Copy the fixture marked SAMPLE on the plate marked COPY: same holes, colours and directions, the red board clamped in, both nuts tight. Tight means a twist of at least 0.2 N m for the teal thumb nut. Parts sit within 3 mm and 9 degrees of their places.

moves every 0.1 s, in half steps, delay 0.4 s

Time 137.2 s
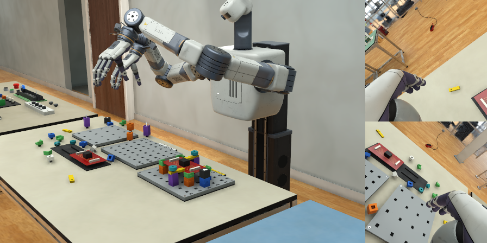C515 R436603784500600501420500440096t515488623i521606624m504606625r487607622l472604602e476607858 L435576671500600500580500560096t515512623i521394624m504394625r487393622l472396602e522560649

hold
L510500489
L523500473
L540500452
L551500438
L561500425
L569500418e570512435
L573500415
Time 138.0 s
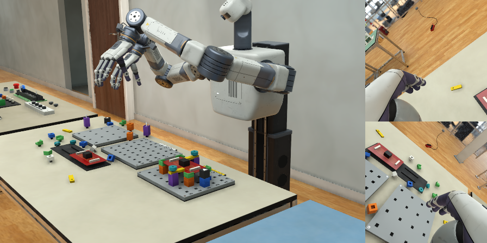C515 R435603784500600500420500440096t515488623i521606624m504606625r487607622l472604602e476607858 L438576668500600500580500560096t515512623i521394624m504394625r487393622l472396602e524561647

L574500413
L572500412
L572500412
L574500413e583514459
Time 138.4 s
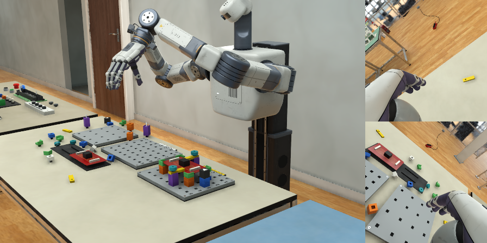C515 R436603784500600500420500440096t515488623i521606624m504606625r487607622l472604602e476607858 L450576652500600500580500560096t515512623i521394624m504394625r487393622l472396602e535564634

L574500413e585512465
L574500413
L574500413
L572500412
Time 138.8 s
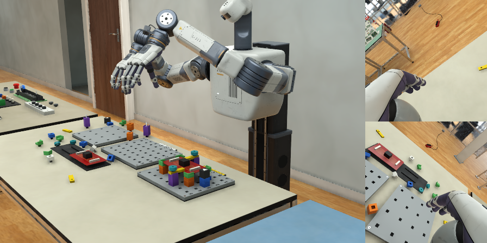C515 R436603784500600500420500440096t515488623i521606624m504606625r487607622l472604602e476607858 L465576634500600500580500560096t515512623i521394624m504394625r487393622l472396602e551568623

L572500412
L574500413
L574500413e565508493
L574498413e563504496
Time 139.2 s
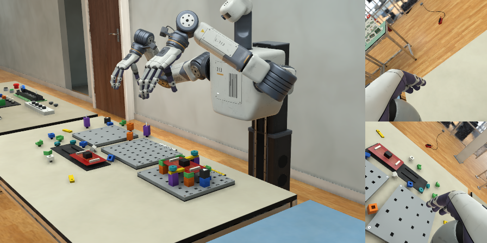C515 R436603784500600500420500440096t515488623i521606624m504606625r487607622l472604602e476607858 L480576616500600500580500560096t515512623i521394624m504394625r487393622l472396602e568571617

L574500413
L568500419
L561500427
L551500438
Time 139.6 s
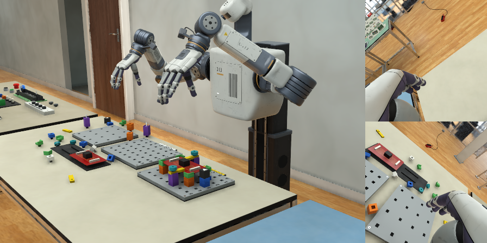C515 R436603784500600500420500440096t515488623i521606624m504606625r487607622l472604602e476607858 L495576598500600500580500560096t515512623i521394624m504394625r487393622l472396602e582574614

L542500449
L526500468
L511500485
hold
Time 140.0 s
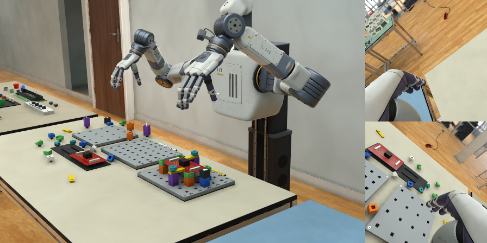C515 R436603784500600501420500440096t515488623i521606624m504606625r487607622l472604602e476607858 L509576582500600500580500560096t515512623i521394624m504394625r487393622l472396602e592575614

hold
L499500502
hold
hold
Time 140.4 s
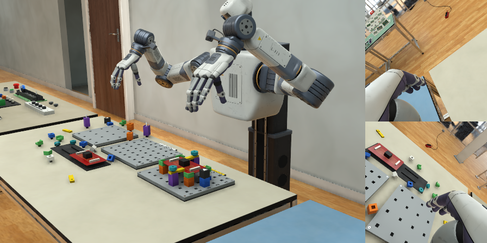C515 R436603784500600501420500440096t515488623i521606624m504606625r487607622l472604602e476607858 L513576576500600500580500560096t515512623i521394624m504394625r487393622l472396602e595576614

Rr500498500
Ri501500500m501500500r500475500l501490505
Ri502500500m502500500r501445484l504460505
Ri502500500r502441458l507438483
Rr502463446l506449456
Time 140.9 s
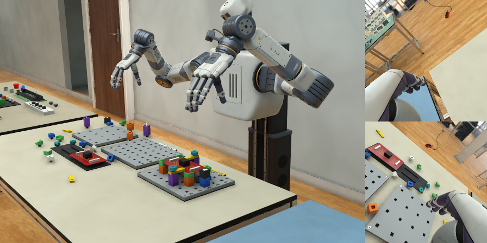C515 R436603784500600501420500440096t515488623i521606624m504606625r487607622l472604602e476607858 L513576576500600500580500560096t515512623i521394624m504394625r487393622l472396602e595576614

Rr501488463l503477457
Rl500498474
Rr500501497l500500494
Rr501500498l501500498
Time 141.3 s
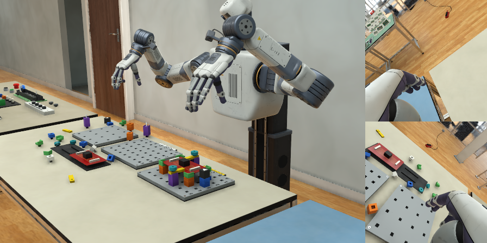C515 R436603784500600501420500440096t515488623i523605624m506606625r489544592l477549597e476607858 L513576576500600500580500560096t515512623i521394624m504394625r487393622l472396602e595576614

R499500497l501500498
R498500495500498500500
R499500488500496500500
R497500483500492500500e488494492
R496498476500490500500e484492492
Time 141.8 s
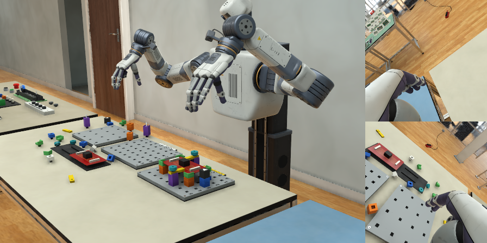C515 R436603784500600501420500440096t515488623i523606624m506606625r490540567l479538562e476607858 L513576576500600500580500560096t515512623i521394624m504394625r487393622l472396602e595576614

R494498471500490500500e480488491
R495498469502488501500e478482490
R494498466502488501500e479480493
R493500464502486501500e478472490
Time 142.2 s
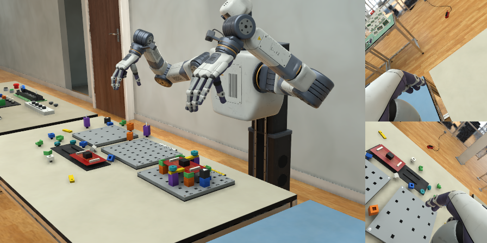C515 R435603782500600501422500438096t515488623i523606624m506606625r491540566l479539560e475606857 L513576576500600500580500560096t515512623i521394624m504394625r487393622l472396602e595576614

R491500463502486501500e481466493
R490500464502486501500e483466494
R491502467504488502500e481464489
R489502471504488502500e485462493
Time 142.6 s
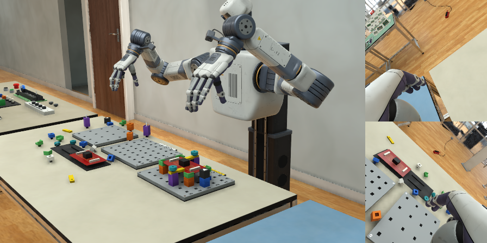C515 R434602775500600502427501431096t515488623i523606624m506606625r491540566l479539560e470602855 L513576576500600500580500560096t515512623i521394624m504394625r487393622l472396602e595576614

R485504475505490503500e490456498
R483506483506494501500e492458498
R480506491506496501500e500456504
R477506498504498502500e504454506
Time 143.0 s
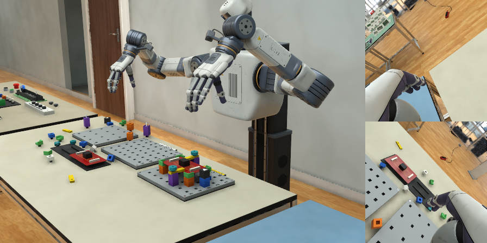C515 R432603768499600504434502425096t515488623i523606624m506606625r491540566l479539560e466595854 L513576576500600500580500560096t515512623i521394624m504394625r487393622l472396602e595576614

R475510506504500502500e511454510
R473510516504504502500e517456510
R468506527504508502500
R468512536502510501500e528462515
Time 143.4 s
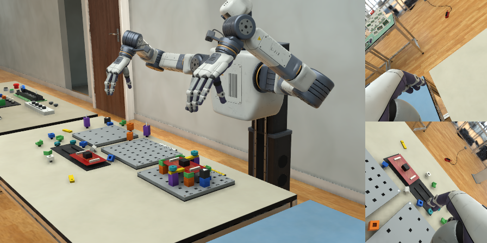C515 R428604764498600508438505421096t515488623i523606624m506606625r491540566l479539560e465585854 L513576576500600500580500560096t515512623i521394624m504394625r487393622l472396602e595576614

R465510546502512501500e535466521
R467510553500514500500e537468520
R466512559499516502500e541472521
R469512563497516501500e544478523
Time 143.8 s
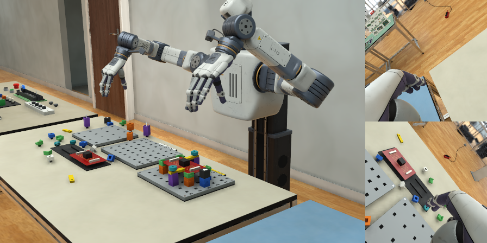C515 R423605768497599512437507423096t515488623i523606624m506606625r491540566l479539560e468576856 L513576576500600500580500560096t515512623i521394624m504394625r487393622l472396602e595576614

R473514567496518500500e546486524
R478514567496518500500e546490524
R480516568495518502500e545494521
R483518565493516501500e542502519
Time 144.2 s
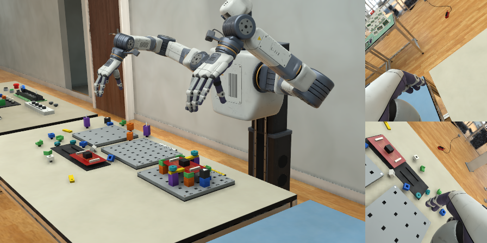C515 R416608778498599512430507429096t515488623i523606624m506606625r491540566l479539560e476569860 L513576576500600500580500560096t515512623i521394624m504394625r487393622l472396602e595576614

R487518562494516499500e540504519
R492516556494516499500e533502513
R494518550494514499500e533504513
R495516544496512500500e529510514
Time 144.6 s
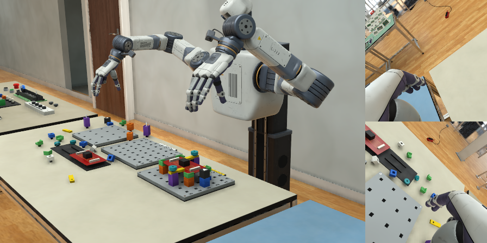C515 R411611792499600508421504439096t515488623i523606624m506606625r491540566l479539560e485567864 L513576576500600500580500560096t515512623i521394624m504394625r487393622l472396602e595576614

R497514536496510500500e521506507
R498512528496508500500e519504507
R500510520e512504503
R499504511e507504503
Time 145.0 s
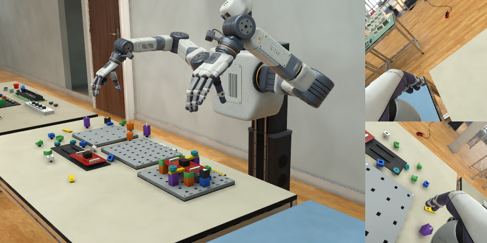C515 R409614803500600503415502447096t515488623i523606624m506606625r491540566l479539560e493568867 L513576576500600500580500560096t515512623i521394624m504394625r487393622l472396602e595576614

R500502504500502500500e504502502
hold
hold
hold
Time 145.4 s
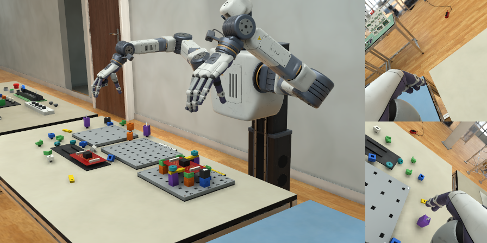C515 R409617809500600500412500452096t515488623i523606624m506606625r491540566l479539560e497569869 L513576576500600500580500560096t515512623i521394624m504394625r487393622l472396602e595576614

R500516500t500509501i500488501m500491500
R500538500t500512501i500485501m500488500
R499564502t500513501i501487500m500488500
R499584502t500512500i501489500m500488500
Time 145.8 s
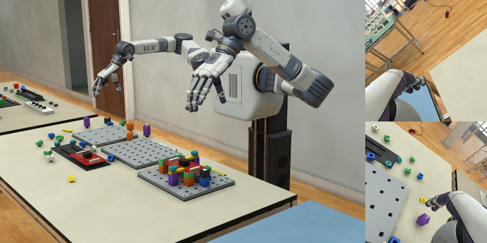C515 R409617810500600500412500453096t515488623i523606624m506606625r491540566l479539560e497569869 L513576576500600500580500560096t515512623i521394624m504394625r487393622l472396602e595576614

R500594500t500513500i500488500m500488500
R500592500t500512500i500488500m500488500
R500570500t500512500i500488500m500488500
R500548500t500510500i500495500m501489500
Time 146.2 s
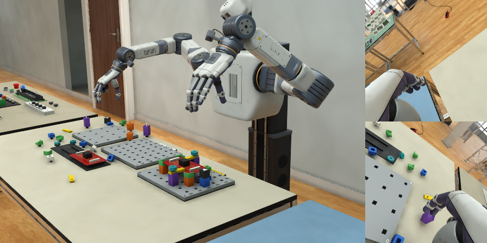C515 R409626810500600500412500453076t515501624i524590625m506594625r491540566l479539560e497569869 L513576576500600500580500560096t515512623i521394624m504394625r487393622l472396602e595576614

R502522501t500502500i500496500m501495500
R502508501t500502500m500496500
Rm500499500
Rt500508499i499496499m500495499r499501499l500501498
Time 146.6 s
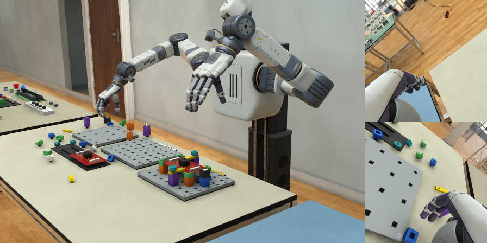C515 R409643810500600500412500453045t515516624i524575625m506578625r491540566l479539560e493569868 L513576576500600500580500560096t515512623i521394624m504394625r487393622l472396602e595576614

Rt500503500i500498500m500498500r499500500l500501500
R500504500500498500500t499500500i500501500m499500500r500500501
R500514500500496500500t500498500m500502500l500500501
R500524500t500499500
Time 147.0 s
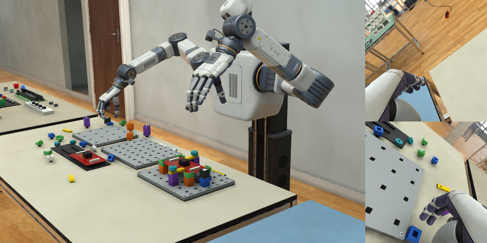C515 R409645810500600500412500453038t515519624i524572625m506573625r491540566l479539560e493570868 L513576576500600500580500560096t515512623i521394624m504394625r487393622l472396602e595576614

R498530499500498500500
R498528499
R500522500e494510499
R502514501
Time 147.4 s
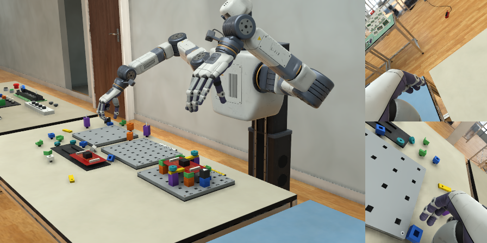C515 R409647810500600500413500452036t515521624i524572625m506572625r490540566l479539560e492570868 L513576576500600500580500560096t515512623i521394624m504394625r487393622l472396602e595576614

hold
R500502500
hold
hold
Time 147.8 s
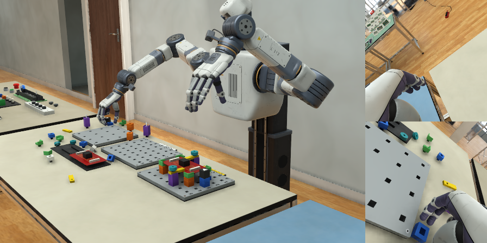C515 R409652810500600500413500451036t515521624i524573625m506572625r490540566l479539560e490571867 L513576576500600500580500560096t515512623i521394624m504394625r487393622l472396602e595576614

Rt500506500i500495500m500495500
Rt500504500i500496500m500497500
Rt500506499r500500499l500500499
Rt500503500i500496500m500496500r499500500l500499500
Rt500503500i500496500
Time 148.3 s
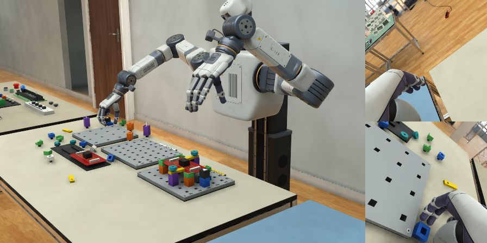C515 R409652810500600500413500451036t515521624i524573625m506572625r490540566l479539560e490571867 L513576576500600500580500560096t515512623i521394624m504394625r487393622l472396602e595576614

Ri500495500m500496500
Rt500503500i500495500m500495500l501500500
Rt500501500i500499500m500499500r501500500
Rt501508498i499497499m500497499r501501499l501501499
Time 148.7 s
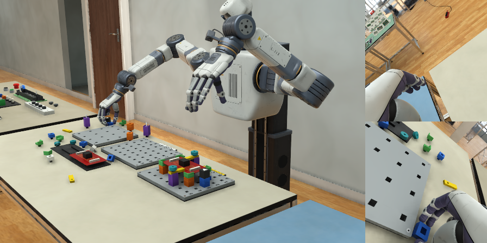C515 R409652810500600500413500451026t515527624i524568625m506569625r490540566l478539559e490571867 L513576576500600500580500560096t515512623i521394624m504394625r487393622l472396602e595576614

Rt502516495i499494498m499495497r500500497l501500497
R500498500t502520493i499492497m499492496
R500486500t501518494i499491497r500500497l500500497
R502470496t501518495i499490497m500491497r500500497l501500497
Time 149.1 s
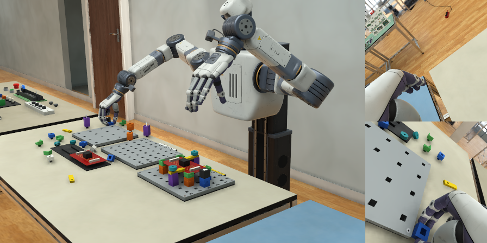C515 R409652810500600500413500451021t515527624i524564626m506564625r490540566l479539560e490571867 L513576576500600500580500560096t515512623i521394624m504394625r487393622l472396602e595576614

R507454485r500500497
R516446470r500500497l500501498
R527450446500498500500r500500497l500500498
R536460427500496500500
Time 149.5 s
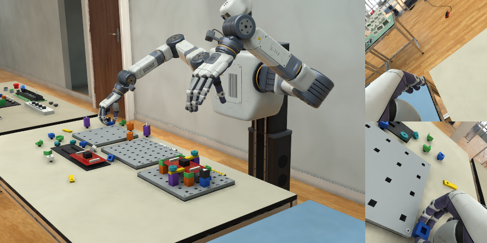C515 R409651810500600500413500451019t515530623i524564625m506564625r490540563l479539557e491571867 L513576576500600500580500560096t515512623i521394624m504394625r487393622l472396602e595576614

R542472414t502518494r500501498l500501498
R547482409498498499500e474520494
R548490407498496499500
R549494404r499501499l500501499
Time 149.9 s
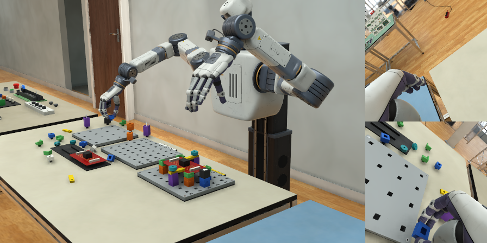C515 R412642804500600500413500451019t515530624i524564625m506564625r490540559l479540554e493570868 L513576576500600500580500560096t515512623i521394624m504394625r487393622l472396602e595576614

R551498400500496500500
R551500400500496500500
R549500399i498490497r500501499
R551502400501496498500
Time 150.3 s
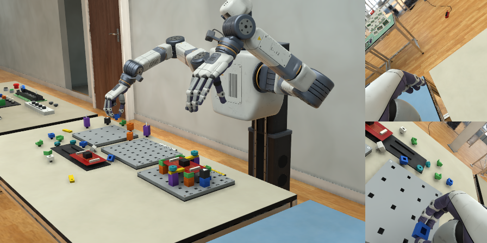C515 R421637786500600500414500449019t515530624i524564625m506564625r490541558l479541552e487573866 L513576576500600500580500560096t515512623i521394624m504394625r487393622l472396602e595576614

R552500398
R551500400500496500500
R551500400e412552400
R553500401500496500500
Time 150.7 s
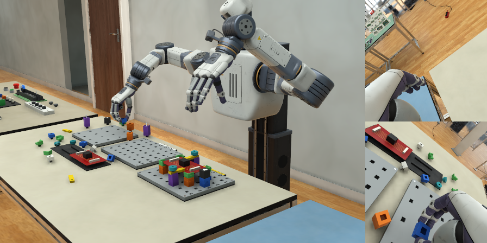C515 R431637765500600500415500447019t515530624i524564625m506564625r490541557l478541551e473580859 L513576576500600500580500560096t515512623i521394624m504394625r487393622l472396602e595576614

R551500400
R551500400500496500500
R552502398500496500500
R553502401500496500500
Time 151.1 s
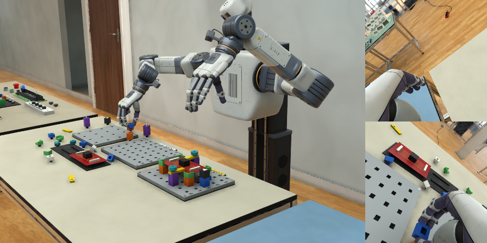C515 R441637745500600500417500445019t515530624i523564625m506564625r490542556l478541551e454592842 L513576576500600500580500560096t515512623i521394624m504394625r487393622l472396602e595576614

R550502402e476522361
R549502404500498500500e487512368
R548506407500496500500e497512379
R546512416
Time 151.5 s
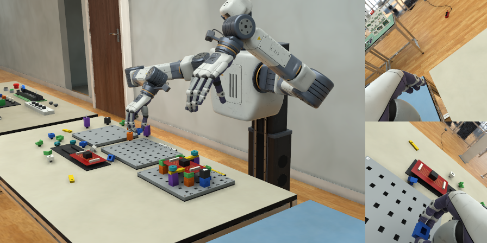C515 R452637724500600500418500443019t515530624i523564625m506564625r490542556l478541551e441601815 L513576576500600500580500560096t515512623i521394624m504394625r487393622l472396602e595576614

R541522422500498500500
R535532435500498500500
R523536456
R513534477
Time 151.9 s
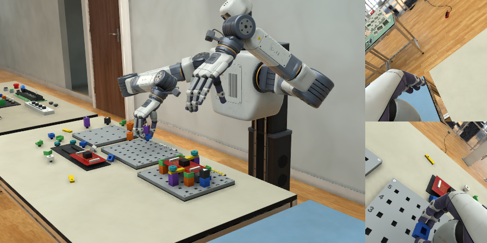C515 R462638704500600500419500441019t515530624i523564625m506564625r490542556l478541551e437605788 L513576576500600500580500560096t515512623i521394624m504394625r487393622l472396602e595576614

R504522491
hold
hold
hold
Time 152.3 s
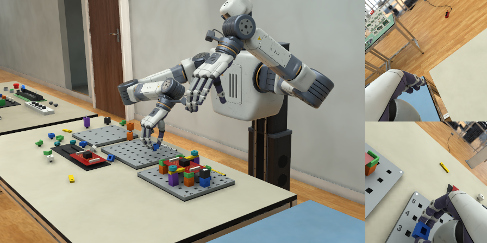C515 R469643690500600501420500440019t515530624i523564625m506564625r490542556l478541551e440609772 L513576576500600500580500560096t515512623i521394624m504394625r487393622l472396602e595576614

R499502502496498500500
R498506504494498499500
R497510505496500500500
R499512502
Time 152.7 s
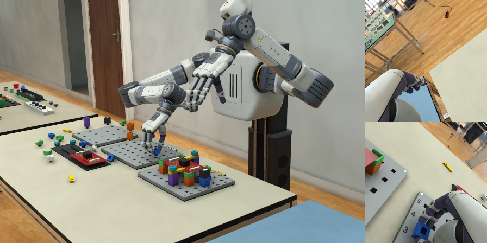C515 R469646689500600500420500440019t515530624i523564625m506564625r490542556l478541551e441611771 L513576576500600500580500560096t515512623i521394624m504394625r487393622l472396602e595576614

R500514500
R500516500
R500516500
R500516500
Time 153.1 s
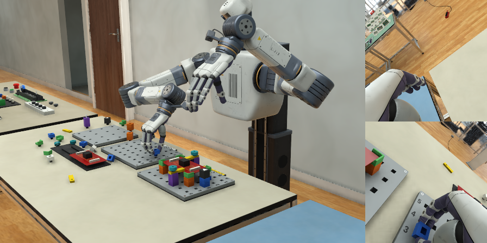C515 R469647690500600497420498440019t515530624i523564625m506564625r490542556l478541551e441612773 L513576576500600500580500560096t515512623i521394624m504394625r487393622l472396602e595576614

hold
hold
hold
Rt501514496i499493498m500493498r500501500
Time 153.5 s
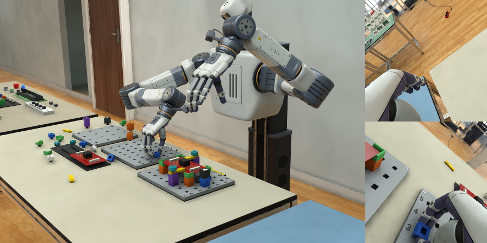C515 R469650690500600497420498440019t515530624i523564625m506564625r490542556l478541551e441614774 L513576576500600500580500560096t515512623i521394624m504394625r487393622l472396602e595576614

Rt500505499i500498499m500498499
Rt500499500i500501500m500501500r500499500
Rt500497500i500503500m500503500r500499500
Rt500495500i500505500m500505500
Rt500492500i500507500m500507500r500500503l500500503
Rt500491500i500505500r500499504l500499503
Rt500492500r500499507l501498506
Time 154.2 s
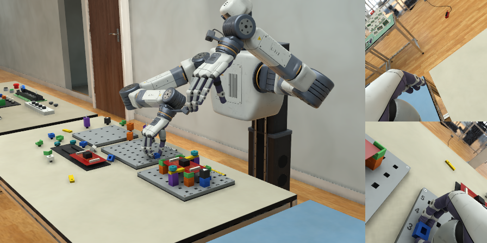C515 R469651690500600497420498440022t515529624i524565625m507565625r490542556l478541551e441614774 L513576576500600500580500560096t515512623i521394624m504394625r487393622l472396602e595576614

Rt500494500
R500500500t500496501r500500504l500500503
R500498500r500500502l500500502
R500496500t500500501r500500502l500500502
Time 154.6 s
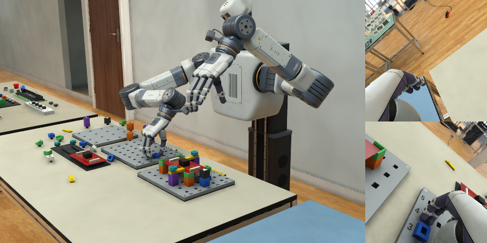C515 R469651690500600497420498440035t515522624i524572625m507572625r490541560l478541554e441614774 L513576576500600500580500560096t515512623i521394624m504394625r487393622l472396602e595576614

R500492500t500504500i500499500m500499500r499500500l501500500
R500482500r500500499e495484496
R500474500t500502499i500501500m499500500r500500501l500500501
R500468500t500501500i500501500
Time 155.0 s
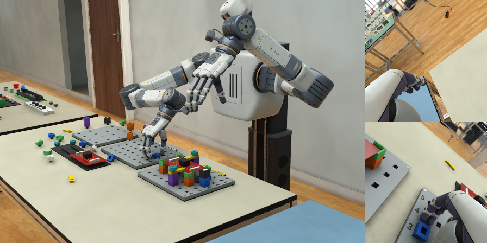C515 R469651690500600497420498440040t515517625i524572625m507573625r490540565l478539558e441614774 L513576576500600500580500560096t515512623i521394624m504394625r487393622l472396602e595576614

R500468500
R500478500
Rm501500500
hold
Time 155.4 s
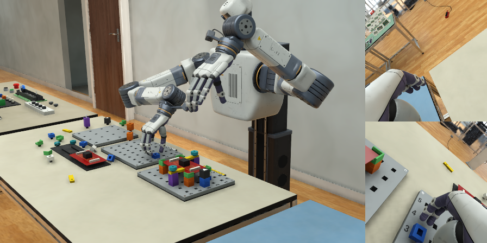C515 R469647690500600497420498440036t515521624i524572625m506572625r490540565l479539559e440612773 L513576576500600500580500560096t515512623i521394624m504394625r487393622l472396602e595576614

R500500500
hold
R500494500e500494500 L500496500e504492502
R500482500e500480500 L500482500e504478502
R500466500e500466500 L500464500e502464501
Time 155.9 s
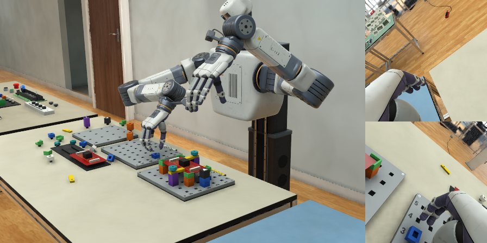C515 R469644690500600497420498440036t515521624i524572625m507573625r490540566l478539560e440610773 L513576576500600500580500560096t515512623i521394624m504394625r487393622l472396602e595576614

R500454500e500456500 L500452500e498456499
R500448500e501452498 L500448500e498452499
R500452500e500452500 L500452500e500454500
R500462500e499458502 L500464500e504458500
R500480500e499474502 L500480500e505474498
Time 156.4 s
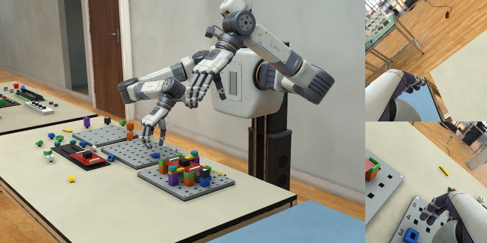C515 R469640690500600497420498440036t515521624i524572625m507573625r490540566l478539560e440606773 L513572576500600500580500560096t515512623i521394624m504394625r487393622l472396602e595572614

R500494500
hold
hold
hold
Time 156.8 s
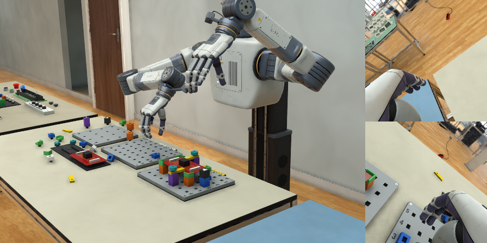C515 R469630690500600497420498440036t515521624i524572625m507573625r490540566l478539560e440596772 L513563576500600500580500560096t515512623i521394624m504394625r487393622l472396602e595562614

hold
B500498500
B500489500
B500474500
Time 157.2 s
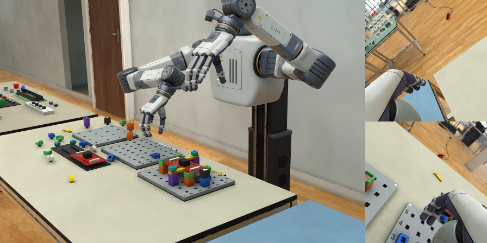C515 R469630690500600497420498440036t515521624i524572625m507573625r490540566l478539560e440595773 L513562576500600500580500560096t515512623i521394624m504394625r487393622l472396602e595561614

B500460501
B500449501
B500444500
B500445500
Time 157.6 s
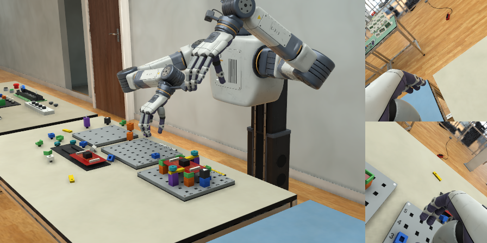C515 R468629691499600498420498440036t515521624i524572625m507573625r490540566l478539560e439595774 L512562577500600501580500560096t515512623i521394624m504394625r487393622l472396602e594561616

B500451501
B500462501
B500477500
hold
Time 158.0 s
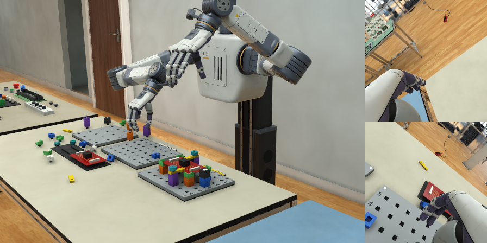C515 R454629710500600497420498440036t515521624i524572625m507573625r490540566l478539560e427595790 L498561597500600500580500560096t515512623i521394624m504394625r487393622l472396602e582561632

hold
hold
hold
hold
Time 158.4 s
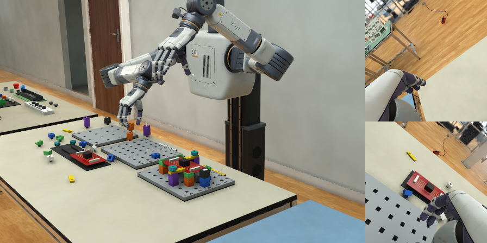C515 R445629722500600497420498440036t515521624i524572625m507573625r490540566l478539560e416595804 L489561609500600500580500560096t515512623i521394624m504394625r487393622l472396602e572561646

hold
hold
hold
hold
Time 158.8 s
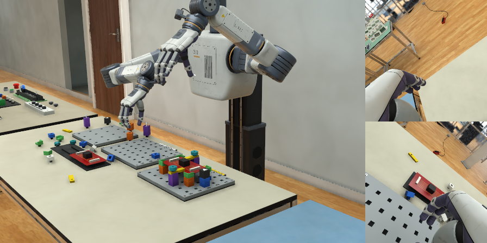C515 R446629720500600497420498440036t515521624i524572625m507573625r490540566l478539560e417595803 L491562606500600500580500560096t515512623i521394624m504394625r487393622l472396602e573561645

hold
R482502496
R461504489
R435508479500502500500
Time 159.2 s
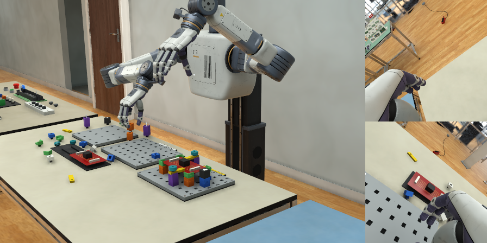C515 R446629721500600497420498440036t515521624i524572625m507573625r490540566l478539560e417595804 L490562607500600500580500560096t515512623i521394624m504394625r487393622l472396602e572561645

R417510470500504500500
R402512465500504500500e494488513
R395512464500504500500
R393510465502504501500
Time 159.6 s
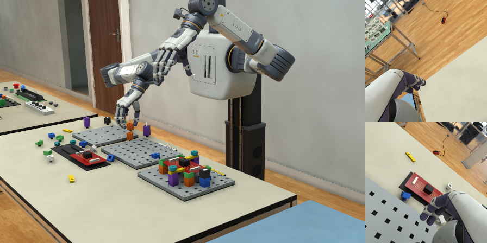C515 R441630719500600497420498440036t515521625i524572625m507573625r490540566l478539560e416595805 L490562607500600500580500560096t515512623i521394624m504394625r487393622l472396602e572561645

R393510465
R393512464500504500500
R393512464e501488478
R395512464499504502500
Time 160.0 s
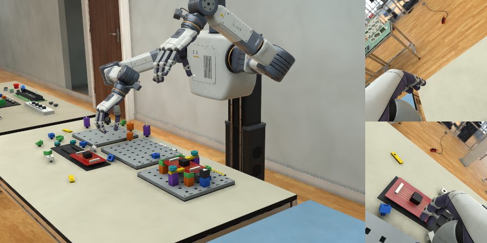C515 R421632712500600498419499442036t515521625i524572625m507573625r490540566l478539560e415593807 L490562607500600500580500560096t515512623i521394624m504394625r487393622l472396602e572561646

R393512464
R398514463499504502500
R402514465
R409522469501504503500
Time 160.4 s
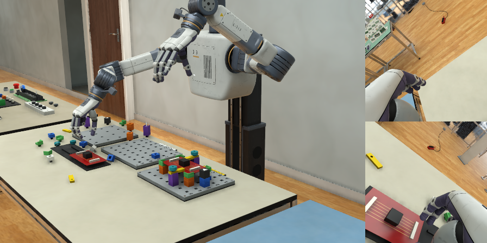C515 R399635705501600499417500444036t515521625i524572625m507573625r490540566l478539560e415592804 L490562607500600500580500560096t515512623i521394624m504394625r487393622l472396602e572561645

R419528471
R446532479499502502500
R470530488
R489522495
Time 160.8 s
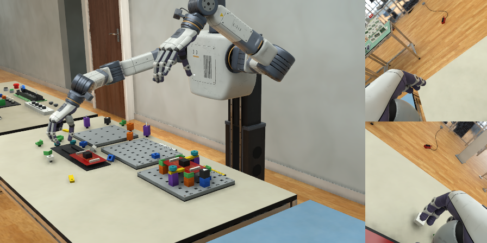C515 R378638699501600500416500446036t515521625i524572625m507573625r490540566l478539560e417591795 L490562607500600500580500560096t515512623i521394624m504394625r487393622l472396602e572561645

hold
hold
hold
hold
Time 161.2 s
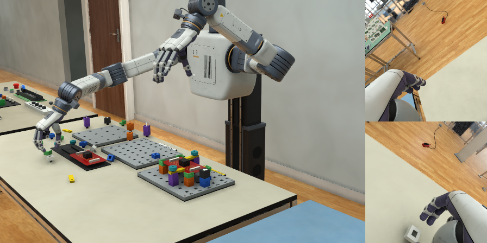C515 R368644695500600500415500447036t515521625i524572625m507573625r490540566l478539560e421591785 L490562607500600500580500560096t515512623i521394624m504394625r487393622l472396602e572561645

R500508500500504500500
R500516500500506500500
R500528500500506500500
R501532498
R501528498500502500500
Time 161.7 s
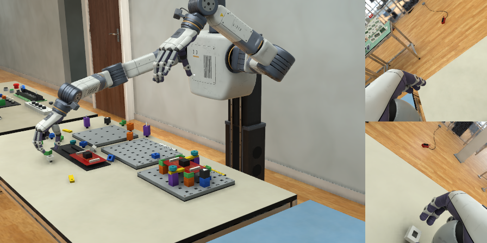C515 R368645695500600500415500447036t515521625i524572625m507573625r490540566l478539560e422592785 L490562607500600500580500560096t515512623i521394624m504394625r487393622l472396602e572561645

R500518500
R500510500
hold
hold
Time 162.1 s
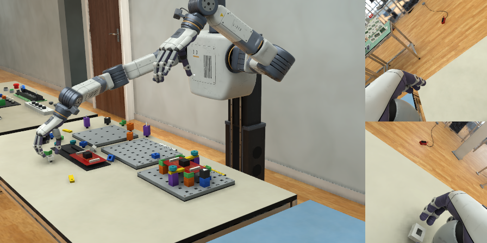C515 R368650695500600500414500450036t515521625i524572625m507573625r490540566l478539560e423594783 L490562607500600500580500560096t515512623i521394624m504394625r487393622l472396602e572561645

R500500500
Re497492501
hold
hold
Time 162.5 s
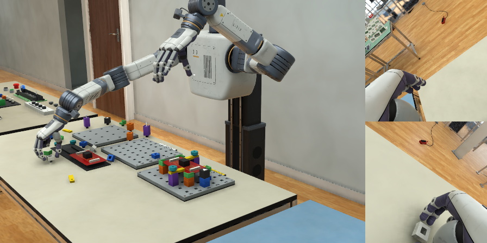C515 R368652695500600500413500450036t515521625i524572625m507573625r490540566l478539560e424595783 L490562607500600500580500560096t515512623i521394624m504394625r487393622l472396602e572561645

hold
Rt500511500i500489500m500489500
Rt500504499i500499500m500499500r500500499l500500499
Rt501511498i499496499m499496499r500500498l501500498
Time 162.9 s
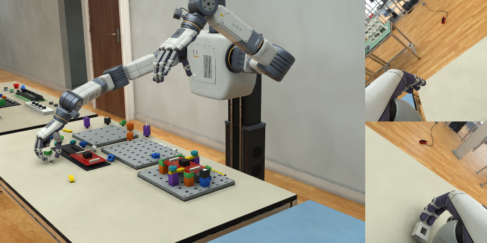C515 R368652695500600500413500450036t515521625i524572625m507573625r490540566l478539560e423594783 L490562607500600500580500560096t515512623i521394624m504394625r487393622l472396602e572561645

Rt500504500i500495500m500495500r500499500l501500500
Rt500502500i500496500m500496500r500500501
Rt500499500i500501500m500501500r500500501
Rt501509497i499500499m500499498r500501498l500500499
Rt502517494i499496498m499495497r500500497l500500497
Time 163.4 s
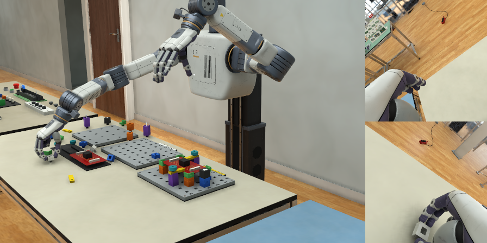C515 R368652695500600500413500450025t515528624i523568625m506568625r490540565l479539559e423594783 L490562607500600500580500560096t515512623i521394624m504394625r487393622l472396602e572561645

R500492500t502517494i499492497m499492497r500500497
R500478500t501515495i499490497m500491497r500500497l501500497
R507464503500494500500i499490498r500500497
R524460511500486500500r500500497l501500498
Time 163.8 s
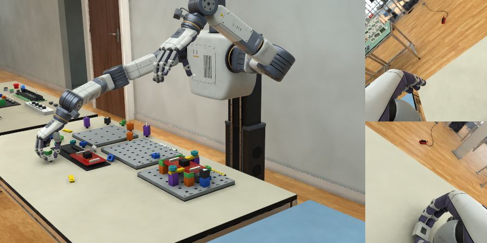C515 R368652695500600500413500450022t515530624i523567625m506567625r490540566l479539559e423594783 L490562607500600500580500560096t515512623i521394624m504394625r487393622l472396602e572561645

R542464519500476500500i499491498r500500497l500500498
R558474527501466498500
R565484530501460498500t501515495r500501497l500500498
R567492531500460500500
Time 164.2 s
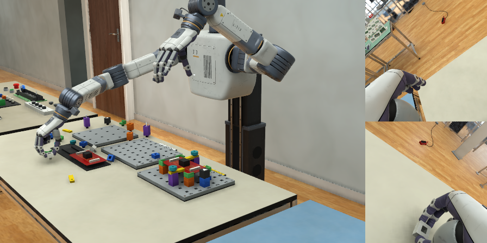C515 R368648695500600500414500449019t516532623i523566625m507566624r490540562l479539556e422593784 L490562607500600500580500560096t515512623i521394624m504394625r487393622l472396602e572561646

R567496531500460500500e485500561
R568498529501458498500r499501499l500501499
R568498529501458498500
R569500532501458498500
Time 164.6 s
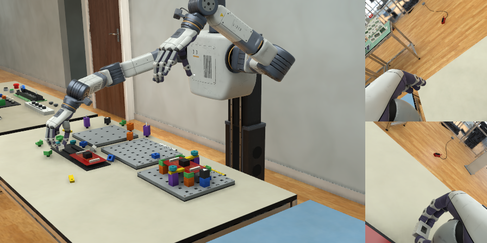C515 R379642700500600500427500432019t516532623i523566625m507566624r490540559l479540553e417593798 L490562607500600500580500560096t515512623i521394624m504394625r487393622l472396602e572561645

R567498531501460498500r500501499l500501499
R568498529501460498500
R568500529501460498500
R568498529501458498500
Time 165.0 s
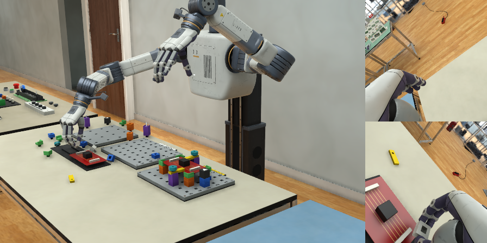C515 R393642706499600500449500414019t516532623i523566625m507566624r490541557l479540552e415593809 L490562607500600500580500560096t515512623i521394624m504394625r487393622l472396602e572561646

R567498531499458497500e498494532
R567498531499460497500
R567498531500460500500
R568498529500460500500
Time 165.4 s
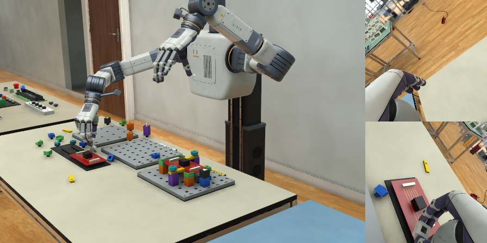C515 R407641712499600500476500403019t516532623i523566625m507566624r490542556l478541551e415594818 L490562607500600500580500560096t515512623i521394624m504394625r487393622l472396602e572561645

R568498529501460498500
R565498530501460498500
R567500531501460498500
R568502529500460500500
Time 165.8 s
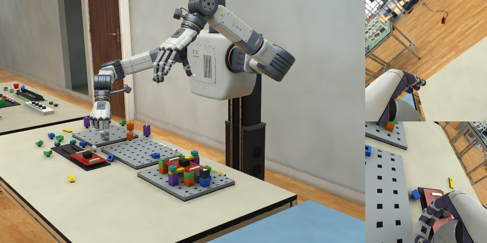C515 R421641718499600500505500400019t516532623i523566625m507566624r490542556l478541551e415593824 L490562607500600500580500560096t515512623i521394624m504394625r487393622l472396602e572561645

R566506529500460500500
R562514529501462498500e501504503
R549522523501470498500
R531526514500480500500
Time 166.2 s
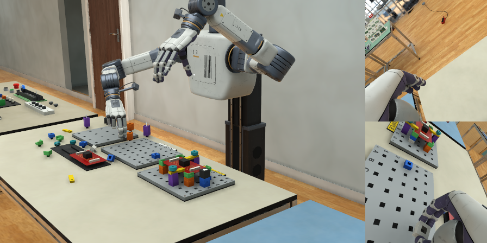C515 R435640725500600500533500406019t516532623i523566625m507566624r490542556l478541551e415594828 L490562607500600500580500560096t515512623i521394624m504394625r487393622l472396602e572561645

R516524508
R505512503
R502504501501500498500
hold
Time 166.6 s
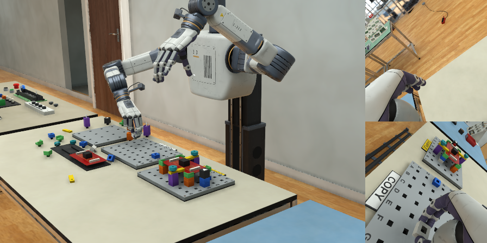C515 R447643730500600500556500417019t516532623i523566625m507566624r490542556l478541551e415595829 L490562607500600500580500560096t515512623i521394624m504394625r487393622l472396602e572561645

hold
R498500499501498498500
R496502498503498495500
R496504498502498492500
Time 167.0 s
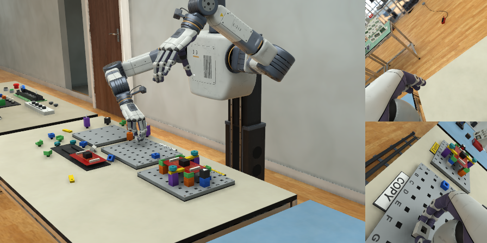C515 R449646731500600500560500420019t516532623i523566625m507566624r490542556l478541551e416597829 L490562607500600500580500560096t515512623i521394624m504394625r487393622l472396602e572561646

R496506498502498492500
R498508499
R500512500
R500516500
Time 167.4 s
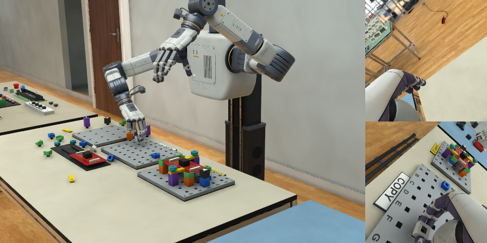C515 R449646731502600501560499420019t516532623i523566625m507566624r490542556l478541551e416597828 L490562607500600500580500560096t515512623i521394624m504394625r487393622l472396602e572561646

R500518500
R500518500
R500516500
R500510500
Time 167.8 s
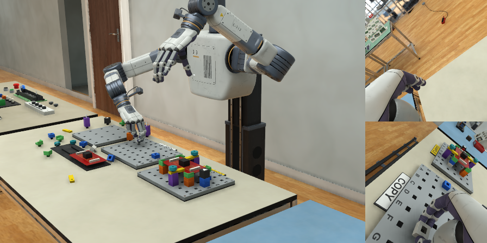C515 R449648731506600501561498421019t516532623i523566625m507566624r490542556l478541551e416598828 L490562607500600500580500560096t515512623i521394624m504394625r487393622l472396602e572561646

hold
Rt500516495i500493498m499493498r500501500
hold
hold
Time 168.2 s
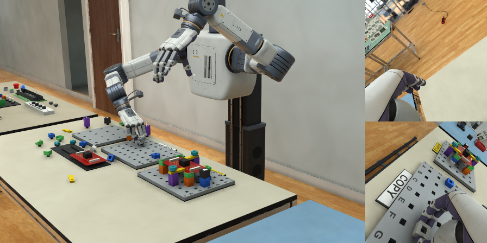C515 R449651731506600501561497421019t516532623i523566625m507565624r490542556l478541551e417600828 L490562607500600500580500560096t515512623i521394624m504394625r487393622l472396602e572561645

Rt500508498i499496499m500497499
Rt501500500i499500500m501500500r500499500
R498504499t500498500i500502500m500502500
Rt500496500i500504500m500504500
Rt499488500i500511500m500511500r500499502l500499501
Rt499484501m500511501l501497503
Rt499483501m500507501r500499506l501498505
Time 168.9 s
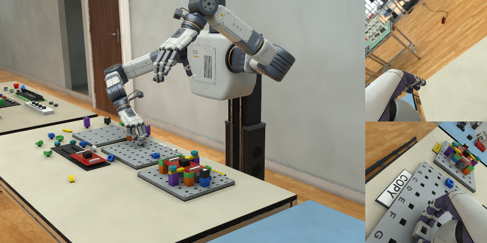C515 R449651731506600501561497421021t516530624i523566625m507566624r490542556l478541551e417600828 L491562607500600500580500560096t515512623i521394624m504394625r487393622l472396602e572561645

R499502502t499486501r500499504
Rt499489500
Rr500500502l500500502
Rr500500502
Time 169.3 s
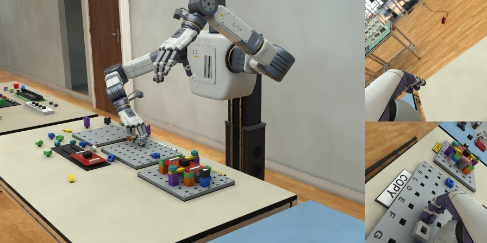C515 R449651731506600501561498421041t516521623i523577625m507577625r490541558l479539553e417600828 L490562607500600500580500560096t515512623i521394624m504394625r487393622l472396602e572561645

Rt500499500r500500504l500500503
R499500502t500505501i500499501m500499500r500500502l500500501
R499496502r499500500
R500488500t501505500i500499500r500500498l501501498
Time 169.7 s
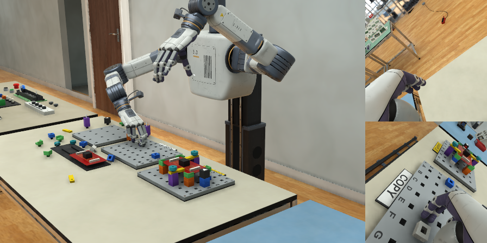C515 R449651731505600501561498421052t515511624i523578625m507578625r490540563l479539557e417600828 L490562607500600500580500560096t515512623i521394624m504394625r487393622l472396602e572561645

R498476499t500502500i500501500m500501500r500500501l501500501
R496464514500496500500
R491454538500490500500l500500502
R486456564497484501500
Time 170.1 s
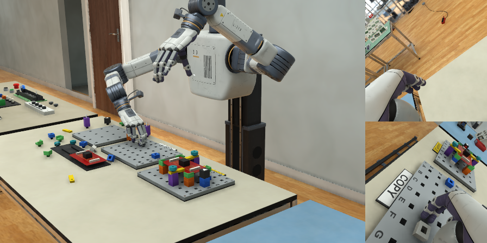C515 R449651731506600501561498421047t515514625i523577626m507577625r490540565l478539558e417600828 L490562607500600500580500560096t515512623i521394624m504394625r487393622l472396602e572561646

R478468585497478501500e504468572
R476482599499474502500
R473488605499472502500
R473494606499472502500
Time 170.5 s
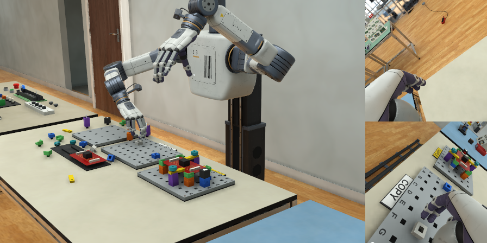C515 R448643736505600501564498424047t515515624i523578626m507578625r490540566l479539559e416597831 L490562607500600500580500560096t515512623i521394624m504394625r487393622l472396602e572561645

R473494606501472503500
R474494607501472503500
R473496605501472503500
R475504596501474503500
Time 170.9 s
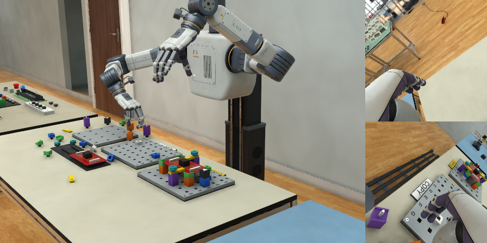C515 R443639756503600500577497436047t515515624i523578626m507578625r490540566l479539560e418591847 L490562607500600500580500560096t515512623i521394624m504394625r487393622l472396602e572561646

R478512589501476503500
R484520568501482503500
R489526543502488501500
R495524520
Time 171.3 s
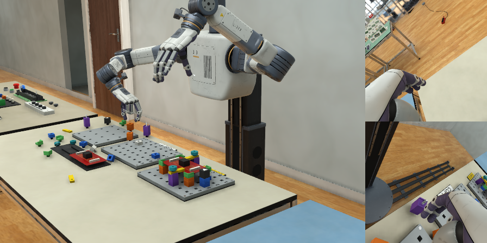C515 R437638777501600500588499453047t515515624i523578626m507578625r490540566l479539560e425585863 L490562607500600500580500560096t515512623i521394624m504394625r487393622l472396602e572561645

R497514507
R497504501500500500500
hold
hold
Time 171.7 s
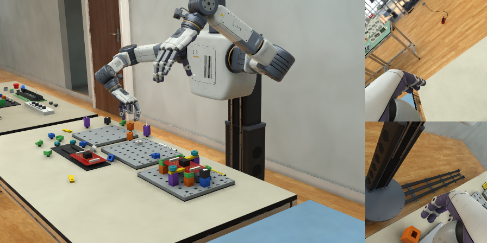C515 R435642790500600500593500463047t515515624i523578626m507578625r490540566l479539560e430582872 L490562607500600500580500560096t515512623i521394624m504394625r487393622l472396602e572561645

R503510499t500506500i500494500m500494500
R504522497t500512500i500488500m500488500
R502530496t500512500i500487500m500488500
R501532498t500511500m500489500e496504494
R500528500t500504500i500494500m500495500e497500496
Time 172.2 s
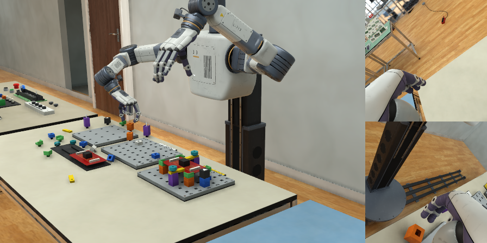C515 R434643790500600500593500463047t515515624i523578626m507578625r490540566l479539560e430582872 L490562607500600500580500560096t515512623i521394624m504394625r487393622l472396602e572561645

R500520500t500499500i500498500m499500500
Rt501507497i500495498m499497498r500500499l500500499
Rt502516495i499493497m499494497r500500497l500500497
Rt502520494i499491497m500492497l501500497
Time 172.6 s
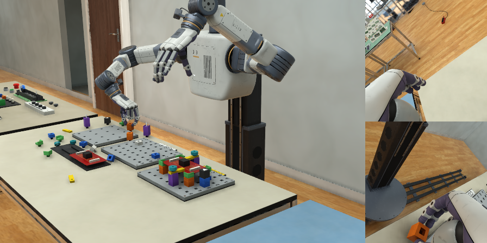C515 R435649790500600500593500463022t515528625i523565626m507565625r490540566l479539560e430584871 L490562607500600500580500560096t515512623i521394624m504394625r487393622l472396602e572561645

R500498500m500492497r500500497
R500486500i499490497m500491497r500500497l501501498
R501470498l500500498
R499456488500502500500r500500497l500500498
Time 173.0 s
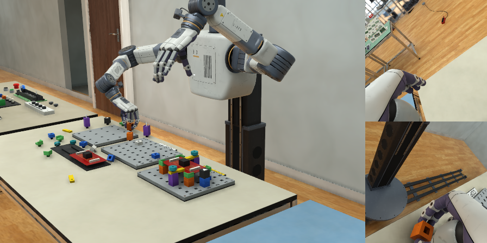C515 R435651790500600500593500463020t515528624i524563625m506564625r490540565l479539558e430584871 L490562607500600500580500560096t515512623i521394624m504394625r487393622l472396602e572561645

R501448474500506500500r500500497l500500498
R501452450500510500500
R500458429500516500500r500501498l500501498
R500470414500520500500
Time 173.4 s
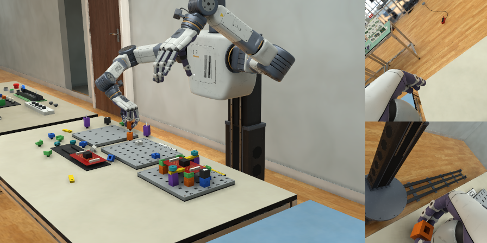C515 R435648790500600500593500463019t515529624i524563625m506563625r490540561l479540555e430583871 L490562607500600500580500560096t515512623i521394624m504394625r487393622l472396602e572561645

R502480406500522500500
R502488402500522500500r499501499l500501499
R502492402500522500500e468514426
R502496397498524499500
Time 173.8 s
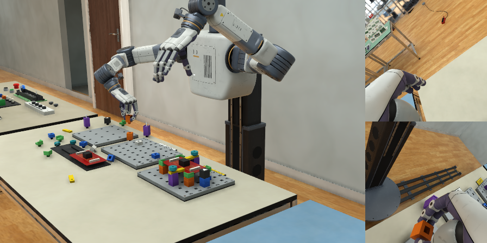C515 R435639780500600500590500457019t515529624i524563625m507563625r490540558l479540553e426584866 L490562607500600500580500560096t515512623i521394624m504394625r487393622l472396602e572561645

R502498397498524499500r500501499
R502502397500524500500
R501504399499522502500
R502508406497522501500
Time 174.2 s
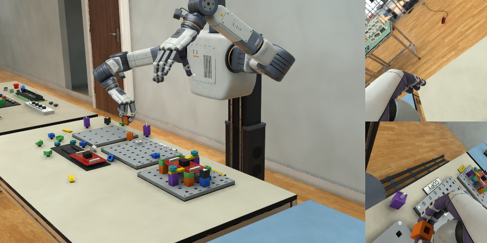C515 R435636761500600501582500443019t515529624i524563625m507563625r490542557l478541552e419588852 L490562607500600500580500560096t515512623i521394624m504394625r487393622l472396602e572561645

R501514412497520501500
R501524423499518502500e498508437
R500532434499516502500
R501536456499512502500
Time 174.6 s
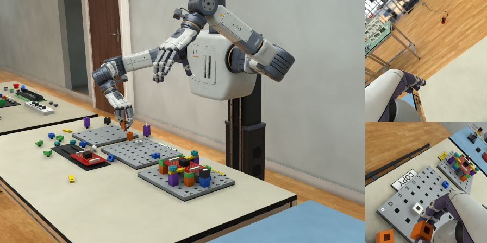C515 R435636739500600501572500430019t515529624i524563625m507563625r490542556l478542551e415591834 L490562607500600500580500560096t515512623i521394624m504394625r487393622l472396602e572561645

R501534478
R499520493
hold
hold
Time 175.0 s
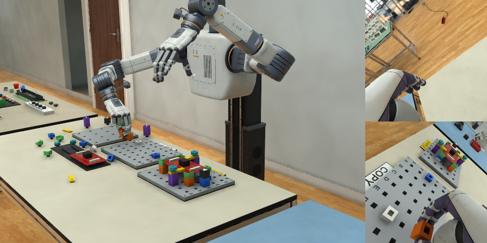C515 R435640723500600501562500422019t515529624i524563625m507563625r490542556l478542551e414593821 L490562607500600500580500560096t515512623i521394624m504394625r487393622l472396602e572561645

hold
R500504500497504501500t503518494i498490497r500501499
R500506500496506500500
R500510500
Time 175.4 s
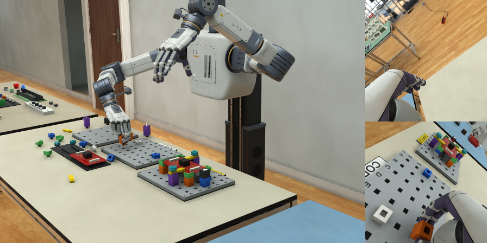C515 R435645720500600500560500420019t515529624i524563625m507563625r490542556l478542551e415596818 L490562607500600500580500560096t515512623i521394624m504394625r487393622l472396602e572561645

R500514500
R500518500
R500516500
R500516500
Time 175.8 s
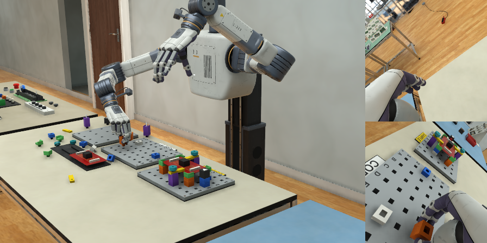C515 R435645720499600498558499419019t516529624i524563625m507563625r490543556l478542551e415596820 L490562607500600500580500560096t515512623i521394624m504394625r487393622l472396602e572561645

R500516500
R500510500
hold
hold
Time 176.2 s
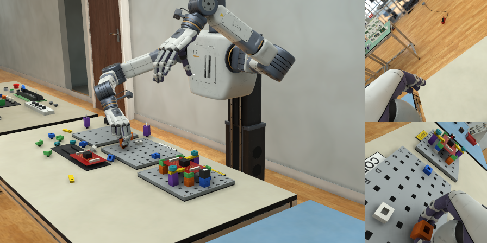C515 R435649720500600498558499419019t516529624i524563625m507563625r490543556l478542551e416598820 L490562607500600500580500560096t515512623i521394624m504394625r487393622l472396602e572561645

Rt501509498i499495499m500496499
Rt501500500i500500501m500499500
Rt500498500i500502500m500502500
Rt500496500i500504500m500504500
Rt500493500i500509499m500509500r500499502l500499502
Rr500496503l500499504
Rt500497500i500505500r500499505l500499503
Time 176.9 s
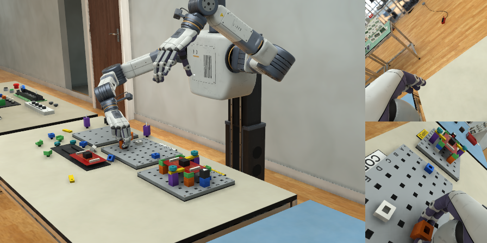C515 R435650720500600498558499419020t516528624i524563626m507563625r490543556l478542551e416599820 L490562607500600500580500560096t515512623i521394624m504394625r487393622l472396602e572561645

Ri500501500m500501500r500499503l501499505
Rr500501505
R500498500l501499504
R500496500r500501503l500500502
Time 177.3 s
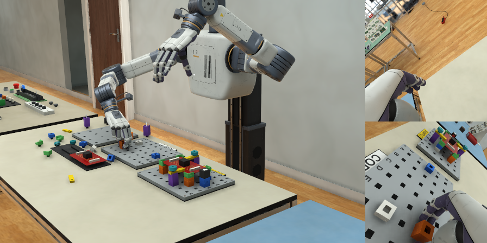C515 R435650720500600498558499419034t516522624i524571625m507571625r490541558l478541553e416599820 L490562607500600500580500560096t515512623i521394624m504394625r487393622l472396602e572561645

R500494500r500500502l500500501
R500486500
R500476500
R492462503500496500500r500499501
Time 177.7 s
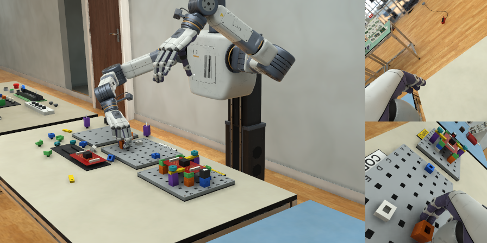C515 R435650720500600498558499419036t516521624i524572625m507573625r490541563l479539558e416599820 L490562607500600500580500560096t515512623i521394624m504394625r487393622l472396602e572561645

R479448508500492500500
R452450517500484500500
R426468527502476501500
R407486534502468501500e495482497
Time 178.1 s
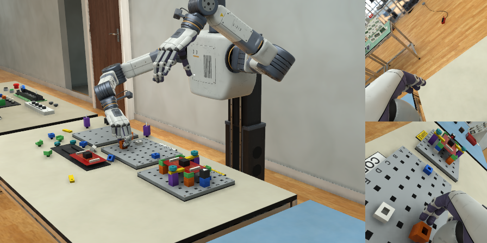C515 R435648720500600498558499419036t516521624i524572625m507573625r490541565l478539559e416598820 L490562607500600500580500560096t515512623i521394624m504394625r487393622l472396602e572561645

R399496537502464501500e495484487
R396502538502464501500e498490477
R400506535503464499500e501492465
R407512534503466499500e501488456
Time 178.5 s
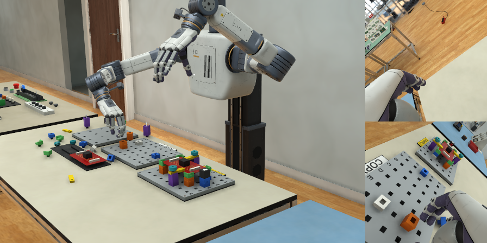C515 R426639723499600498566499425036t516521624i524572625m507573625r490540566l478539559e415594821 L490562607500600500580500560096t515512623i521394624m504394625r487393622l472396602e572561645

R416520529502470501500
R436528523501478503500
R461530513501486503500
R481526507
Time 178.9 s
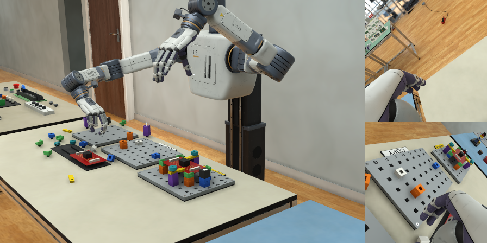C515 R406639731500600499583499444036t516521624i524572625m507573625r490540566l478539559e414591816 L490562607500600500580500560096t515512623i521394624m504394625r487393622l472396602e572561645

R494514504502498501500
hold
R501500498
hold
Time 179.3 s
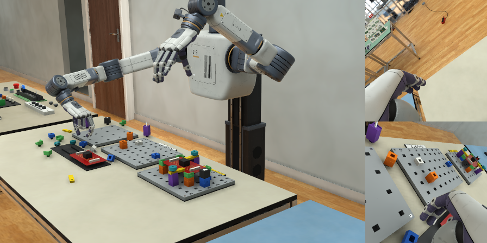C515 R392643736500600499591499458036t516521624i524572625m507573625r490540566l478539559e414591808 L490562607500600500580500560096t515512623i521394624m504394625r487393622l472396602e572561645

hold
hold
R500510500
R500520500
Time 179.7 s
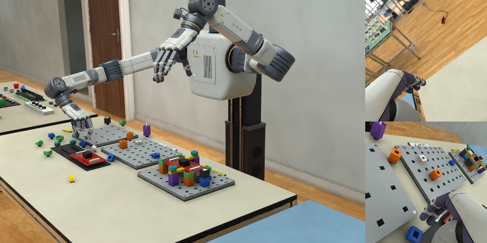C515 R391645736500600500591500459036t516521624i524572625m507573625r490540566l478539559e415591807 L490562607500600500580500560096t515512623i521394624m504394625r487393622l472396602e572561645

R501528498
R501530498
R500526500
R499518502
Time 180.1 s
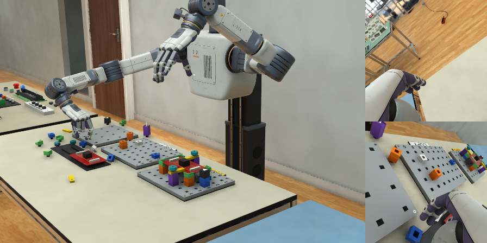C515 R391646736500600500591500459036t516521624i524572625m507573625r490540566l478539559e415591807 L490562607500600500580500560096t515512623i521394624m504394625r487393622l472396602e572561645

R500510500
hold
hold
hold
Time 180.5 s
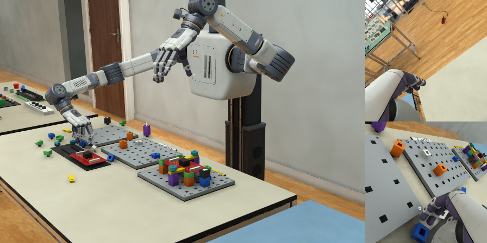C515 R391652736500600500591500459036t516521624i524572625m507573625r490540566l478539559e416594806 L490562607500600500580500560096t515512623i521394624m504394625r487393622l472396602e572561645

Rt499511500i500489500m500489500
hold
Rt500501500i500499500m500499500
Rt501507498i499498499m499497498r500500499l500500499
Rt502515496i499494498m499494497r500500497l501500497
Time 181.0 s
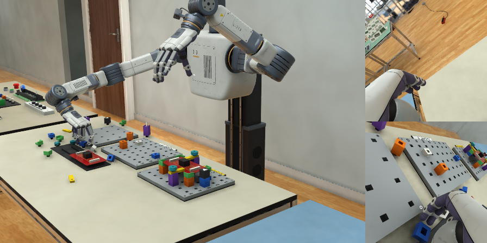C515 R392653736500600500591500459035t516522624i524572625m507572625r490540566l478539559e416594805 L490562607500600500580500560096t515512623i521394624m504394625r487393622l472396602e572561645

Rt502520494i499489497m499490496
R500492500m500491497r500500497
R500478500m500491497r500500497l500500498
R509464500500504500500l500500498
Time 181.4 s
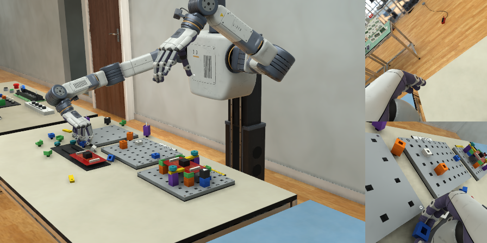C515 R392653736500600500591500459021t515529624i523566625m506565625r490540565l478539559e416594806 L490562607500600500580500560096t515512623i521394624m504394625r487393622l472396602e572561645

R528456497500508500500r500500497l500501498e490484535
R553458496500514500500r500500497l501501498e490488550
R578466494501518498500e494494561
R596476494501524498500r500501498l500501498e497504563
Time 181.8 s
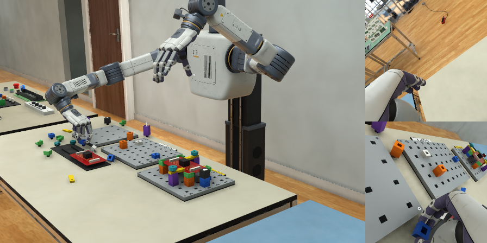C515 R392650736500600500591500459019t515531624i524565625m506564625r490540561l479540555e416594806 L490562607500600500580500560096t515512623i521394624m504394625r487393622l472396602e572561645

R603482493500526500500
R608484491498526499500
R610486492499528497500r499501499l500501499
R610488492499528497500
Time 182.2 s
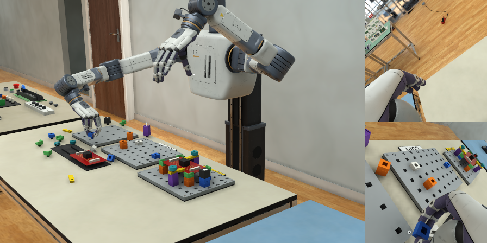C515 R404642735500600500586500450019t515531624i524564625m506564625r491540558l479540553e414591815 L490562607500600500580500560096t515512623i521394624m504394625r487393622l472396602e572561645

R605492492501526498500
R599498491500524500500t501517494r500501499
R589506493498522499500e500500504
R571514495499518497500
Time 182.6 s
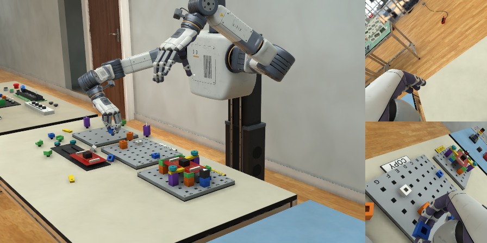C515 R426639733500600500575501434019t515531624i524564625m506564625r490541557l478542552e414593826 L490562607500600500580500560096t515512623i521394624m504394625r487393622l472396602e572561645

R544522496501512498500
R521524499
hold
R500504500498500499500
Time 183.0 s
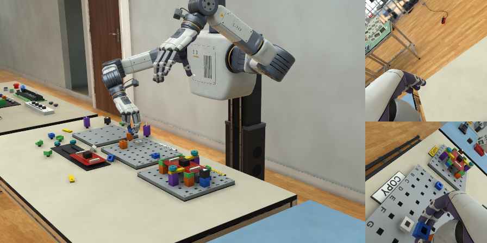C515 R445639731499600500563500422019t515531623i524565625m506564625r490542556l478542551e415593828 L490562607500600500580500560096t515512623i521394624m504394625r487393622l472396602e572561645

hold
hold
R500502500499498497500
R499506497500494496500
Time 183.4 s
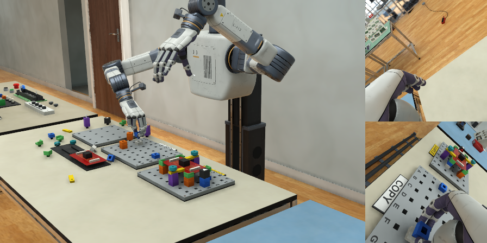C515 R449643731500600500560500420019t515531623i524564625m506564625r490542556l478542551e415595828 L490562607500600500580500560096t515512623i521394624m504394625r487393622l472396602e572561645

R499510497
R498514499
R500516500
R500516500
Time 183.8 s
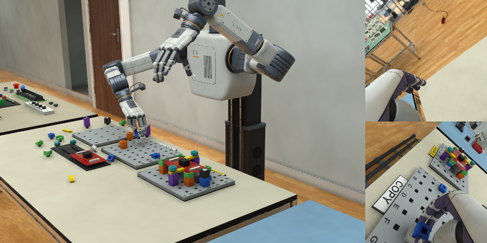C515 R449643731501600500561499421019t515531623i524564625m506564625r490542556l478542551e415595828 L490562607500600500580500560096t515512623i521394624m504394625r487393622l472396602e572561645

R500516500
R500516500
R500510500
hold
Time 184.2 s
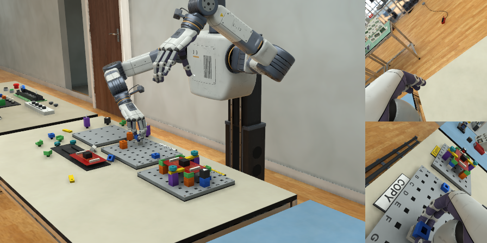C515 R449646731502600500562498422019t515531623i524564625m506564625r490542556l478542551e416597828 L490562607500600500580500560096t515512623i521394624m504394625r487393622l472396602e572561645

hold
R500504500t501509498i499495499m500495499
Rt501500500i500499500m500499500
Rt500498500i500502500m500502500
Rt500496500i500504500m500504500
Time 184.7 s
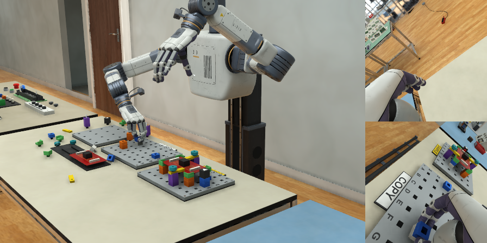C515 R449648731502600500562498422019t515530623i524564625m506564625r490542556l478542551e416598828 L490562607500600500580500560096t515512623i521394624m504394625r487393622l472396602e572561645

Rt500494500i500507500m500507500r500499502l500499501
R500500500t500494500i500506500m500506500r500497503l501498505
Rr500499506l500499503
Rr500499504l500498505
R500498500t500499501r500500503l500499504
R500498500r500500502
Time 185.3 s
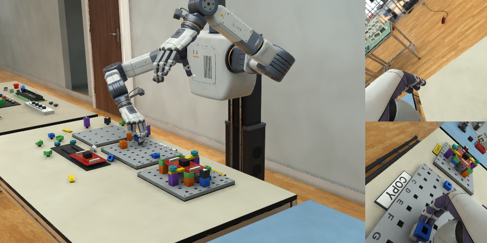C515 R449648731502600500562498422028t515526624i524569625m507569625r490542556l478542551e416598828 L490562607500600500580500560096t515512623i521394624m504394625r487393622l472396602e572561645

R500496500r500500502
R500494500r500500502l501500501
R500486500r500500502
R500476500r500500502
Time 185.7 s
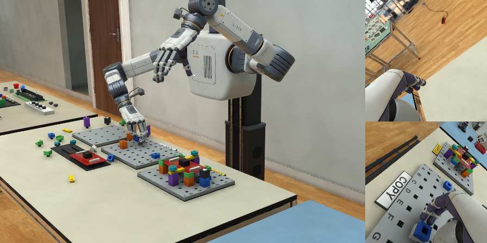C515 R449648731502600500562498422036t515522624i524572625m507572625r490540562l478539557e416598828 L490562607500600500580500560096t515512623i521394624m504394625r487393622l472396602e572561645

R495464515500498500500l500500501
R487456542500496500500
R476460570499492502500
R470476592499490502500
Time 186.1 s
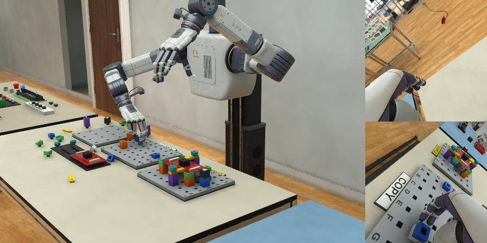C515 R449647731502600500562498422036t515521625i524572625m507572625r490540565l479539559e416597828 L490562607500600500580500560096t515512623i521394624m504394625r487393622l472396602e572561645

R467494604500488500500e520472600
R465502609500486500500e527470599
R465504609502486501500e532468597
R465504609502488501500
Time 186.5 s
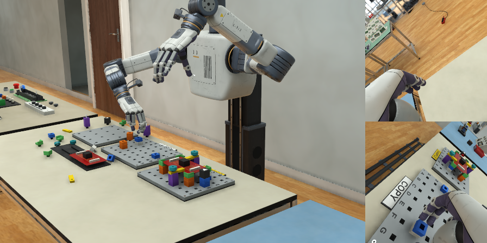C515 R447639738502600499564499423036t515521625i524572625m507572625r490540566l479539560e416593835 L490562607500600500580500560096t515512623i521394624m504394625r487393622l472396602e572561645

R465504609502488501500
R465504609502486501500
R465504609500486500500
R465506609501488498500
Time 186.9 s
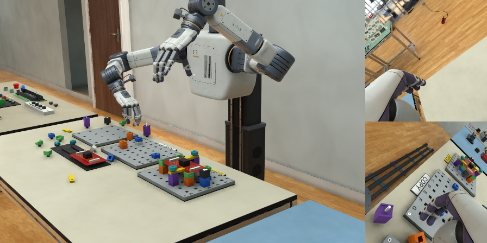C515 R440638760501600499571499430036t515521625i524572625m507572625r490540566l479539560e421587856 L490562607500600500580500560096t515512623i521394624m504394625r487393622l472396602e572561645

R464506607502488501500
R464506605502486501500
R466510601502488501500
R469518594502488501500
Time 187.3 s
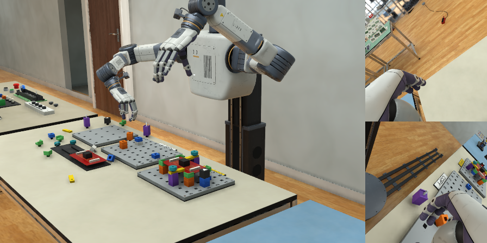C515 R433639783500600499577499437036t515521625i524572625m507572625r490540566l479539560e431580873 L490562607500600500580500560096t515512623i521394624m504394625r487393622l472396602e572561645

R477528573502492501500
R485532546502494501500
R493528521
R497514505
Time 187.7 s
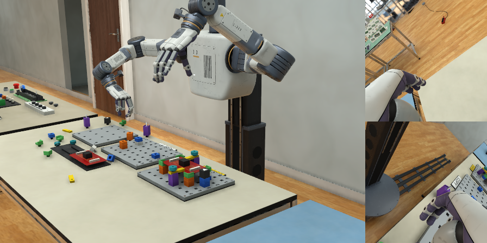C515 R426640805500600499582499443036t515521625i524572625m507572625r490540566l479539560e441572884 L490562607500600500580500560096t515512623i521394624m504394625r487393622l472396602e572561645

hold
R500500500
hold
R500502500
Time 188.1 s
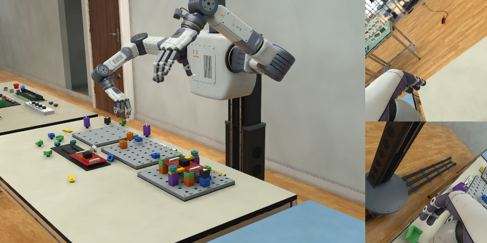C515 R423646815500600500585500447036t515521625i524572625m507572625r490540566l479539560e444570887 L490562607500600500580500560096t515512623i521394624m504394625r487393622l472396602e572561645

R501510498
R504520497500502500500
R501526498
R500528500
R500526500
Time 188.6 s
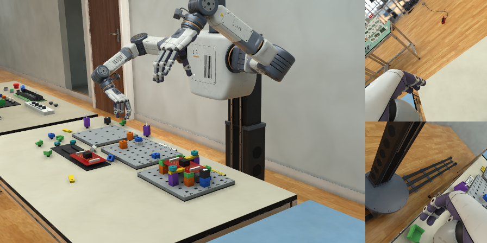C515 R423646816500600500585500447036t515521625i524572625m507572625r490540566l479539560e443570886 L490562607500600500580500560096t515512623i521394624m504394625r487393622l472396602e572561645

R500520500
R500510500
hold
hold
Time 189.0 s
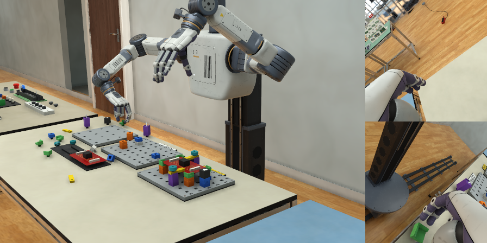C515 R423651815500600500585500447036t515521625i524572625m507572625r490540566l479539560e442572886 L490562607500600500580500560096t515512623i521394624m504394625r487393622l472396602e572561645

Rt500507500i500495500m500494500
Rt500503499i500498500m500499500
Rt500509498i499496499m500497499r500501499l500500499
Rt500505500i500496500m500495500r500501500l501500500
Rt500502500m500496500
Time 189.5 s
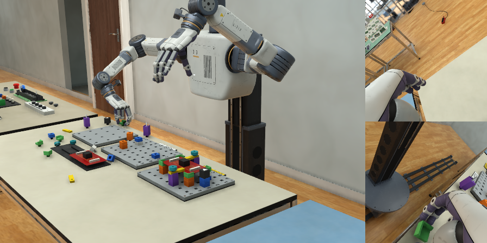C515 R423654815500600500585500447036t515521625i524572625m507572625r490540566l479539560e442572885 L490562607500600500580500560096t515512623i521394624m504394625r487393622l472396602e572561645

Rt500501501m500496501r500500501
Rt500497500i500496500m500501500
Ri500495500
Rt500503499i500499500m500498499
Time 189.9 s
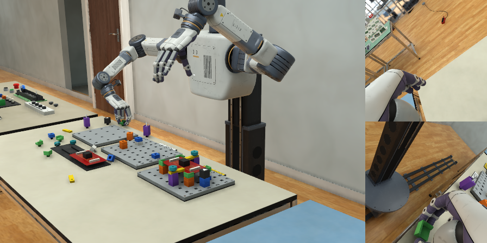C515 R423654815500600500585500447023t515529624i523568625m507568625r490541565l479539559e442572885 L490562607500600500580500560096t515512623i521394624m504394625r487393622l472396602e572561645

Rt501512497i499497498m500493498r500500498l500500498
Rt502520495i498494498m499490497r500500497
Rt502520494i498491497m499491497l500500497
R500498500m499491497r500500497
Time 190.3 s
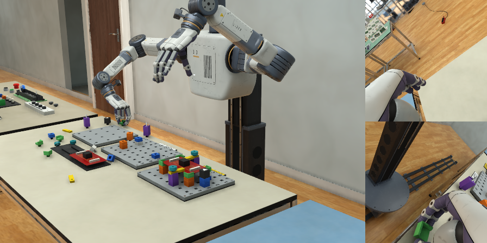C515 R423654815500600500585500447023t515526624i524564625m507567625r490540566l479539560e442572885 L490562607500600500580500560096t515512623i521394624m504394625r487393622l472396602e572561645

R500486500t501517495i499490497r500500497l501500497
R502470496500498500500r500500497
R507458481500492500500r500500497l500500498
R513456462500484500500t501518494r500500497l500500498
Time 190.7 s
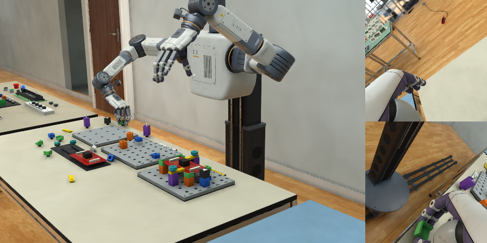C515 R423654815500600500585500447019t515530624i523564625m506564625r490540564l479539558e442572885 L490562607500600500580500560096t515512623i521394624m504394625r487393622l472396602e572561645

R521462435500474500500
R526472415501466498500r499501498l500501498
R530480403501462498500e435548426
R530484402500460500500e434542414
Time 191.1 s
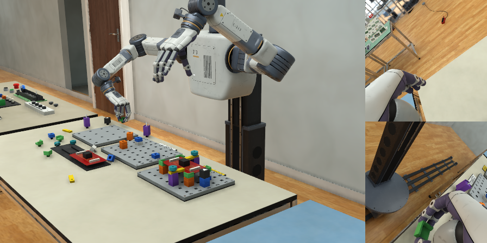C515 R424649814500600500586500449019t515530624i523564625m506564625r491540560l479539555e442572885 L490562607500600500580500560096t515512623i521394624m504394625r487393622l472396602e572561645

R532486402500460500500i499491497m500491496r500501499l500501499
R534488403500460500500
R531488404500460500500
R530488402500460500500r500501499l500501499
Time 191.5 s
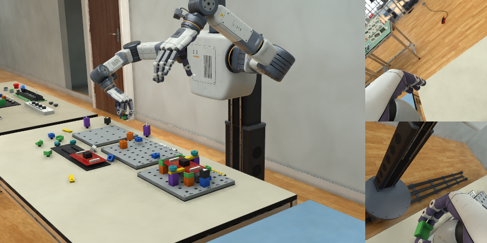C515 R428642798500600500595500469019t515530624i523564625m506564625r490541558l479540552e433579875 L490562607500600500580500560096t515512623i521394624m504394625r487393622l472396602e572561645

R530488402500460500500
R532488402500460500500
R534488403498460499500e482508368
R534488403500460500500
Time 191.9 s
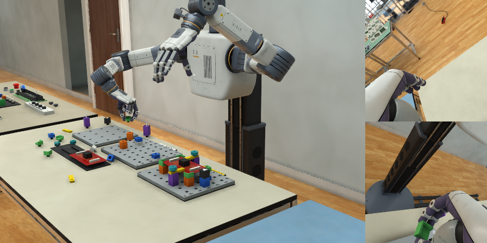C515 R435640778500600500600500497019t515530624i523564625m506564625r490542557l478541552e420588854 L490562607500600500580500560096t515512623i521394624m504394625r487393622l472396602e572561645

R531490404499460502500
R531494404499462502500e510490370
R529500410500464500500e514472381
R526510421500468500500e517468398
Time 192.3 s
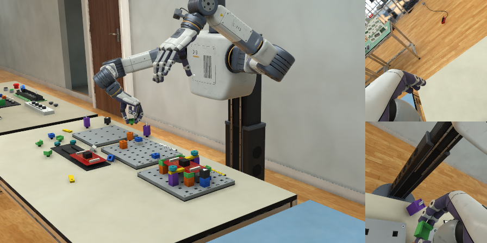C515 R441637758500600500597500525019t515530624i523564625m506564625r490542556l478542551e414592828 L490562607500600500580500560096t515512623i521394624m504394625r487393622l472396602e572561645

R517520449498478499500e514476432
R510524474498488499500e510490465
R502518490
hold
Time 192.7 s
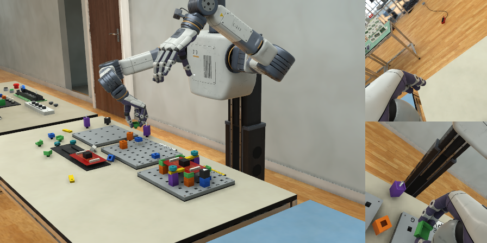C515 R447636739500600500586500551019t515530624i523564625m506564625r490542556l478542551e416590801 L490562607500600500580500560096t515512623i521394624m504394625r487393622l472396602e572561645

hold
hold
R501502498498500499500
R501506498497500496500
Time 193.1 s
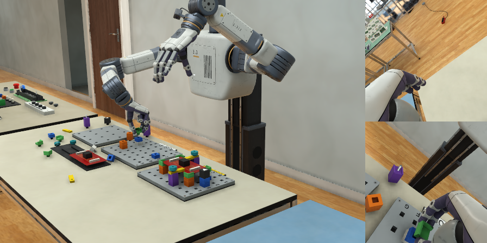C515 R450640731500600500580500560019t515530624i523564625m506564625r490542556l478542551e418587791 L490562607500600500580500560096t515512623i521394624m504394625r487393622l472396602e572561645

R500510500498500495500
R500512500t500518494r500501500
R500514500
R500516500
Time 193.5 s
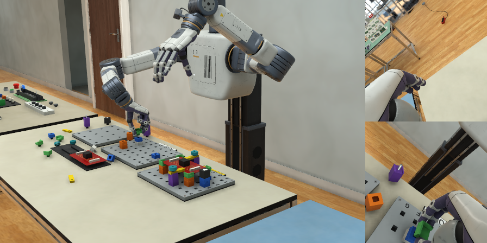C515 R450640731501600500580500560019t515530624i523564625m506564625r490542556l478542551e418587791 L490562607500600500580500560096t515512623i521394624m504394625r487393622l472396602e572561645

R500516500
R500516500
hold
hold
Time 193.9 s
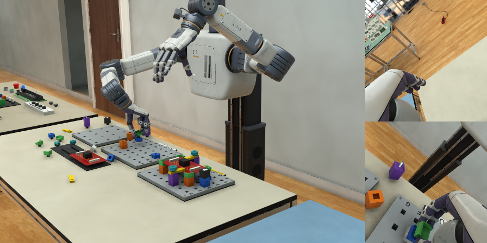C515 R450643731503600499580498560019t514530624i523563625m506564625r490543556l478542551e418589792 L490562607500600500580500560096t515512623i521394624m504394625r487393622l472396602e572561645

hold
R501502498t501514496i499494498m500493497
Rt500505499i500498500m500497499
Rt500499500i500501500m500501500
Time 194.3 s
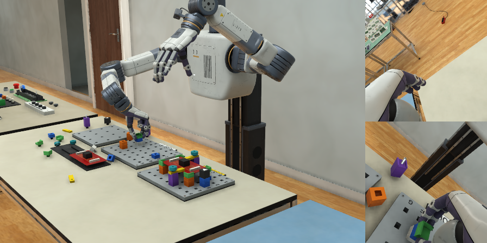C515 R450645731503600499580498560018t514530624i523563625m506564625r490543556l478542551e418590792 L490562607500600500580500560096t515512623i521394624m504394625r487393622l472396602e572561645

Rt500497500i500503500m500503500
Rt500495500i500505500m500505500
Rt500486500i500514500m500514500r500498503l500498503
Rt501488500i500511500m500511500r500497504l500499503
Rt501492500i500507500r500499505l501498505
Rt501498500r500499503l501499502
Rl500500502
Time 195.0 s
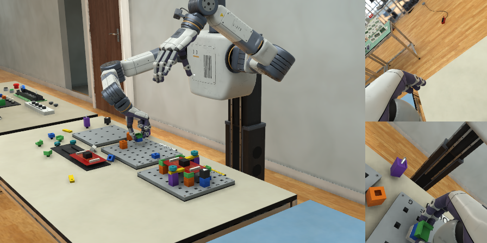C515 R450646731503600499580498560025t514527624i524567625m507567625r490543556l478542551e419591792 L490562607500600500580500560096t515512623i521394624m504394625r487393622l472396602e572561645

Rr500500502l501499503
R500498500r500500502
Rr500500502l501499503
R500494500r500500502
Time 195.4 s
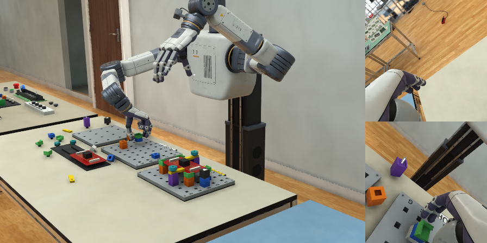C515 R450646731503600499580498560047t515515624i524578625m507578625r490540561l478540555e419591792 L490562607500600500580500560096t515512623i521394624m504394625r487393622l472396602e572561645

R500490500r500500502l500500501
R500480500r500500502
R501472503
R502458514500510500500
R503450528502520501500
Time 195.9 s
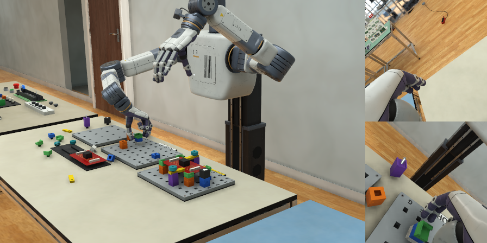C515 R450645731503600499580498560047t515515624i524578625m507578625r490540564l479539559e419590792 L490562607500600500580500560096t515512623i521394624m504394625r487393622l472396602e572561645

R505458542502530501500e478480561
R508474550502536501500e479486574
R506484554500540500500e483494580
R506488554501540498500e486498586
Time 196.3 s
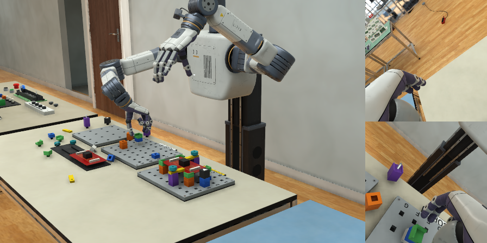C515 R450639731503600499581499558047t515515624i524578625m507578625r490540566l479539559e417588793 L490562607500600500580500560096t515512623i521394624m504394625r487393622l472396602e572561645

R506492554501540498500e492496584
R508496554502540501500
R508496554502540501500
R508498554502540501500
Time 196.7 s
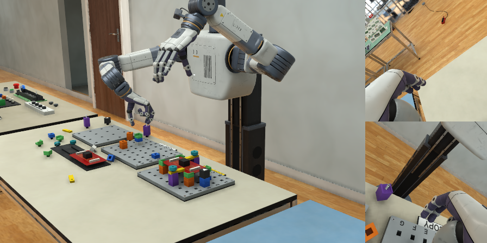C515 R451633741501600499593499537047t515515624i524578625m507578625r490540566l479539559e413585807 L490562607500600500580500560096t515512623i521394624m504394625r487393622l472396602e572561645

R506500554501540498500
R507502552500540500500
R507508552500540500500
R506516549500536500500
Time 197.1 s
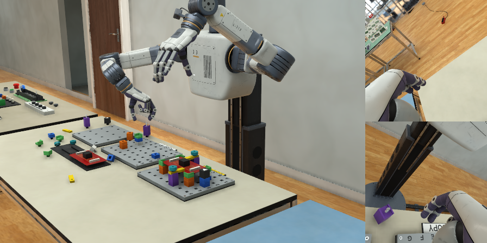C515 R453631752501600499600500509047t515515624i524578625m507578625r490540566l479539559e413584825 L490562607500600500580500560096t515512623i521394624m504394625r487393622l472396602e572561645

R505522537500526500500
R503524521500516500500
R501516507
hold
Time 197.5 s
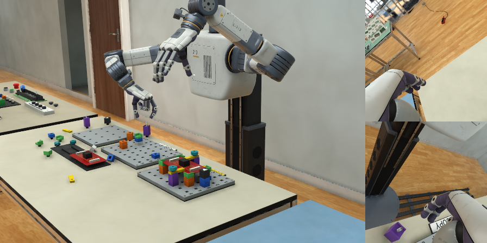C515 R454632763500600499598500480047t515515624i524578625m507578625r490540566l479539559e416584844 L490562607500600500580500560096t515512623i521394624m504394625r487393622l472396602e572561645

R500500500500500500500
hold
hold
R500518500t500512500i500489500m500489500
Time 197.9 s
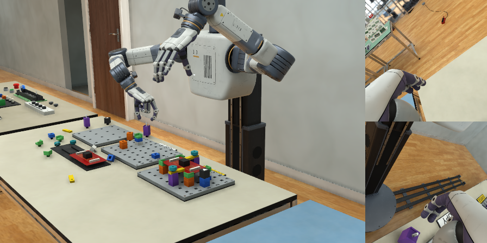C515 R455636768500600499595500467047t515515624i524578625m507578625r490540566l479539559e419584853 L490562607500600500580500560096t515512623i521394624m504394625r487393622l472396602e572561645

R501536498
R500550500503500499500t500511500i500489500m500488500e499510493
R500554500t500504500i500499500m500496500e499512493
R498544499t500504499i500498500m500498500r500500499
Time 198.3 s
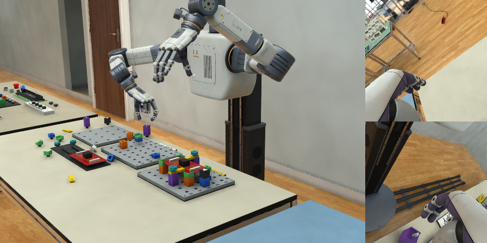C515 R455636768500600499595500467047t515515624i524578625m507578625r490540566l479539559e419584853 L490562607500600500580500560096t515512623i521394624m504394625r487393622l472396602e572561645

R500532500t501511497i499494499m499495498r500500497l500501498
R500516500t502518495i499489498m499491497l501500497
Ri499490497r500500497l501500497
Rt501517495m500492497r500500497l501500498
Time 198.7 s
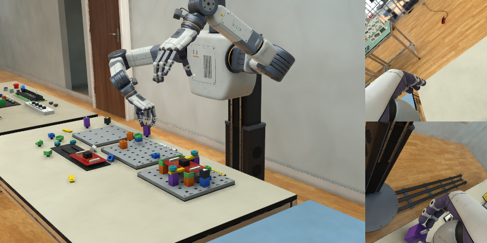C515 R455645768500600500594500467023t515528624i524566625m507566625r490540566l479539559e419586852 L490562607500600500580500560096t515512623i521394624m504394625r487393622l472396602e572561645

R500502500l500500498
R500490500r500500497l500500498
R499474497500502500500l500500498
R502460486500508500500r500500497l500501498
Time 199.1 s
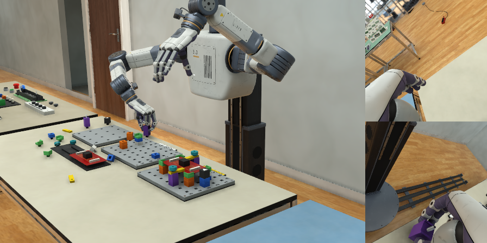C515 R455649768500600500595500467019t515530624i524564625m506564624r491540562l479539556e419588851 L490562607500600500580500560096t515512623i521394624m504394625r487393622l472396602e572561645

R506456468500514500500
R513464444500524500500
R515474425500532500500r499501499l500501498
R515484416500536500500
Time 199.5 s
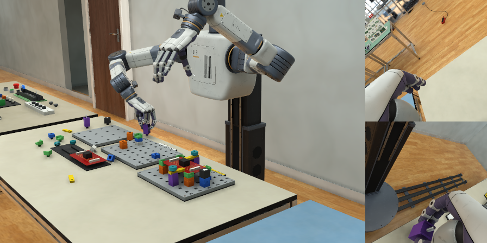C515 R455646768500600500594500466019t515530624i524564625m506564624r491540559l479539554e419587851 L490562607500600500580500560096t515512623i521394624m504394625r487393622l472396602e572561646

R515488412498538499500
R516492413497538501500t502518494r500501499l500501499e487500434
R517498415499538502500e488498431
R516506424500534500500
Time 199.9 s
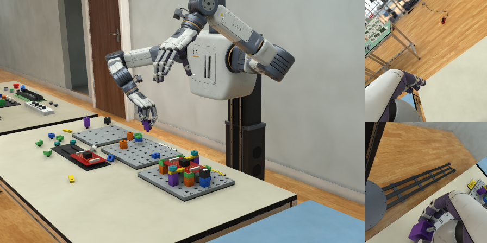C515 R458639755500600501586500450019t515530624i524564625m506564624r490541557l479541552e417586845 L490562607500600500580500560096t515512623i521394624m504394625r487393622l472396602e572561645

R512516433500530500500r500502499
R509524453499520502500
R506526474497512501500
R502518492
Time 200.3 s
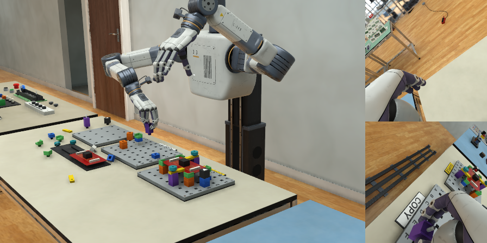C515 R461638738500600501570500429019t515530624i524564625m506564624r490542556l478542551e414587831 L490562607500600500580500560096t515512623i521394624m504394625r487393622l472396602e572561645

hold
hold
R500500500
hold
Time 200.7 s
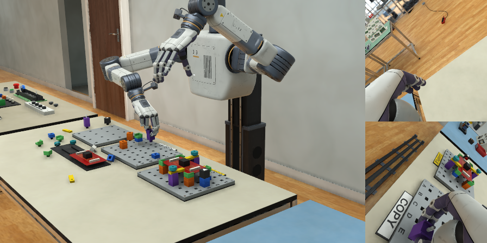C515 R462642729500600500560500420019t515530624i524564625m506564624r490543556l478542551e413590822 L490562607500600500580500560096t515512623i521394624m504394625r487393622l472396602e572561645

R500502500
R500504500502498501500
R500508500502496501500
R501510498
R501514498
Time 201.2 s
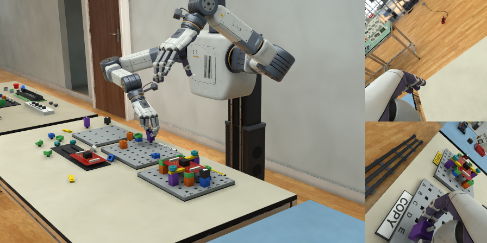C515 R462643729500600500560500420019t515530624i524564625m506564624r490543556l478542550e414590822 L490562607500600500580500560096t515512623i521394624m504394625r487393622l472396602e572561645

R500516500
R499516502
R500516500
R500512500
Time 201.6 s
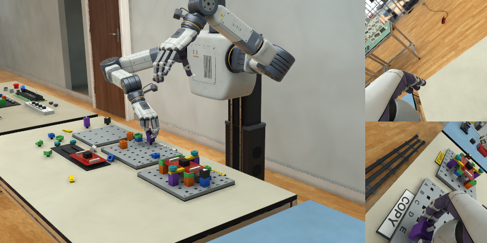C515 R462644729500600500562501421019t515530624i524564625m506564624r490543556l478542550e414591821 L490562607500600500580500560096t515512623i521394624m504394625r487393622l472396602e572561645

hold
R500504500
hold
hold
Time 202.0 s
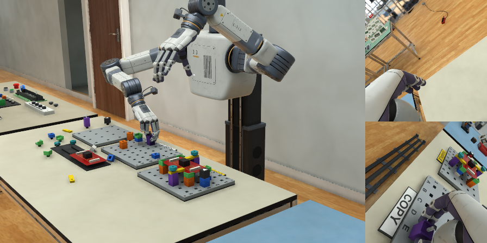C515 R462648729500600500562501421019t515530624i524564625m506564624r490543556l478542550e414593821 L490562607500600500580500560096t515512623i521394624m504394625r487393622l472396602e572561645

Rt501509498i499495499m500496499
Rt500500501i500499500m500499500
Rt500498500i500502500m500502500
Rt500496500i500504500m500504500
Rt500490499i500511500m500511500r500499502l500499501
Rt500487500i500512500m500512500r500496504l501498505
Rt500491500r500499505l500499504
Rm500504500r500499503l501498504
Rr500501504l500499504
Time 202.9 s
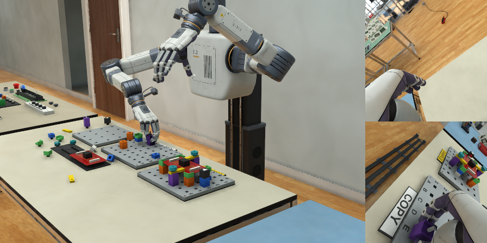C515 R462648729500600501562501421024t515527624i524566625m506566624r490543556l478542550e414593821 L490562607500600500580500560096t515512623i521394624m504394625r487393622l472396602e572561645

Rm500500501l501499504
Rr500501503
R500498500r500500502
R500496500l500500501
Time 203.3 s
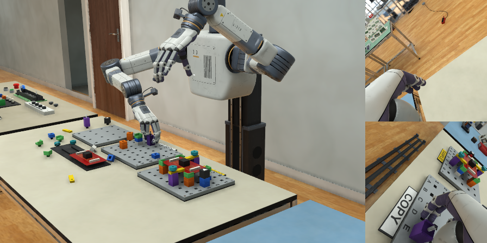C515 R462648729500600500562501421047t515516624i524578625m507578624r490541560l478540555e414593821 L490562607500600500580500560096t515512623i521394624m504394625r487393622l472396602e572561645

R500492500r500499501
R500486500r500499501
R500478500
R500462500
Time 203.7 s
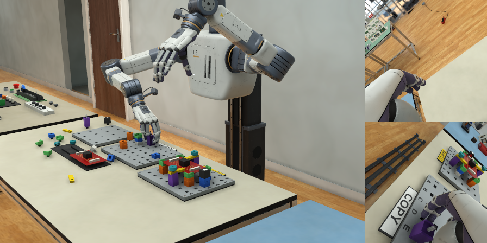C515 R462648729500600501562501421047t515515624i524578625m507578625r490541564l479539559e414593821 L490562607500600500580500560096t515512623i521394624m504394625r487393622l472396602e572561645

R500444500
R492440507500494500500e493466506
R479452521500480500500e494468517
R468470531500470500500
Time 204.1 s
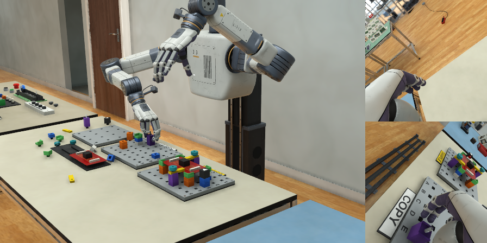C515 R462645729500600500562501421047t515515624i524578625m507578625r490540566l479539559e414592821 L490562607500600500580500560096t515512623i521394624m504394625r487393622l472396602e572561645

R463488538500464500500
R459498541500462500500
R460506539500460500500
R461510537501462498500
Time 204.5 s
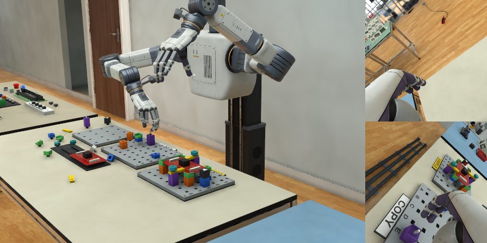C515 R460634731499600500566501425047t515516624i524578625m507578625r490540566l479539560e413586823 L490562607500600500580500560096t515512623i521394624m504394625r487393622l472396602e572561645

R460512539501462498500
R460514539500462500500
R462516540502460501500
R463522538502462501500e500498504
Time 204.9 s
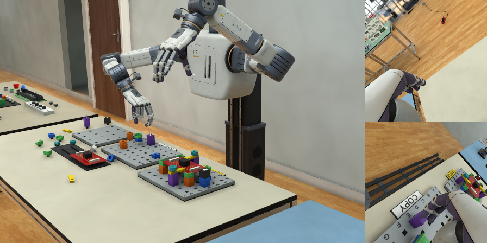C515 R453633739499600499583500445047t515516624i524578625m507578625r490540566l479539560e413586829 L490562607500600500580500560096t515512623i521394624m504394625r487393622l472396602e572561645

R463528536500464500500
R469530528500472500500
R480532519502482501500
R489524508502490501500
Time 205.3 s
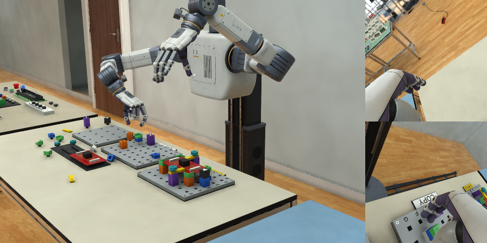C515 R445636747500600499595500470047t515516624i524578625m507578625r490540566l479539560e414587831 L490562607500600500580500560096t515512623i521394624m504394625r487393622l472396602e572561645

hold
R500504500
hold
hold
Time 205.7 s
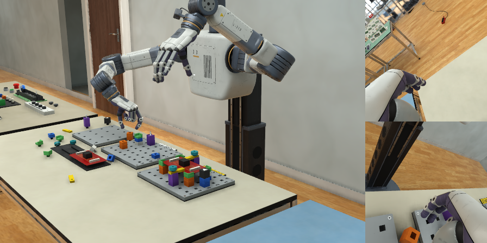C515 R439642753500600499599500489047t515516624i524578625m507578625r490540566l479539560e414588832 L490562607500600500580500560096t515512623i521394624m504394625r487393622l472396602e572561645

R500510500t500506501i500494501m500494500
R500520500500502500500t500512501i500488501m500488500
R502530501t500512500i500488500m500488500
R500530500t500512500i500491500m500489500
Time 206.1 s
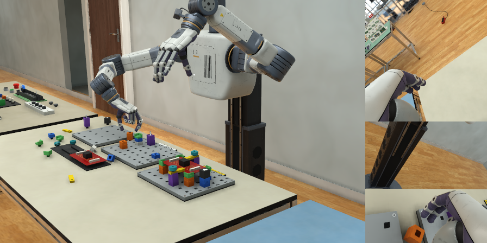C515 R438643753500600500600500491047t515516624i524578625m507578625r490540566l479539559e414589832 L490562607500600500580500560096t515512623i521394624m504394625r487393622l472396602e572561645

R500528500t500505500i500493500m500494500
R500520500t500500499i500498500m500499500
R500512500t501507497i499496498m499496498r500500499l500500499
Rt502516495i499494497m499493496r500500497l501500497
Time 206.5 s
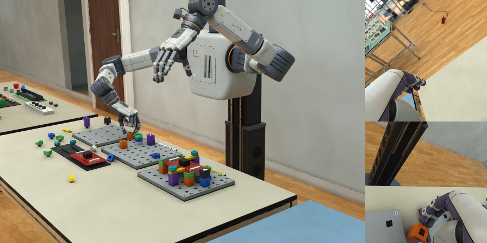C515 R438648753500600500600500490024t515527625i524566626m507566626r490540566l479539560e414590832 L490562607500600500580500560096t515512623i521394624m504394625r487393622l472396602e572561645

Rt502520494i499492497m499491496
R500498500i499491497r500500497l501501497
R500486500t502519494r500500497l501500497
R501470498
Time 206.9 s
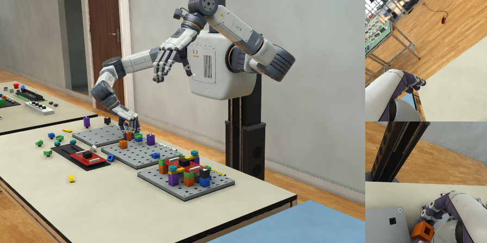C515 R438651753500600500600500490020t515528624i524564625m506563625r490540565l479539559e415592831 L490562607500600500580500560096t515512623i521394624m504394625r487393622l472396602e572561645

R504452491500502500500r500500497l500500498e494476499
R507442481500506500500
R511442461500516500500t501519494r499501497l500501498
R519446440500524500500
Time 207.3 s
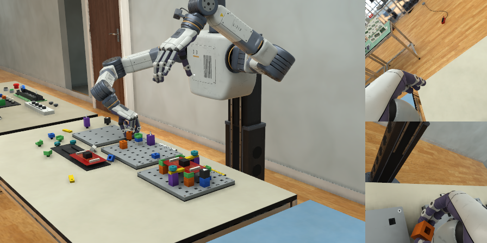C515 R438650753500600500600500490019t515529624i524563625m506563625r491540561l480539555e415592831 L490562607500600500580500560096t515512623i521394624m504394625r487393622l472396602e572561645

R522458424500530500500
R526472415500532500500r500501499l500501499e496490443
R528484407500534500500e498492437
R529490405500536500500e501494436
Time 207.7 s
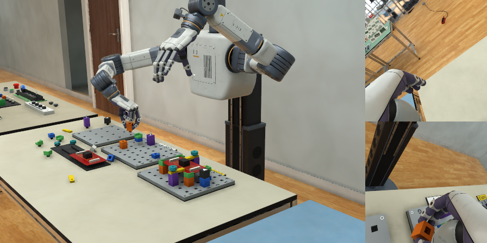C515 R440638748500600500599500483019t515529624i524563625m506563625r490541558l479540553e414588829 L490562607500600500580500560096t515512623i521394624m504394625r487393622l472396602e572561645

R530496403498538499500r500501499l500501499e504496434
R530500403498538499500
R529506405499536502500
R527510409499536502500
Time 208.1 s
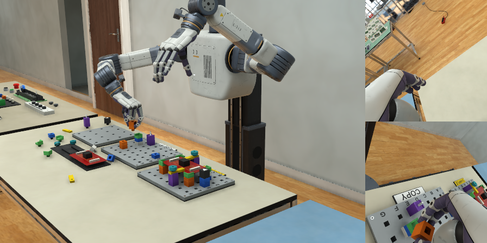C515 R445633730500600501592500461019t515529624i524563625m506563625r490541557l479541552e413586818 L490562607500600500580500560096t515512623i521394624m504394625r487393622l472396602e572561645

R527514413497534501500
R524522421497532501500
R520534432497528501500
R516542446500522500500e518510457
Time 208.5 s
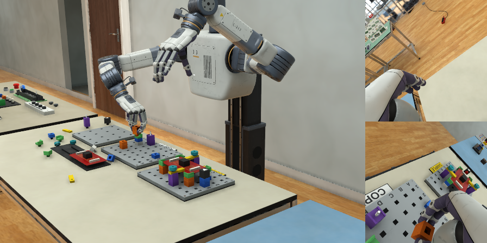C515 R451633710500600501579501438019t515529624i524563625m506563625r490542556l478542551e414585804 L490562607500600500580500560096t515512623i521394624m504394625r487393622l472396602e572561645

R510544465500514500500
R504538482
R502524496497502501500
hold
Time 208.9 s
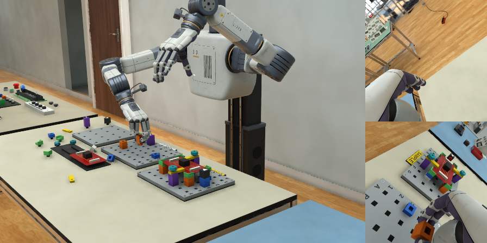C515 R456638695500600500564500423019t515529624i524563625m506563625r490542556l478542551e418586791 L490562607500600500580500560096t515512623i521394624m504394625r487393622l472396602e572561646

R500500500
hold
hold
R500504500
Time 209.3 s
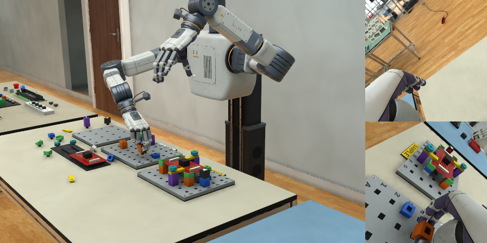C515 R457645691500600500560500420019t515529624i524563625m506563625r490542556l478542551e420589787 L490562607500600500580500560096t515512623i521394624m504394625r487393622l472396602e572561645

R502506501499498502500
R502510501
R500514500
R500516500
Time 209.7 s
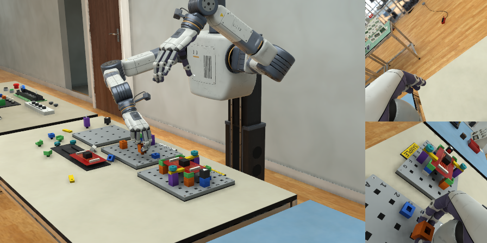C515 R457645691500600500560500420019t515529624i524563625m506563625r490542556l478542551e420589787 L490562607500600500580500560096t515512623i521394624m504394625r487393622l472396602e572561645

R500516500
R500516500
R500516500
R500510500
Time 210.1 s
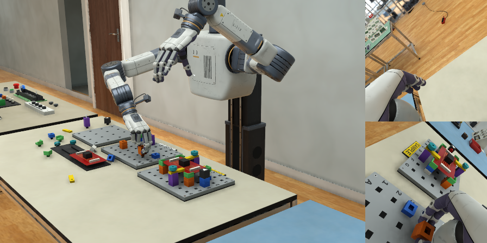C515 R457647691499600499561500421019t515529624i524563625m506563625r490542556l478542551e420590787 L490562607500600500580500560096t515512623i521394624m504394625r487393622l472396602e572561645

hold
hold
Rt501509498i499495499m500495499
Rt501500500i500499500m500499500
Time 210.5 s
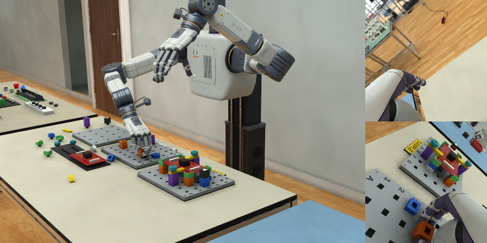C515 R457650691499600499561500421019t515529624i524563625m506563625r490542556l478542551e421592787 L490562607500600500580500560096t515512623i521394624m504394625r487393622l472396602e572561645

Rt500498500i500502500m500502500
Rt500496500i500504500m500504500
Rt500494500i500508500m500509500r500499502l500499501
Rt500494500r500497503l501497503
Rt500496500m500504500r500499506l500499504
Rt500499500r500499504l500499503
Rr500500503l500501504
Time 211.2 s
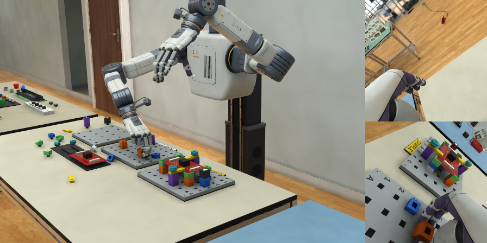C515 R457650691499600499561500421024t515527624i524565625m506565625r490542556l478542551e421592787 L490562607500600500580500560096t515512623i521394624m504394625r487393622l472396602e572561645

R500498500r500500502l501499504
R500496500r500500502l501499504
R500494500r500500502
R500486500r500500502
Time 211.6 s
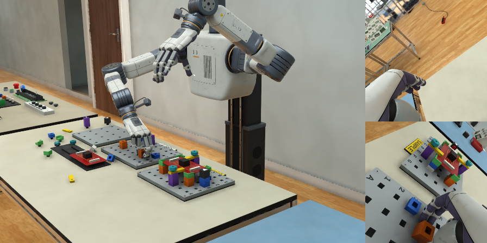C515 R457650691499600499561500421036t515521624i524572625m506572625r490540561l478540555e421592787 L490562607500600500580500560096t515512623i521394624m504394625r487393622l472396602e572561645

R500474500r500500502
R490460502500502500500
R473448505500508500500e486466516
R447450510500516500500
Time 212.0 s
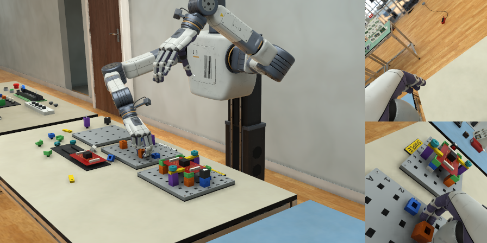C515 R457650691499600499561500421036t515521624i524572625m506572625r490540564l479539559e421592787 L490562607500600500580500560096t515512623i521394624m504394625r487393622l472396602e572561645

R418468515500524500500
R398488521501530498500
R386498522501534498500
R386502522500536500500e486492544
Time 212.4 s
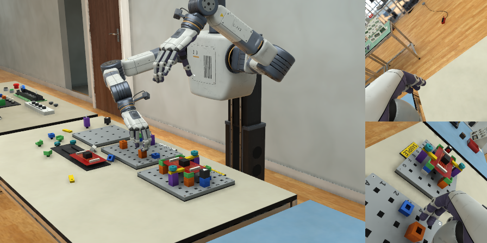C515 R455642692499600499559500419035t515521624i524572625m506572625r490540566l479539559e419588789 L490562607500600500580500560096t515512623i521394624m504394625r487393622l472396602e572561645

R386504522500536500500e489490539
R386502522500534500500e491492533
R386502522500534500500e494496528
R386504522500534500500e495496520
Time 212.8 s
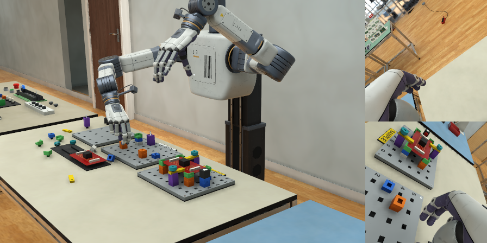C515 R436638696500600500542500409035t515521624i524572625m506572625r490540566l479539559e415585798 L490562607500600500580500560096t515512623i521394624m504394625r487393622l472396602e572561645

R386504522500534500500
R386504522499534502500
R388504523501534503500
R388504523502534501500
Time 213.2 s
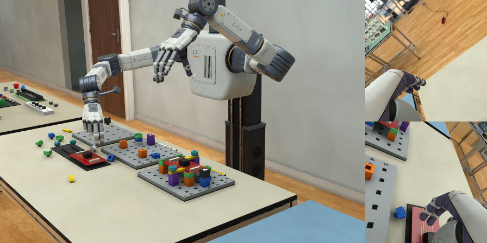C515 R412639700500600500518500402035t515521624i524572625m506572625r490540566l479539559e414584805 L490562607500600500580500560096t515512623i521394624m504394625r487393622l472396602e572561645

R389504521500534500500
R399512519500532500500
R408520517499530502500
R430526514499522502500
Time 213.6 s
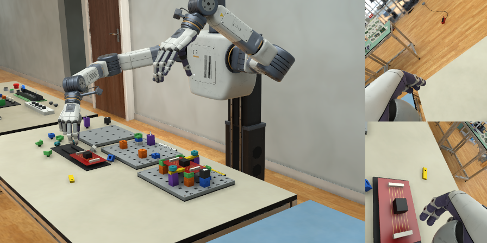C515 R389639705500600500494500400035t515521624i524572625m506572625r490540566l479539559e413584807 L490562607500600500580500560096t515512623i521394624m504394625r487393622l472396602e572561645

R456530508499514502500
R479526503
Re500496491
R498504499
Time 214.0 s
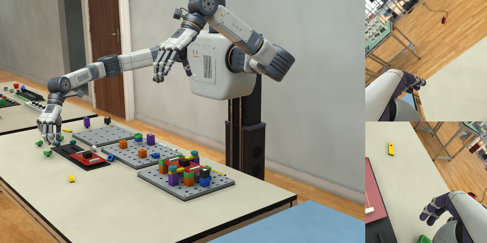C515 R367642710501600500471500404035t515521624i524572625m506572625r490540566l479539559e414585803 L490562607500600500580500560096t515512623i521394624m504394625r487393622l472396602e572561645

hold
hold
R500508500
R500518500502498501500
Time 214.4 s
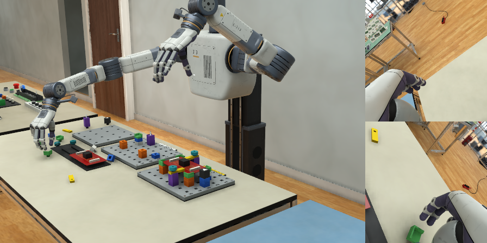C515 R361647711500600500465500406035t515521624i524572625m506572625r490540566l479539559e415587799 L490562607500600500580500560096t515512623i521394624m504394625r487393622l472396602e572561645

R500528500502496501500
R500530500
R502526501
R500518500
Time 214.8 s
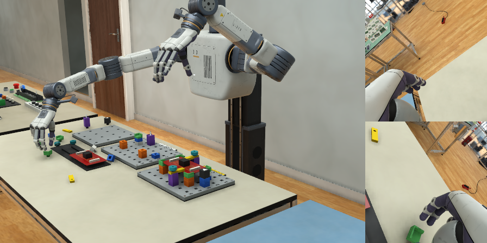C515 R361647711500600500465500406035t515521624i524572625m506572625r490540566l479539559e415586799 L490562607500600500580500560096t515512623i521394624m504394625r487393622l472396602e572561645

R500512500
hold
hold
hold
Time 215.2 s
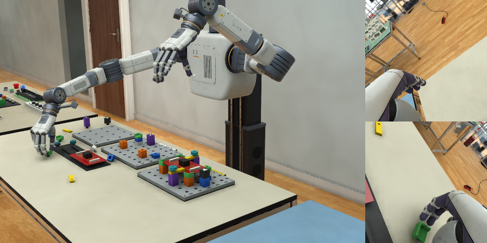C515 R361652711500600500467500406035t515521624i524572625m506572625r490540566l479539559e416589798 L490562607500600500580500560096t515512623i521394624m504394625r487393622l472396602e572561645

Rt500511500i500489500m500489500
Rt501504500i499498500m500497499
Rt500503500i500497500m500496500
Rt500503500i500495500m500495500
Ri500495500m500496500
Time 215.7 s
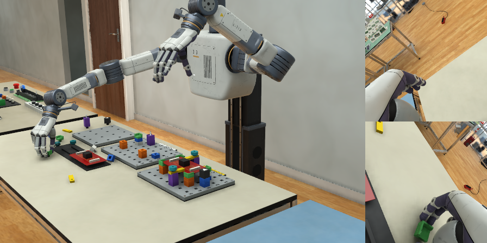C515 R361654711500600500467500406035t515521624i524572625m506572625r490540566l479539559e417590797 L490562607500600500580500560096t515512623i521394624m504394625r487393622l472396602e572561645

Rt500504500i500495500m500496500
Rt501507498i499498499m500497498
Rt502514496i499494498m500494497r500500497l500500498
Rt502520493i498491497m500491496
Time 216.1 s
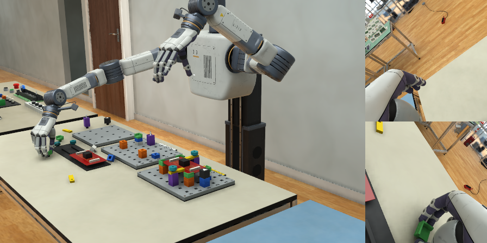C515 R361654711500600500467500406023t515527624i524566626m506565626r490540566l479539559e417590797 L490562607500600500580500560096t515512623i521394624m504394625r487393622l472396602e572561645

Rr500500497l501500497
R500492500t501519494i499489497m500490496r500500497l501501497
R500478500r500500497
R512462499498502499500r500500497l500500498
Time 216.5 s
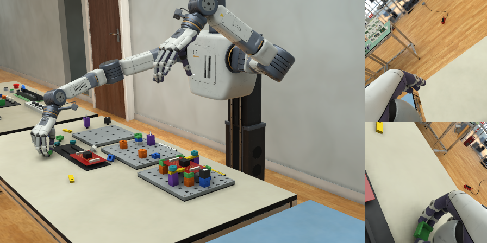C515 R361654711500600500467500406020t515529624i524564626m506563625r490540565l479539559e417590797 L490562607500600500580500560096t515512623i521394624m504394625r487393622l472396602e572561645

R534454494498506499500t502519494i498490497r500500497l500500498
R559456488500510500500
R583466483500514500500r499501498l500501498
R600476480501518498500
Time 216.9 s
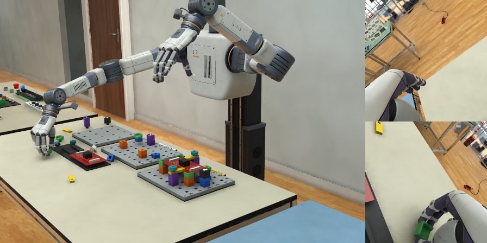C515 R361652711500600500467500406019t515530624i524563626m507563625r491540561l479540555e416589798 L490562607500600500580500560096t515512623i521394624m504394625r487393622l472396602e572561645

R609484478501520498500
R612486477501520498500r500501499l500501499e497478501
R611488479501520498500e500482491
R612488477501520498500e502486481
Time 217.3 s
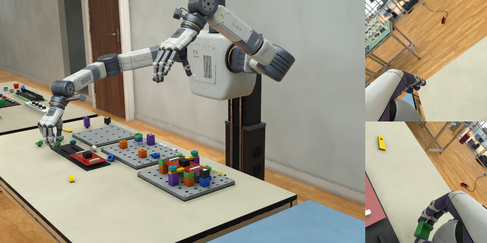C515 R372644709499600500461500408019t515530624i524563626m507563625r490540558l479540553e413583805 L490562607500600500580500560096t515512623i521394624m504394625r487393622l472396602e572561645

R610488476500520500500r500502499l500501499e505492471
R610488476500520500500
R612488477501520498500
R610488476501520498500
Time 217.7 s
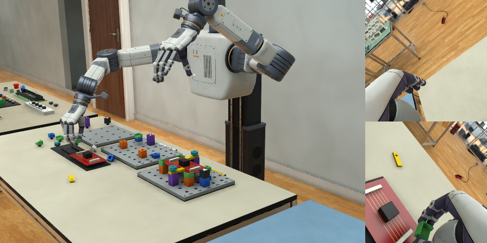C515 R395641704500600500448500414019t515530624i524563626m507563625r490541557l478541552e413579807 L490562607500600500580500560096t515512623i521394624m504394625r487393622l472396602e572561645

R612490477501520498500
R612490477500520500500e527500429
R607490479500518500500e529494428
R602496479500516500500
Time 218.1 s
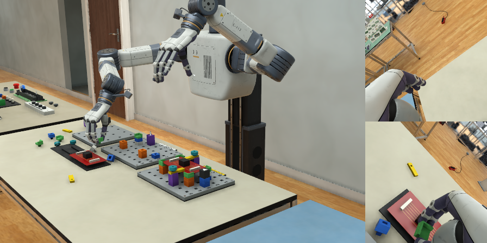C515 R417638699500600500436500423019t515530624i524563626m507563625r490543556l478542551e414578799 L490562607500600500580500560096t515512623i521394624m504394625r487393622l472396602e572561645

R594506482501516498500
R576514484501514498500
R546526491
R522524495502504501500
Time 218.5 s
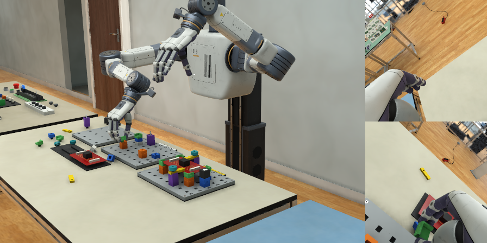C515 R440635694500600499426499432019t515530624i524563626m507563625r490543556l478542551e419578785 L490562607500600500580500560096t515512623i521394624m504394625r487393622l472396602e573561645

R506514501
hold
hold
hold
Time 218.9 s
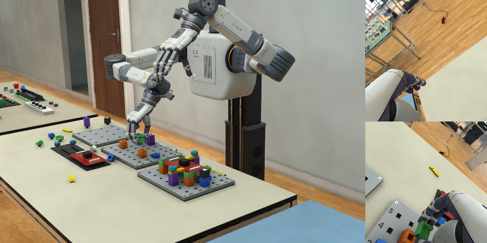C515 R456638691500600500420500439019t515530624i524563626m507563625r490543556l478542551e426581774 L490562607500600500580500560096t515512623i521394624m504394625r487393622l472396602e572561645

R500502500496500498500
R500506500495498497500
R500510500t503519494
R500514500498500499500
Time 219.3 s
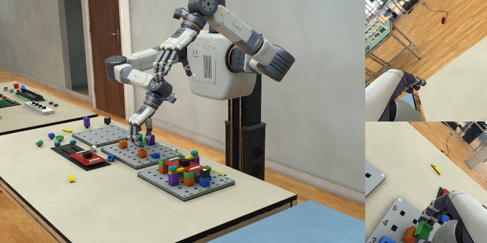C515 R457640691500600500420500440019t515530624i524563626m507563625r490543556l478542551e426582773 L490562607500600500580500560096t515512623i521394624m504394625r487393622l472396602e572561645

R500516500
R500516500e500502500
R500516500
R500514500
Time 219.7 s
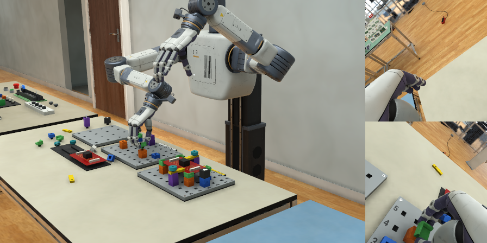C515 R457641691501600498420500440019t515530624i524563626m507563625r490543556l478542551e426584774 L490562607500600500580500560096t515512623i521394624m504394625r487393622l472396602e572561645

R500510500
hold
hold
hold
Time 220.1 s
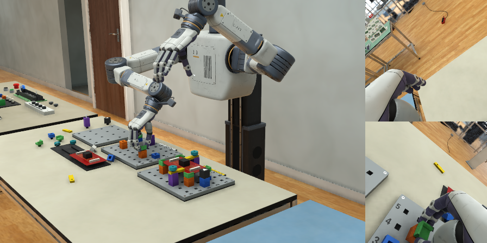C515 R457645691501600498420499440019t515530624i524563626m507563625r490543556l478542551e426585774 L490562607500600500580500560096t515512623i521394624m504394625r487393622l472396602e572561645

Rt502515496i499493498m499493498
Rt501505499i500497499m500498499
R500502500t500499500i500501500m500501500
Rt500497500i500503500m500503500
Rt500495500i500505500m500505500
Rt500492500i500509500m500509500r500498504l501498502
Rt500495500i500506500m500506500r500499504l500499503
Rr500498507l500499504
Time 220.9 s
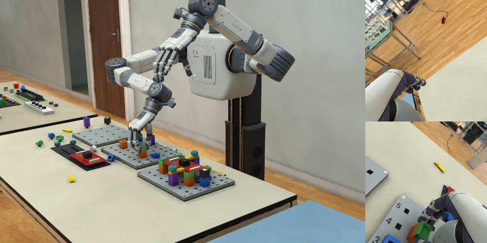C515 R457645691501600497420499440021t515528624i524564626m507564625r490543556l478542551e426585774 L490562607500600500580500560096t515512623i521394624m504394625r487393622l472396602e572561645

Rl500499503
R500498500r500499505l501497504
Rr500500502l501498503
R500494500r500500502
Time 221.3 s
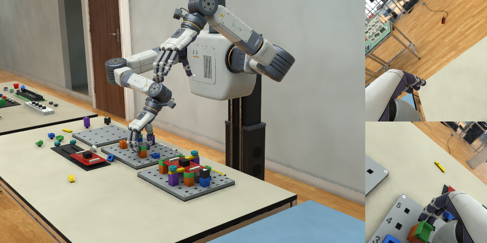C515 R457646691501600498420499440036t515521624i524572626m507572625r490541559l478541553e426585774 L490562607500600500580500560096t515512623i521394624m504394625r487393622l472396602e572561645

R500490500l500500501
R500482500l500500501
R496472503
R483458512l500501501
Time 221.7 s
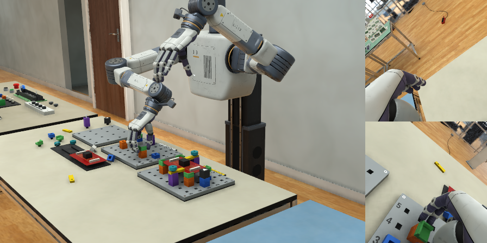C515 R457645691501600498420499440036t515521624i524573626m507572625r490540565l479538557e426585774 L490562607500600500580500560096t515512623i521394624m504394625r487393622l472396602e572561645

R465450523500498500500
R442462539e465472556
R425482553500498500500e460480576
R412496561502496501500e457484592
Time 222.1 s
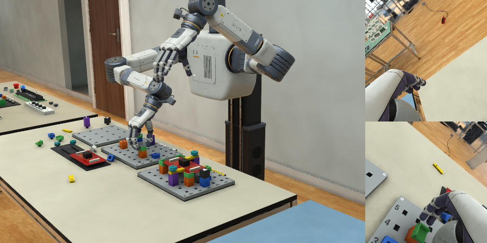C515 R456642691501600498420499440036t515521624i524573626m507572625r490540566l479538559e426584774 L490562607500600500580500560096t515512623i521394624m504394625r487393622l472396602e572561645

R410504562e462490595
R409506563502496501500e470496598
R411506562500496500500e477496597
R409506563e483492594
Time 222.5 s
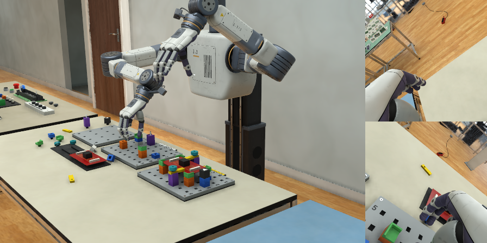C515 R446634699501600497421499439036t515521624i524573626m507572625r490540566l478539559e419579785 L490562607500600500580500560096t515512623i521394624m504394625r487393622l472396602e573561645

R411508564500498500500
R409504563502496501500
R409506563
R407508563500496500500e503492583
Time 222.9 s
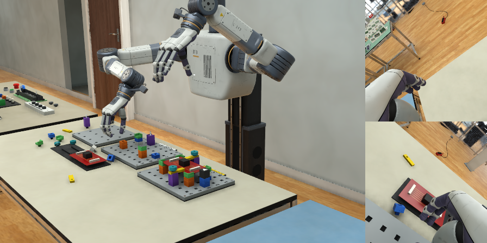C515 R427635712501600498423499437036t515521624i524573626m507572625r490540566l478539559e413577805 L490562607500600500580500560096t515512623i521394624m504394625r487393622l472396602e572561646

R409508563500496500500
R409506563
R411508564502498501500
R407506563500496500500
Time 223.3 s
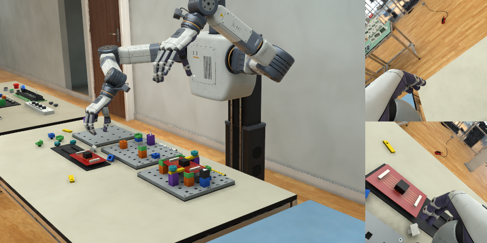C515 R409637725500600499424500435036t515521624i524573626m507572625r490540566l478539559e411576823 L490562607500600500580500560096t515512623i521394624m504394625r487393622l472396602e572561646

R407506563500496500500e510492544
R411506562
R415508560501498503500
R421518556
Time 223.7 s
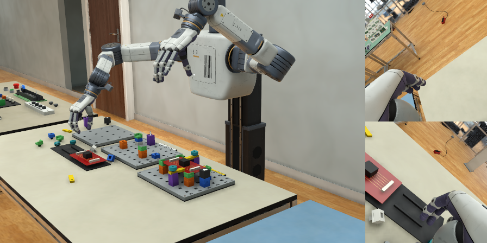C515 R390638738501600499426500433036t515521624i524573626m507572625r490540566l478539559e413575837 L490562607500600500580500560096t515512623i521394624m504394625r487393622l472396602e572561646

R431526549500498500500
R454532533500498500500
R474530519
R490520507
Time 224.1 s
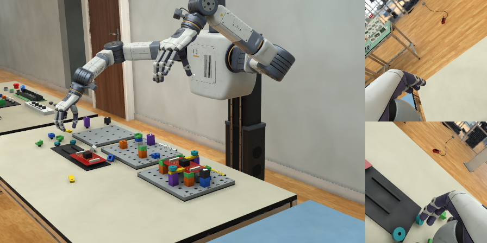C515 R372640751500600500427500431036t515521624i524573626m507572625r490540566l478539559e415575845 L490562607500600500580500560096t515512623i521394624m504394625r487393622l472396602e572561645

hold
hold
hold
hold
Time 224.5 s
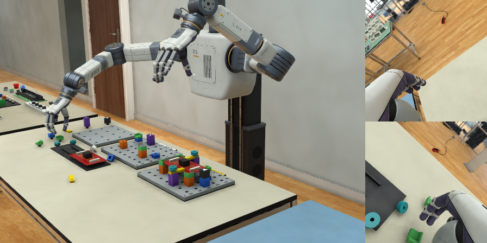C515 R362645759500600500428500430036t515521624i524573626m507572625r490540566l478539559e416577847 L490562607500600500580500560096t515512623i521394624m504394625r487393622l472396602e572561645

R500506500500496500500
R500516500500492500500
R502526501500492500500
R502532501e497504492
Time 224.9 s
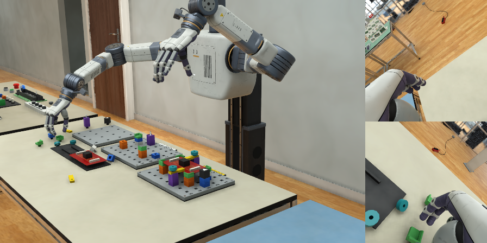C515 R361646759500600500428500430036t515521624i524573626m507572625r490540566l478539559e416577847 L490562607500600500580500560096t515512623i521394624m504394625r487393622l472396602e572561645

R500530500500498500500
R498520499
R500512500
hold
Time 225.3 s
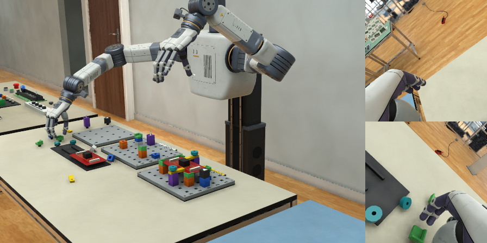C515 R361650759500600500431500427036t515521624i524573626m507572625r490540566l478539559e416579846 L490562607500600500580500560096t515512623i521394624m504394625r487393622l472396602e572561645

hold
hold
Rt500511500i500488500m500489500
Rt500504500i500497500m500498500
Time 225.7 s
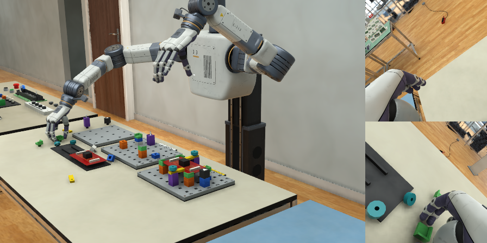C515 R361654759500600500432500427036t515521624i524573626m507572625r490540566l478539559e416579845 L490562607500600500580500560096t515512623i521394624m504394625r487393622l472396602e572561645

Rt500503500i500496499m500497500
Rt500504500i500495499m500495500
Rt500504500i500495500m500495500
Rt500504500i500496500m500495500
Rt500506498i499499499m499498498
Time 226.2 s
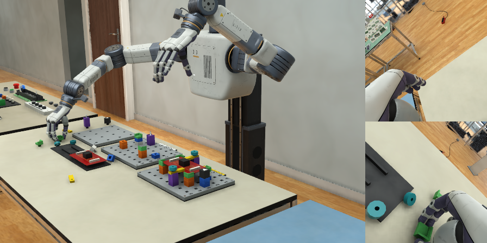C515 R361654759500600500432500427025t515527624i524567626m507567625r490540566l478539559e416579845 L490562607500600500580500560096t515512623i521394624m504394625r487393622l472396602e572561645

Rt501514496i499496498m499495497r500500497l501500498
Rt502521493i498492497m499492496
Rt502519494m500491497r500500497l501500497
R500492500i499490497r500500497
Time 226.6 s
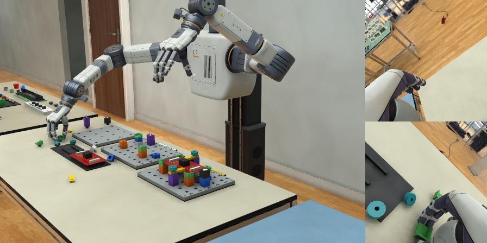C515 R361654759500600500432500427021t515527625i524563626m507564626r490540566l478539559e416579845 L490562607500600500580500560096t515512623i521394624m504394625r487393622l472396602e572561645

R503476499i499490497r500500497l501500498
R510462493500494500500m499490496r500500497l500500498
R526456488500486500500
R543460478500476500500t501518494r500500497l500500498
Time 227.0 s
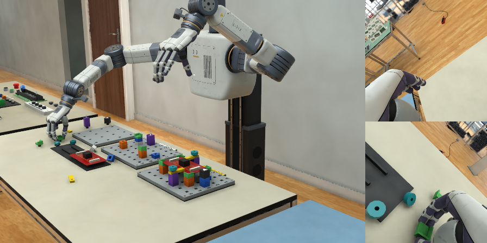C515 R361654759500600500432500427019t515530624i523564625m506564625r490540563l479539557e416579845 L490562607500600500580500560096t515512623i521394624m504394625r487393622l472396602e572561645

R561468469500468500500
R572476463500462500500r500501498l500501498
R576482460500460500500
R576488460501460498500
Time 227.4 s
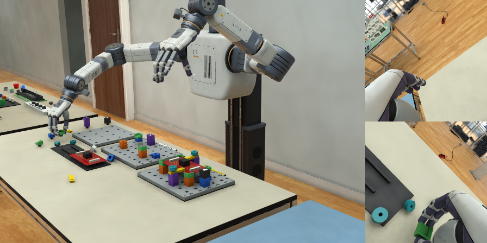C515 R365646757500600500436500423019t515530624i524564625m506564625r491540560l479539554e416577847 L490562607500600500580500560096t515512623i521394624m504394625r487393622l472396602e572561645

R576490460501458498500r499501499l500501499e494494484
R573490461500458500500
R573488461500460500500
R575490462499460497500r500502499l500501499
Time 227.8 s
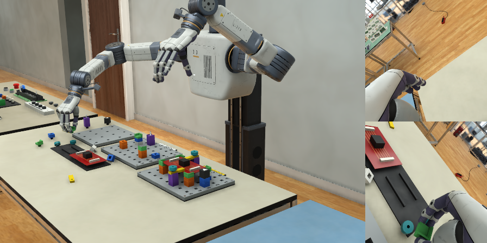C515 R379642750499600500459500409019t515530624i524564625m506564625r491541557l479540552e416576848 L490562607500600500580500560096t515512623i521394624m504394625r487393622l472396602e572561645

R573490461499460497500
R576490460500460500500
R574490459500460500500e492498465
R573490461500460500500e492500456
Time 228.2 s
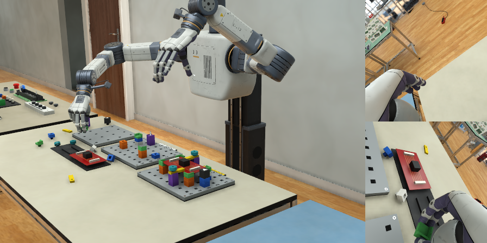C515 R394639741499600500487500401019t515530624i524564625m506564625r490541556l478541551e415575844 L490562607500600500580500560096t515512623i521394624m504394625r487393622l472396602e572561645

R573488461501460498500e492502455
R575490462501460498500e493504453
R576492460500460500500e494504446
R572500463500462500500e496506447
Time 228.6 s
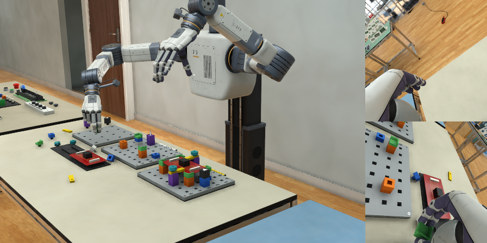C515 R410637733500600500516500401019t515530624i524564625m506564625r490543556l478542551e413576838 L490562607500600500580500560096t515512623i521394624m504394625r487393622l472396602e572561645

R568506463500462500500
R553516472501470498500
R535524481499480497500
R517522492
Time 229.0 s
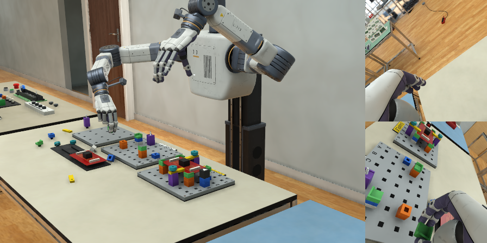C515 R425636725500600500543500410019t515530624i524564625m506564625r490543556l478542551e412577828 L490562607500600500580500560096t515512623i521394624m504394625r487393622l472396602e572561645

R505512498
R500502500500500500500t500518494
R500500500
hold
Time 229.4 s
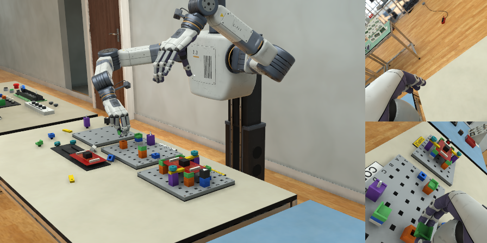C515 R435639720500600500560500420019t515530624i524564625m506564625r490543556l478542551e412580818 L490562607500600500580500560096t515512623i521394624m504394625r487393622l472396602e572561645

hold
R500502500498502499500
R502506501498504499500
R501512503499504497500
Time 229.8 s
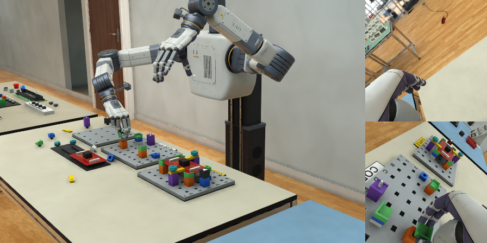C515 R435640720501600500560500420019t514530624i524563625m506564625r490543556l478542551e412581818 L490562607500600500580500560096t515512623i521394624m504394625r487393622l472396602e572561645

R500514500
R498516499
R501516498
R500516500
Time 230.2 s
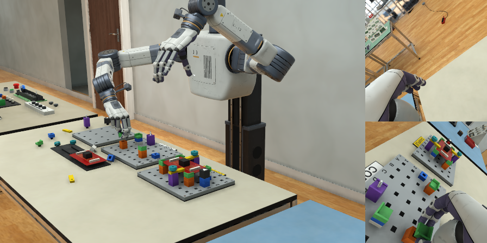C515 R435641720501600499558499419019t514530624i524563625m506564625r490543556l478542551e412581818 L490562607500600500580500560096t515512623i521394624m504394625r487393622l472396602e572561645

R500516500
hold
hold
hold
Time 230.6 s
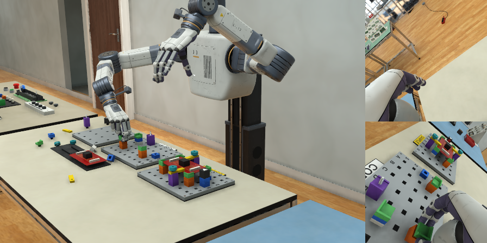C515 R435644720502600499558498419019t514530624i524563625m506564625r490543556l478542551e412583818 L490562607500600500580500560096t515512623i521394624m504394625r487393622l472396602e572561645

Rt501514496i499493498m500493497
Rt500505499i500498499m500498499
Rt500499500i500501500m500501500
Rt500497500i500503500m500503500
Rt500495500i500505500m500505500
Rt500487500i500514500m500514500r500498504l500498504
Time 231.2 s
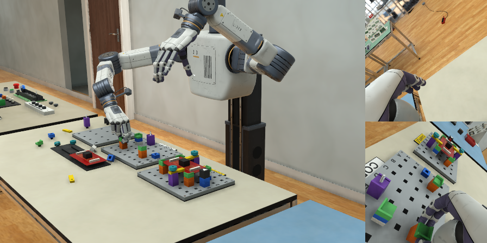C515 R435645720502600499558498419019t514529624i524564625m506564625r490543556l478542551e412584818 L490562607500600500580500560096t515512623i521394624m504394625r487393622l472396602e572561645

Rt501489500i500511500m500511500r500499504l500499503
Rr500498507l501498506
Rr500500504l501500503
Rr500500503l500500503
Rr500500502l500500502
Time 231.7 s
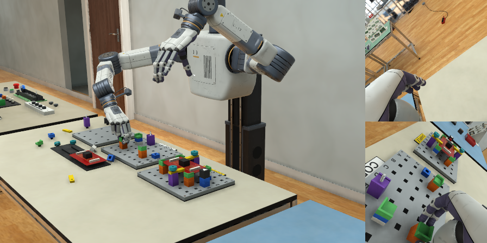C515 R435646720502600499558498419033t514523624i524571625m506571625r490542557l478541551e412584818 L490562607500600500580500560096t515512623i521394624m504394625r487393622l472396602e572561645

Rr500500502
R500498500
R500494500r500499501l500500501
R500490500r500499501
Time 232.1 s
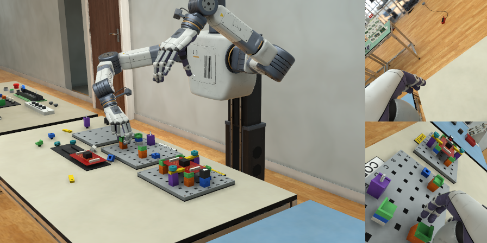C515 R435646720502600499558498419047t515515624i524577625m506578625r490541563l478540557e412584818 L490562607500600500580500560096t515512623i521394624m504394625r487393622l472396602e572561645

R500482500r500499501
R498472504l501499501
R492456516e496470518
R480446533500502500500e497466536
R465454556499504502500
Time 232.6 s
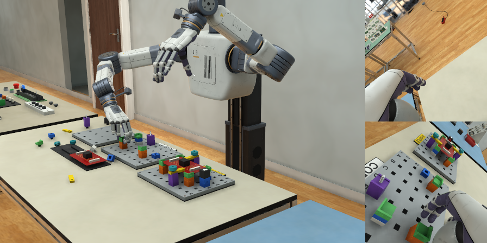C515 R435645720502600499558498419047t515515624i524577625m506578625r490540565l478540559e412584818 L490562607500600500580500560096t515512623i521394624m504394625r487393622l472396602e572561645

R454472576500504500500
R445488589500504500500
R444494593502506501500
R444498593502506501500e519490582
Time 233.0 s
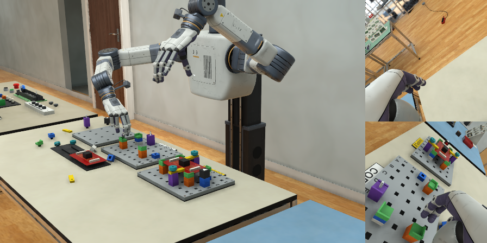C515 R433636723502600499558498418047t515515624i524577625m506578625r490540566l479539560e412579822 L490562607500600500580500560096t515512623i521394624m504394625r487393622l472396602e572561646

R444496593502506501500e523486579
R441496594
R443498595500504500500
R441498594501506498500
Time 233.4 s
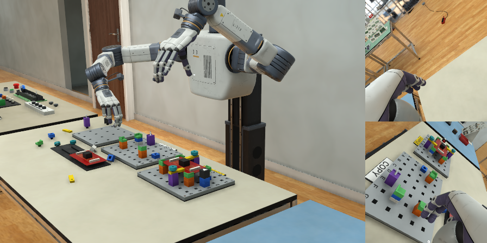C515 R423632740501600499555499416047t515515624i524577625m506578625r490540566l479539560e414578840 L490562607500600500580500560096t515512623i521394624m504394625r487393622l472396602e572561645

R441498594503506499500
R444496593502506501500
R443496595502506501500
R444496593502506501500
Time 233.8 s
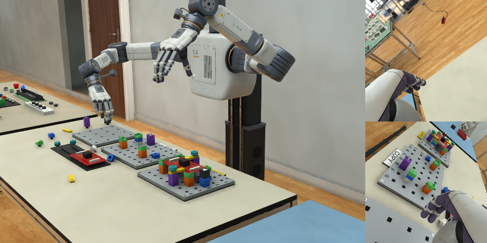C515 R411632759500600499552499414047t515515624i524577625m506578625r490540566l479539560e420576856 L490562607500600500580500560096t515512623i521394624m504394625r487393622l472396602e572561645

R441498594
R443500590500504500500
R443502588500506500500
R450510583502506501500
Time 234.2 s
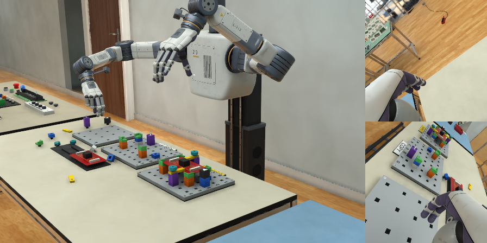C515 R400631779500600499548499412047t515515624i524577625m506578625r490540566l479539560e426575868 L490562607500600500580500560096t515512623i521394624m504394625r487393622l472396602e572561645

R457516573502504501500e506492511
R470524550
R481528526
R492522512
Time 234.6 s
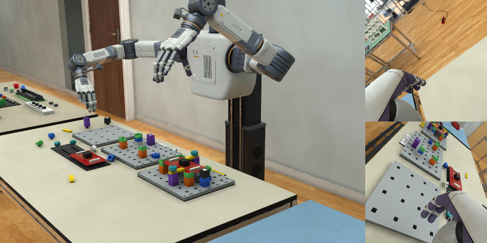C515 R388631798500600499545499411047t515515624i524577625m506578625r490540566l479539560e431574874 L490562607500600500580500560096t515512623i521394624m504394625r487393622l472396602e572561645

hold
hold
hold
hold
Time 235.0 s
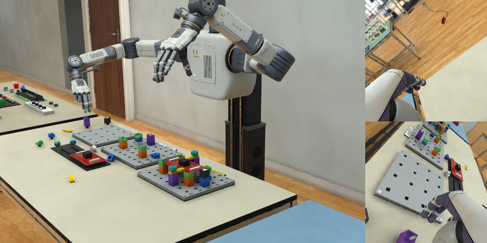C515 R382635809500600500543500410047t515515624i524577625m506578625r490540566l479539560e432574876 L490562607500600500580500560096t515512623i521394624m504394625r487393622l472396602e572561645

R501516498500498500500t500506500i500495500m500494500
R501532498500494500500t500512500i500489500m500488500
R500548500i500489500m500488500
R500554500t500510500i500489500m500489500
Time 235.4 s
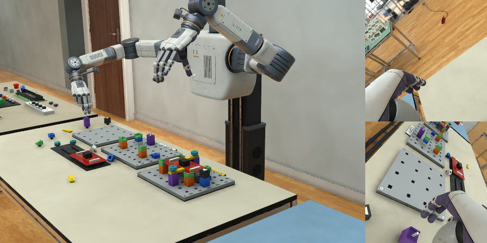C515 R381636810500600500543500410047t515515624i524577625m506578625r490540566l479539560e432574875 L490562607500600500580500560096t515512623i521394624m504394625r487393622l472396602e572561645

R500548500t500508500i500497500m500495500
R500534500t500502500i500496500m500496500
R499518502t500502499i499499500m500498499
R500508500t501509497i499495499m500495498r500501498l500500498
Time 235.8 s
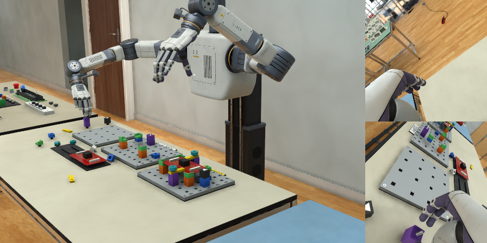C515 R381642809500600500546500411028t515525624i524568625m506568625r490540566l479539560e431575874 L490562607500600500580500560096t515512623i521394624m504394625r487393622l472396602e572561645

R500502500t502518494i499493497m500492496r500500497
R500498500t502518494i499492497r500500497l501500497
R500484500t502518494i499491497m499490496r500500497
R501466498t502518495r500500497l501501497
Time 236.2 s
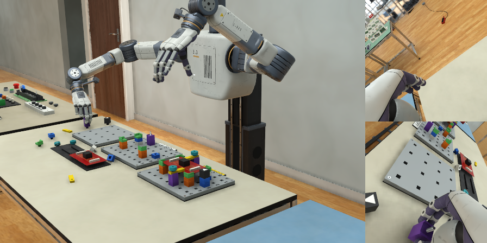C515 R381649809500600500546500411021t515527624i524564625m506563626r490540566l479539560e430577873 L490562607500600500580500560096t515512623i521394624m504394625r487393622l472396602e572561645

R506448487r500500497
R515440472500498500500r500500497l500500498
R528444449500496500500r500500497l500500498
R538452432
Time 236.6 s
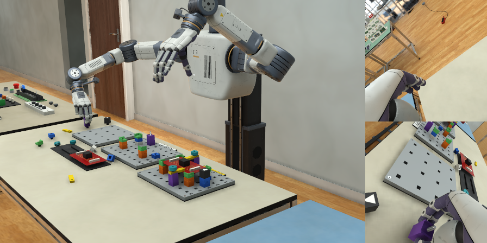C515 R381648809500600500545500411019t515529623i524564625m506563625r490540563l479539557e430577873 L490562607500600500580500560096t515512623i521394624m504394625r487393622l472396602e572561645

R544466419500496500500
R547474414m500491497r499501498l500501498e482494478
R549484408498496499500
R550488406498496499500
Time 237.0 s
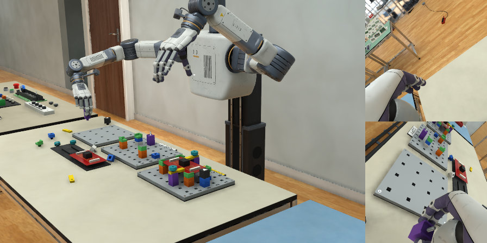C515 R384637804500600500546500411019t515529624i524563625m506562625r491540559l479539554e431575874 L490562607500600500580500560096t515512623i521394624m504394625r487393622l472396602e572561645

R554492404501496498500t501518494r500502499l500501499
R555496402500496500500
R555498400
R555500400498496499500e468498436
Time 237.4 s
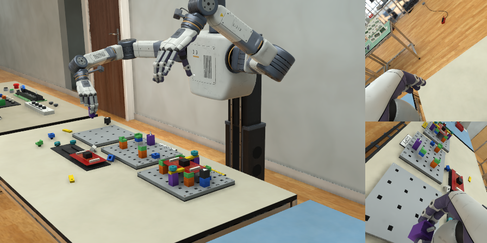C515 R394631787499600500549500413019t515529624i524563625m506563625r490541557l479541552e428574870 L490562607500600500580500560096t515512623i521394624m504394625r487393622l472396602e572561645

R555500400498496499500
R554498399500496500500
R556500398500496500500
R555498400500496500500
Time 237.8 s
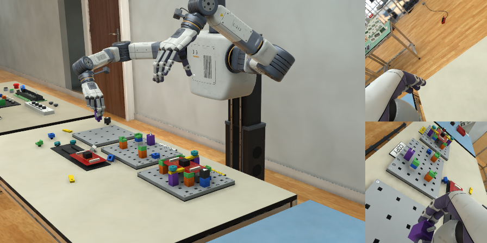C515 R404630766500600500551500414019t515529624i524563625m506563625r490542556l478541551e421576860 L490562607500600500580500560096t515512623i521394624m504394625r487393622l472396602e572561645

R555500400498496499500e481502412
R555500402497496501500e486496407
R552500403499496502500e491498405
R554502404500496500500e496500403
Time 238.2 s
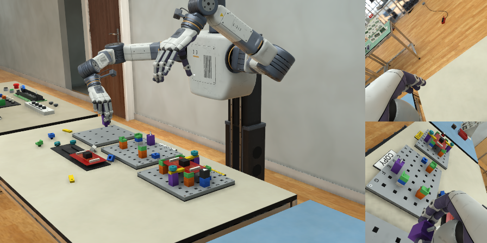C515 R416630746500600501554500416019t515529624i524563625m506563625r490542556l478541551e415576844 L490562607500600500580500560096t515512623i521394624m504394625r487393622l472396602e572561646

R553504405498496499500e502500406
R550508411498496499500
R546512416499496502500
R544520419
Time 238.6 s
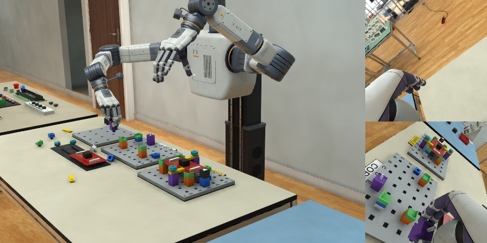C515 R427630725500600500556500417019t515529624i524563625m506563625r490542556l478541551e412576824 L490562607500600500580500560096t515512623i521394624m504394625r487393622l472396602e572561645

R539530430499498502500
R534540441498498499500
R520544461498498499500
R512538479e511518476
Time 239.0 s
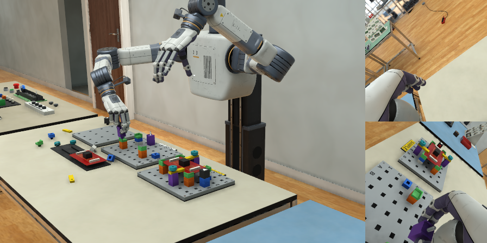C515 R437632706500600500559500419019t515529624i524563625m506563625r490542556l478541551e413577805 L490562607500600500580500560096t515512623i521394624m504394625r487393622l472396602e572561645

R503524493e504504491
R501508498e501498498
hold
hold
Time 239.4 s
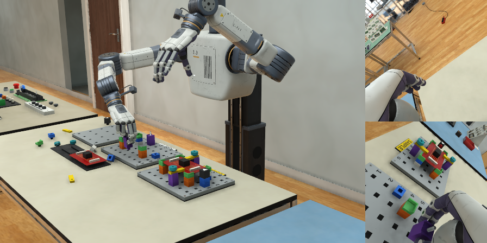C515 R444640694500600500560500420019t515529624i524563625m506563625r490542556l478541551e417582792 L490562607500600500580500560096t515512623i521394624m504394625r487393622l472396602e572561645

hold
R501502503496496503500
R501506503496492505500
R502510501496494503500
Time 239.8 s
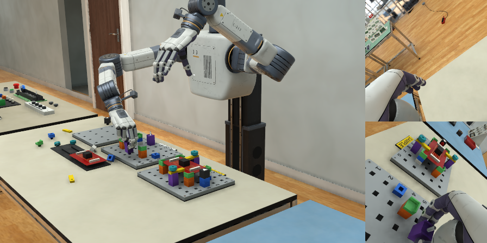C515 R444643693500600500560500420019t515529624i524563625m506563625r490542556l478541551e417582790 L490562607500600500580500560096t515512623i521394624m504394625r487393622l472396602e572561645

R500512500
R500514500
R498516499
R500518500t500517495m500490496r500501500
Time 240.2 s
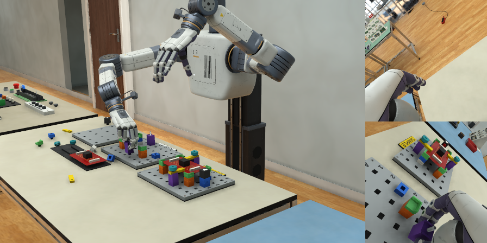C515 R444643693498600498562499422019t515529624i524563625m506563625r490542556l478541551e417583791 L490562607500600500580500560096t515512623i521394624m504394625r487393622l472396602e572561645

R500516500
R500510500
hold
hold
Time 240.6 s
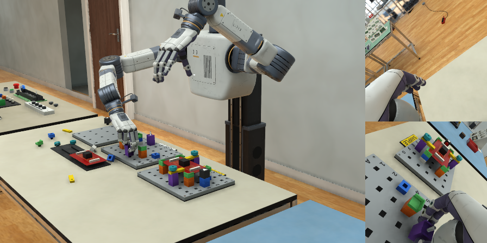C515 R444646693498600497563499422019t515529624i524563625m506563625r490542556l478541551e418585791 L490562607500600500580500560096t515512623i521394624m504394625r487393622l472396602e572561645

Rt500509498i499496499m500495498
Rt501500500i500499500m500499500
Rt500498500i500502500m500502500
Rt500496500i500504500m500504500
Rt500493500i500508500m500510500r500499502l500499501
R500500500i500508500r500500504l500498505
Rt500497500i500504500m500505500r500499504l500499504
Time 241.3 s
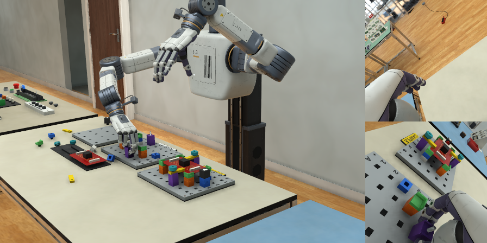C515 R444648693498600497563499422020t515528624i524564625m507563625r490543556l478541551e418586791 L490562607500600500580500560096t515512623i521394624m504394625r487393622l472396602e572561645

Rr500498506
R500498500r500498505l501499504
R500498500r500500503l501499504
R500496500r500500502l501499504
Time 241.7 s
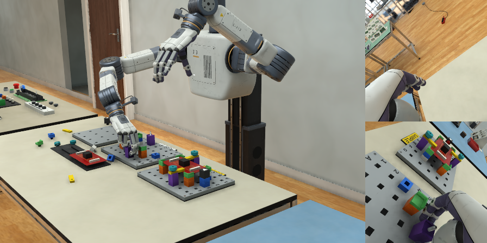C515 R444648693498600497563499422034t515522624i524571625m507572626r490542558l478540552e418586791 L490562607500600500580500560096t515512623i521394624m504394625r487393622l472396602e572561645

R500494500r500500502
R500486500
R500474500
R500458500
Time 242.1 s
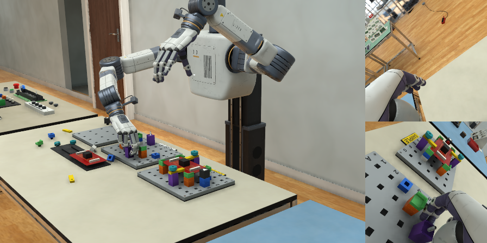C515 R444648693498600497563499422036t515521624i524572625m507573626r490541564l479539558e418586791 L490562607500600500580500560096t515512623i521394624m504394625r487393622l472396602e572561645

R499440502
R485434513500508500500e488458516
R461446531500520500500
R438466548501532498500
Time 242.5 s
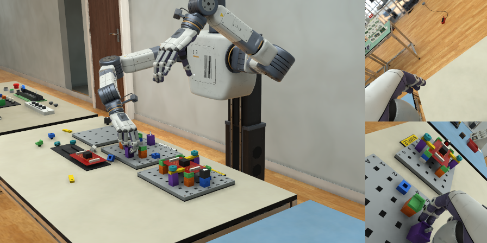C515 R444645693498600497563499422036t515521624i524572625m507573626r490541566l479539560e417585791 L490562607500600500580500560096t515512623i521394624m504394625r487393622l472396602e572561645

R426486558499538497500
R423498561499540497500e483484583
R420506562501540498500e488484583
R420508562503540499500e492484578
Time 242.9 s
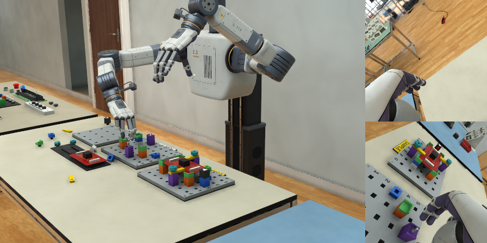C515 R441633696498600497558499418036t515521624i524572625m507573626r490541566l479539560e415577796 L491562607500600500580500560096t515512623i521394624m504394625r487393622l472396602e572561645

R422506563501540498500
R422506563501540498500
R420508562500540500500
R421508560500540500500
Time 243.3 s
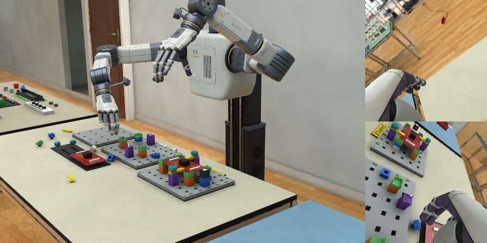C515 R425632708499600497533498406036t515521624i524572625m507573626r490541566l479539560e412574812 L490562607500600500580500560096t515512623i521394624m504394625r487393622l472396602e572561646

R421506560500540500500e506490554
R423506561503540499500
R422506563503540499500
R421508565500542500500
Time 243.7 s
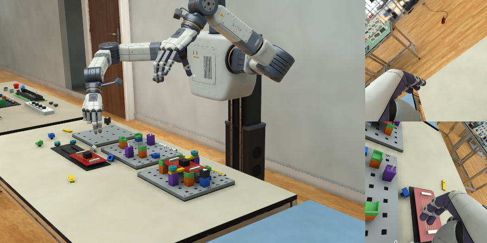C515 R409633721499600498505498400036t515521624i524572625m507573626r490541566l479539560e412573827 L490562607500600500580500560096t515512623i521394624m504394625r487393622l472396602e572561645

R419508564500542500500
R421506560500540500500
R420506562500540500500e507492528
R422506563502540501500e509496524
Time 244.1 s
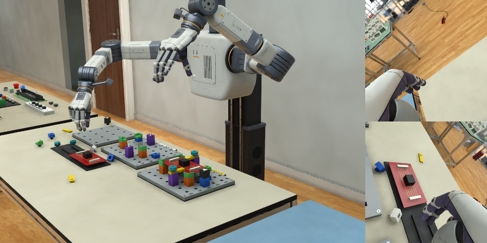C515 R393635734500600499476499403036t515521624i524572625m507573626r490541566l479539560e413572838 L490562607500600500580500560096t515512623i521394624m504394625r487393622l472396602e572561645

R423506561503540499500e505496518
R422510563501540498500
R420510562500540500500
R425514558502540501500
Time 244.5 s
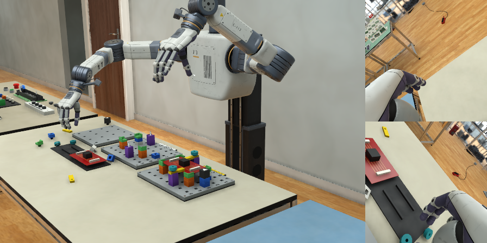C515 R377636747500600499449499414036t515521624i524572625m507573626r490541566l479539560e415572845 L490562607500600500580500560096t515512623i521394624m504394625r487393622l472396602e572561645

R431522554502536501500
R447528542502526501500
R468532527500516500500
R486526511500508500500
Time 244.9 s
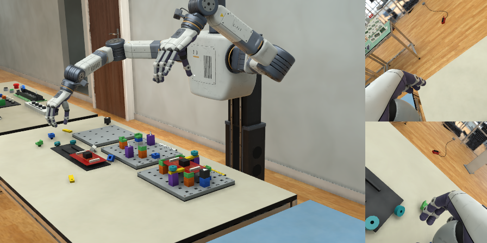C515 R361638760501600499427500432036t515521624i524572625m507573626r490541566l479539560e416572849 L490562607500600500580500560096t515512623i521394624m504394625r487393622l472396602e572561645

hold
hold
hold
hold
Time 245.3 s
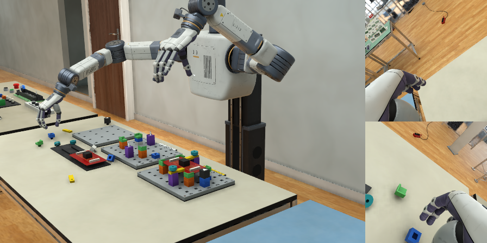C515 R350643769501600500415501448036t515521624i524572625m507573626r490541566l479539560e416574848 L490562607500600500580500560096t515512623i521394624m504394625r487393622l472396602e572561645

R500510500
R500520500
R500528500
R500530500e500504496
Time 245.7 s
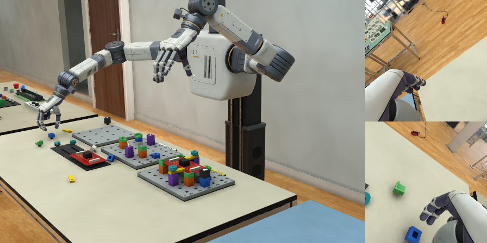C515 R350645770501600500414501449036t515521624i524572625m507573626r490541566l479539560e416575848 L490562607500600500580500560096t515512623i521394624m504394625r487393622l472396602e572561645

R500526500
R500518500
R500510500
hold
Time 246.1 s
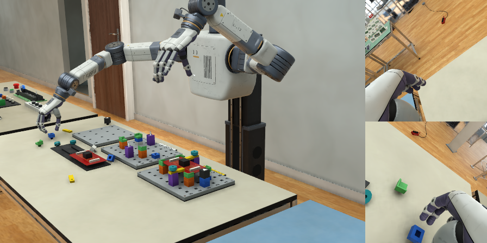C515 R350648770501600500414501449036t515521624i524572625m507573626r490541566l479539560e416576847 L490562607500600500580500560096t515512623i521394624m504394625r487393622l472396602e572561645

hold
hold
Rt500511501i500490501m500488500
hold
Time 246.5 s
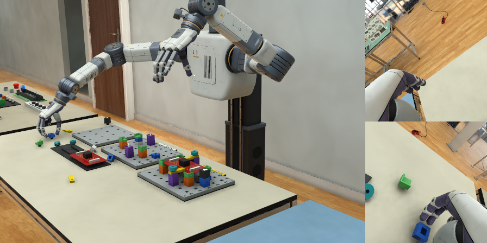C515 R350652770501600500414501449036t515521624i524572625m507573626r490541566l479539560e416577846 L490562607500600500580500560096t515512623i521394624m504394625r487393622l472396602e572561645

Rt500502500i500499500m499498500
Rt501509497i499497498m499496498r500500499l500501499
Rt502517494i499493497m499493496r500500497l500500497
Rt502521493i499489497m500489496l501500497
R500492500r500500497l501500497
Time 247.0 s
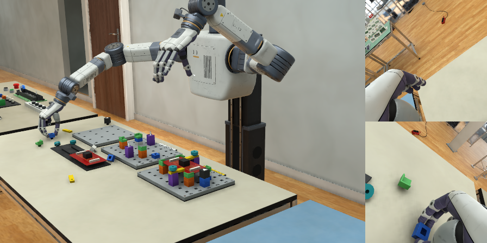C515 R350652770501600500414501449021t515528625i524564626m507564626r490541566l479539560e416577846 L490562607500600500580500560096t515512623i521394624m504394625r487393622l472396602e572561645

R500478500t501518494r500500497l501501497
R506460496499500502500
R517446492m499490496r500500497l500500498
R537444482l500500498
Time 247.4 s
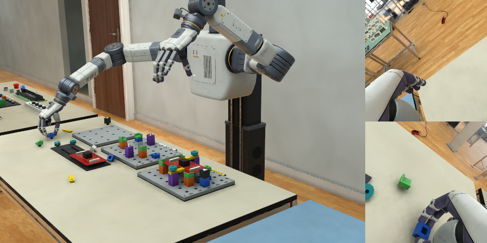C515 R350652770501600500414501449019t515531624i524565625m506564625r490541563l479539557e416577846 L490562607500600500580500560096t515512623i521394624m504394625r487393622l472396602e572561645

R556448469t502519494r499500497l500500498
R571460460501498498500e500478504
R578470455
R585480451500496500500r500501499l500501499
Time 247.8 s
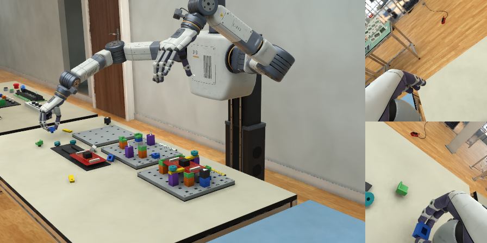C515 R352644769500600500414500449019t515530624i524564625m507564625r491541560l479540554e416575848 L490562607500600500580500560096t515512623i521394624m504394625r487393622l472396602e572561645

R590486449
R592490450
R594494449501498498500r500501499l500501499
R597498448501496498500e487496461
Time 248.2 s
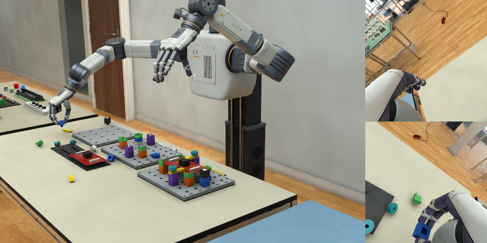C515 R367636760500600500414500448019t515530624i524564625m506564625r490541558l479540552e417571850 L490562607500600500580500560096t515512623i521394624m504394625r487393622l472396602e572561645

R598500446e486494454
R598500446e486496445
R598500446500496500500
R598500446
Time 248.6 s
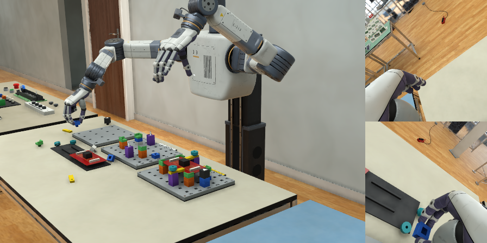C515 R386634750500600500415500447019t515530624i524564625m506564625r490542557l478541551e415571846 L490562607500600500580500560096t515512623i521394624m504394625r487393622l472396602e572561645

R598500446501496498500
R598502446e494500413
R598500446
R598500446500498500500
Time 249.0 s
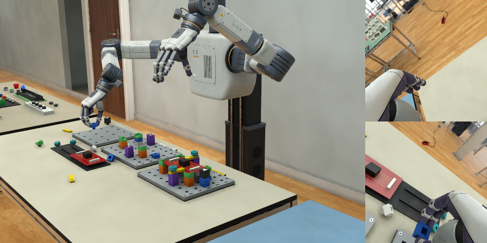C515 R405634739499600500416499445019t515530624i524564625m506564625r490542556l478542551e413571836 L490562607500600500580500560096t515512623i521394624m504394625r487393622l472396602e572561645

R598500446500496500500
R595502447e517506398
R595502447501498498500
R594504449501496498500
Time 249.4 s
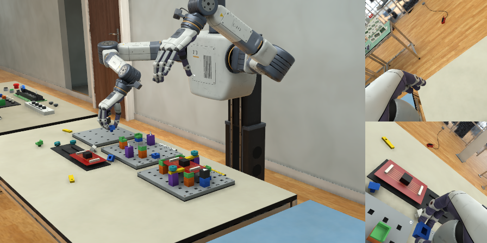C515 R425634727500600500417500444019t515530624i524564625m506564625r490542556l478542551e411571819 L490562607500600500580500560096t515512623i521394624m504394625r487393622l472396602e572561645

R589508451
R586512454e538512409
R580516456500498500500
R573526461
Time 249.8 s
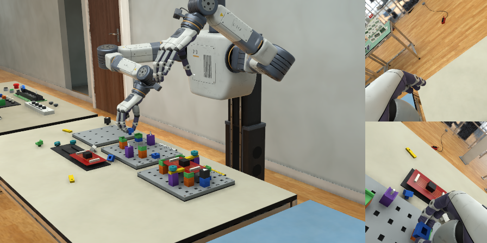C515 R445634716500600500418500442019t515530624i524564625m506564625r490542556l478542551e414573799 L490562607500600500580500560096t515512623i521394624m504394625r487393622l472396602e572561645

R565536464500498500500
R548542474
R527542484
R511530494
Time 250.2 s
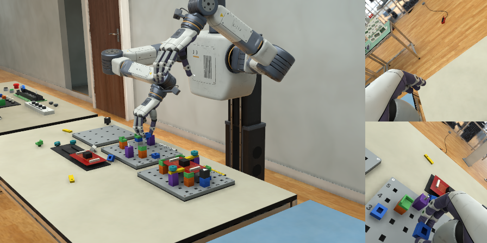C515 R462637707500600500419500441019t515530624i524564625m506564625r490542556l478542551e421576780 L490562607500600500580500560096t515512623i521394624m504394625r487393622l472396602e572561645

R503516499t503519494i498490497r500501499
hold
hold
hold
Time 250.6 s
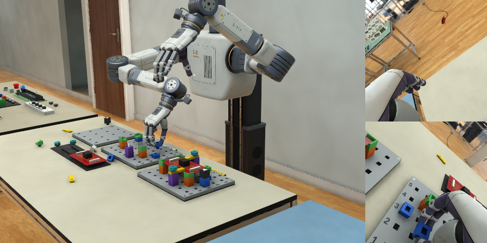C515 R471645702500600501420500440019t515530624i524564625m506564625r490542556l478542551e428583770 L490562607500600500580500560096t515512623i521394624m504394625r487393622l472396602e572561645

R502502501499496502500e497492501
R501506503499494502500
R499508502499494502500
R500512500
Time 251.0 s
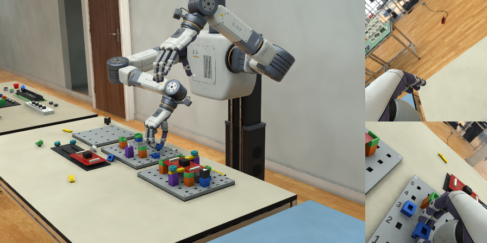C515 R471646702500600500420500440019t515530624i524564625m506564625r490543556l478542551e428584770 L490562607500600500580500560096t515512623i521394624m504394625r487393622l472396602e572561645

R500514500
R500516500
R500516500
R500516500
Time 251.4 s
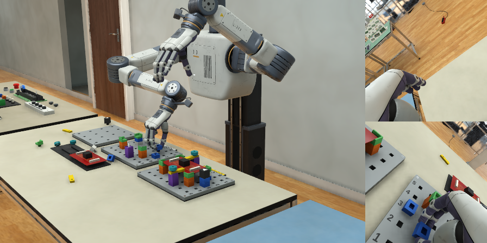C515 R471647702499600500422499438019t515530624i524564625m506564625r490543556l478542551e428583770 L490562607500600500580500560096t515512623i521394624m504394625r487393622l472396602e572561645

R500510500
R500504500
hold
hold
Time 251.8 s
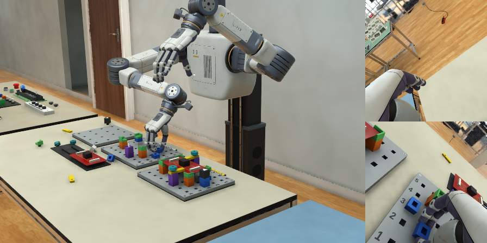C515 R471650702499600500422499438019t515530624i524564625m506564625r490543556l478542551e428585771 L490562607500600500580500560096t515512623i521394624m504394625r487393622l472396602e572561645

Rt501510498i499495499m500495499
Rt501500500i500499500m500499500
Rt500498500i500502500m500502500
Rt500496500i500504500m500504500
Rt500493500i500508500m500508500r500499502l500499501
Rt500492500r500498506l501498505
Rt500492500i500503500m500504500r500499504l500499504
Rt500494500r500497504l501498504
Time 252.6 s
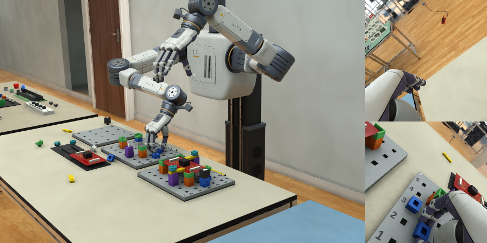C515 R471651702499600500422499438022t515528624i524566625m506565625r490543556l478542551e429586771 L490562607500600500580500560096t515512623i521394624m504394625r487393622l472396602e572561645

R500500500t500496500r500499505l500499504
hold
R500496500t500501500r500501503l500501503
R500492500t500503500r500500502l501500502
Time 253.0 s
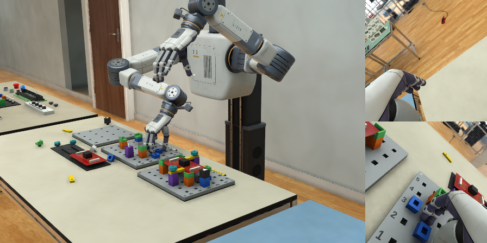C515 R471651702499600500422499438036t515521624i524573625m506572625r490541560l478540555e429586771 L490562607500600500580500560096t515512623i521394624m504394625r487393622l472396602e572561645

R500488500
R500482500
R500466500
R500444500e493468501
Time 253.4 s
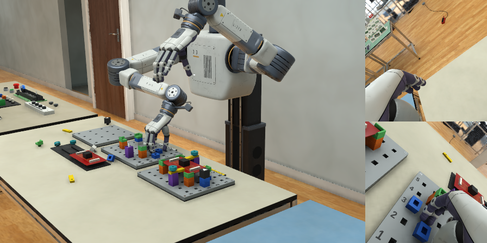C515 R471651702499600500422499438038t515519624i524572625m506572625r490540565l478539559e429586771 L490562607500600500580500560096t515512623i521394624m504394625r487393622l472396602e572561645

R500440500e494460499
R498450499
R500468500
hold
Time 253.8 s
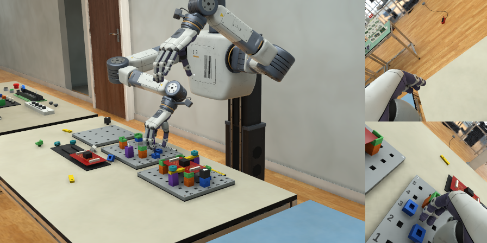C515 R471645702499600500422499438036t515521624i524572625m506572625r490540566l479539560e428584771 L490562607500600500580500560096t515512623i521394624m504394625r487393622l472396602e572561645

hold
hold
Rt500499501i500502501m500499500
Rt499492502i498510502m499490494
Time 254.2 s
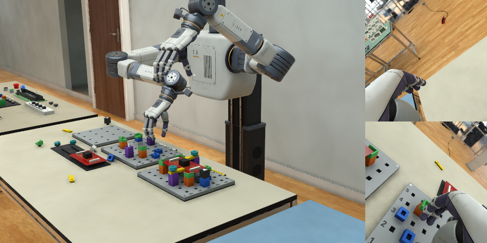C515 R471636702499600499422499438036t515521624i524572625m506572625r490540566l479539560e427578771 L490562607500600500580500560096t515512623i521394624m504394625r487393622l472396602e572561645

Rt500481501i496522501m499475477
Rt500473499i495527498m499475462
Rt500475497i494522496m502484460
Ri495512497m501494476
Rm500500488
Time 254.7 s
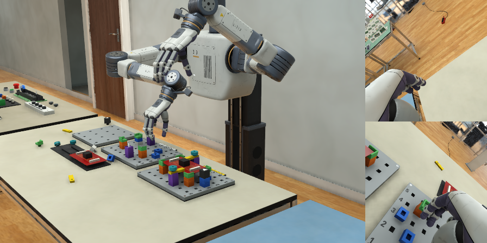C515 R471636702499600500422499438041t515516626i523579627m506565621r490540566l479539560e427577771 L490562607500600500580500560096t515512623i521394624m504394625r487393622l472396602e572561645

Rm500500495
hold
R500496500
R500486500
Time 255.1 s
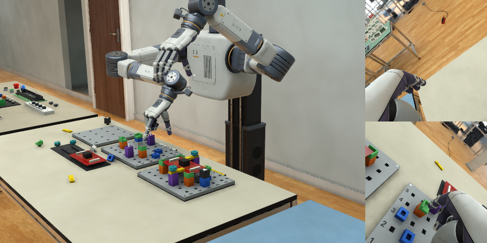C515 R471637702499600500422499438070t515489623i516606624m506543578r490540566l479539560e427577771 L490562607500600500580500560096t515512623i521394624m504394625r487393622l472396602e572561645

R500472500
R500454500
R500440500
R500434500e497462501
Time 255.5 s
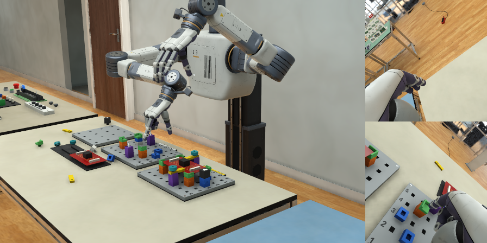C515 R471636702499600500422499438072t515488623i515606624m506543574r490540566l479539560e427577771 L490562607500600500580500560096t515512623i521394624m504394625r487393622l472396602e572561645

R500438500e499462502 Le500498500
R500452500e499468502
R500470500
R500484500
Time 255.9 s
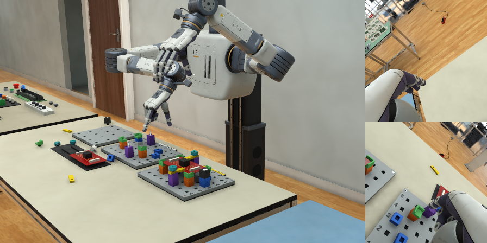C515 R471626702499600500422499438072t515488623i515606624m506543574r490540566l479539560e427573771 L490562607500600500580500560096t515512623i521394624m504394625r487393622l472396602e572561645

hold
hold
hold
hold
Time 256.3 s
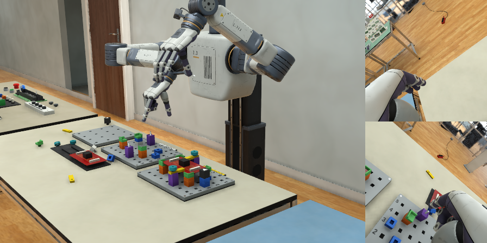C515 R471617702499600500422499438072t515488623i515606624m506543574r490540566l479539560e427567771 L490562607500600500580500560096t515512623i521394624m504394625r487393622l472396602e572561646

R498502499501500498500
R493504501506498496500
R483506503511494494500
R475510506515490492500
R465512508519488487500
R460514510521484483500
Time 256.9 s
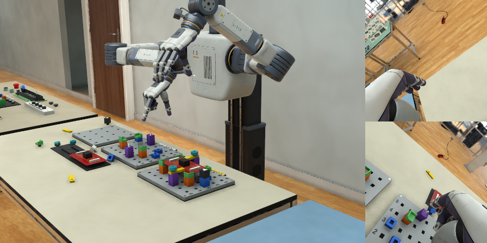C515 R471617702500600500422500437072t515488623i515606624m506543574r490540566l479539560e427567771 L490562607500600500580500560096t515512623i521394624m504394625r487393622l472396602e572561646

R455514512521478479500
R447514515519474474500
R441510517516472470500
R434508518509472467500
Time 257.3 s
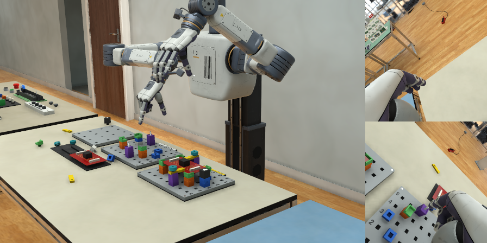C515 R466619704507599512427513433072t515488623i515606624m506543574r490540566l479539560e424568775 L490562607500600500580500560096t515512623i521394624m504394625r487393622l472396602e572561646

R430504518503470466500
R424500517494470466500e478528571
R419496517486472469500e481520569
R412494519478474472500e484520572
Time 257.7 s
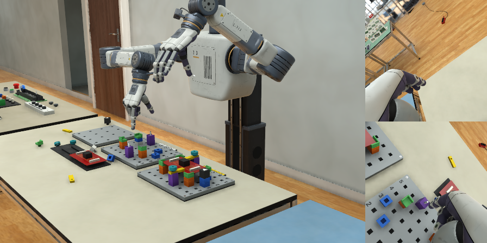C515 R455622708521594527445535424072t515488623i515606624m506543574r490540566l479539560e419572785 L490562607500600500580500560096t515512623i521394624m504394625r487393622l472396602e572561646

R408492523471478478500e487520571
R406488522468482483500e491518571
R407490525466486488500e494514565
R410490527466490493500e496512560
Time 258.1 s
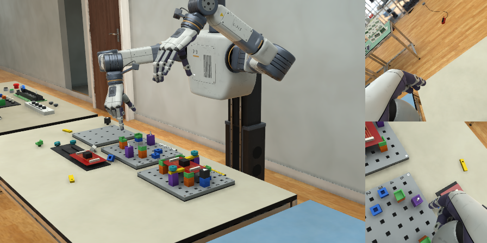C515 R440621712537589528471540413072t515488623i515606624m506543574r490540566l479539560e414577799 L490562607500600500580500560096t515512623i521394624m504394625r487393622l472396602e573560646

R417490526469496496500e498508552
R427490523473498501500e499506544
R437492521477500502500e501508536
R452494517483500503500e501502527
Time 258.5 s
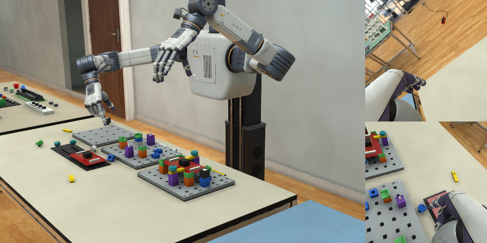C515 R421619716544589513486521403072t515488623i515606624m506543574r490540566l479539560e412581813 L490562607500600500580500560096t515512623i521394624m504394625r487393622l472396602e573561646

R471498511490500502500
R487500505
hold
R500500500500500500500
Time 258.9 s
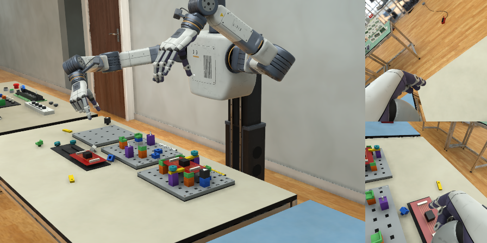C515 R407617720544590497487503401072t515488623i515606624m506543574r490540566l479539560e412583822 L490562607500600500580500560096t515512623i521394624m504394625r487393622l472396602e573561646

hold
hold
hold
R500516500t500506502i500494502
R500538500t500517502i500483502
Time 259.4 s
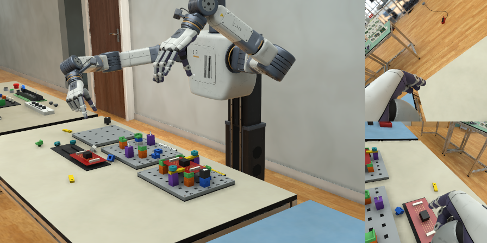C515 R404617721543590494488500401072t515488623i515606624m506543574r490540566l479539560e412583824 L490562607500600500580500560096t515512623i521394624m504394625r487393622l472396602e573561646

R502566501t500515501
R500584500t500510500i500489500
R500596500t500507499i500491499
R500592500t500511500i500490500
R500572500497500501500t500511500i500489500e507528499
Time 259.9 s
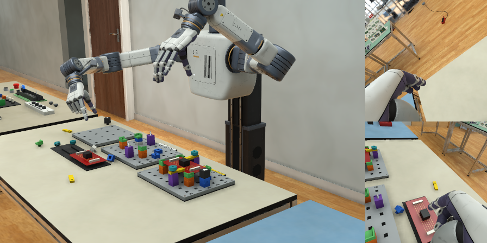C515 R404621721543590494488500401061t515494625i515598626m506543574r490540566l479539560e413585824 L490562607500600500580500560096t515512623i521394624m504394625r487393622l472396602e573561646

R500548500t500511500
R499524502t500509500i500495500
R502508501t500499500i500496500
Rt501505499i501489498m500500498r500501498l500501498
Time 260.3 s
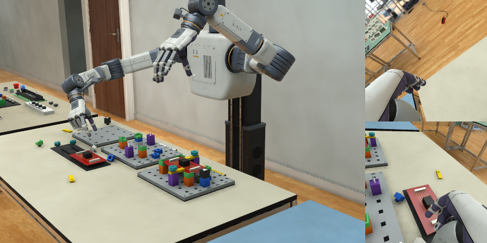C515 R404639721544590495488500401039t515509625i515582625m506543574r490540566l479539560e414593824 L490562607500600500580500560096t515512623i521394624m504394625r487393622l472396602e573561646

Rt501502499i500496499m500501500r500501500l500501500
Rt501511498i501491498m500500498r500500498l500500499
R500506500502502501500t499500500i499504501m500500501r500500501l500500501
R500514500t499498501
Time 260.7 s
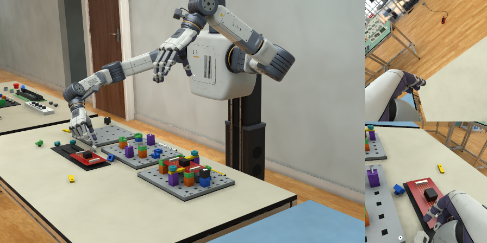C515 R404645721543590493488499401024t515519625i515574626m506543574r490540566l479539560e415595824 L490562607500600500580500560096t515512623i521394624m504394625r487393622l472396602e572561646

R500524500502502501500
R501530498
R500530500
R500522500
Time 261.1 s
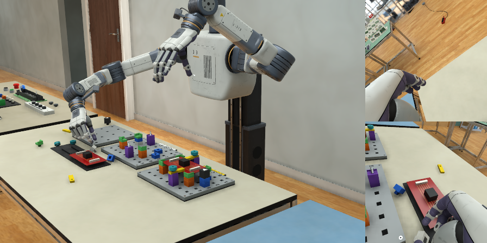C515 R404645721543590494487499401015t516525623i516567624m506543573r490540565l479539559e415595824 L490562607500600500580500560096t515512623i521394624m504394625r487393622l472396602e572561646

R500514500
hold
R500502500
hold
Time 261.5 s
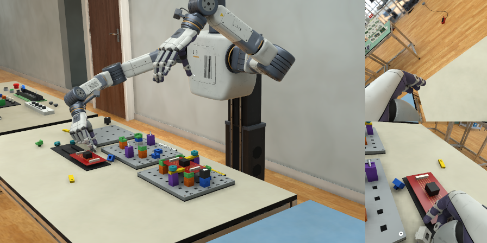C515 R404651721543590494486500401022t515521625i515572625m506543574r490541566l479539560e416598823 L490562607500600500580500560096t515512623i521394624m504394625r487393622l472396602e572561646

hold
Rt500512500i500489500
Rt500506499i500495499
Rt500505500i500496500
Ri500498500
Rt501507499i501492499m500500499r500500499l500500499
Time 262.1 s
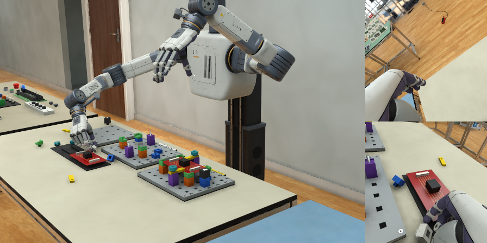C515 R404653721543590494486500401022t515521625i515572625m506543574r490541566l479539560e416599823 L490562607500600500580500560096t515512623i521394624m504394625r487393622l472396602e572561646

Rt502513496i502486496m500500497r500500497l500500497
Rt502516495i502485495
Rm500500497r500500497l501500497
R500492500t501516495i502485495m500500497r500500497l501501498
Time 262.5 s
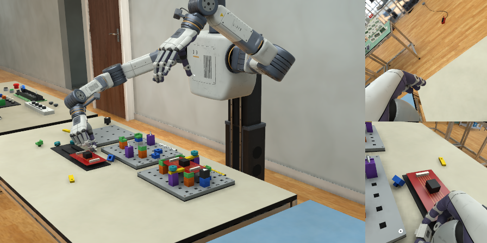C515 R404653721543590494486500401012t515528625i515566626m506544574r490541566l479539560e416599823 L490562607500600500580500560096t515512623i521394624m504394625r487393622l472396602e572561646

R500478500t501515496m500500497l501501498
R505458498499498502500m500500497r499500497l500500498
R518444495497496507500
R537438491492490512500m500500497r500501497l500500498e493472519
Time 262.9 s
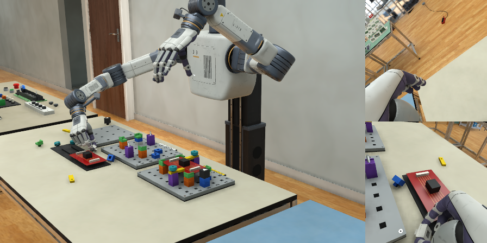C515 R404653721543590494486500401009t515530624i515563625m506544571r491540563l479539557e416599823 L490562607500600500580500560096t515512623i521394624m504394625r487393622l472396602e572561646

R559444488489484519500e493472519
R574456484486480525500m500500497r500501498l500501498e495478515
R584470482485478528500
R584480480486478529500
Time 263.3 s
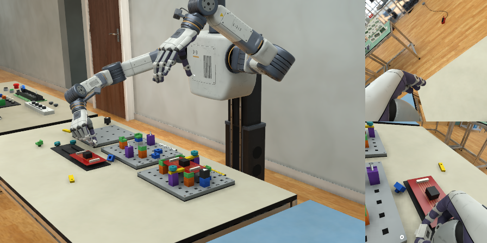C515 R406645721541591494488499401009t515529624i515563625m506544567r490540560l479540554e415596824 L490562607500600500580500560096t515512623i521394624m504394625r487393622l472396602e572561646

R586488481488476530500m500501498r500501499l500501499
R584492480488476530500
R584494480488476530500
R585498482491476529500
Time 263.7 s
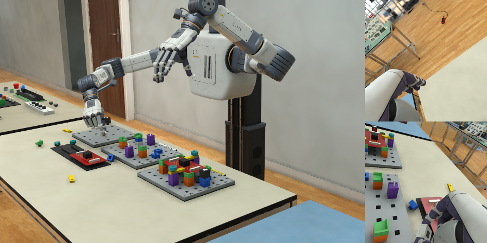C515 R419636717526596489502489401009t515530624i515563625m506544564r490541557l478541552e414591827 L490562607500600500580500560096t515512623i521394624m504394625r487393622l472396602e572561646

R585500482492476532500
R586502481494476532500
R584502480495476531500e503498442
R584506482496478531500
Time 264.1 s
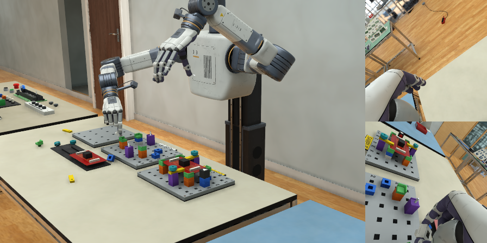C515 R436634713507598484521483404009t515530624i515563625m506545562r490542556l478542551e414591824 L490562607500600500580500560096t515512623i521394624m504394625r487393622l472396602e572561646

R584510482498478532500
R584518482498478532500
R575528482499480530500
R559534488501484522500
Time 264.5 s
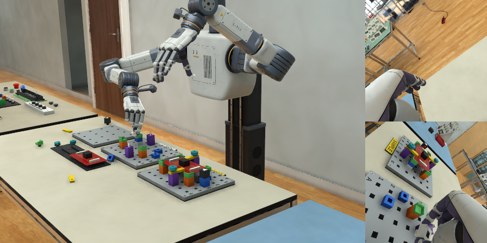C515 R453634709488597479541486410009t515530624i515563625m506545562r490542556l478542551e414591815 L490562607500600500580500560096t515512623i521394624m504394625r487393622l472396602e572561646

R536534493500490513500
R517528497499496506500
R504514500
hold
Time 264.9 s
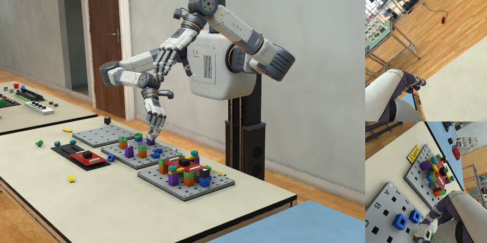C515 R468638705470592475556496417009t515530624i515563625m506545562r490542556l478542551e417593800 L490562607500600500580500560096t515512623i521394624m504394625r487393622l472396602e572561646

hold
R500500500
hold
R500502500496500505500
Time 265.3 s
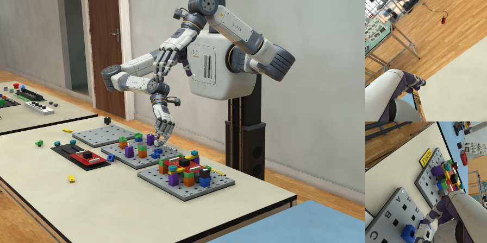C515 R473643703465590474560500420009t515530624i515563625m506545562r490542556l478542551e419597795 L490562607500600500580500560096t515512623i521394624m504394625r487393622l472396602e572561646

R500504500494500508500
R502506501493502510500
R502506501491502509500
R501508498
R500512500
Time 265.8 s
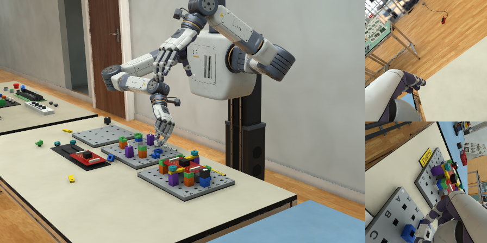C515 R473643703464589473560499420009t515530624i515563625m506545562r490542556l478542551e419597796 L490562607500600500580500560096t515512623i521394624m504394625r487393622l472396602e573561646

R500516500
R500518500
R500516500
R500514500
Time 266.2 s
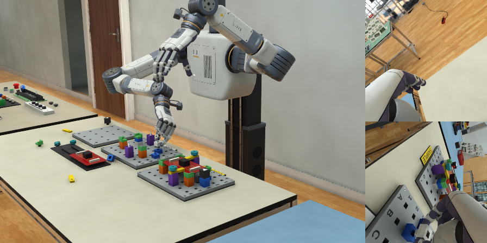C515 R473644703459586469559499419009t515530624i515563625m506545562r490542556l478542551e420600796 L490562607500600500580500560096t515512623i521394624m504394625r487393622l472396602e573561646

R500510500
Rt500515495r499501499
hold
hold
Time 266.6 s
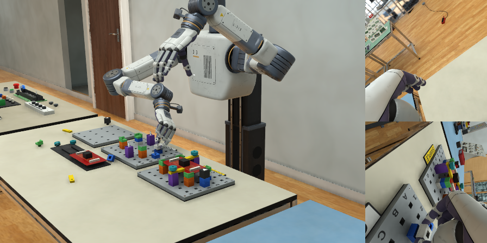C515 R473648703459586469559499420009t515530624i515563625m506545562r490542556l478542551e421602797 L490562607500600500580500560096t515512623i521394624m504394625r487393622l472396602e573561646

Rt501508498i501492498
Rt501500500i500499500r501500500
Rt501498500i500502500
Rt500496500i500504500
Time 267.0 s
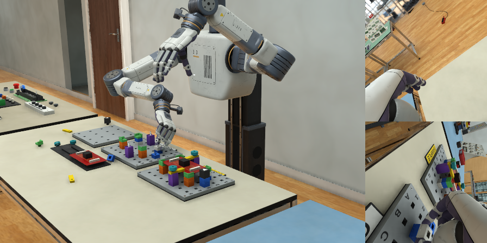C515 R473648703459586468559499420009t514530624i515563625m506545562r490543556l478542551e421603797 L490562607500600500580500560096t515512623i521394624m504394625r487393622l472396602e573561646

Rt500493500i500508500m500500502r500499502l500499501
Rt501494500m500498507r500498506l501497503
R500498500m500499509r499499505l500499504
Rm500499507r499499503l500499503
Rm500500505r500500502l500501504
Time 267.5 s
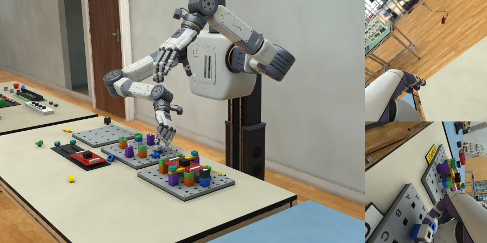C515 R473649703459586469559499419014t514526624i515566625m506545562r491543556l478542551e421603797 L490562607500600500580500560096t515512623i521394624m504394625r487393622l472396602e573561646

Rm500500502r500500502
R500496500m500500502r500500502
R500494500r500500502l500500501
R500486500r500500502
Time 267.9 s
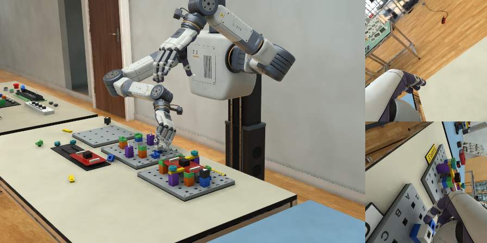C515 R473649703459586469559499419021t515521624i515573625m506543571r490541561l478540555e421603797 L490562607500600500580500560096t515512623i521394624m504394625r487393622l472396602e573561646

R500476500m500501501r500500502l500499501
R500466500e493474492
R500462500r500499501e491468491
R500468500l501500501e494476493
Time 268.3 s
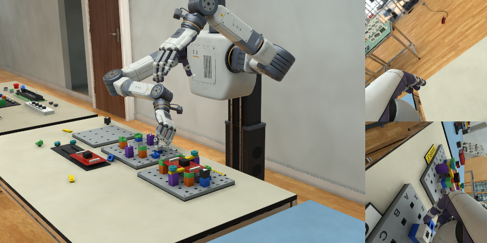C515 R473648703459586469559499419022t515521624i515573625m506543574r490541564l478540558e421602797 L490562607500600500580500560096t515512623i521394624m504394625r487393622l472396602e573561646

hold
hold
R500500500l500499500
hold
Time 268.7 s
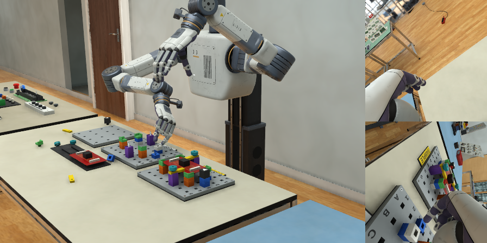C515 R473641703459586468559499420022t515521624i515573625m507544574r490540566l478540559e419598796 L490562607500600500580500560096t515512623i521394624m504394625r487393622l472396602e573561646

hold
Rt500497501i500505501m499500504
Rt500487502i501513501m499504521
Rt500476501i503522501m498526543
Rt500472498i506526498m499551544
Rt500479497i506516498m500552527
Ri506510498m502538508
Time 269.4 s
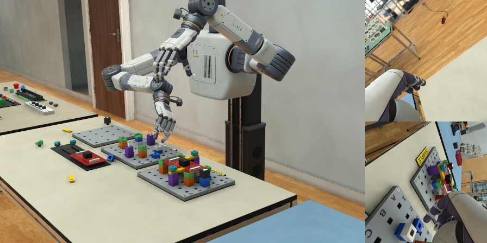C515 R473640703459586469559499419023t515520624i515574626m506544575r490540566l478539559e419597795 L490562607500600500580500560096t515512623i521394624m504394625r487393622l472396602e573561646

Rm502518500
hold
R498498499t500505501i500493501m501495499
R492486503500502500500t500512502i500489501m500489500
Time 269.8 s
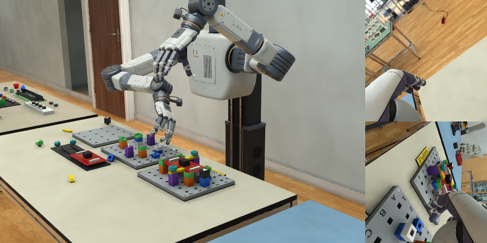C515 R473640703459586469559499419088t515491624i521602625m505589625r490540566l478539559e419597795 L490562607500600500580500560096t515512623i521394624m504394625r487393622l472396602e573561646

R480474506499506497500t500516501i500487500m500488500
R454472514497514492500t500513500i500489500m500488500
R428478522496520485500t500510500i500488500m500488500
R408488528495526482500t500513500i500487500m500488500
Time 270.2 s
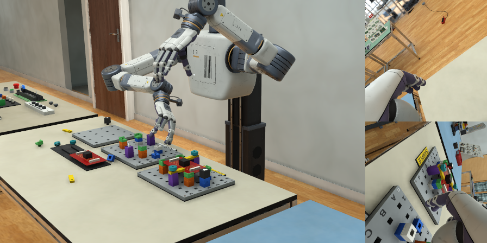C515 R473640703459586469559499420096t515489623i524604625m506605625r490540566l478539559e419596795 L490562607500600500580500560096t515512623i521394624m504394625r487393622l472396602e573561646

R397498531496528480500t500513500i500488500m500488500
R393504532496530480500t500511500i500490500m500488500
R391504531496532480500t500502500i500495500m500495500
R393504532497532483500t500502500i500497500m500496500e498486572
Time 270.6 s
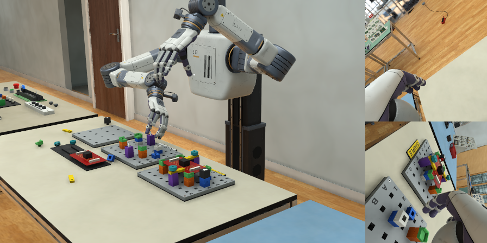C515 R464635706461587471552495415067t515506624i524587625m506588625r490540566l478539559e416594803 L491562607500600500580500560096t515512623i521394624m504394625r487393622l472396602e573561646

R391504531497532483500t500499500m500499500
R391504531497534483500t500506499i500497499m500496499r500500499
R390506533500534482500t500503500i500499500m500499500r500500501
R390504533500534482500t500507499i500497500m500496499r500501500
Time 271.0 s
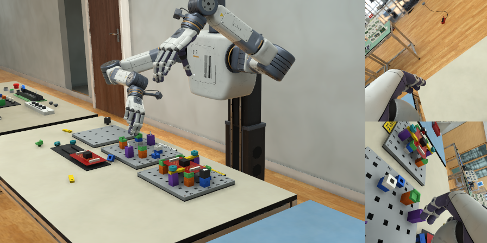C515 R443635713468591475532486406040t515519625i524574625m506574625r490540566l478539559e415594821 L490562607500600500580500560096t515512623i521394624m504394625r487393622l472396602e573561646

R390504533499534484500t500499500i500501500m500501500r500500501
R391506531500534485500t500499500i500501500
R391506531502534486500
R391504531502534486500e499486511
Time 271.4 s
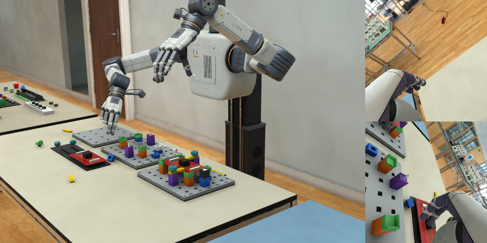C515 R421636720474595481507482402035t515522624i524571625m506572625r490540565l478539559e415591833 L490562607500600500580500560096t515512623i521394624m504394625r487393622l472396602e573561646

R390504533502534486500e498488504
R390504533501534487500e497492496
R393504532503536488500e496494489
R393504532503536488500e494496480
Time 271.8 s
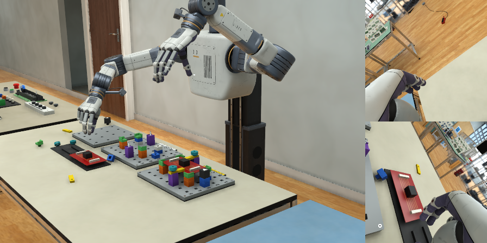C515 R399637726482597486481483403035t515522624i524572625m506572625r490540566l478539559e416590839 L490562607500600500580500560096t515512623i521394624m504394625r487393622l472396602e573561646

R391504531506536487500e493492472
R393506532505534489500
R399510528507532490500
R410518527506528492500
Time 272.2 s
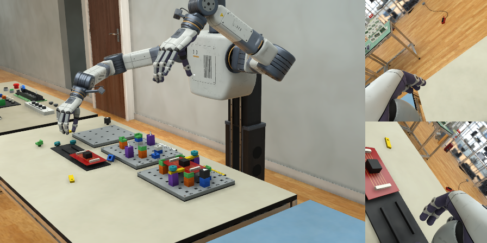C515 R377638734489599491457487411035t515522624i524572625m506572625r490540566l478539559e415588839 L490562607500600500580500560096t515512623i521394624m504394625r487393622l472396602e573561646

R424524522505524494500
R447528515504518497500
R470528508503510499500
R489520504502504501500
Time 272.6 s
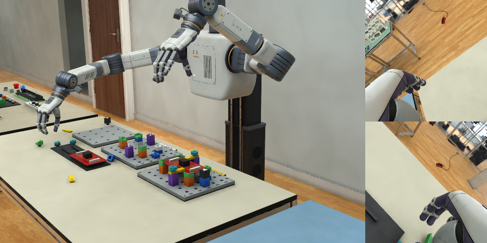C515 R355640740497600497435495424035t515522624i524572625m506572625r490540566l478539559e414587832 L490562607500600500580500560096t515512623i521394624m504394625r487393622l472396602e572561646

hold
hold
hold
R500510500
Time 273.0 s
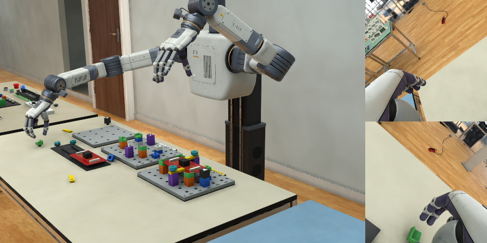C515 R344645744500600500426500433035t515522624i524572625m506572625r490540566l478539559e413589824 L490562607500600500580500560096t515512623i521394624m504394625r487393622l472396602e572561646

R500520500
R500528500
R500530500
R500526500
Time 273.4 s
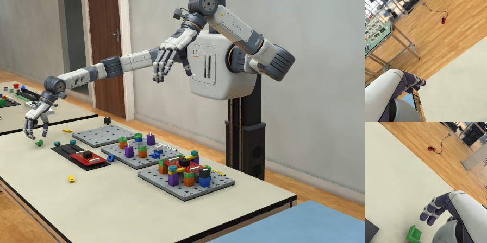C515 R343646744500600500426500433035t515522624i524572625m506572625r490540566l478539559e413589824 L490562607500600500580500560096t515512623i521394624m504394625r487393622l472396602e572561646

R501518498
R500510500
hold
hold
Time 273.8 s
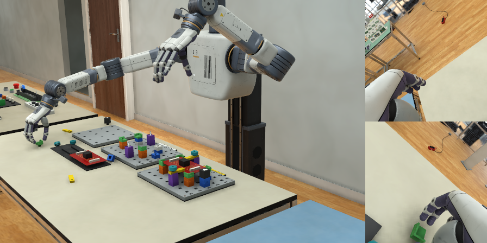C515 R343651744500600500426500433035t515522624i524572625m506572625r490540566l478539559e414591823 L490562607500600500580500560096t515512623i521394624m504394625r487393622l472396602e572561646

hold
Rt500505500i500495500m500495500
Rt500503500i500496500m500497500
Rt500506499r500500499
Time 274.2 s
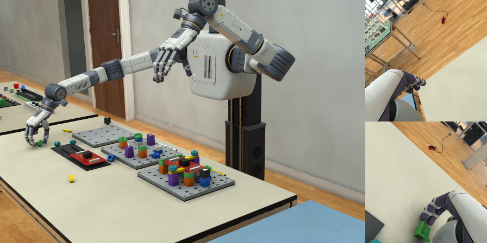C515 R343654744500600500426500433035t515522624i524572625m506572625r490540566l478539559e414592822 L490562607500600500580500560096t515512623i521394624m504394625r487393622l472396602e572561646

Rt500503500i500496500m500496500
Rt500503500i500496500
Ri500495500m500496500
Rt500503500i500495500m500496500
Rt500499500i499500500m500496500r500500501
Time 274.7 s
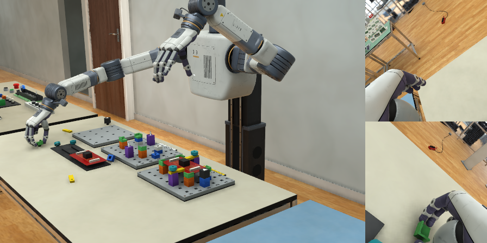C515 R343654744500600500426500433027t515526624i524568625m506569625r490540566l478539559e414592822 L490562607500600500580500560096t515512623i521394624m504394625r487393622l472396602e572561646

Rt500507498i499497499m500498499r500501500
Rt501515496i499494498m500496498r500500497l501501498
R500498500t502521494i499491497m499493497
R500486500t502518495m499492497r500500497l501501497
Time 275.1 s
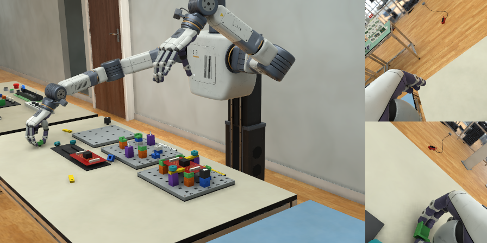C515 R343654744500600500426500433021t515527624i524563626m506564625r490540566l478539559e414592822 L490562607500600500580500560096t515512623i521394624m504394625r487393622l472396602e572561646

R504470497t502518495i499489497m499491497r500500497
R520454494r500500497l500500498
R543448487r500500497l500500498e495472529
R567452478t502519494r500500497l500500498e496474531
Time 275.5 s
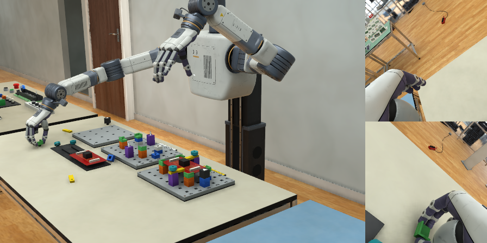C515 R343653744500600500426500433019t515530624i523564625m506564625r490540563l479540557e414592822 L490562607500600500580500560096t515512623i521394624m504394625r487393622l472396602e572561646

R586466472e498480528
R599478467501502498500r500501498l500501498e500490520
R606486466
R609490465501502498500
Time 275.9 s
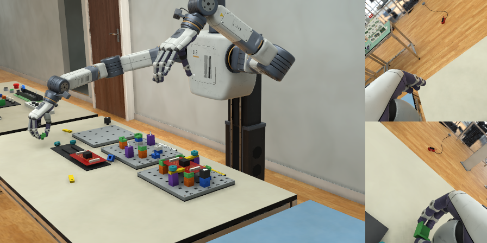C515 R349644742499600500425499433019t515529624i524563625m506564625r490540560l479540555e413589826 L490562607500600500580500560096t515512623i521394624m504394625r487393622l472396602e573561646

R609494465500502500500r499501499l500501498
R612494464500502500500
R612494464501502498500
R610494463501502498500r500501499
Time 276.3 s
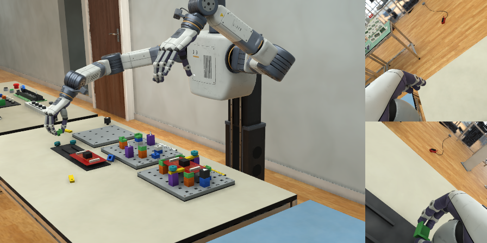C515 R369640736500600500425500434019t515529624i524563625m506564625r491541558l479541552e413586831 L490562607500600500580500560096t515512623i521394624m504394625r487393622l472396602e572561646

R610494463501502498500e498504462
R612494464501502498500e499504449
R612492464e501508445
R609494465500502500500e505512438
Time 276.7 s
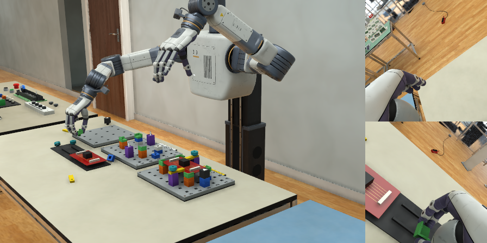C515 R392638728499600500423500436019t515529624i524563625m506564625r490542557l478542551e413588829 L490562607500600500580500560096t515512623i521394624m504394625r487393622l472396602e572561646

R610494463500502500500e508510426
R612494464
R612494464501502498500
R612496464
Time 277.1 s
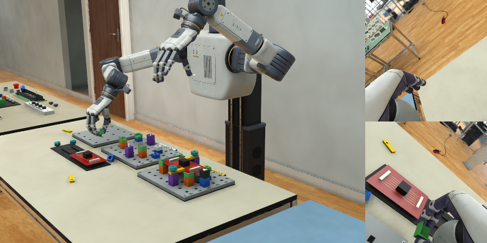C515 R415637721500600500423500437019t515529624i524563625m506564625r490542556l478542551e413590819 L490562607500600500580500560096t515512623i521394624m504394625r487393622l472396602e572561646

R609494465502502501500e530512408
R608494467502502501500e535508406
R606496466500502500500e540506409
R599506467500502500500
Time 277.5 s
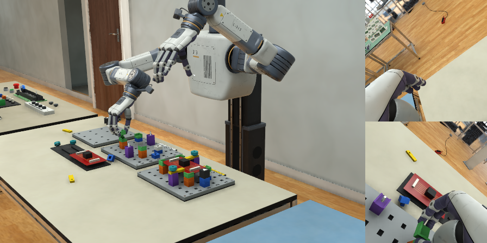C515 R438636713500600500421500438019t515529624i524563625m506564625r490542556l478542551e416592804 L490562607500600500580500560096t515512623i521394624m504394625r487393622l472396602e572561646

R589514471
R564524481501502498500
R534528489
R513520495
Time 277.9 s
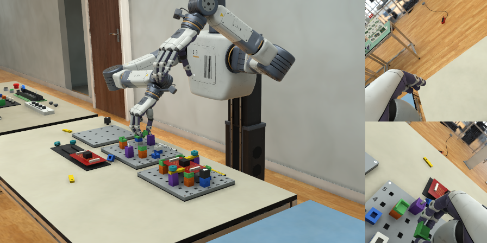C515 R459635706500600500421499439019t515529624i524563625m506564625r490542556l478542551e422595785 L490562607500600500580500560096t515512623i521394624m504394625r487393622l472396602e572561646

hold
R500502500
hold
hold
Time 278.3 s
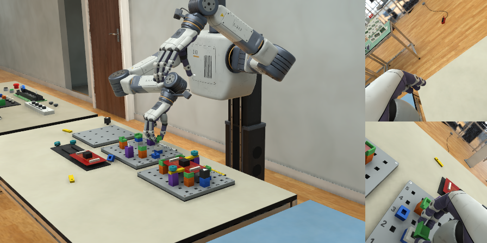C515 R471639702500600500420500440019t515529624i524563625m506564625r490542556l478542551e430599774 L490562607500600500580500560096t515512623i521394624m504394625r487393622l472396602e573561646

R499502502497502501500
R499506502495502502500
R499510502
R500512500
R500514500500502500500
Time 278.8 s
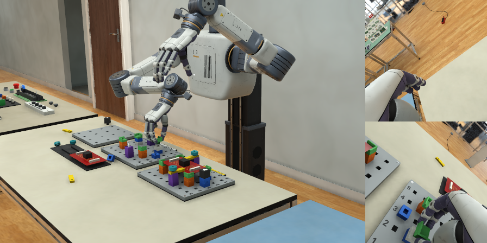C515 R471640702500600500420500440019t515529624i524563625m506564625r490542556l478542551e431599774 L490562607500600500580500560096t515512623i521394624m504394625r487393622l472396602e573561646

R500514500
R500516500
R500516500
hold
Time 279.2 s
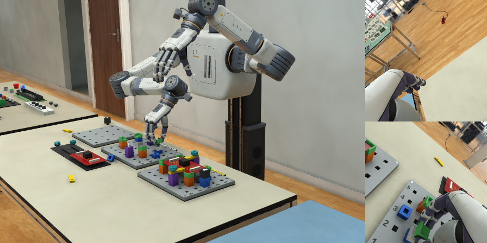C515 R471642702499600498419498441019t515529624i524563625m506564625r490542556l478542551e431601775 L490562607500600500580500560096t515512623i521394624m504394625r487393622l472396602e573561646

R500504500
hold
hold
Rt502510497i499495498m500496498
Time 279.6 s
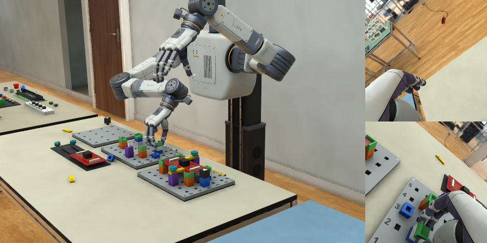C515 R471645702499600498419498442019t515529624i524563625m506564625r490542556l478542551e431602775 L490562607500600500580500560096t515512623i521394624m504394625r487393622l472396602e573561646

Rt501500500i500500501m500499500
Rt500498500i500502500m500502500
R500502500t500496500i500504500m500504500
Rt500490500i500512499m500511500r500499502l500499501
Rt500487500i500514500m500513500r500497503l501498505
Rt500491500i500510500r500499506l500499504
Rt500496500m500504500r500499504l501498504
Rr500500503l500499504
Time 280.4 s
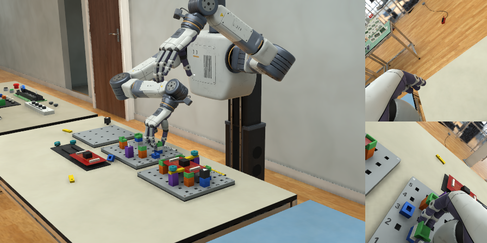C515 R471645702499600498419498442024t515527624i524565626m506566625r490542556l478542551e431602775 L490562607500600500580500560096t515512623i521394624m504394625r487393622l472396602e573561646

Rr500500502l501499504
Rr500500502
Rr500500502
R500496500r500500502
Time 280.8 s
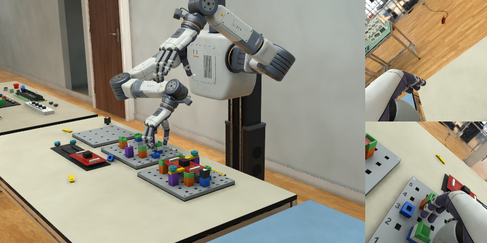C515 R471645702499600498419498442048t515515624i524578626m506578625r490540561l478540555e431602775 L490562607500600500580500560096t515512623i521394624m504394625r487393622l472396602e573561646

R500494500r500500502
R500486500e497488496
R500478500e495484496
R490466498e489478499
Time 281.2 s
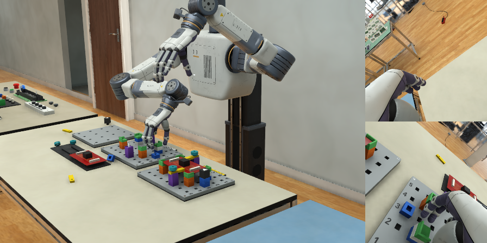C515 R471645702499600498419498442048t515515624i524578626m506578625r490540564l479539559e431602775 L490562607500600500580500560096t515512623i521394624m504394625r487393622l472396602e573561646

R473454496
R448454493
R424470489
R405488487502498501500
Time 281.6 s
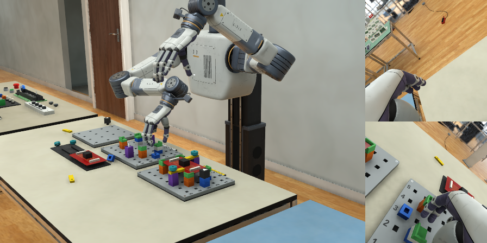C515 R471642702499600498419498442048t515515624i524578626m506578625r490540566l479539559e431600775 L490562607500600500580500560096t515512623i521394624m504394625r487393622l472396602e573561646

R396498487
R396502487e474484541
R395502484e475480539
R395504484
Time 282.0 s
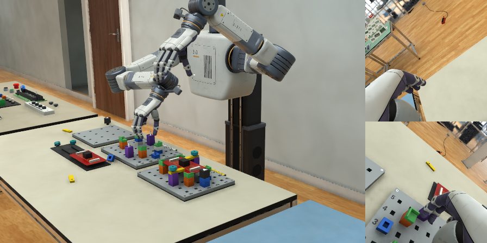C515 R459634700499600498419498441048t515515624i524578626m506578625r490540566l479539559e426595778 L490562607500600500580500560096t515512623i521394624m504394625r487393622l472396602e573561646

R397504485
R394504486499498502500
R400506487
R407512487e494494513
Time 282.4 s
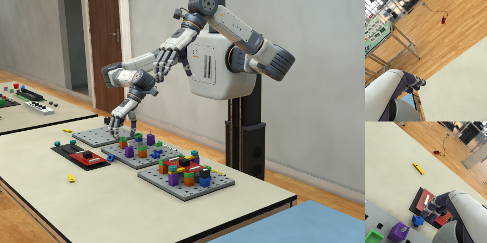C515 R437635698499600499419499441048t515515624i524578626m506578625r490540566l479539559e421592787 L490562607500600500580500560096t515512623i521394624m504394625r487393622l472396602e573561646

R415520489e497498505
R434528491e500502500
R460532495
R482524496
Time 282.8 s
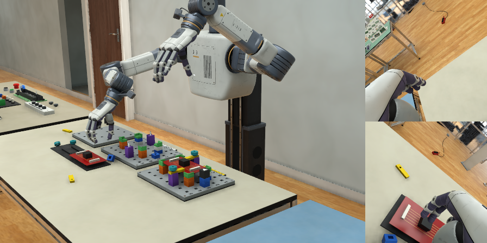C515 R416636695499600499420499440048t515515624i524578626m506578625r490540566l479539559e419591792 L490562607500600500580500560096t515512623i521394624m504394625r487393622l472396602e572561646

R494512499
hold
R502500501502500501500
hold
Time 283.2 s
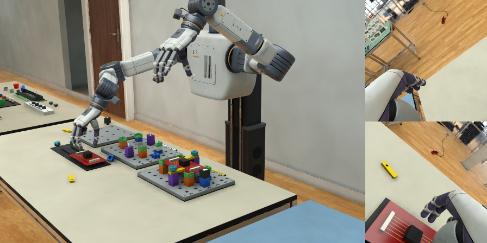C515 R404641693499600499420499440048t515515624i524578626m506578625r490540566l479539559e418591792 L490562607500600500580500560096t515512623i521394624m504394625r487393622l472396602e573561646

hold
R500512500501500498500t500506500i500494500m500494500
R500522500t500512500i500488500m500488500
R500530500501502498500t500512500i500488500m500488500
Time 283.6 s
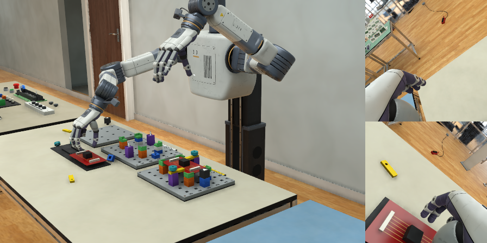C515 R404642693498600500420498440048t515515624i524578626m506578625r490540566l479539559e419592792 L490562607500600500580500560096t515512623i521394624m504394625r487393622l472396602e572561646

R500532500t500511500i500488500m500489500
R500528500t500505500i500494500m500495500
R500522500t500499500i500498500m501500500
Rt501507497i499496498m500497498r500500499
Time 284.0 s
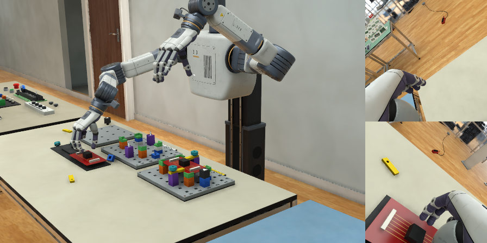C515 R404645693499600500420499440032t515523624i524570626m506570625r490540566l479539559e419592792 L490562607500600500580500560096t515512623i521394624m504394625r487393622l472396602e572561646

R500508500501500498500t502515495i498493497m500493497r500500497l500500498
Rt502521494i498490497m499491497l501500497
Rr500500497
Rr500500497l501501497
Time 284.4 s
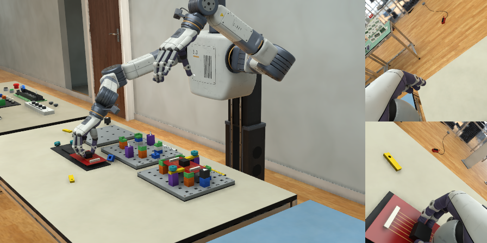C515 R404650693499600500420500440024t515526625i524564626m506565626r490540566l479539559e420595791 L490562607500600500580500560096t515512623i521394624m504394625r487393622l472396602e572561646

R499500502t502519494r500500497
R499488502r500500497l500500498
R502470501r500500497l500500498
R510450502
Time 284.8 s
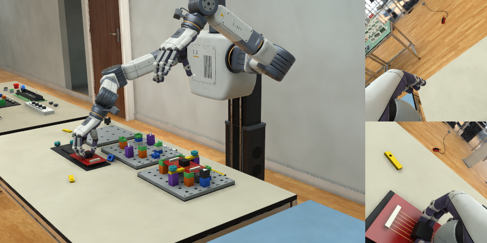C515 R404650693500600500420500440021t515528624i524564625m506564625r490540562l479539556e420595791 L490562607500600500580500560096t515512623i521394624m504394625r487393622l472396602e572561646

R521442507
R543442516m500491496r500501498l500501499e489472510
R564450523
R580462531
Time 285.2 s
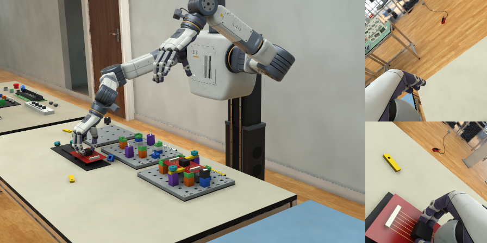C515 R404646693500600500420500440021t515528624i524564626m506564625r490540559l479539553e420594792 L490562607500600500580500560096t515512623i521394624m504394625r487393622l472396602e572561646

R589472532r499501499l500501499
R595482533
R598488535e502502496
R598492537r500502499e505502489
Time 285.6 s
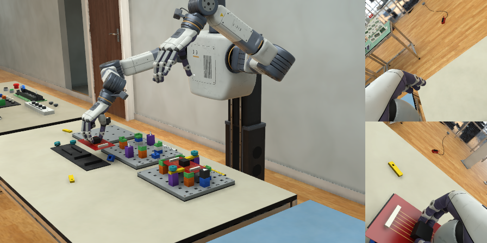C515 R414635697500600500420500440021t515528624i524564626m506564625r491540557l479540552e418590794 L490562607500600500580500560096t515512623i521394624m504394625r487393622l472396602e573561646

R594496535e508506484
R589504532e508512482
R578514527500498500500e511516481
R555522519
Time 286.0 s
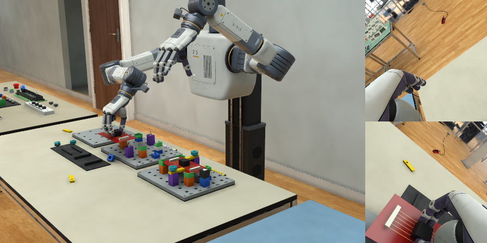C515 R434632704500600500420500440021t515528624i524564626m506564625r490541556l478541551e417590794 L490562607500600500580500560096t515512623i521394624m504394625r487393622l472396602e572561646

R533526511
R511520505
hold
R500500500
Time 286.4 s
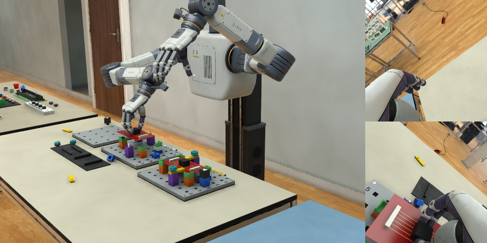C515 R450633710499600499420499440021t515528624i524564626m506564625r490543556l478541551e419592791 L490562607500600500580500560096t515512623i521394624m504394625r487393622l472396602e572561646

hold
hold
R501502498499500502500
R501506498496500503500
R500510500
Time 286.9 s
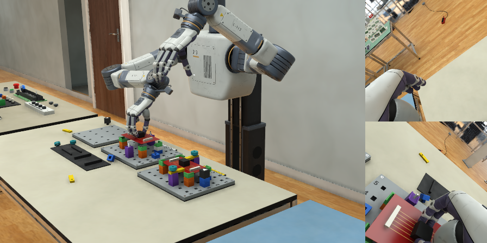C515 R453636711500600500420500440021t515528624i524564626m506564625r490543556l478541551e420595791 L490562607500600500580500560096t515512623i521394624m504394625r487393622l472396602e572561646

R500512500
R500512500
R500512500
R500512500
R500512500
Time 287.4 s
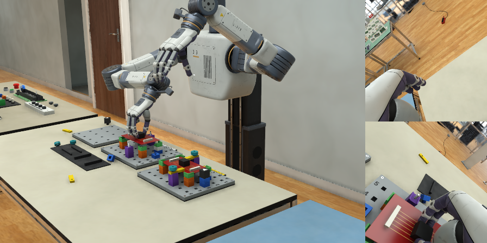C515 R453637711498600498420498440021t515528624i524564626m506564625r490543556l478541551e420596791 L490562607500600500580500560096t515512623i521394624m504394625r487393622l472396602e573561646

hold
hold
hold
Rt501509498i499495499m500495499
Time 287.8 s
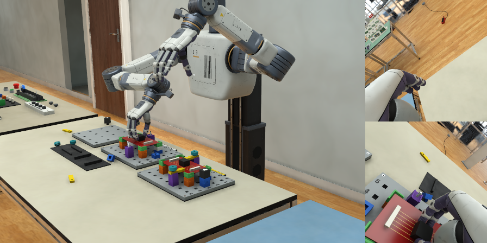C515 R453640711498600498420498440021t515528624i524564626m506564625r490543556l478541551e421597791 L490562607500600500580500560096t515512623i521394624m504394625r487393622l472396602e573561646

Rt501500500i500499500m500499500
Rt500498500i500502500m500502500
Rt500496500i500504500m500504500
Rt500494500i500509500m500508500r500499502l500499502
Rt500494500i500507500r500497503l501497503
Rt500497500i500504499r500498506l500498505
Ri500500499m500501499r500499504l500499503
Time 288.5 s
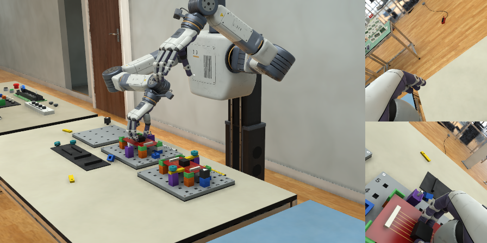C515 R453641711498600498420498440024t515526624i524565626m506565626r490543556l478541551e421597791 L490562607500600500580500560096t515512623i521394624m504394625r487393622l472396602e573561646

Rt500501500l500500502
R500498500m500499500r500500502l501500502
R500496500
R500494500r500500502l501500502
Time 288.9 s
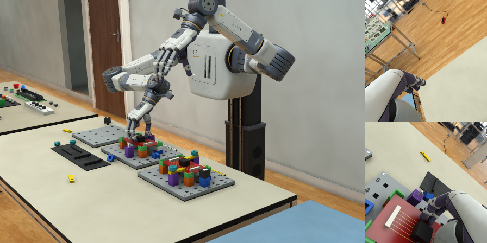C515 R453641711498600498420498440037t515521624i524573626m506573626r490540559l479539554e421597791 L490562607500600500580500560096t515512623i521394624m504394625r487393622l472396602e573561646

R500490500r500500502l500500502
R500486500r500500502
R500474500r500500502
R500460500
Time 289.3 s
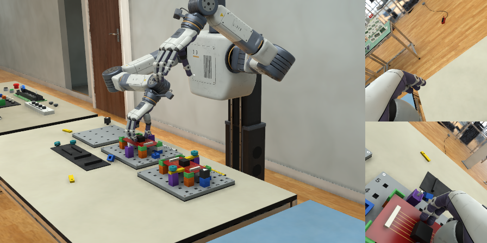C515 R453640711498600498420498440036t515521624i524572625m506572625r490540563l479539557e421597791 L490562607500600500580500560096t515512623i521394624m504394625r487393622l472396602e573561646

R500454500e495472491
R500462500
R500476500
R500490500
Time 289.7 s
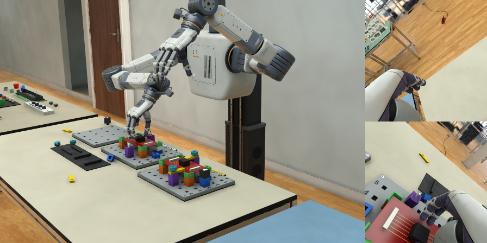C515 R453637711498600498420498440036t515521624i524572625m506572625r490540565l478539559e420596791 L490562607500600500580500560096t515512623i521394624m504394625r487393622l472396602e573561646

hold
hold
hold
B500500495
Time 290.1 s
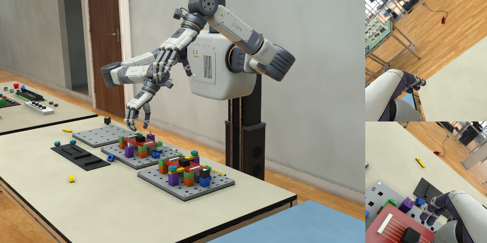C515 R453630711498600498420498440036t515521624i524572625m506572625r490540566l479539559e420592790 L490562607500600500580500560096t515512623i521394624m504394625r487393622l472396602e573561646

B500500481
B500500463
B500500451
B500500450
B500500459
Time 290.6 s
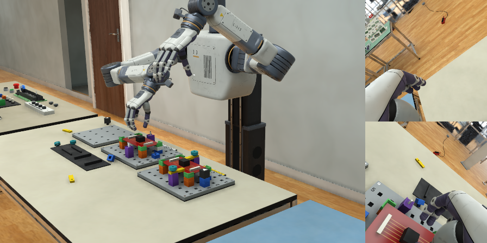C515 R453629711498600498420498440036t515521624i524572625m506572625r490540566l479539559e420592790 L490562607500600500580500560096t515512623i521394624m504394625r487393622l472396602e572561645

B500500477
hold
hold
hold
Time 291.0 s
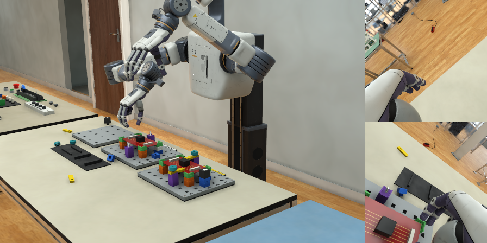C515 R444629724498600498413498451036t515521624i524572625m506572625r490540566l479539559e421592806 L467562616500600500587500549096t515512623i521394624m504394625r487393622l472396602e554561643

hold
hold
hold
hold
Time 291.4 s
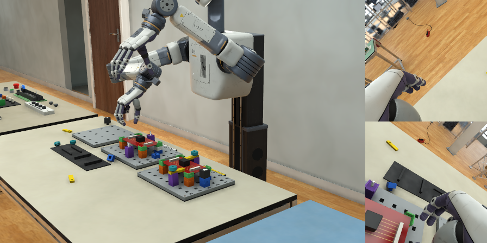C515 R442629728498600499411498455036t515521624i524572625m506572625r490540566l479539559e422592811 L460562619500600500589500545096t515512623i521394624m504394625r487393622l472396602e548561643

hold
hold
Rt500496501i499506502m500495497
Rt500485502i497517502m499482485
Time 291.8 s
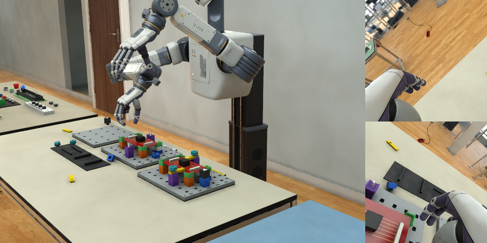C515 R441629728498600499411498455036t515521624i524572625m506572625r490540566l479539559e422592811 L460562619500600500589500545096t515512623i521394624m504394625r487393622l472396602e548561643

Rt500474500i496527500m499473466
Rt500472498i494526497m500479459
Ri494516496m501492470
Ri496506498m501500484
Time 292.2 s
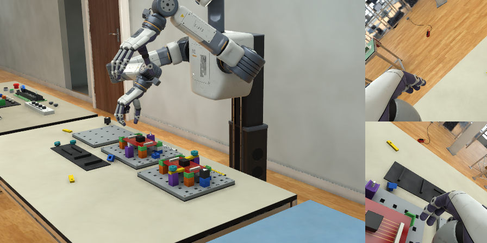C515 R442629728498600499411498455037t515521624i524574626m506571625r490540566l479539559e422592811 L460562619500600500589500545096t515512623i521394624m504394625r487393622l472396602e548561643

Rt500497499m500500493
hold
hold
R485502513500498500500t500513501i499492501
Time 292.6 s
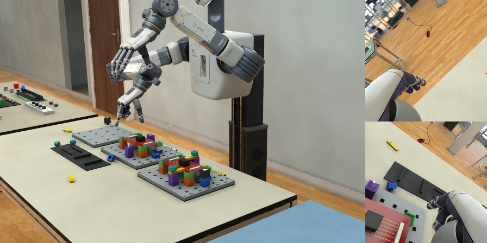C515 R442629728498600499411498455068t515491624i517605624m506544581r490540566l479539559e422592811 L460562619500600500589500545096t515512623i521394624m504394625r487393622l472396602e548561643

R468506527500496500500t501517500i500489502
R449510543500494500500t500515497i500487500
R437514555500492500500t500511492i500488493
R426514565500490500500t501512484i500488488e495490606
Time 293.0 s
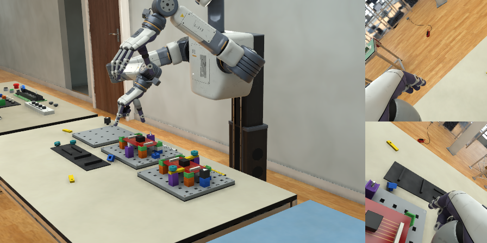C515 R442629728498600499411498455072t515488623i515605624m506544575r490540566l479539559e422592811 L460562619500600500589500545096t515512623i521394624m504394625r487393622l472396602e548561643

R419516570501488498500t501510486i501489484e501486615
R416516571501488498500t500511491i501490489e509486614
R416518571500490500500t500510497i501490495e515488604
R416516571500490500500t500503499i500500498e520486600
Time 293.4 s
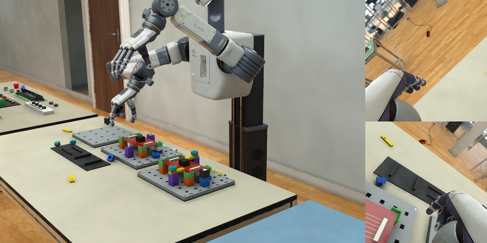C515 R433631735498600499413498451044t515507620i515589624m506544575r490540566l479539559e421592824 L460562619500600500589500545096t515512623i521394624m504394625r487393622l472396602e548561643

R416516571500488500500t501503498i501497498m500500498r500500499l500500499e524484591
R417514569500488500500t501500500i501496500m501500500r500500501l501500500
R416516571500490500500t500501500i500495500r500500501
R416516571500490500500t500502501i500497501m500500501r500500501l500500501
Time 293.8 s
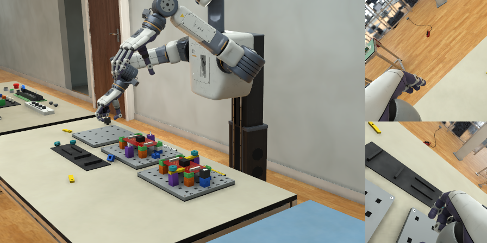C515 R416635750499600499417499444023t516521607i516574608m506544575r490540566l479539559e422589847 L460562619500600500589500545096t515512623i521394624m504394625r487393622l472396602e548561643

R416516571500490500500t500503499i500497499m500500499r500500499l500501500
R416516571500490500500t500502500i500499500m499500500r499500500
R416516571500488500500t500502499i500496499m500500499r500500499
R416516571500488500500t500499500i500500501m500500501r500500501e514488526
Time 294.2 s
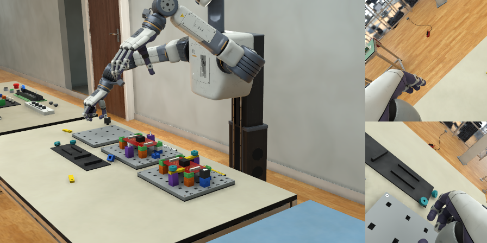C515 R399638764499600500422499438019t517523606i517570607m507544574r490540566l479539559e427586863 L460562619500600500589500545096t515512623i521394624m504394625r487393622l472396602e548561643

R416516571500490500500t500499500l500499500e509490518
R420518568500490500500e505494509
R423520566500490500500i500501500
R428526559500490500500
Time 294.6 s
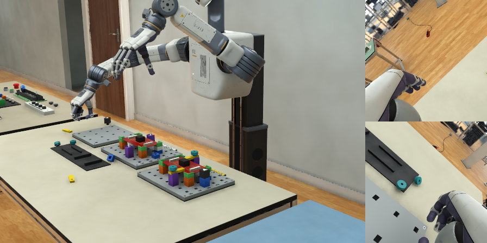C515 R382641779500600500427500432015t517526606i517568607m506544574r490540566l479540559e432584872 L460562619500600500589500545096t515512623i521394624m504394625r487393622l472396602e548561643

R439534551502492501500r500500499
R457536535501494503500
R477532520
R492520507
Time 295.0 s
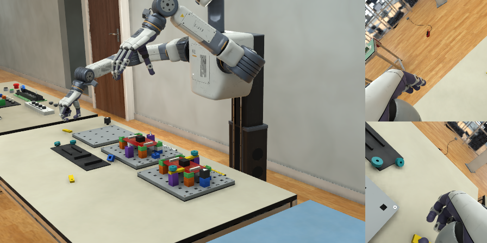C515 R365645794500600500432500426016t517525606i517568608m506544575r490540567l479539559e433583874 L460562619500600500589500545096t515512623i521394624m504394625r487393622l472396602e548561643

hold
R500500500500500500500
hold
hold
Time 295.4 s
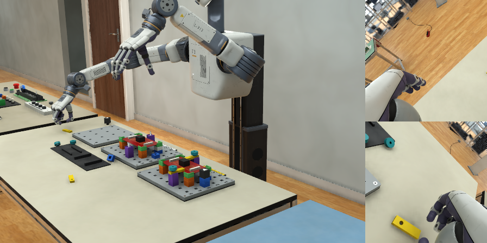C515 R356652802500600500436500423016t517525606i517568608m506544575r490540566l479539559e432586872 L460562619500600500589500545096t515512623i521394624m504394625r487393622l472396602e548561643

R501510498
R501520498
R501528498
R500530500
R500528500
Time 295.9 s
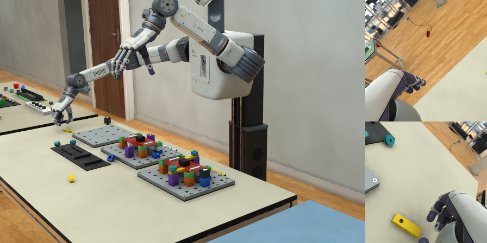C515 R356653802500600500436500423016t517525606i517568608m506544575r490540566l479539559e432587871 L460562619500600500589500545096t515512623i521394624m504394625r487393622l472396602e548561643

R500520500
R500510500
hold
hold
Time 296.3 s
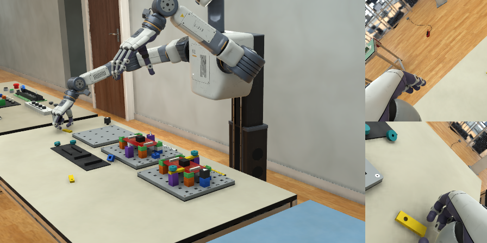C515 R356658802500600500436500423016t517525606i517568608m506544575r490540566l479539559e432589870 L460562619500600500589500545096t515512623i521394624m504394625r487393622l472396602e548561643

Rt501504500i501495500
hold
Rt500504500
Ri500496501
Rt500502501i500496501
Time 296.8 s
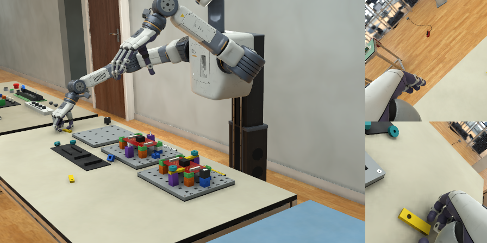C515 R356660801500600500436500423016t517525606i517568607m506544575r490540566l479539559e432590870 L460562619500600500589500545096t515512623i521394624m504394625r487393622l472396602e548561643

Rt500502501i500496501
Rt500503500i500495500
Rt500504500i500495500
Rt500501499i500499499m500500499
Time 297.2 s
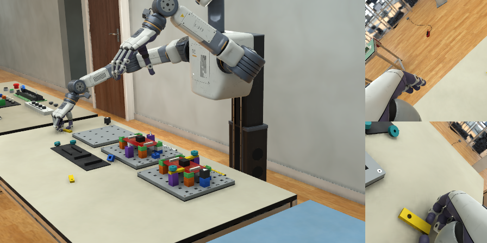C515 R356660801500600500436500423009t517529606i518563607m506544575r490540566l479539559e432590870 L460562619500600500589500545096t515512623i521394624m504394625r487393622l472396602e548561643

Rt501503498i501497498m500500497r500501498l500501499
Rt501505497i501495497r500500497l501500497
Rm500500497r500500497l501501497
R500498500t500506498i501493498m500500497r500500497
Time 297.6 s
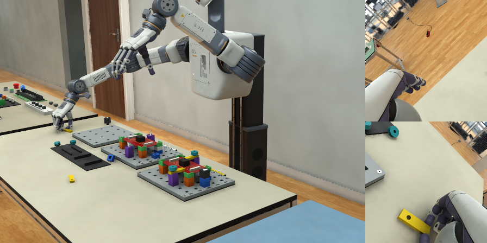C515 R356660801500600500436500423005t517531607i518559608m506544575r490540566l479539559e432590870 L461562619500600500589500545096t515512623i521394624m504394625r487393622l472396602e548561643

R500490500m500500497r500500497l501501498
R500480500i501493497m500500497r500500497l500500498
R500474500
R508468493500496500500t501506497m500500497r500501497l500500498
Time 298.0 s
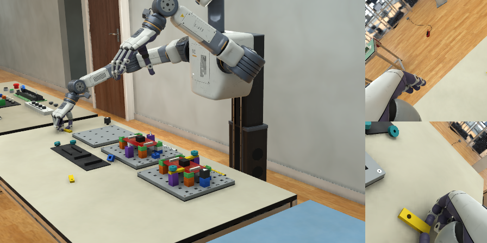C515 R356660801500600500436500423004t518532606i518559607m506544572r490540563l479539557e432590870 L460562619500600500589500545096t515512623i521394624m504394625r487393622l472396602e548561643

R521462483500492500500
R539462468500484500500m500500497r500501498l500501498
R560466453500478500500e502482510
R574474442500472500500m500501498r499501498e498484504
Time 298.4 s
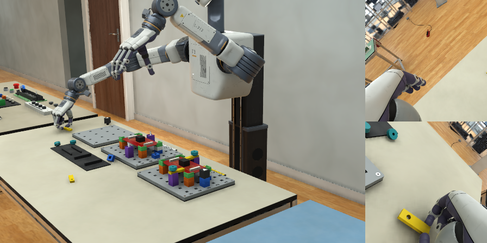C515 R356657802500600500436500423004t517532607i518559608m506544568r490540560l479540554e432589871 L460562619500600500589500545096t515512623i521394624m504394625r487393622l472396602e548561643

R583480435500468500500
R587484432501466498500m500501498r500501499l500501499
R587486432499466497500
R585486431499466497500
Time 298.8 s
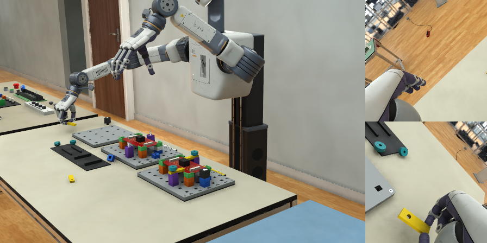C515 R363649795500600500444500417004t518532607i518559608m506544565r490541558l478541552e433586873 L460562619500600500589500545096t515512623i521394624m504394625r487393622l472396602e548561643

R587486432500466500500
R587484432500466500500
R587484432498466499500e483498470
R587486432499466497500
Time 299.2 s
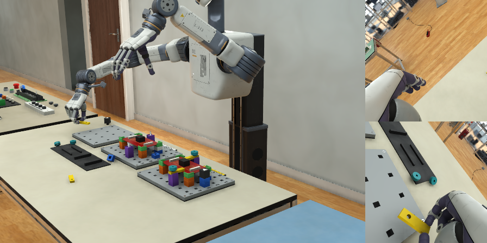C515 R381646782500600500464500407005t518532607i518559608m506545563r490542556l478542551e432585872 L460562619500600500589500545096t515512623i521394624m504394625r487393622l472396602e548561643

R587486432501466498500
R585486431500466500500
R585484431500466500500
R587484432500466500500
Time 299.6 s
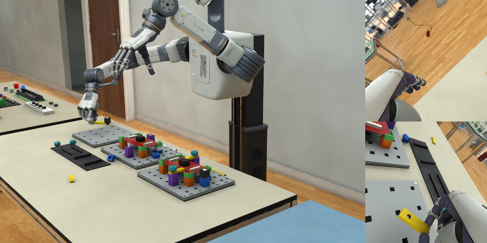C515 R398643768500600500488500401005t518532607i518559608m506545562r490542556l478542551e429586867 L460562619500600500589500545096t515512623i521394624m504394625r487393622l472396602e548561643

R587484432500468500500e479500435
R587486432500468500500e480498429
R587486432499466497500e484502422
R584488433499466497500e487502419
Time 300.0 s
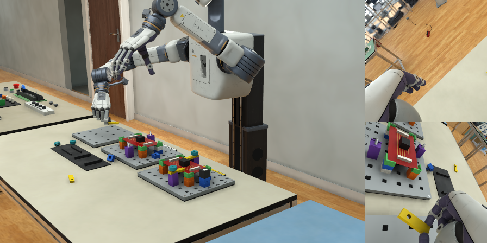C515 R416640754500600500512500401005t518532607i518559608m506545562r490542556l478542551e425587857 L460562619500600500589500545096t515512623i521394624m504394625r487393622l472396602e548561643

R581488434500468500500e491502414
R579494440500470500500
R572502445500474500500
R555514457500480500500
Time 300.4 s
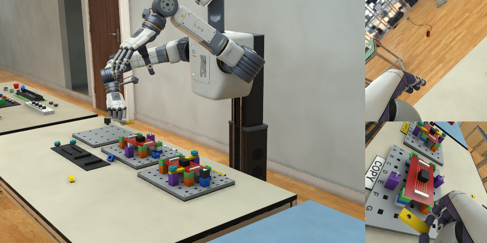C515 R434637740500600500535500406005t518532607i518559608m506545562r490542556l478542551e421587843 L460562619500600500589500545096t515512623i521394624m504394625r487393622l472396602e548561643

R534524474498486499500t499505497r499501499
R514524489
hold
R500502500500500500500
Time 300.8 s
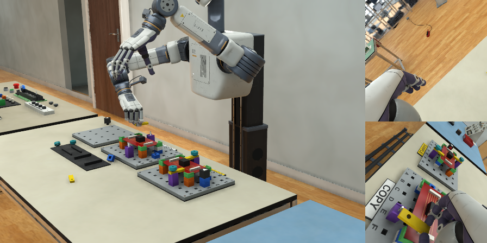C515 R450635727500600501555500416005t518532607i518559608m506545562r490542556l478542551e420588825 L460562619500600500589500545096t515512623i521394624m504394625r487393622l472396602e548561643

hold
hold
R503502499499500497500
R503506499498500495500
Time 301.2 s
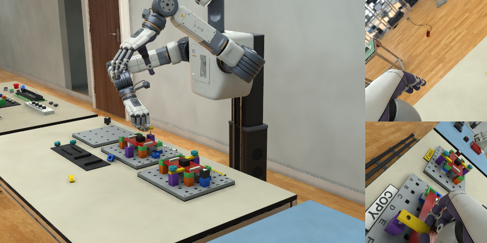C515 R454639723500600500560500420005t517532607i518559608m506545562r490543556l478542551e421591821 L460562619500600500589500545096t515512623i521394624m504394625r487393622l472396602e548561643

R501508498
R500508500
R500512500
R500516500
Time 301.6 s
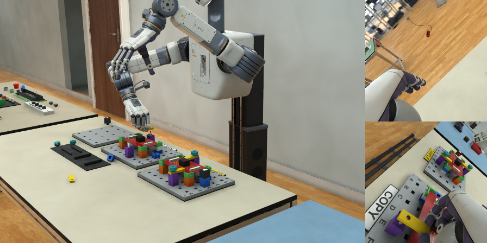C515 R455639723501600500560499420005t517532607i518559608m506545562r490543556l478542551e421592820 L460562619500600500589500545096t515512623i521394624m504394625r487393622l472396602e548561643

R500516500
R500516500
R500516500
R500516500
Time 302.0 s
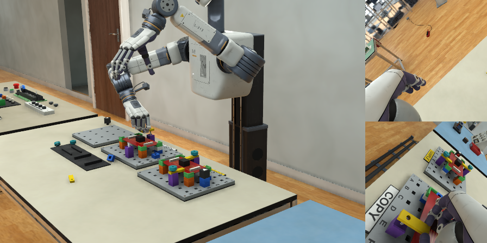C515 R455641723503600499560498420005t517532607i518559608m506545562r490543556l478542551e421593821 L460562619500600500589500545096t515512623i521394624m504394625r487393622l472396602e548561643

R500510500
hold
hold
Rt500504498i501494497
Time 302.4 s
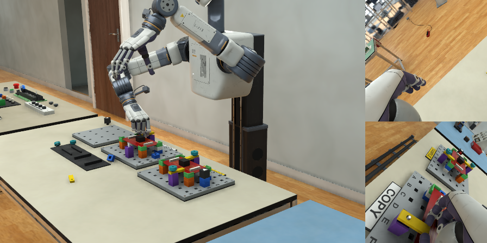C515 R455645723503600499560498420005t517532607i518559608m506545562r490543556l478542551e422595821 L460562619500600500589500545096t515512623i521394624m504394625r487393622l472396602e548561643

Rt500501499i500498499
Rt500499500i500501500
Rt500496500i500503500
Rt500494500i500505499
Rt500495500i499506499m500499505r500498504l500498504
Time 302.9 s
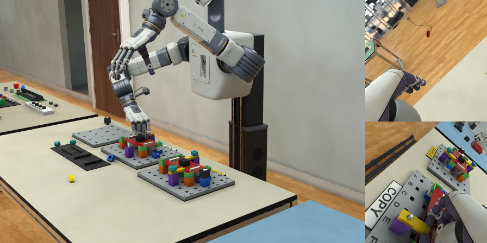C515 R455646723503600499560498420005t517532607i518559608m506545562r490543556l478542551e422596821 L460562619500600500589500545096t515512623i521394624m504394625r487393622l472396602e548561643

Rt500499500i499504500m500498507r500499504l500499503
Rm500499508r500498507l501498506
R500498500t501501500m500500506l501500503
R500488500m500500505r500500504l500500503
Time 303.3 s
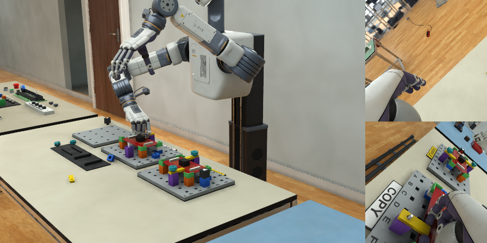C515 R455646723503600499560498420010t517529607i518562608m506545562r490543556l478542551e422596821 L460562619500600500589500545096t515512623i521394624m504394625r487393622l472396602e548561643

R500476500r500500502l500500502
R500462500r500500502
R500452500e492470498
R500458500r500500502l501500501
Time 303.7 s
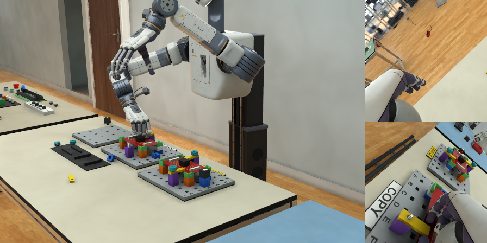C515 R455646723502600499560498420012t517528607i517566608m506543571r490541562l478540557e422596821 L460562619500600500589500545096t515512623i521394624m504394625r487393622l472396602e548561643

R500468500
hold
R500494500
Rl500499500
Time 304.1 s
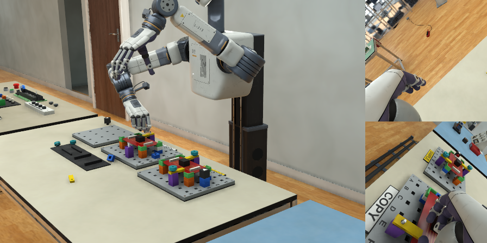C515 R455639723502600499560498420012t518528607i517566608m506543574r490541565l478540558e421592821 L460562619500600500589500545096t515512623i521394624m504394625r487393622l472396602e548561643

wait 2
Rt500500501i500501502m500500501
Rt500494509i500509511m499501512
Rt500480517i502523517m498513534
Rt499468515i502533512m499544547
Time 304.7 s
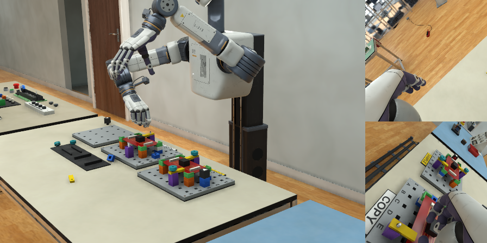C515 R455635723502600499560498420012t518528607i517566608m506543574r490541566l478539559e420590821 L460562619500600500589500545096t515512623i521394624m504394625r487393622l472396602e548561643

Rt500469507i505528504m501558536
Rt498480500i505515499m502546516
Rt498491498i504505499m501525501
Rm500509499
hold
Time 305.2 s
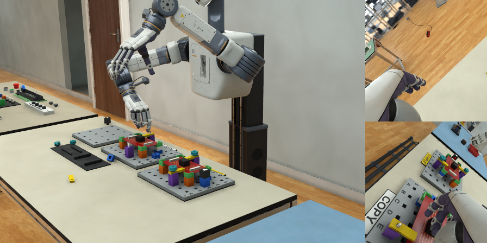C515 R455635723502600499560498420050t518509623i518591625m505557610r490541566l478539559e420590821 L460562619500600500589500545096t515512623i521394624m504394625r487393622l472396602e548561643

hold
R488498503498506499500t500516501i501491500m500488500
R473498505496512498500t500518501i501489500m500487500
R456498510495520496500t500516501i500490500m500487500
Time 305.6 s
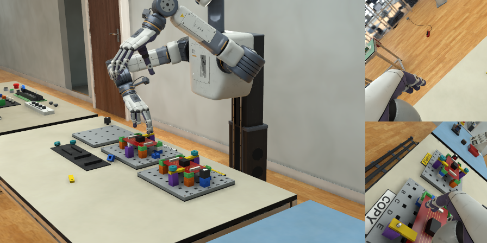C515 R455635723502600499560498420096t516489623i523603625m506605625r490541566l478539559e420590821 L460562619500600500589500545096t515512623i521394624m504394625r487393622l472396602e548561643

R443500513494528493500t499514500i500490499m500488500
R432500517493534492500t500514500i500489500m500488500
R428500517493536492500t500513500i500489500m500488500
R425500518493536492500t500503500i500488500m500488500
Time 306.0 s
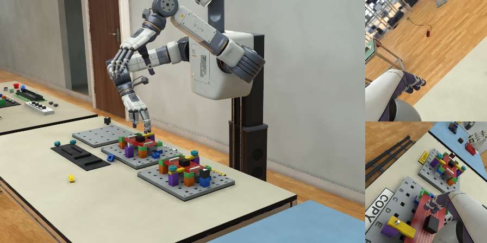C515 R452634723503600498557497418079t516501624i524595626m506596625r490541566l478539559e420590823 L460562619500600500589500545096t515512623i521394624m504394625r487393622l472396602e548561643

R424500517493536490500t500501500i500495500m500495500e504500544
R424500517494536489500t500501500i500495500m500495500e505498542
R424502517494536489500i500497500e505498537
R425502518494536489500t500501500i500498500m500499500
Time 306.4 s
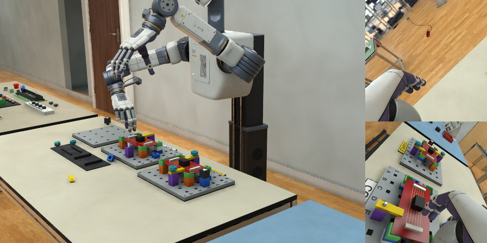C515 R440634726507599492537490407049t515517624i524582625m506582625r490541566l478539559e421591833 L460562619500600500589500545096t515512623i521394624m504394625r487393622l472396602e548561643

R424502517494536489500t500507499i500496499m500496499r500500498l501501499
R424500517494536489500t500503500i500498500m500499500r500500499l501500500
R425500518497536488500t501510498i499495499m500495499r500500498l500500499
R425500518498534486500t500498501i500501501m500501501r500500501l500500501
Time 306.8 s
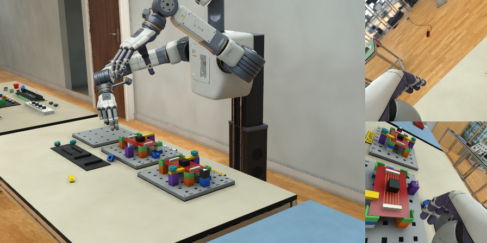C515 R424634730512598486511484402040t515519624i524574625m506574625r490541566l478539559e422591841 L460562619500600500589500545096t515512623i521394624m504394625r487393622l472396602e548561643

R425500518496534485500
R424502517496536485500
R424502516498536486500i500501500
R426502516499534484500t500499500
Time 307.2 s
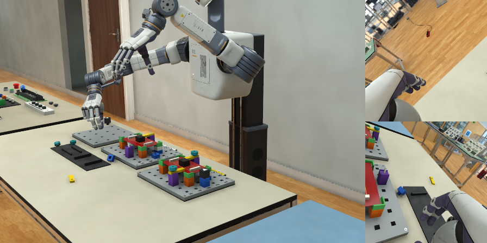C515 R409634733516596479484481403031t515524624i524571625m506571625r490540565l479539559e423592847 L460562619500600500589500545096t515512623i521394624m504394625r487393622l472396602e548561643

R426504516499534484500e497492496
R425508518499534484500
R424510517500534482500
R425516518500532482500
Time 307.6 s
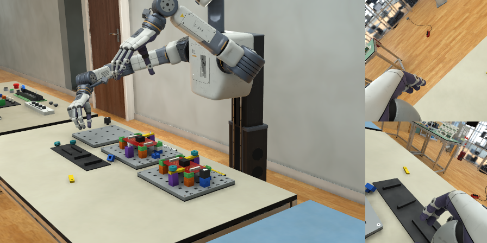C515 R393635737520594472459482411035t515522625i524572626m506572626r490541566l479539560e423592848 L460562619500600500589500545096t515512623i521394624m504394625r487393622l472396602e548561643

R425524518500532482500
R433534515500530482500
R444540511500524485500
R464540507502516492500
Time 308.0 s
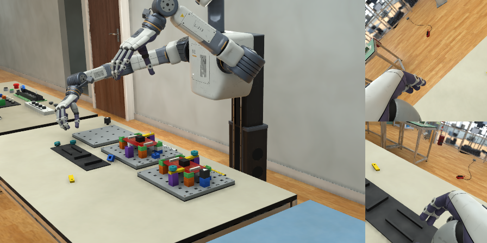C515 R378636740524591466437488423036t515521625i524572626m506572626r490541566l479539560e423592846 L460562619500600500589500545096t515512623i521394624m504394625r487393622l472396602e548561643

R480534504502508496500
R493522501
R499508502500502500500
hold
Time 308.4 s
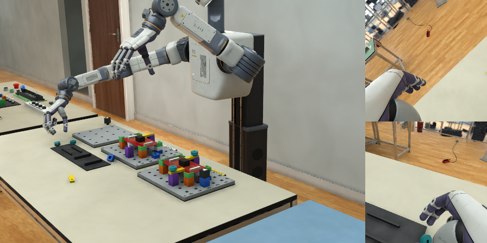C515 R365642743528587460422497438036t515521625i524572626m506572626r490541566l479539560e422594841 L460562619500600500589500545096t515512623i521394624m504394625r487393622l472396602e548561643

hold
hold
Lm500501500
Li498500500m500515500r500508501l500501501
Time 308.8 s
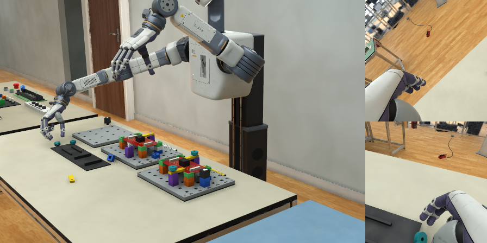C515 R362647744529587459419499441036t515521625i524572626m506572626r490541566l479539560e423596839 L460562619500600500589500545096t515512623i521394624m504394625r487393622l472396602e548561643

Li496500500m500547485r500538496l502520507
Li495500500m501555465r502563471l505552498
Lm502541453r502553450l507562471
Li498500500m502517465r502525452l505540452
Lr501504474l502513463
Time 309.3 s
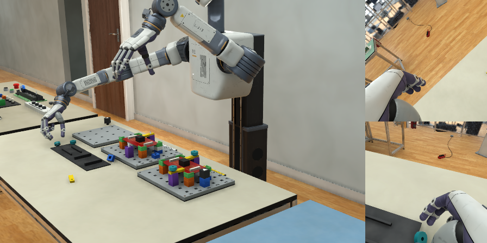C515 R362647744528587459419499441036t515521625i524572626m506572626r490541566l479539560e423596839 L460562619500600500589500545096t515512623i520394624m504404625r488399622l472397603e548561643

Ll500500483
Lr500500498
L494508504t500489501i500511501m500500499r500500498l500499497
L483522508
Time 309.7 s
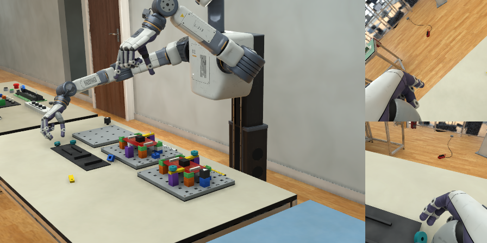C515 R362647744528587459419499441036t515521625i524572626m506572626r490541566l479539560e423596839 L460562619500600500589500545071t515512623i516395624m506456577r490460571l479462569e548561643

L468542516500502500500t500487501i500513500
L457556522500504500500t500490497i500513489
L447570528500504500500t500489490i500514484l501500500
L442578530500504500500t501487483i501511485
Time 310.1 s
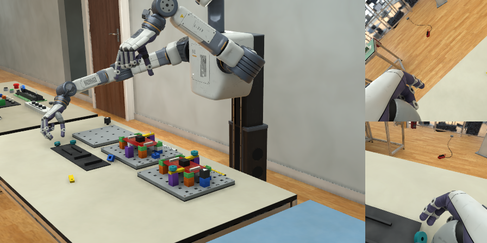C515 R362647744528587459419499441036t515521625i524572626m506572626r490541566l479539560e423596839 L460563620500600500589500545062t515506624i515402625m506456575r490460567l478461560e548561643

L438582533500504500500i501510492
L436584532500504500500t500489491i501510497
L436584532500504500500t501490497i501506500e471524504
L436584532499504502500t500497500i500502500
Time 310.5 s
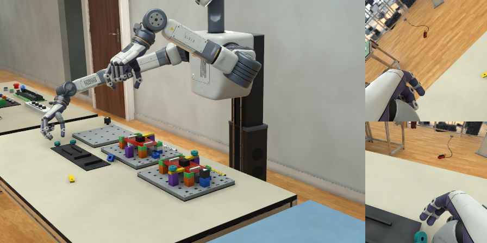C515 R362647744528587459419499441036t515521625i524572626m506572626r490541566l479539560e423596839 L450575624500600500590500543037t516491618i516420612m506456574r490460566l479461559e545565643

L438582533499504502500t500499499i501504499m500500499r500500499l500500499
R500500500 L438584533500504500500t500500499i500501500m499500500r500500501l500501500
L436582532500504500500t500498499m500500501r500500501
L436584532500506500500i500501500m500500501r500499500
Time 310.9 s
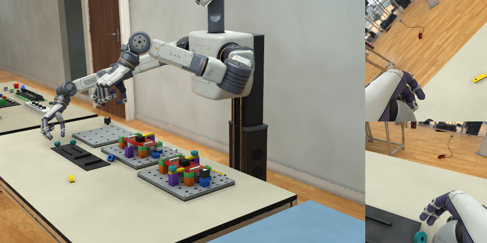C515 R362647744528587459419499441036t515521625i524572626m506572626r490541566l479539560e423596839 L437592631501600500591499541019t517478607i517430608m506456574r490460566l479461559e538571643

L438584533t501494499i501506498m500500497r500500497l500499498
L438584533499504502500t500499500i500502499m500500499r500500499l500499500
L438584533499504502500t500499501i499498501m500500501r500500501e448530526
L438584533499504502500t500501501i499496501m500500502e446528530
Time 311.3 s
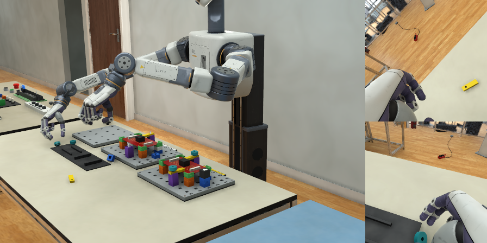C515 R362647744528587459419499441036t515521625i524572626m506572626r490541566l479539560e423596839 L425609638501600500593499538018t517477606i517432608m506457574r490460567l479461559e529577646

L439580531499504502500
L442580530500504500500
L449578525500504500500
L457576522
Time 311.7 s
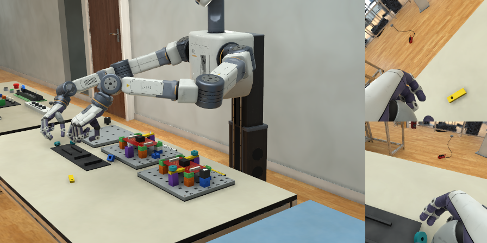C515 R362647744528587459419499441036t515521625i524572626m506572626r490541566l479539560e423596839 L412627645501600500594499535015t517474606i517433607m506457574r490460566l478461559e519584651

L470566517499502502500
L482552511
L492532503
L497516501
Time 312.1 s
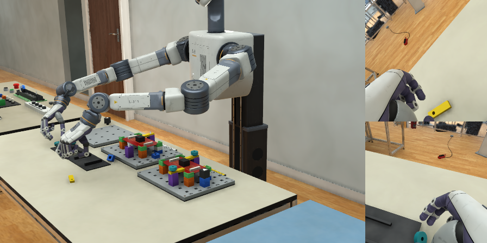C515 R362647744528587459419499441036t515521625i524572626m506572626r490541566l479539560e423596839 L401643651501600500595499532015t517475607i517431608m506457574r490459566l478461559e507590659

L500504500
hold
hold
L498516499
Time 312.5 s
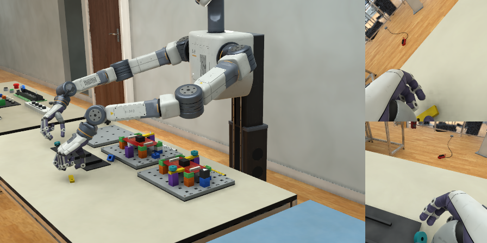C515 R362647744528587459419499441036t515521625i524572626m506572626r490541566l479539560e423596839 L397653653500600500595500531016t517475607i517431608m506457574r490459566l478461559e502595664

L499532497
L501538498
L500530500
L500518500
hold
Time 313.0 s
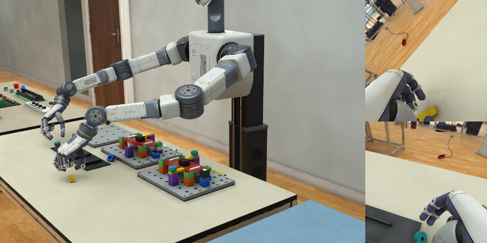C515 R362647744528587459419499441036t515521625i524572626m506572626r490541566l479539560e423596839 L397654653500600500595500531016t517475607i517431608m506457574r490459566l478461559e502596665

hold
hold
Lt500495500i500504501
hold
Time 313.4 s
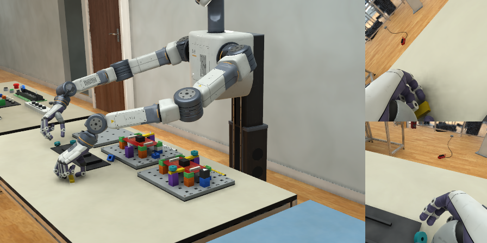C515 R362647744528587459419499441036t515521625i524572626m506572626r490541566l479539560e423596839 L397660653500600500595500531015t517475606i517432607m506457574r490459566l478461559e501599666

Li501505501
Li501505500
Li501505500
Lt500498500i500505500
Lt500497500i500505500
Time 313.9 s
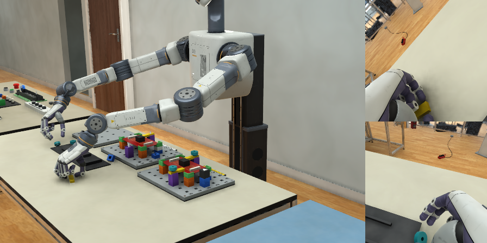C515 R362647744528587459419499441036t515521625i524572626m506572626r490541566l479539560e423596839 L397660652500600500595500531011t517471607i517434608m506457574r490459566l478461559e501599667

Lt501500500i499500500
Lt501499499i500502499m500500499r500500499
Lt501496497i501504497m500500497r500500497l501500498
Lt500495497i501505497
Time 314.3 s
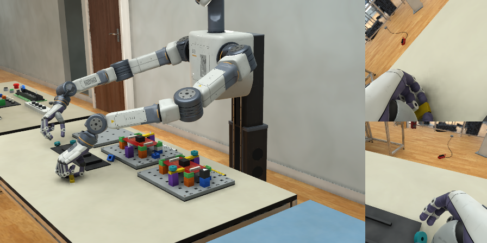C515 R362647744528587459419499441036t515521625i524572626m506572626r490541566l479539560e423596839 L397660652500600500595500531006t517469607i518440608m506457574r490459566l478461559e501599667

L500492500m500500497r500500497l501500497
L500482500t500495498i501506498m500500497r500500497
L500474500i501507498m500500497r500500497l501500498
L504472502500502500500m500500497r500500497l500500498e507480485
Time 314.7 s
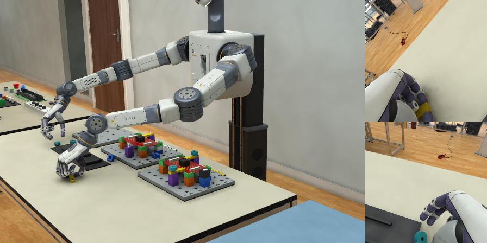C515 R362647744528587459419499441036t515521625i524572626m506572626r490541566l479539560e423596839 L397660653500600500595500531004t518468606i518441607m506457573r490459565l479461559e501599667

L513466510500510500500i501507497m500500497r500500497l500500498e519484478
L525460523500518500500e534486470
L543460535500528500500m500500497r500499497l500499498e549490461
L556464546500536500500e559492459
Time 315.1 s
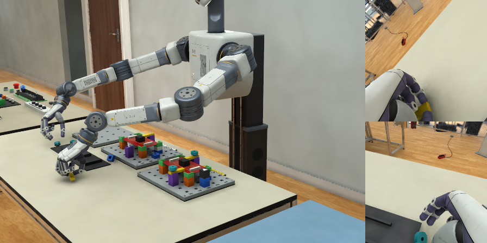C515 R362647744528587459419499441036t515521625i524572626m506572626r490541566l479539560e423596839 L397657653500600500595500531004t518467606i518440608m506457569r490460562l479460556e502598666

L560472550503540499500e559494463
L561478553503542499500m500499498r499499499l500499498
L561482553501542498500
L561482553501540498500
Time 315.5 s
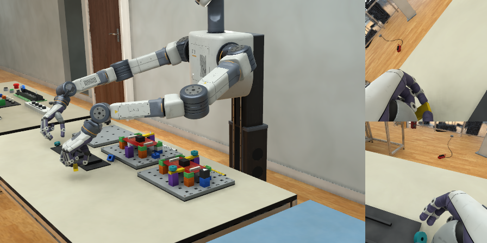C515 R362647744528587459419499441036t515521625i524572626m506572626r490541566l479539560e423596839 L402649657500600499598500520004t518467606i518441608m506457566r490460559l479460553e508595659

L561482553501540498500r500499499
L561482553503542499500
L561480553502542501500
L560482552500542500500
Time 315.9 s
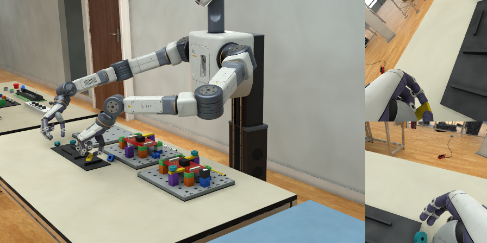C515 R362647744528587459419499441036t515521625i524572626m506572626r490541566l479539560e423596839 L414644667500600500600500491004t518467606i518441608m506456563r490458557l478459551e520594653

L560482552501540498500e532490488
L560482552501540498500e527488490
L561484553501542498500e527488490
L561488553501542498500e523496493
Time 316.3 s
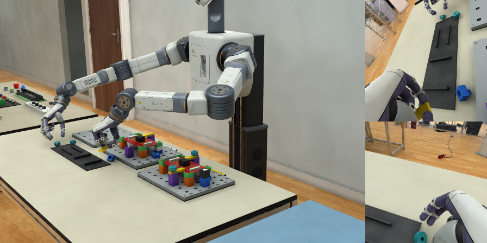C515 R362647744528587459419499441036t515521625i524572626m506572626r490541566l479539560e423596839 L427640678499600500593500464004t518467606i518441608m506456563r490458556l478459551e529593649

L557494549503538499500
L552504544503534499500
L538516533501526498500
L522522519501516498500
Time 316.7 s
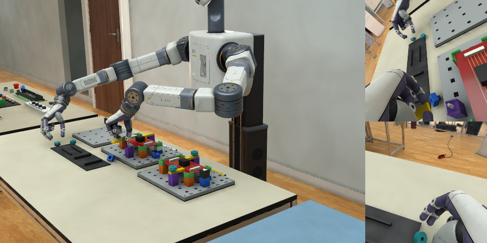C515 R362647744528587459419499441036t515521625i524572626m506572626r490541566l479539560e423596839 L440637688500600499579500439004t518467606i518441608m506456563r490458556l478459551e535591647

L507516508
hold
hold
L500500500t499496498i502507496m500499500r500499500
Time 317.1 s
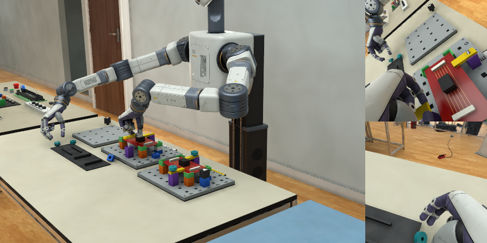C515 R362647744528587459419499441036t515521625i524572626m506572626r490541566l479539560e423596839 L450637697500600500562500422004t518467606i518441608m506456563r490458556l478459551e538592646

hold
L500502500502500501500
L498504499504500502500
L498506499504500502500
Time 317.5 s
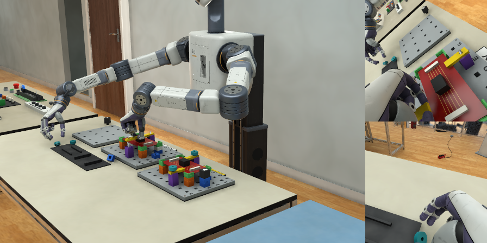C515 R362647744528587459419499441036t515521625i524572626m506572626r490541566l479539560e423596839 L451639698500600500560500420004t518467606i518441608m506456563r490458556l478459551e539593646

L498508499
L500512500
L499514502
L499516502
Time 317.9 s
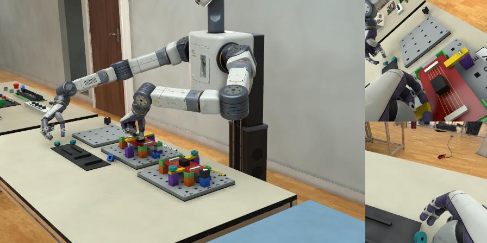C515 R362647744528587459419499441036t515521625i524572626m506572626r490541566l479539560e423596839 L451640698500600501560501420005t517467606i519441608m506455563r490457556l478459551e539593646

L500518500
L501518498
L500518500
L500514500
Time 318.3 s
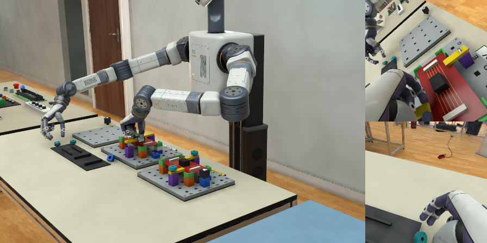C515 R362647744528587459419499441036t515521625i524572626m506572626r490541566l479539560e423596839 L451642698499600502560502420005t517467606i519441608m506455563r490457556l478459551e539594647

hold
hold
L500496500
L500490500501500498500
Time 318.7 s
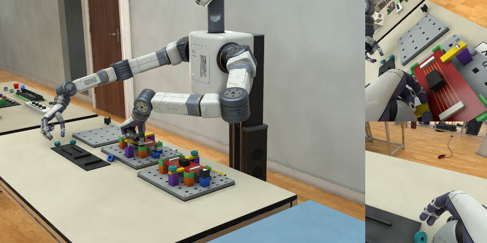C515 R362647744528587459419499441036t515521625i524572626m506572626r490541566l479539560e423596839 L451645698499600502560502420005t517467606i519441608m506455563r490457556l478459551e539596647

L500488500507500494500
L500490500512498488500
L500492500519498482500
L498490499524496478500
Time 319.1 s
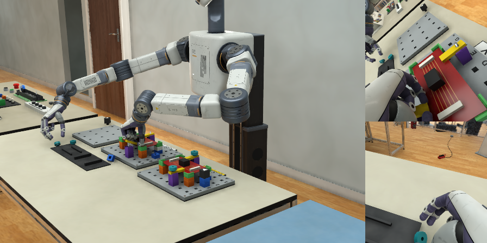C515 R362647744528587459419499441036t515521625i524572626m506572626r490541566l479539560e423596839 L451646698499600502560502420005t517467606i519441608m506455563r490457556l478459551e539596647

L499490497525496474500
L498490499524498476500
L498490499521498479500e478500505
L498492499518498480500
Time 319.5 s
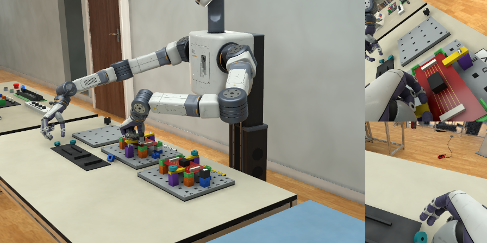C515 R362647744528587459419499441036t515521625i524572626m506572626r490541566l479539560e423596839 L451643699507599510561504421005t517467606i519441608m506455563r490457556l478459551e538596648

L499494497513498486500
L499496497509498491500
hold
hold
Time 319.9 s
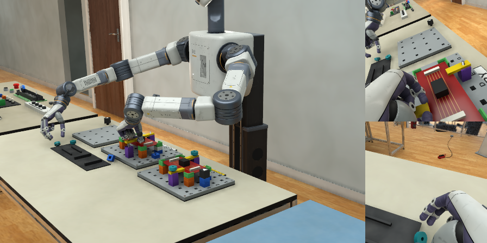C515 R362647744528587459419499441036t515521625i524572626m506572626r490541566l479539560e423596839 L452641699523594527563507423005t517467606i519441608m506455563r490457556l478459551e533597649

hold
L497502501
L497504501
L497508501
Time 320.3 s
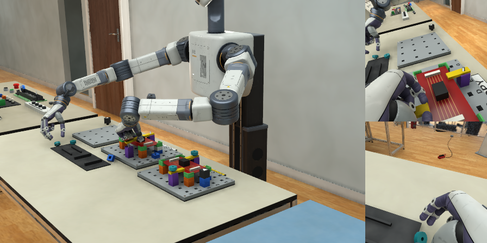C515 R362647744528587459419499441036t515521625i524572626m506572626r490541566l479539560e423596839 L452640699529589533565507424005t517467606i519441608m506455563r490457556l478459551e531597650

L500508500
Lt501496498i500507496
hold
hold
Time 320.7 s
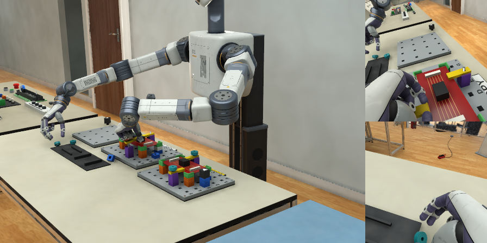C515 R362647744528587459419499441036t515521625i524572626m506572626r490541566l479539560e423596839 L451641699529590533565507424005t517467606i519441608m506455563r490457556l478459551e531598650

L500506500498500504500
L500512500497498507500
L502514501493498510500
L502514501493498510500
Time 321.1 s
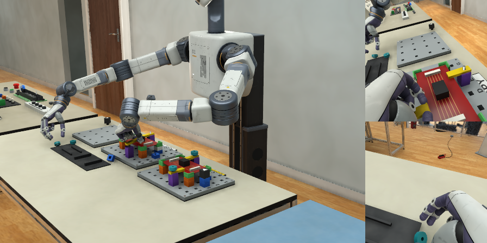C515 R362647744528587459419499441036t515521625i524572626m506572626r490541566l479539560e423596839 L451641699529590533565507424005t517467607i518441608m506455563r490457556l478459551e531598650

L502514501493498510500
L500514500495498511500
L500508500
hold
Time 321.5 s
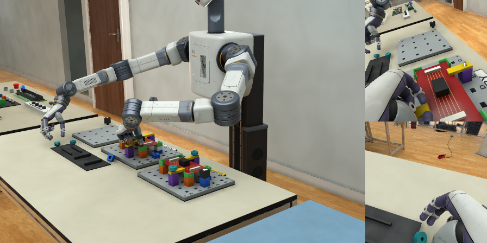C515 R362647744528587459419499441036t515521625i524572626m506572626r490541566l479539560e423596839 L451644699524592531565508425005t518467607i518441608m506455563r490457556l478459551e533599650

hold
Lt500497498i501505497
Lt500499499i500502499
Lt500501500i500499500
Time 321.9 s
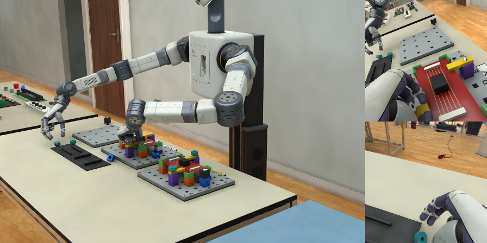C515 R362647744528587459419499441036t515521625i524572626m506572626r490541566l479539560e423596839 L451646699519594528565509425005t518467606i518441608m506455563r490457556l478459551e535599649

Lt500504500i500497500
Lt500506502i500496500
Lt500505502
Lt499504501
hold
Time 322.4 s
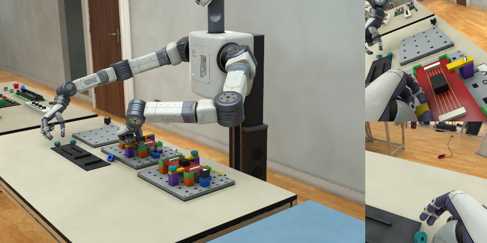C515 R362647744528587459419499441036t515521625i524572626m506572626r490541566l479539560e423596839 L451646699519594528565509425005t518467606i518440608m506455563r490457556l478459551e535599649

L501502498t499504500
L501488498
L502468496500500500500
L508446488497500501500t500502501
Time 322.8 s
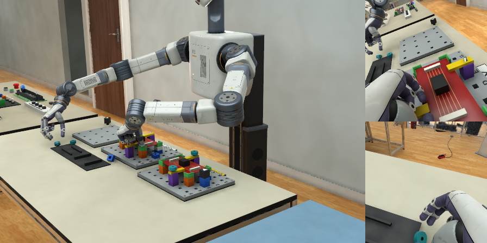C515 R362647744528587459419499441036t515521625i524572626m506572626r490541566l479539560e423596839 L451646699519594528565509425010t518471606i518436608m506455563r490457556l478459551e535599649

L515434476496500503500t500498501i499499500m500501505r500500503l501502502
L526436455494500504500t500498500m500501506r500502506l501502505e533460482
L537444435493500506500t500498500m500500506r500501504l500501504
L545454422490500507500i500499500m500500506r500502505l500499504
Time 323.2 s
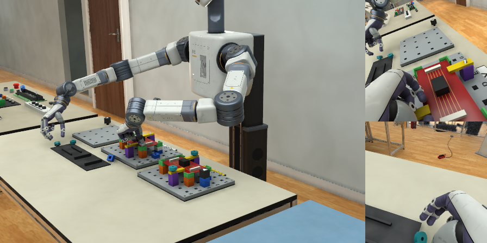C515 R362647744528587459419499441036t515521625i524572626m506572626r490541566l479539560e423596839 L451643699519594528565509425014t517474606i518436608m506455563r490457556l478459551e535598649

L549460415490500507500m500501505l500500504
L550460411489500506500m500500502r500502503l501501504
L549462413489500506500m500500502r500500502
L549462413489500506500r500500502
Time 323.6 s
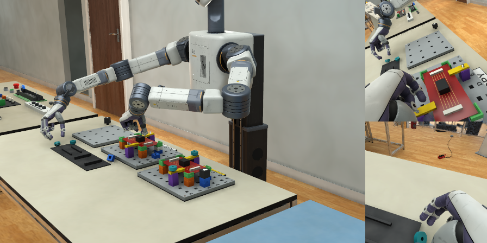C515 R362647744528587459419499441036t515521625i524572626m506572626r490541566l479539560e423596839 L456630690516596524565508425012t517473607i517435608m506456568r490458561l479461555e542591645

L549462413490500507500e552468498
L550462411490500507500
L551462414488502507500
L551464414488502507500
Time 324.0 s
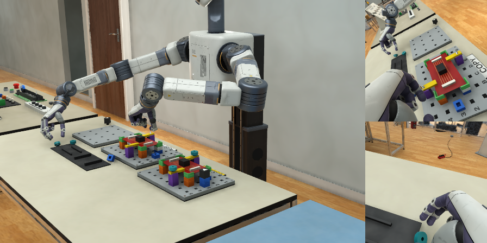C515 R362647744528587459419499441036t515521625i524572626m506572626r490541566l479539560e423596839 L466622672511598517565505424012t517472607i517434608m506456573r490460565l479461559e554585643

L549466415489500506500
L544476419489500504500
L541488426491500505500
L528506449494500504500
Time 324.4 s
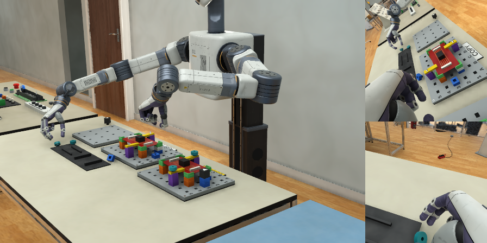C515 R362647744528587459419499441036t515521625i524572626m506572626r490541566l479539560e423596839 L476615654506599509565503424012t517472607i517434608m506456574r490460566l479461560e565579643

L518518471495500502500
L506516487
hold
hold
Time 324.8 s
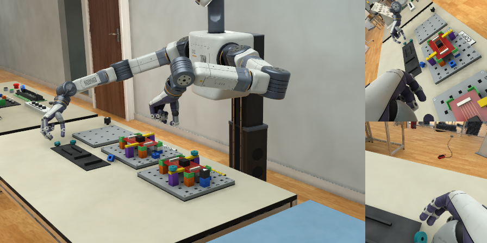C515 R362647744528587459419499441036t515521625i524572626m506572626r490541566l479539560e423596839 L485609637501600502564501424012t517472607i517434608m506456574r490460566l479461560e571577644

hold
R500500500495504497500
R499502502490510493500
R500504504484518488500e506506520
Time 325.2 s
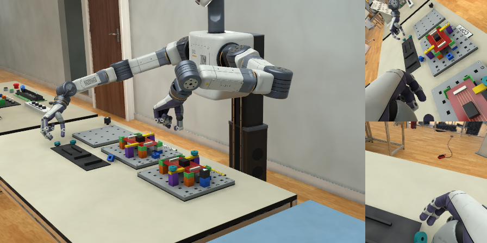C515 R362647744528587459419499441036t515521625i524572626m506572626r490541566l479539560e423596839 L487612633500600500564500424012t517472607i517434608m506456574r490460566l479461560e572576644

R500504504480522486500
R500504504482518487500
R501502503487514490500
hold
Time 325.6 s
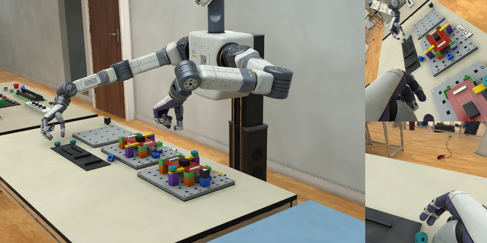C515 R362647744529585455417498444036t515521625i524572626m506572626r490541566l479539560e423597840 L487612633500600500564500424012t517472607i517434608m506456574r490460566l479461560e572577644

R500500500
hold
hold
hold
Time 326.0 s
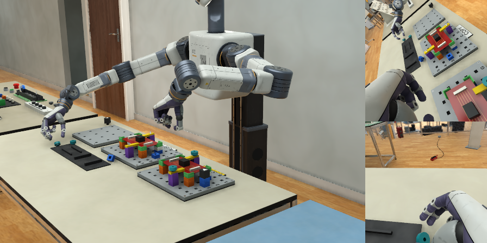C515 R362647744529576442411500455036t515521625i524572626m506572626r490541566l479539560e424599844 L487612633500600500564500424012t517472607i517434608m506456574r490460566l479461560e572576644

R501508498496502500500
R503518499493504501500
R502528501495504502500
R500532500
R500530500
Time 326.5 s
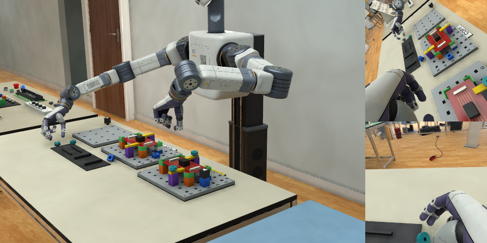C515 R362647744529575441410500456036t515521625i524572626m506572626r490541566l479539560e424599844 L487612633500600500564500424012t517472607i517434608m506456574r490460566l479461560e572576644

R500524500
hold
R500506500500500500500m500501500
hold
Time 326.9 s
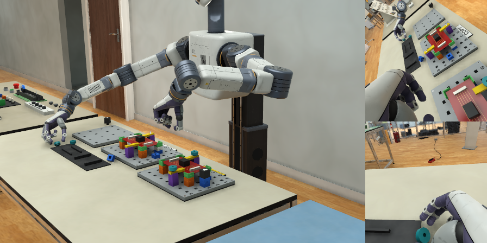C515 R362653744527574438409498458036t515521625i524572626m506572626r490541566l479539560e426602844 L487612633500600500564500424012t517472607i517434608m506456574r490460566l479461560e572576644

hold
Rm500502501
Rt500511500i500489500m500490501
Rt500506499i500497499m500499500r500500499
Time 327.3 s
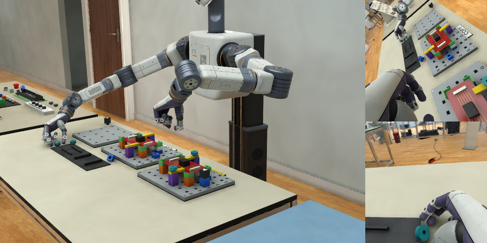C515 R362654744527574438409497458036t515521625i524572626m506572625r490541566l479539560e426604843 L487612633500600500564500424012t517472607i517434608m506456574r490460566l479461560e572576644

Rt501513497i499493498m499494498r500500497l500500498
Rt502519494i499490497m499490496l501500497
Rt501519494i499489498m499489497r500500497 L500500500
Rt501516495r500500497l501501497
R502496501
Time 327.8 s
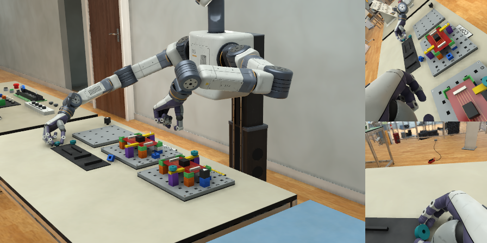C515 R362654744527574438409497458024t515528624i524567625m507568625r490541566l479539560e426604843 L487612633500600500564500424012t517472607i517434608m506456574r490460566l479461560e572576644

R502484501r500500497l500500498
R509468500501498503500t501514496i499494498m500494498r500500497l500500498
R526456497503494508500t501511497i499495499m500495499l500500498
R550454492505486513500r500501497l500501498
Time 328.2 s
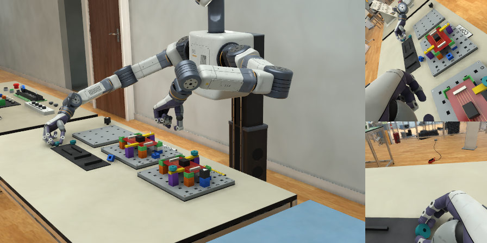C515 R362654744527574438409497458017t516532623i524564625m506565624r490540562l479540556e426604843 L487612633500600500564500424012t517472607i517434608m506456574r490460566l479461560e573576644

R571460489506480520500l500501498e497466539
R586466485509476524500t501513496i499494498m500494497
R594474484511472525500t501515495i499493497m500493497r500501499l500501499
R596480483511470525500t501517495i499492497m500492497
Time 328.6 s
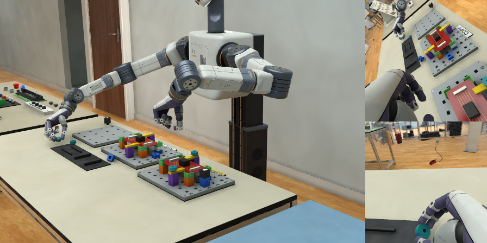C515 R366648743526576440411495455018t515532624i523564625m506565625r490540559l479540553e426601846 L487612633500600500564500424012t517472607i517434608m506456574r490460566l479461560e573576644

R594482484511472523500r500501499
R595482485511470523500t501517494i499491498m500491497r500501499
R595482485511470523500
R595484485512470521500
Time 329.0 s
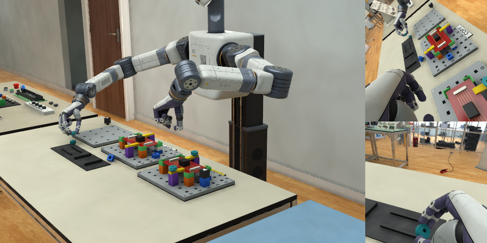C515 R383642741522583449422484440017t515532623i523563625m506565625r490542557l478541551e426595854 L487612633500600500564500424012t517472607i517434608m506456574r490460566l479461560e573576644

R594484484513468519500e493484492
R596482483514468518500e489480482
R594482482514468518500
R594484484515468516500
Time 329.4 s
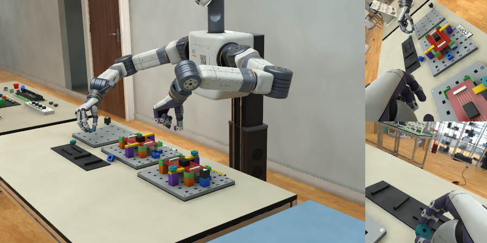C515 R402638738516590460439478424017t516532624i524563625m507565625r490543556l478542551e426593856 L487612633500600500564500424012t517472607i517434608m506456574r490460566l479461560e573576644

R594484484515466516500
R594482484516466514500
R595482485516466514500
R595484485516468512500
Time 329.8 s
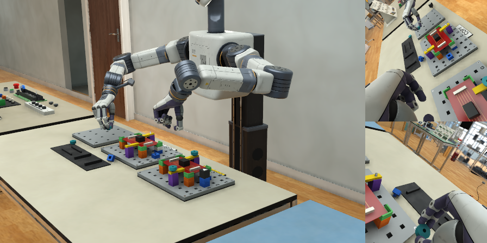C515 R422635735511596473461479410017t515532624i524563625m507565625r490543556l478542551e424590854 L487612633500600500564500424012t517472607i517434608m506456574r490460566l479461560e573576644

R594486484516468512500e485474433
R591492485515468509500t501514496i499493498m499493498e488472426
R582500485516470508500t501516495i499492497m499492497
R565514488513476506500t501511497i499494498m500494498
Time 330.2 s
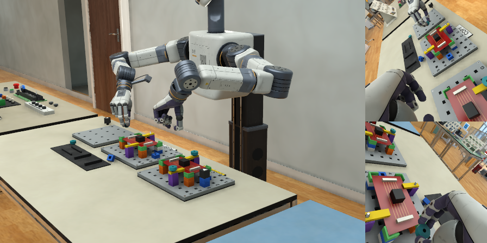C515 R441632732506599486485487402017t515532624i524563625m507565625r490543556l478542551e421587845 L487612633500600500564500424012t517472607i517434608m506456574r490460566l479461560e573576644

R541522493507486503500
R519522498504494502500
Rt501513496
R502502501
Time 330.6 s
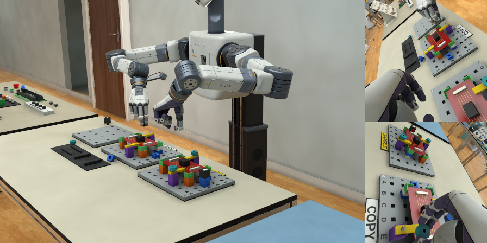C515 R458631729501600498507498400017t515532624i524563625m506565625r490543556l478542551e419582831 L487612633500600500564500424012t517472607i517434608m506456574r490460566l479461560e572577644

hold
R501500498
hold
R500502500
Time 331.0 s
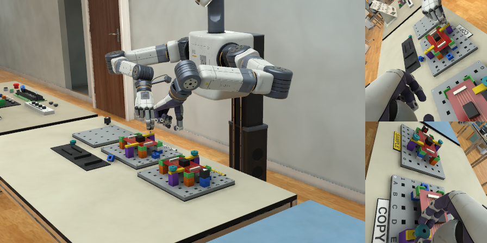C515 R462634729500600500511500401017t515531624i524563625m507565625r490543556l478542551e419583826 L487612633500600500564500424012t517472607i517434608m506456574r490460566l479461560e572577644

R499506502
R500510500
R500512500
R500512500
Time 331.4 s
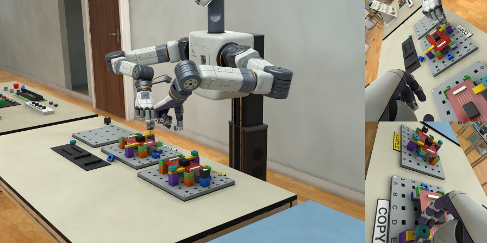C515 R462634729500600500511500401017t515531624i524563625m507565625r490543556l478542551e419584826 L487612633500600500564500424012t517472607i517434608m506456574r490460566l479461560e573577644

R500512500
R500512500
R500510500
hold
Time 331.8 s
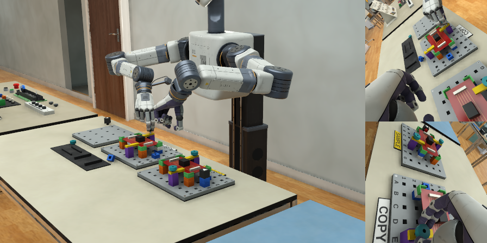C515 R462636729500600500511500401017t515531624i524563625m507565625r490543556l478542551e419585826 L487612633500600500564500424012t517472607i517434608m506456574r490460566l479461560e573577644

Rt502515496m499494498
Rt502517495i499493498m499493498
Rt502518494i499492498m499492497
Rm500492497
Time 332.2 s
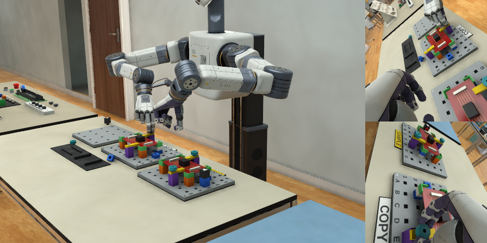C515 R462638729500600500511500401017t515531624i524563625m507565625r490543556l478542551e419586826 L487612633500600500564500424012t517472607i517434608m506456574r490460566l479461560e573576644

Re496482498
Re494456495
Re493432488
Re493424486
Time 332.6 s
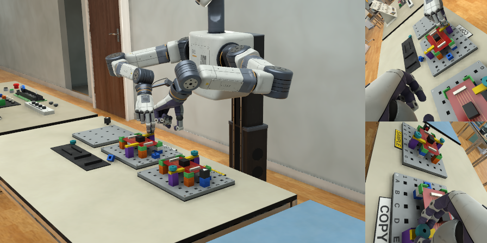C515 R462638729500600500511500401017t516532624i524563625m506564625r490543556l478542551e419586826 L487612633500600500564500424012t517472607i517434608m506456574r490460566l479461560e573577644

Re499420479 Le498502499
Re502416477
Re507420475
Re511426472
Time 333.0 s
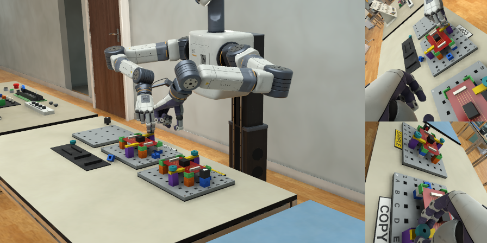C515 R462638729500600500512500401017t516532624i524563625m506564625r490543556l478542551e418578825 L487612633500600500564500424012t517472607i517434608m506456574r490460566l479461560e573576644

Re511442476
hold
hold
hold
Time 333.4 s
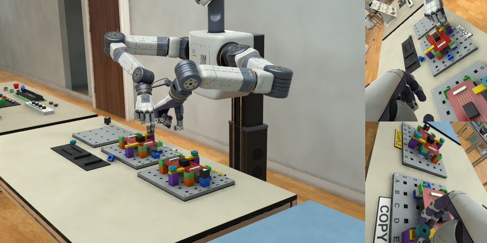C515 R462638729500600500512500401017t516532624i524562625m506564624r490543556l478542551e419562820 L487612633500600500564500424012t517472607i517434608m506456574r490460566l479461560e573576644

hold
hold
R499506502500514500500
R499506502500534500500
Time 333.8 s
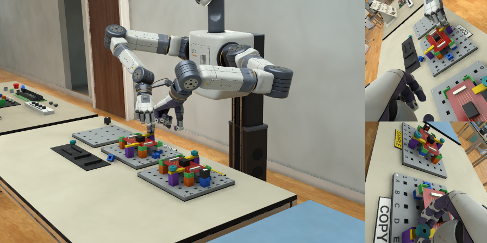C515 R462638729500600500512500401016t516532624i524562625m506564624r490543556l478542551e420554817 L487612633500600500564500424012t517472607i517434608m506456574r490460566l479461560e573576644

R499506502503564499500e497550483
R500506500503588499500
R501504498500602500500e510546432
R501504498500604500500 Le500498500
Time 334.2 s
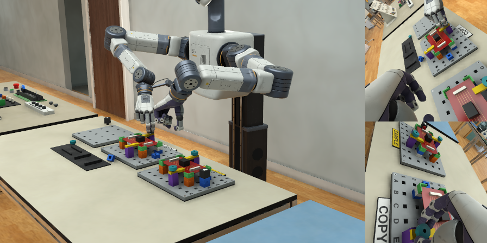C515 R462638729500600499505499400016t516532624i524562625m506564624r490543556l478542551e420555818 L487612633500600500564500424012t517472607i517434608m506456574r490460566l479461560e573576644

R500504500502604501500
R500504500502604501500
R500504500502606501500e536540409
R500504500502598501500t500518493i498492497m500493498e540510415
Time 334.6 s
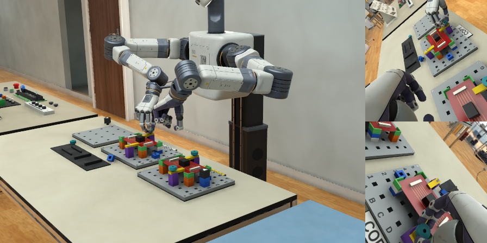C515 R462638729501600499447500415016t516532624i524562625m506564624r490543556l478542551e420565811 L487612633500600500564500424012t517472607i517434608m506456574r490460566l479461560e573577644

R501504498502564501500
hold
R501504503
Rt503519494i499494498
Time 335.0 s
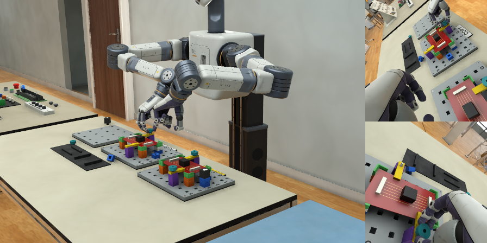C515 R462638729501600499404500472016t516532624i524562625m506564624r490543556l478542551e425572793 L487612633500600500564500424012t517472607i517434608m506456574r490460566l479461560e573576644

hold
hold
R500504500500496500500t501510497i499496499m500496499
R500502500500486500500t499500500i500499500m500499500e497488505
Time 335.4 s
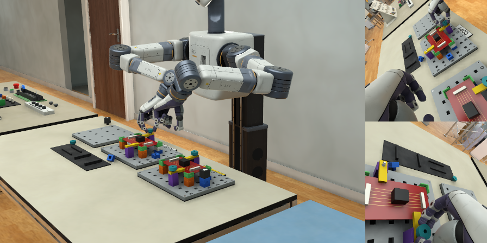C515 R462638729500600499400500491017t514531623i523561624m506564624r490543556l478542551e429572786 L487612633500600500564500424012t517472607i517434608m506456574r490460566l479461560e573576644

R497502501501464498500t499498500i500502500m500502500
R499502502501442498500t499496500i500504500m500505500
R499500502500422500500i500504500e471470562
R499498502500412500500m500502500
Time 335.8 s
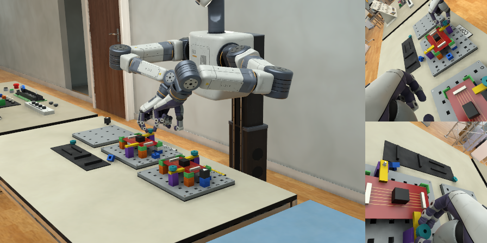C515 R462638729499600499401499489017t515531624i523562624m506564624r490543556l478542551e429572786 L487612633500600500564500424012t517472607i517434608m506456574r490460566l479461560e573576644

R497498501500408500500t500499500r500500501e469464585
R499498502500406500500t501499500i500501500r500499502l500499501
R499496502498404499500t501498500i500502500r500497503l500500503e483464583
R499498502498404499500i500502501m500501501r500498505l501498505
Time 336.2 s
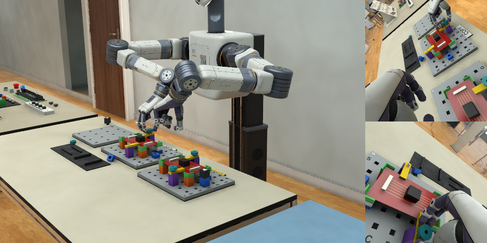C515 R462638729500600500415500448026t514527624i523566625m507569624r490543556l478542551e425567794 L487612633500600500564500424012t517472607i517434608m506456574r490460566l479461560e573576644

R498496499499406497500i500502501l501499503
R498496499499412497500r500500503l500500502e511428518
R497496496498444499500i500501500r500500502l501499503
R497496496498478499500r500500502
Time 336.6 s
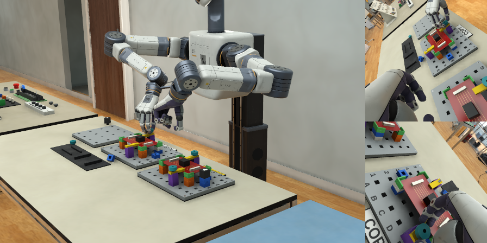C515 R462638729499600501466500406028t515525624i523568625m506569624r490540559l478541553e420561810 L487612633500600500564500424012t517472607i517434608m506456574r490460566l479461560e573576644

Rr500500502l501499503
Rr500500502l500500502
Rr500500502
R500500500
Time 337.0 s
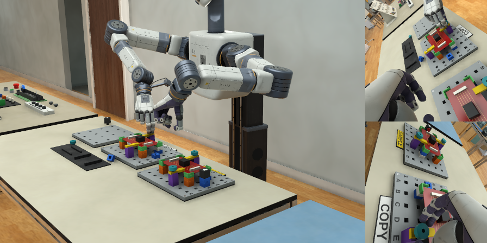C515 R462638729500600500515500401030t515525624i523569625m507570625r490540563l479540557e422549815 L487612633500600500564500424012t517472607i517434608m506456574r490460566l479461560e573576644

Rt500504501i500495500m500495500
R501500498500502500500
R500500500500504500500t500504500i500495500m500495500
R499500502500508500500i500498500m500499500
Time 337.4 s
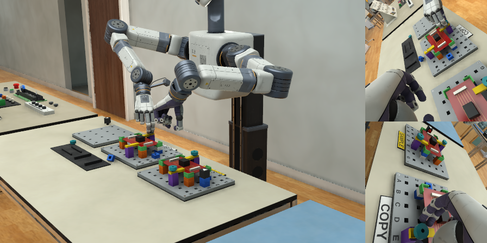C515 R462638729500600500515500401030t515525624i523570625m507570625r490540565l479539560e422548815 L487612633500600500564500424012t517472607i517434608m506456574r490460566l479461560e573576644

R500500500500516500500t501509498i500496499m500496499r500500499l500500498
R502500501500530500500t501512497i499494498m500495498r500500497
R502502501500548500500t501507499i499496499m500497499l501500497
R502502501500572500500t501507498i499495499r500500497e495550478
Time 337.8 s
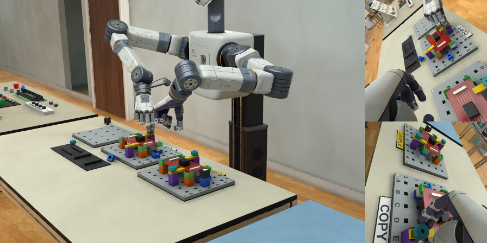C515 R462638729500600500513500401022t515528625i524565626m506565625r490540566l479539560e422549815 L487612633500600500564500424012t517472607i517434608m506456574r490460566l479461560e573576644

R501502498500592500500t502509497m499497498r500500497l501501497
R502502496500602500500t503511497i499494498m499496498e511538424
R502502496502604501500t503512497i499493498m500495498r500500497l500500498
R501500498501604503500t503514496i499492497r500500497l500500498
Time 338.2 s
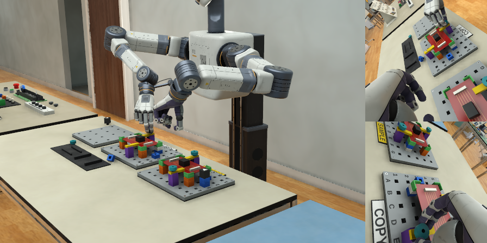C515 R462638729501600500487500401019t514530624i524564625m507563625r491540563l479539557e420555816 L487612633500600500564500424012t517472607i517434608m506456574r490460566l479461560e573576644

R503502499501602503500m500495498l500500498e536534404
R501502498502604501500t504516495i499491497m500494498r499501498l500501498
R501502498502596501500l500501498e541512422 Le500500500
R503502499502564501500i498491498
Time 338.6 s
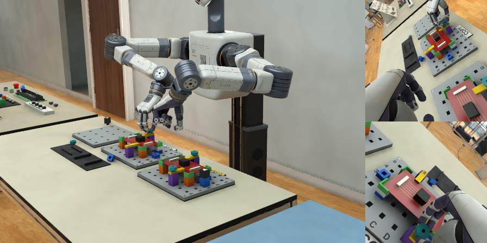C515 R462638729501600500425500434018t514530624i524564625m506562624r491540560l479540554e422564803 L487612633500600500564500424012t517472607i517434608m506456574r490460566l479461560e573576644

Rr500501499l500501499e513488477
hold
hold
Rt504510498i499493498m499496499r500502499
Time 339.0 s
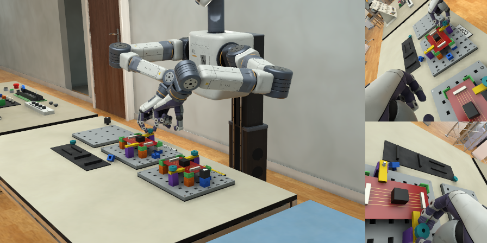C515 R462638729500600499400500496017t514531624i525564625m507562624r490541557l479541552e428570786 L487612633500600500564500424012t517472607i517434608m506456574r490460566l479461560e573576644

R500502500503498499500t502505499i499496499m500498500r500501500
R500502500503492499500t499500500i500499500m501500500r500499500
R498502499500476500500t500498500i500502500m501502500
R500502500500454500500t500497500i500504500m500505500
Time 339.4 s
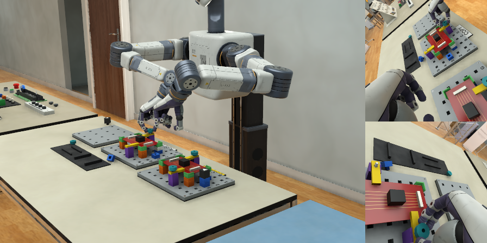C515 R462638729500600499400500501017t514531624i524564625m507562624r490541556l478542551e430569783 L487612633500600500564500424012t517472607i517434608m506456574r490460566l479461560e573576644

R500502500500430500500t500497500i500505500m500505500e477468544
R497500501500412500500
R499498502498400499500t500498500m500502500r500499502l500498502
R499498502498398499500l501498503e467468595
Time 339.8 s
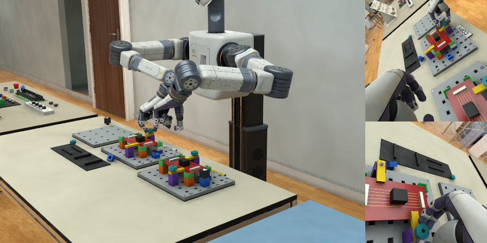C515 R462638729500600500401500490021t514528624i524565626m507564624r490541556l478542551e429568785 L487612633500600500564500424012t517472607i517434608m506456574r490460566l479461560e573576644

R499498502500398500500t501499500l501498503
R499498502500398500500t501499500m500501500r500500504l501498503e483462583
R500498500499398497500
R500498500499396497500r500499503l500501504e510428536
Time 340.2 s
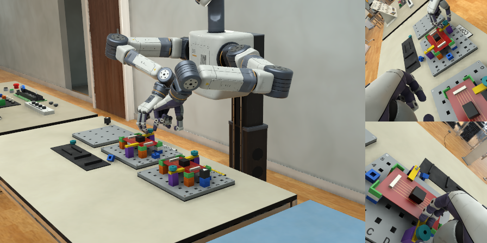C515 R462638729500600500426500433028t514526624i524570626m507568625r490540557l478540552e424562797 L487612633500600500564500424012t517472607i517434608m506456574r490460566l479461560e573576644

R498496499498420499500r500500502l500501503
R495494496496460498500r500500502l500501503
R497498496498488499500m499501501r500500502
Rr500500502
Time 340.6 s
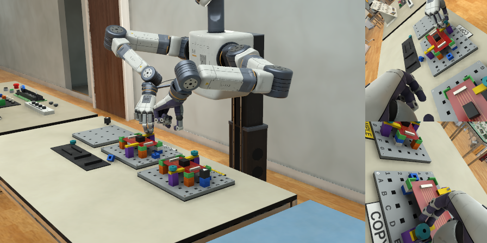C515 R462638729500600501488501401030t515525624i524570626m507569625r490540562l479538556e421554812 L487612633500600500564500424012t517472607i517434608m506456574r490460566l479461560e573576644

R499500502
Rt500504501i500494500m500495500r500501502
R500500500500502500500
R501500498500506500500t500505500i500494500m500494500
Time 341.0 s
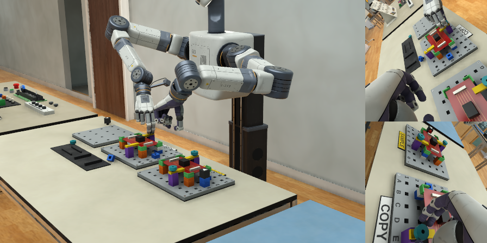C515 R462638729500600500516500401030t515525624i524570626m506570625r490539564l479539559e423544813 L487612633500600500564500424012t517472607i517434608m506456574r490460566l479461560e573576644

R500500500501510498500t501504499i499497499m500498499
R500500500501514498500t501509497i499495498m500496498r500500498l500500499
R500500500500530500500t501509497r500500497l500500497
R502500501500548500500t501507498l501500497
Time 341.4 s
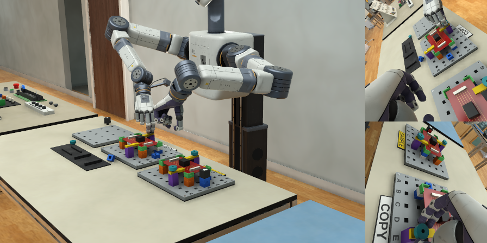C515 R462638729500600500515500401023t515528625i524565626m506566626r490540566l479539559e423545813 L487612633500600500564500424012t517472607i517434608m506456574r490460566l479461560e573576644

R502502501500576500500t501508498i499494499m500497499r500500497e492556479
R501502498500598500500t502509498m500496499r500500497l501501498
R502500496499610502500t503511497i499493498l500500498e511544419
R501502498501610503500t503513497i498492498m500495499r499500497l500500498
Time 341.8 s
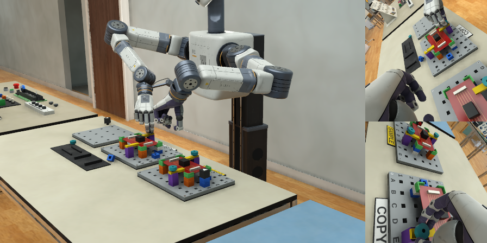C515 R462638729500600500498500400018t514530624i524564625m506564624r491540564l479539557e422549814 L487612633500600500564500424012t517472607i517434608m506456574r490460566l479461560e573576644

R501502498502610501500t503515496i498492497m500495498l500500498e531530400
R503502499502610501500m500494498r500500497l500501498
R503502499502612501500t504514496m500495498r500501497l500501498e542538409
R503502499502604501500i499492498l500501498
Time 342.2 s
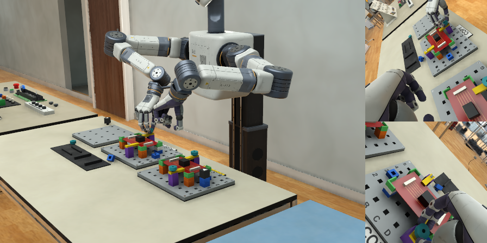C515 R462638729501600499436500423018t514530624i524563625m506563625r491540561l479540555e421560806 L487612633500600500564500424012t517472607i517434608m506456574r490460566l479461560e573576644

R503502499502568501500
hold
Rr500502499l500501499
R500500500t503511497i498493498m500496498
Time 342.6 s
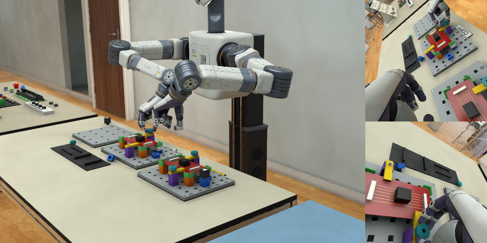C515 R462638729500600499400500491017t514531624i524563625m506563625r490541557l479541552e428568788 L487612633500600500564500424012t517472607i517434608m506456574r490460566l479461560e573576644

Rt503508498i499495498m500498499
R501502498502498501500t501504499i499497499m500499499
R500502500500492500500t500501500i501500500m500499500r500499501l500499501
R500500500500476500500t500498500i500502500m500502500
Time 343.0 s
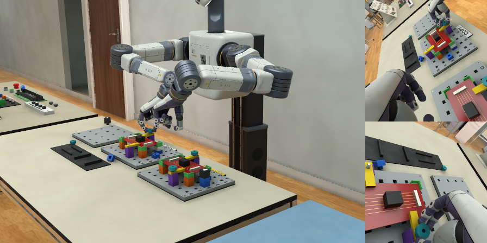C515 R462638729500600499401500511017t514531624i524563625m506562624r490542556l478542551e431572782 L487612633500600500564500424012t517472607i517434608m506456574r490460566l479461560e573576644

R500500500500452500500t500496500i500504500m500504500
R497502501500428500500t500496500i500504500m500505500
R497500501500408500500i500503500e467462566
R499498502500396500500i500502500r500499502l501499502e464454582
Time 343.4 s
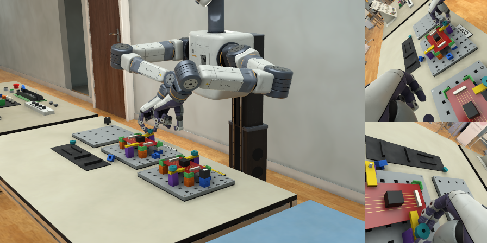C515 R462638729500600500400500507019t514529624i525564625m506563624r490542556l478541551e431571782 L487612633500600500564500424012t517472607i517434608m506456574r490460566l479461560e573576644

R499498502500390500500t501499500m500501501r500500504l501499504
R499498502501392498500t501499500m500501501r500499503l501499503e469466600
R499500502499392497500e478464595
R499498502498392499500t500499500i499500500m500501500r500500502l500500502
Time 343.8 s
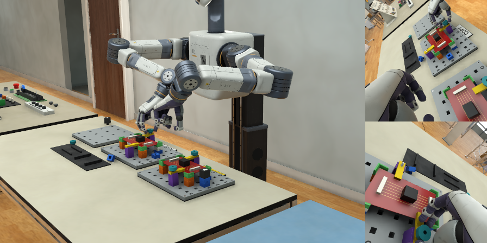C515 R462638729500600500411500455028t514525624i524569625m506568624r490542557l478541552e426566791 L487612633500600500564500424012t517472607i517434608m506456574r490460566l479461560e573576644

R499500502498396499500r500500502e502438547
R496498498498414499500l500500502
R497496496498454499500r500500502l500500502
R497496496499484497500
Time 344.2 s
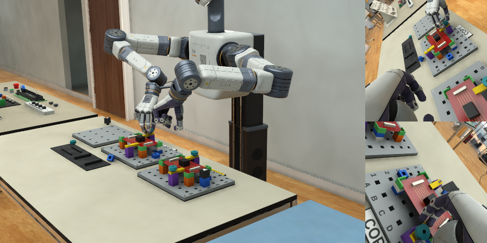C515 R462638729500600501467501406029t515525624i524569625m506569625r490540561l479540555e421558809 L487612633500600500564500424012t517472607i517434608m506456574r490460566l479461560e573576644

Rr500500502l500500502
Rr500500502
Rt500503500i500497500m500497500l501499501
R500500500500502500500t500504500i500495500m500495500
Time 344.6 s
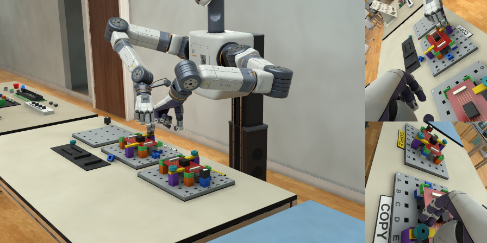C515 R462638729499600500516500401030t515524624i523570625m506570625r490541563l478540558e422546814 L487612633500600500564500424012t517472607i517434608m506456574r490460566l479461560e573576644

R501500498500506500500t500504500m500495500
R503500499500508500500t500504500i500496500m500496500
R502500501500512500500t500501500i500499500m500499500
R501500503500526500500t501506498i500497499m500498499r500500499l500500499
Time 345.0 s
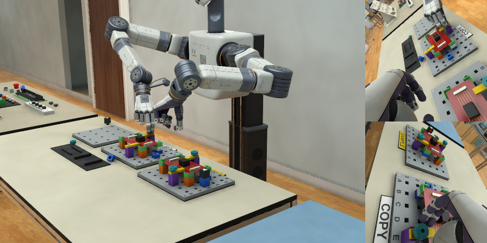C515 R462638729500600500516500401027t515525624i523568625m506568625r490541565l479539559e423545814 L487612633500600500564500424012t517472607i517434608m506456574r490460566l479461560e573576644

R500502500500546500500r500500497l500500497
R500502500500570500500t501507499i499496499m500497499l501500497e492554485
R501502498500594500500t501508499i499494499m500496499r499500497
R501500498499608502500t502509498r499500497l501501497e512542422
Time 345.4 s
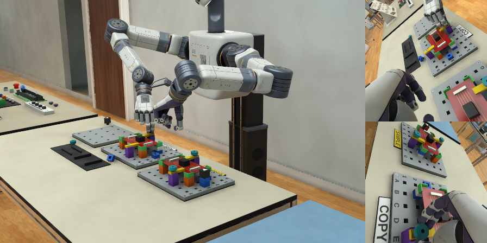C515 R462638729500600500509500400021t515528624i524565626m506564625r491541565l479539559e422548814 L487612633500600500564500424012t517472607i517434608m506456574r490460566l479461560e573576644

R504502497501612503500t503511497i499493498m500495498
R502502496502610501500t504513496i499493498r500500497l500500498e533536396
R501502498502610501500t504514496i499492498m500494498r500501497l500500498
R501502498502610501500t504515496l500500498e539540412
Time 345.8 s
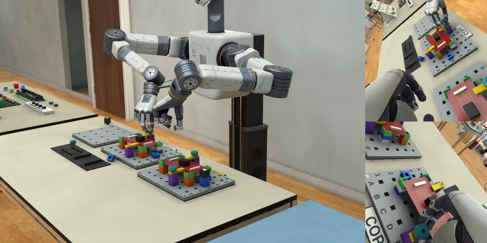C515 R462638729501600500456500410018t514530624i524564625m506563625r490540562l479539556e420558812 L487612633500600500564500424012t517472607i517434608m506456574r490460566l479461560e573576644

R501502498502610501500r500501498l500501498
R503502499502576501500t504514496i498492497r500501498
R503502499502534501500t504512497m499495498l500501499
Rt504511497i498493498m499496498r500501499l500501499
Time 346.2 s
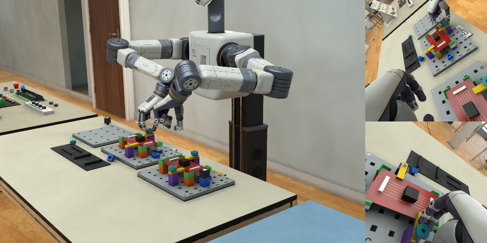C515 R462638729501600499405500468017t514530624i524564625m507562625r490541558l479540553e425566793 L487612633500600500564500424012t517472607i517434608m506456574r490460566l479461560e573576644

Rt504509498i499494499m500497499r500501499
Rt503508498m500498499
R500502500502498501500t502505499i499496499m500499500
R500502500500492500500t500501500i500499500m500499500e501480498
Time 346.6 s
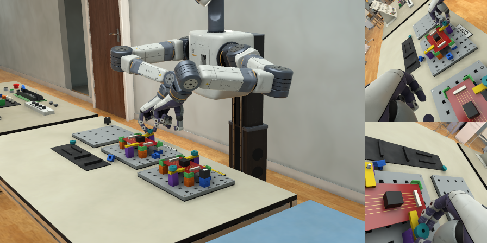C515 R462638729500600499401500511017t514530624i524564625m506562625r490542556l478541551e431573783 L487612633500600500564500424012t517472607i517434608m506456574r490460566l479461560e573576644

R500502500500480500500t500498500i500502500m500501500r500499500e499462502
R498502499500458500500t500497500i500504500m500504500e490450517
R498502499501434498500t500496500i500505500m500505500
R497500501501412498500e469474563
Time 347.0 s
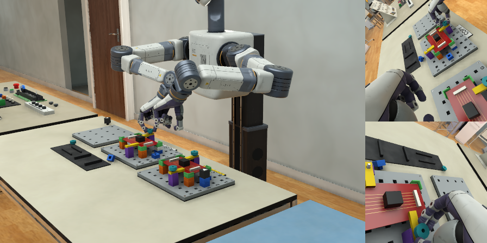C515 R462638729500600500401500510018t515530624i524564626m506562625r490543556l478541551e431573783 L487612633500600500564500424012t517472607i517434608m506456574r490460566l479461560e573576644

R499498502500398500500m500503500r500499502l500499501
R498498504498392499500r500499506l500499503
R499498502498390499500t500499500m500502500r500499505l501497504e469468600
R499498502498390499500l501499505
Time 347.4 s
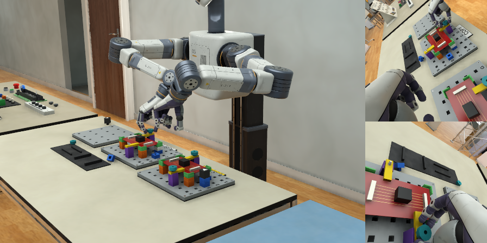C515 R462638729500600500403500475026t515526624i524569626m506566625r490542556l478541551e429565786 L487612633500600500564500424012t517472607i517434608m506456574r490460566l479461560e573576644

R500498500498390499500r500500502e491456577
R499500502500394500500r500500502l500500502
R498498499498408499500r500500502l500500502e516420514
R497494496496446498500r500500502
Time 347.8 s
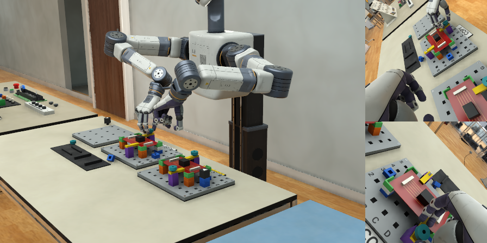C515 R462638729500600501447501415030t515525624i524570626m506569625r490540561l479539554e422560804 L487612633500600500564500424012t517472607i517434608m506456574r490460566l479461560e573576644

Rr500500502l500500502
R498500499r500500502
hold
hold
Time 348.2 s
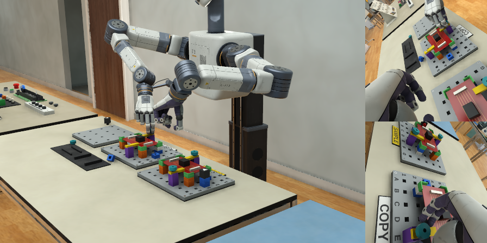C515 R462638729499600500512501401030t515524624i524570626m506569625r490540563l479539558e422548814 L487612633500600500564500424012t517472607i517434608m506456574r490460566l479461560e573576644

hold
R500500500500502500500t500505500i500493499m500496500
R500500500500504500500
R500500500500508500500
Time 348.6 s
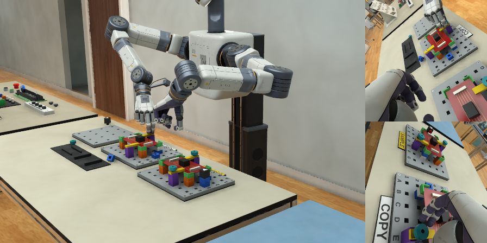C515 R462638729500600500516500401030t515524624i524570626m506569625r490540565l478539559e423545813 L487612633500600500564500424012t517472607i517434608m506456574r490460566l479461560e573576644

R500500500500514500500t501500500i499500500m500501500
R502502501500532500500t501506499i499498500m500499500
R502502501500550500500t501509498i499496499m500497499r500500497l501500497
R500502500500576500500t501507498m500497499e491554481
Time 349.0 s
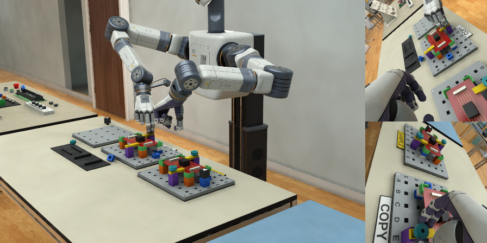C515 R462638729500600500514500401022t515528624i524564625m506566625r490540565l478539559e423545814 L487612633500600500564500424012t517472607i517434608m506456574r490460566l479461560e573576644

R499500497500596500500t501507498i499495498m500497499
R502500496500610500500t502508498m500497499r500500497l501501497e515540416
R502502496502610501500t502510497i499494498m500496498
R502500496502612501500t503512496r500500497e532536398
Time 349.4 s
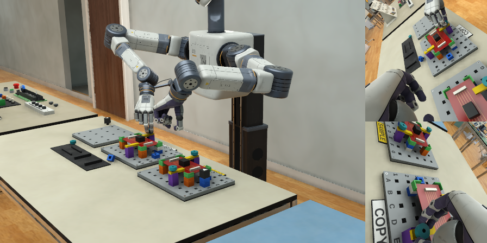C515 R462638729500600500487500401019t514530624i524564625m506565625r490540564l479539558e421553815 L487612633500600500564500424012t517472607i517434608m506456574r490460566l479461560e573576644

R503500499502610501500t503514496i499493498m500495498r499500497l500500498
R503502499502610501500t503513496l500500498e541538411
R501502498502602501500t503513496i498491498m500494498r500501498
R501500498502566501500r500501498l500501499
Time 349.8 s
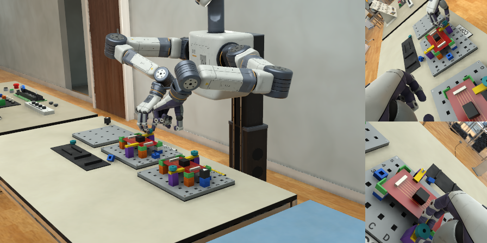C515 R462638729501600500422500437018t514531624i524563625m506564624r491540560l479540554e422562801 L487612633500600500564500424012t517472607i517434608m506456574r490460566l479461560e573576644

R502500501502528501500
R499500502502506501500t503511497i499493498m500496499r499501499l500501499
Rt503508498i499494498m500497499l500501499
Rr500502499
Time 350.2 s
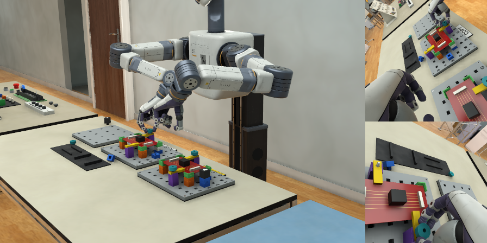C515 R462638729500600499400500505017t514531623i524563625m506564624r490541558l479540552e429570785 L487612633500600500564500424012t517472607i517434608m506456574r490460566l479461560e573576644

Rt503509498
hold
R501502498500496500500t501505499i500497499m500498500
R501502498500492500500t500501500i500501500m500500501r500499500e498486499
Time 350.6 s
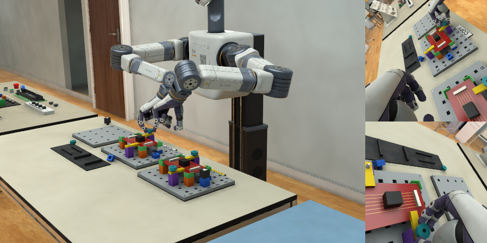C515 R462638729500600500401500511018t514531623i524563625m506564624r490542556l478541551e431572783 L487612633500600500564500424012t517472607i517434608m506456574r490460566l479461560e573576644

R500500500500476500500t500498500i500502500m500502500e493472510
R500500500500454500500t500496500i500504500m500504500
R499502502500428500500
R499500502500408500500e468458564
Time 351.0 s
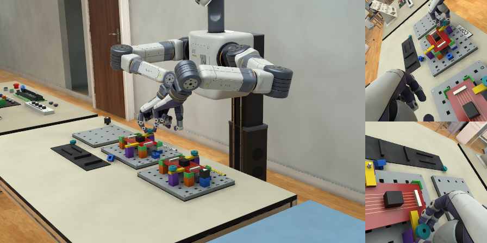C515 R462638729500600500400500509019t514530624i524563625m506564624r490543556l478542551e431572782 L487612633500600500564500424012t517472607i517434608m506456574r490460566l479461560e573576644

R499498502500398500500i500502500r500500502l500499501
R499498502500392500500e465462594
R499500502498390499500t501499500r500500503l500499501
R497498501499390497500t501498500i500501500m500501500r500500504l501499505e481464593
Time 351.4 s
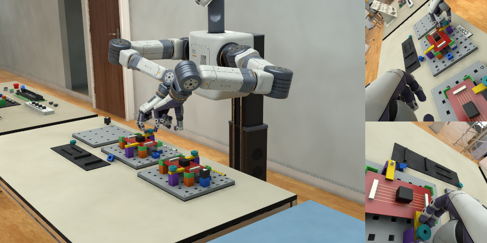C515 R462638729500600500404500471026t514526624i524567625m506568625r490542556l478542551e428566787 L487612632500600500564500424012t517472607i517434608m506456574r490460566l479461560e573576644

R497498501499392497500r500499503
R497498501499394497500l500499503e508428539
R498498499498414499500r500500502l500500502
R497494496496454498500m500501501r500500502
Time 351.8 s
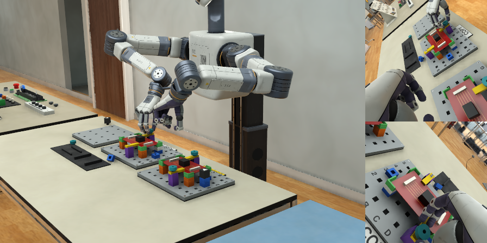C515 R462638729500600501450500413028t514526624i524569625m506568625r490542559l478540552e422559804 L487612633500600500564500424012t517472607i517434608m506456574r490460566l479461560e573576644

R499498497498486499500l500500502
Rr500500502l500500502
hold
Rt500503501i500496501m500495500r500499503l501500501
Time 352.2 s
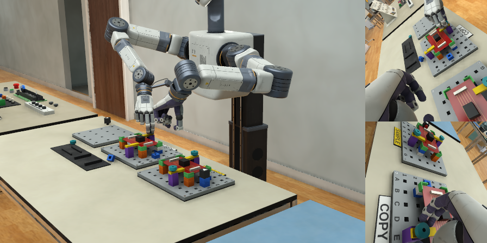C515 R462638729499600501514501401030t515524624i524569625m506569625r490541562l478539557e423546813 L487612633500600500564500424012t517472607i517434608m506456574r490460566l479461560e573576644

R501500498500502500500m500494500
R501500498500504500500t500504500i500495500m500494499
R500500500500508500500t500501499m500499499
R499500502500514500500t500506499i499496499m500497499r500500499
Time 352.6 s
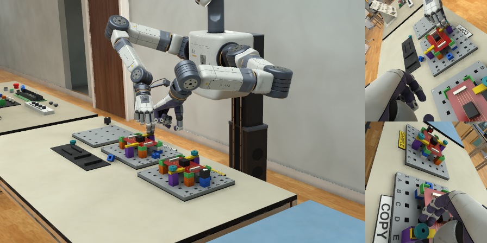C515 R462638729500600500516500401030t515524624i524569625m506570626r490541564l478539559e423544813 L487612633500600500564500424012t517472607i517434608m506456574r490460566l479461560e573576644

R502500501500530500500t501512497i499493498m500495498r500500497l500500498
R500500500500548500500t501515496i499492498m500493498
R502502501500572500500r500500497l501500497e490554484
R501500498500594500500t503514496i498492498m500493498r500500497
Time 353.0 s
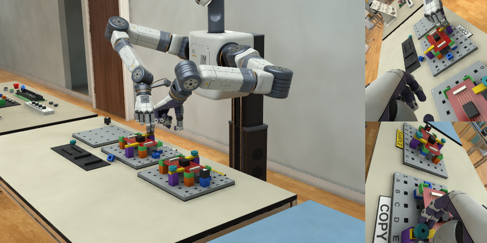C515 R462638729500600500512500401022t515527624i524565626m506565625r490540566l479539559e423545813 L487612633500600500564500424012t517472607i517434608m506456574r490460566l479461560e573576644

R502500496500608500500t503515496m500492497l501500498e512542422
R501502498500612500500r500500497l500500498
R501502498502612501500t504515496m499493497l500500498e532530398
R503502499502612501500t504513497i499493498m499494498r499500497l500500498
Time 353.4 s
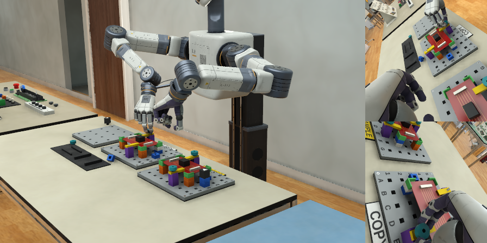C515 R462638729500600500472500404018t514530624i524563625m506563625r491540563l479539557e420555814 L487612633500600500564500424012t517472607i517434608m506456574r490460566l479461560e573576644

R501502498502610501500t504512497i499494498l500501498
R503502499502606501500m500495498r500501498l500501498e537544425
R501502498504572502500t503511497i499495498
Rt503510497m500496498r500501499l500501499
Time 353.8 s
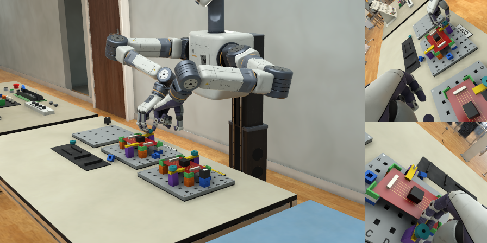C515 R462638729501600499412501452018t514530624i524563625m506563625r491540560l479540554e424563797 L487612633500600500564500424012t517472607i517434608m506456574r490460566l479461560e573576644

R500502500502506501500r499501499l500501499
Rt503513496i499494498m500495498
Rt503515496i499493498m500494498r500501499
Ri499492498r500502499
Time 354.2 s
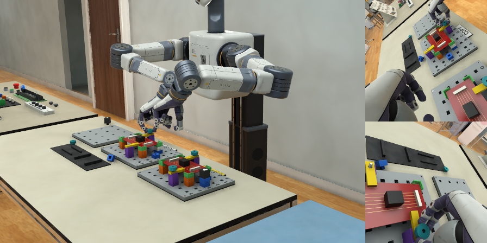C515 R462638729500600500401500510018t514530624i524563625m506563625r491541558l479541552e430571783 L487612633500600500564500424012t517472607i517434608m506456574r490460566l479461560e573576644

Rt503516496m500493498
R501502498i498491498
hold
Rt502513496i498492497
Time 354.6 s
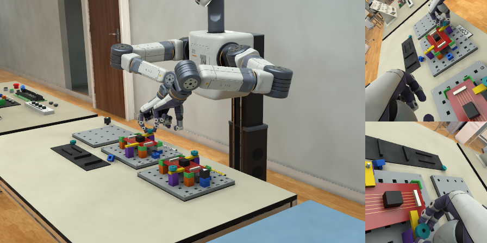C515 R462638729500600500401500511017t515530624i524563625m506563624r490542556l478542551e431571782 L487612633500600500564500424012t517472607i517434608m506456574r490460566l479461560e573576644

Rt502510497i499494498m500495498
Rt502508498i499495499m500496499
hold
R501502498500498500500t501505499i499497499m500498499
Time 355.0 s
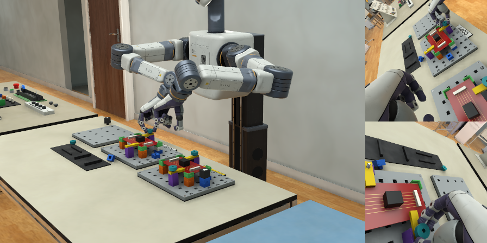C515 R462638729500600500401500511017t515530624i524563626m506563625r490543556l478542551e431571782 L487612633500600500564500424012t517472607i517434608m506456574r490460566l479461560e573576644

R501504498500492500500t500501500i500500499m500499500
R500504500500478500500t500498500i500502500m500502500
R498502499500454500500t500496500i500504500m500504500
R497502501500430500500t500495500i500506500m500506500r500499502l500499501
R497500501501410498500m500505500r500498504e469458563
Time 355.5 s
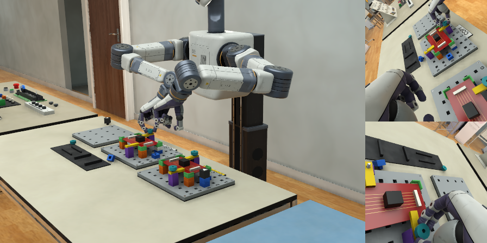C515 R462638729500600500401500511018t514529624i524563626m506563625r490543556l478542551e431571782 L487612633500600500564500424012t517472607i517434608m506456574r490460566l479461560e573576644

R499498502501398498500t501498500r500499503l501498505
R499498502498392499500t501500500r500499506l500499504e465460594
R499498502498390499500l500499503
R499498502498390499500r500499505l500500502e478464595
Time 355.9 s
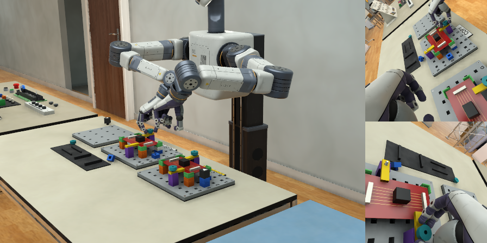C515 R462639728500600500402500481026t514525624i524567625m506567625r490543556l478541551e428568787 L487612633500600500564500424012t517472607i517434608m506456574r490460566l479461560e573576644

R497498501498390499500r500500502
R499500502501394498500r500500502l501500502e503434546
R498498499498410499500
R497494496496450498500l500500502
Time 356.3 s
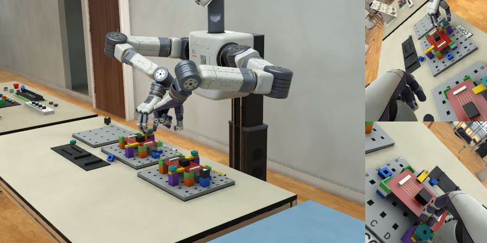C515 R462639729500600501440501420031t515524624i524570625m506570625r490541563l478539556e422560804 L487612633500600500564500424012t517472607i517434608m506456574r490460566l479461560e573576644

Rl500500502
hold
hold
hold
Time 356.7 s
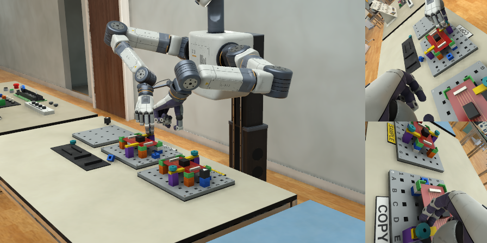C515 R462639729499600501509501400031t515524624i524570625m506570625r490540566l479539558e422548814 L487612633500600500564500424012t517472607i517434608m506456574r490460566l479461560e573576644

hold
hold
hold
hold
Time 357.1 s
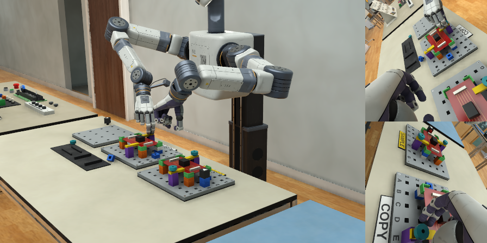C515 R462638729500600500516500401031t515524624i524570625m506570625r490540566l479539560e423546814 L487612633500600500564500424012t517472607i517434608m506456574r490460566l479461560e573576644

R500500500500502500500t500503500i500497500m500497500
R500500500500504500500t500505500i500495500m500496500
R500500500500508500500m500496500
R499500502500514500500t500504500i500496500m500496500
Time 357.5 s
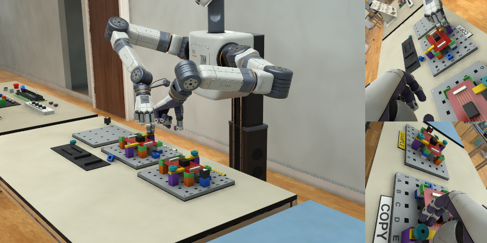C515 R462638729500600500516500401031t515524624i524570625m506570625r490540566l479539560e423546814 L487612633500600500564500424012t517472607i517434608m506456574r490460566l479461560e573576644

R502500501500530500500i499499500m500499500l500500499e491530505
R502502501500550500500t501509498i499496499m500497499r500500498l500500498
R500500500500576500500t502515496i499493498m500495498r500500497l501500497
R501500498500598500500t502515495i499492497m500494497r500500497e502552448
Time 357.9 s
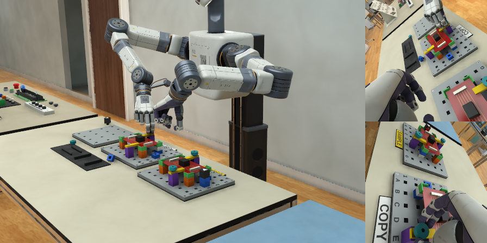C515 R462638729500600500512500401022t515528624i524565625m506566625r490540566l479539560e422547814 L487612633500600500564500424012t517472607i517434608m506456574r490460566l479461560e573576644

R502502496500610500500t503516495i499491497m500492497r500500497l501501497
R502500496502612501500r500500497e524534401
R502500496502612501500r500500497l500500498
R501502498501610503500r500500497l500500498e536536404
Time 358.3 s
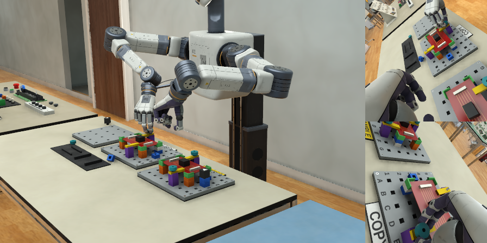C515 R462638729501600500471500404018t514531624i524564625m506564625r490540564l479539557e420556814 L487612633500600500564500424012t517472607i517434608m506456574r490460566l479461560e573576644

R501502498502610501500
R501502498502604501500r500501497l500501498e538538427
R503502499502568501500
hold
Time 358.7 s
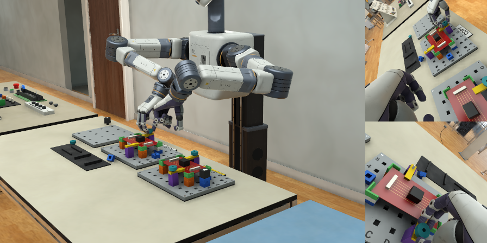C515 R462638729501600499411501454017t514531624i525563625m506564624r490540560l479540555e424564797 L487612633500600500564500424012t517472607i517434608m506456574r490460566l479461560e573576644

Rt505515496i498491498r499501499l500501499
hold
hold
R501502498502494501500t502508498i499496499m500497499
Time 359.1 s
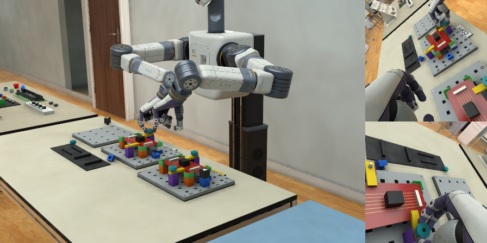C515 R462638729500600499401500511017t514531624i525563625m506564624r490541557l478541552e430572783 L487612633500600500564500424012t517472607i517434608m506456574r490460566l479461560e573576644

R501502498500486500500t499500500i500500499m500501500r501500500e498476504
R500500500500464500500t499498500i500502500m500502500e495458511
R497500501500442500500t499496500i500504500m500504500
R497502501500418500500i500504500m500504500
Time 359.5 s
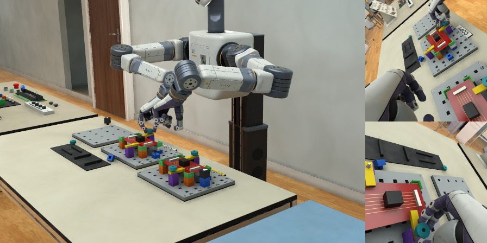C515 R462638729500600500401500510017t515531624i524563625m506563624r490542557l478542552e431572782 L487612633500600500564500424012t517472607i517434608m506456574r490460566l479461560e573576644

R497500501501400498500
R499498502500392500500m500501500
R499498502498390499500e467470599
R499500502498390499500
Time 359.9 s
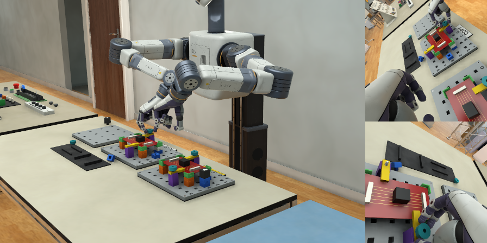C515 R462638729500600500402500480024t514527624i524567625m506567624r491542557l478542551e429566785 L487612633500600500564500424012t517472607i517434608m506456574r490460566l479461560e573576644

R499498502500392500500e485460584
R499498502500392500500t501499500r499499502l500499501
R498498499499400497500m500501500r500498503l500498504e515418520
R496496498497434496500t501498500i499501500m500501501r500499506l500499504
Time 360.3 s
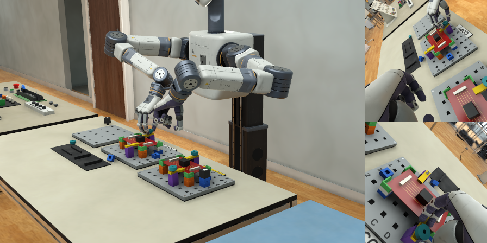C515 R462639729500600501442500418027t514526624i525569625m506568624r491542557l478542551e422560802 L487612633500600500564500424012t517472607i517434608m506456574r490460566l479461560e573576644

R497496496496472498500r500500504l500500503
Rr500500502l500500503
R498500499r500500502
hold
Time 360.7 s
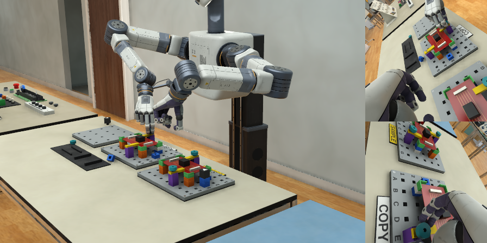C515 R462639729500600501511501401028t514525624i525569625m506569624r490540559l478540554e422549813 L487612633500600500564500424012t517472607i517434608m506456574r490460566l479461560e573576644

R498500499500502500500t500505500i500496500m500495500r500500503l501499502
R500500500500504500500l501499502
R500500500500506500500i500496500m500495500
R500500500500510500500t500503500i500496500m500497500
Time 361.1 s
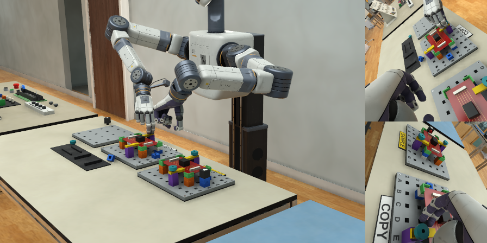C515 R462638729500600500516500401030t515524624i524570625m506569625r490540563l478540557e423544813 L487612633500600500564500424012t517472607i517434608m506456574r490460566l479461560e573576644

R502500501500520500500t501505499i500498500m500497499
R502500501502538501500t501511497i499496499m500495498r500500498l500500498
R500502500502560501500t502517495i499494498m500493497r500500497l501500497e490552493
R501502498500586500500t502515495
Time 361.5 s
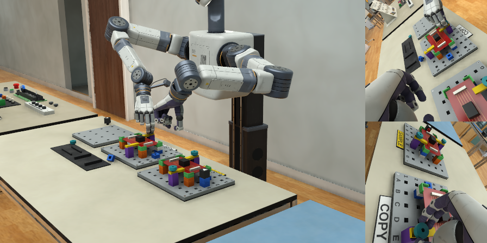C515 R462638729500600500513500401022t515528624i524566625m506564625r490540566l479539559e423545813 L487612633500600500564500424012t517472607i517434608m506456574r490460566l479461560e573576644

R501500498500602500500t502515496i499492498m500492497r500500497l501501497e504548440
R502500496500610500500r500500497
R502502496499612502500l500500498e528532398
R504502497501612503500r500500497l500500498
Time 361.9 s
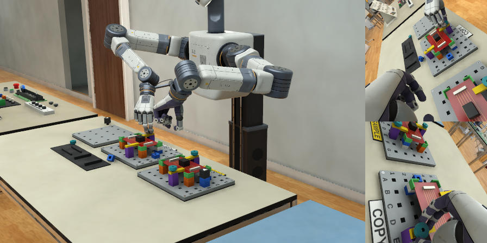C515 R462638729500600501480501402018t514531624i524565625m506562625r490540563l479539557e421553814 L487612633500600500564500424012t517472607i517434608m506456574r490460566l479461560e573576644

R501502498502610501500e539538408
R501502498502610501500t503514496i499493498m499494498r499501497l500501498e541540417 Le500498500
R501502498502592501500t503513496i499494498m499495498l500501498
R503502499502550501500
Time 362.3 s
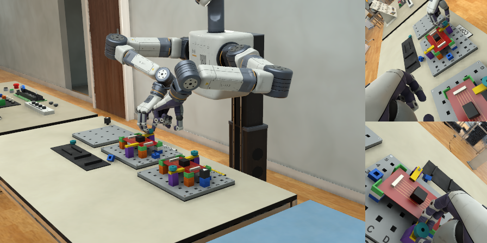C515 R462638729501600499418500443017t514531624i524564625m507562625r491540560l479540555e423562799 L487612633500600500564500424012t517472607i517434608m506456574r490460566l479461560e573576644

R500502500502516501500t503512496r500501499l500501499
Rt503513496i499493498r500502499l500501499
R500502500t503510498i499495499m500497499
Rt502508498
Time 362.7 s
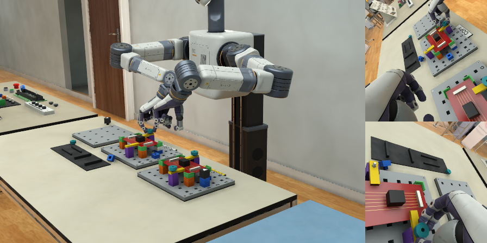C515 R462638729500600499400500508017t514531624i524564625m506562625r490541557l479541552e430570784 L487612633500600500564500424012t517472607i517434608m506456574r490460566l479461560e573576644

R501502498500496500500t501503500i500498500m500499500r500499500
R500502500500488500500t500499500i500501500m500501500e498484504 Le500502500
R500502500500466500500t500497500i500503500m500503500
R498502499500442500500t500496500i500505500m500505500
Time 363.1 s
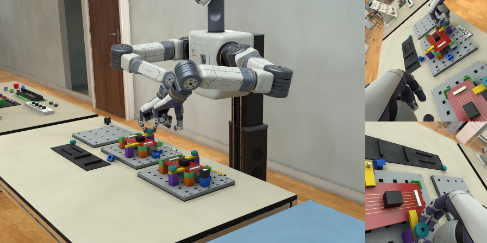C515 R462638729500600500401500511017t515531624i524565625m506562625r490542556l478542551e431571782 L487612633500600500564500424012t517472607i517434608m506456574r490460566l479461560e573576644

R497500501500420500500e474464552
R499500502500402500500i500501500m500504500r500499502l500499501e467454571
R499498502500394500500t500499500m500502500
R499498502500392500500l500500501e466464597
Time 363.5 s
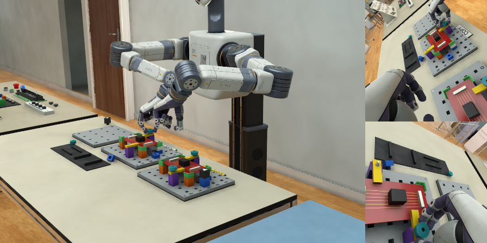C515 R462638729500600500400500494022t515528624i524567625m506564625r490541556l478542551e430569783 L487612633500600500564500424012t517472607i517434608m506456574r490460566l479461560e573576644

R499498502499392497500t500499500m500501500r500500502l500500501
R499498502499392497500l500500502e484460587
R499500502498394499500t500499500r500500502
R499500502500398500500i500501500r500500502l501498503e514422522
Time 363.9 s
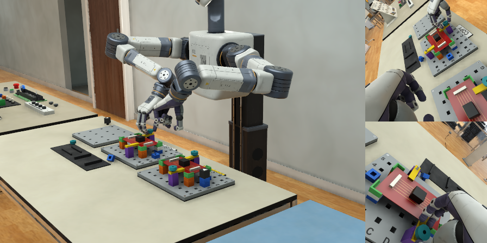C515 R462639729500600500426500432028t515526624i524569625m506568625r490540558l478541552e424561796 L487612633500600500564500424012t517472607i517434608m506456574r490460566l479461560e573576644

R496496498498428499500r500500502l501499503
R496494494496468498500m501501500r500500502
Rt501499500r500500502l500500502
R497500501501500498500r500500502
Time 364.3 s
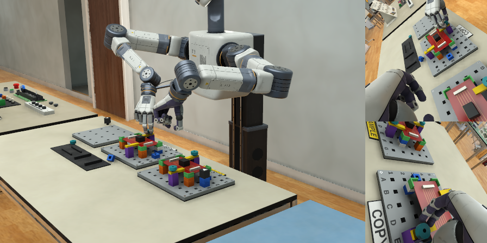C515 R462639729499600501493501400029t514525624i524569625m506569625r490540560l478541554e421553813 L487612633500600500564500424012t517472607i517434608m506456574r490460566l479461560e573576644

R497500501r500500502l500500502
R500500500r500500502
Rt500504500i500495500m500496500r500500503l501500502
R501500498500504500500r500500502
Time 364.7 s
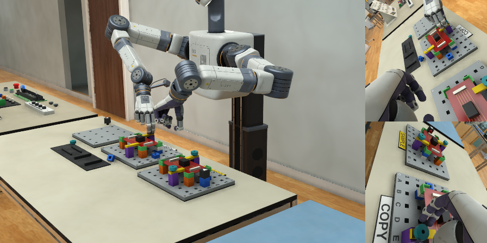C515 R462638729500600500516500401030t515524624i524570625m507570625r490540563l478540557e423544812 L487612633500600500564500424012t517472607i517434608m506456574r490460566l479461560e573576644

R500500500500506500500t500504500i500495500m500496500
R500500500500510500500t500504500i500497500m500496500
R499500502500518500500t500501500m500499500
R502502501500534500500t500507498i499496499m499497499r500500498l500500499
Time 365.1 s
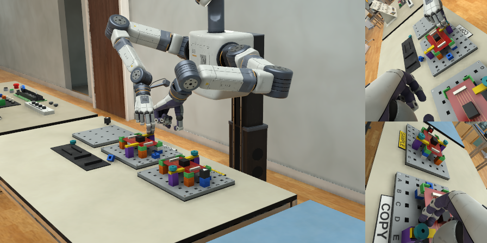C515 R462638729500600500516500401027t515526624i524567626m507568625r490540566l479539559e424543812 L487612633500600500564500424012t517472607i517434608m506456574r490460566l479461560e573576644

R502502501500554500500t501513496i498493498m499495498r500500497l500500497e486552502
R500502500500580500500t502515495i498492497m500494497
R501500498500600500500t503515496i499490497m500494498r500500497l501500497e505548443
R502500496500610500500t503514496r500500497
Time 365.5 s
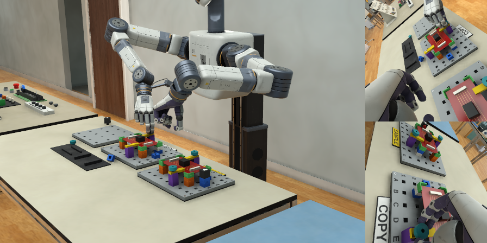C515 R462638729500600500506500400021t515528624i524564626m507564625r490540566l479539560e422547813 L487612633500600500564500424012t517472607i517434608m506456574r490460566l479461560e573576644

R502500496501612503500r500500497l501500498e524534401
R502502496502612501500r500500497l500500498
R501502498502610501500e541538402
R501502498502610501500t504514496r500501497l500500498
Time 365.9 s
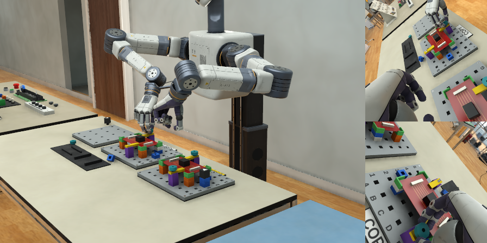C515 R462638729501600500449500414017t514531623i524563625m506562624r490540562l479540556e421558810 L487612633500600500564500424012t517472607i517434608m506456574r490460566l479461560e573576644

R501502498502598501500
R503502499502560501500
Rr499501499l500501499
R500502500502504501500
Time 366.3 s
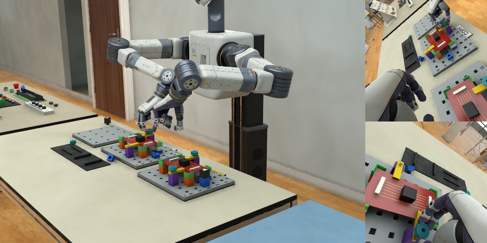C515 R462638729501600499403501475017t514531623i525563625m506562624r491540559l479540554e426566791 L487612633500600500564500424012t517472607i517434608m506456574r490460566l479461560e573576644

Rt504514496r499501499l500501499
Rt503508498i498494498m500498499r500501499
R500502500500496500500t501504499i499497499m500499499
R498502499500490500500t500499500i500501500m500501500r500500501
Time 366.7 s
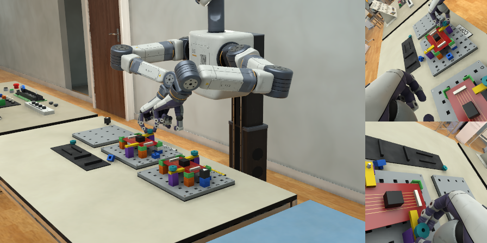C515 R462638729500600499401500511017t514531624i525563625m506562624r490541557l479540552e431572783 L487612633500600500564500424012t517472607i517434608m506456574r490460566l479461560e573576644

R498502499500470500500t500498500i501502500m500502500r500499501l500500501e491482515
R500502500500448500500t500496500i501504500m500505500
R499500502500424500500i500504500e477460544
R499498502500406500500i500504500
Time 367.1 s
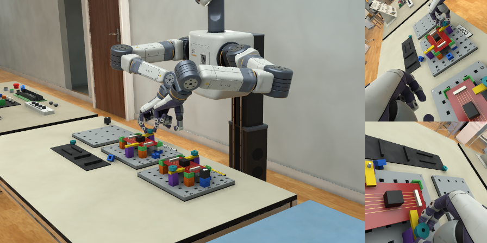C515 R462638729500600500400500509018t514530624i524564625m506562624r490542556l478541551e431572782 L487612633500600500564500424012t517472607i517434608m506456574r490460566l479461560e573576644

R499498502500396500500m500502501r500500502l500500501
R499500502500392500500t500499500r500500503e468466593
R497500501498390499500i499500500r500500503l500500502
R497498501499390497500r500499503e481458593
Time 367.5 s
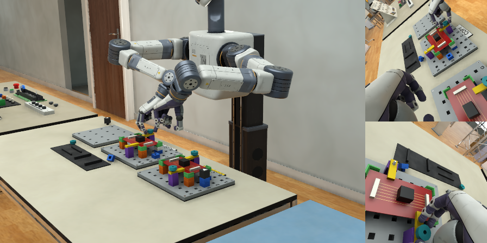C515 R462639729500600500405500468026t514526624i525568625m506567624r490541557l478541552e428567788 L487612633500600500564500424012t517472607i517434608m506456574r490460566l479461560e573576644

R499498502499390497500m500501500r500499503
R499498502501394498500t501499501r500499503l501498503e509424533
R498496499498422499500l501498504e519424502
R496494494496462498500r500500502
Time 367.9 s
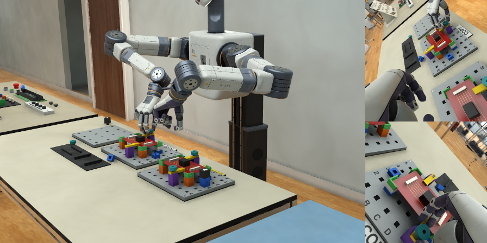C515 R462639729500600501454500411029t514525624i524570625m506568625r490541560l478541554e422560805 L487612633500600500564500424012t517472607i517434608m506456574r490460566l479461560e573576644

Rm500501501r500500502
Rl500500502
hold
hold
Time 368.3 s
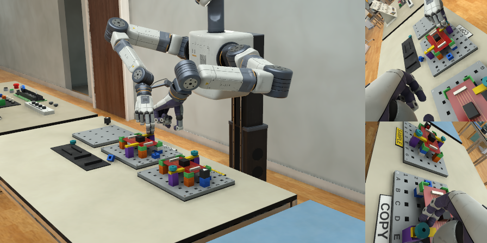C515 R462638729499600501515501401030t515524624i524569625m506569625r490540564l479539558e423546813 L487612633500600500564500424012t517472607i517434608m506456574r490460566l479461560e573576644

Rt500502500i500499500m500498500
R500500500500502500500t500506500i500495500m500494500
R500500500500506500500
R502500501500510500500i500495500m500495500
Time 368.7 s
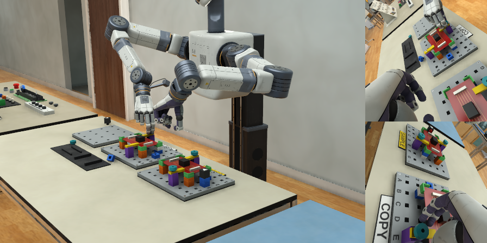C515 R462638729500600500516500401031t515524625i524569625m506570626r490540566l479539560e423544813 L487612633500600500564500424012t517472607i517434608m506456574r490460566l479461560e573576644

R502500501500514500500t500504499i500498500m500498499r500501500l500500499
R500502500500530500500t501510497i499496499m500496498r500501498l500501498
R500502500500548500500t502516495i499493498m500494497r500500497l501500497
R500502500500576500500r500500497l501501497e494556480
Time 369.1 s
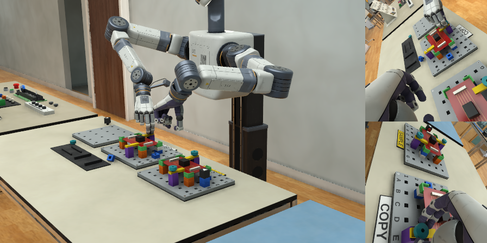C515 R462638729500600500513500401021t515529625i524565625m506565626r490540566l479539560e423545813 L487612633500600500564500424012t517472607i517434608m506456574r490460566l479461560e573576644

R501502498500596500500i499492498m500494498r500500497
R502500496499608502500t503515496i498491497m500493498r500500497l501500498e514546418
R502502496502610501500t503514496r500500497l500500498e523536403
R502502496502612501500m499494498r500500497l500500498
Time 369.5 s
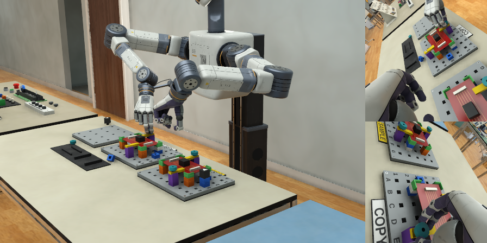C515 R462638729501600500487500401017t514532624i524565625m506563624r490540563l479539557e421553815 L487612633500600500564500424012t517472607i517434608m506456574r490460566l479461560e573576644

R503502499502612501500t503512496i499494498m499496498l500500498e536540404
R503502499502610501500t503510498i499495499m500497499r500501498l500501498
R501502498502602501500l500501498e537544429
R501502498504568502500r499501498
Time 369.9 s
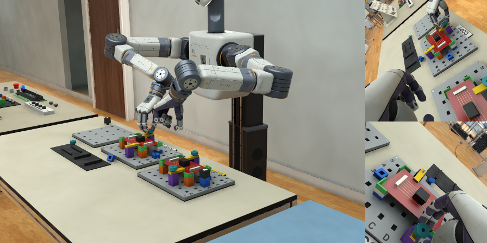C515 R462638729501600499422501437016t514531624i524564625m507562625r490540560l479540555e422562802 L487612633500600500564500424012t517472607i517434608m506456574r490460566l479461560e573576644

Rt503509498r499501499l500501499
Rt503507498i500496499m500498499l500501499
R500504500500500500500t503504499i500497499m500499500r500501500
Rt503503499i500498499r500501501l501499501
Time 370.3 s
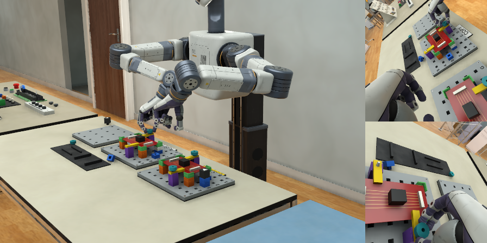C515 R462638729500600499400500505017t514531624i523564625m506562625r490541558l479541552e429571785 L487612633500600500564500424012t517472607i517434608m506456574r490460566l479461560e573576644

Rm499500500r500500502l501499502
R500502500500496500500t501502500i500499500m500499500r500500501l500500501
R500502500500492500500t500501500i500500501m500499500r500500499l500501499e501482498
R498502499500476500500t500498500i500502500m501502500e497470505
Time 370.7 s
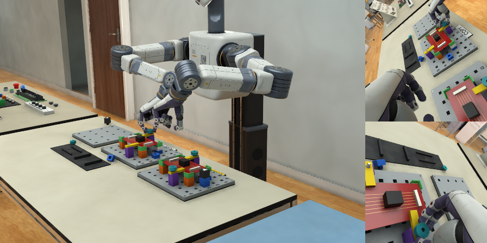C515 R462638729500600500401500511018t515531624i524565625m506562625r490542557l478542551e431573783 L487612633500600500564500424012t517472607i517434608m506456574r490460566l479461560e573576644

R500502500500452500500t500496500i500504500m500505500l500500499
R500502500500428500500t500494500i500506500m500507500r500499502l500499501
R499500502500408500500i500503500r500500504l501498503e468458564
R497498501500396500500r500499504l501497504
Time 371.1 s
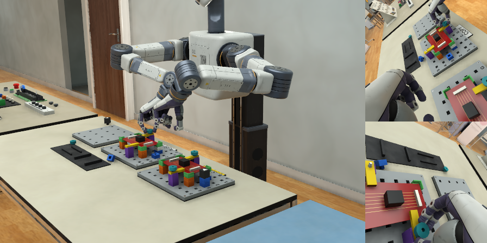C515 R462638729500600500400500507019t515530624i524565626m506562625r490542557l478542552e431571783 L487612633500600500564500424012t517472607i517434608m506456574r490460566l479461560e573576644

R499498502500392500500l501499505
R499498502500390500500r500500502e469466600
R499498502501390498500r500500502l500500503
R499498502499392497500r500500502e492450574
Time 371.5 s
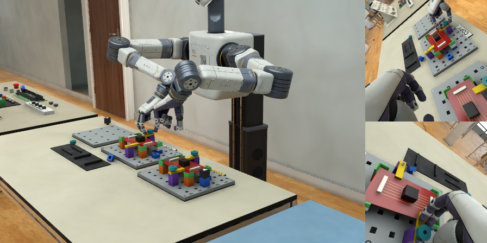C515 R462639729500600500411500454030t515524624i524570626m506569625r490541560l479540554e427564790 L487612633500600500564500424012t517472607i517434608m506456574r490460566l479461560e573576644

R500500500499394497500r500500502l500500502
R496496498498416499500r500500502
R495494496496454498500r500500502
hold
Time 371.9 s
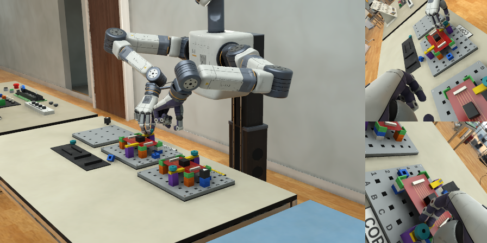C515 R462639729500600501469501405031t515524624i524570626m506569625r490541563l479539558e421557809 L487612633500600500564500424012t517472607i517434608m506456574r490460566l479461560e573576644

Rr500499501
hold
R500500500t500505500i500495500m500496500
R501500498500504500500i500494500
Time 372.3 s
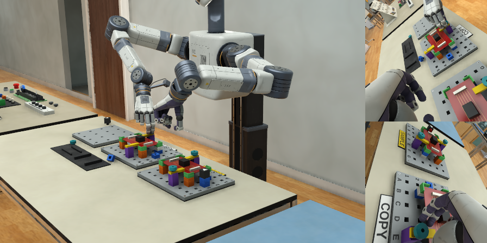C515 R462638729500600500517500401031t515524624i524570626m506569625r490541565l479539560e423544813 L487612633500600500564500424012t517472607i517434608m506456574r490460566l479461560e573576644

R501500498500506500500t500505500i500494500m500495500
R500500500500508500500i499498500m500499500
R501500503500512500500t501508498i499496499m500497499r500500499l500500499
R501502503500528500500t502514496i499493498m500495498r500500497l501500497e490530507
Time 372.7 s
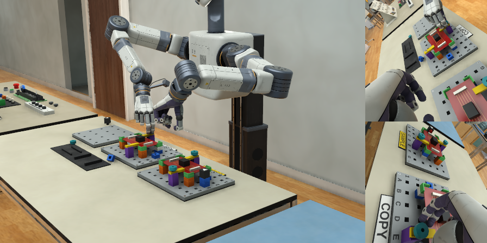C515 R461638729500600500516500401027t515526624i524567626m506568625r490540566l479539560e423544813 L487612633500600500564500424012t517472607i517434608m506456574r490460566l479461560e573576644

R500502500500548500500t502516495i499491497m500493497
R501502498500574500500r500500497l501501497
R501502498502596501500t503515496i498489497m500494498r500500497l501500497e497554454
R501500498500608500500i498490497r500500497l500500498
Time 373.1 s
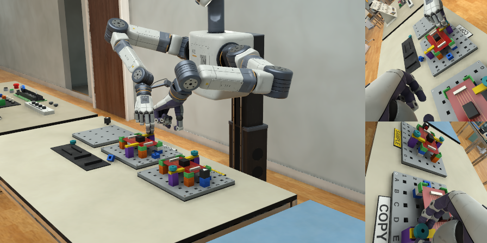C515 R462638729500600500509500400019t515530624i524565626m506564625r490540565l478539559e422547814 L487612633500600500564500424012t517472607i517434608m506456574r490460566l479461560e573576644

R502502496500610500500r500500497l500500498e525534404
R504502497502610501500
R501502498502610501500t505513497i499492498m499497499r500501497l500501498
R501502498502612501500t505512497i499493498l500501498e539544412
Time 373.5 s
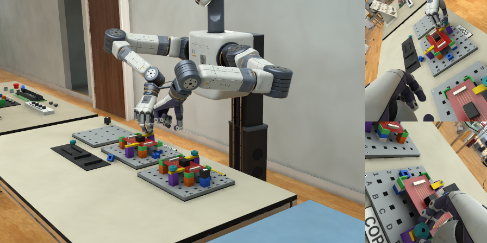C515 R462639729501600500454500411016t513531624i524564625m507562624r490540561l479540555e420558811 L487612633500600500564500424012t517472607i517434608m506456574r490460566l479461560e573576644

R501504498502608501500t505510497m499498499
R501502498504572502500t505509498i499495499r500501499l500501499
R501502498504530502500t505508498m500499500l500501499
Rt505509498i498494498r499501499
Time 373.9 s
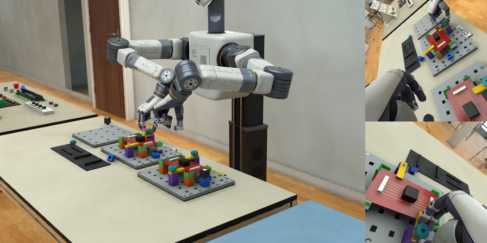C515 R462638729501600499405501469016t513531624i524563625m506561624r490540558l479540553e425566793 L487612633500600500564500424012t517472607i517434608m506456574r490460566l479461560e572577644

Ri498493498r499501499
R500504500500500500500t504508498
Rm500498499r500502499
hold
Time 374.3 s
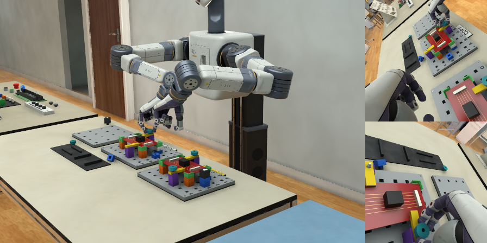C515 R462638729500600500401500511017t514531624i524564626m506562624r490541557l478542551e431572783 L487612633500600500564500424012t517472607i517434608m506456574r490460566l479461560e573576644

R500502500500498500500t502505499i500496499m500499500r500501500
R500502500500492500500t500501500i500499500m500500501r500499500
R498502499500478500500t500498500i500502500m500502500
R499502497501454498500t500496500i499504500m500505500r500499500e487478523
R500502500501430498500t501495500i500506500m500507500r500499502l500499501
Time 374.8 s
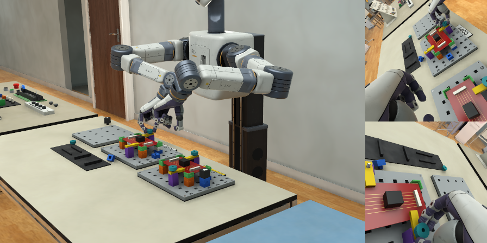C515 R462639729500600500401500511017t514531624i524564626m506561624r490543556l478542551e431572783 L487612633500600500564500424012t517472607i517434608m506456574r490460566l479461560e573576644

R499500502500408500500t501495500i500504500r500499504l500498504e469454563
R499500502500396500500t501497500l500499503
R499498502500392500500r500499506l501499505e467458590
R499500502498392499500r500499505l501499504
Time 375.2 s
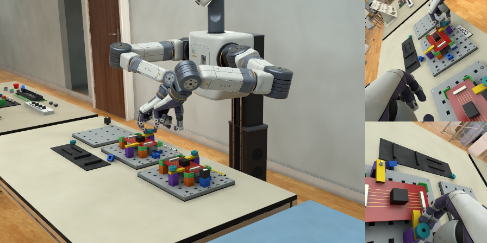C515 R462639728500600500401500488024t514527624i523567626m506565624r490542556l478542551e429570785 L487612633500600500564500424012t517472607i517434608m506456574r490460566l479461560e573577644

R499498502498390499500m501501501r500499504l501499504e478462595
R499498502498392499500i500499500r500500502
R499498502501392498500r500500502e503432546
R498498499499410497500l500500501e518420508
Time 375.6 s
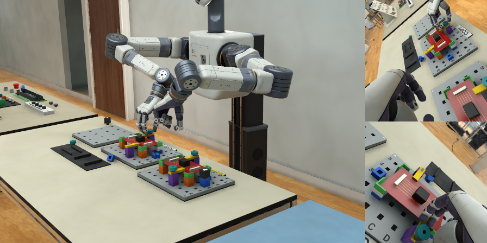C515 R462639729500600501433500426031t515524624i524570626m506569625r490540562l478540556e423562799 L487612633500600500564500424012t517472607i517434608m506456574r490460566l479461560e573576644

R497494496496450498500
hold
hold
R497500501500500500500
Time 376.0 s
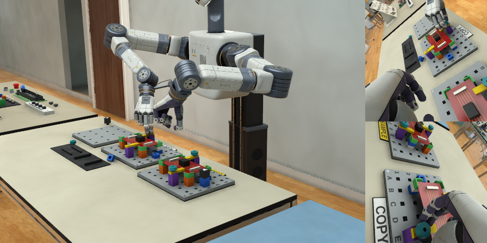C515 R462639730500600502503502400031t515524624i524570626m507570626r490540566l479539559e421553814 L487612633500600500564500424012t517472607i517434608m506456574r490460566l479461560e573576644

hold
hold
R501500498500502500500t500503501i500495500m500496500
R501500498500506500500t500504501i500494500m500494500
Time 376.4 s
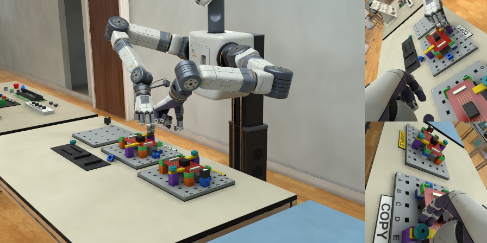C515 R462638729500600500516500401031t515524624i524569626m507570626r490540566l479539560e423545813 L487612633500600500564500424012t517472607i517434608m506456574r490460566l479461560e573576644

R500502500501508498500t500505500m500494500
R499502502500514500500i500497499m500498499
R501502503500530500500t500509498i499495499m499497499r500500499l500500499
R502502501500550500500t501513497i499492498m499495498r500500497l501500497
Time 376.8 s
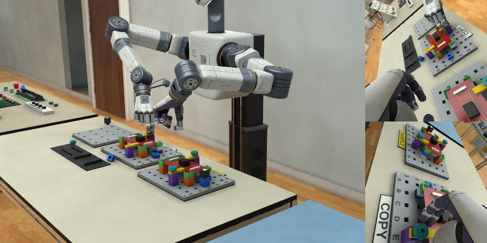C515 R461638729500600500515500401027t515525625i524567626m507568626r490540566l479539560e423545813 L487612633500600500564500424012t517472607i517434608m506456574r490460566l479461560e573576644

R501500498500576500500t502513497e491554481
R501500498500598500500t503512496i499491497m500496498r500500497l501501497
R501500498500608500500t503512496i498491497m500495498r500500497l501500497e516540419
R502502496500612500500t504510498i498492498m500496499r500500497l500500498
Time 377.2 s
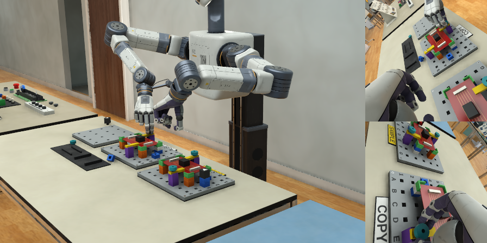C515 R462639729500600500499500400019t514529624i524564626m506563625r490540565l479539559e421550815 L487612633500600500564500424012t517472607i517434608m506456574r490460566l479461560e573576644

R502500496501610503500i498491498m500497500r500500497l500500498e533532396
R503502499502610501500r500500497l500500498
R501502498502610501500t504509497i499494498m500499499l500501498e539546412
R501502498502604501500t504507498i499495498m500500499r500501498e540530424
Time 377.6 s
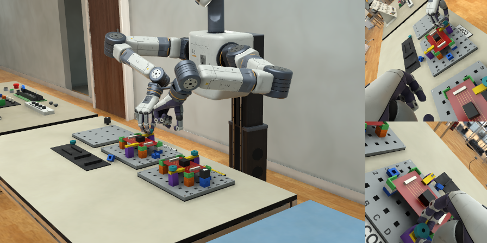C515 R462639729501600500436500423017t513530624i524563625m506561624r490540561l479539555e421561807 L487612633500600500564500424012t517472607i517434608m506456574r490460566l479461560e573576644

R501502498504568502500t504505499i500496499m500501500r499502499
R501502498r499502500l500501501
Rt504508499i499493499m500498500
Ri498493498l500501500
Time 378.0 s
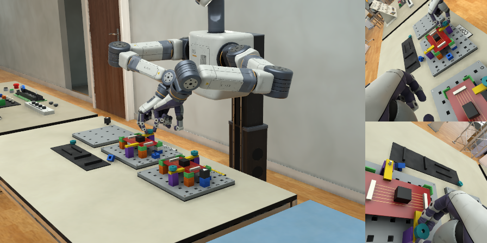C515 R462639729501600499400501490017t513530624i524563626m506561624r490540558l479540553e427570788 L487612633500600500564500424012t517472607i517434608m506456574r490460566l479461560e573576644

Rt504506499i499494498m500499500
R501502498500496500500t502503499i500497499
R501502498500492500500t500501500i501500500m500501500
R500502500500476500500t500498500i500503500m500503500
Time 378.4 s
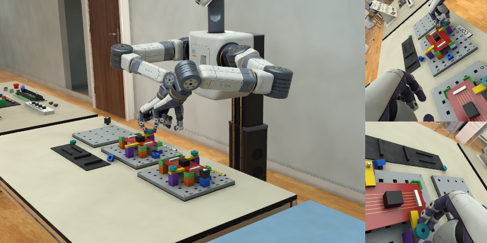C515 R462639729500600500401500511017t514530624i524563626m506561625r490542558l478541553e431571782 L487612633500600500564500424012t517472607i517434608m506456574r490460566l479461560e573576644

R500502500500454500500t500496500i500505500m500505500
R497502501500428500500t500494499i500508499m500507500r500500502l500500502e474464545
R497500501500408500500t501496500i499505500r500500503l500500503
R499498502500396500500i499502500r500500504l501498505e464456582
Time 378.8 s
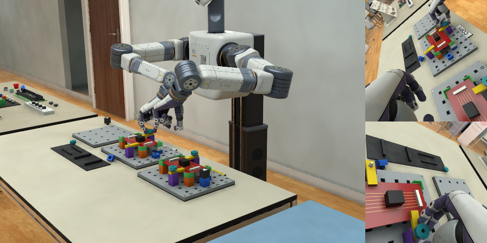C515 R462639729500600500400500506019t514529625i525564626m506562625r490542558l478541553e431571783 L487612633500600500564500424012t517472607i517434608m506456574r490460566l479461560e573576644

R501498503500392500500t501500500l501498503
R499498502498392499500i500499500m500501501r500500502l500500502e469462600
R497498501499392497500r500500502l500500502
R497498501499390497500e491450575
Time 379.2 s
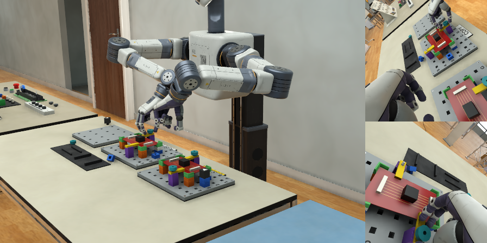C515 R462639729500600500411500454031t514523624i524571626m506569625r490542560l478541555e426565791 L487612633500600500564500424012t517472607i517434608m506456574r490460566l479461560e573576644

R499500502501394498500
R498496499498416499500r500499501l501499501
R498496495496454498500
Rr500499501
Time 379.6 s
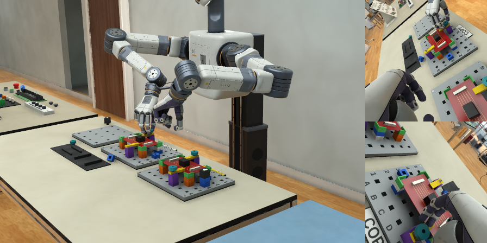C515 R462639729500600501468501405031t515524624i524570626m506570626r490542564l478540558e421557809 L487612633500600500564500424012t517472607i517434608m506456574r490460566l479461560e573576644

Rr500499501
hold
R499500502
hold
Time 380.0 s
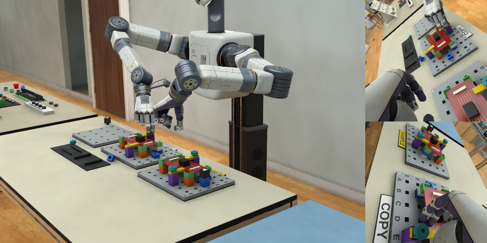C515 R462639729500600500517500401031t515524624i524570626m506570626r490541565l479539560e423545813 L487612633500600500564500424012t517472607i517434608m506456574r490460566l479461560e573576644

Rt500504501i500494500m500494500
R500500500500502500500
R500500500500506500500t500505500i500494500m500494500
R500500500500510500500i500497499m500498499e496510503
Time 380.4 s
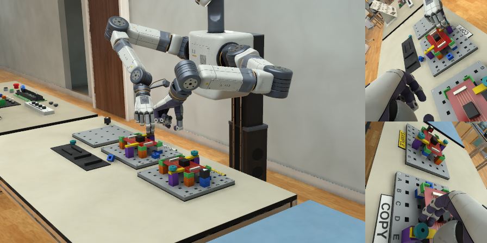C515 R461639729500600500516500401031t515524624i524570626m506570626r490540566l479539560e423545813 L487612633500600500564500424012t517472607i517434608m506456574r490460566l479461560e573576644

R500500500500520500500t501509497i499495498m500496498r500500499l500501498e493522506
R500500500500538500500t501510497i499494498m500496498r500500497l501500497
R502500501500560500500t501507498i499495499m500498499l501500497
R502500501500584500500t502508498i499494498m500497499r500500497l501500497e497556468
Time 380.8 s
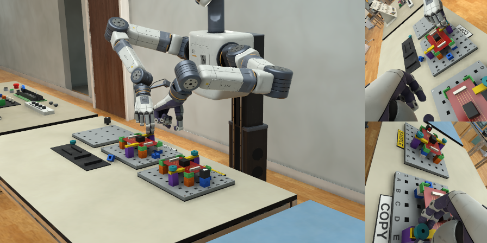C515 R462639729500600500513500401021t515528625i524565626m506564626r490540566l479539560e423546813 L487612633500600500564500424012t517472607i517434608m506456574r490460566l479461560e573576644

R501500498500604500500t503510498i499493498r500500497
R502500496500610500500t503511497i498492498m500496499l500500498e516538413
R502500496502612501500t503513496i498492498m500495498r500500497l500500498
R502502496501612503500t503515496i498491498l500500498e535538397
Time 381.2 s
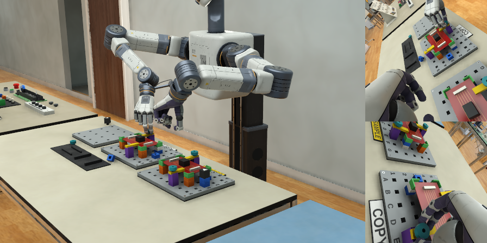C515 R462639729501600500481500402018t514530624i524564625m506562624r490540563l479539557e420554815 L487612633500600500564500424012t517472607i517434608m506456574r490460566l479461560e573576644

R501502498501612503500t503514496r500501497l500501498
R501502498502612501500t504513496l500501498e542546416
R503502499502590501500t504511497i499492497m500496498r500501498
R503502499504550502500t504510498i499494498m500497499r500501499l500501499
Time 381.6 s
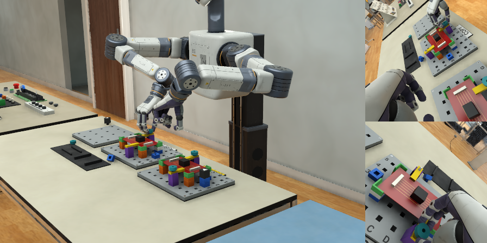C515 R462639729501600499418501443017t514530624i524564625m506561624r490540560l479539554e423563800 L487612633500600500564500424012t517472607i517434608m506456574r490460566l479461560e573576644

Rt504509498m500498499r500501499l500501499
Rt504510497i499493498m500497499r500501499l500501499
Rt504509498i499494498m500498499r499501499
Rt503506499i499496499m500499500
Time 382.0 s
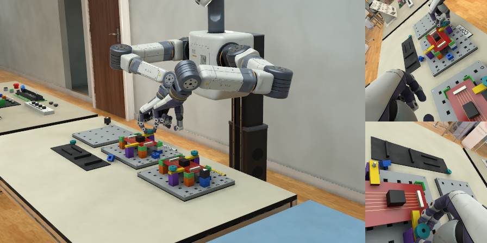C515 R462639729500600499400500508017t514530624i524563625m506561624r490541557l478540552e430572784 L487612633500600500564500424012t517472607i517434608m506456574r490460566l479461560e573576644

R500500500500494500500t501502500i499498500r500500501
R500500500500486500500t500499500i500501500m500501500r501499501
R498502499500466500500t500497500i500503500m500503500
R498502499500444500500t500495500i500505500m500505500e481468531
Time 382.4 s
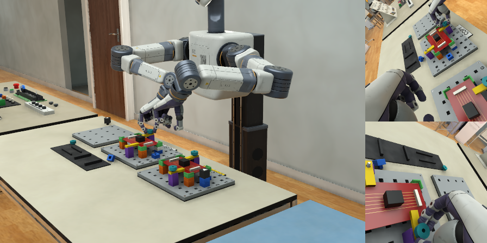C515 R462639729500600500401500511017t514530624i524563625m506561624r490542556l478542551e431573782 L487612633500600500564500424012t517472607i517434608m506456574r490460566l479461560e573576644

R499500502501420498500i500504500
R499498502501402498500t500498500i500503500m500504500r500500501l500499501
R499500502498394499500r499500503l500499504e466464588
R499500502498392499500t501500500m500503501r499499503l500499503
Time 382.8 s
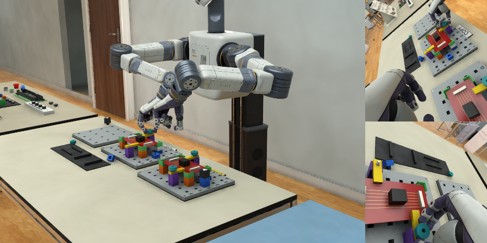C515 R462639729500600500400500494022t514527624i524566626m506563624r491541557l478542551e430571784 L487612633500600500564500424012t517472607i517434608m506456574r490460566l479461560e573576644

R499498502498390499500l501499505e474462598
R499496502498392499500r500501504l501499504
R499498502500392500500r500501504l501499504e495442562
R499500502501396498500
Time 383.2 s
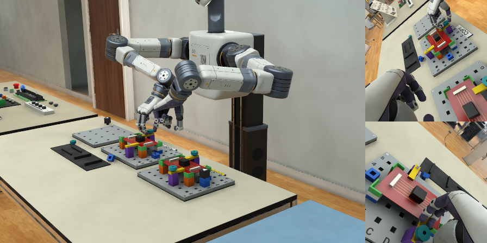C515 R462639729500600500426500432029t514524624i524570626m506568624r490541559l478540553e424564797 L487612633500600500564500424012t517472607i517434608m506456574r490460566l479461560e573576644

R497496496499428497500r500500502l500500502
R496496494496470498500
Rr500500501
Rr500499501
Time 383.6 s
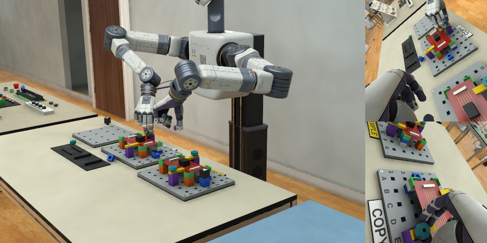C515 R462639730499600501494501400030t515524624i524570626m506569625r490541564l479539558e421555813 L487612633500600500564500424012t517472607i517434608m506456574r490460566l479461560e573576644

R499498502
Rt500505500i500494500m500495500
R501500498500504500500
R501500498500506500500i500494500m500495500
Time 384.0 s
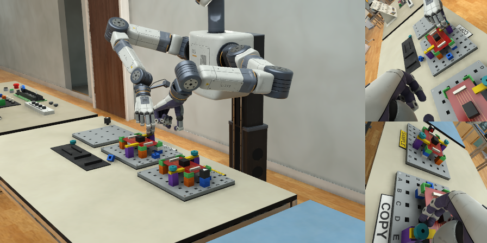C515 R462639729499600500517500401030t515524624i524570626m506569625r490541565l478539560e423546813 L487612633500600500564500424012t517472607i517434608m506456574r490460566l479461560e573576644

R500500500501510498500t500501500i499498500m500499500
R499502502501518498500t501507499i499496499m500498499r500500499l501500499
R502502501500536500500t501507498r500500497l501500497e488538507
R502502501500558500500t501508498i500494498m500497499
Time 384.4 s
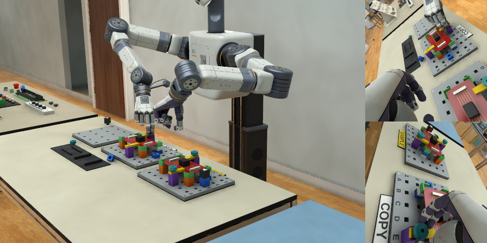C515 R462639729500600500515500401022t515527624i524565626m506565625r490540566l478539560e422547814 L487612633500600500564500424012t517472607i517434608m506456574r490460566l479461560e573576644

R500502500500584500500t501509498i499493498m500496499r500500497l501500497e496556471
R501502498500600500500t503510498i499492498m500496499r500500497l501500498
R502500496501610503500t504512497i498492498l500500498e517544411
R502502496501612503500t504513497i498492498m500497499r500500497l500500498e524536401
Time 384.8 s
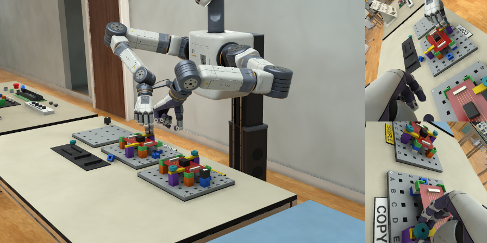C515 R462639729500600500496500400019t514529624i524565626m506563624r490540564l479539558e421551815 L487612633500600500564500424012t517472607i517434608m506456574r490460566l479461560e573576644

R501502498502612501500l500500498
R501502498502612501500t505512497r500501497l500501498e536542409
R501502498502612501500t505510497i499493498m500498499l500501498e543542412
R501502498502596501500t505508498i499494498m500499499l500501498e540524428
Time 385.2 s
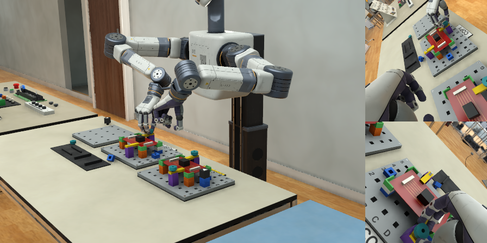C515 R462639729501600500432500427017t513530624i524564626m506561624r490540561l479539555e421562806 L487612633500600500564500424012t517472607i517434608m506456574r490460566l479461560e573576644

R501502498502554501500t504507499i499495499r500501499
R501502498502518501500t504508498i499494498m500499500l500501499
Rt505510498i499492498m500498500r499501499
Rr499501499
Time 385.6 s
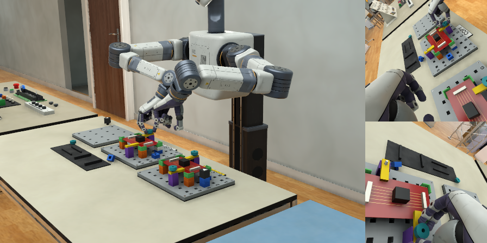C515 R462639729501600499400501496017t513530624i524564626m506561624r490541558l479540552e428570787 L487612633500600500564500424012t517472607i517434608m506456574r490460566l479461560e573576644

Rt504508498i499494498
R501504498500494500500t501503499i499497499m500500499
R500504500500488500500t499499500i500501500m500501500r501499501
R498502499500468500500t500497500i500503500m500503500
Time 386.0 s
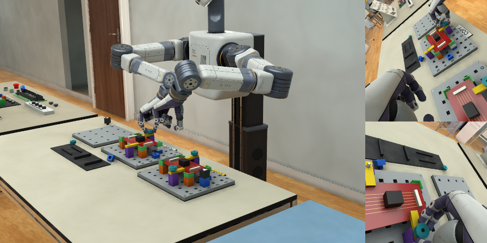C515 R462639729500600500401500511017t514530624i524564626m506561624r490542557l478541551e431571782 L487612633500600500564500424012t517472607i517434608m506456574r490460566l479461560e573576644

R498502499500446500500t500496500i500505500m500505501
R497502501500420500500t501495500i500506500m500507501r500500503l501498502e475466550
R499500502500402500500i500504500m500506501r500499503l501497503
R499498502500394500500t501498500l500499505e464458587
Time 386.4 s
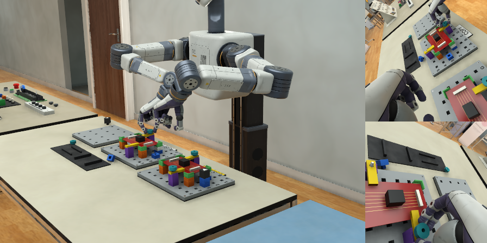C515 R462639729500600499400500505020t514529624i524565626m506562624r490541557l478541551e430571783 L487612633500600500564500424012t517472607i517434608m506456574r490460566l479461560e573576644

R499498502500392500500i499500500m500501500r499500505l500500504e471460590
R499498502500390500500i500499500r499500505l500499503
R499498502500390500500i500499500l501499503e481460588
R499498502499392497500r500500502l500500502e497444563
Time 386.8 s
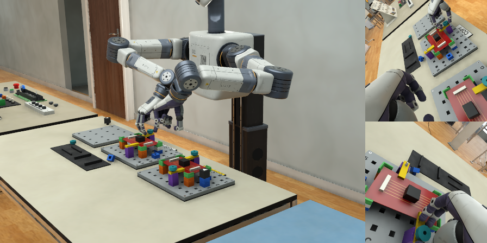C515 R462639729500600500414500449031t514524624i524571626m506569625r491540560l479539554e426565792 L487612633500600500564500424012t517472607i517434608m506456574r490460566l479461560e573576644

R499500502499396497500r500500502
R496498498496426498500
R497496496496466498500
R499498497l501500501
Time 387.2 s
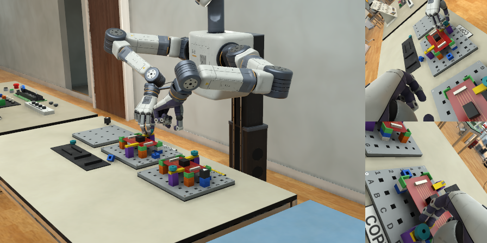C515 R462639729499600501474501403031t515523624i524570626m506570625r490540565l479538558e421557810 L487612633500600500564500424012t517472607i517434608m506456574r490460566l479461560e573576644

hold
R497500501500500500500
hold
R500500500
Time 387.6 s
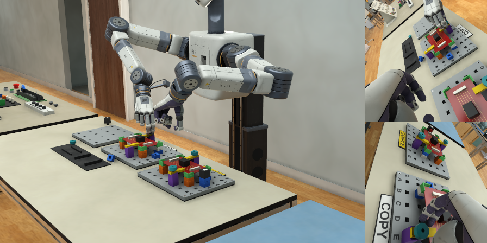C515 R462639729500600500516500401031t515523624i524570626m506569625r490540566l478539559e423546813 L487612633500600500564500424012t517472607i517434608m506456574r490460566l479461560e573577644

Rt500504500i500494500m500496500
R500500500500502500500
R500500500500506500500t500504500i500494499m500496500
R500500500500510500500t500504500m500496500
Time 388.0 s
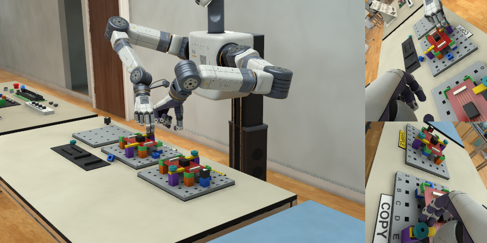C515 R461639729500600500517500401031t515523624i524570626m506569625r490540566l479539560e423545813 L487612633500600500564500424012t517472607i517434608m506456574r490460566l479461560e572577644

R502500501500518500500t501500500m501500500
R502500501500534500500t501505499i499497499m500499499r500500498l500500499e489534506
R502502501500554500500t501509498i499494499m500497499r500500497l500500497
R501502498500580500500t501512497i499494499m499496499l501500497e491556476
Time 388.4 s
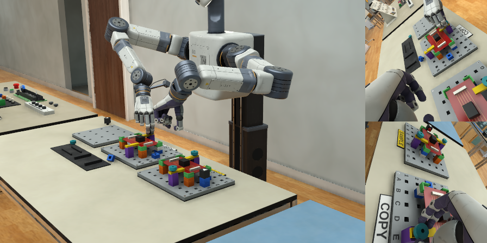C515 R461639729500600500514500401023t515527624i524564625m506565625r490540566l479539560e423546813 L487612633500600500564500424012t517472607i517434608m506456574r490460566l479461560e572577644

R501502498500600500500t502511497i499493498m500496499r500500497
R501500498500608500500t503512496i498491497m500496498r500500497l501501497e517542417
R501500498502612501500t504513496i498490497
R502500496502612501500r500500497l500500498e535534397
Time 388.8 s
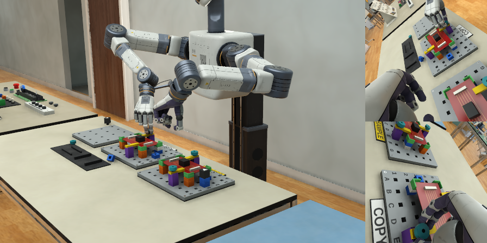C515 R462639729500600500484500401019t514529624i524564625m506563624r490540564l479539558e421553814 L487612633500600500564500424012t517472607i517434608m506456574r490460566l479461560e573576644

R502502496502610501500t504514496i498489497m500495498r500500497l500500498
R501502498502612501500l500500498e541542413
R500502500502598501500e537526429
R501502498502560501500t505515496r500501498l500501498
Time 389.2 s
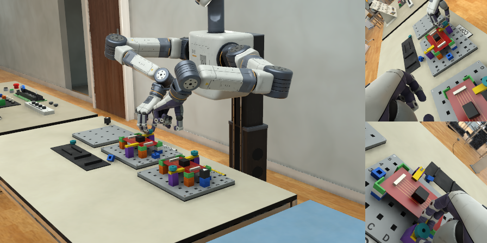C515 R462639729501600500420501440017t513530623i524563625m506561624r490540561l479540555e422563801 L487612633500600500564500424012t517472607i517434608m506456574r490460566l479461560e573576644

R501502498502522501500
hold
Rt506515496r500501499l500501499
Rt506513496i498491497m499497499
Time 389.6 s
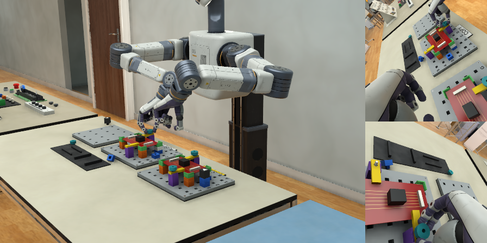C515 R462639729500600499400500507017t513530623i524563625m506561624r490540558l479540553e430570784 L487612633500600500564500424012t517472607i517434608m506456574r490460566l479461560e573576644

Rt505509498i499494498m500499500
R500502500502496501500t502504499i500497499
R500502500500490500500t499500500i501500500m501500500r500499500l500499500
R498502499500470500500t499498500i500502500m500502500
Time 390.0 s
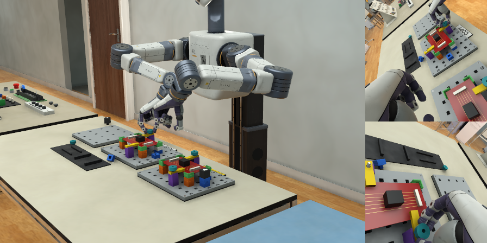C515 R462639729500600499401500511017t513530623i524563625m506561624r490541557l478541551e431571782 L487612633500600500564500424012t517472607i517434608m506456574r490460566l479461560e573576644

R498502499500448500500t500496500i499504500m500505500
R497500501500424500500t500496500i499504500e476464546
R499500502500404500500
R499498502500394500500t500499500i500502500e466456583
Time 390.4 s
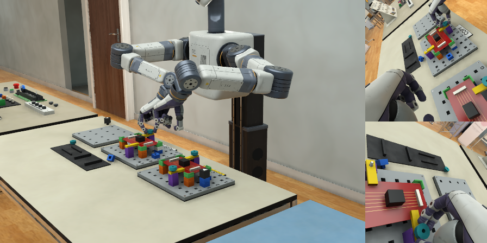C515 R462639729500600500400500505019t513528624i525564625m507561624r490541556l478541551e431571783 L487612633500600500564500424012t517472607i517434608m506456574r490460566l479461560e573576644

R499498502500392500500i500502500m500501500r500500501l501500501
R499498502499392497500e476464595
R499500502499392497500t501500500m500502500r500500503l500500503
R499498502498394499500m500502501r500499504l500499503e493450567
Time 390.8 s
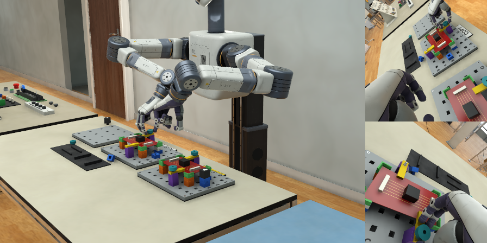C515 R462639729500600500413500450027t513524624i524568625m506566624r491540556l478541551e426564791 L487612633500600500564500424012t517472607i517434608m506456574r490460566l479461560e573576644

R500498500498398499500t502500501m500502501r500500506l500499506
R496496498498420499500
R497496496498460499500r499501503
R497498496m500501500r500500502l500500502
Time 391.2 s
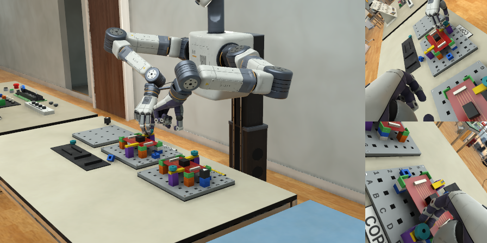C515 R462639729500600501472501404029t513524624i524569625m506568624r491540559l478540553e421557810 L487612633500600500564500424012t517472607i517434608m506456574r490460566l479461560e573577644

Rr500500502
Rt500499500
Rt500506500i500495500m500496500l501500501
R501500498501502498500
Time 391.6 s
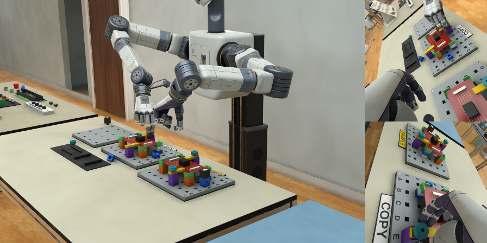C515 R462639729499600500517500401030t515524625i524569625m506569625r490540564l478540558e423544812 L487612633500600500564500424012t517472607i517434608m506456574r490460566l479461560e573576644

R501500498501504498500i500495500m500496500
R500500500500508500500t500501499i500499499m500501500
R499500502500516500500t501507498i499497499m500499499r500500499l500500499
R501500503500530500500t502513496i499494498m500496498r500500497l500500497
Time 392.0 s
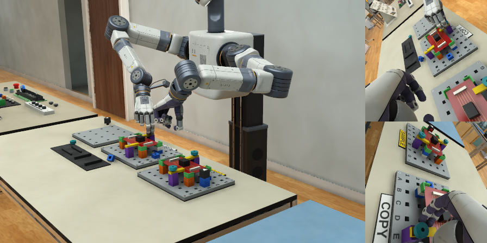C515 R461639729500600500516500401025t515527625i524567625m506568625r490540566l479539559e423544812 L487612633500600500564500424012t517472607i517434608m506456574r490460566l479461560e573576644

R502500501500550500500t502515496i499492498m499494498e487550505
R501502498500576500500i499491498r500500497l501500497
R501500498500596500500t502513496i498489497m500496499r500500497l501501498e500552453
R501500498499608502500t504513496l501501498
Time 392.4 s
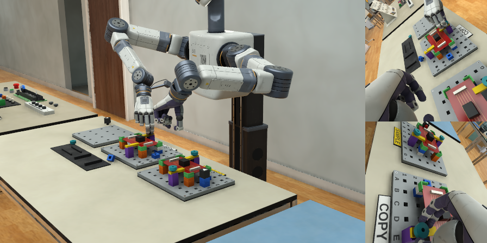C515 R461639729500600500508500400021t515530624i524566625m506566624r490540565l479539559e422547813 L487612633500600500564500424012t517472607i517434608m506456574r490460566l479461560e573576644

R502500496501612503500t504514496m500496499r500500497l500500498e523538403
R502502496502610501500t505514496l500500498
R501502498502612501500r500500497l500500498e539536401
R499502497502612501500
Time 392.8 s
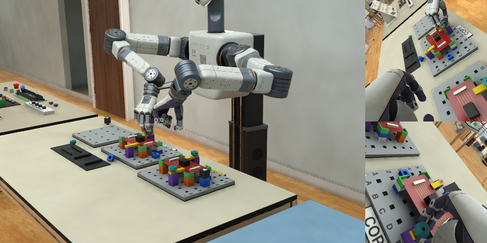C515 R461639729501600500453501412016t513532623i524565625m506562624r491540561l479540555e420558811 L487612633500600500564500424012t517472607i517434608m506456574r490460566l479461560e573576644

R499502497502604501500t506515496r499501498l500501498
R499502497502568501500
hold
Rt509514496i499493498r500502499l500501499
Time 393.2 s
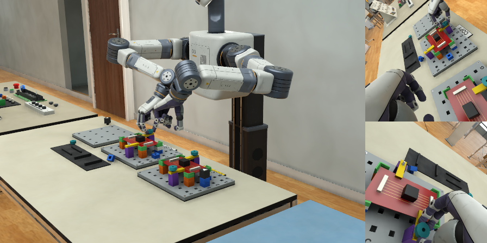C515 R462639729501600499404501471016t512532624i524564625m506562624r491540558l479540553e426566792 L487612633500600500564500424012t517472607i517434608m506456574r490460566l479461560e573576644

R498502499502500501500t509513496m500497499
R498502499t510512497
Rt509511497i499494498m500498499
R498502499500496500500t505506499i499497499m500499500
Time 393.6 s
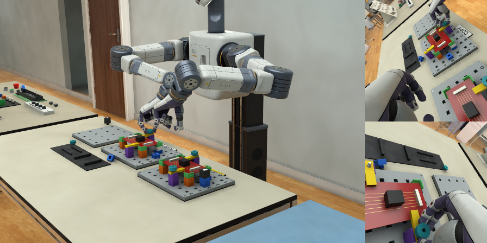C515 R462639729500600499401500510016t511532624i523563625m506562624r490541557l479541551e430573783 L487612633500600500564500424012t517472607i517434608m506456574r490460566l479461560e573576644

R496502498500492500500t499500500i499500500m499500500
R496502498500476500500t499498500i500502500m500502500
R498502499500452500500t500496500i500504500m500504500e487472523
R498502499500428500500t502494500i500506500m501506501r500499502l500499501
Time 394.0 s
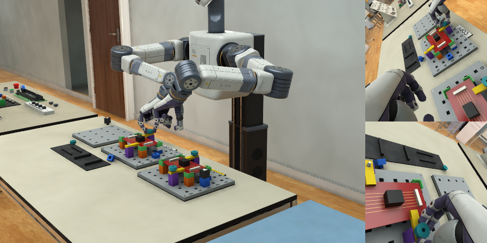C515 R462639729500600500401500510016t512531624i524564625m506562624r490542556l478542551e431573783 L487612633500600500564500424012t517472607i517434608m506456574r490460566l479461560e573576644

R499500502500406500500t504494500i500504500m500506501r500497503l501497503e470456563
R499500502500392500500t503497500m500503501r500498506l500499504
R499498502500388500500t502499500r500499504l500499503e467460595
R499500502500386500500m500501500r500500503l500501504
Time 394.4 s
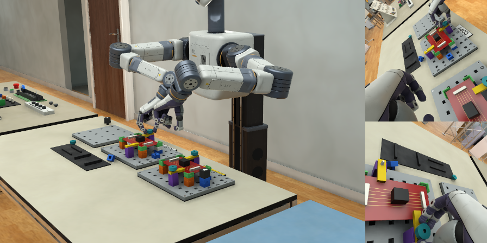C515 R462639729500600500401500486023t511528624i524567625m506565624r490542556l478542551e429570785 L487612633500600500564500424012t517472607i517434608m506456574r490460566l479461560e573576644

R499498502500386500500r500500502l501499504e482456591
R499500502501388498500m500501500r500500502l501499504
R499498502501396498500r500500502e509424533
R498498499499410497500r500500502
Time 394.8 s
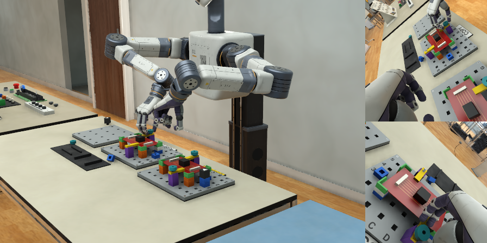C515 R462639729500600500436500423031t514523624i524570625m506569625r490540562l478540555e423562801 L487612633500600500564500424012t517472607i517434608m506456574r490460566l479461560e573576644

R497496496496446498500r500500502
Rt501501500
hold
hold
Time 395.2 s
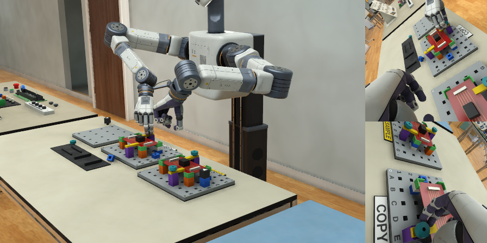C515 R462639730499600501507501400031t514523624i524570625m506570625r490540564l479539559e421551814 L487612633500600500564500424012t517472607i517434608m506456574r490460566l479461560e573576644

hold
hold
Rt500504500i500491500m500491500
R501500498500502500500
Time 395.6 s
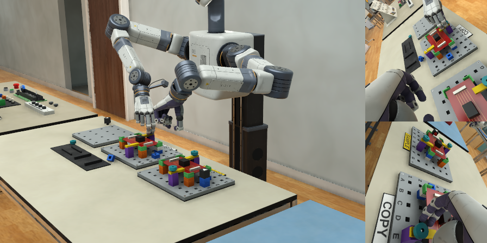C515 R461639729500600500522500403031t515524624i524570625m506570625r490540566l479539559e424543812 L487612633500600500564500424012t517472607i517434608m506456574r490460566l479461560e573576644

R500500500500504500500t500504500i500496500m500496500
R499500502500506500500t500499500m501500500
R499502502500508500500t501508498i499496499m500498499r500501499l500500499
R502502501500512500500t502517495i499491497m500492497r500500497l500500497
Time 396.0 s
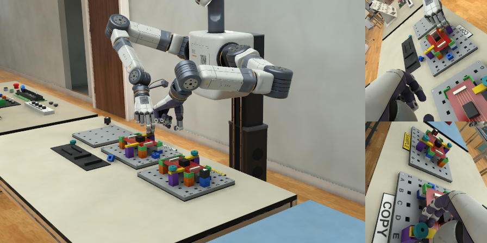C515 R461639729500600500522500402024t515526624i524565625m506566625r490540566l479539559e424543812 L487612633500600500564500424012t517472607i517434608m506456574r490460566l479461560e573576644

R502502501500522500500t502523492i498488496m499490495
R500502500500536500500t502520494i498487496m500492497r500500497l501500497e487542509
R500502500500562500500t503520494i498486496m500492497r500500497l501501498
R501502498500588500500r500500497l501501498e492562474
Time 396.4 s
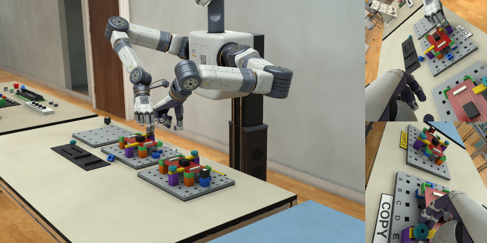C515 R461639729500600500517500401019t515529624i524564625m506562624r490540565l479539559e423545813 L487612633500600500564500424012t517472607i517434608m506456574r490460566l479461560e573576644

R501504498500602500500r500500497l500500498
R501504498500598500500t508520493i497489496m499491496r500500497l500500498e516542424
R500504500502564501500
R500504500502528501500t512521493r500501498l500501498
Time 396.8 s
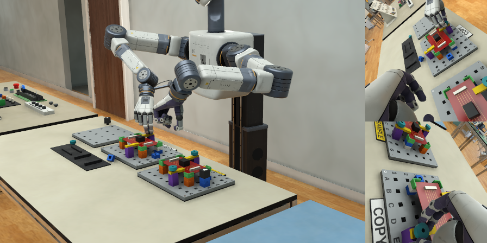C515 R461639729500600500484500401015t512531623i525562625m507560624r490540561l479540555e420554815 L487612633500600500564500424012t517472607i517434608m506456574r490460566l479461560e573576644

hold
hold
Rt514521493r499501499l500501499
R500504500502512501500
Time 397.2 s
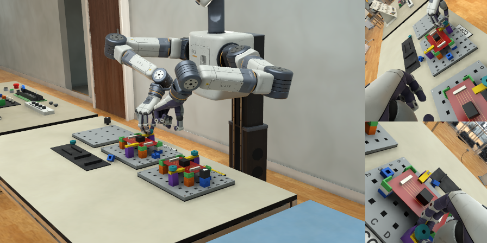C515 R462639729500600500434500424014t508531623i524560625m506560624r491540558l479540553e422563804 L487612633500600500564500424012t517472607i517434608m506456574r490460566l479461560e573577644

R500504500502532501500t515521493r499501499
R500504500500536500500
R501504498500522500500
Rt516522493m499490496r500502499
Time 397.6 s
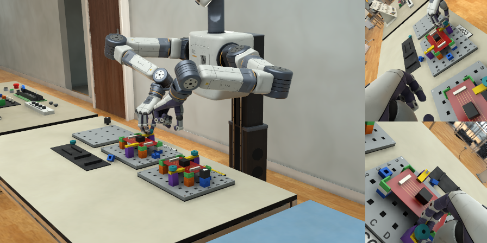C515 R462639729500600500433500426014t509531623i524560625m506560624r490541557l478541551e422563803 L487612633500600500564500424012t517472607i517434608m506456574r490460566l479461560e573577644

hold
hold
R499504497503518499500t517522492i497489496
R499504497503532499500
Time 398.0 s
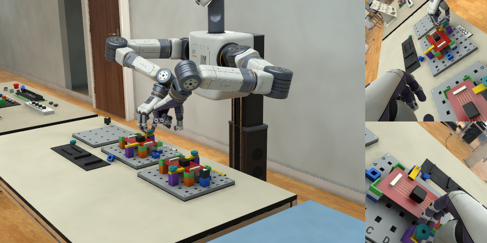C515 R462639729500600499421499439015t510530623i524560625m506560624r490542556l478542551e423565799 L487612633500600500564500424012t517472607i517434608m506456574r490460566l479461560e572577644

R502504496500526500500
Rm500494497
hold
hold
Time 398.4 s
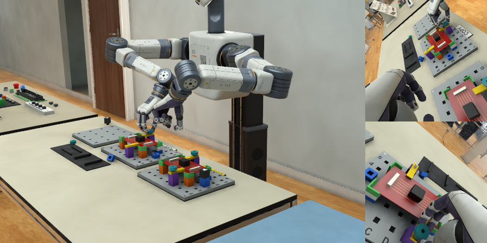C515 R461639729500600500417500445014t511531623i524561625m505558624r490543556l478542551e423566798 L487612633500600500564500424012t517472607i517434608m506456574r490460566l479461560e572577644

Rt509511497i499494498m500497498
Rt500499500i500499500m500499500
Rt500498500i500502500m500502500
Rt501496500i500504500m500504500
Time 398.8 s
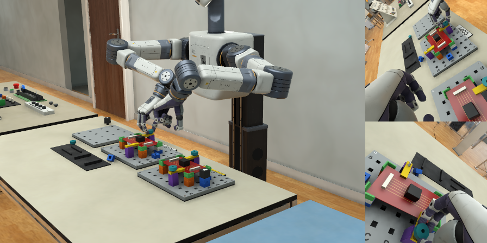C515 R462639729500600499413500451014t511531623i524561625m505558624r490543556l478542551e424567795 L487612633500600500564500424012t517472607i517434608m506456574r490460566l479461560e572577644

Rt503491500i500511500m500512500r500499502l500499501
Rt505490501i500512500m501515501r500496503l501497503
Rt504494501i499512500m501512501r500499505l501498505
Rt503499501i499508500m501504501r500499504
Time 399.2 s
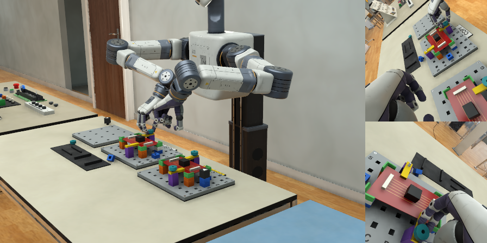C515 R461639729500600499413499452017t509528623i524562625m505559624r490543556l478542551e424567795 L487612633500600500564500424012t517472607i517434608m506456574r490460566l479461560e573577644

R500498500r500500506l500500503
R500494500i500503501e501488498
R500486500i501498501m500499501r500500504l500500502
R500476500i501495501r500500502
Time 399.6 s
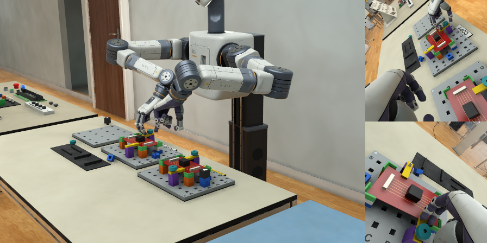C515 R462640729500600499413500452040t514519624i523575625m506574624r490541560l479539555e425567795 L487612633500600500564500424012t517472607i517434608m506456574r490460566l479461560e573577644

R500472500l501500502
R500470500i500497500
R500478500
R500490500l500500501
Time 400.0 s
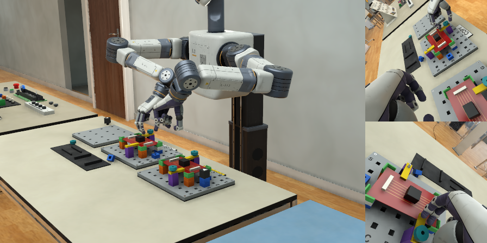C515 R462638729500600500413500451039t515520624i524577626m506573625r490540565l478539558e425566794 L487612633500600500564500424012t517472607i517434608m506456574r490460566l479461560e573576644

hold
hold
R500490500
R500482500
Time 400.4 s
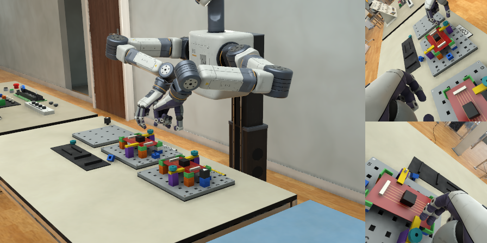C515 R462633729500600500413500451037t515520624i524573626m506573626r490540566l479539559e424563795 L487612633500600500564500424012t517472607i517434608m506456574r490460566l479461560e573576644

R500484500
hold
hold
hold
B500500503
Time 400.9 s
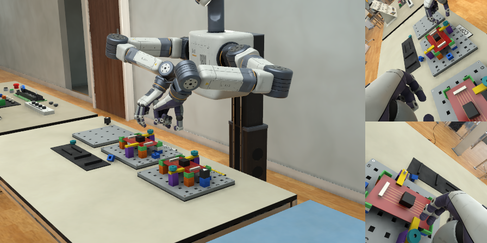C515 R462631729500600500413500451037t515520624i524573626m506573626r490540566l479539560e424562796 L487612633500600500564500424012t517472607i517434608m506456574r490460566l479461560e573576644

B500500513
R500500500 B500500527
B500500540
B500500552
B500500562
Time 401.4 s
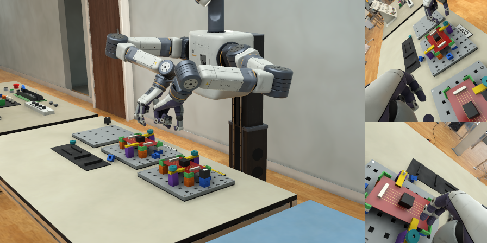C515 R462630729500600500413500451037t515520624i524573626m506573626r490540566l479539560e424561796 L488612633500600500565500424012t517472607i517434608m506456574r490460566l479461560e573576644

B500500568
B500500573
B500500575
B500500573
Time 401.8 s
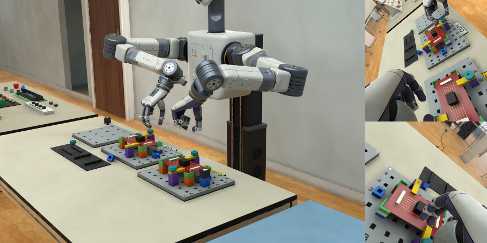C515 R469630720500600500419500442037t515520624i524573626m506573626r490540566l479539560e424561782 L505612627500600500573500432012t517472607i517434608m506456574r490460566l479461560e589576648

B500500568
B500500562
B500500552
B500500540
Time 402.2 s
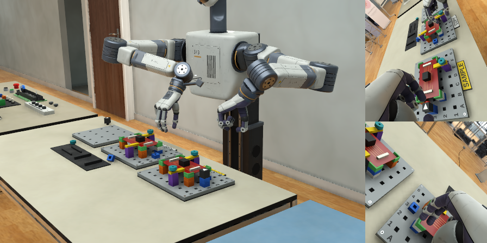C515 R485630705500600500433500426037t515520624i524573626m506573626r490540566l479539560e427561756 L540612622500600500586500449012t517472607i517434608m506456574r490460566l479461560e617576661

B500500527
B500500513
hold
hold
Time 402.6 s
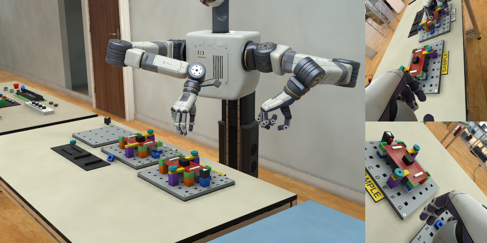C515 R501630695500600500448500414037t515520624i524573626m506573626r490540566l479539560e435561735 L571612625500600500594500466012t517472607i517434608m506456574r490460566l479461560e639576677

hold
hold
hold
R487500505500494500500
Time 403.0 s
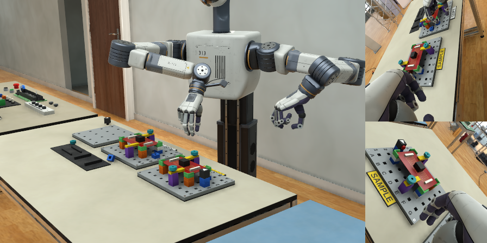C515 R505630693500600500453500412037t515520624i524573626m506573626r490540566l479539560e438561729 L579612626500600500596500471012t517472607i517434608m506456574r490460566l479461560e644576682

R468502512500488500500
R443504522500478500500
R426504532500470500500
R412504538500464500500e403486609
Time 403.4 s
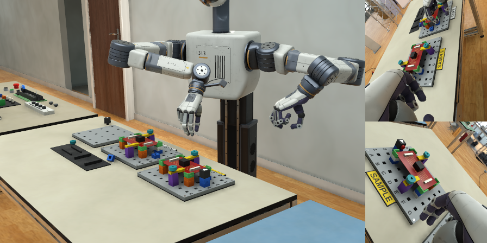C515 R505630693500600500453500412037t515520624i524573626m506573626r490540566l479539560e438561730 L579612626500600500596500471012t517472607i517434608m506456574r490460566l479461560e644576682

R404504541500460500500e399486636
R399504541500460500500e409492654
R399506541500460500500e420494666
R399506541500460500500e442494667
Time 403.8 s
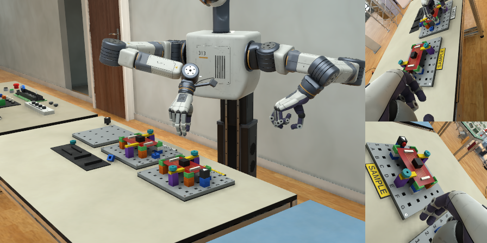C515 R495631697500600500466500406037t515520624i524573626m506573626r490540566l479539560e425560740 L579612626500600500596500471012t517472607i517434608m506456574r490460566l479461560e644576682

R399506541500458500500e465494660
R399504541500460500500e478504657
R399504541500462500500e491516642
R397504540500466500500e503524627
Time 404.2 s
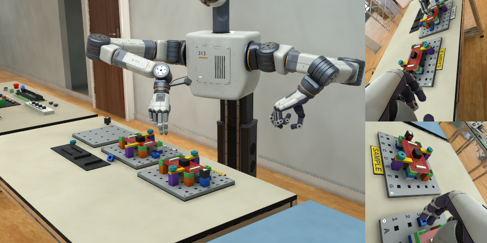C515 R475632706500600500493500400037t515520624i524573626m506573626r490540566l479539560e407558770 L579612626500600500596500471012t517472607i517434608m506456574r490460566l479461560e644576682

R393506541500468500500e509524612
R393504541499470502500e514534593
R392504542499474502500
R392508547502478501500
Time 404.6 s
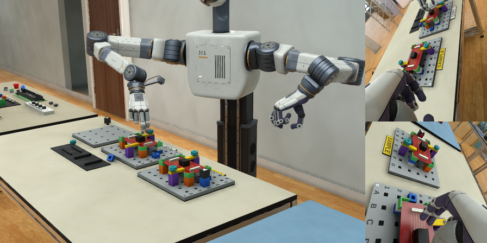C515 R455633715500600500521500402037t515520624i524573626m506573626r490540566l479539560e402559802 L579612626500600500596500471012t517472607i517434608m506456574r490460566l479461560e644575682

R395506546502482501500
R393506545500486500500
R394506543500488500500
R395506541501488503500
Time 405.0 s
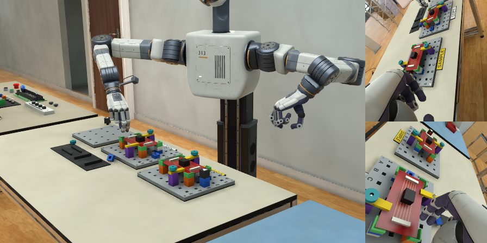C515 R433634723500600499540499409037t515520624i524573626m506573626r490540566l479539560e405565822 L579612626500600500596500471012t517472607i517434608m506456574r490460566l479461560e644576682

R395508541501488503500
R397512540502490501500
R407518538502490501500
R416526534500490500500
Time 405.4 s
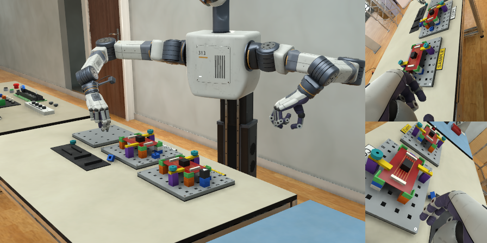C515 R411635733501600499550499413037t515520624i524573626m506573626r490540566l479539560e408569831 L579612626500600500596500471012t517472607i517434608m506456574r490460566l479461560e644576682

R427534530500492500500e490494473 Le501500498
R448540522
R469536510501496503500
R489526506
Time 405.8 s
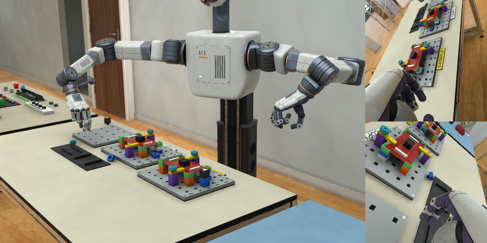C515 R390637741500600500556500417037t515520624i524573626m506573626r490540566l479539560e408569830 L579612626500600500596500471012t517472607i517434608m506456574r490460566l479461560e644576682

R497510501
hold
hold
R500510500
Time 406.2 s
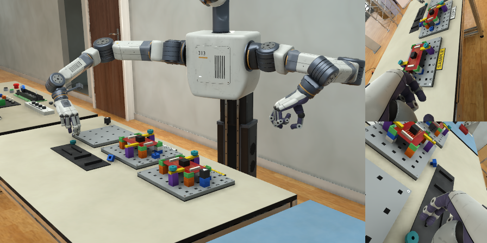C515 R379645746501600500560499420037t515520624i524573626m506573626r490540566l479539560e406569825 L579612626500600500596500471012t517472607i517434608m506456574r490460566l479461560e644576682

R500520500
R501528498
R501528498
R500526500
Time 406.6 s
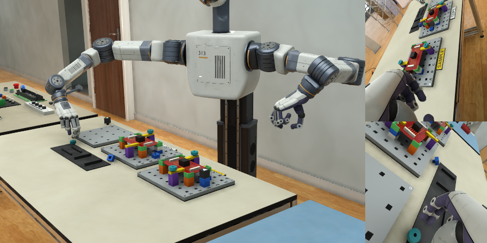C515 R379646746500600500560500420037t515520624i524573626m506573626r490540566l479539560e406569824 L579612626500600500596500471012t517472607i517434608m506456574r490460566l479461560e644576682

R500518500e499512497 Le498500499
R500510500
hold
R500500500
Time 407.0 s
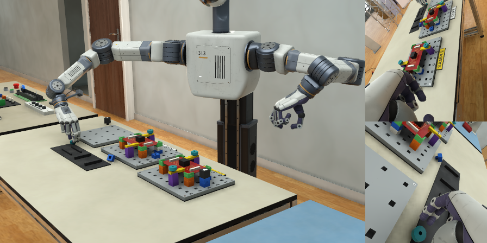C515 R379651746500600500560500420037t515520624i524573626m506573626r490540566l479539560e405570823 L579612626500600500596500471012t517472607i517434608m506456574r490460566l479461560e644576682

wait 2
Rt500512500i500489500m500489500
Rt501505499i500496499m500497499
Rt500504500i500495500m500496500
Rt500504500i500495500m500495500
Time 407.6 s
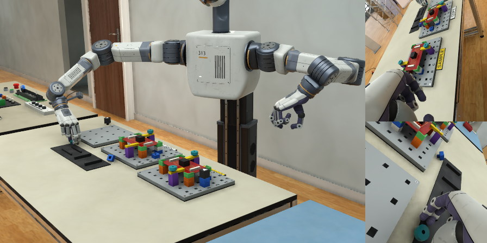C515 R379653746500600500560500420037t515520624i524573626m506573626r490540566l479539560e405572822 L579612626500600500596500471012t517472607i517434608m506456574r490460566l479461560e644576682

Rt500503500i500495500m500495500
Rt500504500m500496500
Rt501506499i499497499m500497499l500500499
Rt501514496i499494498m499494497r500500497l500500498
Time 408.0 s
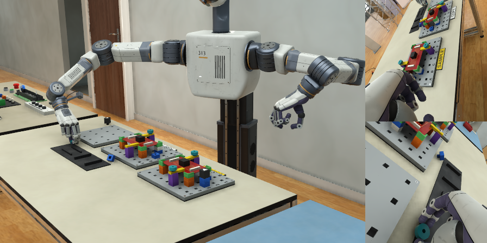C515 R379653746500600500560500420025t515527624i524567625m506568625r490540566l479539560e405572822 L579612626500600500596500471012t517472607i517434608m506456574r490460566l479461560e644576682

Rt502520493i498490497m499491496l501500497
Rr500500497
R500492500t502519494i498489497m500489496r500500497l501501497
R500478500t501516495i499490497m500491496r500500497
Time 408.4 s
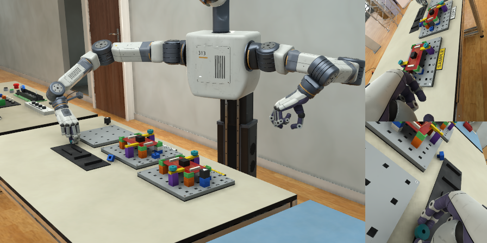C515 R379653746500600500560500420020t515528625i524563626m507564626r490540566l479539560e405572822 L579612626500600500596500471012t517472607i517434608m506456574r490460566l479461560e644576682

R508464493t501513497i499492498m500492497r500500497l500500498
R525454481500496500500r500500497l500500498
R546452464500490500500t501513496i499493498m500493497l500501498
R564458448500484500500i499494498r500501497l500501498
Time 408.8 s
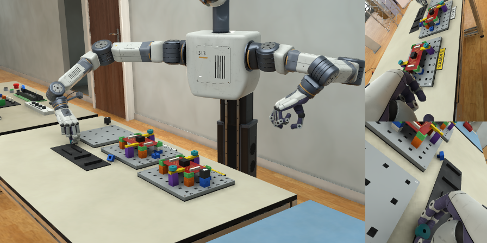C515 R379653746500600500560500420017t515531624i523562626m506563625r490540562l479539556e405571823 L579612626500600500596500471012t517472607i517434608m506456574r490460566l479461560e644576682

R578468437500482500500t501512497i499495498m500494498l500501498
R585474431500480500500t500511497e492488461
R588476430500480500500t501512497r499501499l500501499e489486453
R588476430501480498500t501513496i499494498e490484447
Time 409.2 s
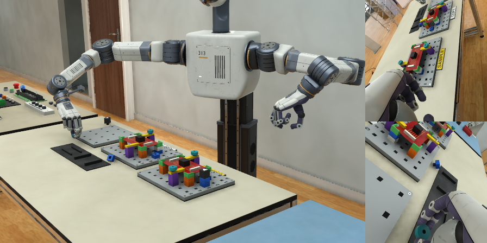C515 R383644742500600500562500422017t515530624i524562626m506563625r490540559l479540553e406570824 L579612626500600500596500471012t517472607i517434608m506456574r490460566l479461560e644576682

R588478430501480498500t501514496m499493497r500502499e490484436
R588480430498480499500e492486432
R588478430498480499500i499493498e495484429
R585478431500480500500
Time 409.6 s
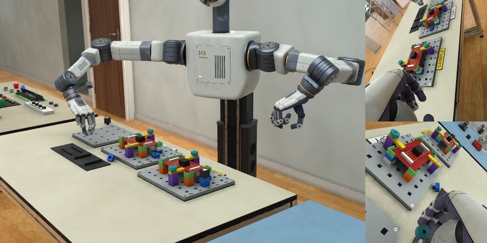C515 R400639729499600500573501431018t515529624i524562625m507563626r490541557l478541551e404568817 L579612626500600500596500471012t517472607i517434608m506456574r490460566l479461560e644576682

R586478430500480500500
R585480431498482499500
R583486435498482499500e510488417
R576496441500482500500e514490418
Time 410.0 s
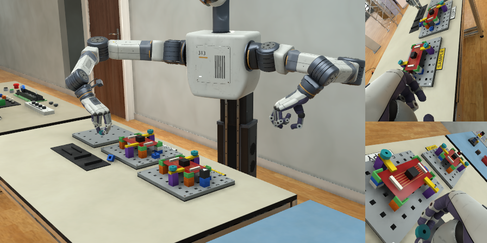C515 R418634714500600500582500442017t515530624i524562625m506563625r490543556l478542551e402565804 L579612626500600500596500471012t517472607i517434608m506456574r490460566l479461560e644576682

R560508453500486500500e514496432
R537522469501492498500
R518522486
R506512496498498499500
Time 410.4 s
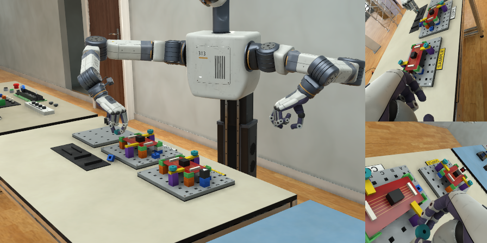C515 R435630700500600500589500454017t514530624i524561625m506563625r490543556l478542551e403562786 L579612626500600500596500471012t517472607i517434608m506456574r490460566l479461560e644576682

hold
hold
R500500500
R500502500
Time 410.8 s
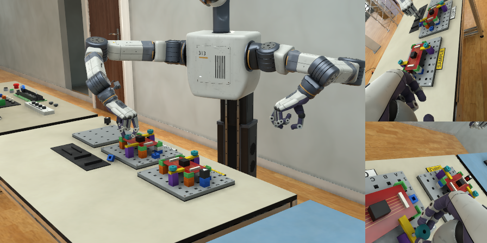C515 R444633693500600501592500460017t514530624i524561625m506563625r490543556l478542551e405563776 L579612626500600500596500471012t517472607i517434608m506456574r490460566l479461560e644576682

R499504502
R501506503
R501510503
R502514501
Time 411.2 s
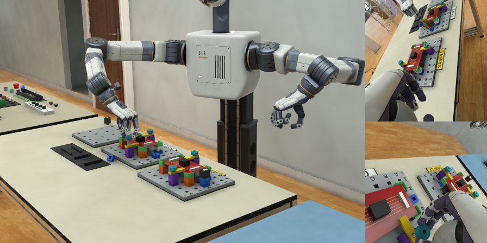C515 R444634693500600500592500461017t514530624i524561625m506563625r490543556l478542551e405563776 L579612626500600500596500471012t517472607i517434608m506456574r490460566l479461560e644576682

R500514500
R500512500
R500510500
R500508500
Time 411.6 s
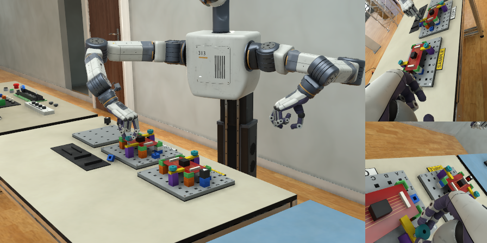C515 R444635693500600500592500461017t514530624i524561625m506563625r490543556l478542551e405564776 L579612626500600500596500471012t517472607i517434608m506456574r490460566l479461560e644576682

hold
R500502500
hold
hold
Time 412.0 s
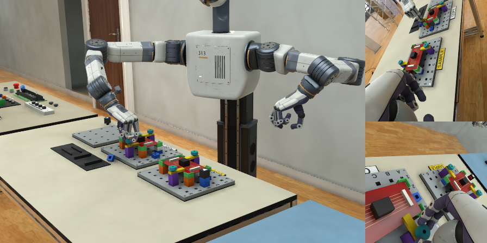C515 R444637693500600500592500461017t514530624i524561625m506563625r490543556l478542551e405565776 L579612626500600500596500471012t517472607i517434608m506456574r490460566l479461560e644576682

R500502500500516500500t502517495i498493498m500492497
R500502500500534500500t503519494i498492497m500491496
R500502500500556500500t503520493i498491497m500490496e495470531
R500502500500570500500
R500502500500574500500
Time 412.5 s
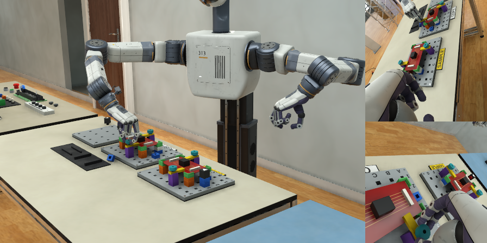C515 R444638693500600500592500460017t514530624i524561625m506563625r490543556l478542551e405565775 L579612626500600500596500471012t517472607i517434608m506456574r490460566l479461560e644576682

R500502500500564500500e509438504
R500502500500550500500
R500502500500544500500
R502502501501544498500e515458487
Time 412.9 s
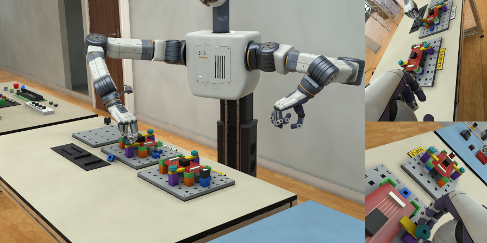C515 R444638693500600500568500427017t514530624i524561625m506563625r490543556l478542551e404560780 L579612626500600500596500471012t517472607i517434608m506456574r490460566l479461560e644576682

R501502503501546498500e497506505
R502504501501556498500e481554522
R500504500500566500500e478582518
R498502499500574500500e485588504
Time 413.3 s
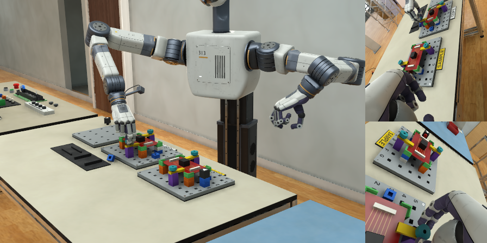C515 R444638693499600500538500407017t514530624i524561625m506563625r490543556l478542551e407547780 L579612626500600500596500471012t517472607i517434608m506456574r490460566l479461560e644576682

R498502499502590501500e496576476
R498504499502606501500
R501504498500612500500e522522415
R501502498500614500500
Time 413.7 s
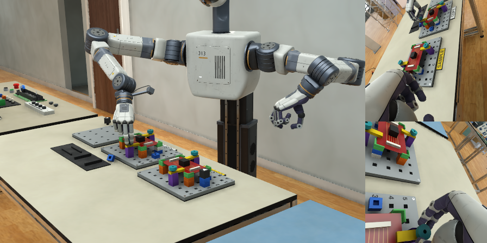C515 R445638693500600500498500400017t514530624i523561625m506563625r490543556l478542551e405554782 L579612626500600500596500471012t517472607i517434608m506456574r490460566l479461560e644576682

R500502500502614501500e545508393
R502504501504612502500t505520494e549512399
R502502501504612502500e550518411
R502504501503612499500e549502423
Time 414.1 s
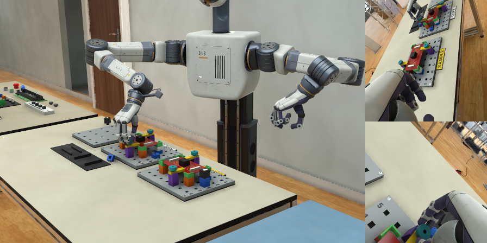C515 R445638693501600499432500426017t514530624i523561625m506563625r490543556l478542551e406565773 L579612626500600500596500471012t517472607i517434608m506456574r490460566l479461560e644576682

R502504501504614497500e557468425
R502502501503606499500e556446436
R503502499503568499500e538466460
R503502499503528499500
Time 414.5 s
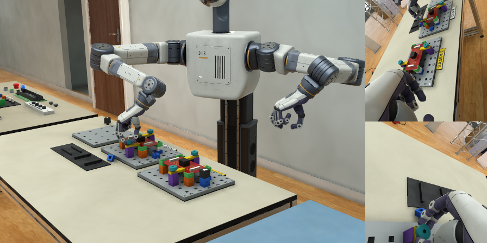C515 R444638693500600499400500496017t515530624i524561625m506563625r490543556l478542551e414567754 L579612626500600500596500471012t517472607i517434608m506456574r490460566l479461560e644576682

hold
hold
hold
Rt502519493
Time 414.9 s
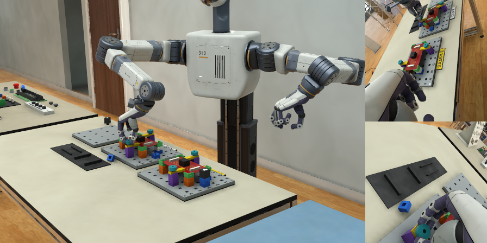C515 R444638693499600499415500553017t515531624i524562625m506563625r490543556l478542551e424560742 L579612626500600500596500471012t517472607i517434608m506456574r490460566l479461560e644576682

hold
Re490528507
Re488546507
Re487554509
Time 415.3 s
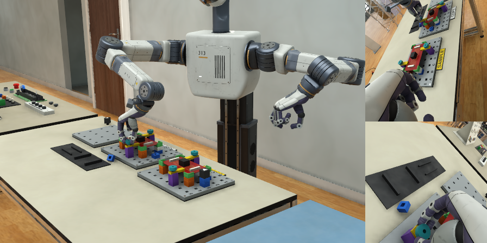C515 R444638693499600499416500554017t515530624i524562625m506563625r490543556l478542551e424559742 L579612626500600500596500471012t517472607i517434608m506456574r490460566l479461560e644576682

hold
hold
hold
R502502501501494498500t501514496i499493498m500493497
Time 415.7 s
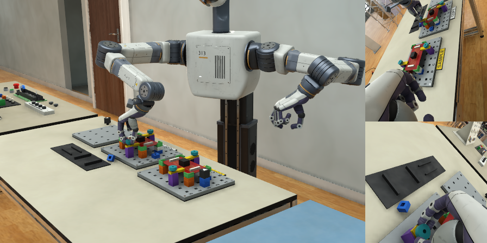C515 R444638693499600500416500553017t515530624i524562625m506563625r490543556l478542551e423564742 L579612626500600500596500471012t517472607i517434608m506456574r490460566l479461560e644576682

R502502501501486498500t500504499i500498499m500498499
R502502501501464498500t500499500i500501500m500501500e494484508
R502502501501440498500t500497500i500503500m500503500
R502502501501416498500t500495500i500506500m500506500
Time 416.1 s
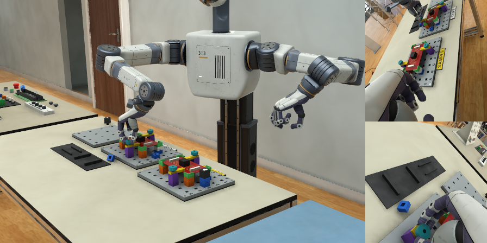C515 R444638693499600500415499553017t515530624i524562625m506563625r490543556l478542551e422567743 L579612626500600500596500471012t517472607i517434608m506456574r490460566l479461560e644576682

R501500503502400501500t500494500i500507500m500506500r500499502l500499501e466470548
R499500502500392500500t500497500m500504500r500498506l501498505
R499498502500390500500i500502500m500501500r500499505l500499504e459472574
R498498504500390500500r500499503l500499503
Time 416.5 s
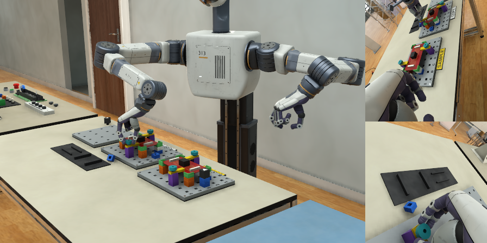C515 R445638693500600500403500525022t515528624i524565625m506566625r490543556l478542551e420565745 L579612626500600500596500471012t517472607i517434608m506456574r490460566l479461560e644576682

R499498502500390500500i500499500r500498503l501498503e459484593
R499500502500390500500r500498503
R497498501498394499500r500499503l501499502e471488590
R497498501499400497500
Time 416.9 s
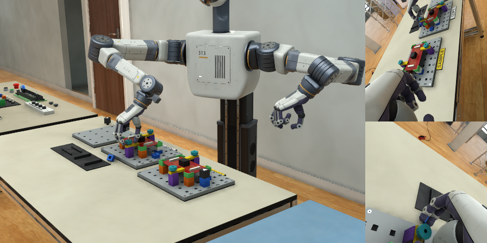C515 R445638693500600500413500451031t515524624i524570625m506570625r490541561l478540555e413559757 L579612626500600500596500471012t517472607i517434608m506456574r490460566l479461560e644576682

R497498501499408497500r500501502l500501501
R498498499499422497500e501468521
R497498496498438499500l500501501
R495498496498450499500
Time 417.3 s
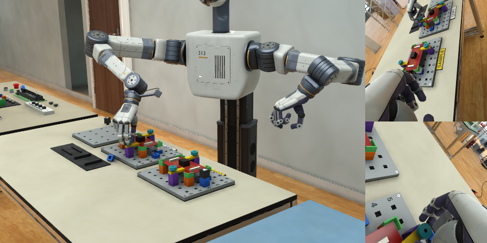C515 R445638693499600501471500404031t515524624i524570625m506570625r490539564l479538558e406557775 L579612626500600500596500471012t517472607i517434608m506456574r490460566l479461560e644576682

R497500496500454500500e504494497
R497498496500454500500e491534509
R498500499500448500500e482570520
R497500501500440500500e482588514
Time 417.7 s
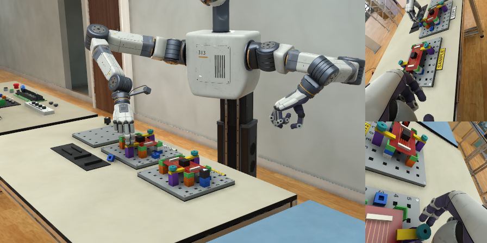C515 R445638694499600500523500403031t515524624i524570625m506570625r490540566l479539559e406550781 L579612626500600500596500471012t517472607i517434608m506456574r490460566l479461560e644575682

R499500502500434500500e489588504
R500500500500426500500
R501500498500410500500
R502498496500396500500
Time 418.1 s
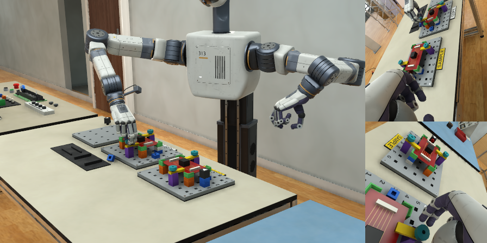C515 R444638693499600500555501416031t515524624i524570625m506570625r490540566l479539559e404555782 L579612626500600500596500471012t517472607i517434608m506456574r490460566l479461560e644576682

R501502498500390500500
R501502498500388500500e537516407
R501500498502388501500
R501500498502388501500e551494400
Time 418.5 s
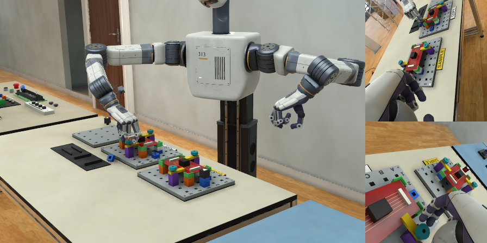C515 R444638693499600500591501459031t515524624i524570625m506570625r490540566l479539559e404570779 L579612626500600500596500471012t517472607i517434608m506456574r490460566l479461560e644577682

R501502498501388503500e553488410
R499500497500410504500
R499498497501450503500
hold
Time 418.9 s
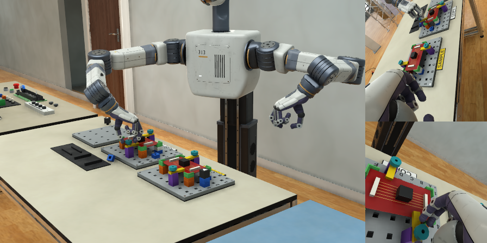C515 R444638693501600499593499536031t515524624i524570625m506570625r490540566l479539559e410574761 L579612626501600500596500471012t517472607i517434608m506456574r490460566l479461560e644575682

hold
hold
R500500500499502502500t500503500i500495500m500496500
R500500500499504502500t500504500m500495500
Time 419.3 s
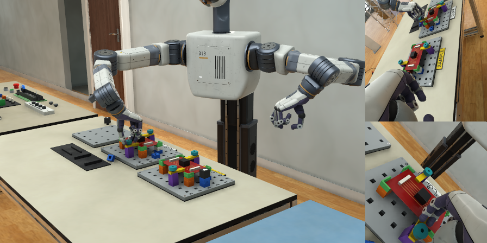C515 R445638693501600500564499577031t515524624i524570625m506570625r490540566l479539559e418573748 L579612626500600500596500471012t517472607i517434608m506456574r490460566l479461560e644576682

R500500500499510502500i500495500m500495500
R500500500500516500500t500503500i500497500m500496500e495494506
R499500502500530500500t500503500
R498500499500550500500i500499500
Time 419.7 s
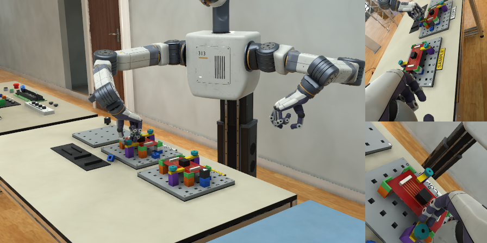C515 R444638693500600500564500577027t515525624i524567625m506568625r490540566l479539559e418573748 L579612626500600500596500471012t517472607i517434608m506456574r490460566l479461560e644576682

R497502501500576500500i499497499m500499499e465502556
R499502502500598500500t501507498i499494498m500497498r500500497l500500498
R498500504498608499500t501508498m500496498e452498593
R499500502499612497500t502510497i499494498l501500497
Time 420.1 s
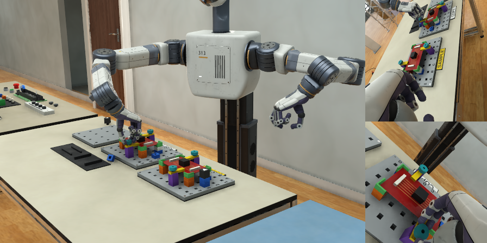C515 R444638693500600500576500565021t515528624i524564626m506563625r490540566l479539559e417572750 L579612626500600500596500471012t517472607i517434608m506456574r490460566l479461560e644576682

R499500502499610497500t503511497i499493498m499495499r500500497e463482593
R501500503498608499500t503513496l501501498
R502498501498598499500t503513496i498492498m500494498r499500497l500500498
R502498501498586499500t503515496i498490498m500493498r499500497l500500498e491456549
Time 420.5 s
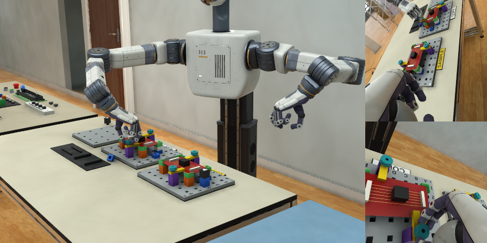C515 R444638693499600500600501502018t514530624i524563625m507562624r491540563l479539557e409572763 L579612626500600500596500471012t517472607i517434608m506456574r490460566l479461560e644575682

R500500500498576499500i498490497l500500498
R501500503500568500500r500501497l500501498
R503500504500562500500t503513496i499492497m500495498l500501498
R504500502500558500500t503511497i499493498m500496498e499496506
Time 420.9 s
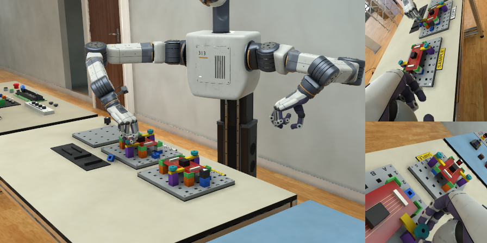C515 R444638693500600501577501436017t514530623i524563625m506562624r490540560l479540555e404568780 L579612626500600500596500471012t517472607i517434608m506456574r490460566l479461560e644576682

R502500501500560500500t503509498i499494499m500497499r500501499l500501499e495524511
R500502500500568500500t503508498m500498499
R500502500500572500500r500501499l500501499
R501502498500580500500t503507498i499495498r500501499
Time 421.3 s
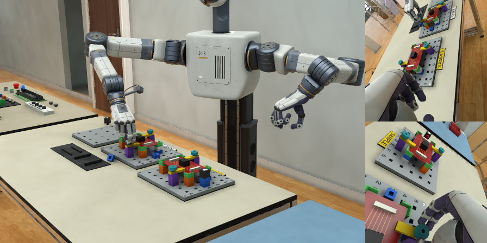C515 R444638693500600500539500408017t514530624i524562625m506561625r490541557l479540552e404559784 L579612626500600500596500471012t517472607i517434608m506456574r490460566l479461560e644576682

R501502498500594500500t503506499m500499500
R501502498500606500500r500501500l500500501e518516424
R501502498502612501500t503509498i499494498m500497499
R501502498502612501500t503512497i499493498m500496499e537512396
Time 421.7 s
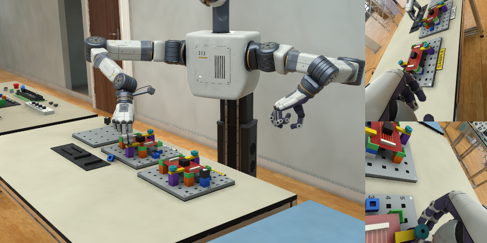C515 R444638693500600500493500400018t514529624i524563626m506562625r490542556l478542551e403563785 L579612626500600500596500471012t517472607i517434608m506456574r490460566l479461560e644576682

R503502499502614501500l501500500
R503502499504614502500t503512497e547520403
R502502501504612500500t503511497e553500410 Le500502500
R502502501504612500500t503510498l500500499e557466416
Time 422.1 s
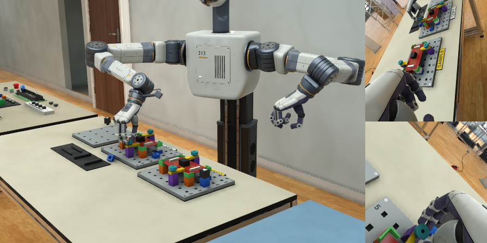C515 R444638693501600499428500431018t515529624i524562625m506561625r490543556l478542552e406567772 L579612626500600500596500471012t517472607i517434608m506456574r490460566l479461560e644576682

R502502501504612500500t503509498e559440426
R501500498504596502500i499494499m500497499e555446439
R501500498502556501500t503508498m500498499e533466467
Ri499495499
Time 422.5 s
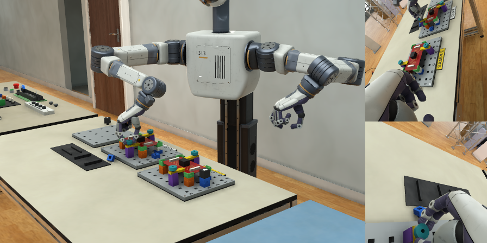C515 R444638693501600499400501502017t515529624i524563625m506561625r490543556l478542551e415569753 L579612626500600500596500471012t517472607i517434608m506456574r490460566l479461560e644576682

Rt503506499m500499500l500500501
Rt502504499i499496499r500499501l501499502
Rr500499503l501499503
Rt501503499i499497499m499500500r500499502l500500501
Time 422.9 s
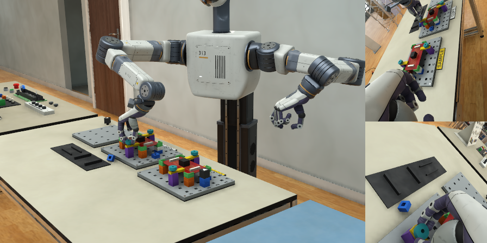C515 R445638693499600499415500553018t515529624i524563626m507561625r490543556l478542551e424560742 L579612626500600500596500471012t517472607i517434608m506456574r490460566l479461560e644576682

R500502500501496498500t501502500i500499500m499500500r500501500
R500502500500490500500t500499500i500501500m500501500r500500498l500500499
R500500500500470500500t500497500i500503500m501503500r500500498l500500499
R500500500500446500500t500495500i500505500m501505500r500500499
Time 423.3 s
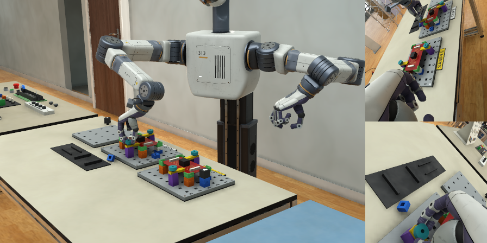C515 R444638693500600500415500553018t515528624i524563626m507561625r490542558l479541553e424559742 L579612626500600500596500471012t517472607i517434608m506456574r490460566l479461560e644576682

R499500502500420500500t500495500i500507500m500507500r500499502l500500502
R499500502500402500500t500498500i500504500r500499504l500500503e470470546
R499500502500394500500l500500503
R499498502500390500500r500498504l501498505e458474571
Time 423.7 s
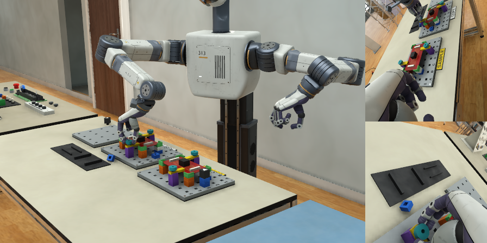C515 R445638693500600500408500540023t515526624i524565626m506564625r490542557l478541552e424559742 L579612626500600500596500471012t517472607i517434608m506456574r490460566l479461560e644576682

R499498502500390500500r500498503l501498503
R501498503498392499500r500499503l501499503e452504594
R499500502498392499500
R497500501498392499500r500500502l500500502
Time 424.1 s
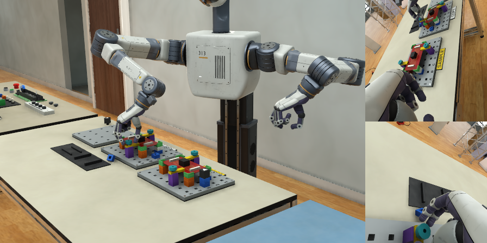C515 R445638693500600501404500472031t515523624i524570626m506570625r491541561l478541555e418554751 L579612626500600500596500471012t517472607i517434608m506456574r490460566l479461560e644576682

R498498499498398499500r500500502
R497500501501404498500
R498498499499418497500r499501501e503462521
R497498496498438499500
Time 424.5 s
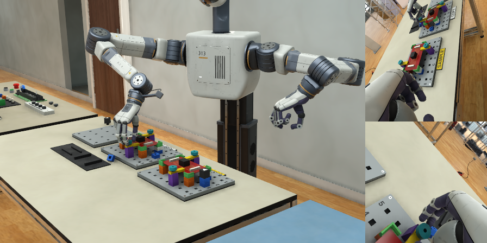C515 R445638693500600501451501413031t515523624i524570626m506570625r491539564l479539559e409553769 L579612626500600500596500471012t517472607i517434608m506456574r490460566l479461560e644576682

R497498496498454499500r500501500
R496500498500462500500
R495498496498464499500e501500498
R497498496498464499500
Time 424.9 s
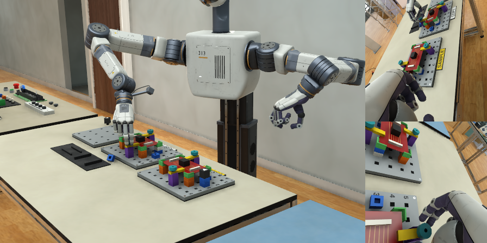C515 R445638694500600501512501401031t515523624i524570626m506570625r490540566l478539560e406549780 L579612626500600500596500471012t517472607i517434608m506456574r490460566l479461560e644576682

R500502500500456500500e470584530
R499502502502444501500e472602527
R499502502500434500500e481606513
R498498499500426500500e493592492
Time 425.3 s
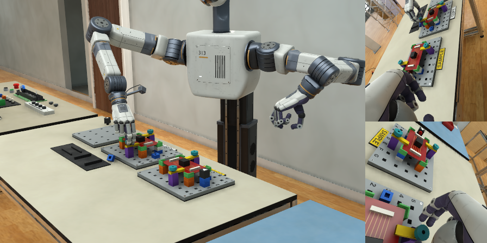C515 R444638693500600500539500408031t515523624i524570626m506570625r490540566l478539560e409543778 L579612626500600500596500471012t517472607i517434608m506456574r490460566l479461560e644576682

R498500499500410500500
R501500498500396500500
R502500496500390500500e528522412
R502500496500388500500
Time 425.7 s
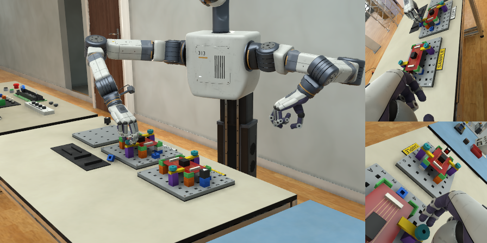C515 R444638693500600500572500431031t515523624i524570626m506570625r490540566l478539560e404562782 L578612626500600500596500471012t517472607i517434608m506456574r490460566l479461560e644576682

R501500498500388500500e544502401
R503500499501388503500
R501500498501388503500e554488408
R501500498501406503500
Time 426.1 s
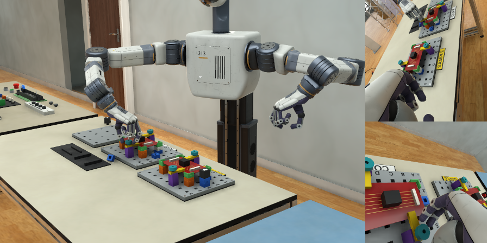C515 R444638693500600500600500495031t515523624i524570626m506570625r490540566l478539560e406572771 L579612626500600500596500471012t517472607i517434608m506456574r490460566l479461560e644576682

R499498497501446503500
hold
hold
R497500501
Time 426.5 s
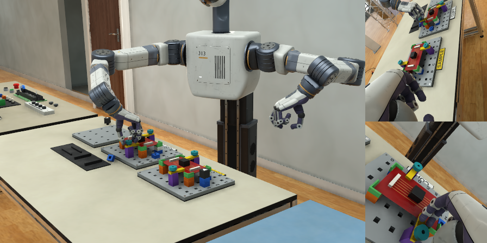C515 R444638693502600500574499567031t515523624i524570626m506570625r490540566l478539560e415573752 L579612626500600500596500471012t517472607i517434608m506456574r490460566l479461560e644576682

hold
hold
R500500500499502502500t500505500i500493499m500495500
R500500500499506502500
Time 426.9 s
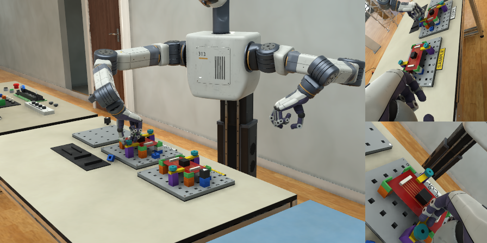C515 R444638693501600500563499577031t515523624i524570626m506570625r490540566l478539560e418572748 L579612626500600500596500471012t517472607i517434608m506456574r490460566l479461560e644577682

R499500502500510500500m500495500
R500500500501514498500i499500500m500499500
R500500500500530500500t500505498i499498499m500498499r500500499l500500499e488494516
R500500500500550500500t501509498i499496499m500497499r500500497l501500497
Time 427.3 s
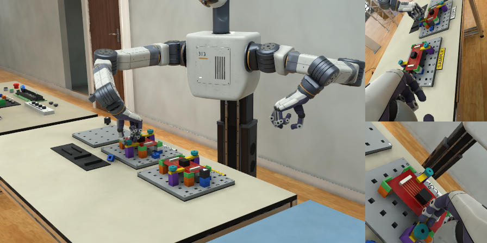C515 R444638693500600500564500577026t515526624i524566625m506567625r490540566l478539560e418572748 L579612626500600500596500471012t517472607i517434608m506456574r490460566l479461560e644577682

R497500501500576500500t501506499m500498499
R499502502498596499500t501506499m500497499r500500497l501501497e456502575 Le502500501
R499500502498606499500t502508498i499496499m500496498r500500497l501500498
R499500502498612499500t502510497i499495499m500495498l500500498e455486596
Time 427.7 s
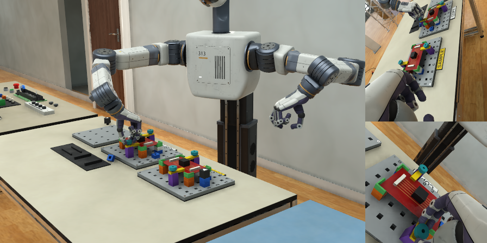C515 R444638693500600500576500565020t515529624i523564625m506564625r490540565l478539559e417572750 L579612626500600500596500471012t517472607i517434608m506456574r490460566l479461560e644576682

R499500502498612499500t502511497r500500497l500500498
R499500502498610499500t502513496i499493498m499494498l500500498
R502500501499596497500m499493498r500501497l500501498e482474567
R500500500498586499500t502514496i499492497m500492497l500501498e492452545 Le498504499
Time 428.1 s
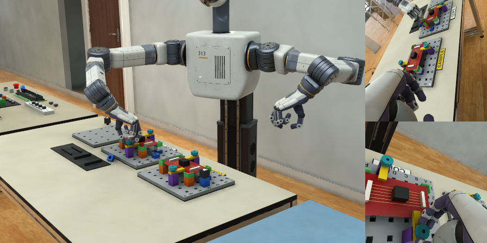C515 R444638693499600500600501503019t514530624i523563625m506564624r490540561l479540556e409572763 L579612626500600500596500471012t517472607i517434608m506456574r490460566l479461560e644576682

R500500500498576499500i499492498r499501498l500501498
R500500500500568500500
R502500501500560500500
R504500502500556500500t503515496r500501499l500501499e500486509
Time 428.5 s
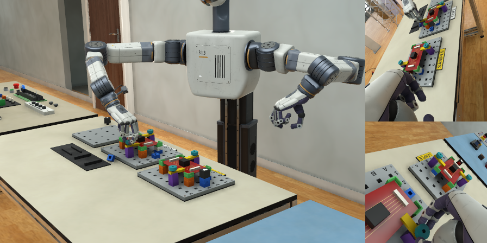C515 R444638693500600501577500436018t514530623i523563625m506564625r491541558l479540553e404567780 L579612626500600500596500471012t517472607i517434608m506456574r490460566l479461560e644575682

R504500502500560500500e494526513
R500502500500568500500e491550509
R498502499500576500500
R498502499500586500500
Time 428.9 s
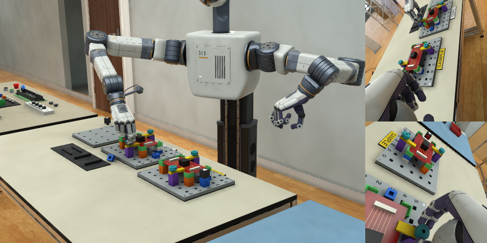C515 R444638693499600500540501408017t514530624i524562625m507563624r490541557l478541552e404557784 L579612626500600500596500471012t517472607i517434608m506456574r490460566l479461560e644576682

R501502498500598500500
R502502496500608500500e518516423
R501502498502612501500
R501500498502612501500
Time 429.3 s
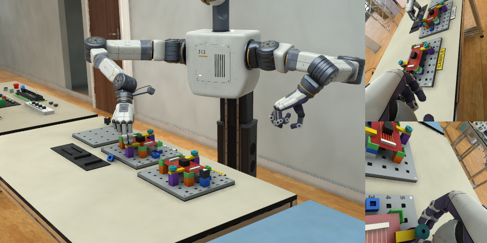C515 R444638693500600500492500400017t515530624i524562625m507563624r490542556l478542551e403563785 L579612626500600500596500471012t517472607i517434608m506456574r490460566l479461560e644575682

R503502499502614501500e544520397
R503502499504612502500
R502502501504612502500e551498409
R502502501504612500500e557462416 Le500498500
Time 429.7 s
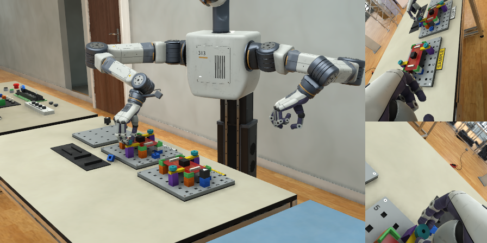C515 R444638693501600499426500432017t515530624i524562625m507563624r490542556l478542551e406568772 L579612626500600500596500471012t517472607i517434608m506456574r490460566l479461560e644576682

R502502501504612500500e560436424
R503500499503592499500e550444444
R503500499503552499500
hold
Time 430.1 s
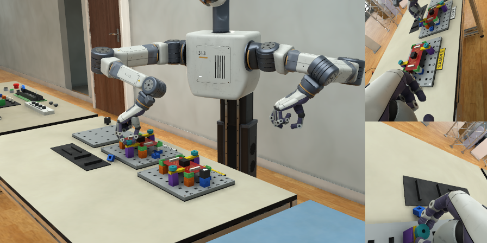C515 R444638693500600499400500504017t515530624i524562625m507563624r490542556l478542551e415571753 L579612626500600500596500471012t517472607i517434608m506456574r490460566l479461560e644576682

hold
hold
R500500500500500500500
hold
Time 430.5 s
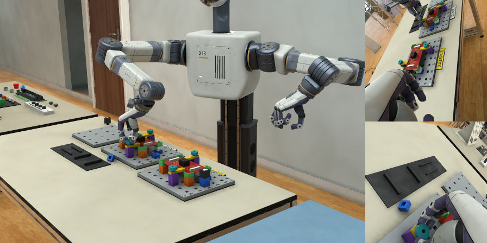C515 R445638693500600500415500553017t515530624i524562625m507563624r490542556l478542551e423561742 L579612626500600500596500471012t517472607i517434608m506456574r490460566l479461560e644576682

R500500500500498500500t502509498i499496499m499496499r500501500
R500500500500492500500t500501500i500499500m500499500r500501500
R500500500500480500500t500498500i500502500m500502500r500499500
R500502500500458500500t500497500i500504500m501504500r500499500e492482512
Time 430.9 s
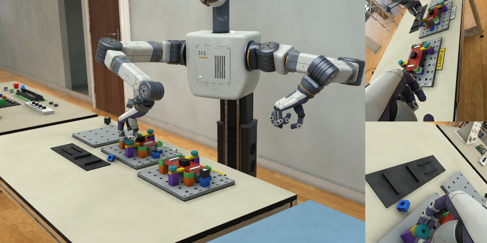C515 R445638693500600500415500553017t515530624i524562625m507563624r490542556l478542551e424561742 L579612626500600500596500471012t517472607i517434608m506456574r490460566l479461560e644576682

R500502500500434500500t500496500i500504500m500505500
R500500500500410500500i500503500m500503500
R499498502500398500500i500503500r500499502l500499501e464474554
R501498503500392500500m500501500r500499506l501498505e461470564
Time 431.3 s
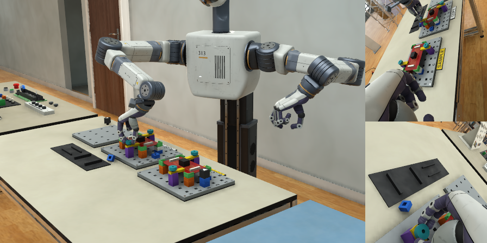C515 R444638693500600500411500545021t515528624i524564625m506565625r490542556l478542551e423560743 L579612626500600500596500471012t517472607i517434608m506456574r490460566l479461560e644576682

R501498503500392500500t500499500r500499505l500499504
R499500502498390499500i500501500l501498504e454484589
R499500502498388499500r500500502l501498503e450502602
R499500502498390499500r500500502l501499503
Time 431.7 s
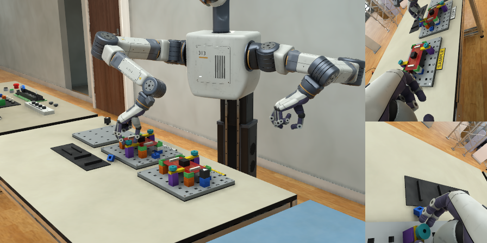C515 R444638693500600501402500482028t515525624i524568625m507569625r490541557l478541552e418556750 L579612626500600500596500471012t517472607i517434608m506456574r490460566l479461560e644576682

R497500501498396499500r500500502
R496498500498404499500r500500502
R498498499501412498500r500500502l500500501
R499498497499428497500r500500502l500500501
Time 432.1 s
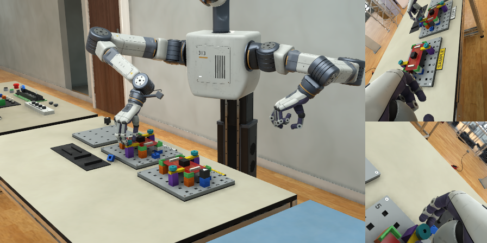C515 R445638693500600501443500418030t515524624i524570625m507569625r490540562l479538557e410552767 L579612626500600500596500471012t517472607i517434608m506456574r490460566l479461560e644576682

R497498496498446499500l500500501
R496498498498458499500
R496498498500460500500e506486492
R497500496500460500500
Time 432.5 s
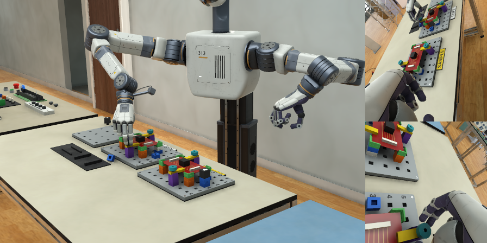C515 R445638694499600501507501400030t515524624i524570625m507569625r490540565l479539559e406551780 L579612626500600500596500471012t517472607i517434608m506456574r490460566l479461560e644576682

R499502497500456500500e478570518
R498502499500446500500e474596528
R497500501500436500500e481600518
R499498502498426499500e492594494
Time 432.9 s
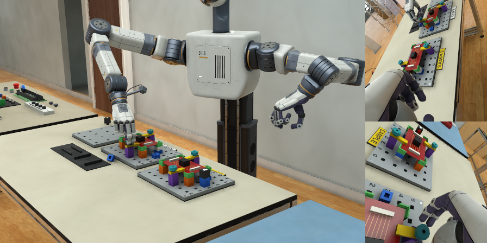C515 R444638693499600500537501407030t515524624i524570625m507569625r490540566l479539559e408545779 L579612626500600500596500471012t517472607i517434608m506456574r490460566l479461560e644576682

R500500500500412500500
R499502497500398500500
R502500496500390500500
R502500496500390500500
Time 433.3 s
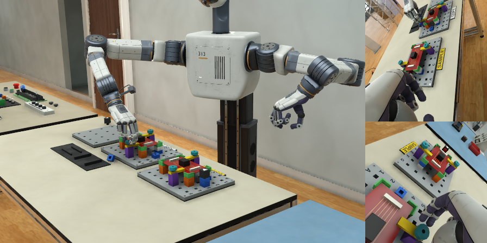C515 R444638693499600500570501429030t515524624i524570625m507569625r490540566l479539559e404561782 L578612626500600500596500471012t517472607i517434608m506456574r490460566l479461560e644577682

R501500498500390500500e542506400
R501500498501390503500
R501498498501388503500e553486405
R501500498501398503500 Le500498500
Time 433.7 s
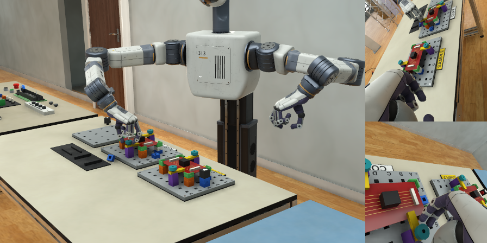C515 R444638693500600500600500492030t515524624i524570625m507569625r490540566l479539559e406573772 L579612626500600500596500471012t517472607i517434608m506456574r490460566l479461560e644576682

R499498497501438503500
hold
R497502501501496503500
hold
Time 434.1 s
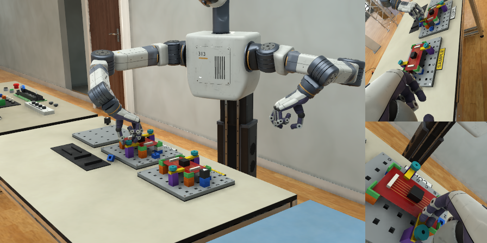C515 R444638693502600500577499564030t515524624i524570625m507569625r490540566l479539559e415574753 L579612626500600500596500470012t517472607i517434608m506456574r490460566l479461560e644577682

Rt500501500i500499500
Rt500505500i500495500m500496500
R500500500499504502500
R500500500499508502500t500504500i500495500m500496500
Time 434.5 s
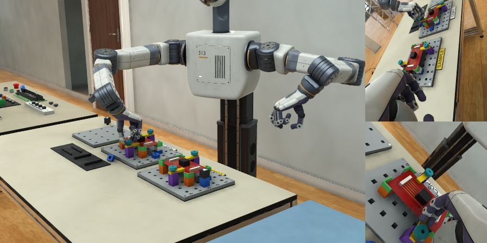C515 R444638693501600500564499577030t515524624i524570625m507569625r490540566l479539559e419572747 L579612626500600500596500471012t517472607i517434608m506456574r490460566l479461560e644576682

R499500502500512500500t501500500i500499500m499500500
R500500500500522500500t501506498i499496499m500498499r500500499l500500499
R500500500500540500500t502513496i499494498m500495498r500500497l500500497
R500500500500566500500t502516496i499492498m500493498l501500497
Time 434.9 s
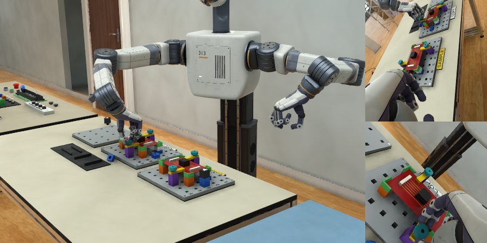C515 R444638693500600500565500576022t515528624i524566625m507566625r490540566l479539559e419572747 L579612626500600500596500471012t517472607i517434608m506456574r490460566l479461560e644576682

R497500501498590499500t502514496i499491497r500500497e457500568
R498500504498604499500t502511497i499492498m499496499r500500497l501501497
R498500504498610499500t503512496i498491497m500495498e455490592
R499500502498612499500t503513496m500495498r500500497l500500498
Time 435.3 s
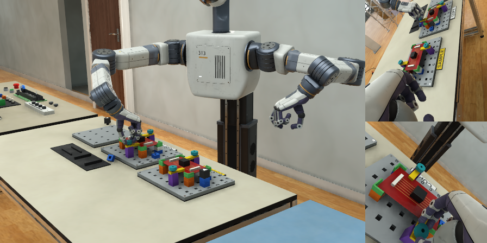C515 R444638693500600500580500560018t514531623i524565625m506563624r490540564l479539558e416572750 L579612626500600500596500471012t517472607i517434608m506456574r490460566l479461560e644576682

R500500500498612499500t504514496i498490497m500494498r500500497l500500498
R502500501498604499500l500500498e477472578 Le500502500
R502498501498588499500e488458554
R502500501498578499500t504515496r499501498l500501499e496448531
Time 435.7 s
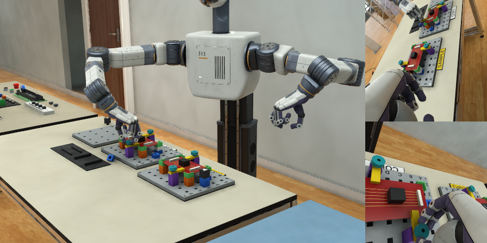C515 R444638693499600500600501492017t514531623i524564625m506563624r491540561l479540554e408572766 L579612626500600500596500471012t517472607i517434608m506456574r490460566l479461560e644577682

R502500501498570499500t504514496m500496498
R501500503500564500500i499491498l500501499
R502500501500560500500t504515496r500502499l500501499e500484509
R504500502501560498500m500495498e495518515
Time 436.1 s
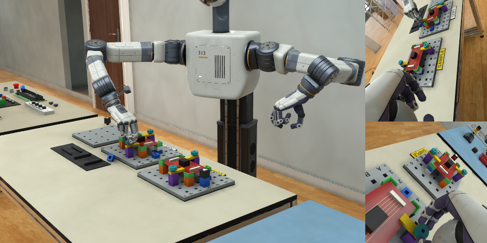C515 R444638693499600500571501430017t514531624i524564625m506562624r491540558l479540552e403566781 L579612626500600500596500471012t517472607i517434608m506456574r490460566l479461560e644576682

R502502501501566498500i498491497e492546512
R500502500500574500500t504514496
R501502498499582502500
R501502498499594502500t504512497i498492498m499496499
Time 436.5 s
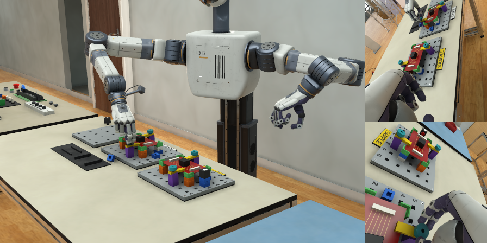C515 R444638693499600500534500406017t514531624i524564626m506562624r490542556l478541551e404558784 L579612626500600500596500471012t517472607i517434608m506456574r490460566l479461560e644576682

R501502498500606500500e519522427
R501502498500612500500 Le502502501
R501502498502612501500
R501502498504612502500
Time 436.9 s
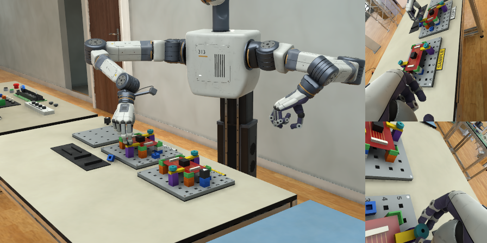C515 R444638693500600500482500402017t514531624i524564625m507562624r490543556l478541551e403565784 L579612626500600500596500471012t517472607i517434608m506456574r490460566l479461560e644575682

R500502500504612502500t503510497m500497499e548524401
R502502501504612500500i499493497m500498499e549494408
R502502501503612499500t503509498i499493498e556460413 Le500502500
R500502500503614499500e559440421
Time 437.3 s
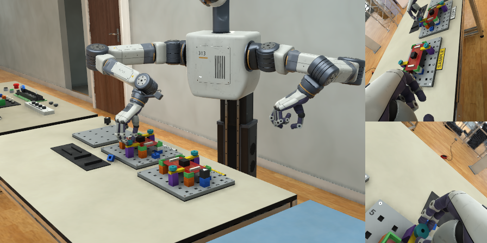C515 R445638693501600499418500443017t514531624i523564626m506562624r490543556l478541551e407569768 L579612626500600500596500471012t517472607i517434608m506456574r490460566l479461560e644576682

R500500500504602502500t504513496i499491498m500496499e556440436
R501500498504564500500t504515495i499491497e538462460
R500500500503526499500i499490497m500495498
Rt503512497i499491498m500496499
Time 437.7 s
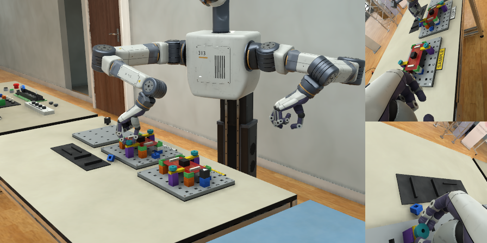C515 R445638693501600499402501517017t514531624i523564625m506562624r490543556l478541551e417568750 L579612626500600500596500471012t517472607i517434608m506456574r490460566l479461560e644576682

Rt503510498i499492498m500497499
Rt503509498
Rt503509498i499493498
R501502498500498500500t501504499i499497499m500499500
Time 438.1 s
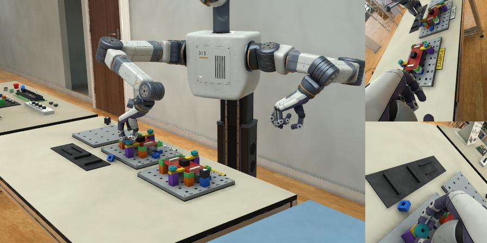C515 R444638693500600500415500553017t514531624i524564625m506562624r490543556l478541551e424560742 L579612626500600500596500471012t517472607i517434608m506456574r490460566l479461560e644576682

R500502500500492500500t500500499i500501500m500501500
R500500500500474500500t500498500i500502500m500503500
R500500500500450500500t500496500i500504500m500504500
R500500500500426500500t500495500i500506499m500506500r500499502l500499501e480476528
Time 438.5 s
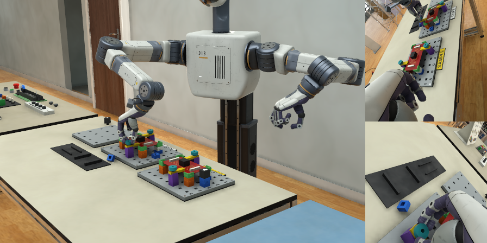C515 R445638693500600500415500553017t515531624i524564626m506562624r490543556l478541551e424560742 L579612626500600500596500471012t517472607i517434608m506456574r490460566l479461560e644576682

R499500502500406500500t500495500i500504500m500505501r500499504l500499503
R501500503500396500500m500503501r500497505l501497504e467472553
R501500503500392500500t501499500r500499506l501499505
R499500502500390500500i499499500e457478579
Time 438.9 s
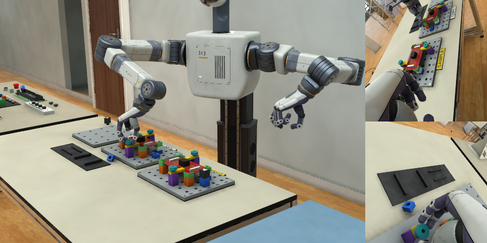C515 R445638693500600500405500530024t514527624i524567626m506566624r490543556l478541551e423559744 L579612626500600500596500471012t517472607i517434608m506456574r490460566l479461560e644576682

R499500502500388500500r500501503l500500502
R499498502498388499500r500500502l500500502e452512603
R499498502498390499500r500500502
R497498501498398499500l500500502
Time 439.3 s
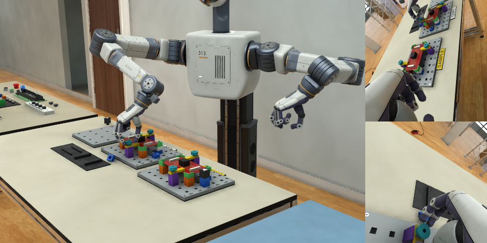C515 R445638693500600501409500458031t515524624i524571626m506570625r490540563l479539556e416553754 L579612626500600500596500471012t517472607i517434608m506456574r490460566l479461560e644576682

R496500500498406499500e487484556
R498500499499416497500
R497498496499434497500
R497498496498452499500e517454488
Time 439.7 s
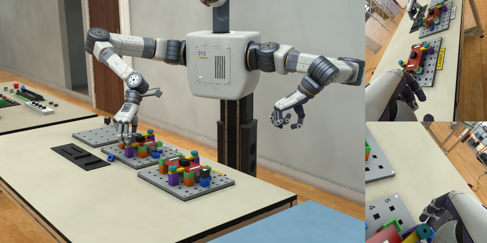C515 R445638693499600501465501406031t515524624i523570626m506570625r490541565l479539558e407553773 L579612626500600500596500471012t517472607i517434608m506456574r490460566l479461560e644576682

R496498498500460500500e517462483
R496498498500462500500e502498496
R497500496500462500500
R498502499500456500500e474574528
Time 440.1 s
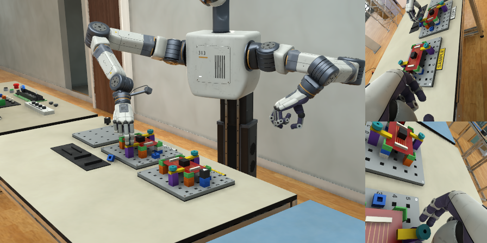C515 R445638693500600500519500402031t515524624i523570626m506570625r490541566l478539559e407548780 L579612626500600500596500471012t517472607i517434608m506456574r490460566l479461560e644576682

R500502500500444500500e474600523
R499500502500434500500e481606513
R498498499498426499500e492594494
R498502499500412500500
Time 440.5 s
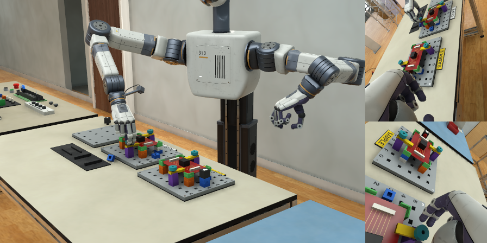C515 R444638693499600500544501410031t515524624i523570626m506570625r490541566l478539559e407546779 L579612626500600500596500471012t517472607i517434608m506456574r490460566l479461560e644576682

R500502500500398500500
R502500496500390500500
R502500496500390500500e535514406
R502500496500388500500
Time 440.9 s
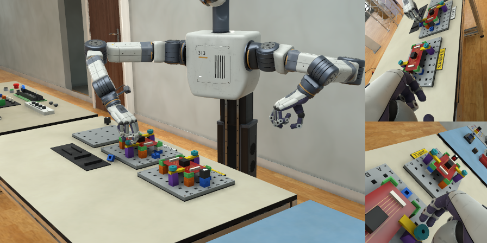C515 R444638693500600500581500441031t515524624i523570626m506570625r490541566l478539559e403566781 L579612626500600500596500471012t517472607i517434608m506456574r490460566l479461560e644576682

R501498498501388503500e549492404
R503498499501390503500e552482412
R501498498501404503500 Le500502500
R498500499501440503500
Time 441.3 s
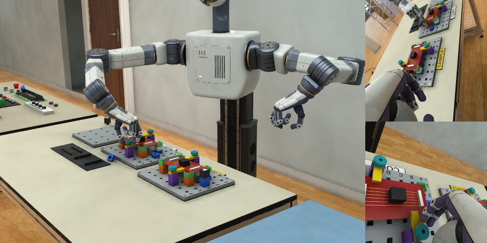C515 R444638693501600499599499513031t515524624i523570626m506570625r490541566l478539559e408574766 L579612626501600500596500471012t517472607i517434608m506456574r490460566l479461560e644576682

hold
R496498498
hold
Rt500501500i500497500m500498500
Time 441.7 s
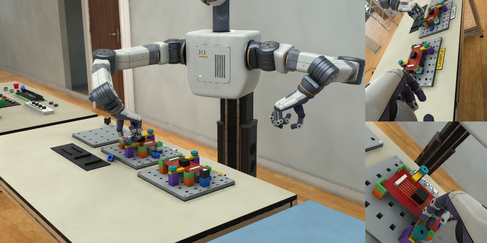C515 R445638693502600500567499575031t515524624i523570626m506570625r490541566l478539559e417572750 L579612626500600500596500471012t517472607i517434608m506456574r490460566l479461560e644575682

Rt500504500i500494500m500495500
R500500500499502502500
R500500500500508500500t500503500i500496499m500495500
R500500500500512500500t500503500
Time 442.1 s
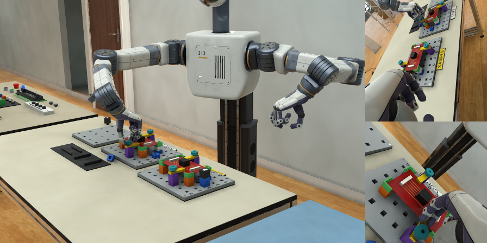C515 R444638693501600500564500577031t515524624i523570626m506570625r490541566l478539559e418572748 L579612626500600500596500471012t517472607i517434608m506456574r490460566l479461560e644576682

R500500500500526500500t500500501i500499500e490498513
R500500500500542500500t500504499i500497499m500499499
R499500502500568500500t501510497i499494499m500496498r500500497l501501498e468496549
R499500502500592500500t502516495i499492498m500493497
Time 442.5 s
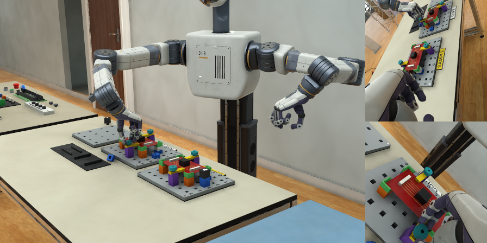C515 R444638693500600500566500575022t515527624i523564625m506564625r490541566l478539559e418572748 L579612626500600500596500471012t517472607i517434608m506456574r490460566l479461560e644576682

R496500503498606499500r500500497l501500497
R499500502498610499500t503515496i499491498m500491497r500500497l500500498e456494594 Le502500501
R499500502498612499500l500500498
R500500500498612499500r500500497l500500498e471476590
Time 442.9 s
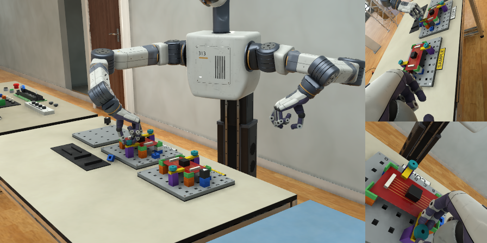C515 R444638693499600500589500546019t514529624i524563625m506563625r490541564l479540558e415572753 L579612626500600500596500471012t517472607i517434608m506456574r490460566l479461560e644576682

R499500502498602499500t502514496i498493497m500493497r500500497l500501498
R499500502498586499500t502512497i498494498m500495498l500501498e489458552
R499500502498578499500t502510497i499495498m500496498r500501497l500501498
R500500500498572499500t503511497m499495498l500501498e502440519
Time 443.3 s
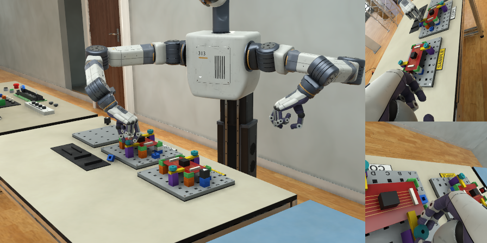C515 R444638693499600501595501470017t515529624i524562625m506562625r490541561l479540555e406571771 L579612626500600500596500471012t517472607i517434608m506456574r490460566l479461560e644575682

R502500501500564500500l500501498e503456508
R504500502500558500500t503514496i499493498m500493497r499501499e500484509 Le498506499
R504500502500560500500t503515496i498492498e494522513
R502500501500568500500t503516495m500492497r499501499e493544510
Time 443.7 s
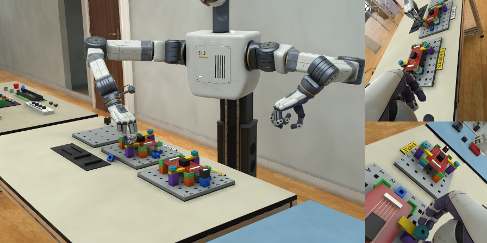C515 R444638693500600500561500420018t515529624i524562625m507563625r490541558l478541553e403563783 L579612626500600500596500471012t517472607i517434608m506456574r490460566l479461560e644575682

R500500500500574500500r500501499
R500502500500582500500t503515496m499493498
R501502498500596500500t503514496
R501502498500606500500e519520427
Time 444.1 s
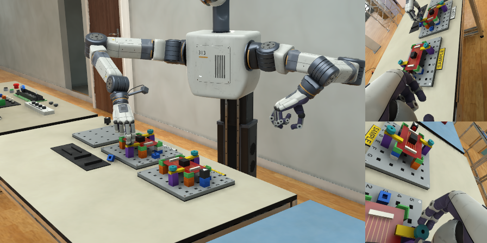C515 R445638693500600501522501402018t515529624i524562625m507562624r490542556l478542551e403560785 L579612626500600500596500471012t517472607i517434608m506456574r490460566l479461560e644576682

R501502498502612501500t503513497i499493498m500494498 Le500508500
R501500498502612501500t502512497
R501500498502612501500t502511497i499494498m500495498
R502502501504612502500t502510498m500496499
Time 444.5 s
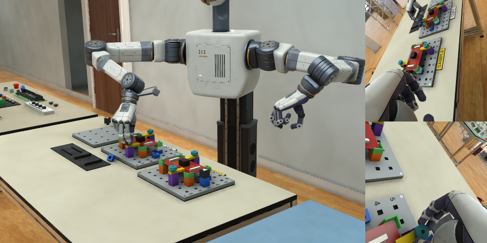C515 R444638693501600500461500408018t515529624i523562625m506562625r490543556l478542551e403567782 L579612626500600500596500471012t517472607i517434608m506456574r490460566l479461560e644575682

R502502501504612500500t502509498i499495499e551506409
R502504501504612500500t502508498e556466413 Le500500500
R502502501504612500500i499496499m500497499e559440421
R503500499502600501500t502507498e553442439
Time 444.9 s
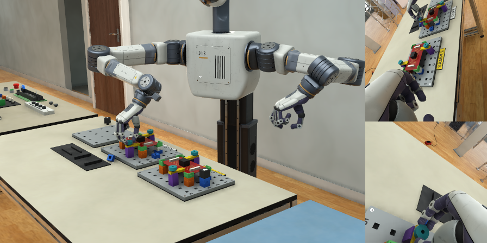C515 R444638693501600499408500462018t515529624i524562625m506562625r490543556l478542551e409570763 L579612626500600500596500471012t517472607i517434608m506456574r490460566l479461560e644576682

R503500499502560501500t502506499i499497499m500498499r500500501
R502500501503522499500m500497499r500500502l501499501
Rt503508498i500495499m500496499e504494497
Rt502509498r499500500
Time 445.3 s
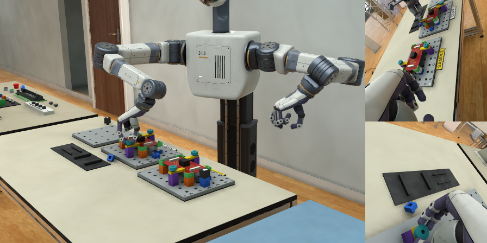C515 R444638693500600499407500538018t515529624i524562626m506563625r490543556l478542551e419566746 L579612626500600500596500471012t517472607i517434608m506456574r490460566l479461560e644576682

Rt502508498r500500499l500501499
R501502498t501507499i499496499m500497499
R501502498500496500500t501503499i499498499m500499499l501500500
R500502500500490500500t500499500i500501500m500501500r500500501l500499501
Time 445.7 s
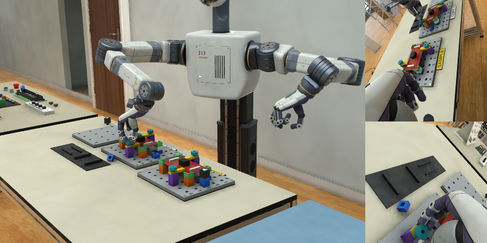C515 R444638693500600500415500553019t516529624i524562626m506563625r490543557l479541552e423561742 L579612626500600500596500471012t517472607i517434608m506456574r490460566l479461560e644576682

R500502500500472500500t500497500i500503500m500503500
R500500500500448500500t500496500i500504500m500504500
R500500500500424500500t500494500i500508500m500506500r500500502l501499502
R499498502500404500500t500498500i500505500r500500503l501498503e471470544
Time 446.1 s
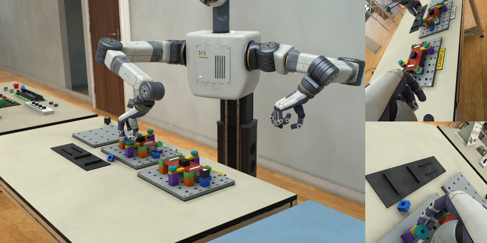C515 R445638693500600500414500551019t516528624i524563626m506563625r490543557l479541551e424561742 L579612626500600500596500471012t517472607i517434608m506456574r490460566l479461560e644576682

R499500502500394500500r500500504l501499505
R499498502500390500500r500498506e458472571
R499500502500392500500r500498504l500500503
R499498502500390500500r500499503e455484592
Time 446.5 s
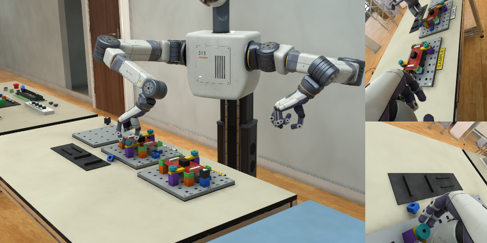C515 R445638693500600500401500513030t515523624i524569626m506568625r490542559l478540553e421559746 L579612626500600500596500471012t517472607i517434608m506456574r490460566l479461560e644576682

R501500503499390497500r500500502l500500502e455502601
R499498502499392497500e460514600
R497500501498398499500
R496498500498406499500
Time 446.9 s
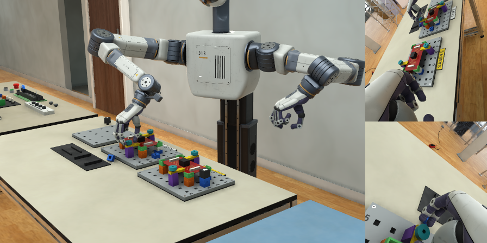C515 R445638693500600501420500439031t516524624i524570626m506570625r490540564l479539558e413554759 L579612626500600500596500471012t517472607i517434608m506456574r490460566l479461560e644576682

R498500499499418497500e502466525
R497498496499436497500
R497496496498450499500
R496498498498458499500
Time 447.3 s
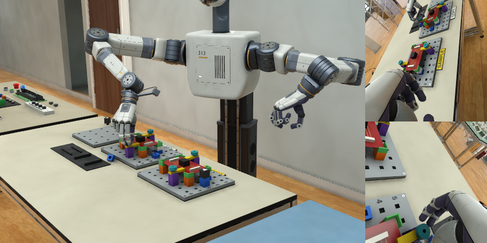C515 R445638694499600501483501401031t516524624i524570626m506570625r490541566l479539559e406554777 L579612626500600500596500471012t517472607i517434608m506456574r490460566l479461560e644576682

R497500496498460499500e496510503
R497500496500458500500e482554514
R498502499500448500500e475584526
R497500501500438500500e481598513
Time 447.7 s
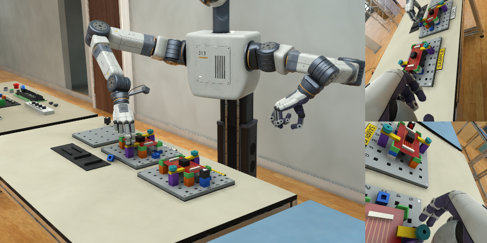C515 R445638694500600500528501404031t516524624i524570626m506570625r490541566l479539559e407547780 L579612626500600500596500471012t517472607i517434608m506456574r490460566l479461560e644576682

R499500502500432500500e489598499
R500500500500418500500
R500502500500402500500
R502500496498392499500
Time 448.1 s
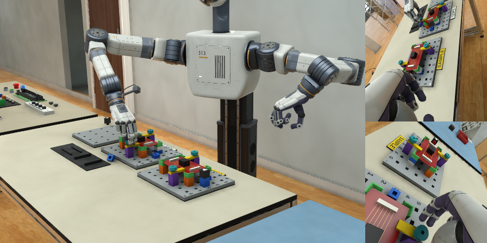C515 R444638693500600500557500418031t516524624i524570626m506570625r490541566l479539559e405555782 L579612626500600500596500471012t517472607i517434608m506456574r490460566l479461560e644576682

R502500496500392500500
R502500496500390500500
R501500498499390502500e544502406
R501500498501388503500e551488405
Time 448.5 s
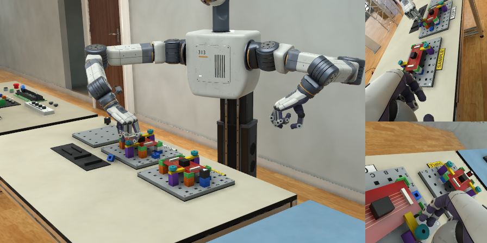C515 R444638693500600500594500466031t516524624i524570626m506570625r490541566l479539559e404570777 L579612626500600500596500471012t517472607i517434608m506456574r490460566l479461560e644575682

R499498497500388504500e552478416
R499498497501418503500
R498498499501464503500
R497502501
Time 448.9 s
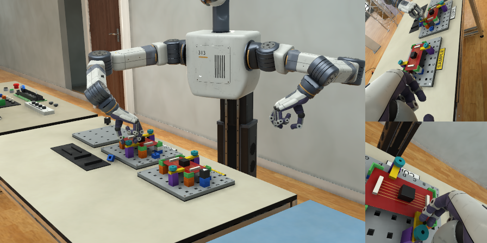C515 R444638693501600499591499541031t516524624i524570626m506570625r490541566l479539559e411575760 L579612626500600500596500471012t517472607i517434608m506456574r490460566l479461560e644576682

hold
hold
Rt499505500i499493500m500495500
R501500498499504502500
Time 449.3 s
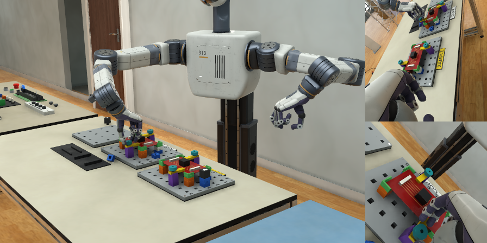C515 R444638693501600500564499577031t516524624i524570626m506570625r490541566l479539559e418573748 L579612626500600500596500471012t517472607i517434608m506456574r490460566l479461560e644576682

R500500500499508502500t500505500m501495500
R499498502500516500500t500502500i500497499m500499500
R499500502500530500500t501506498i500495498m500498499r500500498l500500499
R500500500500550500500t501507498r500500497l501500497e479502532
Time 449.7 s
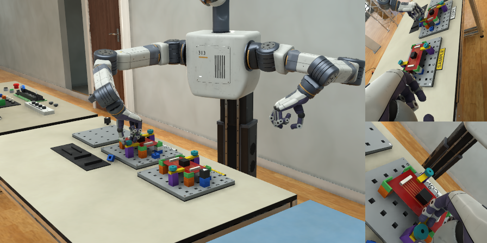C515 R444638693500600500564500577026t515526624i524567626m506568625r490541566l479539559e418572748 L579612626500600500596500471012t517472607i517434608m506456574r490460566l479461560e644576682

R500500500500576500500
R499500502500598500500t502506499i499495499m500498500r500500497l501501497e456498576
R496500503498608499500t502507499i499494499r500500497
R497498501498612499500t503509498i499493498m500497499r500500497l500500498e457488597 Le500506500
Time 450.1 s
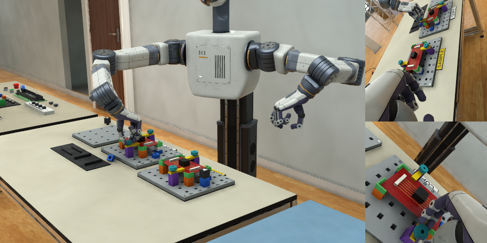C515 R444638693500600500576500566020t514529624i524564625m506564625r490541565l478539559e417573750 L579612626500600500596500471012t517472607i517434608m506456574r490460566l479461560e644576682

R499498502499610497500t503510497i498492498m500497498r500500497l500500498
R501500503499608497500t503511497m500496498l500500498e473474587 Le500498500
R502500501498598499500t504512497i498491498r500501497l500501498
R502498501497588501500t504514496i498490497m500496498l500501498e491454549
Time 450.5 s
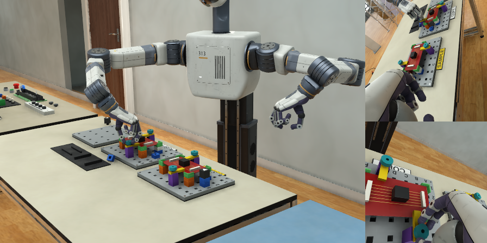C515 R444638693499600500600501503018t514530624i524564626m506563625r490541561l479540555e409573763 L579612626500600500596500471012t517472607i517434608m506456574r490460566l479461560e644576682

R500498500497580501500m500496499
R500498500498570499500t504512497i499491497r499501498l500501499
R502500501499564497500l500501499e501468512
R504500502501560498500t504511497i499492498m500497499e498500508
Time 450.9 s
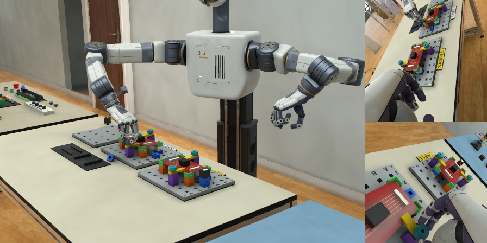C515 R444638693500600501577501436017t514531624i524564626m506562624r490541558l479540553e404568780 L579612626500600500596500471012t517472607i517434608m506456574r490460566l479461560e644576682

R502500501500562500500t504508498i498494498m500499499r500501499e496522509
R500500500500568500500
R500500500500570500500i498493498m500498499
R501500498500578500500t504511497i499491498m500497499
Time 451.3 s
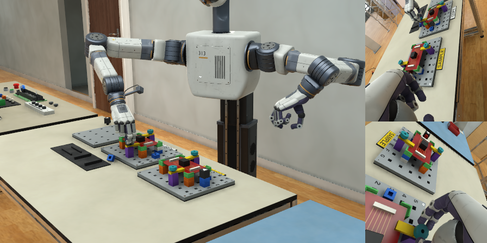C515 R444638693500600500538500407017t514530624i524563626m506562624r490542556l478542551e403559785 L579612626500600500596500471012t517472607i517434608m506456574r490460566l479461560e644576682

R501500498500594500500t504514496i499490497m500496499e509516447
R501500498500606500500
R502500496501612503500i498489497m500495499e528514403
R504502497502612501500t504513497i498491498m500496499
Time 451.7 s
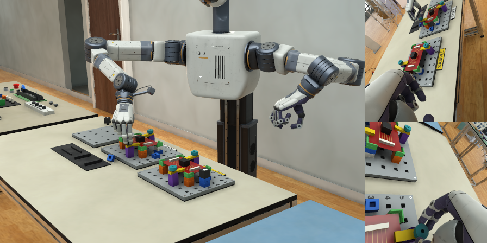C515 R444638694500600500491500400018t515530624i524564626m506562624r490543556l478542551e403564785 L579612626500600500596500471012t517472607i517434608m506456574r490460566l479461560e644576682

R503502499502612501500t504512497e543518399
R502502501504612502500t504510498i498492498m499498499
R502502501504612502500t503507498i499494498m500499499e553494410 Le500504500
R503502499504612500500t503505499m499500500r500500501l500500501e557458416
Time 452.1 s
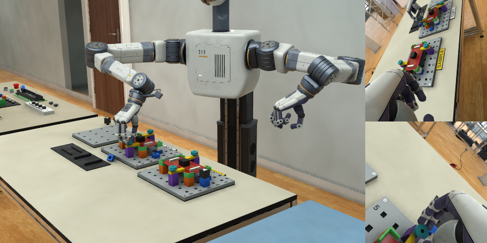C515 R444638693501600499426500432017t515530624i524563626m507562624r490543556l478542551e406567772 L579612626501600500596500471012t517472607i517434608m506456574r490460566l479461560e644575682

R501502498503610499500t502504499i499495498m500501500r500500502l501499502e559436426
R501500498503594499500r500499503e550444446
R500500500503552499500t503506499i499494499m500499500l501499502
Rt503509498i499493498m500497499
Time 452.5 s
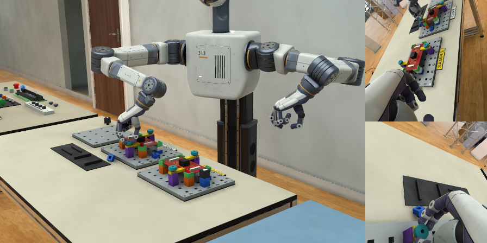C515 R444638693500600499400500504018t515530624i524564626m506562624r490543556l478542551e415570753 L579612626500600500596500471012t517472607i517434608m506456574r490460566l479461560e644576682

R499500502t503511497i499492498m500496499r500501499l500500499
Rt503507498i499494498m500498499r500501498l500501498
Rt503506499m500499500
Rt502505499i499496499m501500500l501500500
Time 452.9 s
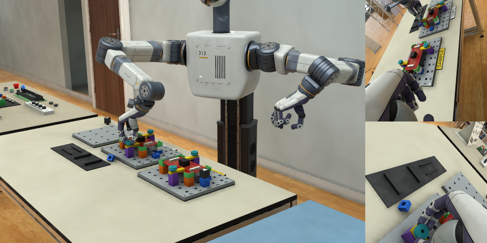C515 R445638693500600500415500553018t515530624i524564626m506563625r490542559l479541553e424560742 L579612626500600500596500471012t517472607i517434608m506456574r490460566l479461560e644576682

R500500500500496500500t501502500i500498500m500499500r500500501l500499501
R500500500500488500500t500499500i500501500m500501500
R500500500500466500500t500497500i500503500m499503500e497482507
R500500500500442500500t500495500i500505500m500505500
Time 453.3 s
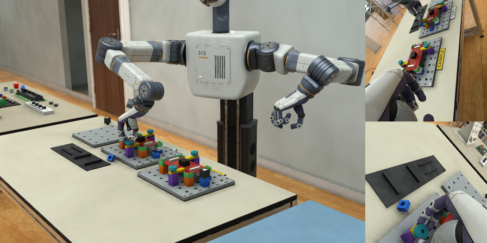C515 R445638693500600500415500553018t515529624i524563626m506562625r490542557l478542552e424561742 L579612626500600500596500471012t517472607i517434608m506456574r490460566l479461560e644576682

R500500500500418500500t500495500i499506500m500506501r500500502l501499502
R501500503500400500500t500497500l501499504e466470550
R499500502500390500500i500501499r500497504
R499500502498388499500r500498504l500500503e456476575
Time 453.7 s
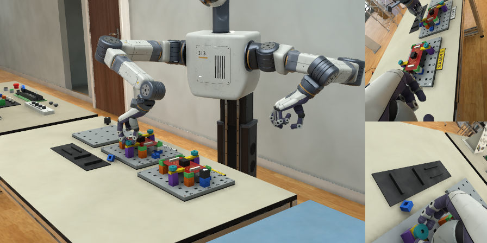C515 R444638693500600500408500539023t515527624i524566626m506564625r490542558l478541553e423559743 L579612626500600500596500471012t517472607i517434608m506456574r490460566l479461560e644576682

R499500502498388499500i500499500r500499504l500500503
R501500503498388499500m500501500r500501503l500500502e449508600
R499500502500388500500r500500502
R497500501500390500500l500500501
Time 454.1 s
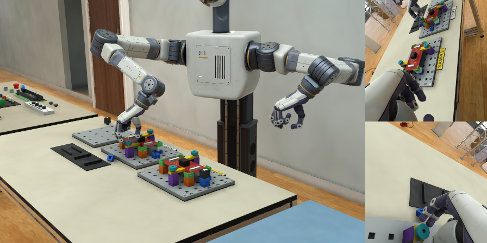C515 R445638693500600501405500469031t514524624i524570625m506569626r490541562l479539556e418554752 L579612626500600500596500471012t517472607i517434608m506456574r490460566l479461560e644576682

R497498501498400499500
R498500499499412497500r500500501e493474543
R498500499499422497500
R497498496499438497500
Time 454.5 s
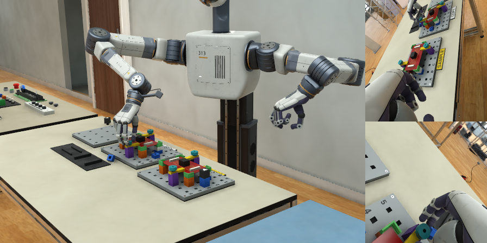C515 R445638693499600501456501410031t514523624i524570626m506570626r490540565l479539559e408553770 L579612626500600500596500471012t517472607i517434608m506456574r490460566l479461560e644576682

R497498496498454499500
R497498496498460499500e508482493
R496500498500462500500e489528508
R496500498500462500500
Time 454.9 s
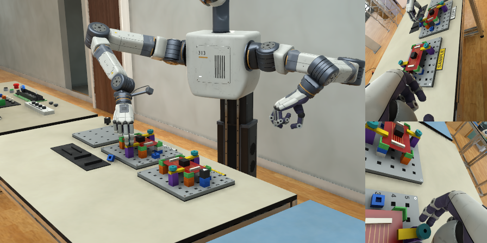C515 R445638694500600501516501401031t514523624i524570626m506570626r490540566l478539559e406549780 L579612626500600500596500471012t517472607i517434608m506456574r490460566l479461560e644576682

R497502501500454500500e474582528
R500500500500438500500e479600517
R500500500500426500500e487602505
R500500500500414500500
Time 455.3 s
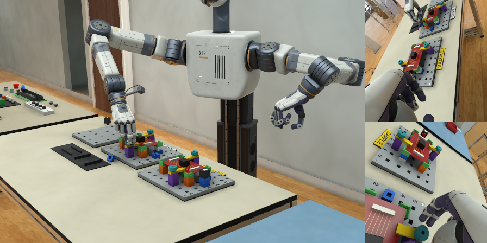C515 R444638693500600500543501410031t514523624i524570626m506570626r490540566l478539559e407546779 L579612626500600500596500471012t517472607i517434608m506456574r490460566l479461560e644576682

R498502499500402500500
R502500496500392500500
R502500496500386500500
R502500496500386500500e542512400
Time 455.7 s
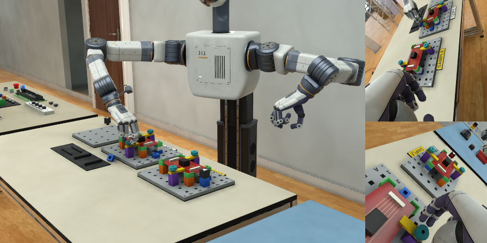C515 R444638693500600500578501437031t514523624i524570626m506570626r490540566l478539559e403564782 L579612626500600500596500471012t517472607i517434608m506456574r490460566l479461560e644576682

R501500498500388500500
R501500498501386503500e553486405
R501500498500388504500 Le500500500
R499498497500412504500
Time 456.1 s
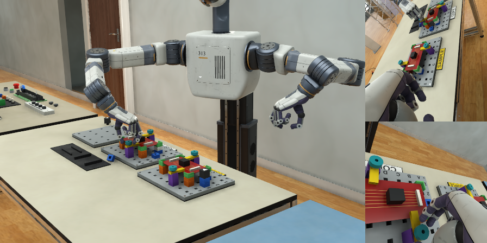C515 R444638693500600500600500508031t514523624i524570626m506570626r490540566l478539559e407573768 L579612626500600500596500471012t517472607i517434608m506456574r490460566l479461560e644576682

R499498497501452503500
R497502501
hold
hold
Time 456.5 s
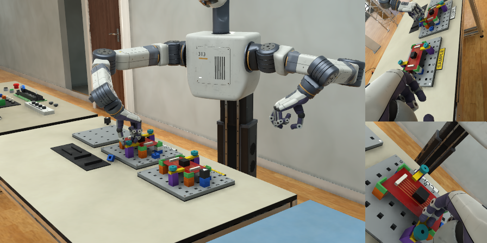C515 R444638693501600499566500576031t514523624i524570626m506570626r490540566l478539559e417572750 L579612626500600500596500471012t517472607i517434608m506456574r490460566l479461560e644577682

Rt501505500i500494500m500494500
R503500499499502502500
R502500501500504500500t500505500i500494500m500494500
R499500502500506500500t500505500i500495500m500495500
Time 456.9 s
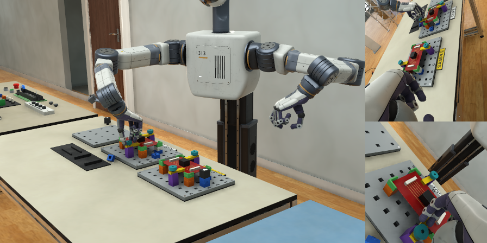C515 R444638693501600500556500583031t514523624i524570626m506570626r490540566l478539559e420571746 L579612626500600500596500471012t517472607i517434608m506456574r490460566l479461560e644576682

R498502499500508500500t500500499i500498500m500499500
R498502499500512500500t501509498i499495498m500496498r500500499l501500499
R500502500500522500500t502518494i498491496m500493496r500500497l501500497
R500500500500538500500t503524492i498488496m500490495
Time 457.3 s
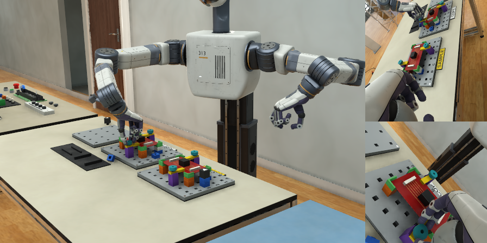C515 R444638693500600500557500582021t515528625i524564626m506564626r490540566l478539559e420571746 L579612626500600500596500471012t517472607i517434608m506456574r490460566l479461560e644576682

R498500499500566500500i498488496r500500497e471500544
R497500501500592500500i498487496m499490496r500500497l500500498
R499502502498604499500m499490496l500500498e453498582 Le502498501
R499502502498608499500r500500497l500500498
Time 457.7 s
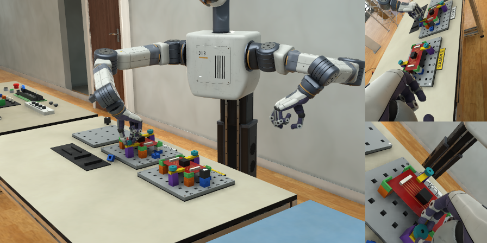C515 R444638693500600500567500575017t514530624i524563625m506561625r490540564l479540558e419572748 L579612626500600500596500471012t517472607i517434608m506456574r490460566l479461560e644576682

R499502502498608499500t505522492r500500497l500501498e458492595
R499502502498608499500
R499502502498608499500t507522492r499501497l500501498e474474585 Le500500500
R499502502498600499500
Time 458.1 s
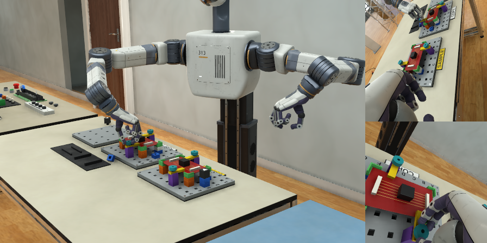C515 R444638693499600500598501520016t513531624i524562625m506561624r491540561l479540555e411572759 L579612626500600500596500471012t517472607i517434608m506456574r490460566l479461560e644576682

R500502500499566497500t510522492l500501498
R500502500499530497500
Rt512523492m500488495r500502499
R500502500
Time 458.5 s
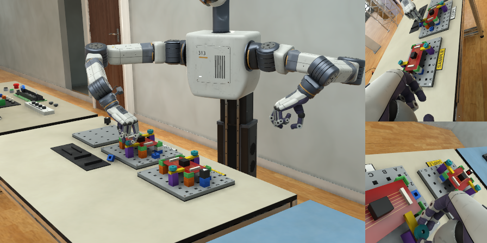C515 R444638693499600500585501448016t510531623i524561625m506562625r490541558l479541553e404569777 L579612626500600500596500471012t517472607i517434608m506456574r490460566l479461560e644576682

Rt513523492
R500502500499510502500
R500502500499530502500t515523492
R500502500500538500500e500470509
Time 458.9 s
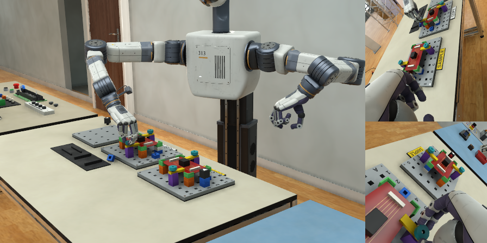C515 R444638693501600500573500431016t509531623i524561625m507562625r490542556l478542551e403566782 L579612626500600500596500471012t517472607i517434608m506456574r490460566l479461560e644576682

hold
hold
Rt516524492
hold
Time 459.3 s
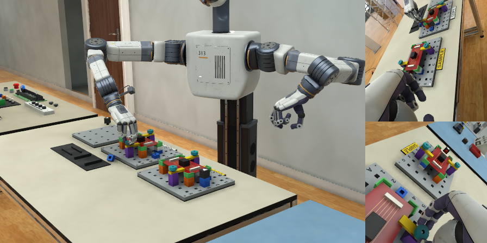C515 R444638693500600500564500423016t510530623i524561625m507562625r490543556l478542551e403565783 L579612626500600500596500471012t517472607i517434608m506456574r490460566l479461560e644576682

R500502500500504500500
R502502501500518500500
R502502501500532500500t516525491
R502502501500526500500
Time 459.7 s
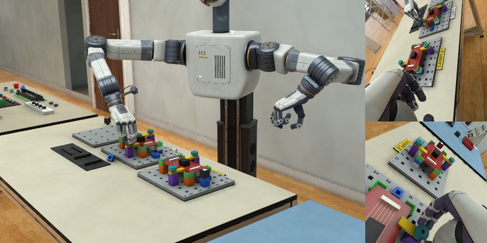C515 R444638693500600500559500419016t511530624i524561625m507562625r490543556l478542551e403562784 L579612626500600500596500471012t517472607i517434608m506456574r490460566l479461560e644575682

R500502500500512500500
Rt508523491m498487494
hold
hold
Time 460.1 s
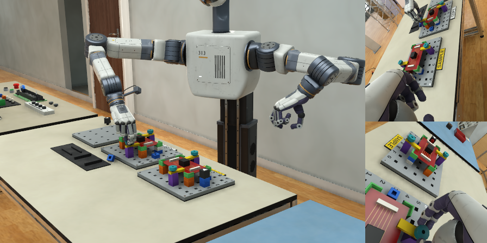C515 R445638693500600500548500412016t517530624i524560625m507563625r490543556l478542551e403560784 L579612626500600500596500471012t517472607i517434608m506456574r490460566l479461560e644575682

Rt504513496i499495498m500493497
Rt500501500i500499500m501499500
Rt500498500i500502500m501502500
Rt501496500i500504500m501504500
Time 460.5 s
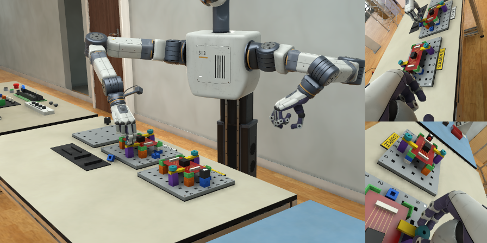C515 R445638693500600499546500411015t519530624i524559625m505563625r490543556l478542551e403559784 L579612626500600500596500471012t517472607i517434608m506456574r490460566l479461560e644575682

Rt500492500i500511500m500509500r500499502l500499501
Rt498492500i500513500m500509500r500500504
Rt497495500i500509500m500505500r500499504l501498505
Ri500503500r500498507l501499503
R502498501
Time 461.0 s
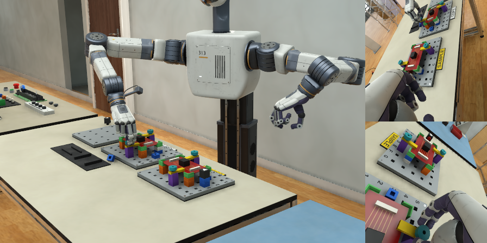C515 R444639693500600500546500411021t518528624i524562625m506565625r490543556l478542551e403559784 L579612626500600500596500471012t517472607i517434608m506456574r490460566l479461560e644575682

R500494500r500499504l501499503
R500486500r500500502
R500476500
R500472500l500500502
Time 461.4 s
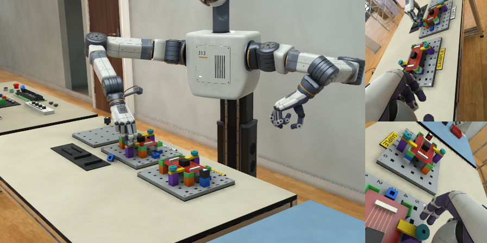C515 R444639693500600500546500411038t516520624i524574625m506573625r490541561l479540555e403559784 L579612626500600500596500471012t517472607i517434608m506456574r490460566l479461560e644575682

R500472500
R500478500
R500488500
hold
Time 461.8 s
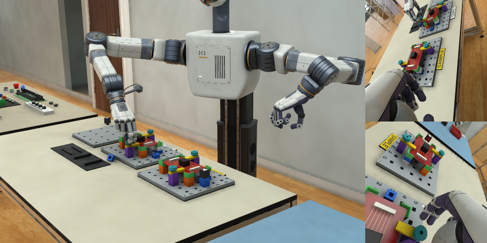C515 R444636693500600500546500411038t516520624i524573625m506573625r490540566l479539558e403558785 L579612626500600500596500471012t517472607i517434608m506456574r490460566l479461560e644575682

hold
R494494499504496500500i500501500
R487490499508490497500t500505499i499499500m500498499
R480490495512482493500t499501500i500501500m499500500
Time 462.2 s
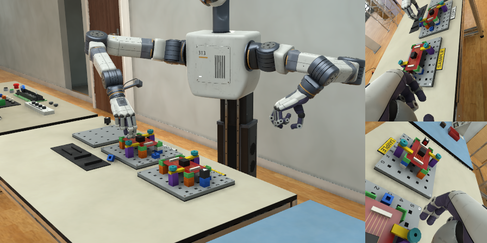C515 R444631693500600499546500411038t516520624i524573625m506573625r490540566l479539559e403557786 L579612626500600500596500471012t517472607i517434608m506456574r490460566l479461560e644575682

R474496494516476490500t500506499i499497500m500497500r500500499
R468498492517472488500t499498501i500499501m500500501r500500501e504520469
R468500492518472486500i500499500r500500501e506518463
R470500493516472485500e508520460
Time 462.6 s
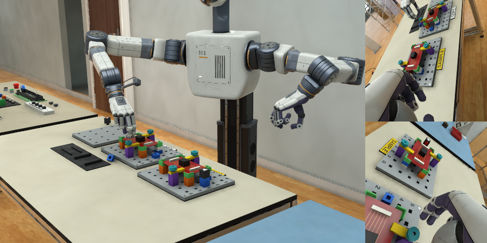C515 R443630693500600502548502412037t516521624i524573625m506573625r490540566l479539559e403557786 L579612626500600500596500471012t517472607i517434608m506456574r490460566l479461560e644575682

R469502495517472483500t500499500e510524454
R468506494517470483500e515526445
R468514494517472483500e519528440
R468528494515472483500e523536436
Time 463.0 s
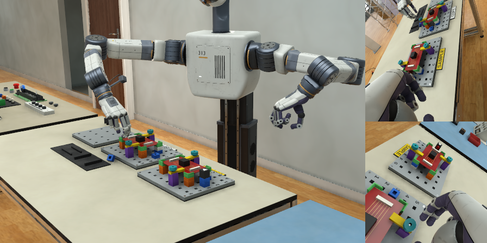C515 R437630692508599514564506423034t515522625i524572626m506572625r490540566l479539559e404561780 L579612626500600500596500471012t517472607i517434608m506456574r490460566l479461560e644576682

R470540493513474482500e529546432
R478552494511480485500e531548439
R486562498509486491500e529546452
R491556500e520532472
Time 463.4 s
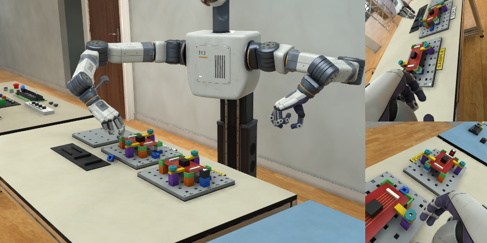C515 R431631692515595528579505439036t515521625i524572625m506572626r490540567l479539559e407567770 L579612626500600500596500471012t517472607i517434608m506456574r490460566l479461560e644575682

R496540500
R497522501500500500500
hold
hold
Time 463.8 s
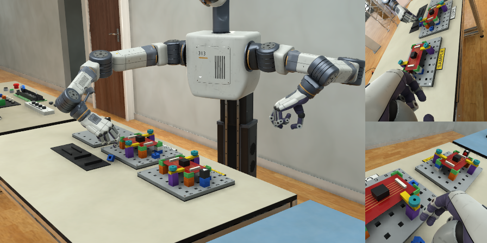C515 R427641691521590537587500451036t515521625i524572625m506572626r490540567l479539559e412576757 L579612626500600500596500471012t517472607i517434608m506456574r490460566l479461560e644576682

hold
R500510500500502500500
R500520500500504500500
R500528500
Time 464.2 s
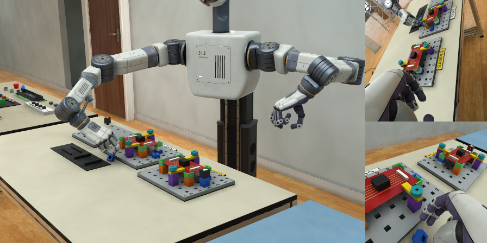C515 R426646692521590538588500452036t515521625i524572625m506572626r490540567l479539559e414579755 L579612626500600500596500471012t517472607i517434608m506456574r490460566l479461560e644575682

R500530500500502500500
R500528500
R500522500
hold
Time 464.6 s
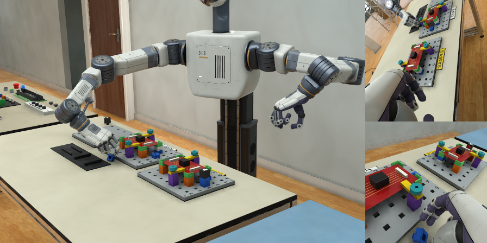C515 R426649691522590538587500451036t515521625i524572625m506572626r490540567l479539559e414580755 L579612626500600500596500471012t517472607i517434608m506456574r490460566l479461560e644575682

hold
hold
Rt500507500i500495501m500493500
Rt500503499i500499500m500499499r500500499
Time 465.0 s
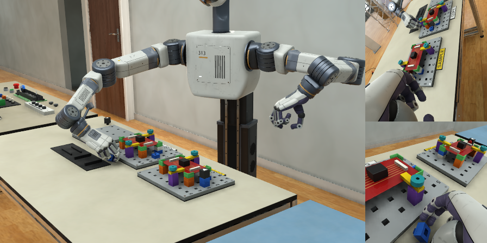C515 R426654691522590538587500450036t515521625i524572625m506572626r490540567l479539559e415584755 L579612626500600500596500471012t517472607i517434608m506456574r490460566l479461560e644575682

Rt501509498i500497499m500496498r500500498l500501499
Rt500505500i500494500m500495500r500500499l500500501
Rt500502501i500496501m500497501l500500501
Rt499498501i500496501m500500501r500500501
Rt500502499i500498499m500499499
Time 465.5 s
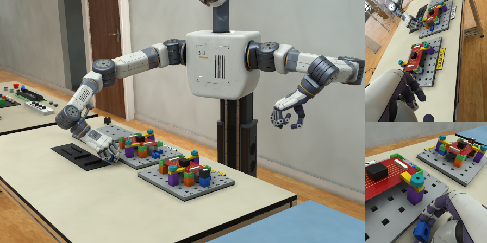C515 R426654691522590538587500450028t515525624i524569626m506568625r490540566l479539559e415584754 L579612626500600500596500471012t517472607i517434608m506456574r490460566l479461560e644575682

Rt501510497i499495498m500495498r500501499l500501498
Rt502518495i499492497m500491497r500500497l501500497
Rt502519494i499491497m500491497l501500497
R500498500i499490497r500500497l501500497
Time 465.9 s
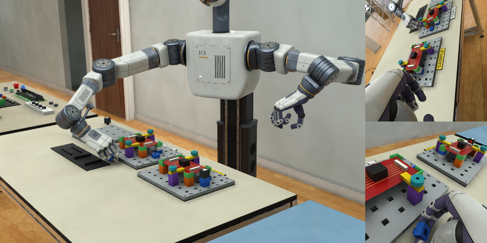C515 R426654691522590538587500450023t515528625i524565626m506566626r490540566l479539560e415584754 L579612626500600500596500471012t517472607i517434608m506456574r490460566l479461560e644575682

R500486500r500500497
R500470500m499491497r500500497l500500498
R503450499501504503500r500500497l500500498
R506436501502508505500e480452524
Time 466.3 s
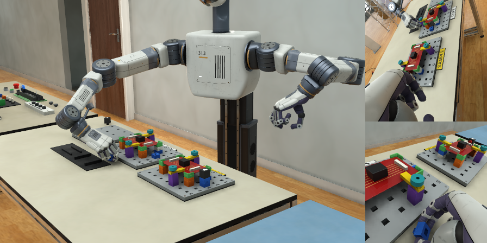C515 R426654691522590538587500450019t515530624i524564625m507564625r490540564l479539557e415584754 L579612626500600500596500471012t517472607i517434608m506456574r490460566l479461560e644575682

R513428500503516512500r500501497l500501498e476438533
R521430499505524518500e475436539
R527442499504528520500e480440537
R529458500504530520500t501518494r499501499l500501499e486448531
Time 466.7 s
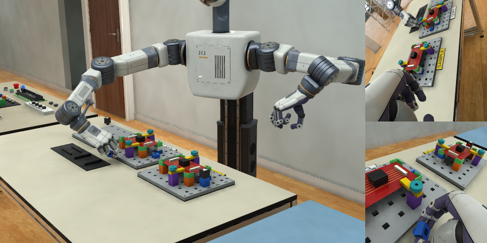C515 R426648691522590538586500449019t515530624i524564625m506564625r490540560l479539554e414581756 L579612626500600500596500471012t517472607i517434608m506456574r490460566l479461560e644575682

R529468498504532520500
R529476498505532522500
R529480498505532522500m500491496r500501499l500501499
R529482498503532521500
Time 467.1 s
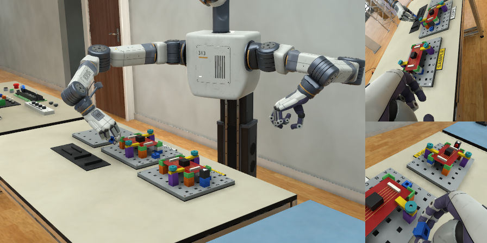C515 R430635691517591537577511437019t515530624i524564625m506564625r490541557l479540552e409568763 L579612626500600500596500471012t517472607i517434608m506456574r490460566l479461560e644576682

R529486498501532522500
R529490498501532522500
R529492498501532522500
R529494498501534522500
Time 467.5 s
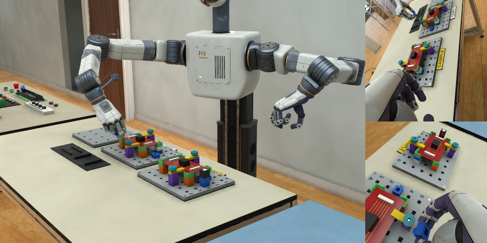C515 R436629691511592537559524423019t515530624i524564625m506564625r490542557l478541552e408559768 L579612626500600500596500471012t517472607i517434608m506456574r490460566l479461560e644576682

R529496498501534522500e518462484
R529498498501532522500e516476481
R529500498501532522500e515484478
R529500498499532522500
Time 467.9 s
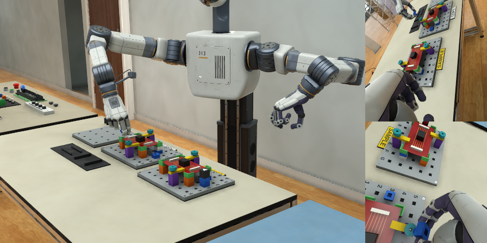C515 R442627690505593537535533412019t515530624i524564625m507564625r490542556l478542551e410549769 L579612626500600500596500471012t517472607i517434608m506456574r490460566l479461560e644576682

R529500498499534522500
R531500499498534523500e526484463
R532502497496532522500
R529504498496532522500
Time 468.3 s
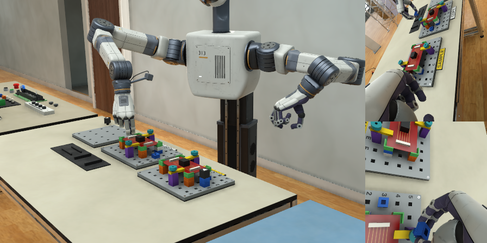C515 R447627690498593536508537407019t515530624i524564625m507564625r490542556l478542551e413543765 L579612626500600500596500471012t517472607i517434608m506456574r490460566l479461560e644575682

R529506498496534522500
R531506499496534522500
R531508499494532522500
R529510498494532522500
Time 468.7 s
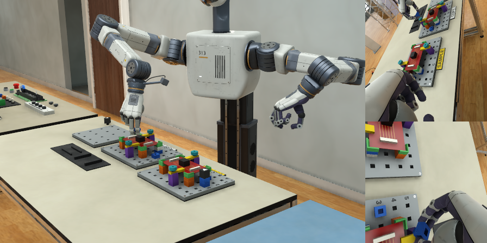C515 R453627690492593536481534408019t515530624i524564625m507564625r490542556l478542551e418539758 L579612626500600500596500471012t517472607i517434608m506456574r490460566l479461560e644575682

R529514498494532522500
R528516497494532522500e542524447
R528522497493530521500e533546449
R529528498493530521500e533556449
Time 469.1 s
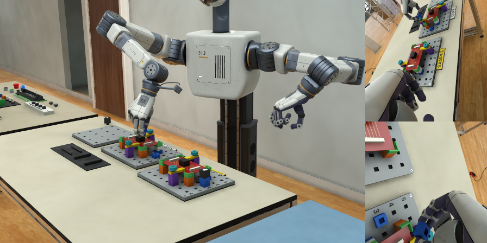C515 R459628689485592536455526415019t515530624i524564625m507564625r490542556l478542551e428535747 L579612626500600500596500471012t517472607i517434608m506456574r490460566l479461560e644575682

R527540499491530520500e534564450
R524548500492526518500t502518495i498492498m499490496r500501500e532570455
R517548501497516512500e524560467
R509542500499508506500e518536480
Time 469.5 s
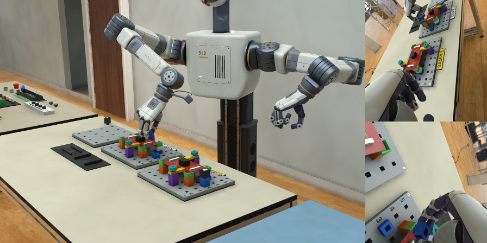C515 R465631689479591535434514426019t515530624i524564625m507564625r490542556l478542551e437540737 L579612626500600500596500471012t517472607i517434608m506456574r490460566l479461560e644575682

R500524500e509518491
R500508500
hold
hold
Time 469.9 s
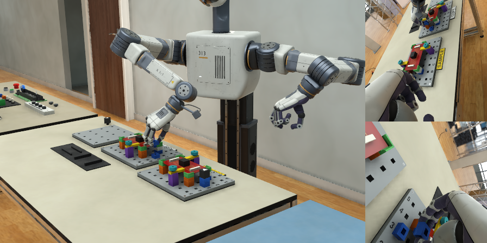C515 R469640689475590535421501439019t515530624i523564625m506564625r490543556l478542551e443552728 L579612626500600500596500471012t517472607i517434608m506456574r490460566l479461560e644576682

hold
R501504503501498503500
R501506503503496504500
R501510503
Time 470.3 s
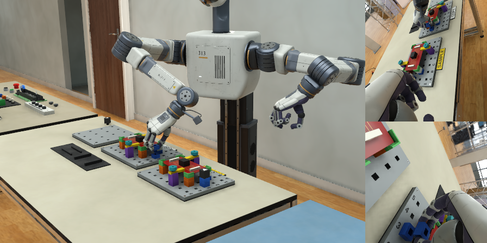C515 R470643689474590535420500440019t516530624i523564625m506564625r490543556l478542551e444555727 L579612626500600500596500471012t517472607i517434608m506456574r490460566l479461560e644576682

R500512500
R500514500
R498514499
R500516500
R500516500
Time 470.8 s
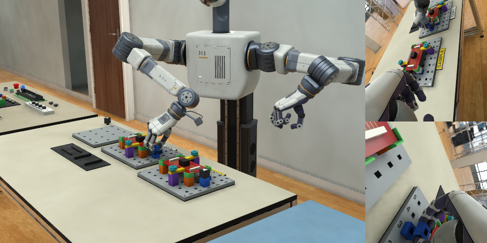C515 R470644689472589536421500438019t516530624i523564625m506564625r490543556l478542551e445555726 L579612626500600500596500471012t517472607i517434608m506456574r490460566l479461560e644576682

R500510500t500518494
hold
hold
Rt501513496i500493498m499492497
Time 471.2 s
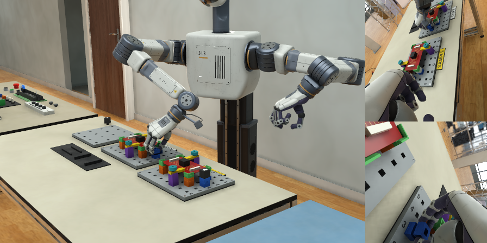C515 R469647689472589536421500438019t516530624i523564625m506564625r490543556l478542551e445557725 L579612626500600500596500471012t517472607i517434608m506456574r490460566l479461560e644576682

Rt500505499i500498500m500497499
Rt500499500i500501500m500501500
Rt500497500i499503500m500503500
Rt500495500i500505500m500505500
Rt500492500i500508500m500508500r500498503l501498502
Rt500494500i501505500m500505500r500497504l500499503
Rt500497500r500498506l501498505
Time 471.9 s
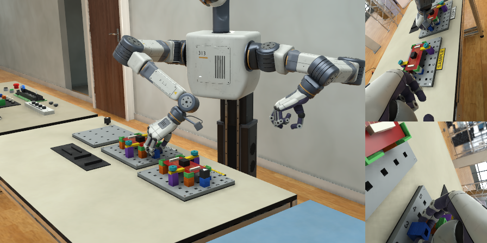C515 R469648689472589536421500438021t515529624i523565626m506565625r490543556l478542551e445558725 L579612626500600500596500471012t517472607i517434608m506456574r490460566l479461560e644576682

Rl500499503
Rr500500502l501498503
R500498500r500500502l501499503
R500494500r500500502
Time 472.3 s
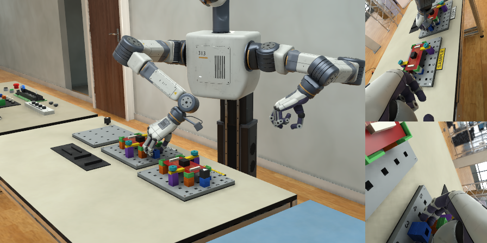C515 R469648689472589536421500438035t515522624i523572625m506572625r490541559l478541553e445558725 L579612626500600500596500471012t517472607i517434608m506456574r490460566l479461560e644576682

R500490500r500500502l500500502
R500486500r500500502
R500478500
R500456500
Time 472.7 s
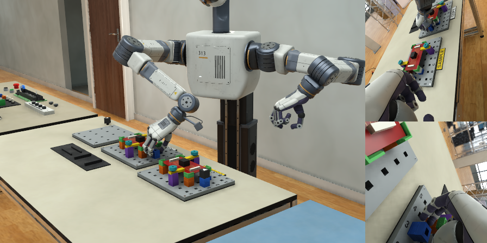C515 R469648689472589536421500438036t515521624i524572625m506572625r490540563l479539557e445558725 L579612626500600500596500471012t517472607i517434608m506456574r490460566l479461560e644576682

R500434500e497456512
R500420500e497444516
R500416500
R500418500
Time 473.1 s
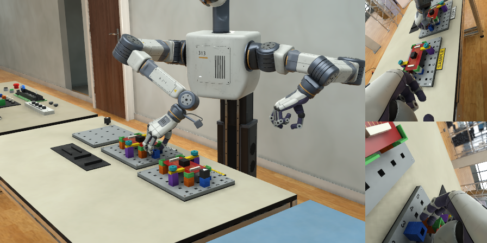C515 R470645689472589536421500438036t515521624i524572625m506572625r490540565l479539559e445557726 L579612626500600500596500471012t517472607i517434608m506456574r490460566l479461560e644576682

R500426500
R500442500
R500462500
R500480500
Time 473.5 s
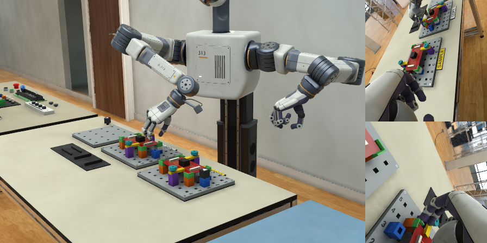C515 R470630689472589535421500438036t515521624i524572625m506572625r490540566l479539559e443546729 L579612626500600500596500471012t517472607i517434608m506456574r490460566l479461560e644575682

hold
hold
hold
hold
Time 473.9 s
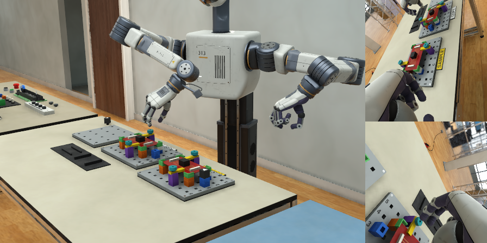C515 R470618689472589535421500438036t515521624i524572625m506572625r490540566l479539559e442540733 L579612626500600500596500471012t517472607i517434608m506456574r490460566l479461560e644575682

R499502502504498497500
R497504507507498494500
R494508513511496490500
R492512518517494483500
R488512521522490477500
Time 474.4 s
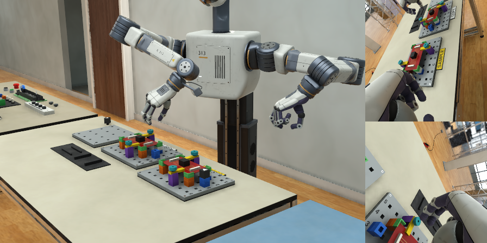C515 R470617689472589536421500438036t515521624i524572625m506572625r490540566l479539559e442539733 L579612626500600500596500471012t517472607i517434608m506456574r490460566l479461560e644575682

R486512526523488473500e449530529
R486514531523484469500e441536537
R481516535524482463500e437540546
R478512538524478458500e435542554
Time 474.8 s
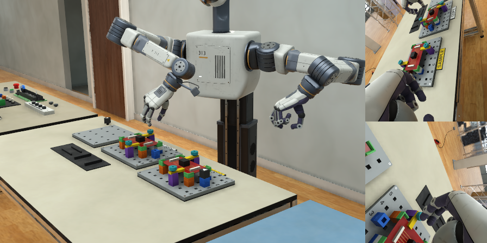C515 R469619692479588543424513436036t515521624i524572625m506572625r490540566l479539559e438541735 L579612626500600500596500471012t517472607i517434608m506456574r490460566l479461560e644575682

R474510541523476456500e433546564
R473508545517472453500e433550573
R467508547513470449500e434554584
R462504548508470449500e439554593
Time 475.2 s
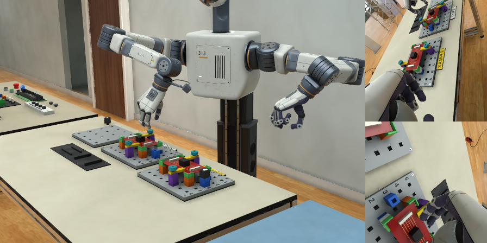C515 R466621699493582556439541433036t515521624i524572625m506572625r490540566l479539559e427547742 L579612626500600500596500471012t517472607i517434608m506456574r490460566l479461560e644575682

R457502550501470450500
R452500551492468450500
R446500554484468453500
R443498557478470457500e469544624
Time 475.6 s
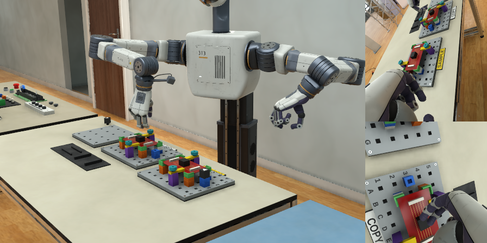C515 R461623709508575566472565429036t515521624i524572625m506572625r490540566l479539559e413558757 L579612626500600500596500471012t517472607i517434608m506456574r490460566l479461560e644576682

R439496560473472463500e482542628
R436496561468474470500
R434494562465476475500
R436492563462478482500
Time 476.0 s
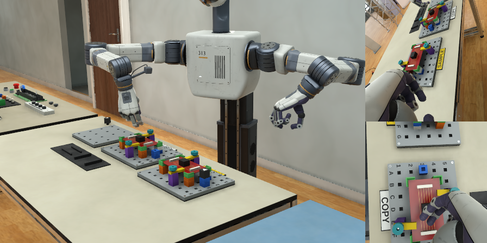C515 R451623720519575563510563423036t515521624i524572625m506572625r490540566l479539559e404567779 L579612626500600500596500471012t517472607i517434608m506456574r490460566l479461560e644576682

R438490562460482490500
R438488562462484496500
R441484561464484501500
R443482560465486508500
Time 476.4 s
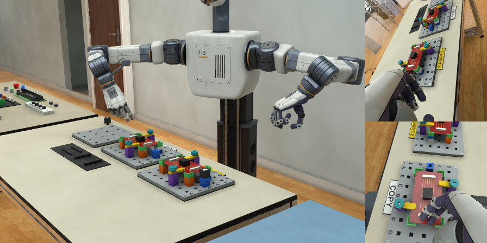C515 R438622732525584549536539415036t515521624i524572625m506572625r490540566l479539559e402573806 L579612626500600500596500471012t517472607i517434608m506456574r490460566l479461560e644575682

R450482556468488512500
R456482552474490514500
R460480548477490516500e537476563 Le501500498
R463480542480490515500e536474554
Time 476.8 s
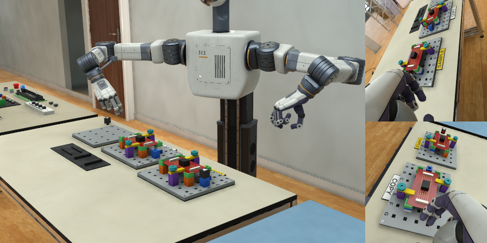C515 R426619744522594527547514413036t515521624i524572625m506572625r490540566l479539559e407571829 L579612626500600500596500471012t517472607i517434608m506456574r490460566l479461560e644575682

R470482537484492515500e533472544
R475484530487494514500e528478535
R481486522490494511500e521480525
R486490516492496507500
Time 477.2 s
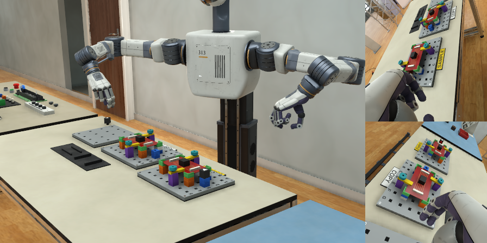C515 R416616753510599510552503415036t515521624i524572625m506572625r490540566l479539559e415567845 L579612626500600500596500471012t517472607i517434608m506456574r490460566l479461560e644575682

R493494510
R496496503499500502500
hold
hold
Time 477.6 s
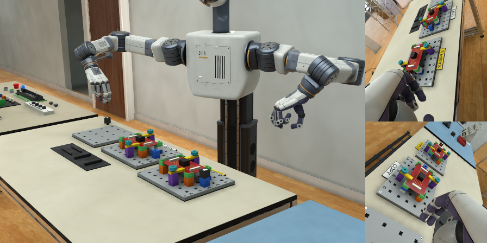C515 R411613759501600501556500417036t515521624i524572625m506572625r490540566l479539559e421562852 L579612626500600500596500471012t517472607i517434608m506456574r490460566l479461560e644576682

hold
R500506515500496500500t500495500i500505500m500505500
R497514534500490500500i500506500m500506500
R494524557500482500500
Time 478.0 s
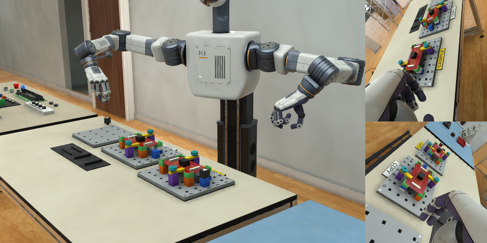C515 R411612760500600500556500417036t515521624i524572625m506572625r490540566l479539559e422561853 L579612626500600500596500471012t517472607i517434608m506456574r490460566l479461560e644576682

R491530575500474500500
R488538592500470500500
R488542601500466500500
R489542603500466500500
R487542604500464500500
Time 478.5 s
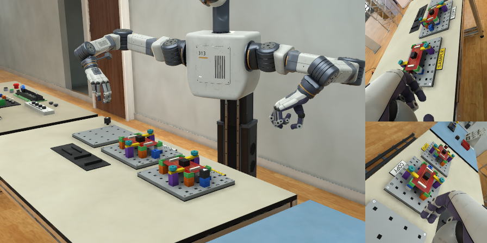C515 R410614766500600500562500421046t514517624i524578625m506577625r490540566l479539559e425560856 L579612626500600500596500471012t517472607i517434608m506456574r490460566l479461560e644576682

R487544604502464501500
R488544602502464501500
R488544601502466501500
R488544596500468500500
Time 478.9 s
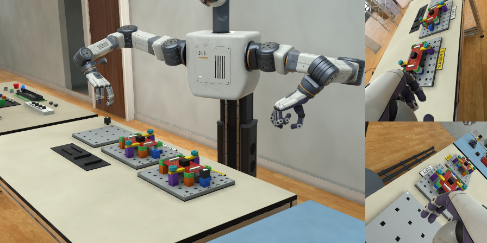C515 R408623785500600499578500437047t514516624i524578625m506578625r490540566l479539559e432557862 L579612626500600500596500471012t517472607i517434608m506456574r490460566l479461560e644576682

R490548583503472499500
R491550571502476501500
R494546546502484501500
R497536525502492501500
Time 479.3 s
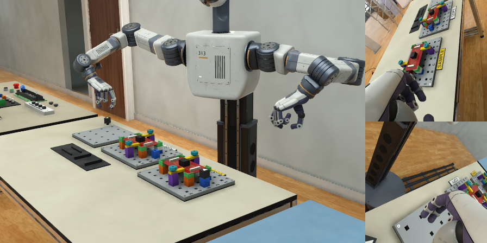C515 R406632807500600499591500458047t514516624i524578625m506578625r490540566l479539559e436555865 L579612626500600500596500471012t517472607i517434608m506456574r490460566l479461560e644576682

R498522508
R499508502
R500502500500500500500
hold
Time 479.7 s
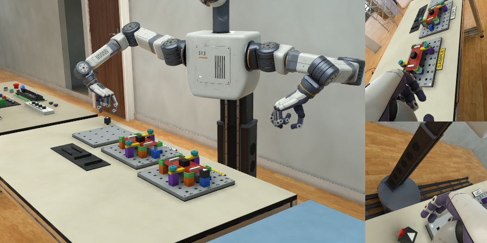C515 R404641821500600499597500474047t514516624i524578625m506578625r490540566l479539559e436555865 L579612626500600500596500471012t517472607i517434608m506456574r490460566l479461560e644576682

hold
R499510497t501513500i500488500m500489500
R502520496
R502528496t500512500i500487500m500488500
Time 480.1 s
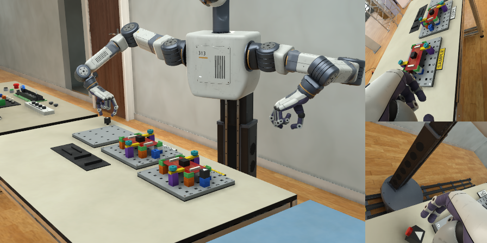C515 R404644822500600500597500475047t514516624i524578625m506578625r490540566l479539559e435556865 L579612626500600500596500471012t517472607i517434608m506456574r490460566l479461560e644576682

R501530498t500504500i500494500m500495500
R500526500t500503500i500495500m500496500
R500520500t500503499i499497499m500499500
R500512500t501511496i499495498m500496498r500500498l500501499
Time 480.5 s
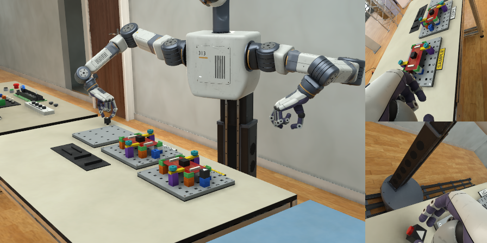C515 R404647822500600500597500475026t515527624i524568626m506568625r490540566l479539559e434556864 L579612626500600500596500471012t517472607i517434608m506456574r490460566l479461560e644576682

Rt502519494i498492497m500493497r500500497l501500497
Rt502520494i499491497m500492497l501501497
R500498500i499490497r500500497
R500484500m499491497r500500497l501500498
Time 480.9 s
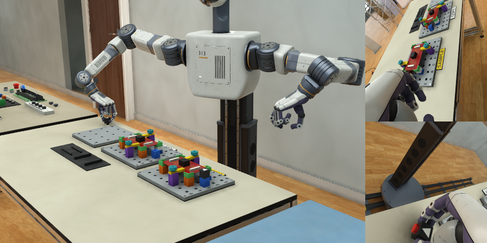C515 R404651822500600500597500475021t515528625i524564626m506565625r490540566l479539559e432558863 L579612626500600500596500471012t517472607i517434608m506456574r490460566l479461560e644576682

R501466498l500500498e517498515
R505448489500498500500r500500497l500500498e521494516
R514438475500494500500
R523440456500490500500r500501497l500501498
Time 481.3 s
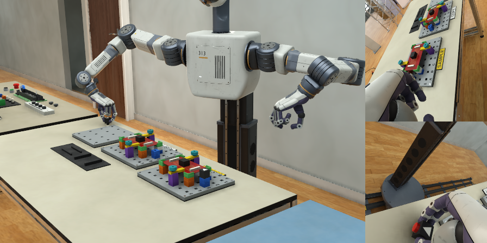C515 R404651822500600500597500475018t515530624i524563625m506565625r490540562l479540556e432558863 L579612626500600500596500471012t517472607i517434608m506456574r490460566l479461560e644576682

R532448436500488500500
R539460421500486500500
R542470414501484498500r499501499l500501499
R545478408499482497500
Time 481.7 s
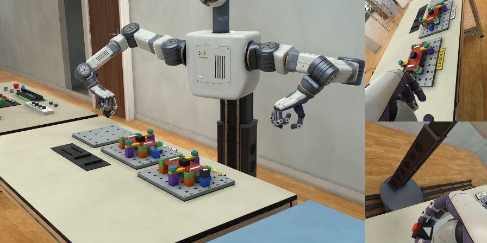C515 R406640818500600500598500478019t515530624i524563625m506564625r490540559l479540554e435556865 L579612626500600500596500471012t517472607i517434608m506456574r490460566l479461560e644576682

R546484407498482499500
R547488405498482499500r500501499l500501499
R550490402500482500500
R551494400500482500500
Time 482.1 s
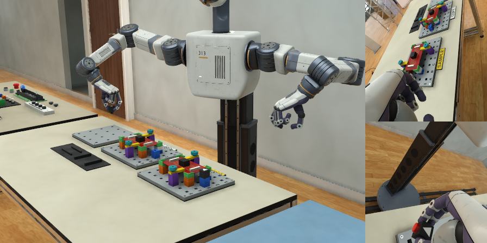C515 R414633802500600500599500488019t515530624i524563625m506564625r490541557l478541552e433557863 L579612626500600500596500471012t517472607i517434608m506456574r490460566l479461560e644576682

R552498398500480500500
R551500400499480497500
R550500398498480499500
R550500398498480499500
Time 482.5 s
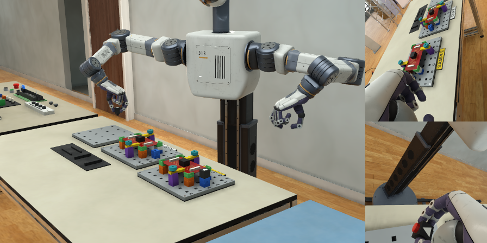C515 R424630782500600500600500502019t515530624i524563625m506564625r490542556l478542551e423562854 L579612626500600500596500471012t517472607i517434608m506456574r490460566l479461560e644576682

R553498397498480499500e458542381
R553500397500480500500e467536372
R552500398500480500500
R552500398500482500500
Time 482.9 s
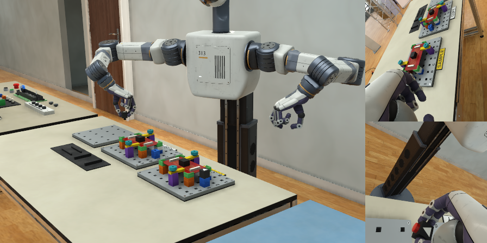C515 R434630761500600500599500516019t515530624i524563625m506564625r490542556l478542551e410571836 L579612626500600500596500471012t517472607i517434608m506456574r490460566l479461560e644576682

R552500398498482499500
R552498398498480499500
R552500398498480499500e520512368
R553500397499480502500
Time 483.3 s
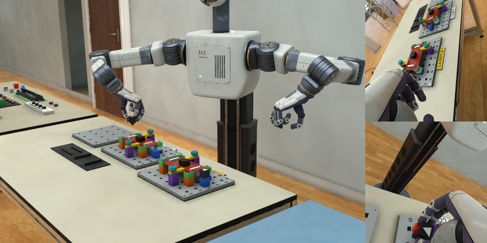C515 R444630740500600501595500530019t515530624i524563625m506564625r490542556l478542551e403580810 L579612626501600500596500471012t517472607i517434608m506456574r490460566l479461560e644575682

R552500398499480502500
R549502404498482499500
R548508407498482499500
R543516416497484501500
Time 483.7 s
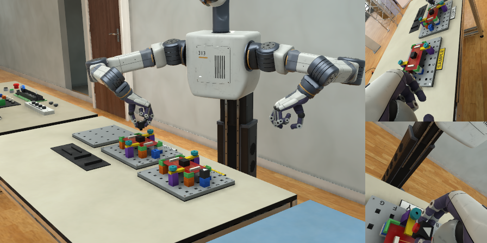C515 R455630719501600500590499543019t515530624i524563625m506564625r490542556l478542551e404585783 L579612626501600500596499471012t517472607i517434608m506456574r490460566l479461560e644576682

R539524426499486502500
R525532450500490500500e540504448
R514534471500494500500
R502522490497498501500
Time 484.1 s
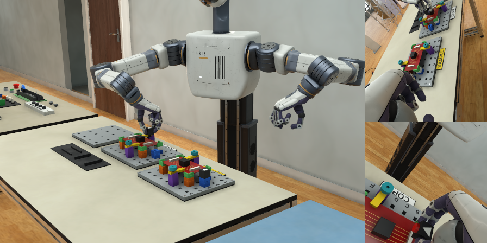C515 R465631699501600500584499555019t515530624i524563625m506564625r490542556l478542551e413587758 L579612626500600500596500471012t517472607i517434608m506456574r490460566l479461560e644576682

hold
hold
hold
hold
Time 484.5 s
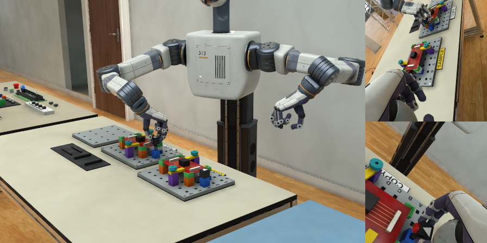C515 R469637689500600501580499560019t515530624i524563625m506564625r490542556l478542551e422588746 L579612626500600500596500471012t517472607i517434608m506456574r490460566l479461560e644576682

R501502498504502497500
R498506499504504495500
R498510499
R499514502501502498500
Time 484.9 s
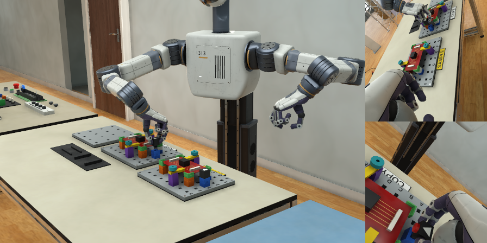C515 R469638689500600500580500560019t515530624i524563625m506564625r490542556l478542551e422588746 L579612626500600500596500471012t517472607i517434608m506456574r490460566l479461560e644576682

R500516500
R500516500
R500516500
R500516500
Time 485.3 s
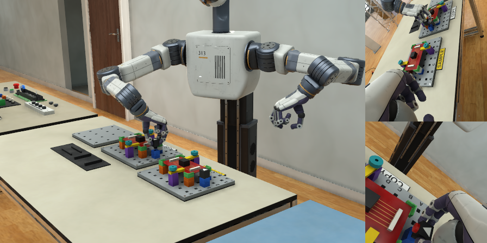C515 R469639689502600502581497558019t515530624i524563625m506564625r490542556l478542551e423589746 L579612626500600500596500471012t517472607i517434608m506456574r490460566l479461560e644576682

R500510500
hold
hold
Rt501509498i499495499m500495498
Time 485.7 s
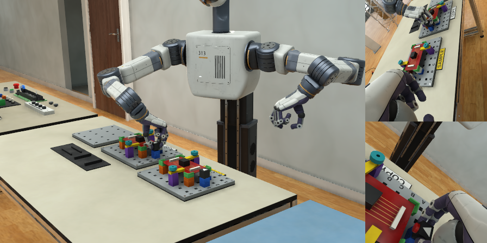C515 R469642689503600502581497558019t515530624i524563625m506564625r490542556l478542551e423591746 L579612626500600500596500471012t517472607i517434608m506456574r490460566l479461560e644576682

Rt500501500i500500501m500499500
Rt500498500i500502500m500502500
Rt500496500i500504500m500504500
Rt500493500i500508499m500508500r500499502l500499501
Rt500493500m500506500r500497503l501498505
Rt500496500r500499506l500499503
Ri500501500r500499504l501498505
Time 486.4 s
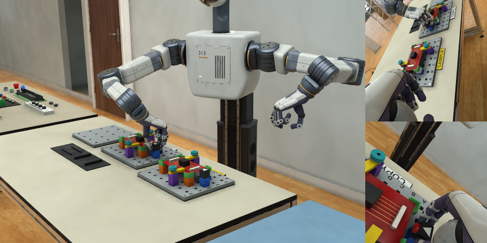C515 R469643689503600502581497558022t515528624i524565626m506565625r490542556l478542551e423592746 L579612626500600500596500471012t517472607i517434608m506456574r490460566l479461560e644576682

R500498500r500500503l500499504
Rr500500502
R500496500r500500502l500500502
R500494500r500500502
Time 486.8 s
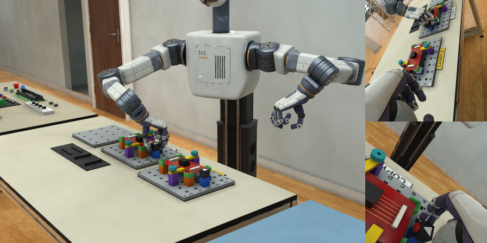C515 R469643689503600502581497558036t515521624i524572625m506572625r490540560l478540554e423592746 L579612626500600500596500471012t517472607i517434608m506456574r490460566l479461560e644576682

R500486500r500500502l501500501
R500476500r500500502
R500456500
R500430500
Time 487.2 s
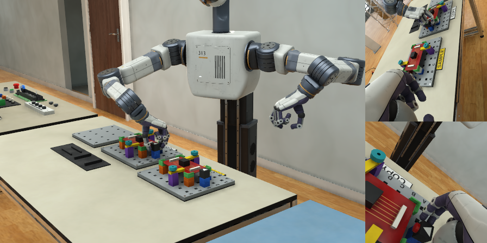C515 R469643689503600502581497558036t514521624i524572625m506572625r490540563l478539558e423592746 L579612626500600500596500471012t517472607i517434608m506456574r490460566l479461560e644576682

R500408500e493452492
R502400501
R500400500
R500404500
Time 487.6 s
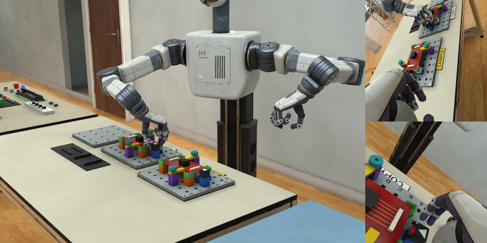C515 R469638689503600502581497558036t515521624i524572625m506572625r490540566l479539559e423590746 L579612626500600500596500471012t517472607i517434608m506456574r490460566l479461560e644576682

R501418498
R501440498e504468491
R500464500e503478493
R500484500e502490496
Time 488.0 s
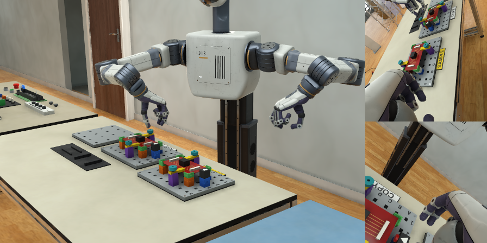C515 R469618690503600502581497558036t515521624i524572625m506572625r490540566l479539559e421580745 L579612626500600500596500471012t517472607i517434608m506456574r490460566l479461560e644576682

Re501498498
hold
hold
hold
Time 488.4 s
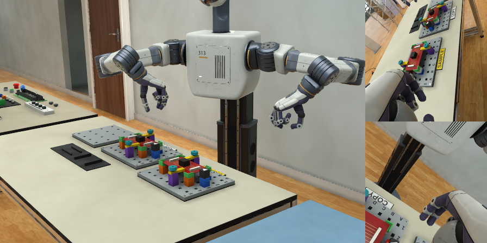C515 R469605689502600502581497558036t515521624i524572625m506572625r490540566l479539559e422574744 L579612626500600500596500471012t517472607i517434608m506456574r490460566l479461560e644575682

hold
hold
hold
hold
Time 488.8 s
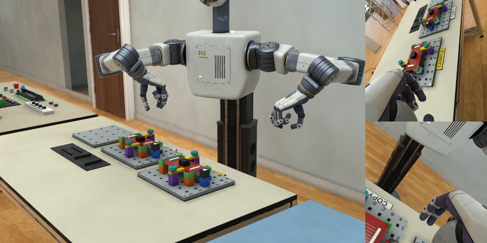C515 R469604689502600502581497558036t515521624i524572625m506572625r490540566l479539559e422574744 L579612626500600500596500471012t517472607i517434608m506456574r490460566l479461560e644576682

hold
hold
hold
hold
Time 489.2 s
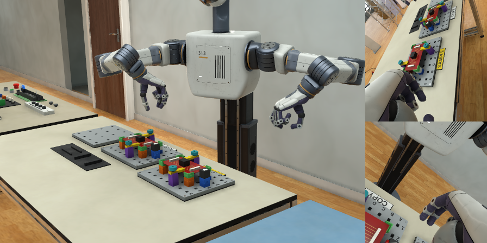C515 R469605689502600502581497558036t515521624i524572625m506572625r490540566l479539559e422574744 L579612626500600500596500471012t517472607i517434608m506456574r490460566l479461560e644576682

hold
hold
hold
hold
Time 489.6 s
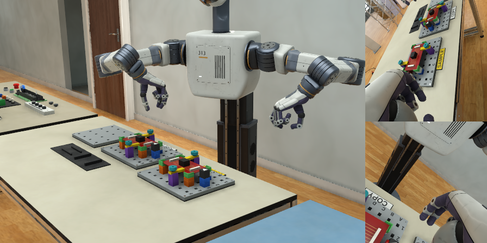C515 R469605689502600502581497558036t515521624i524572625m506572625r490540566l479539559e422574744 L579612626500600500596500471012t517472607i517434608m506456574r490460566l479461560e644576682

done
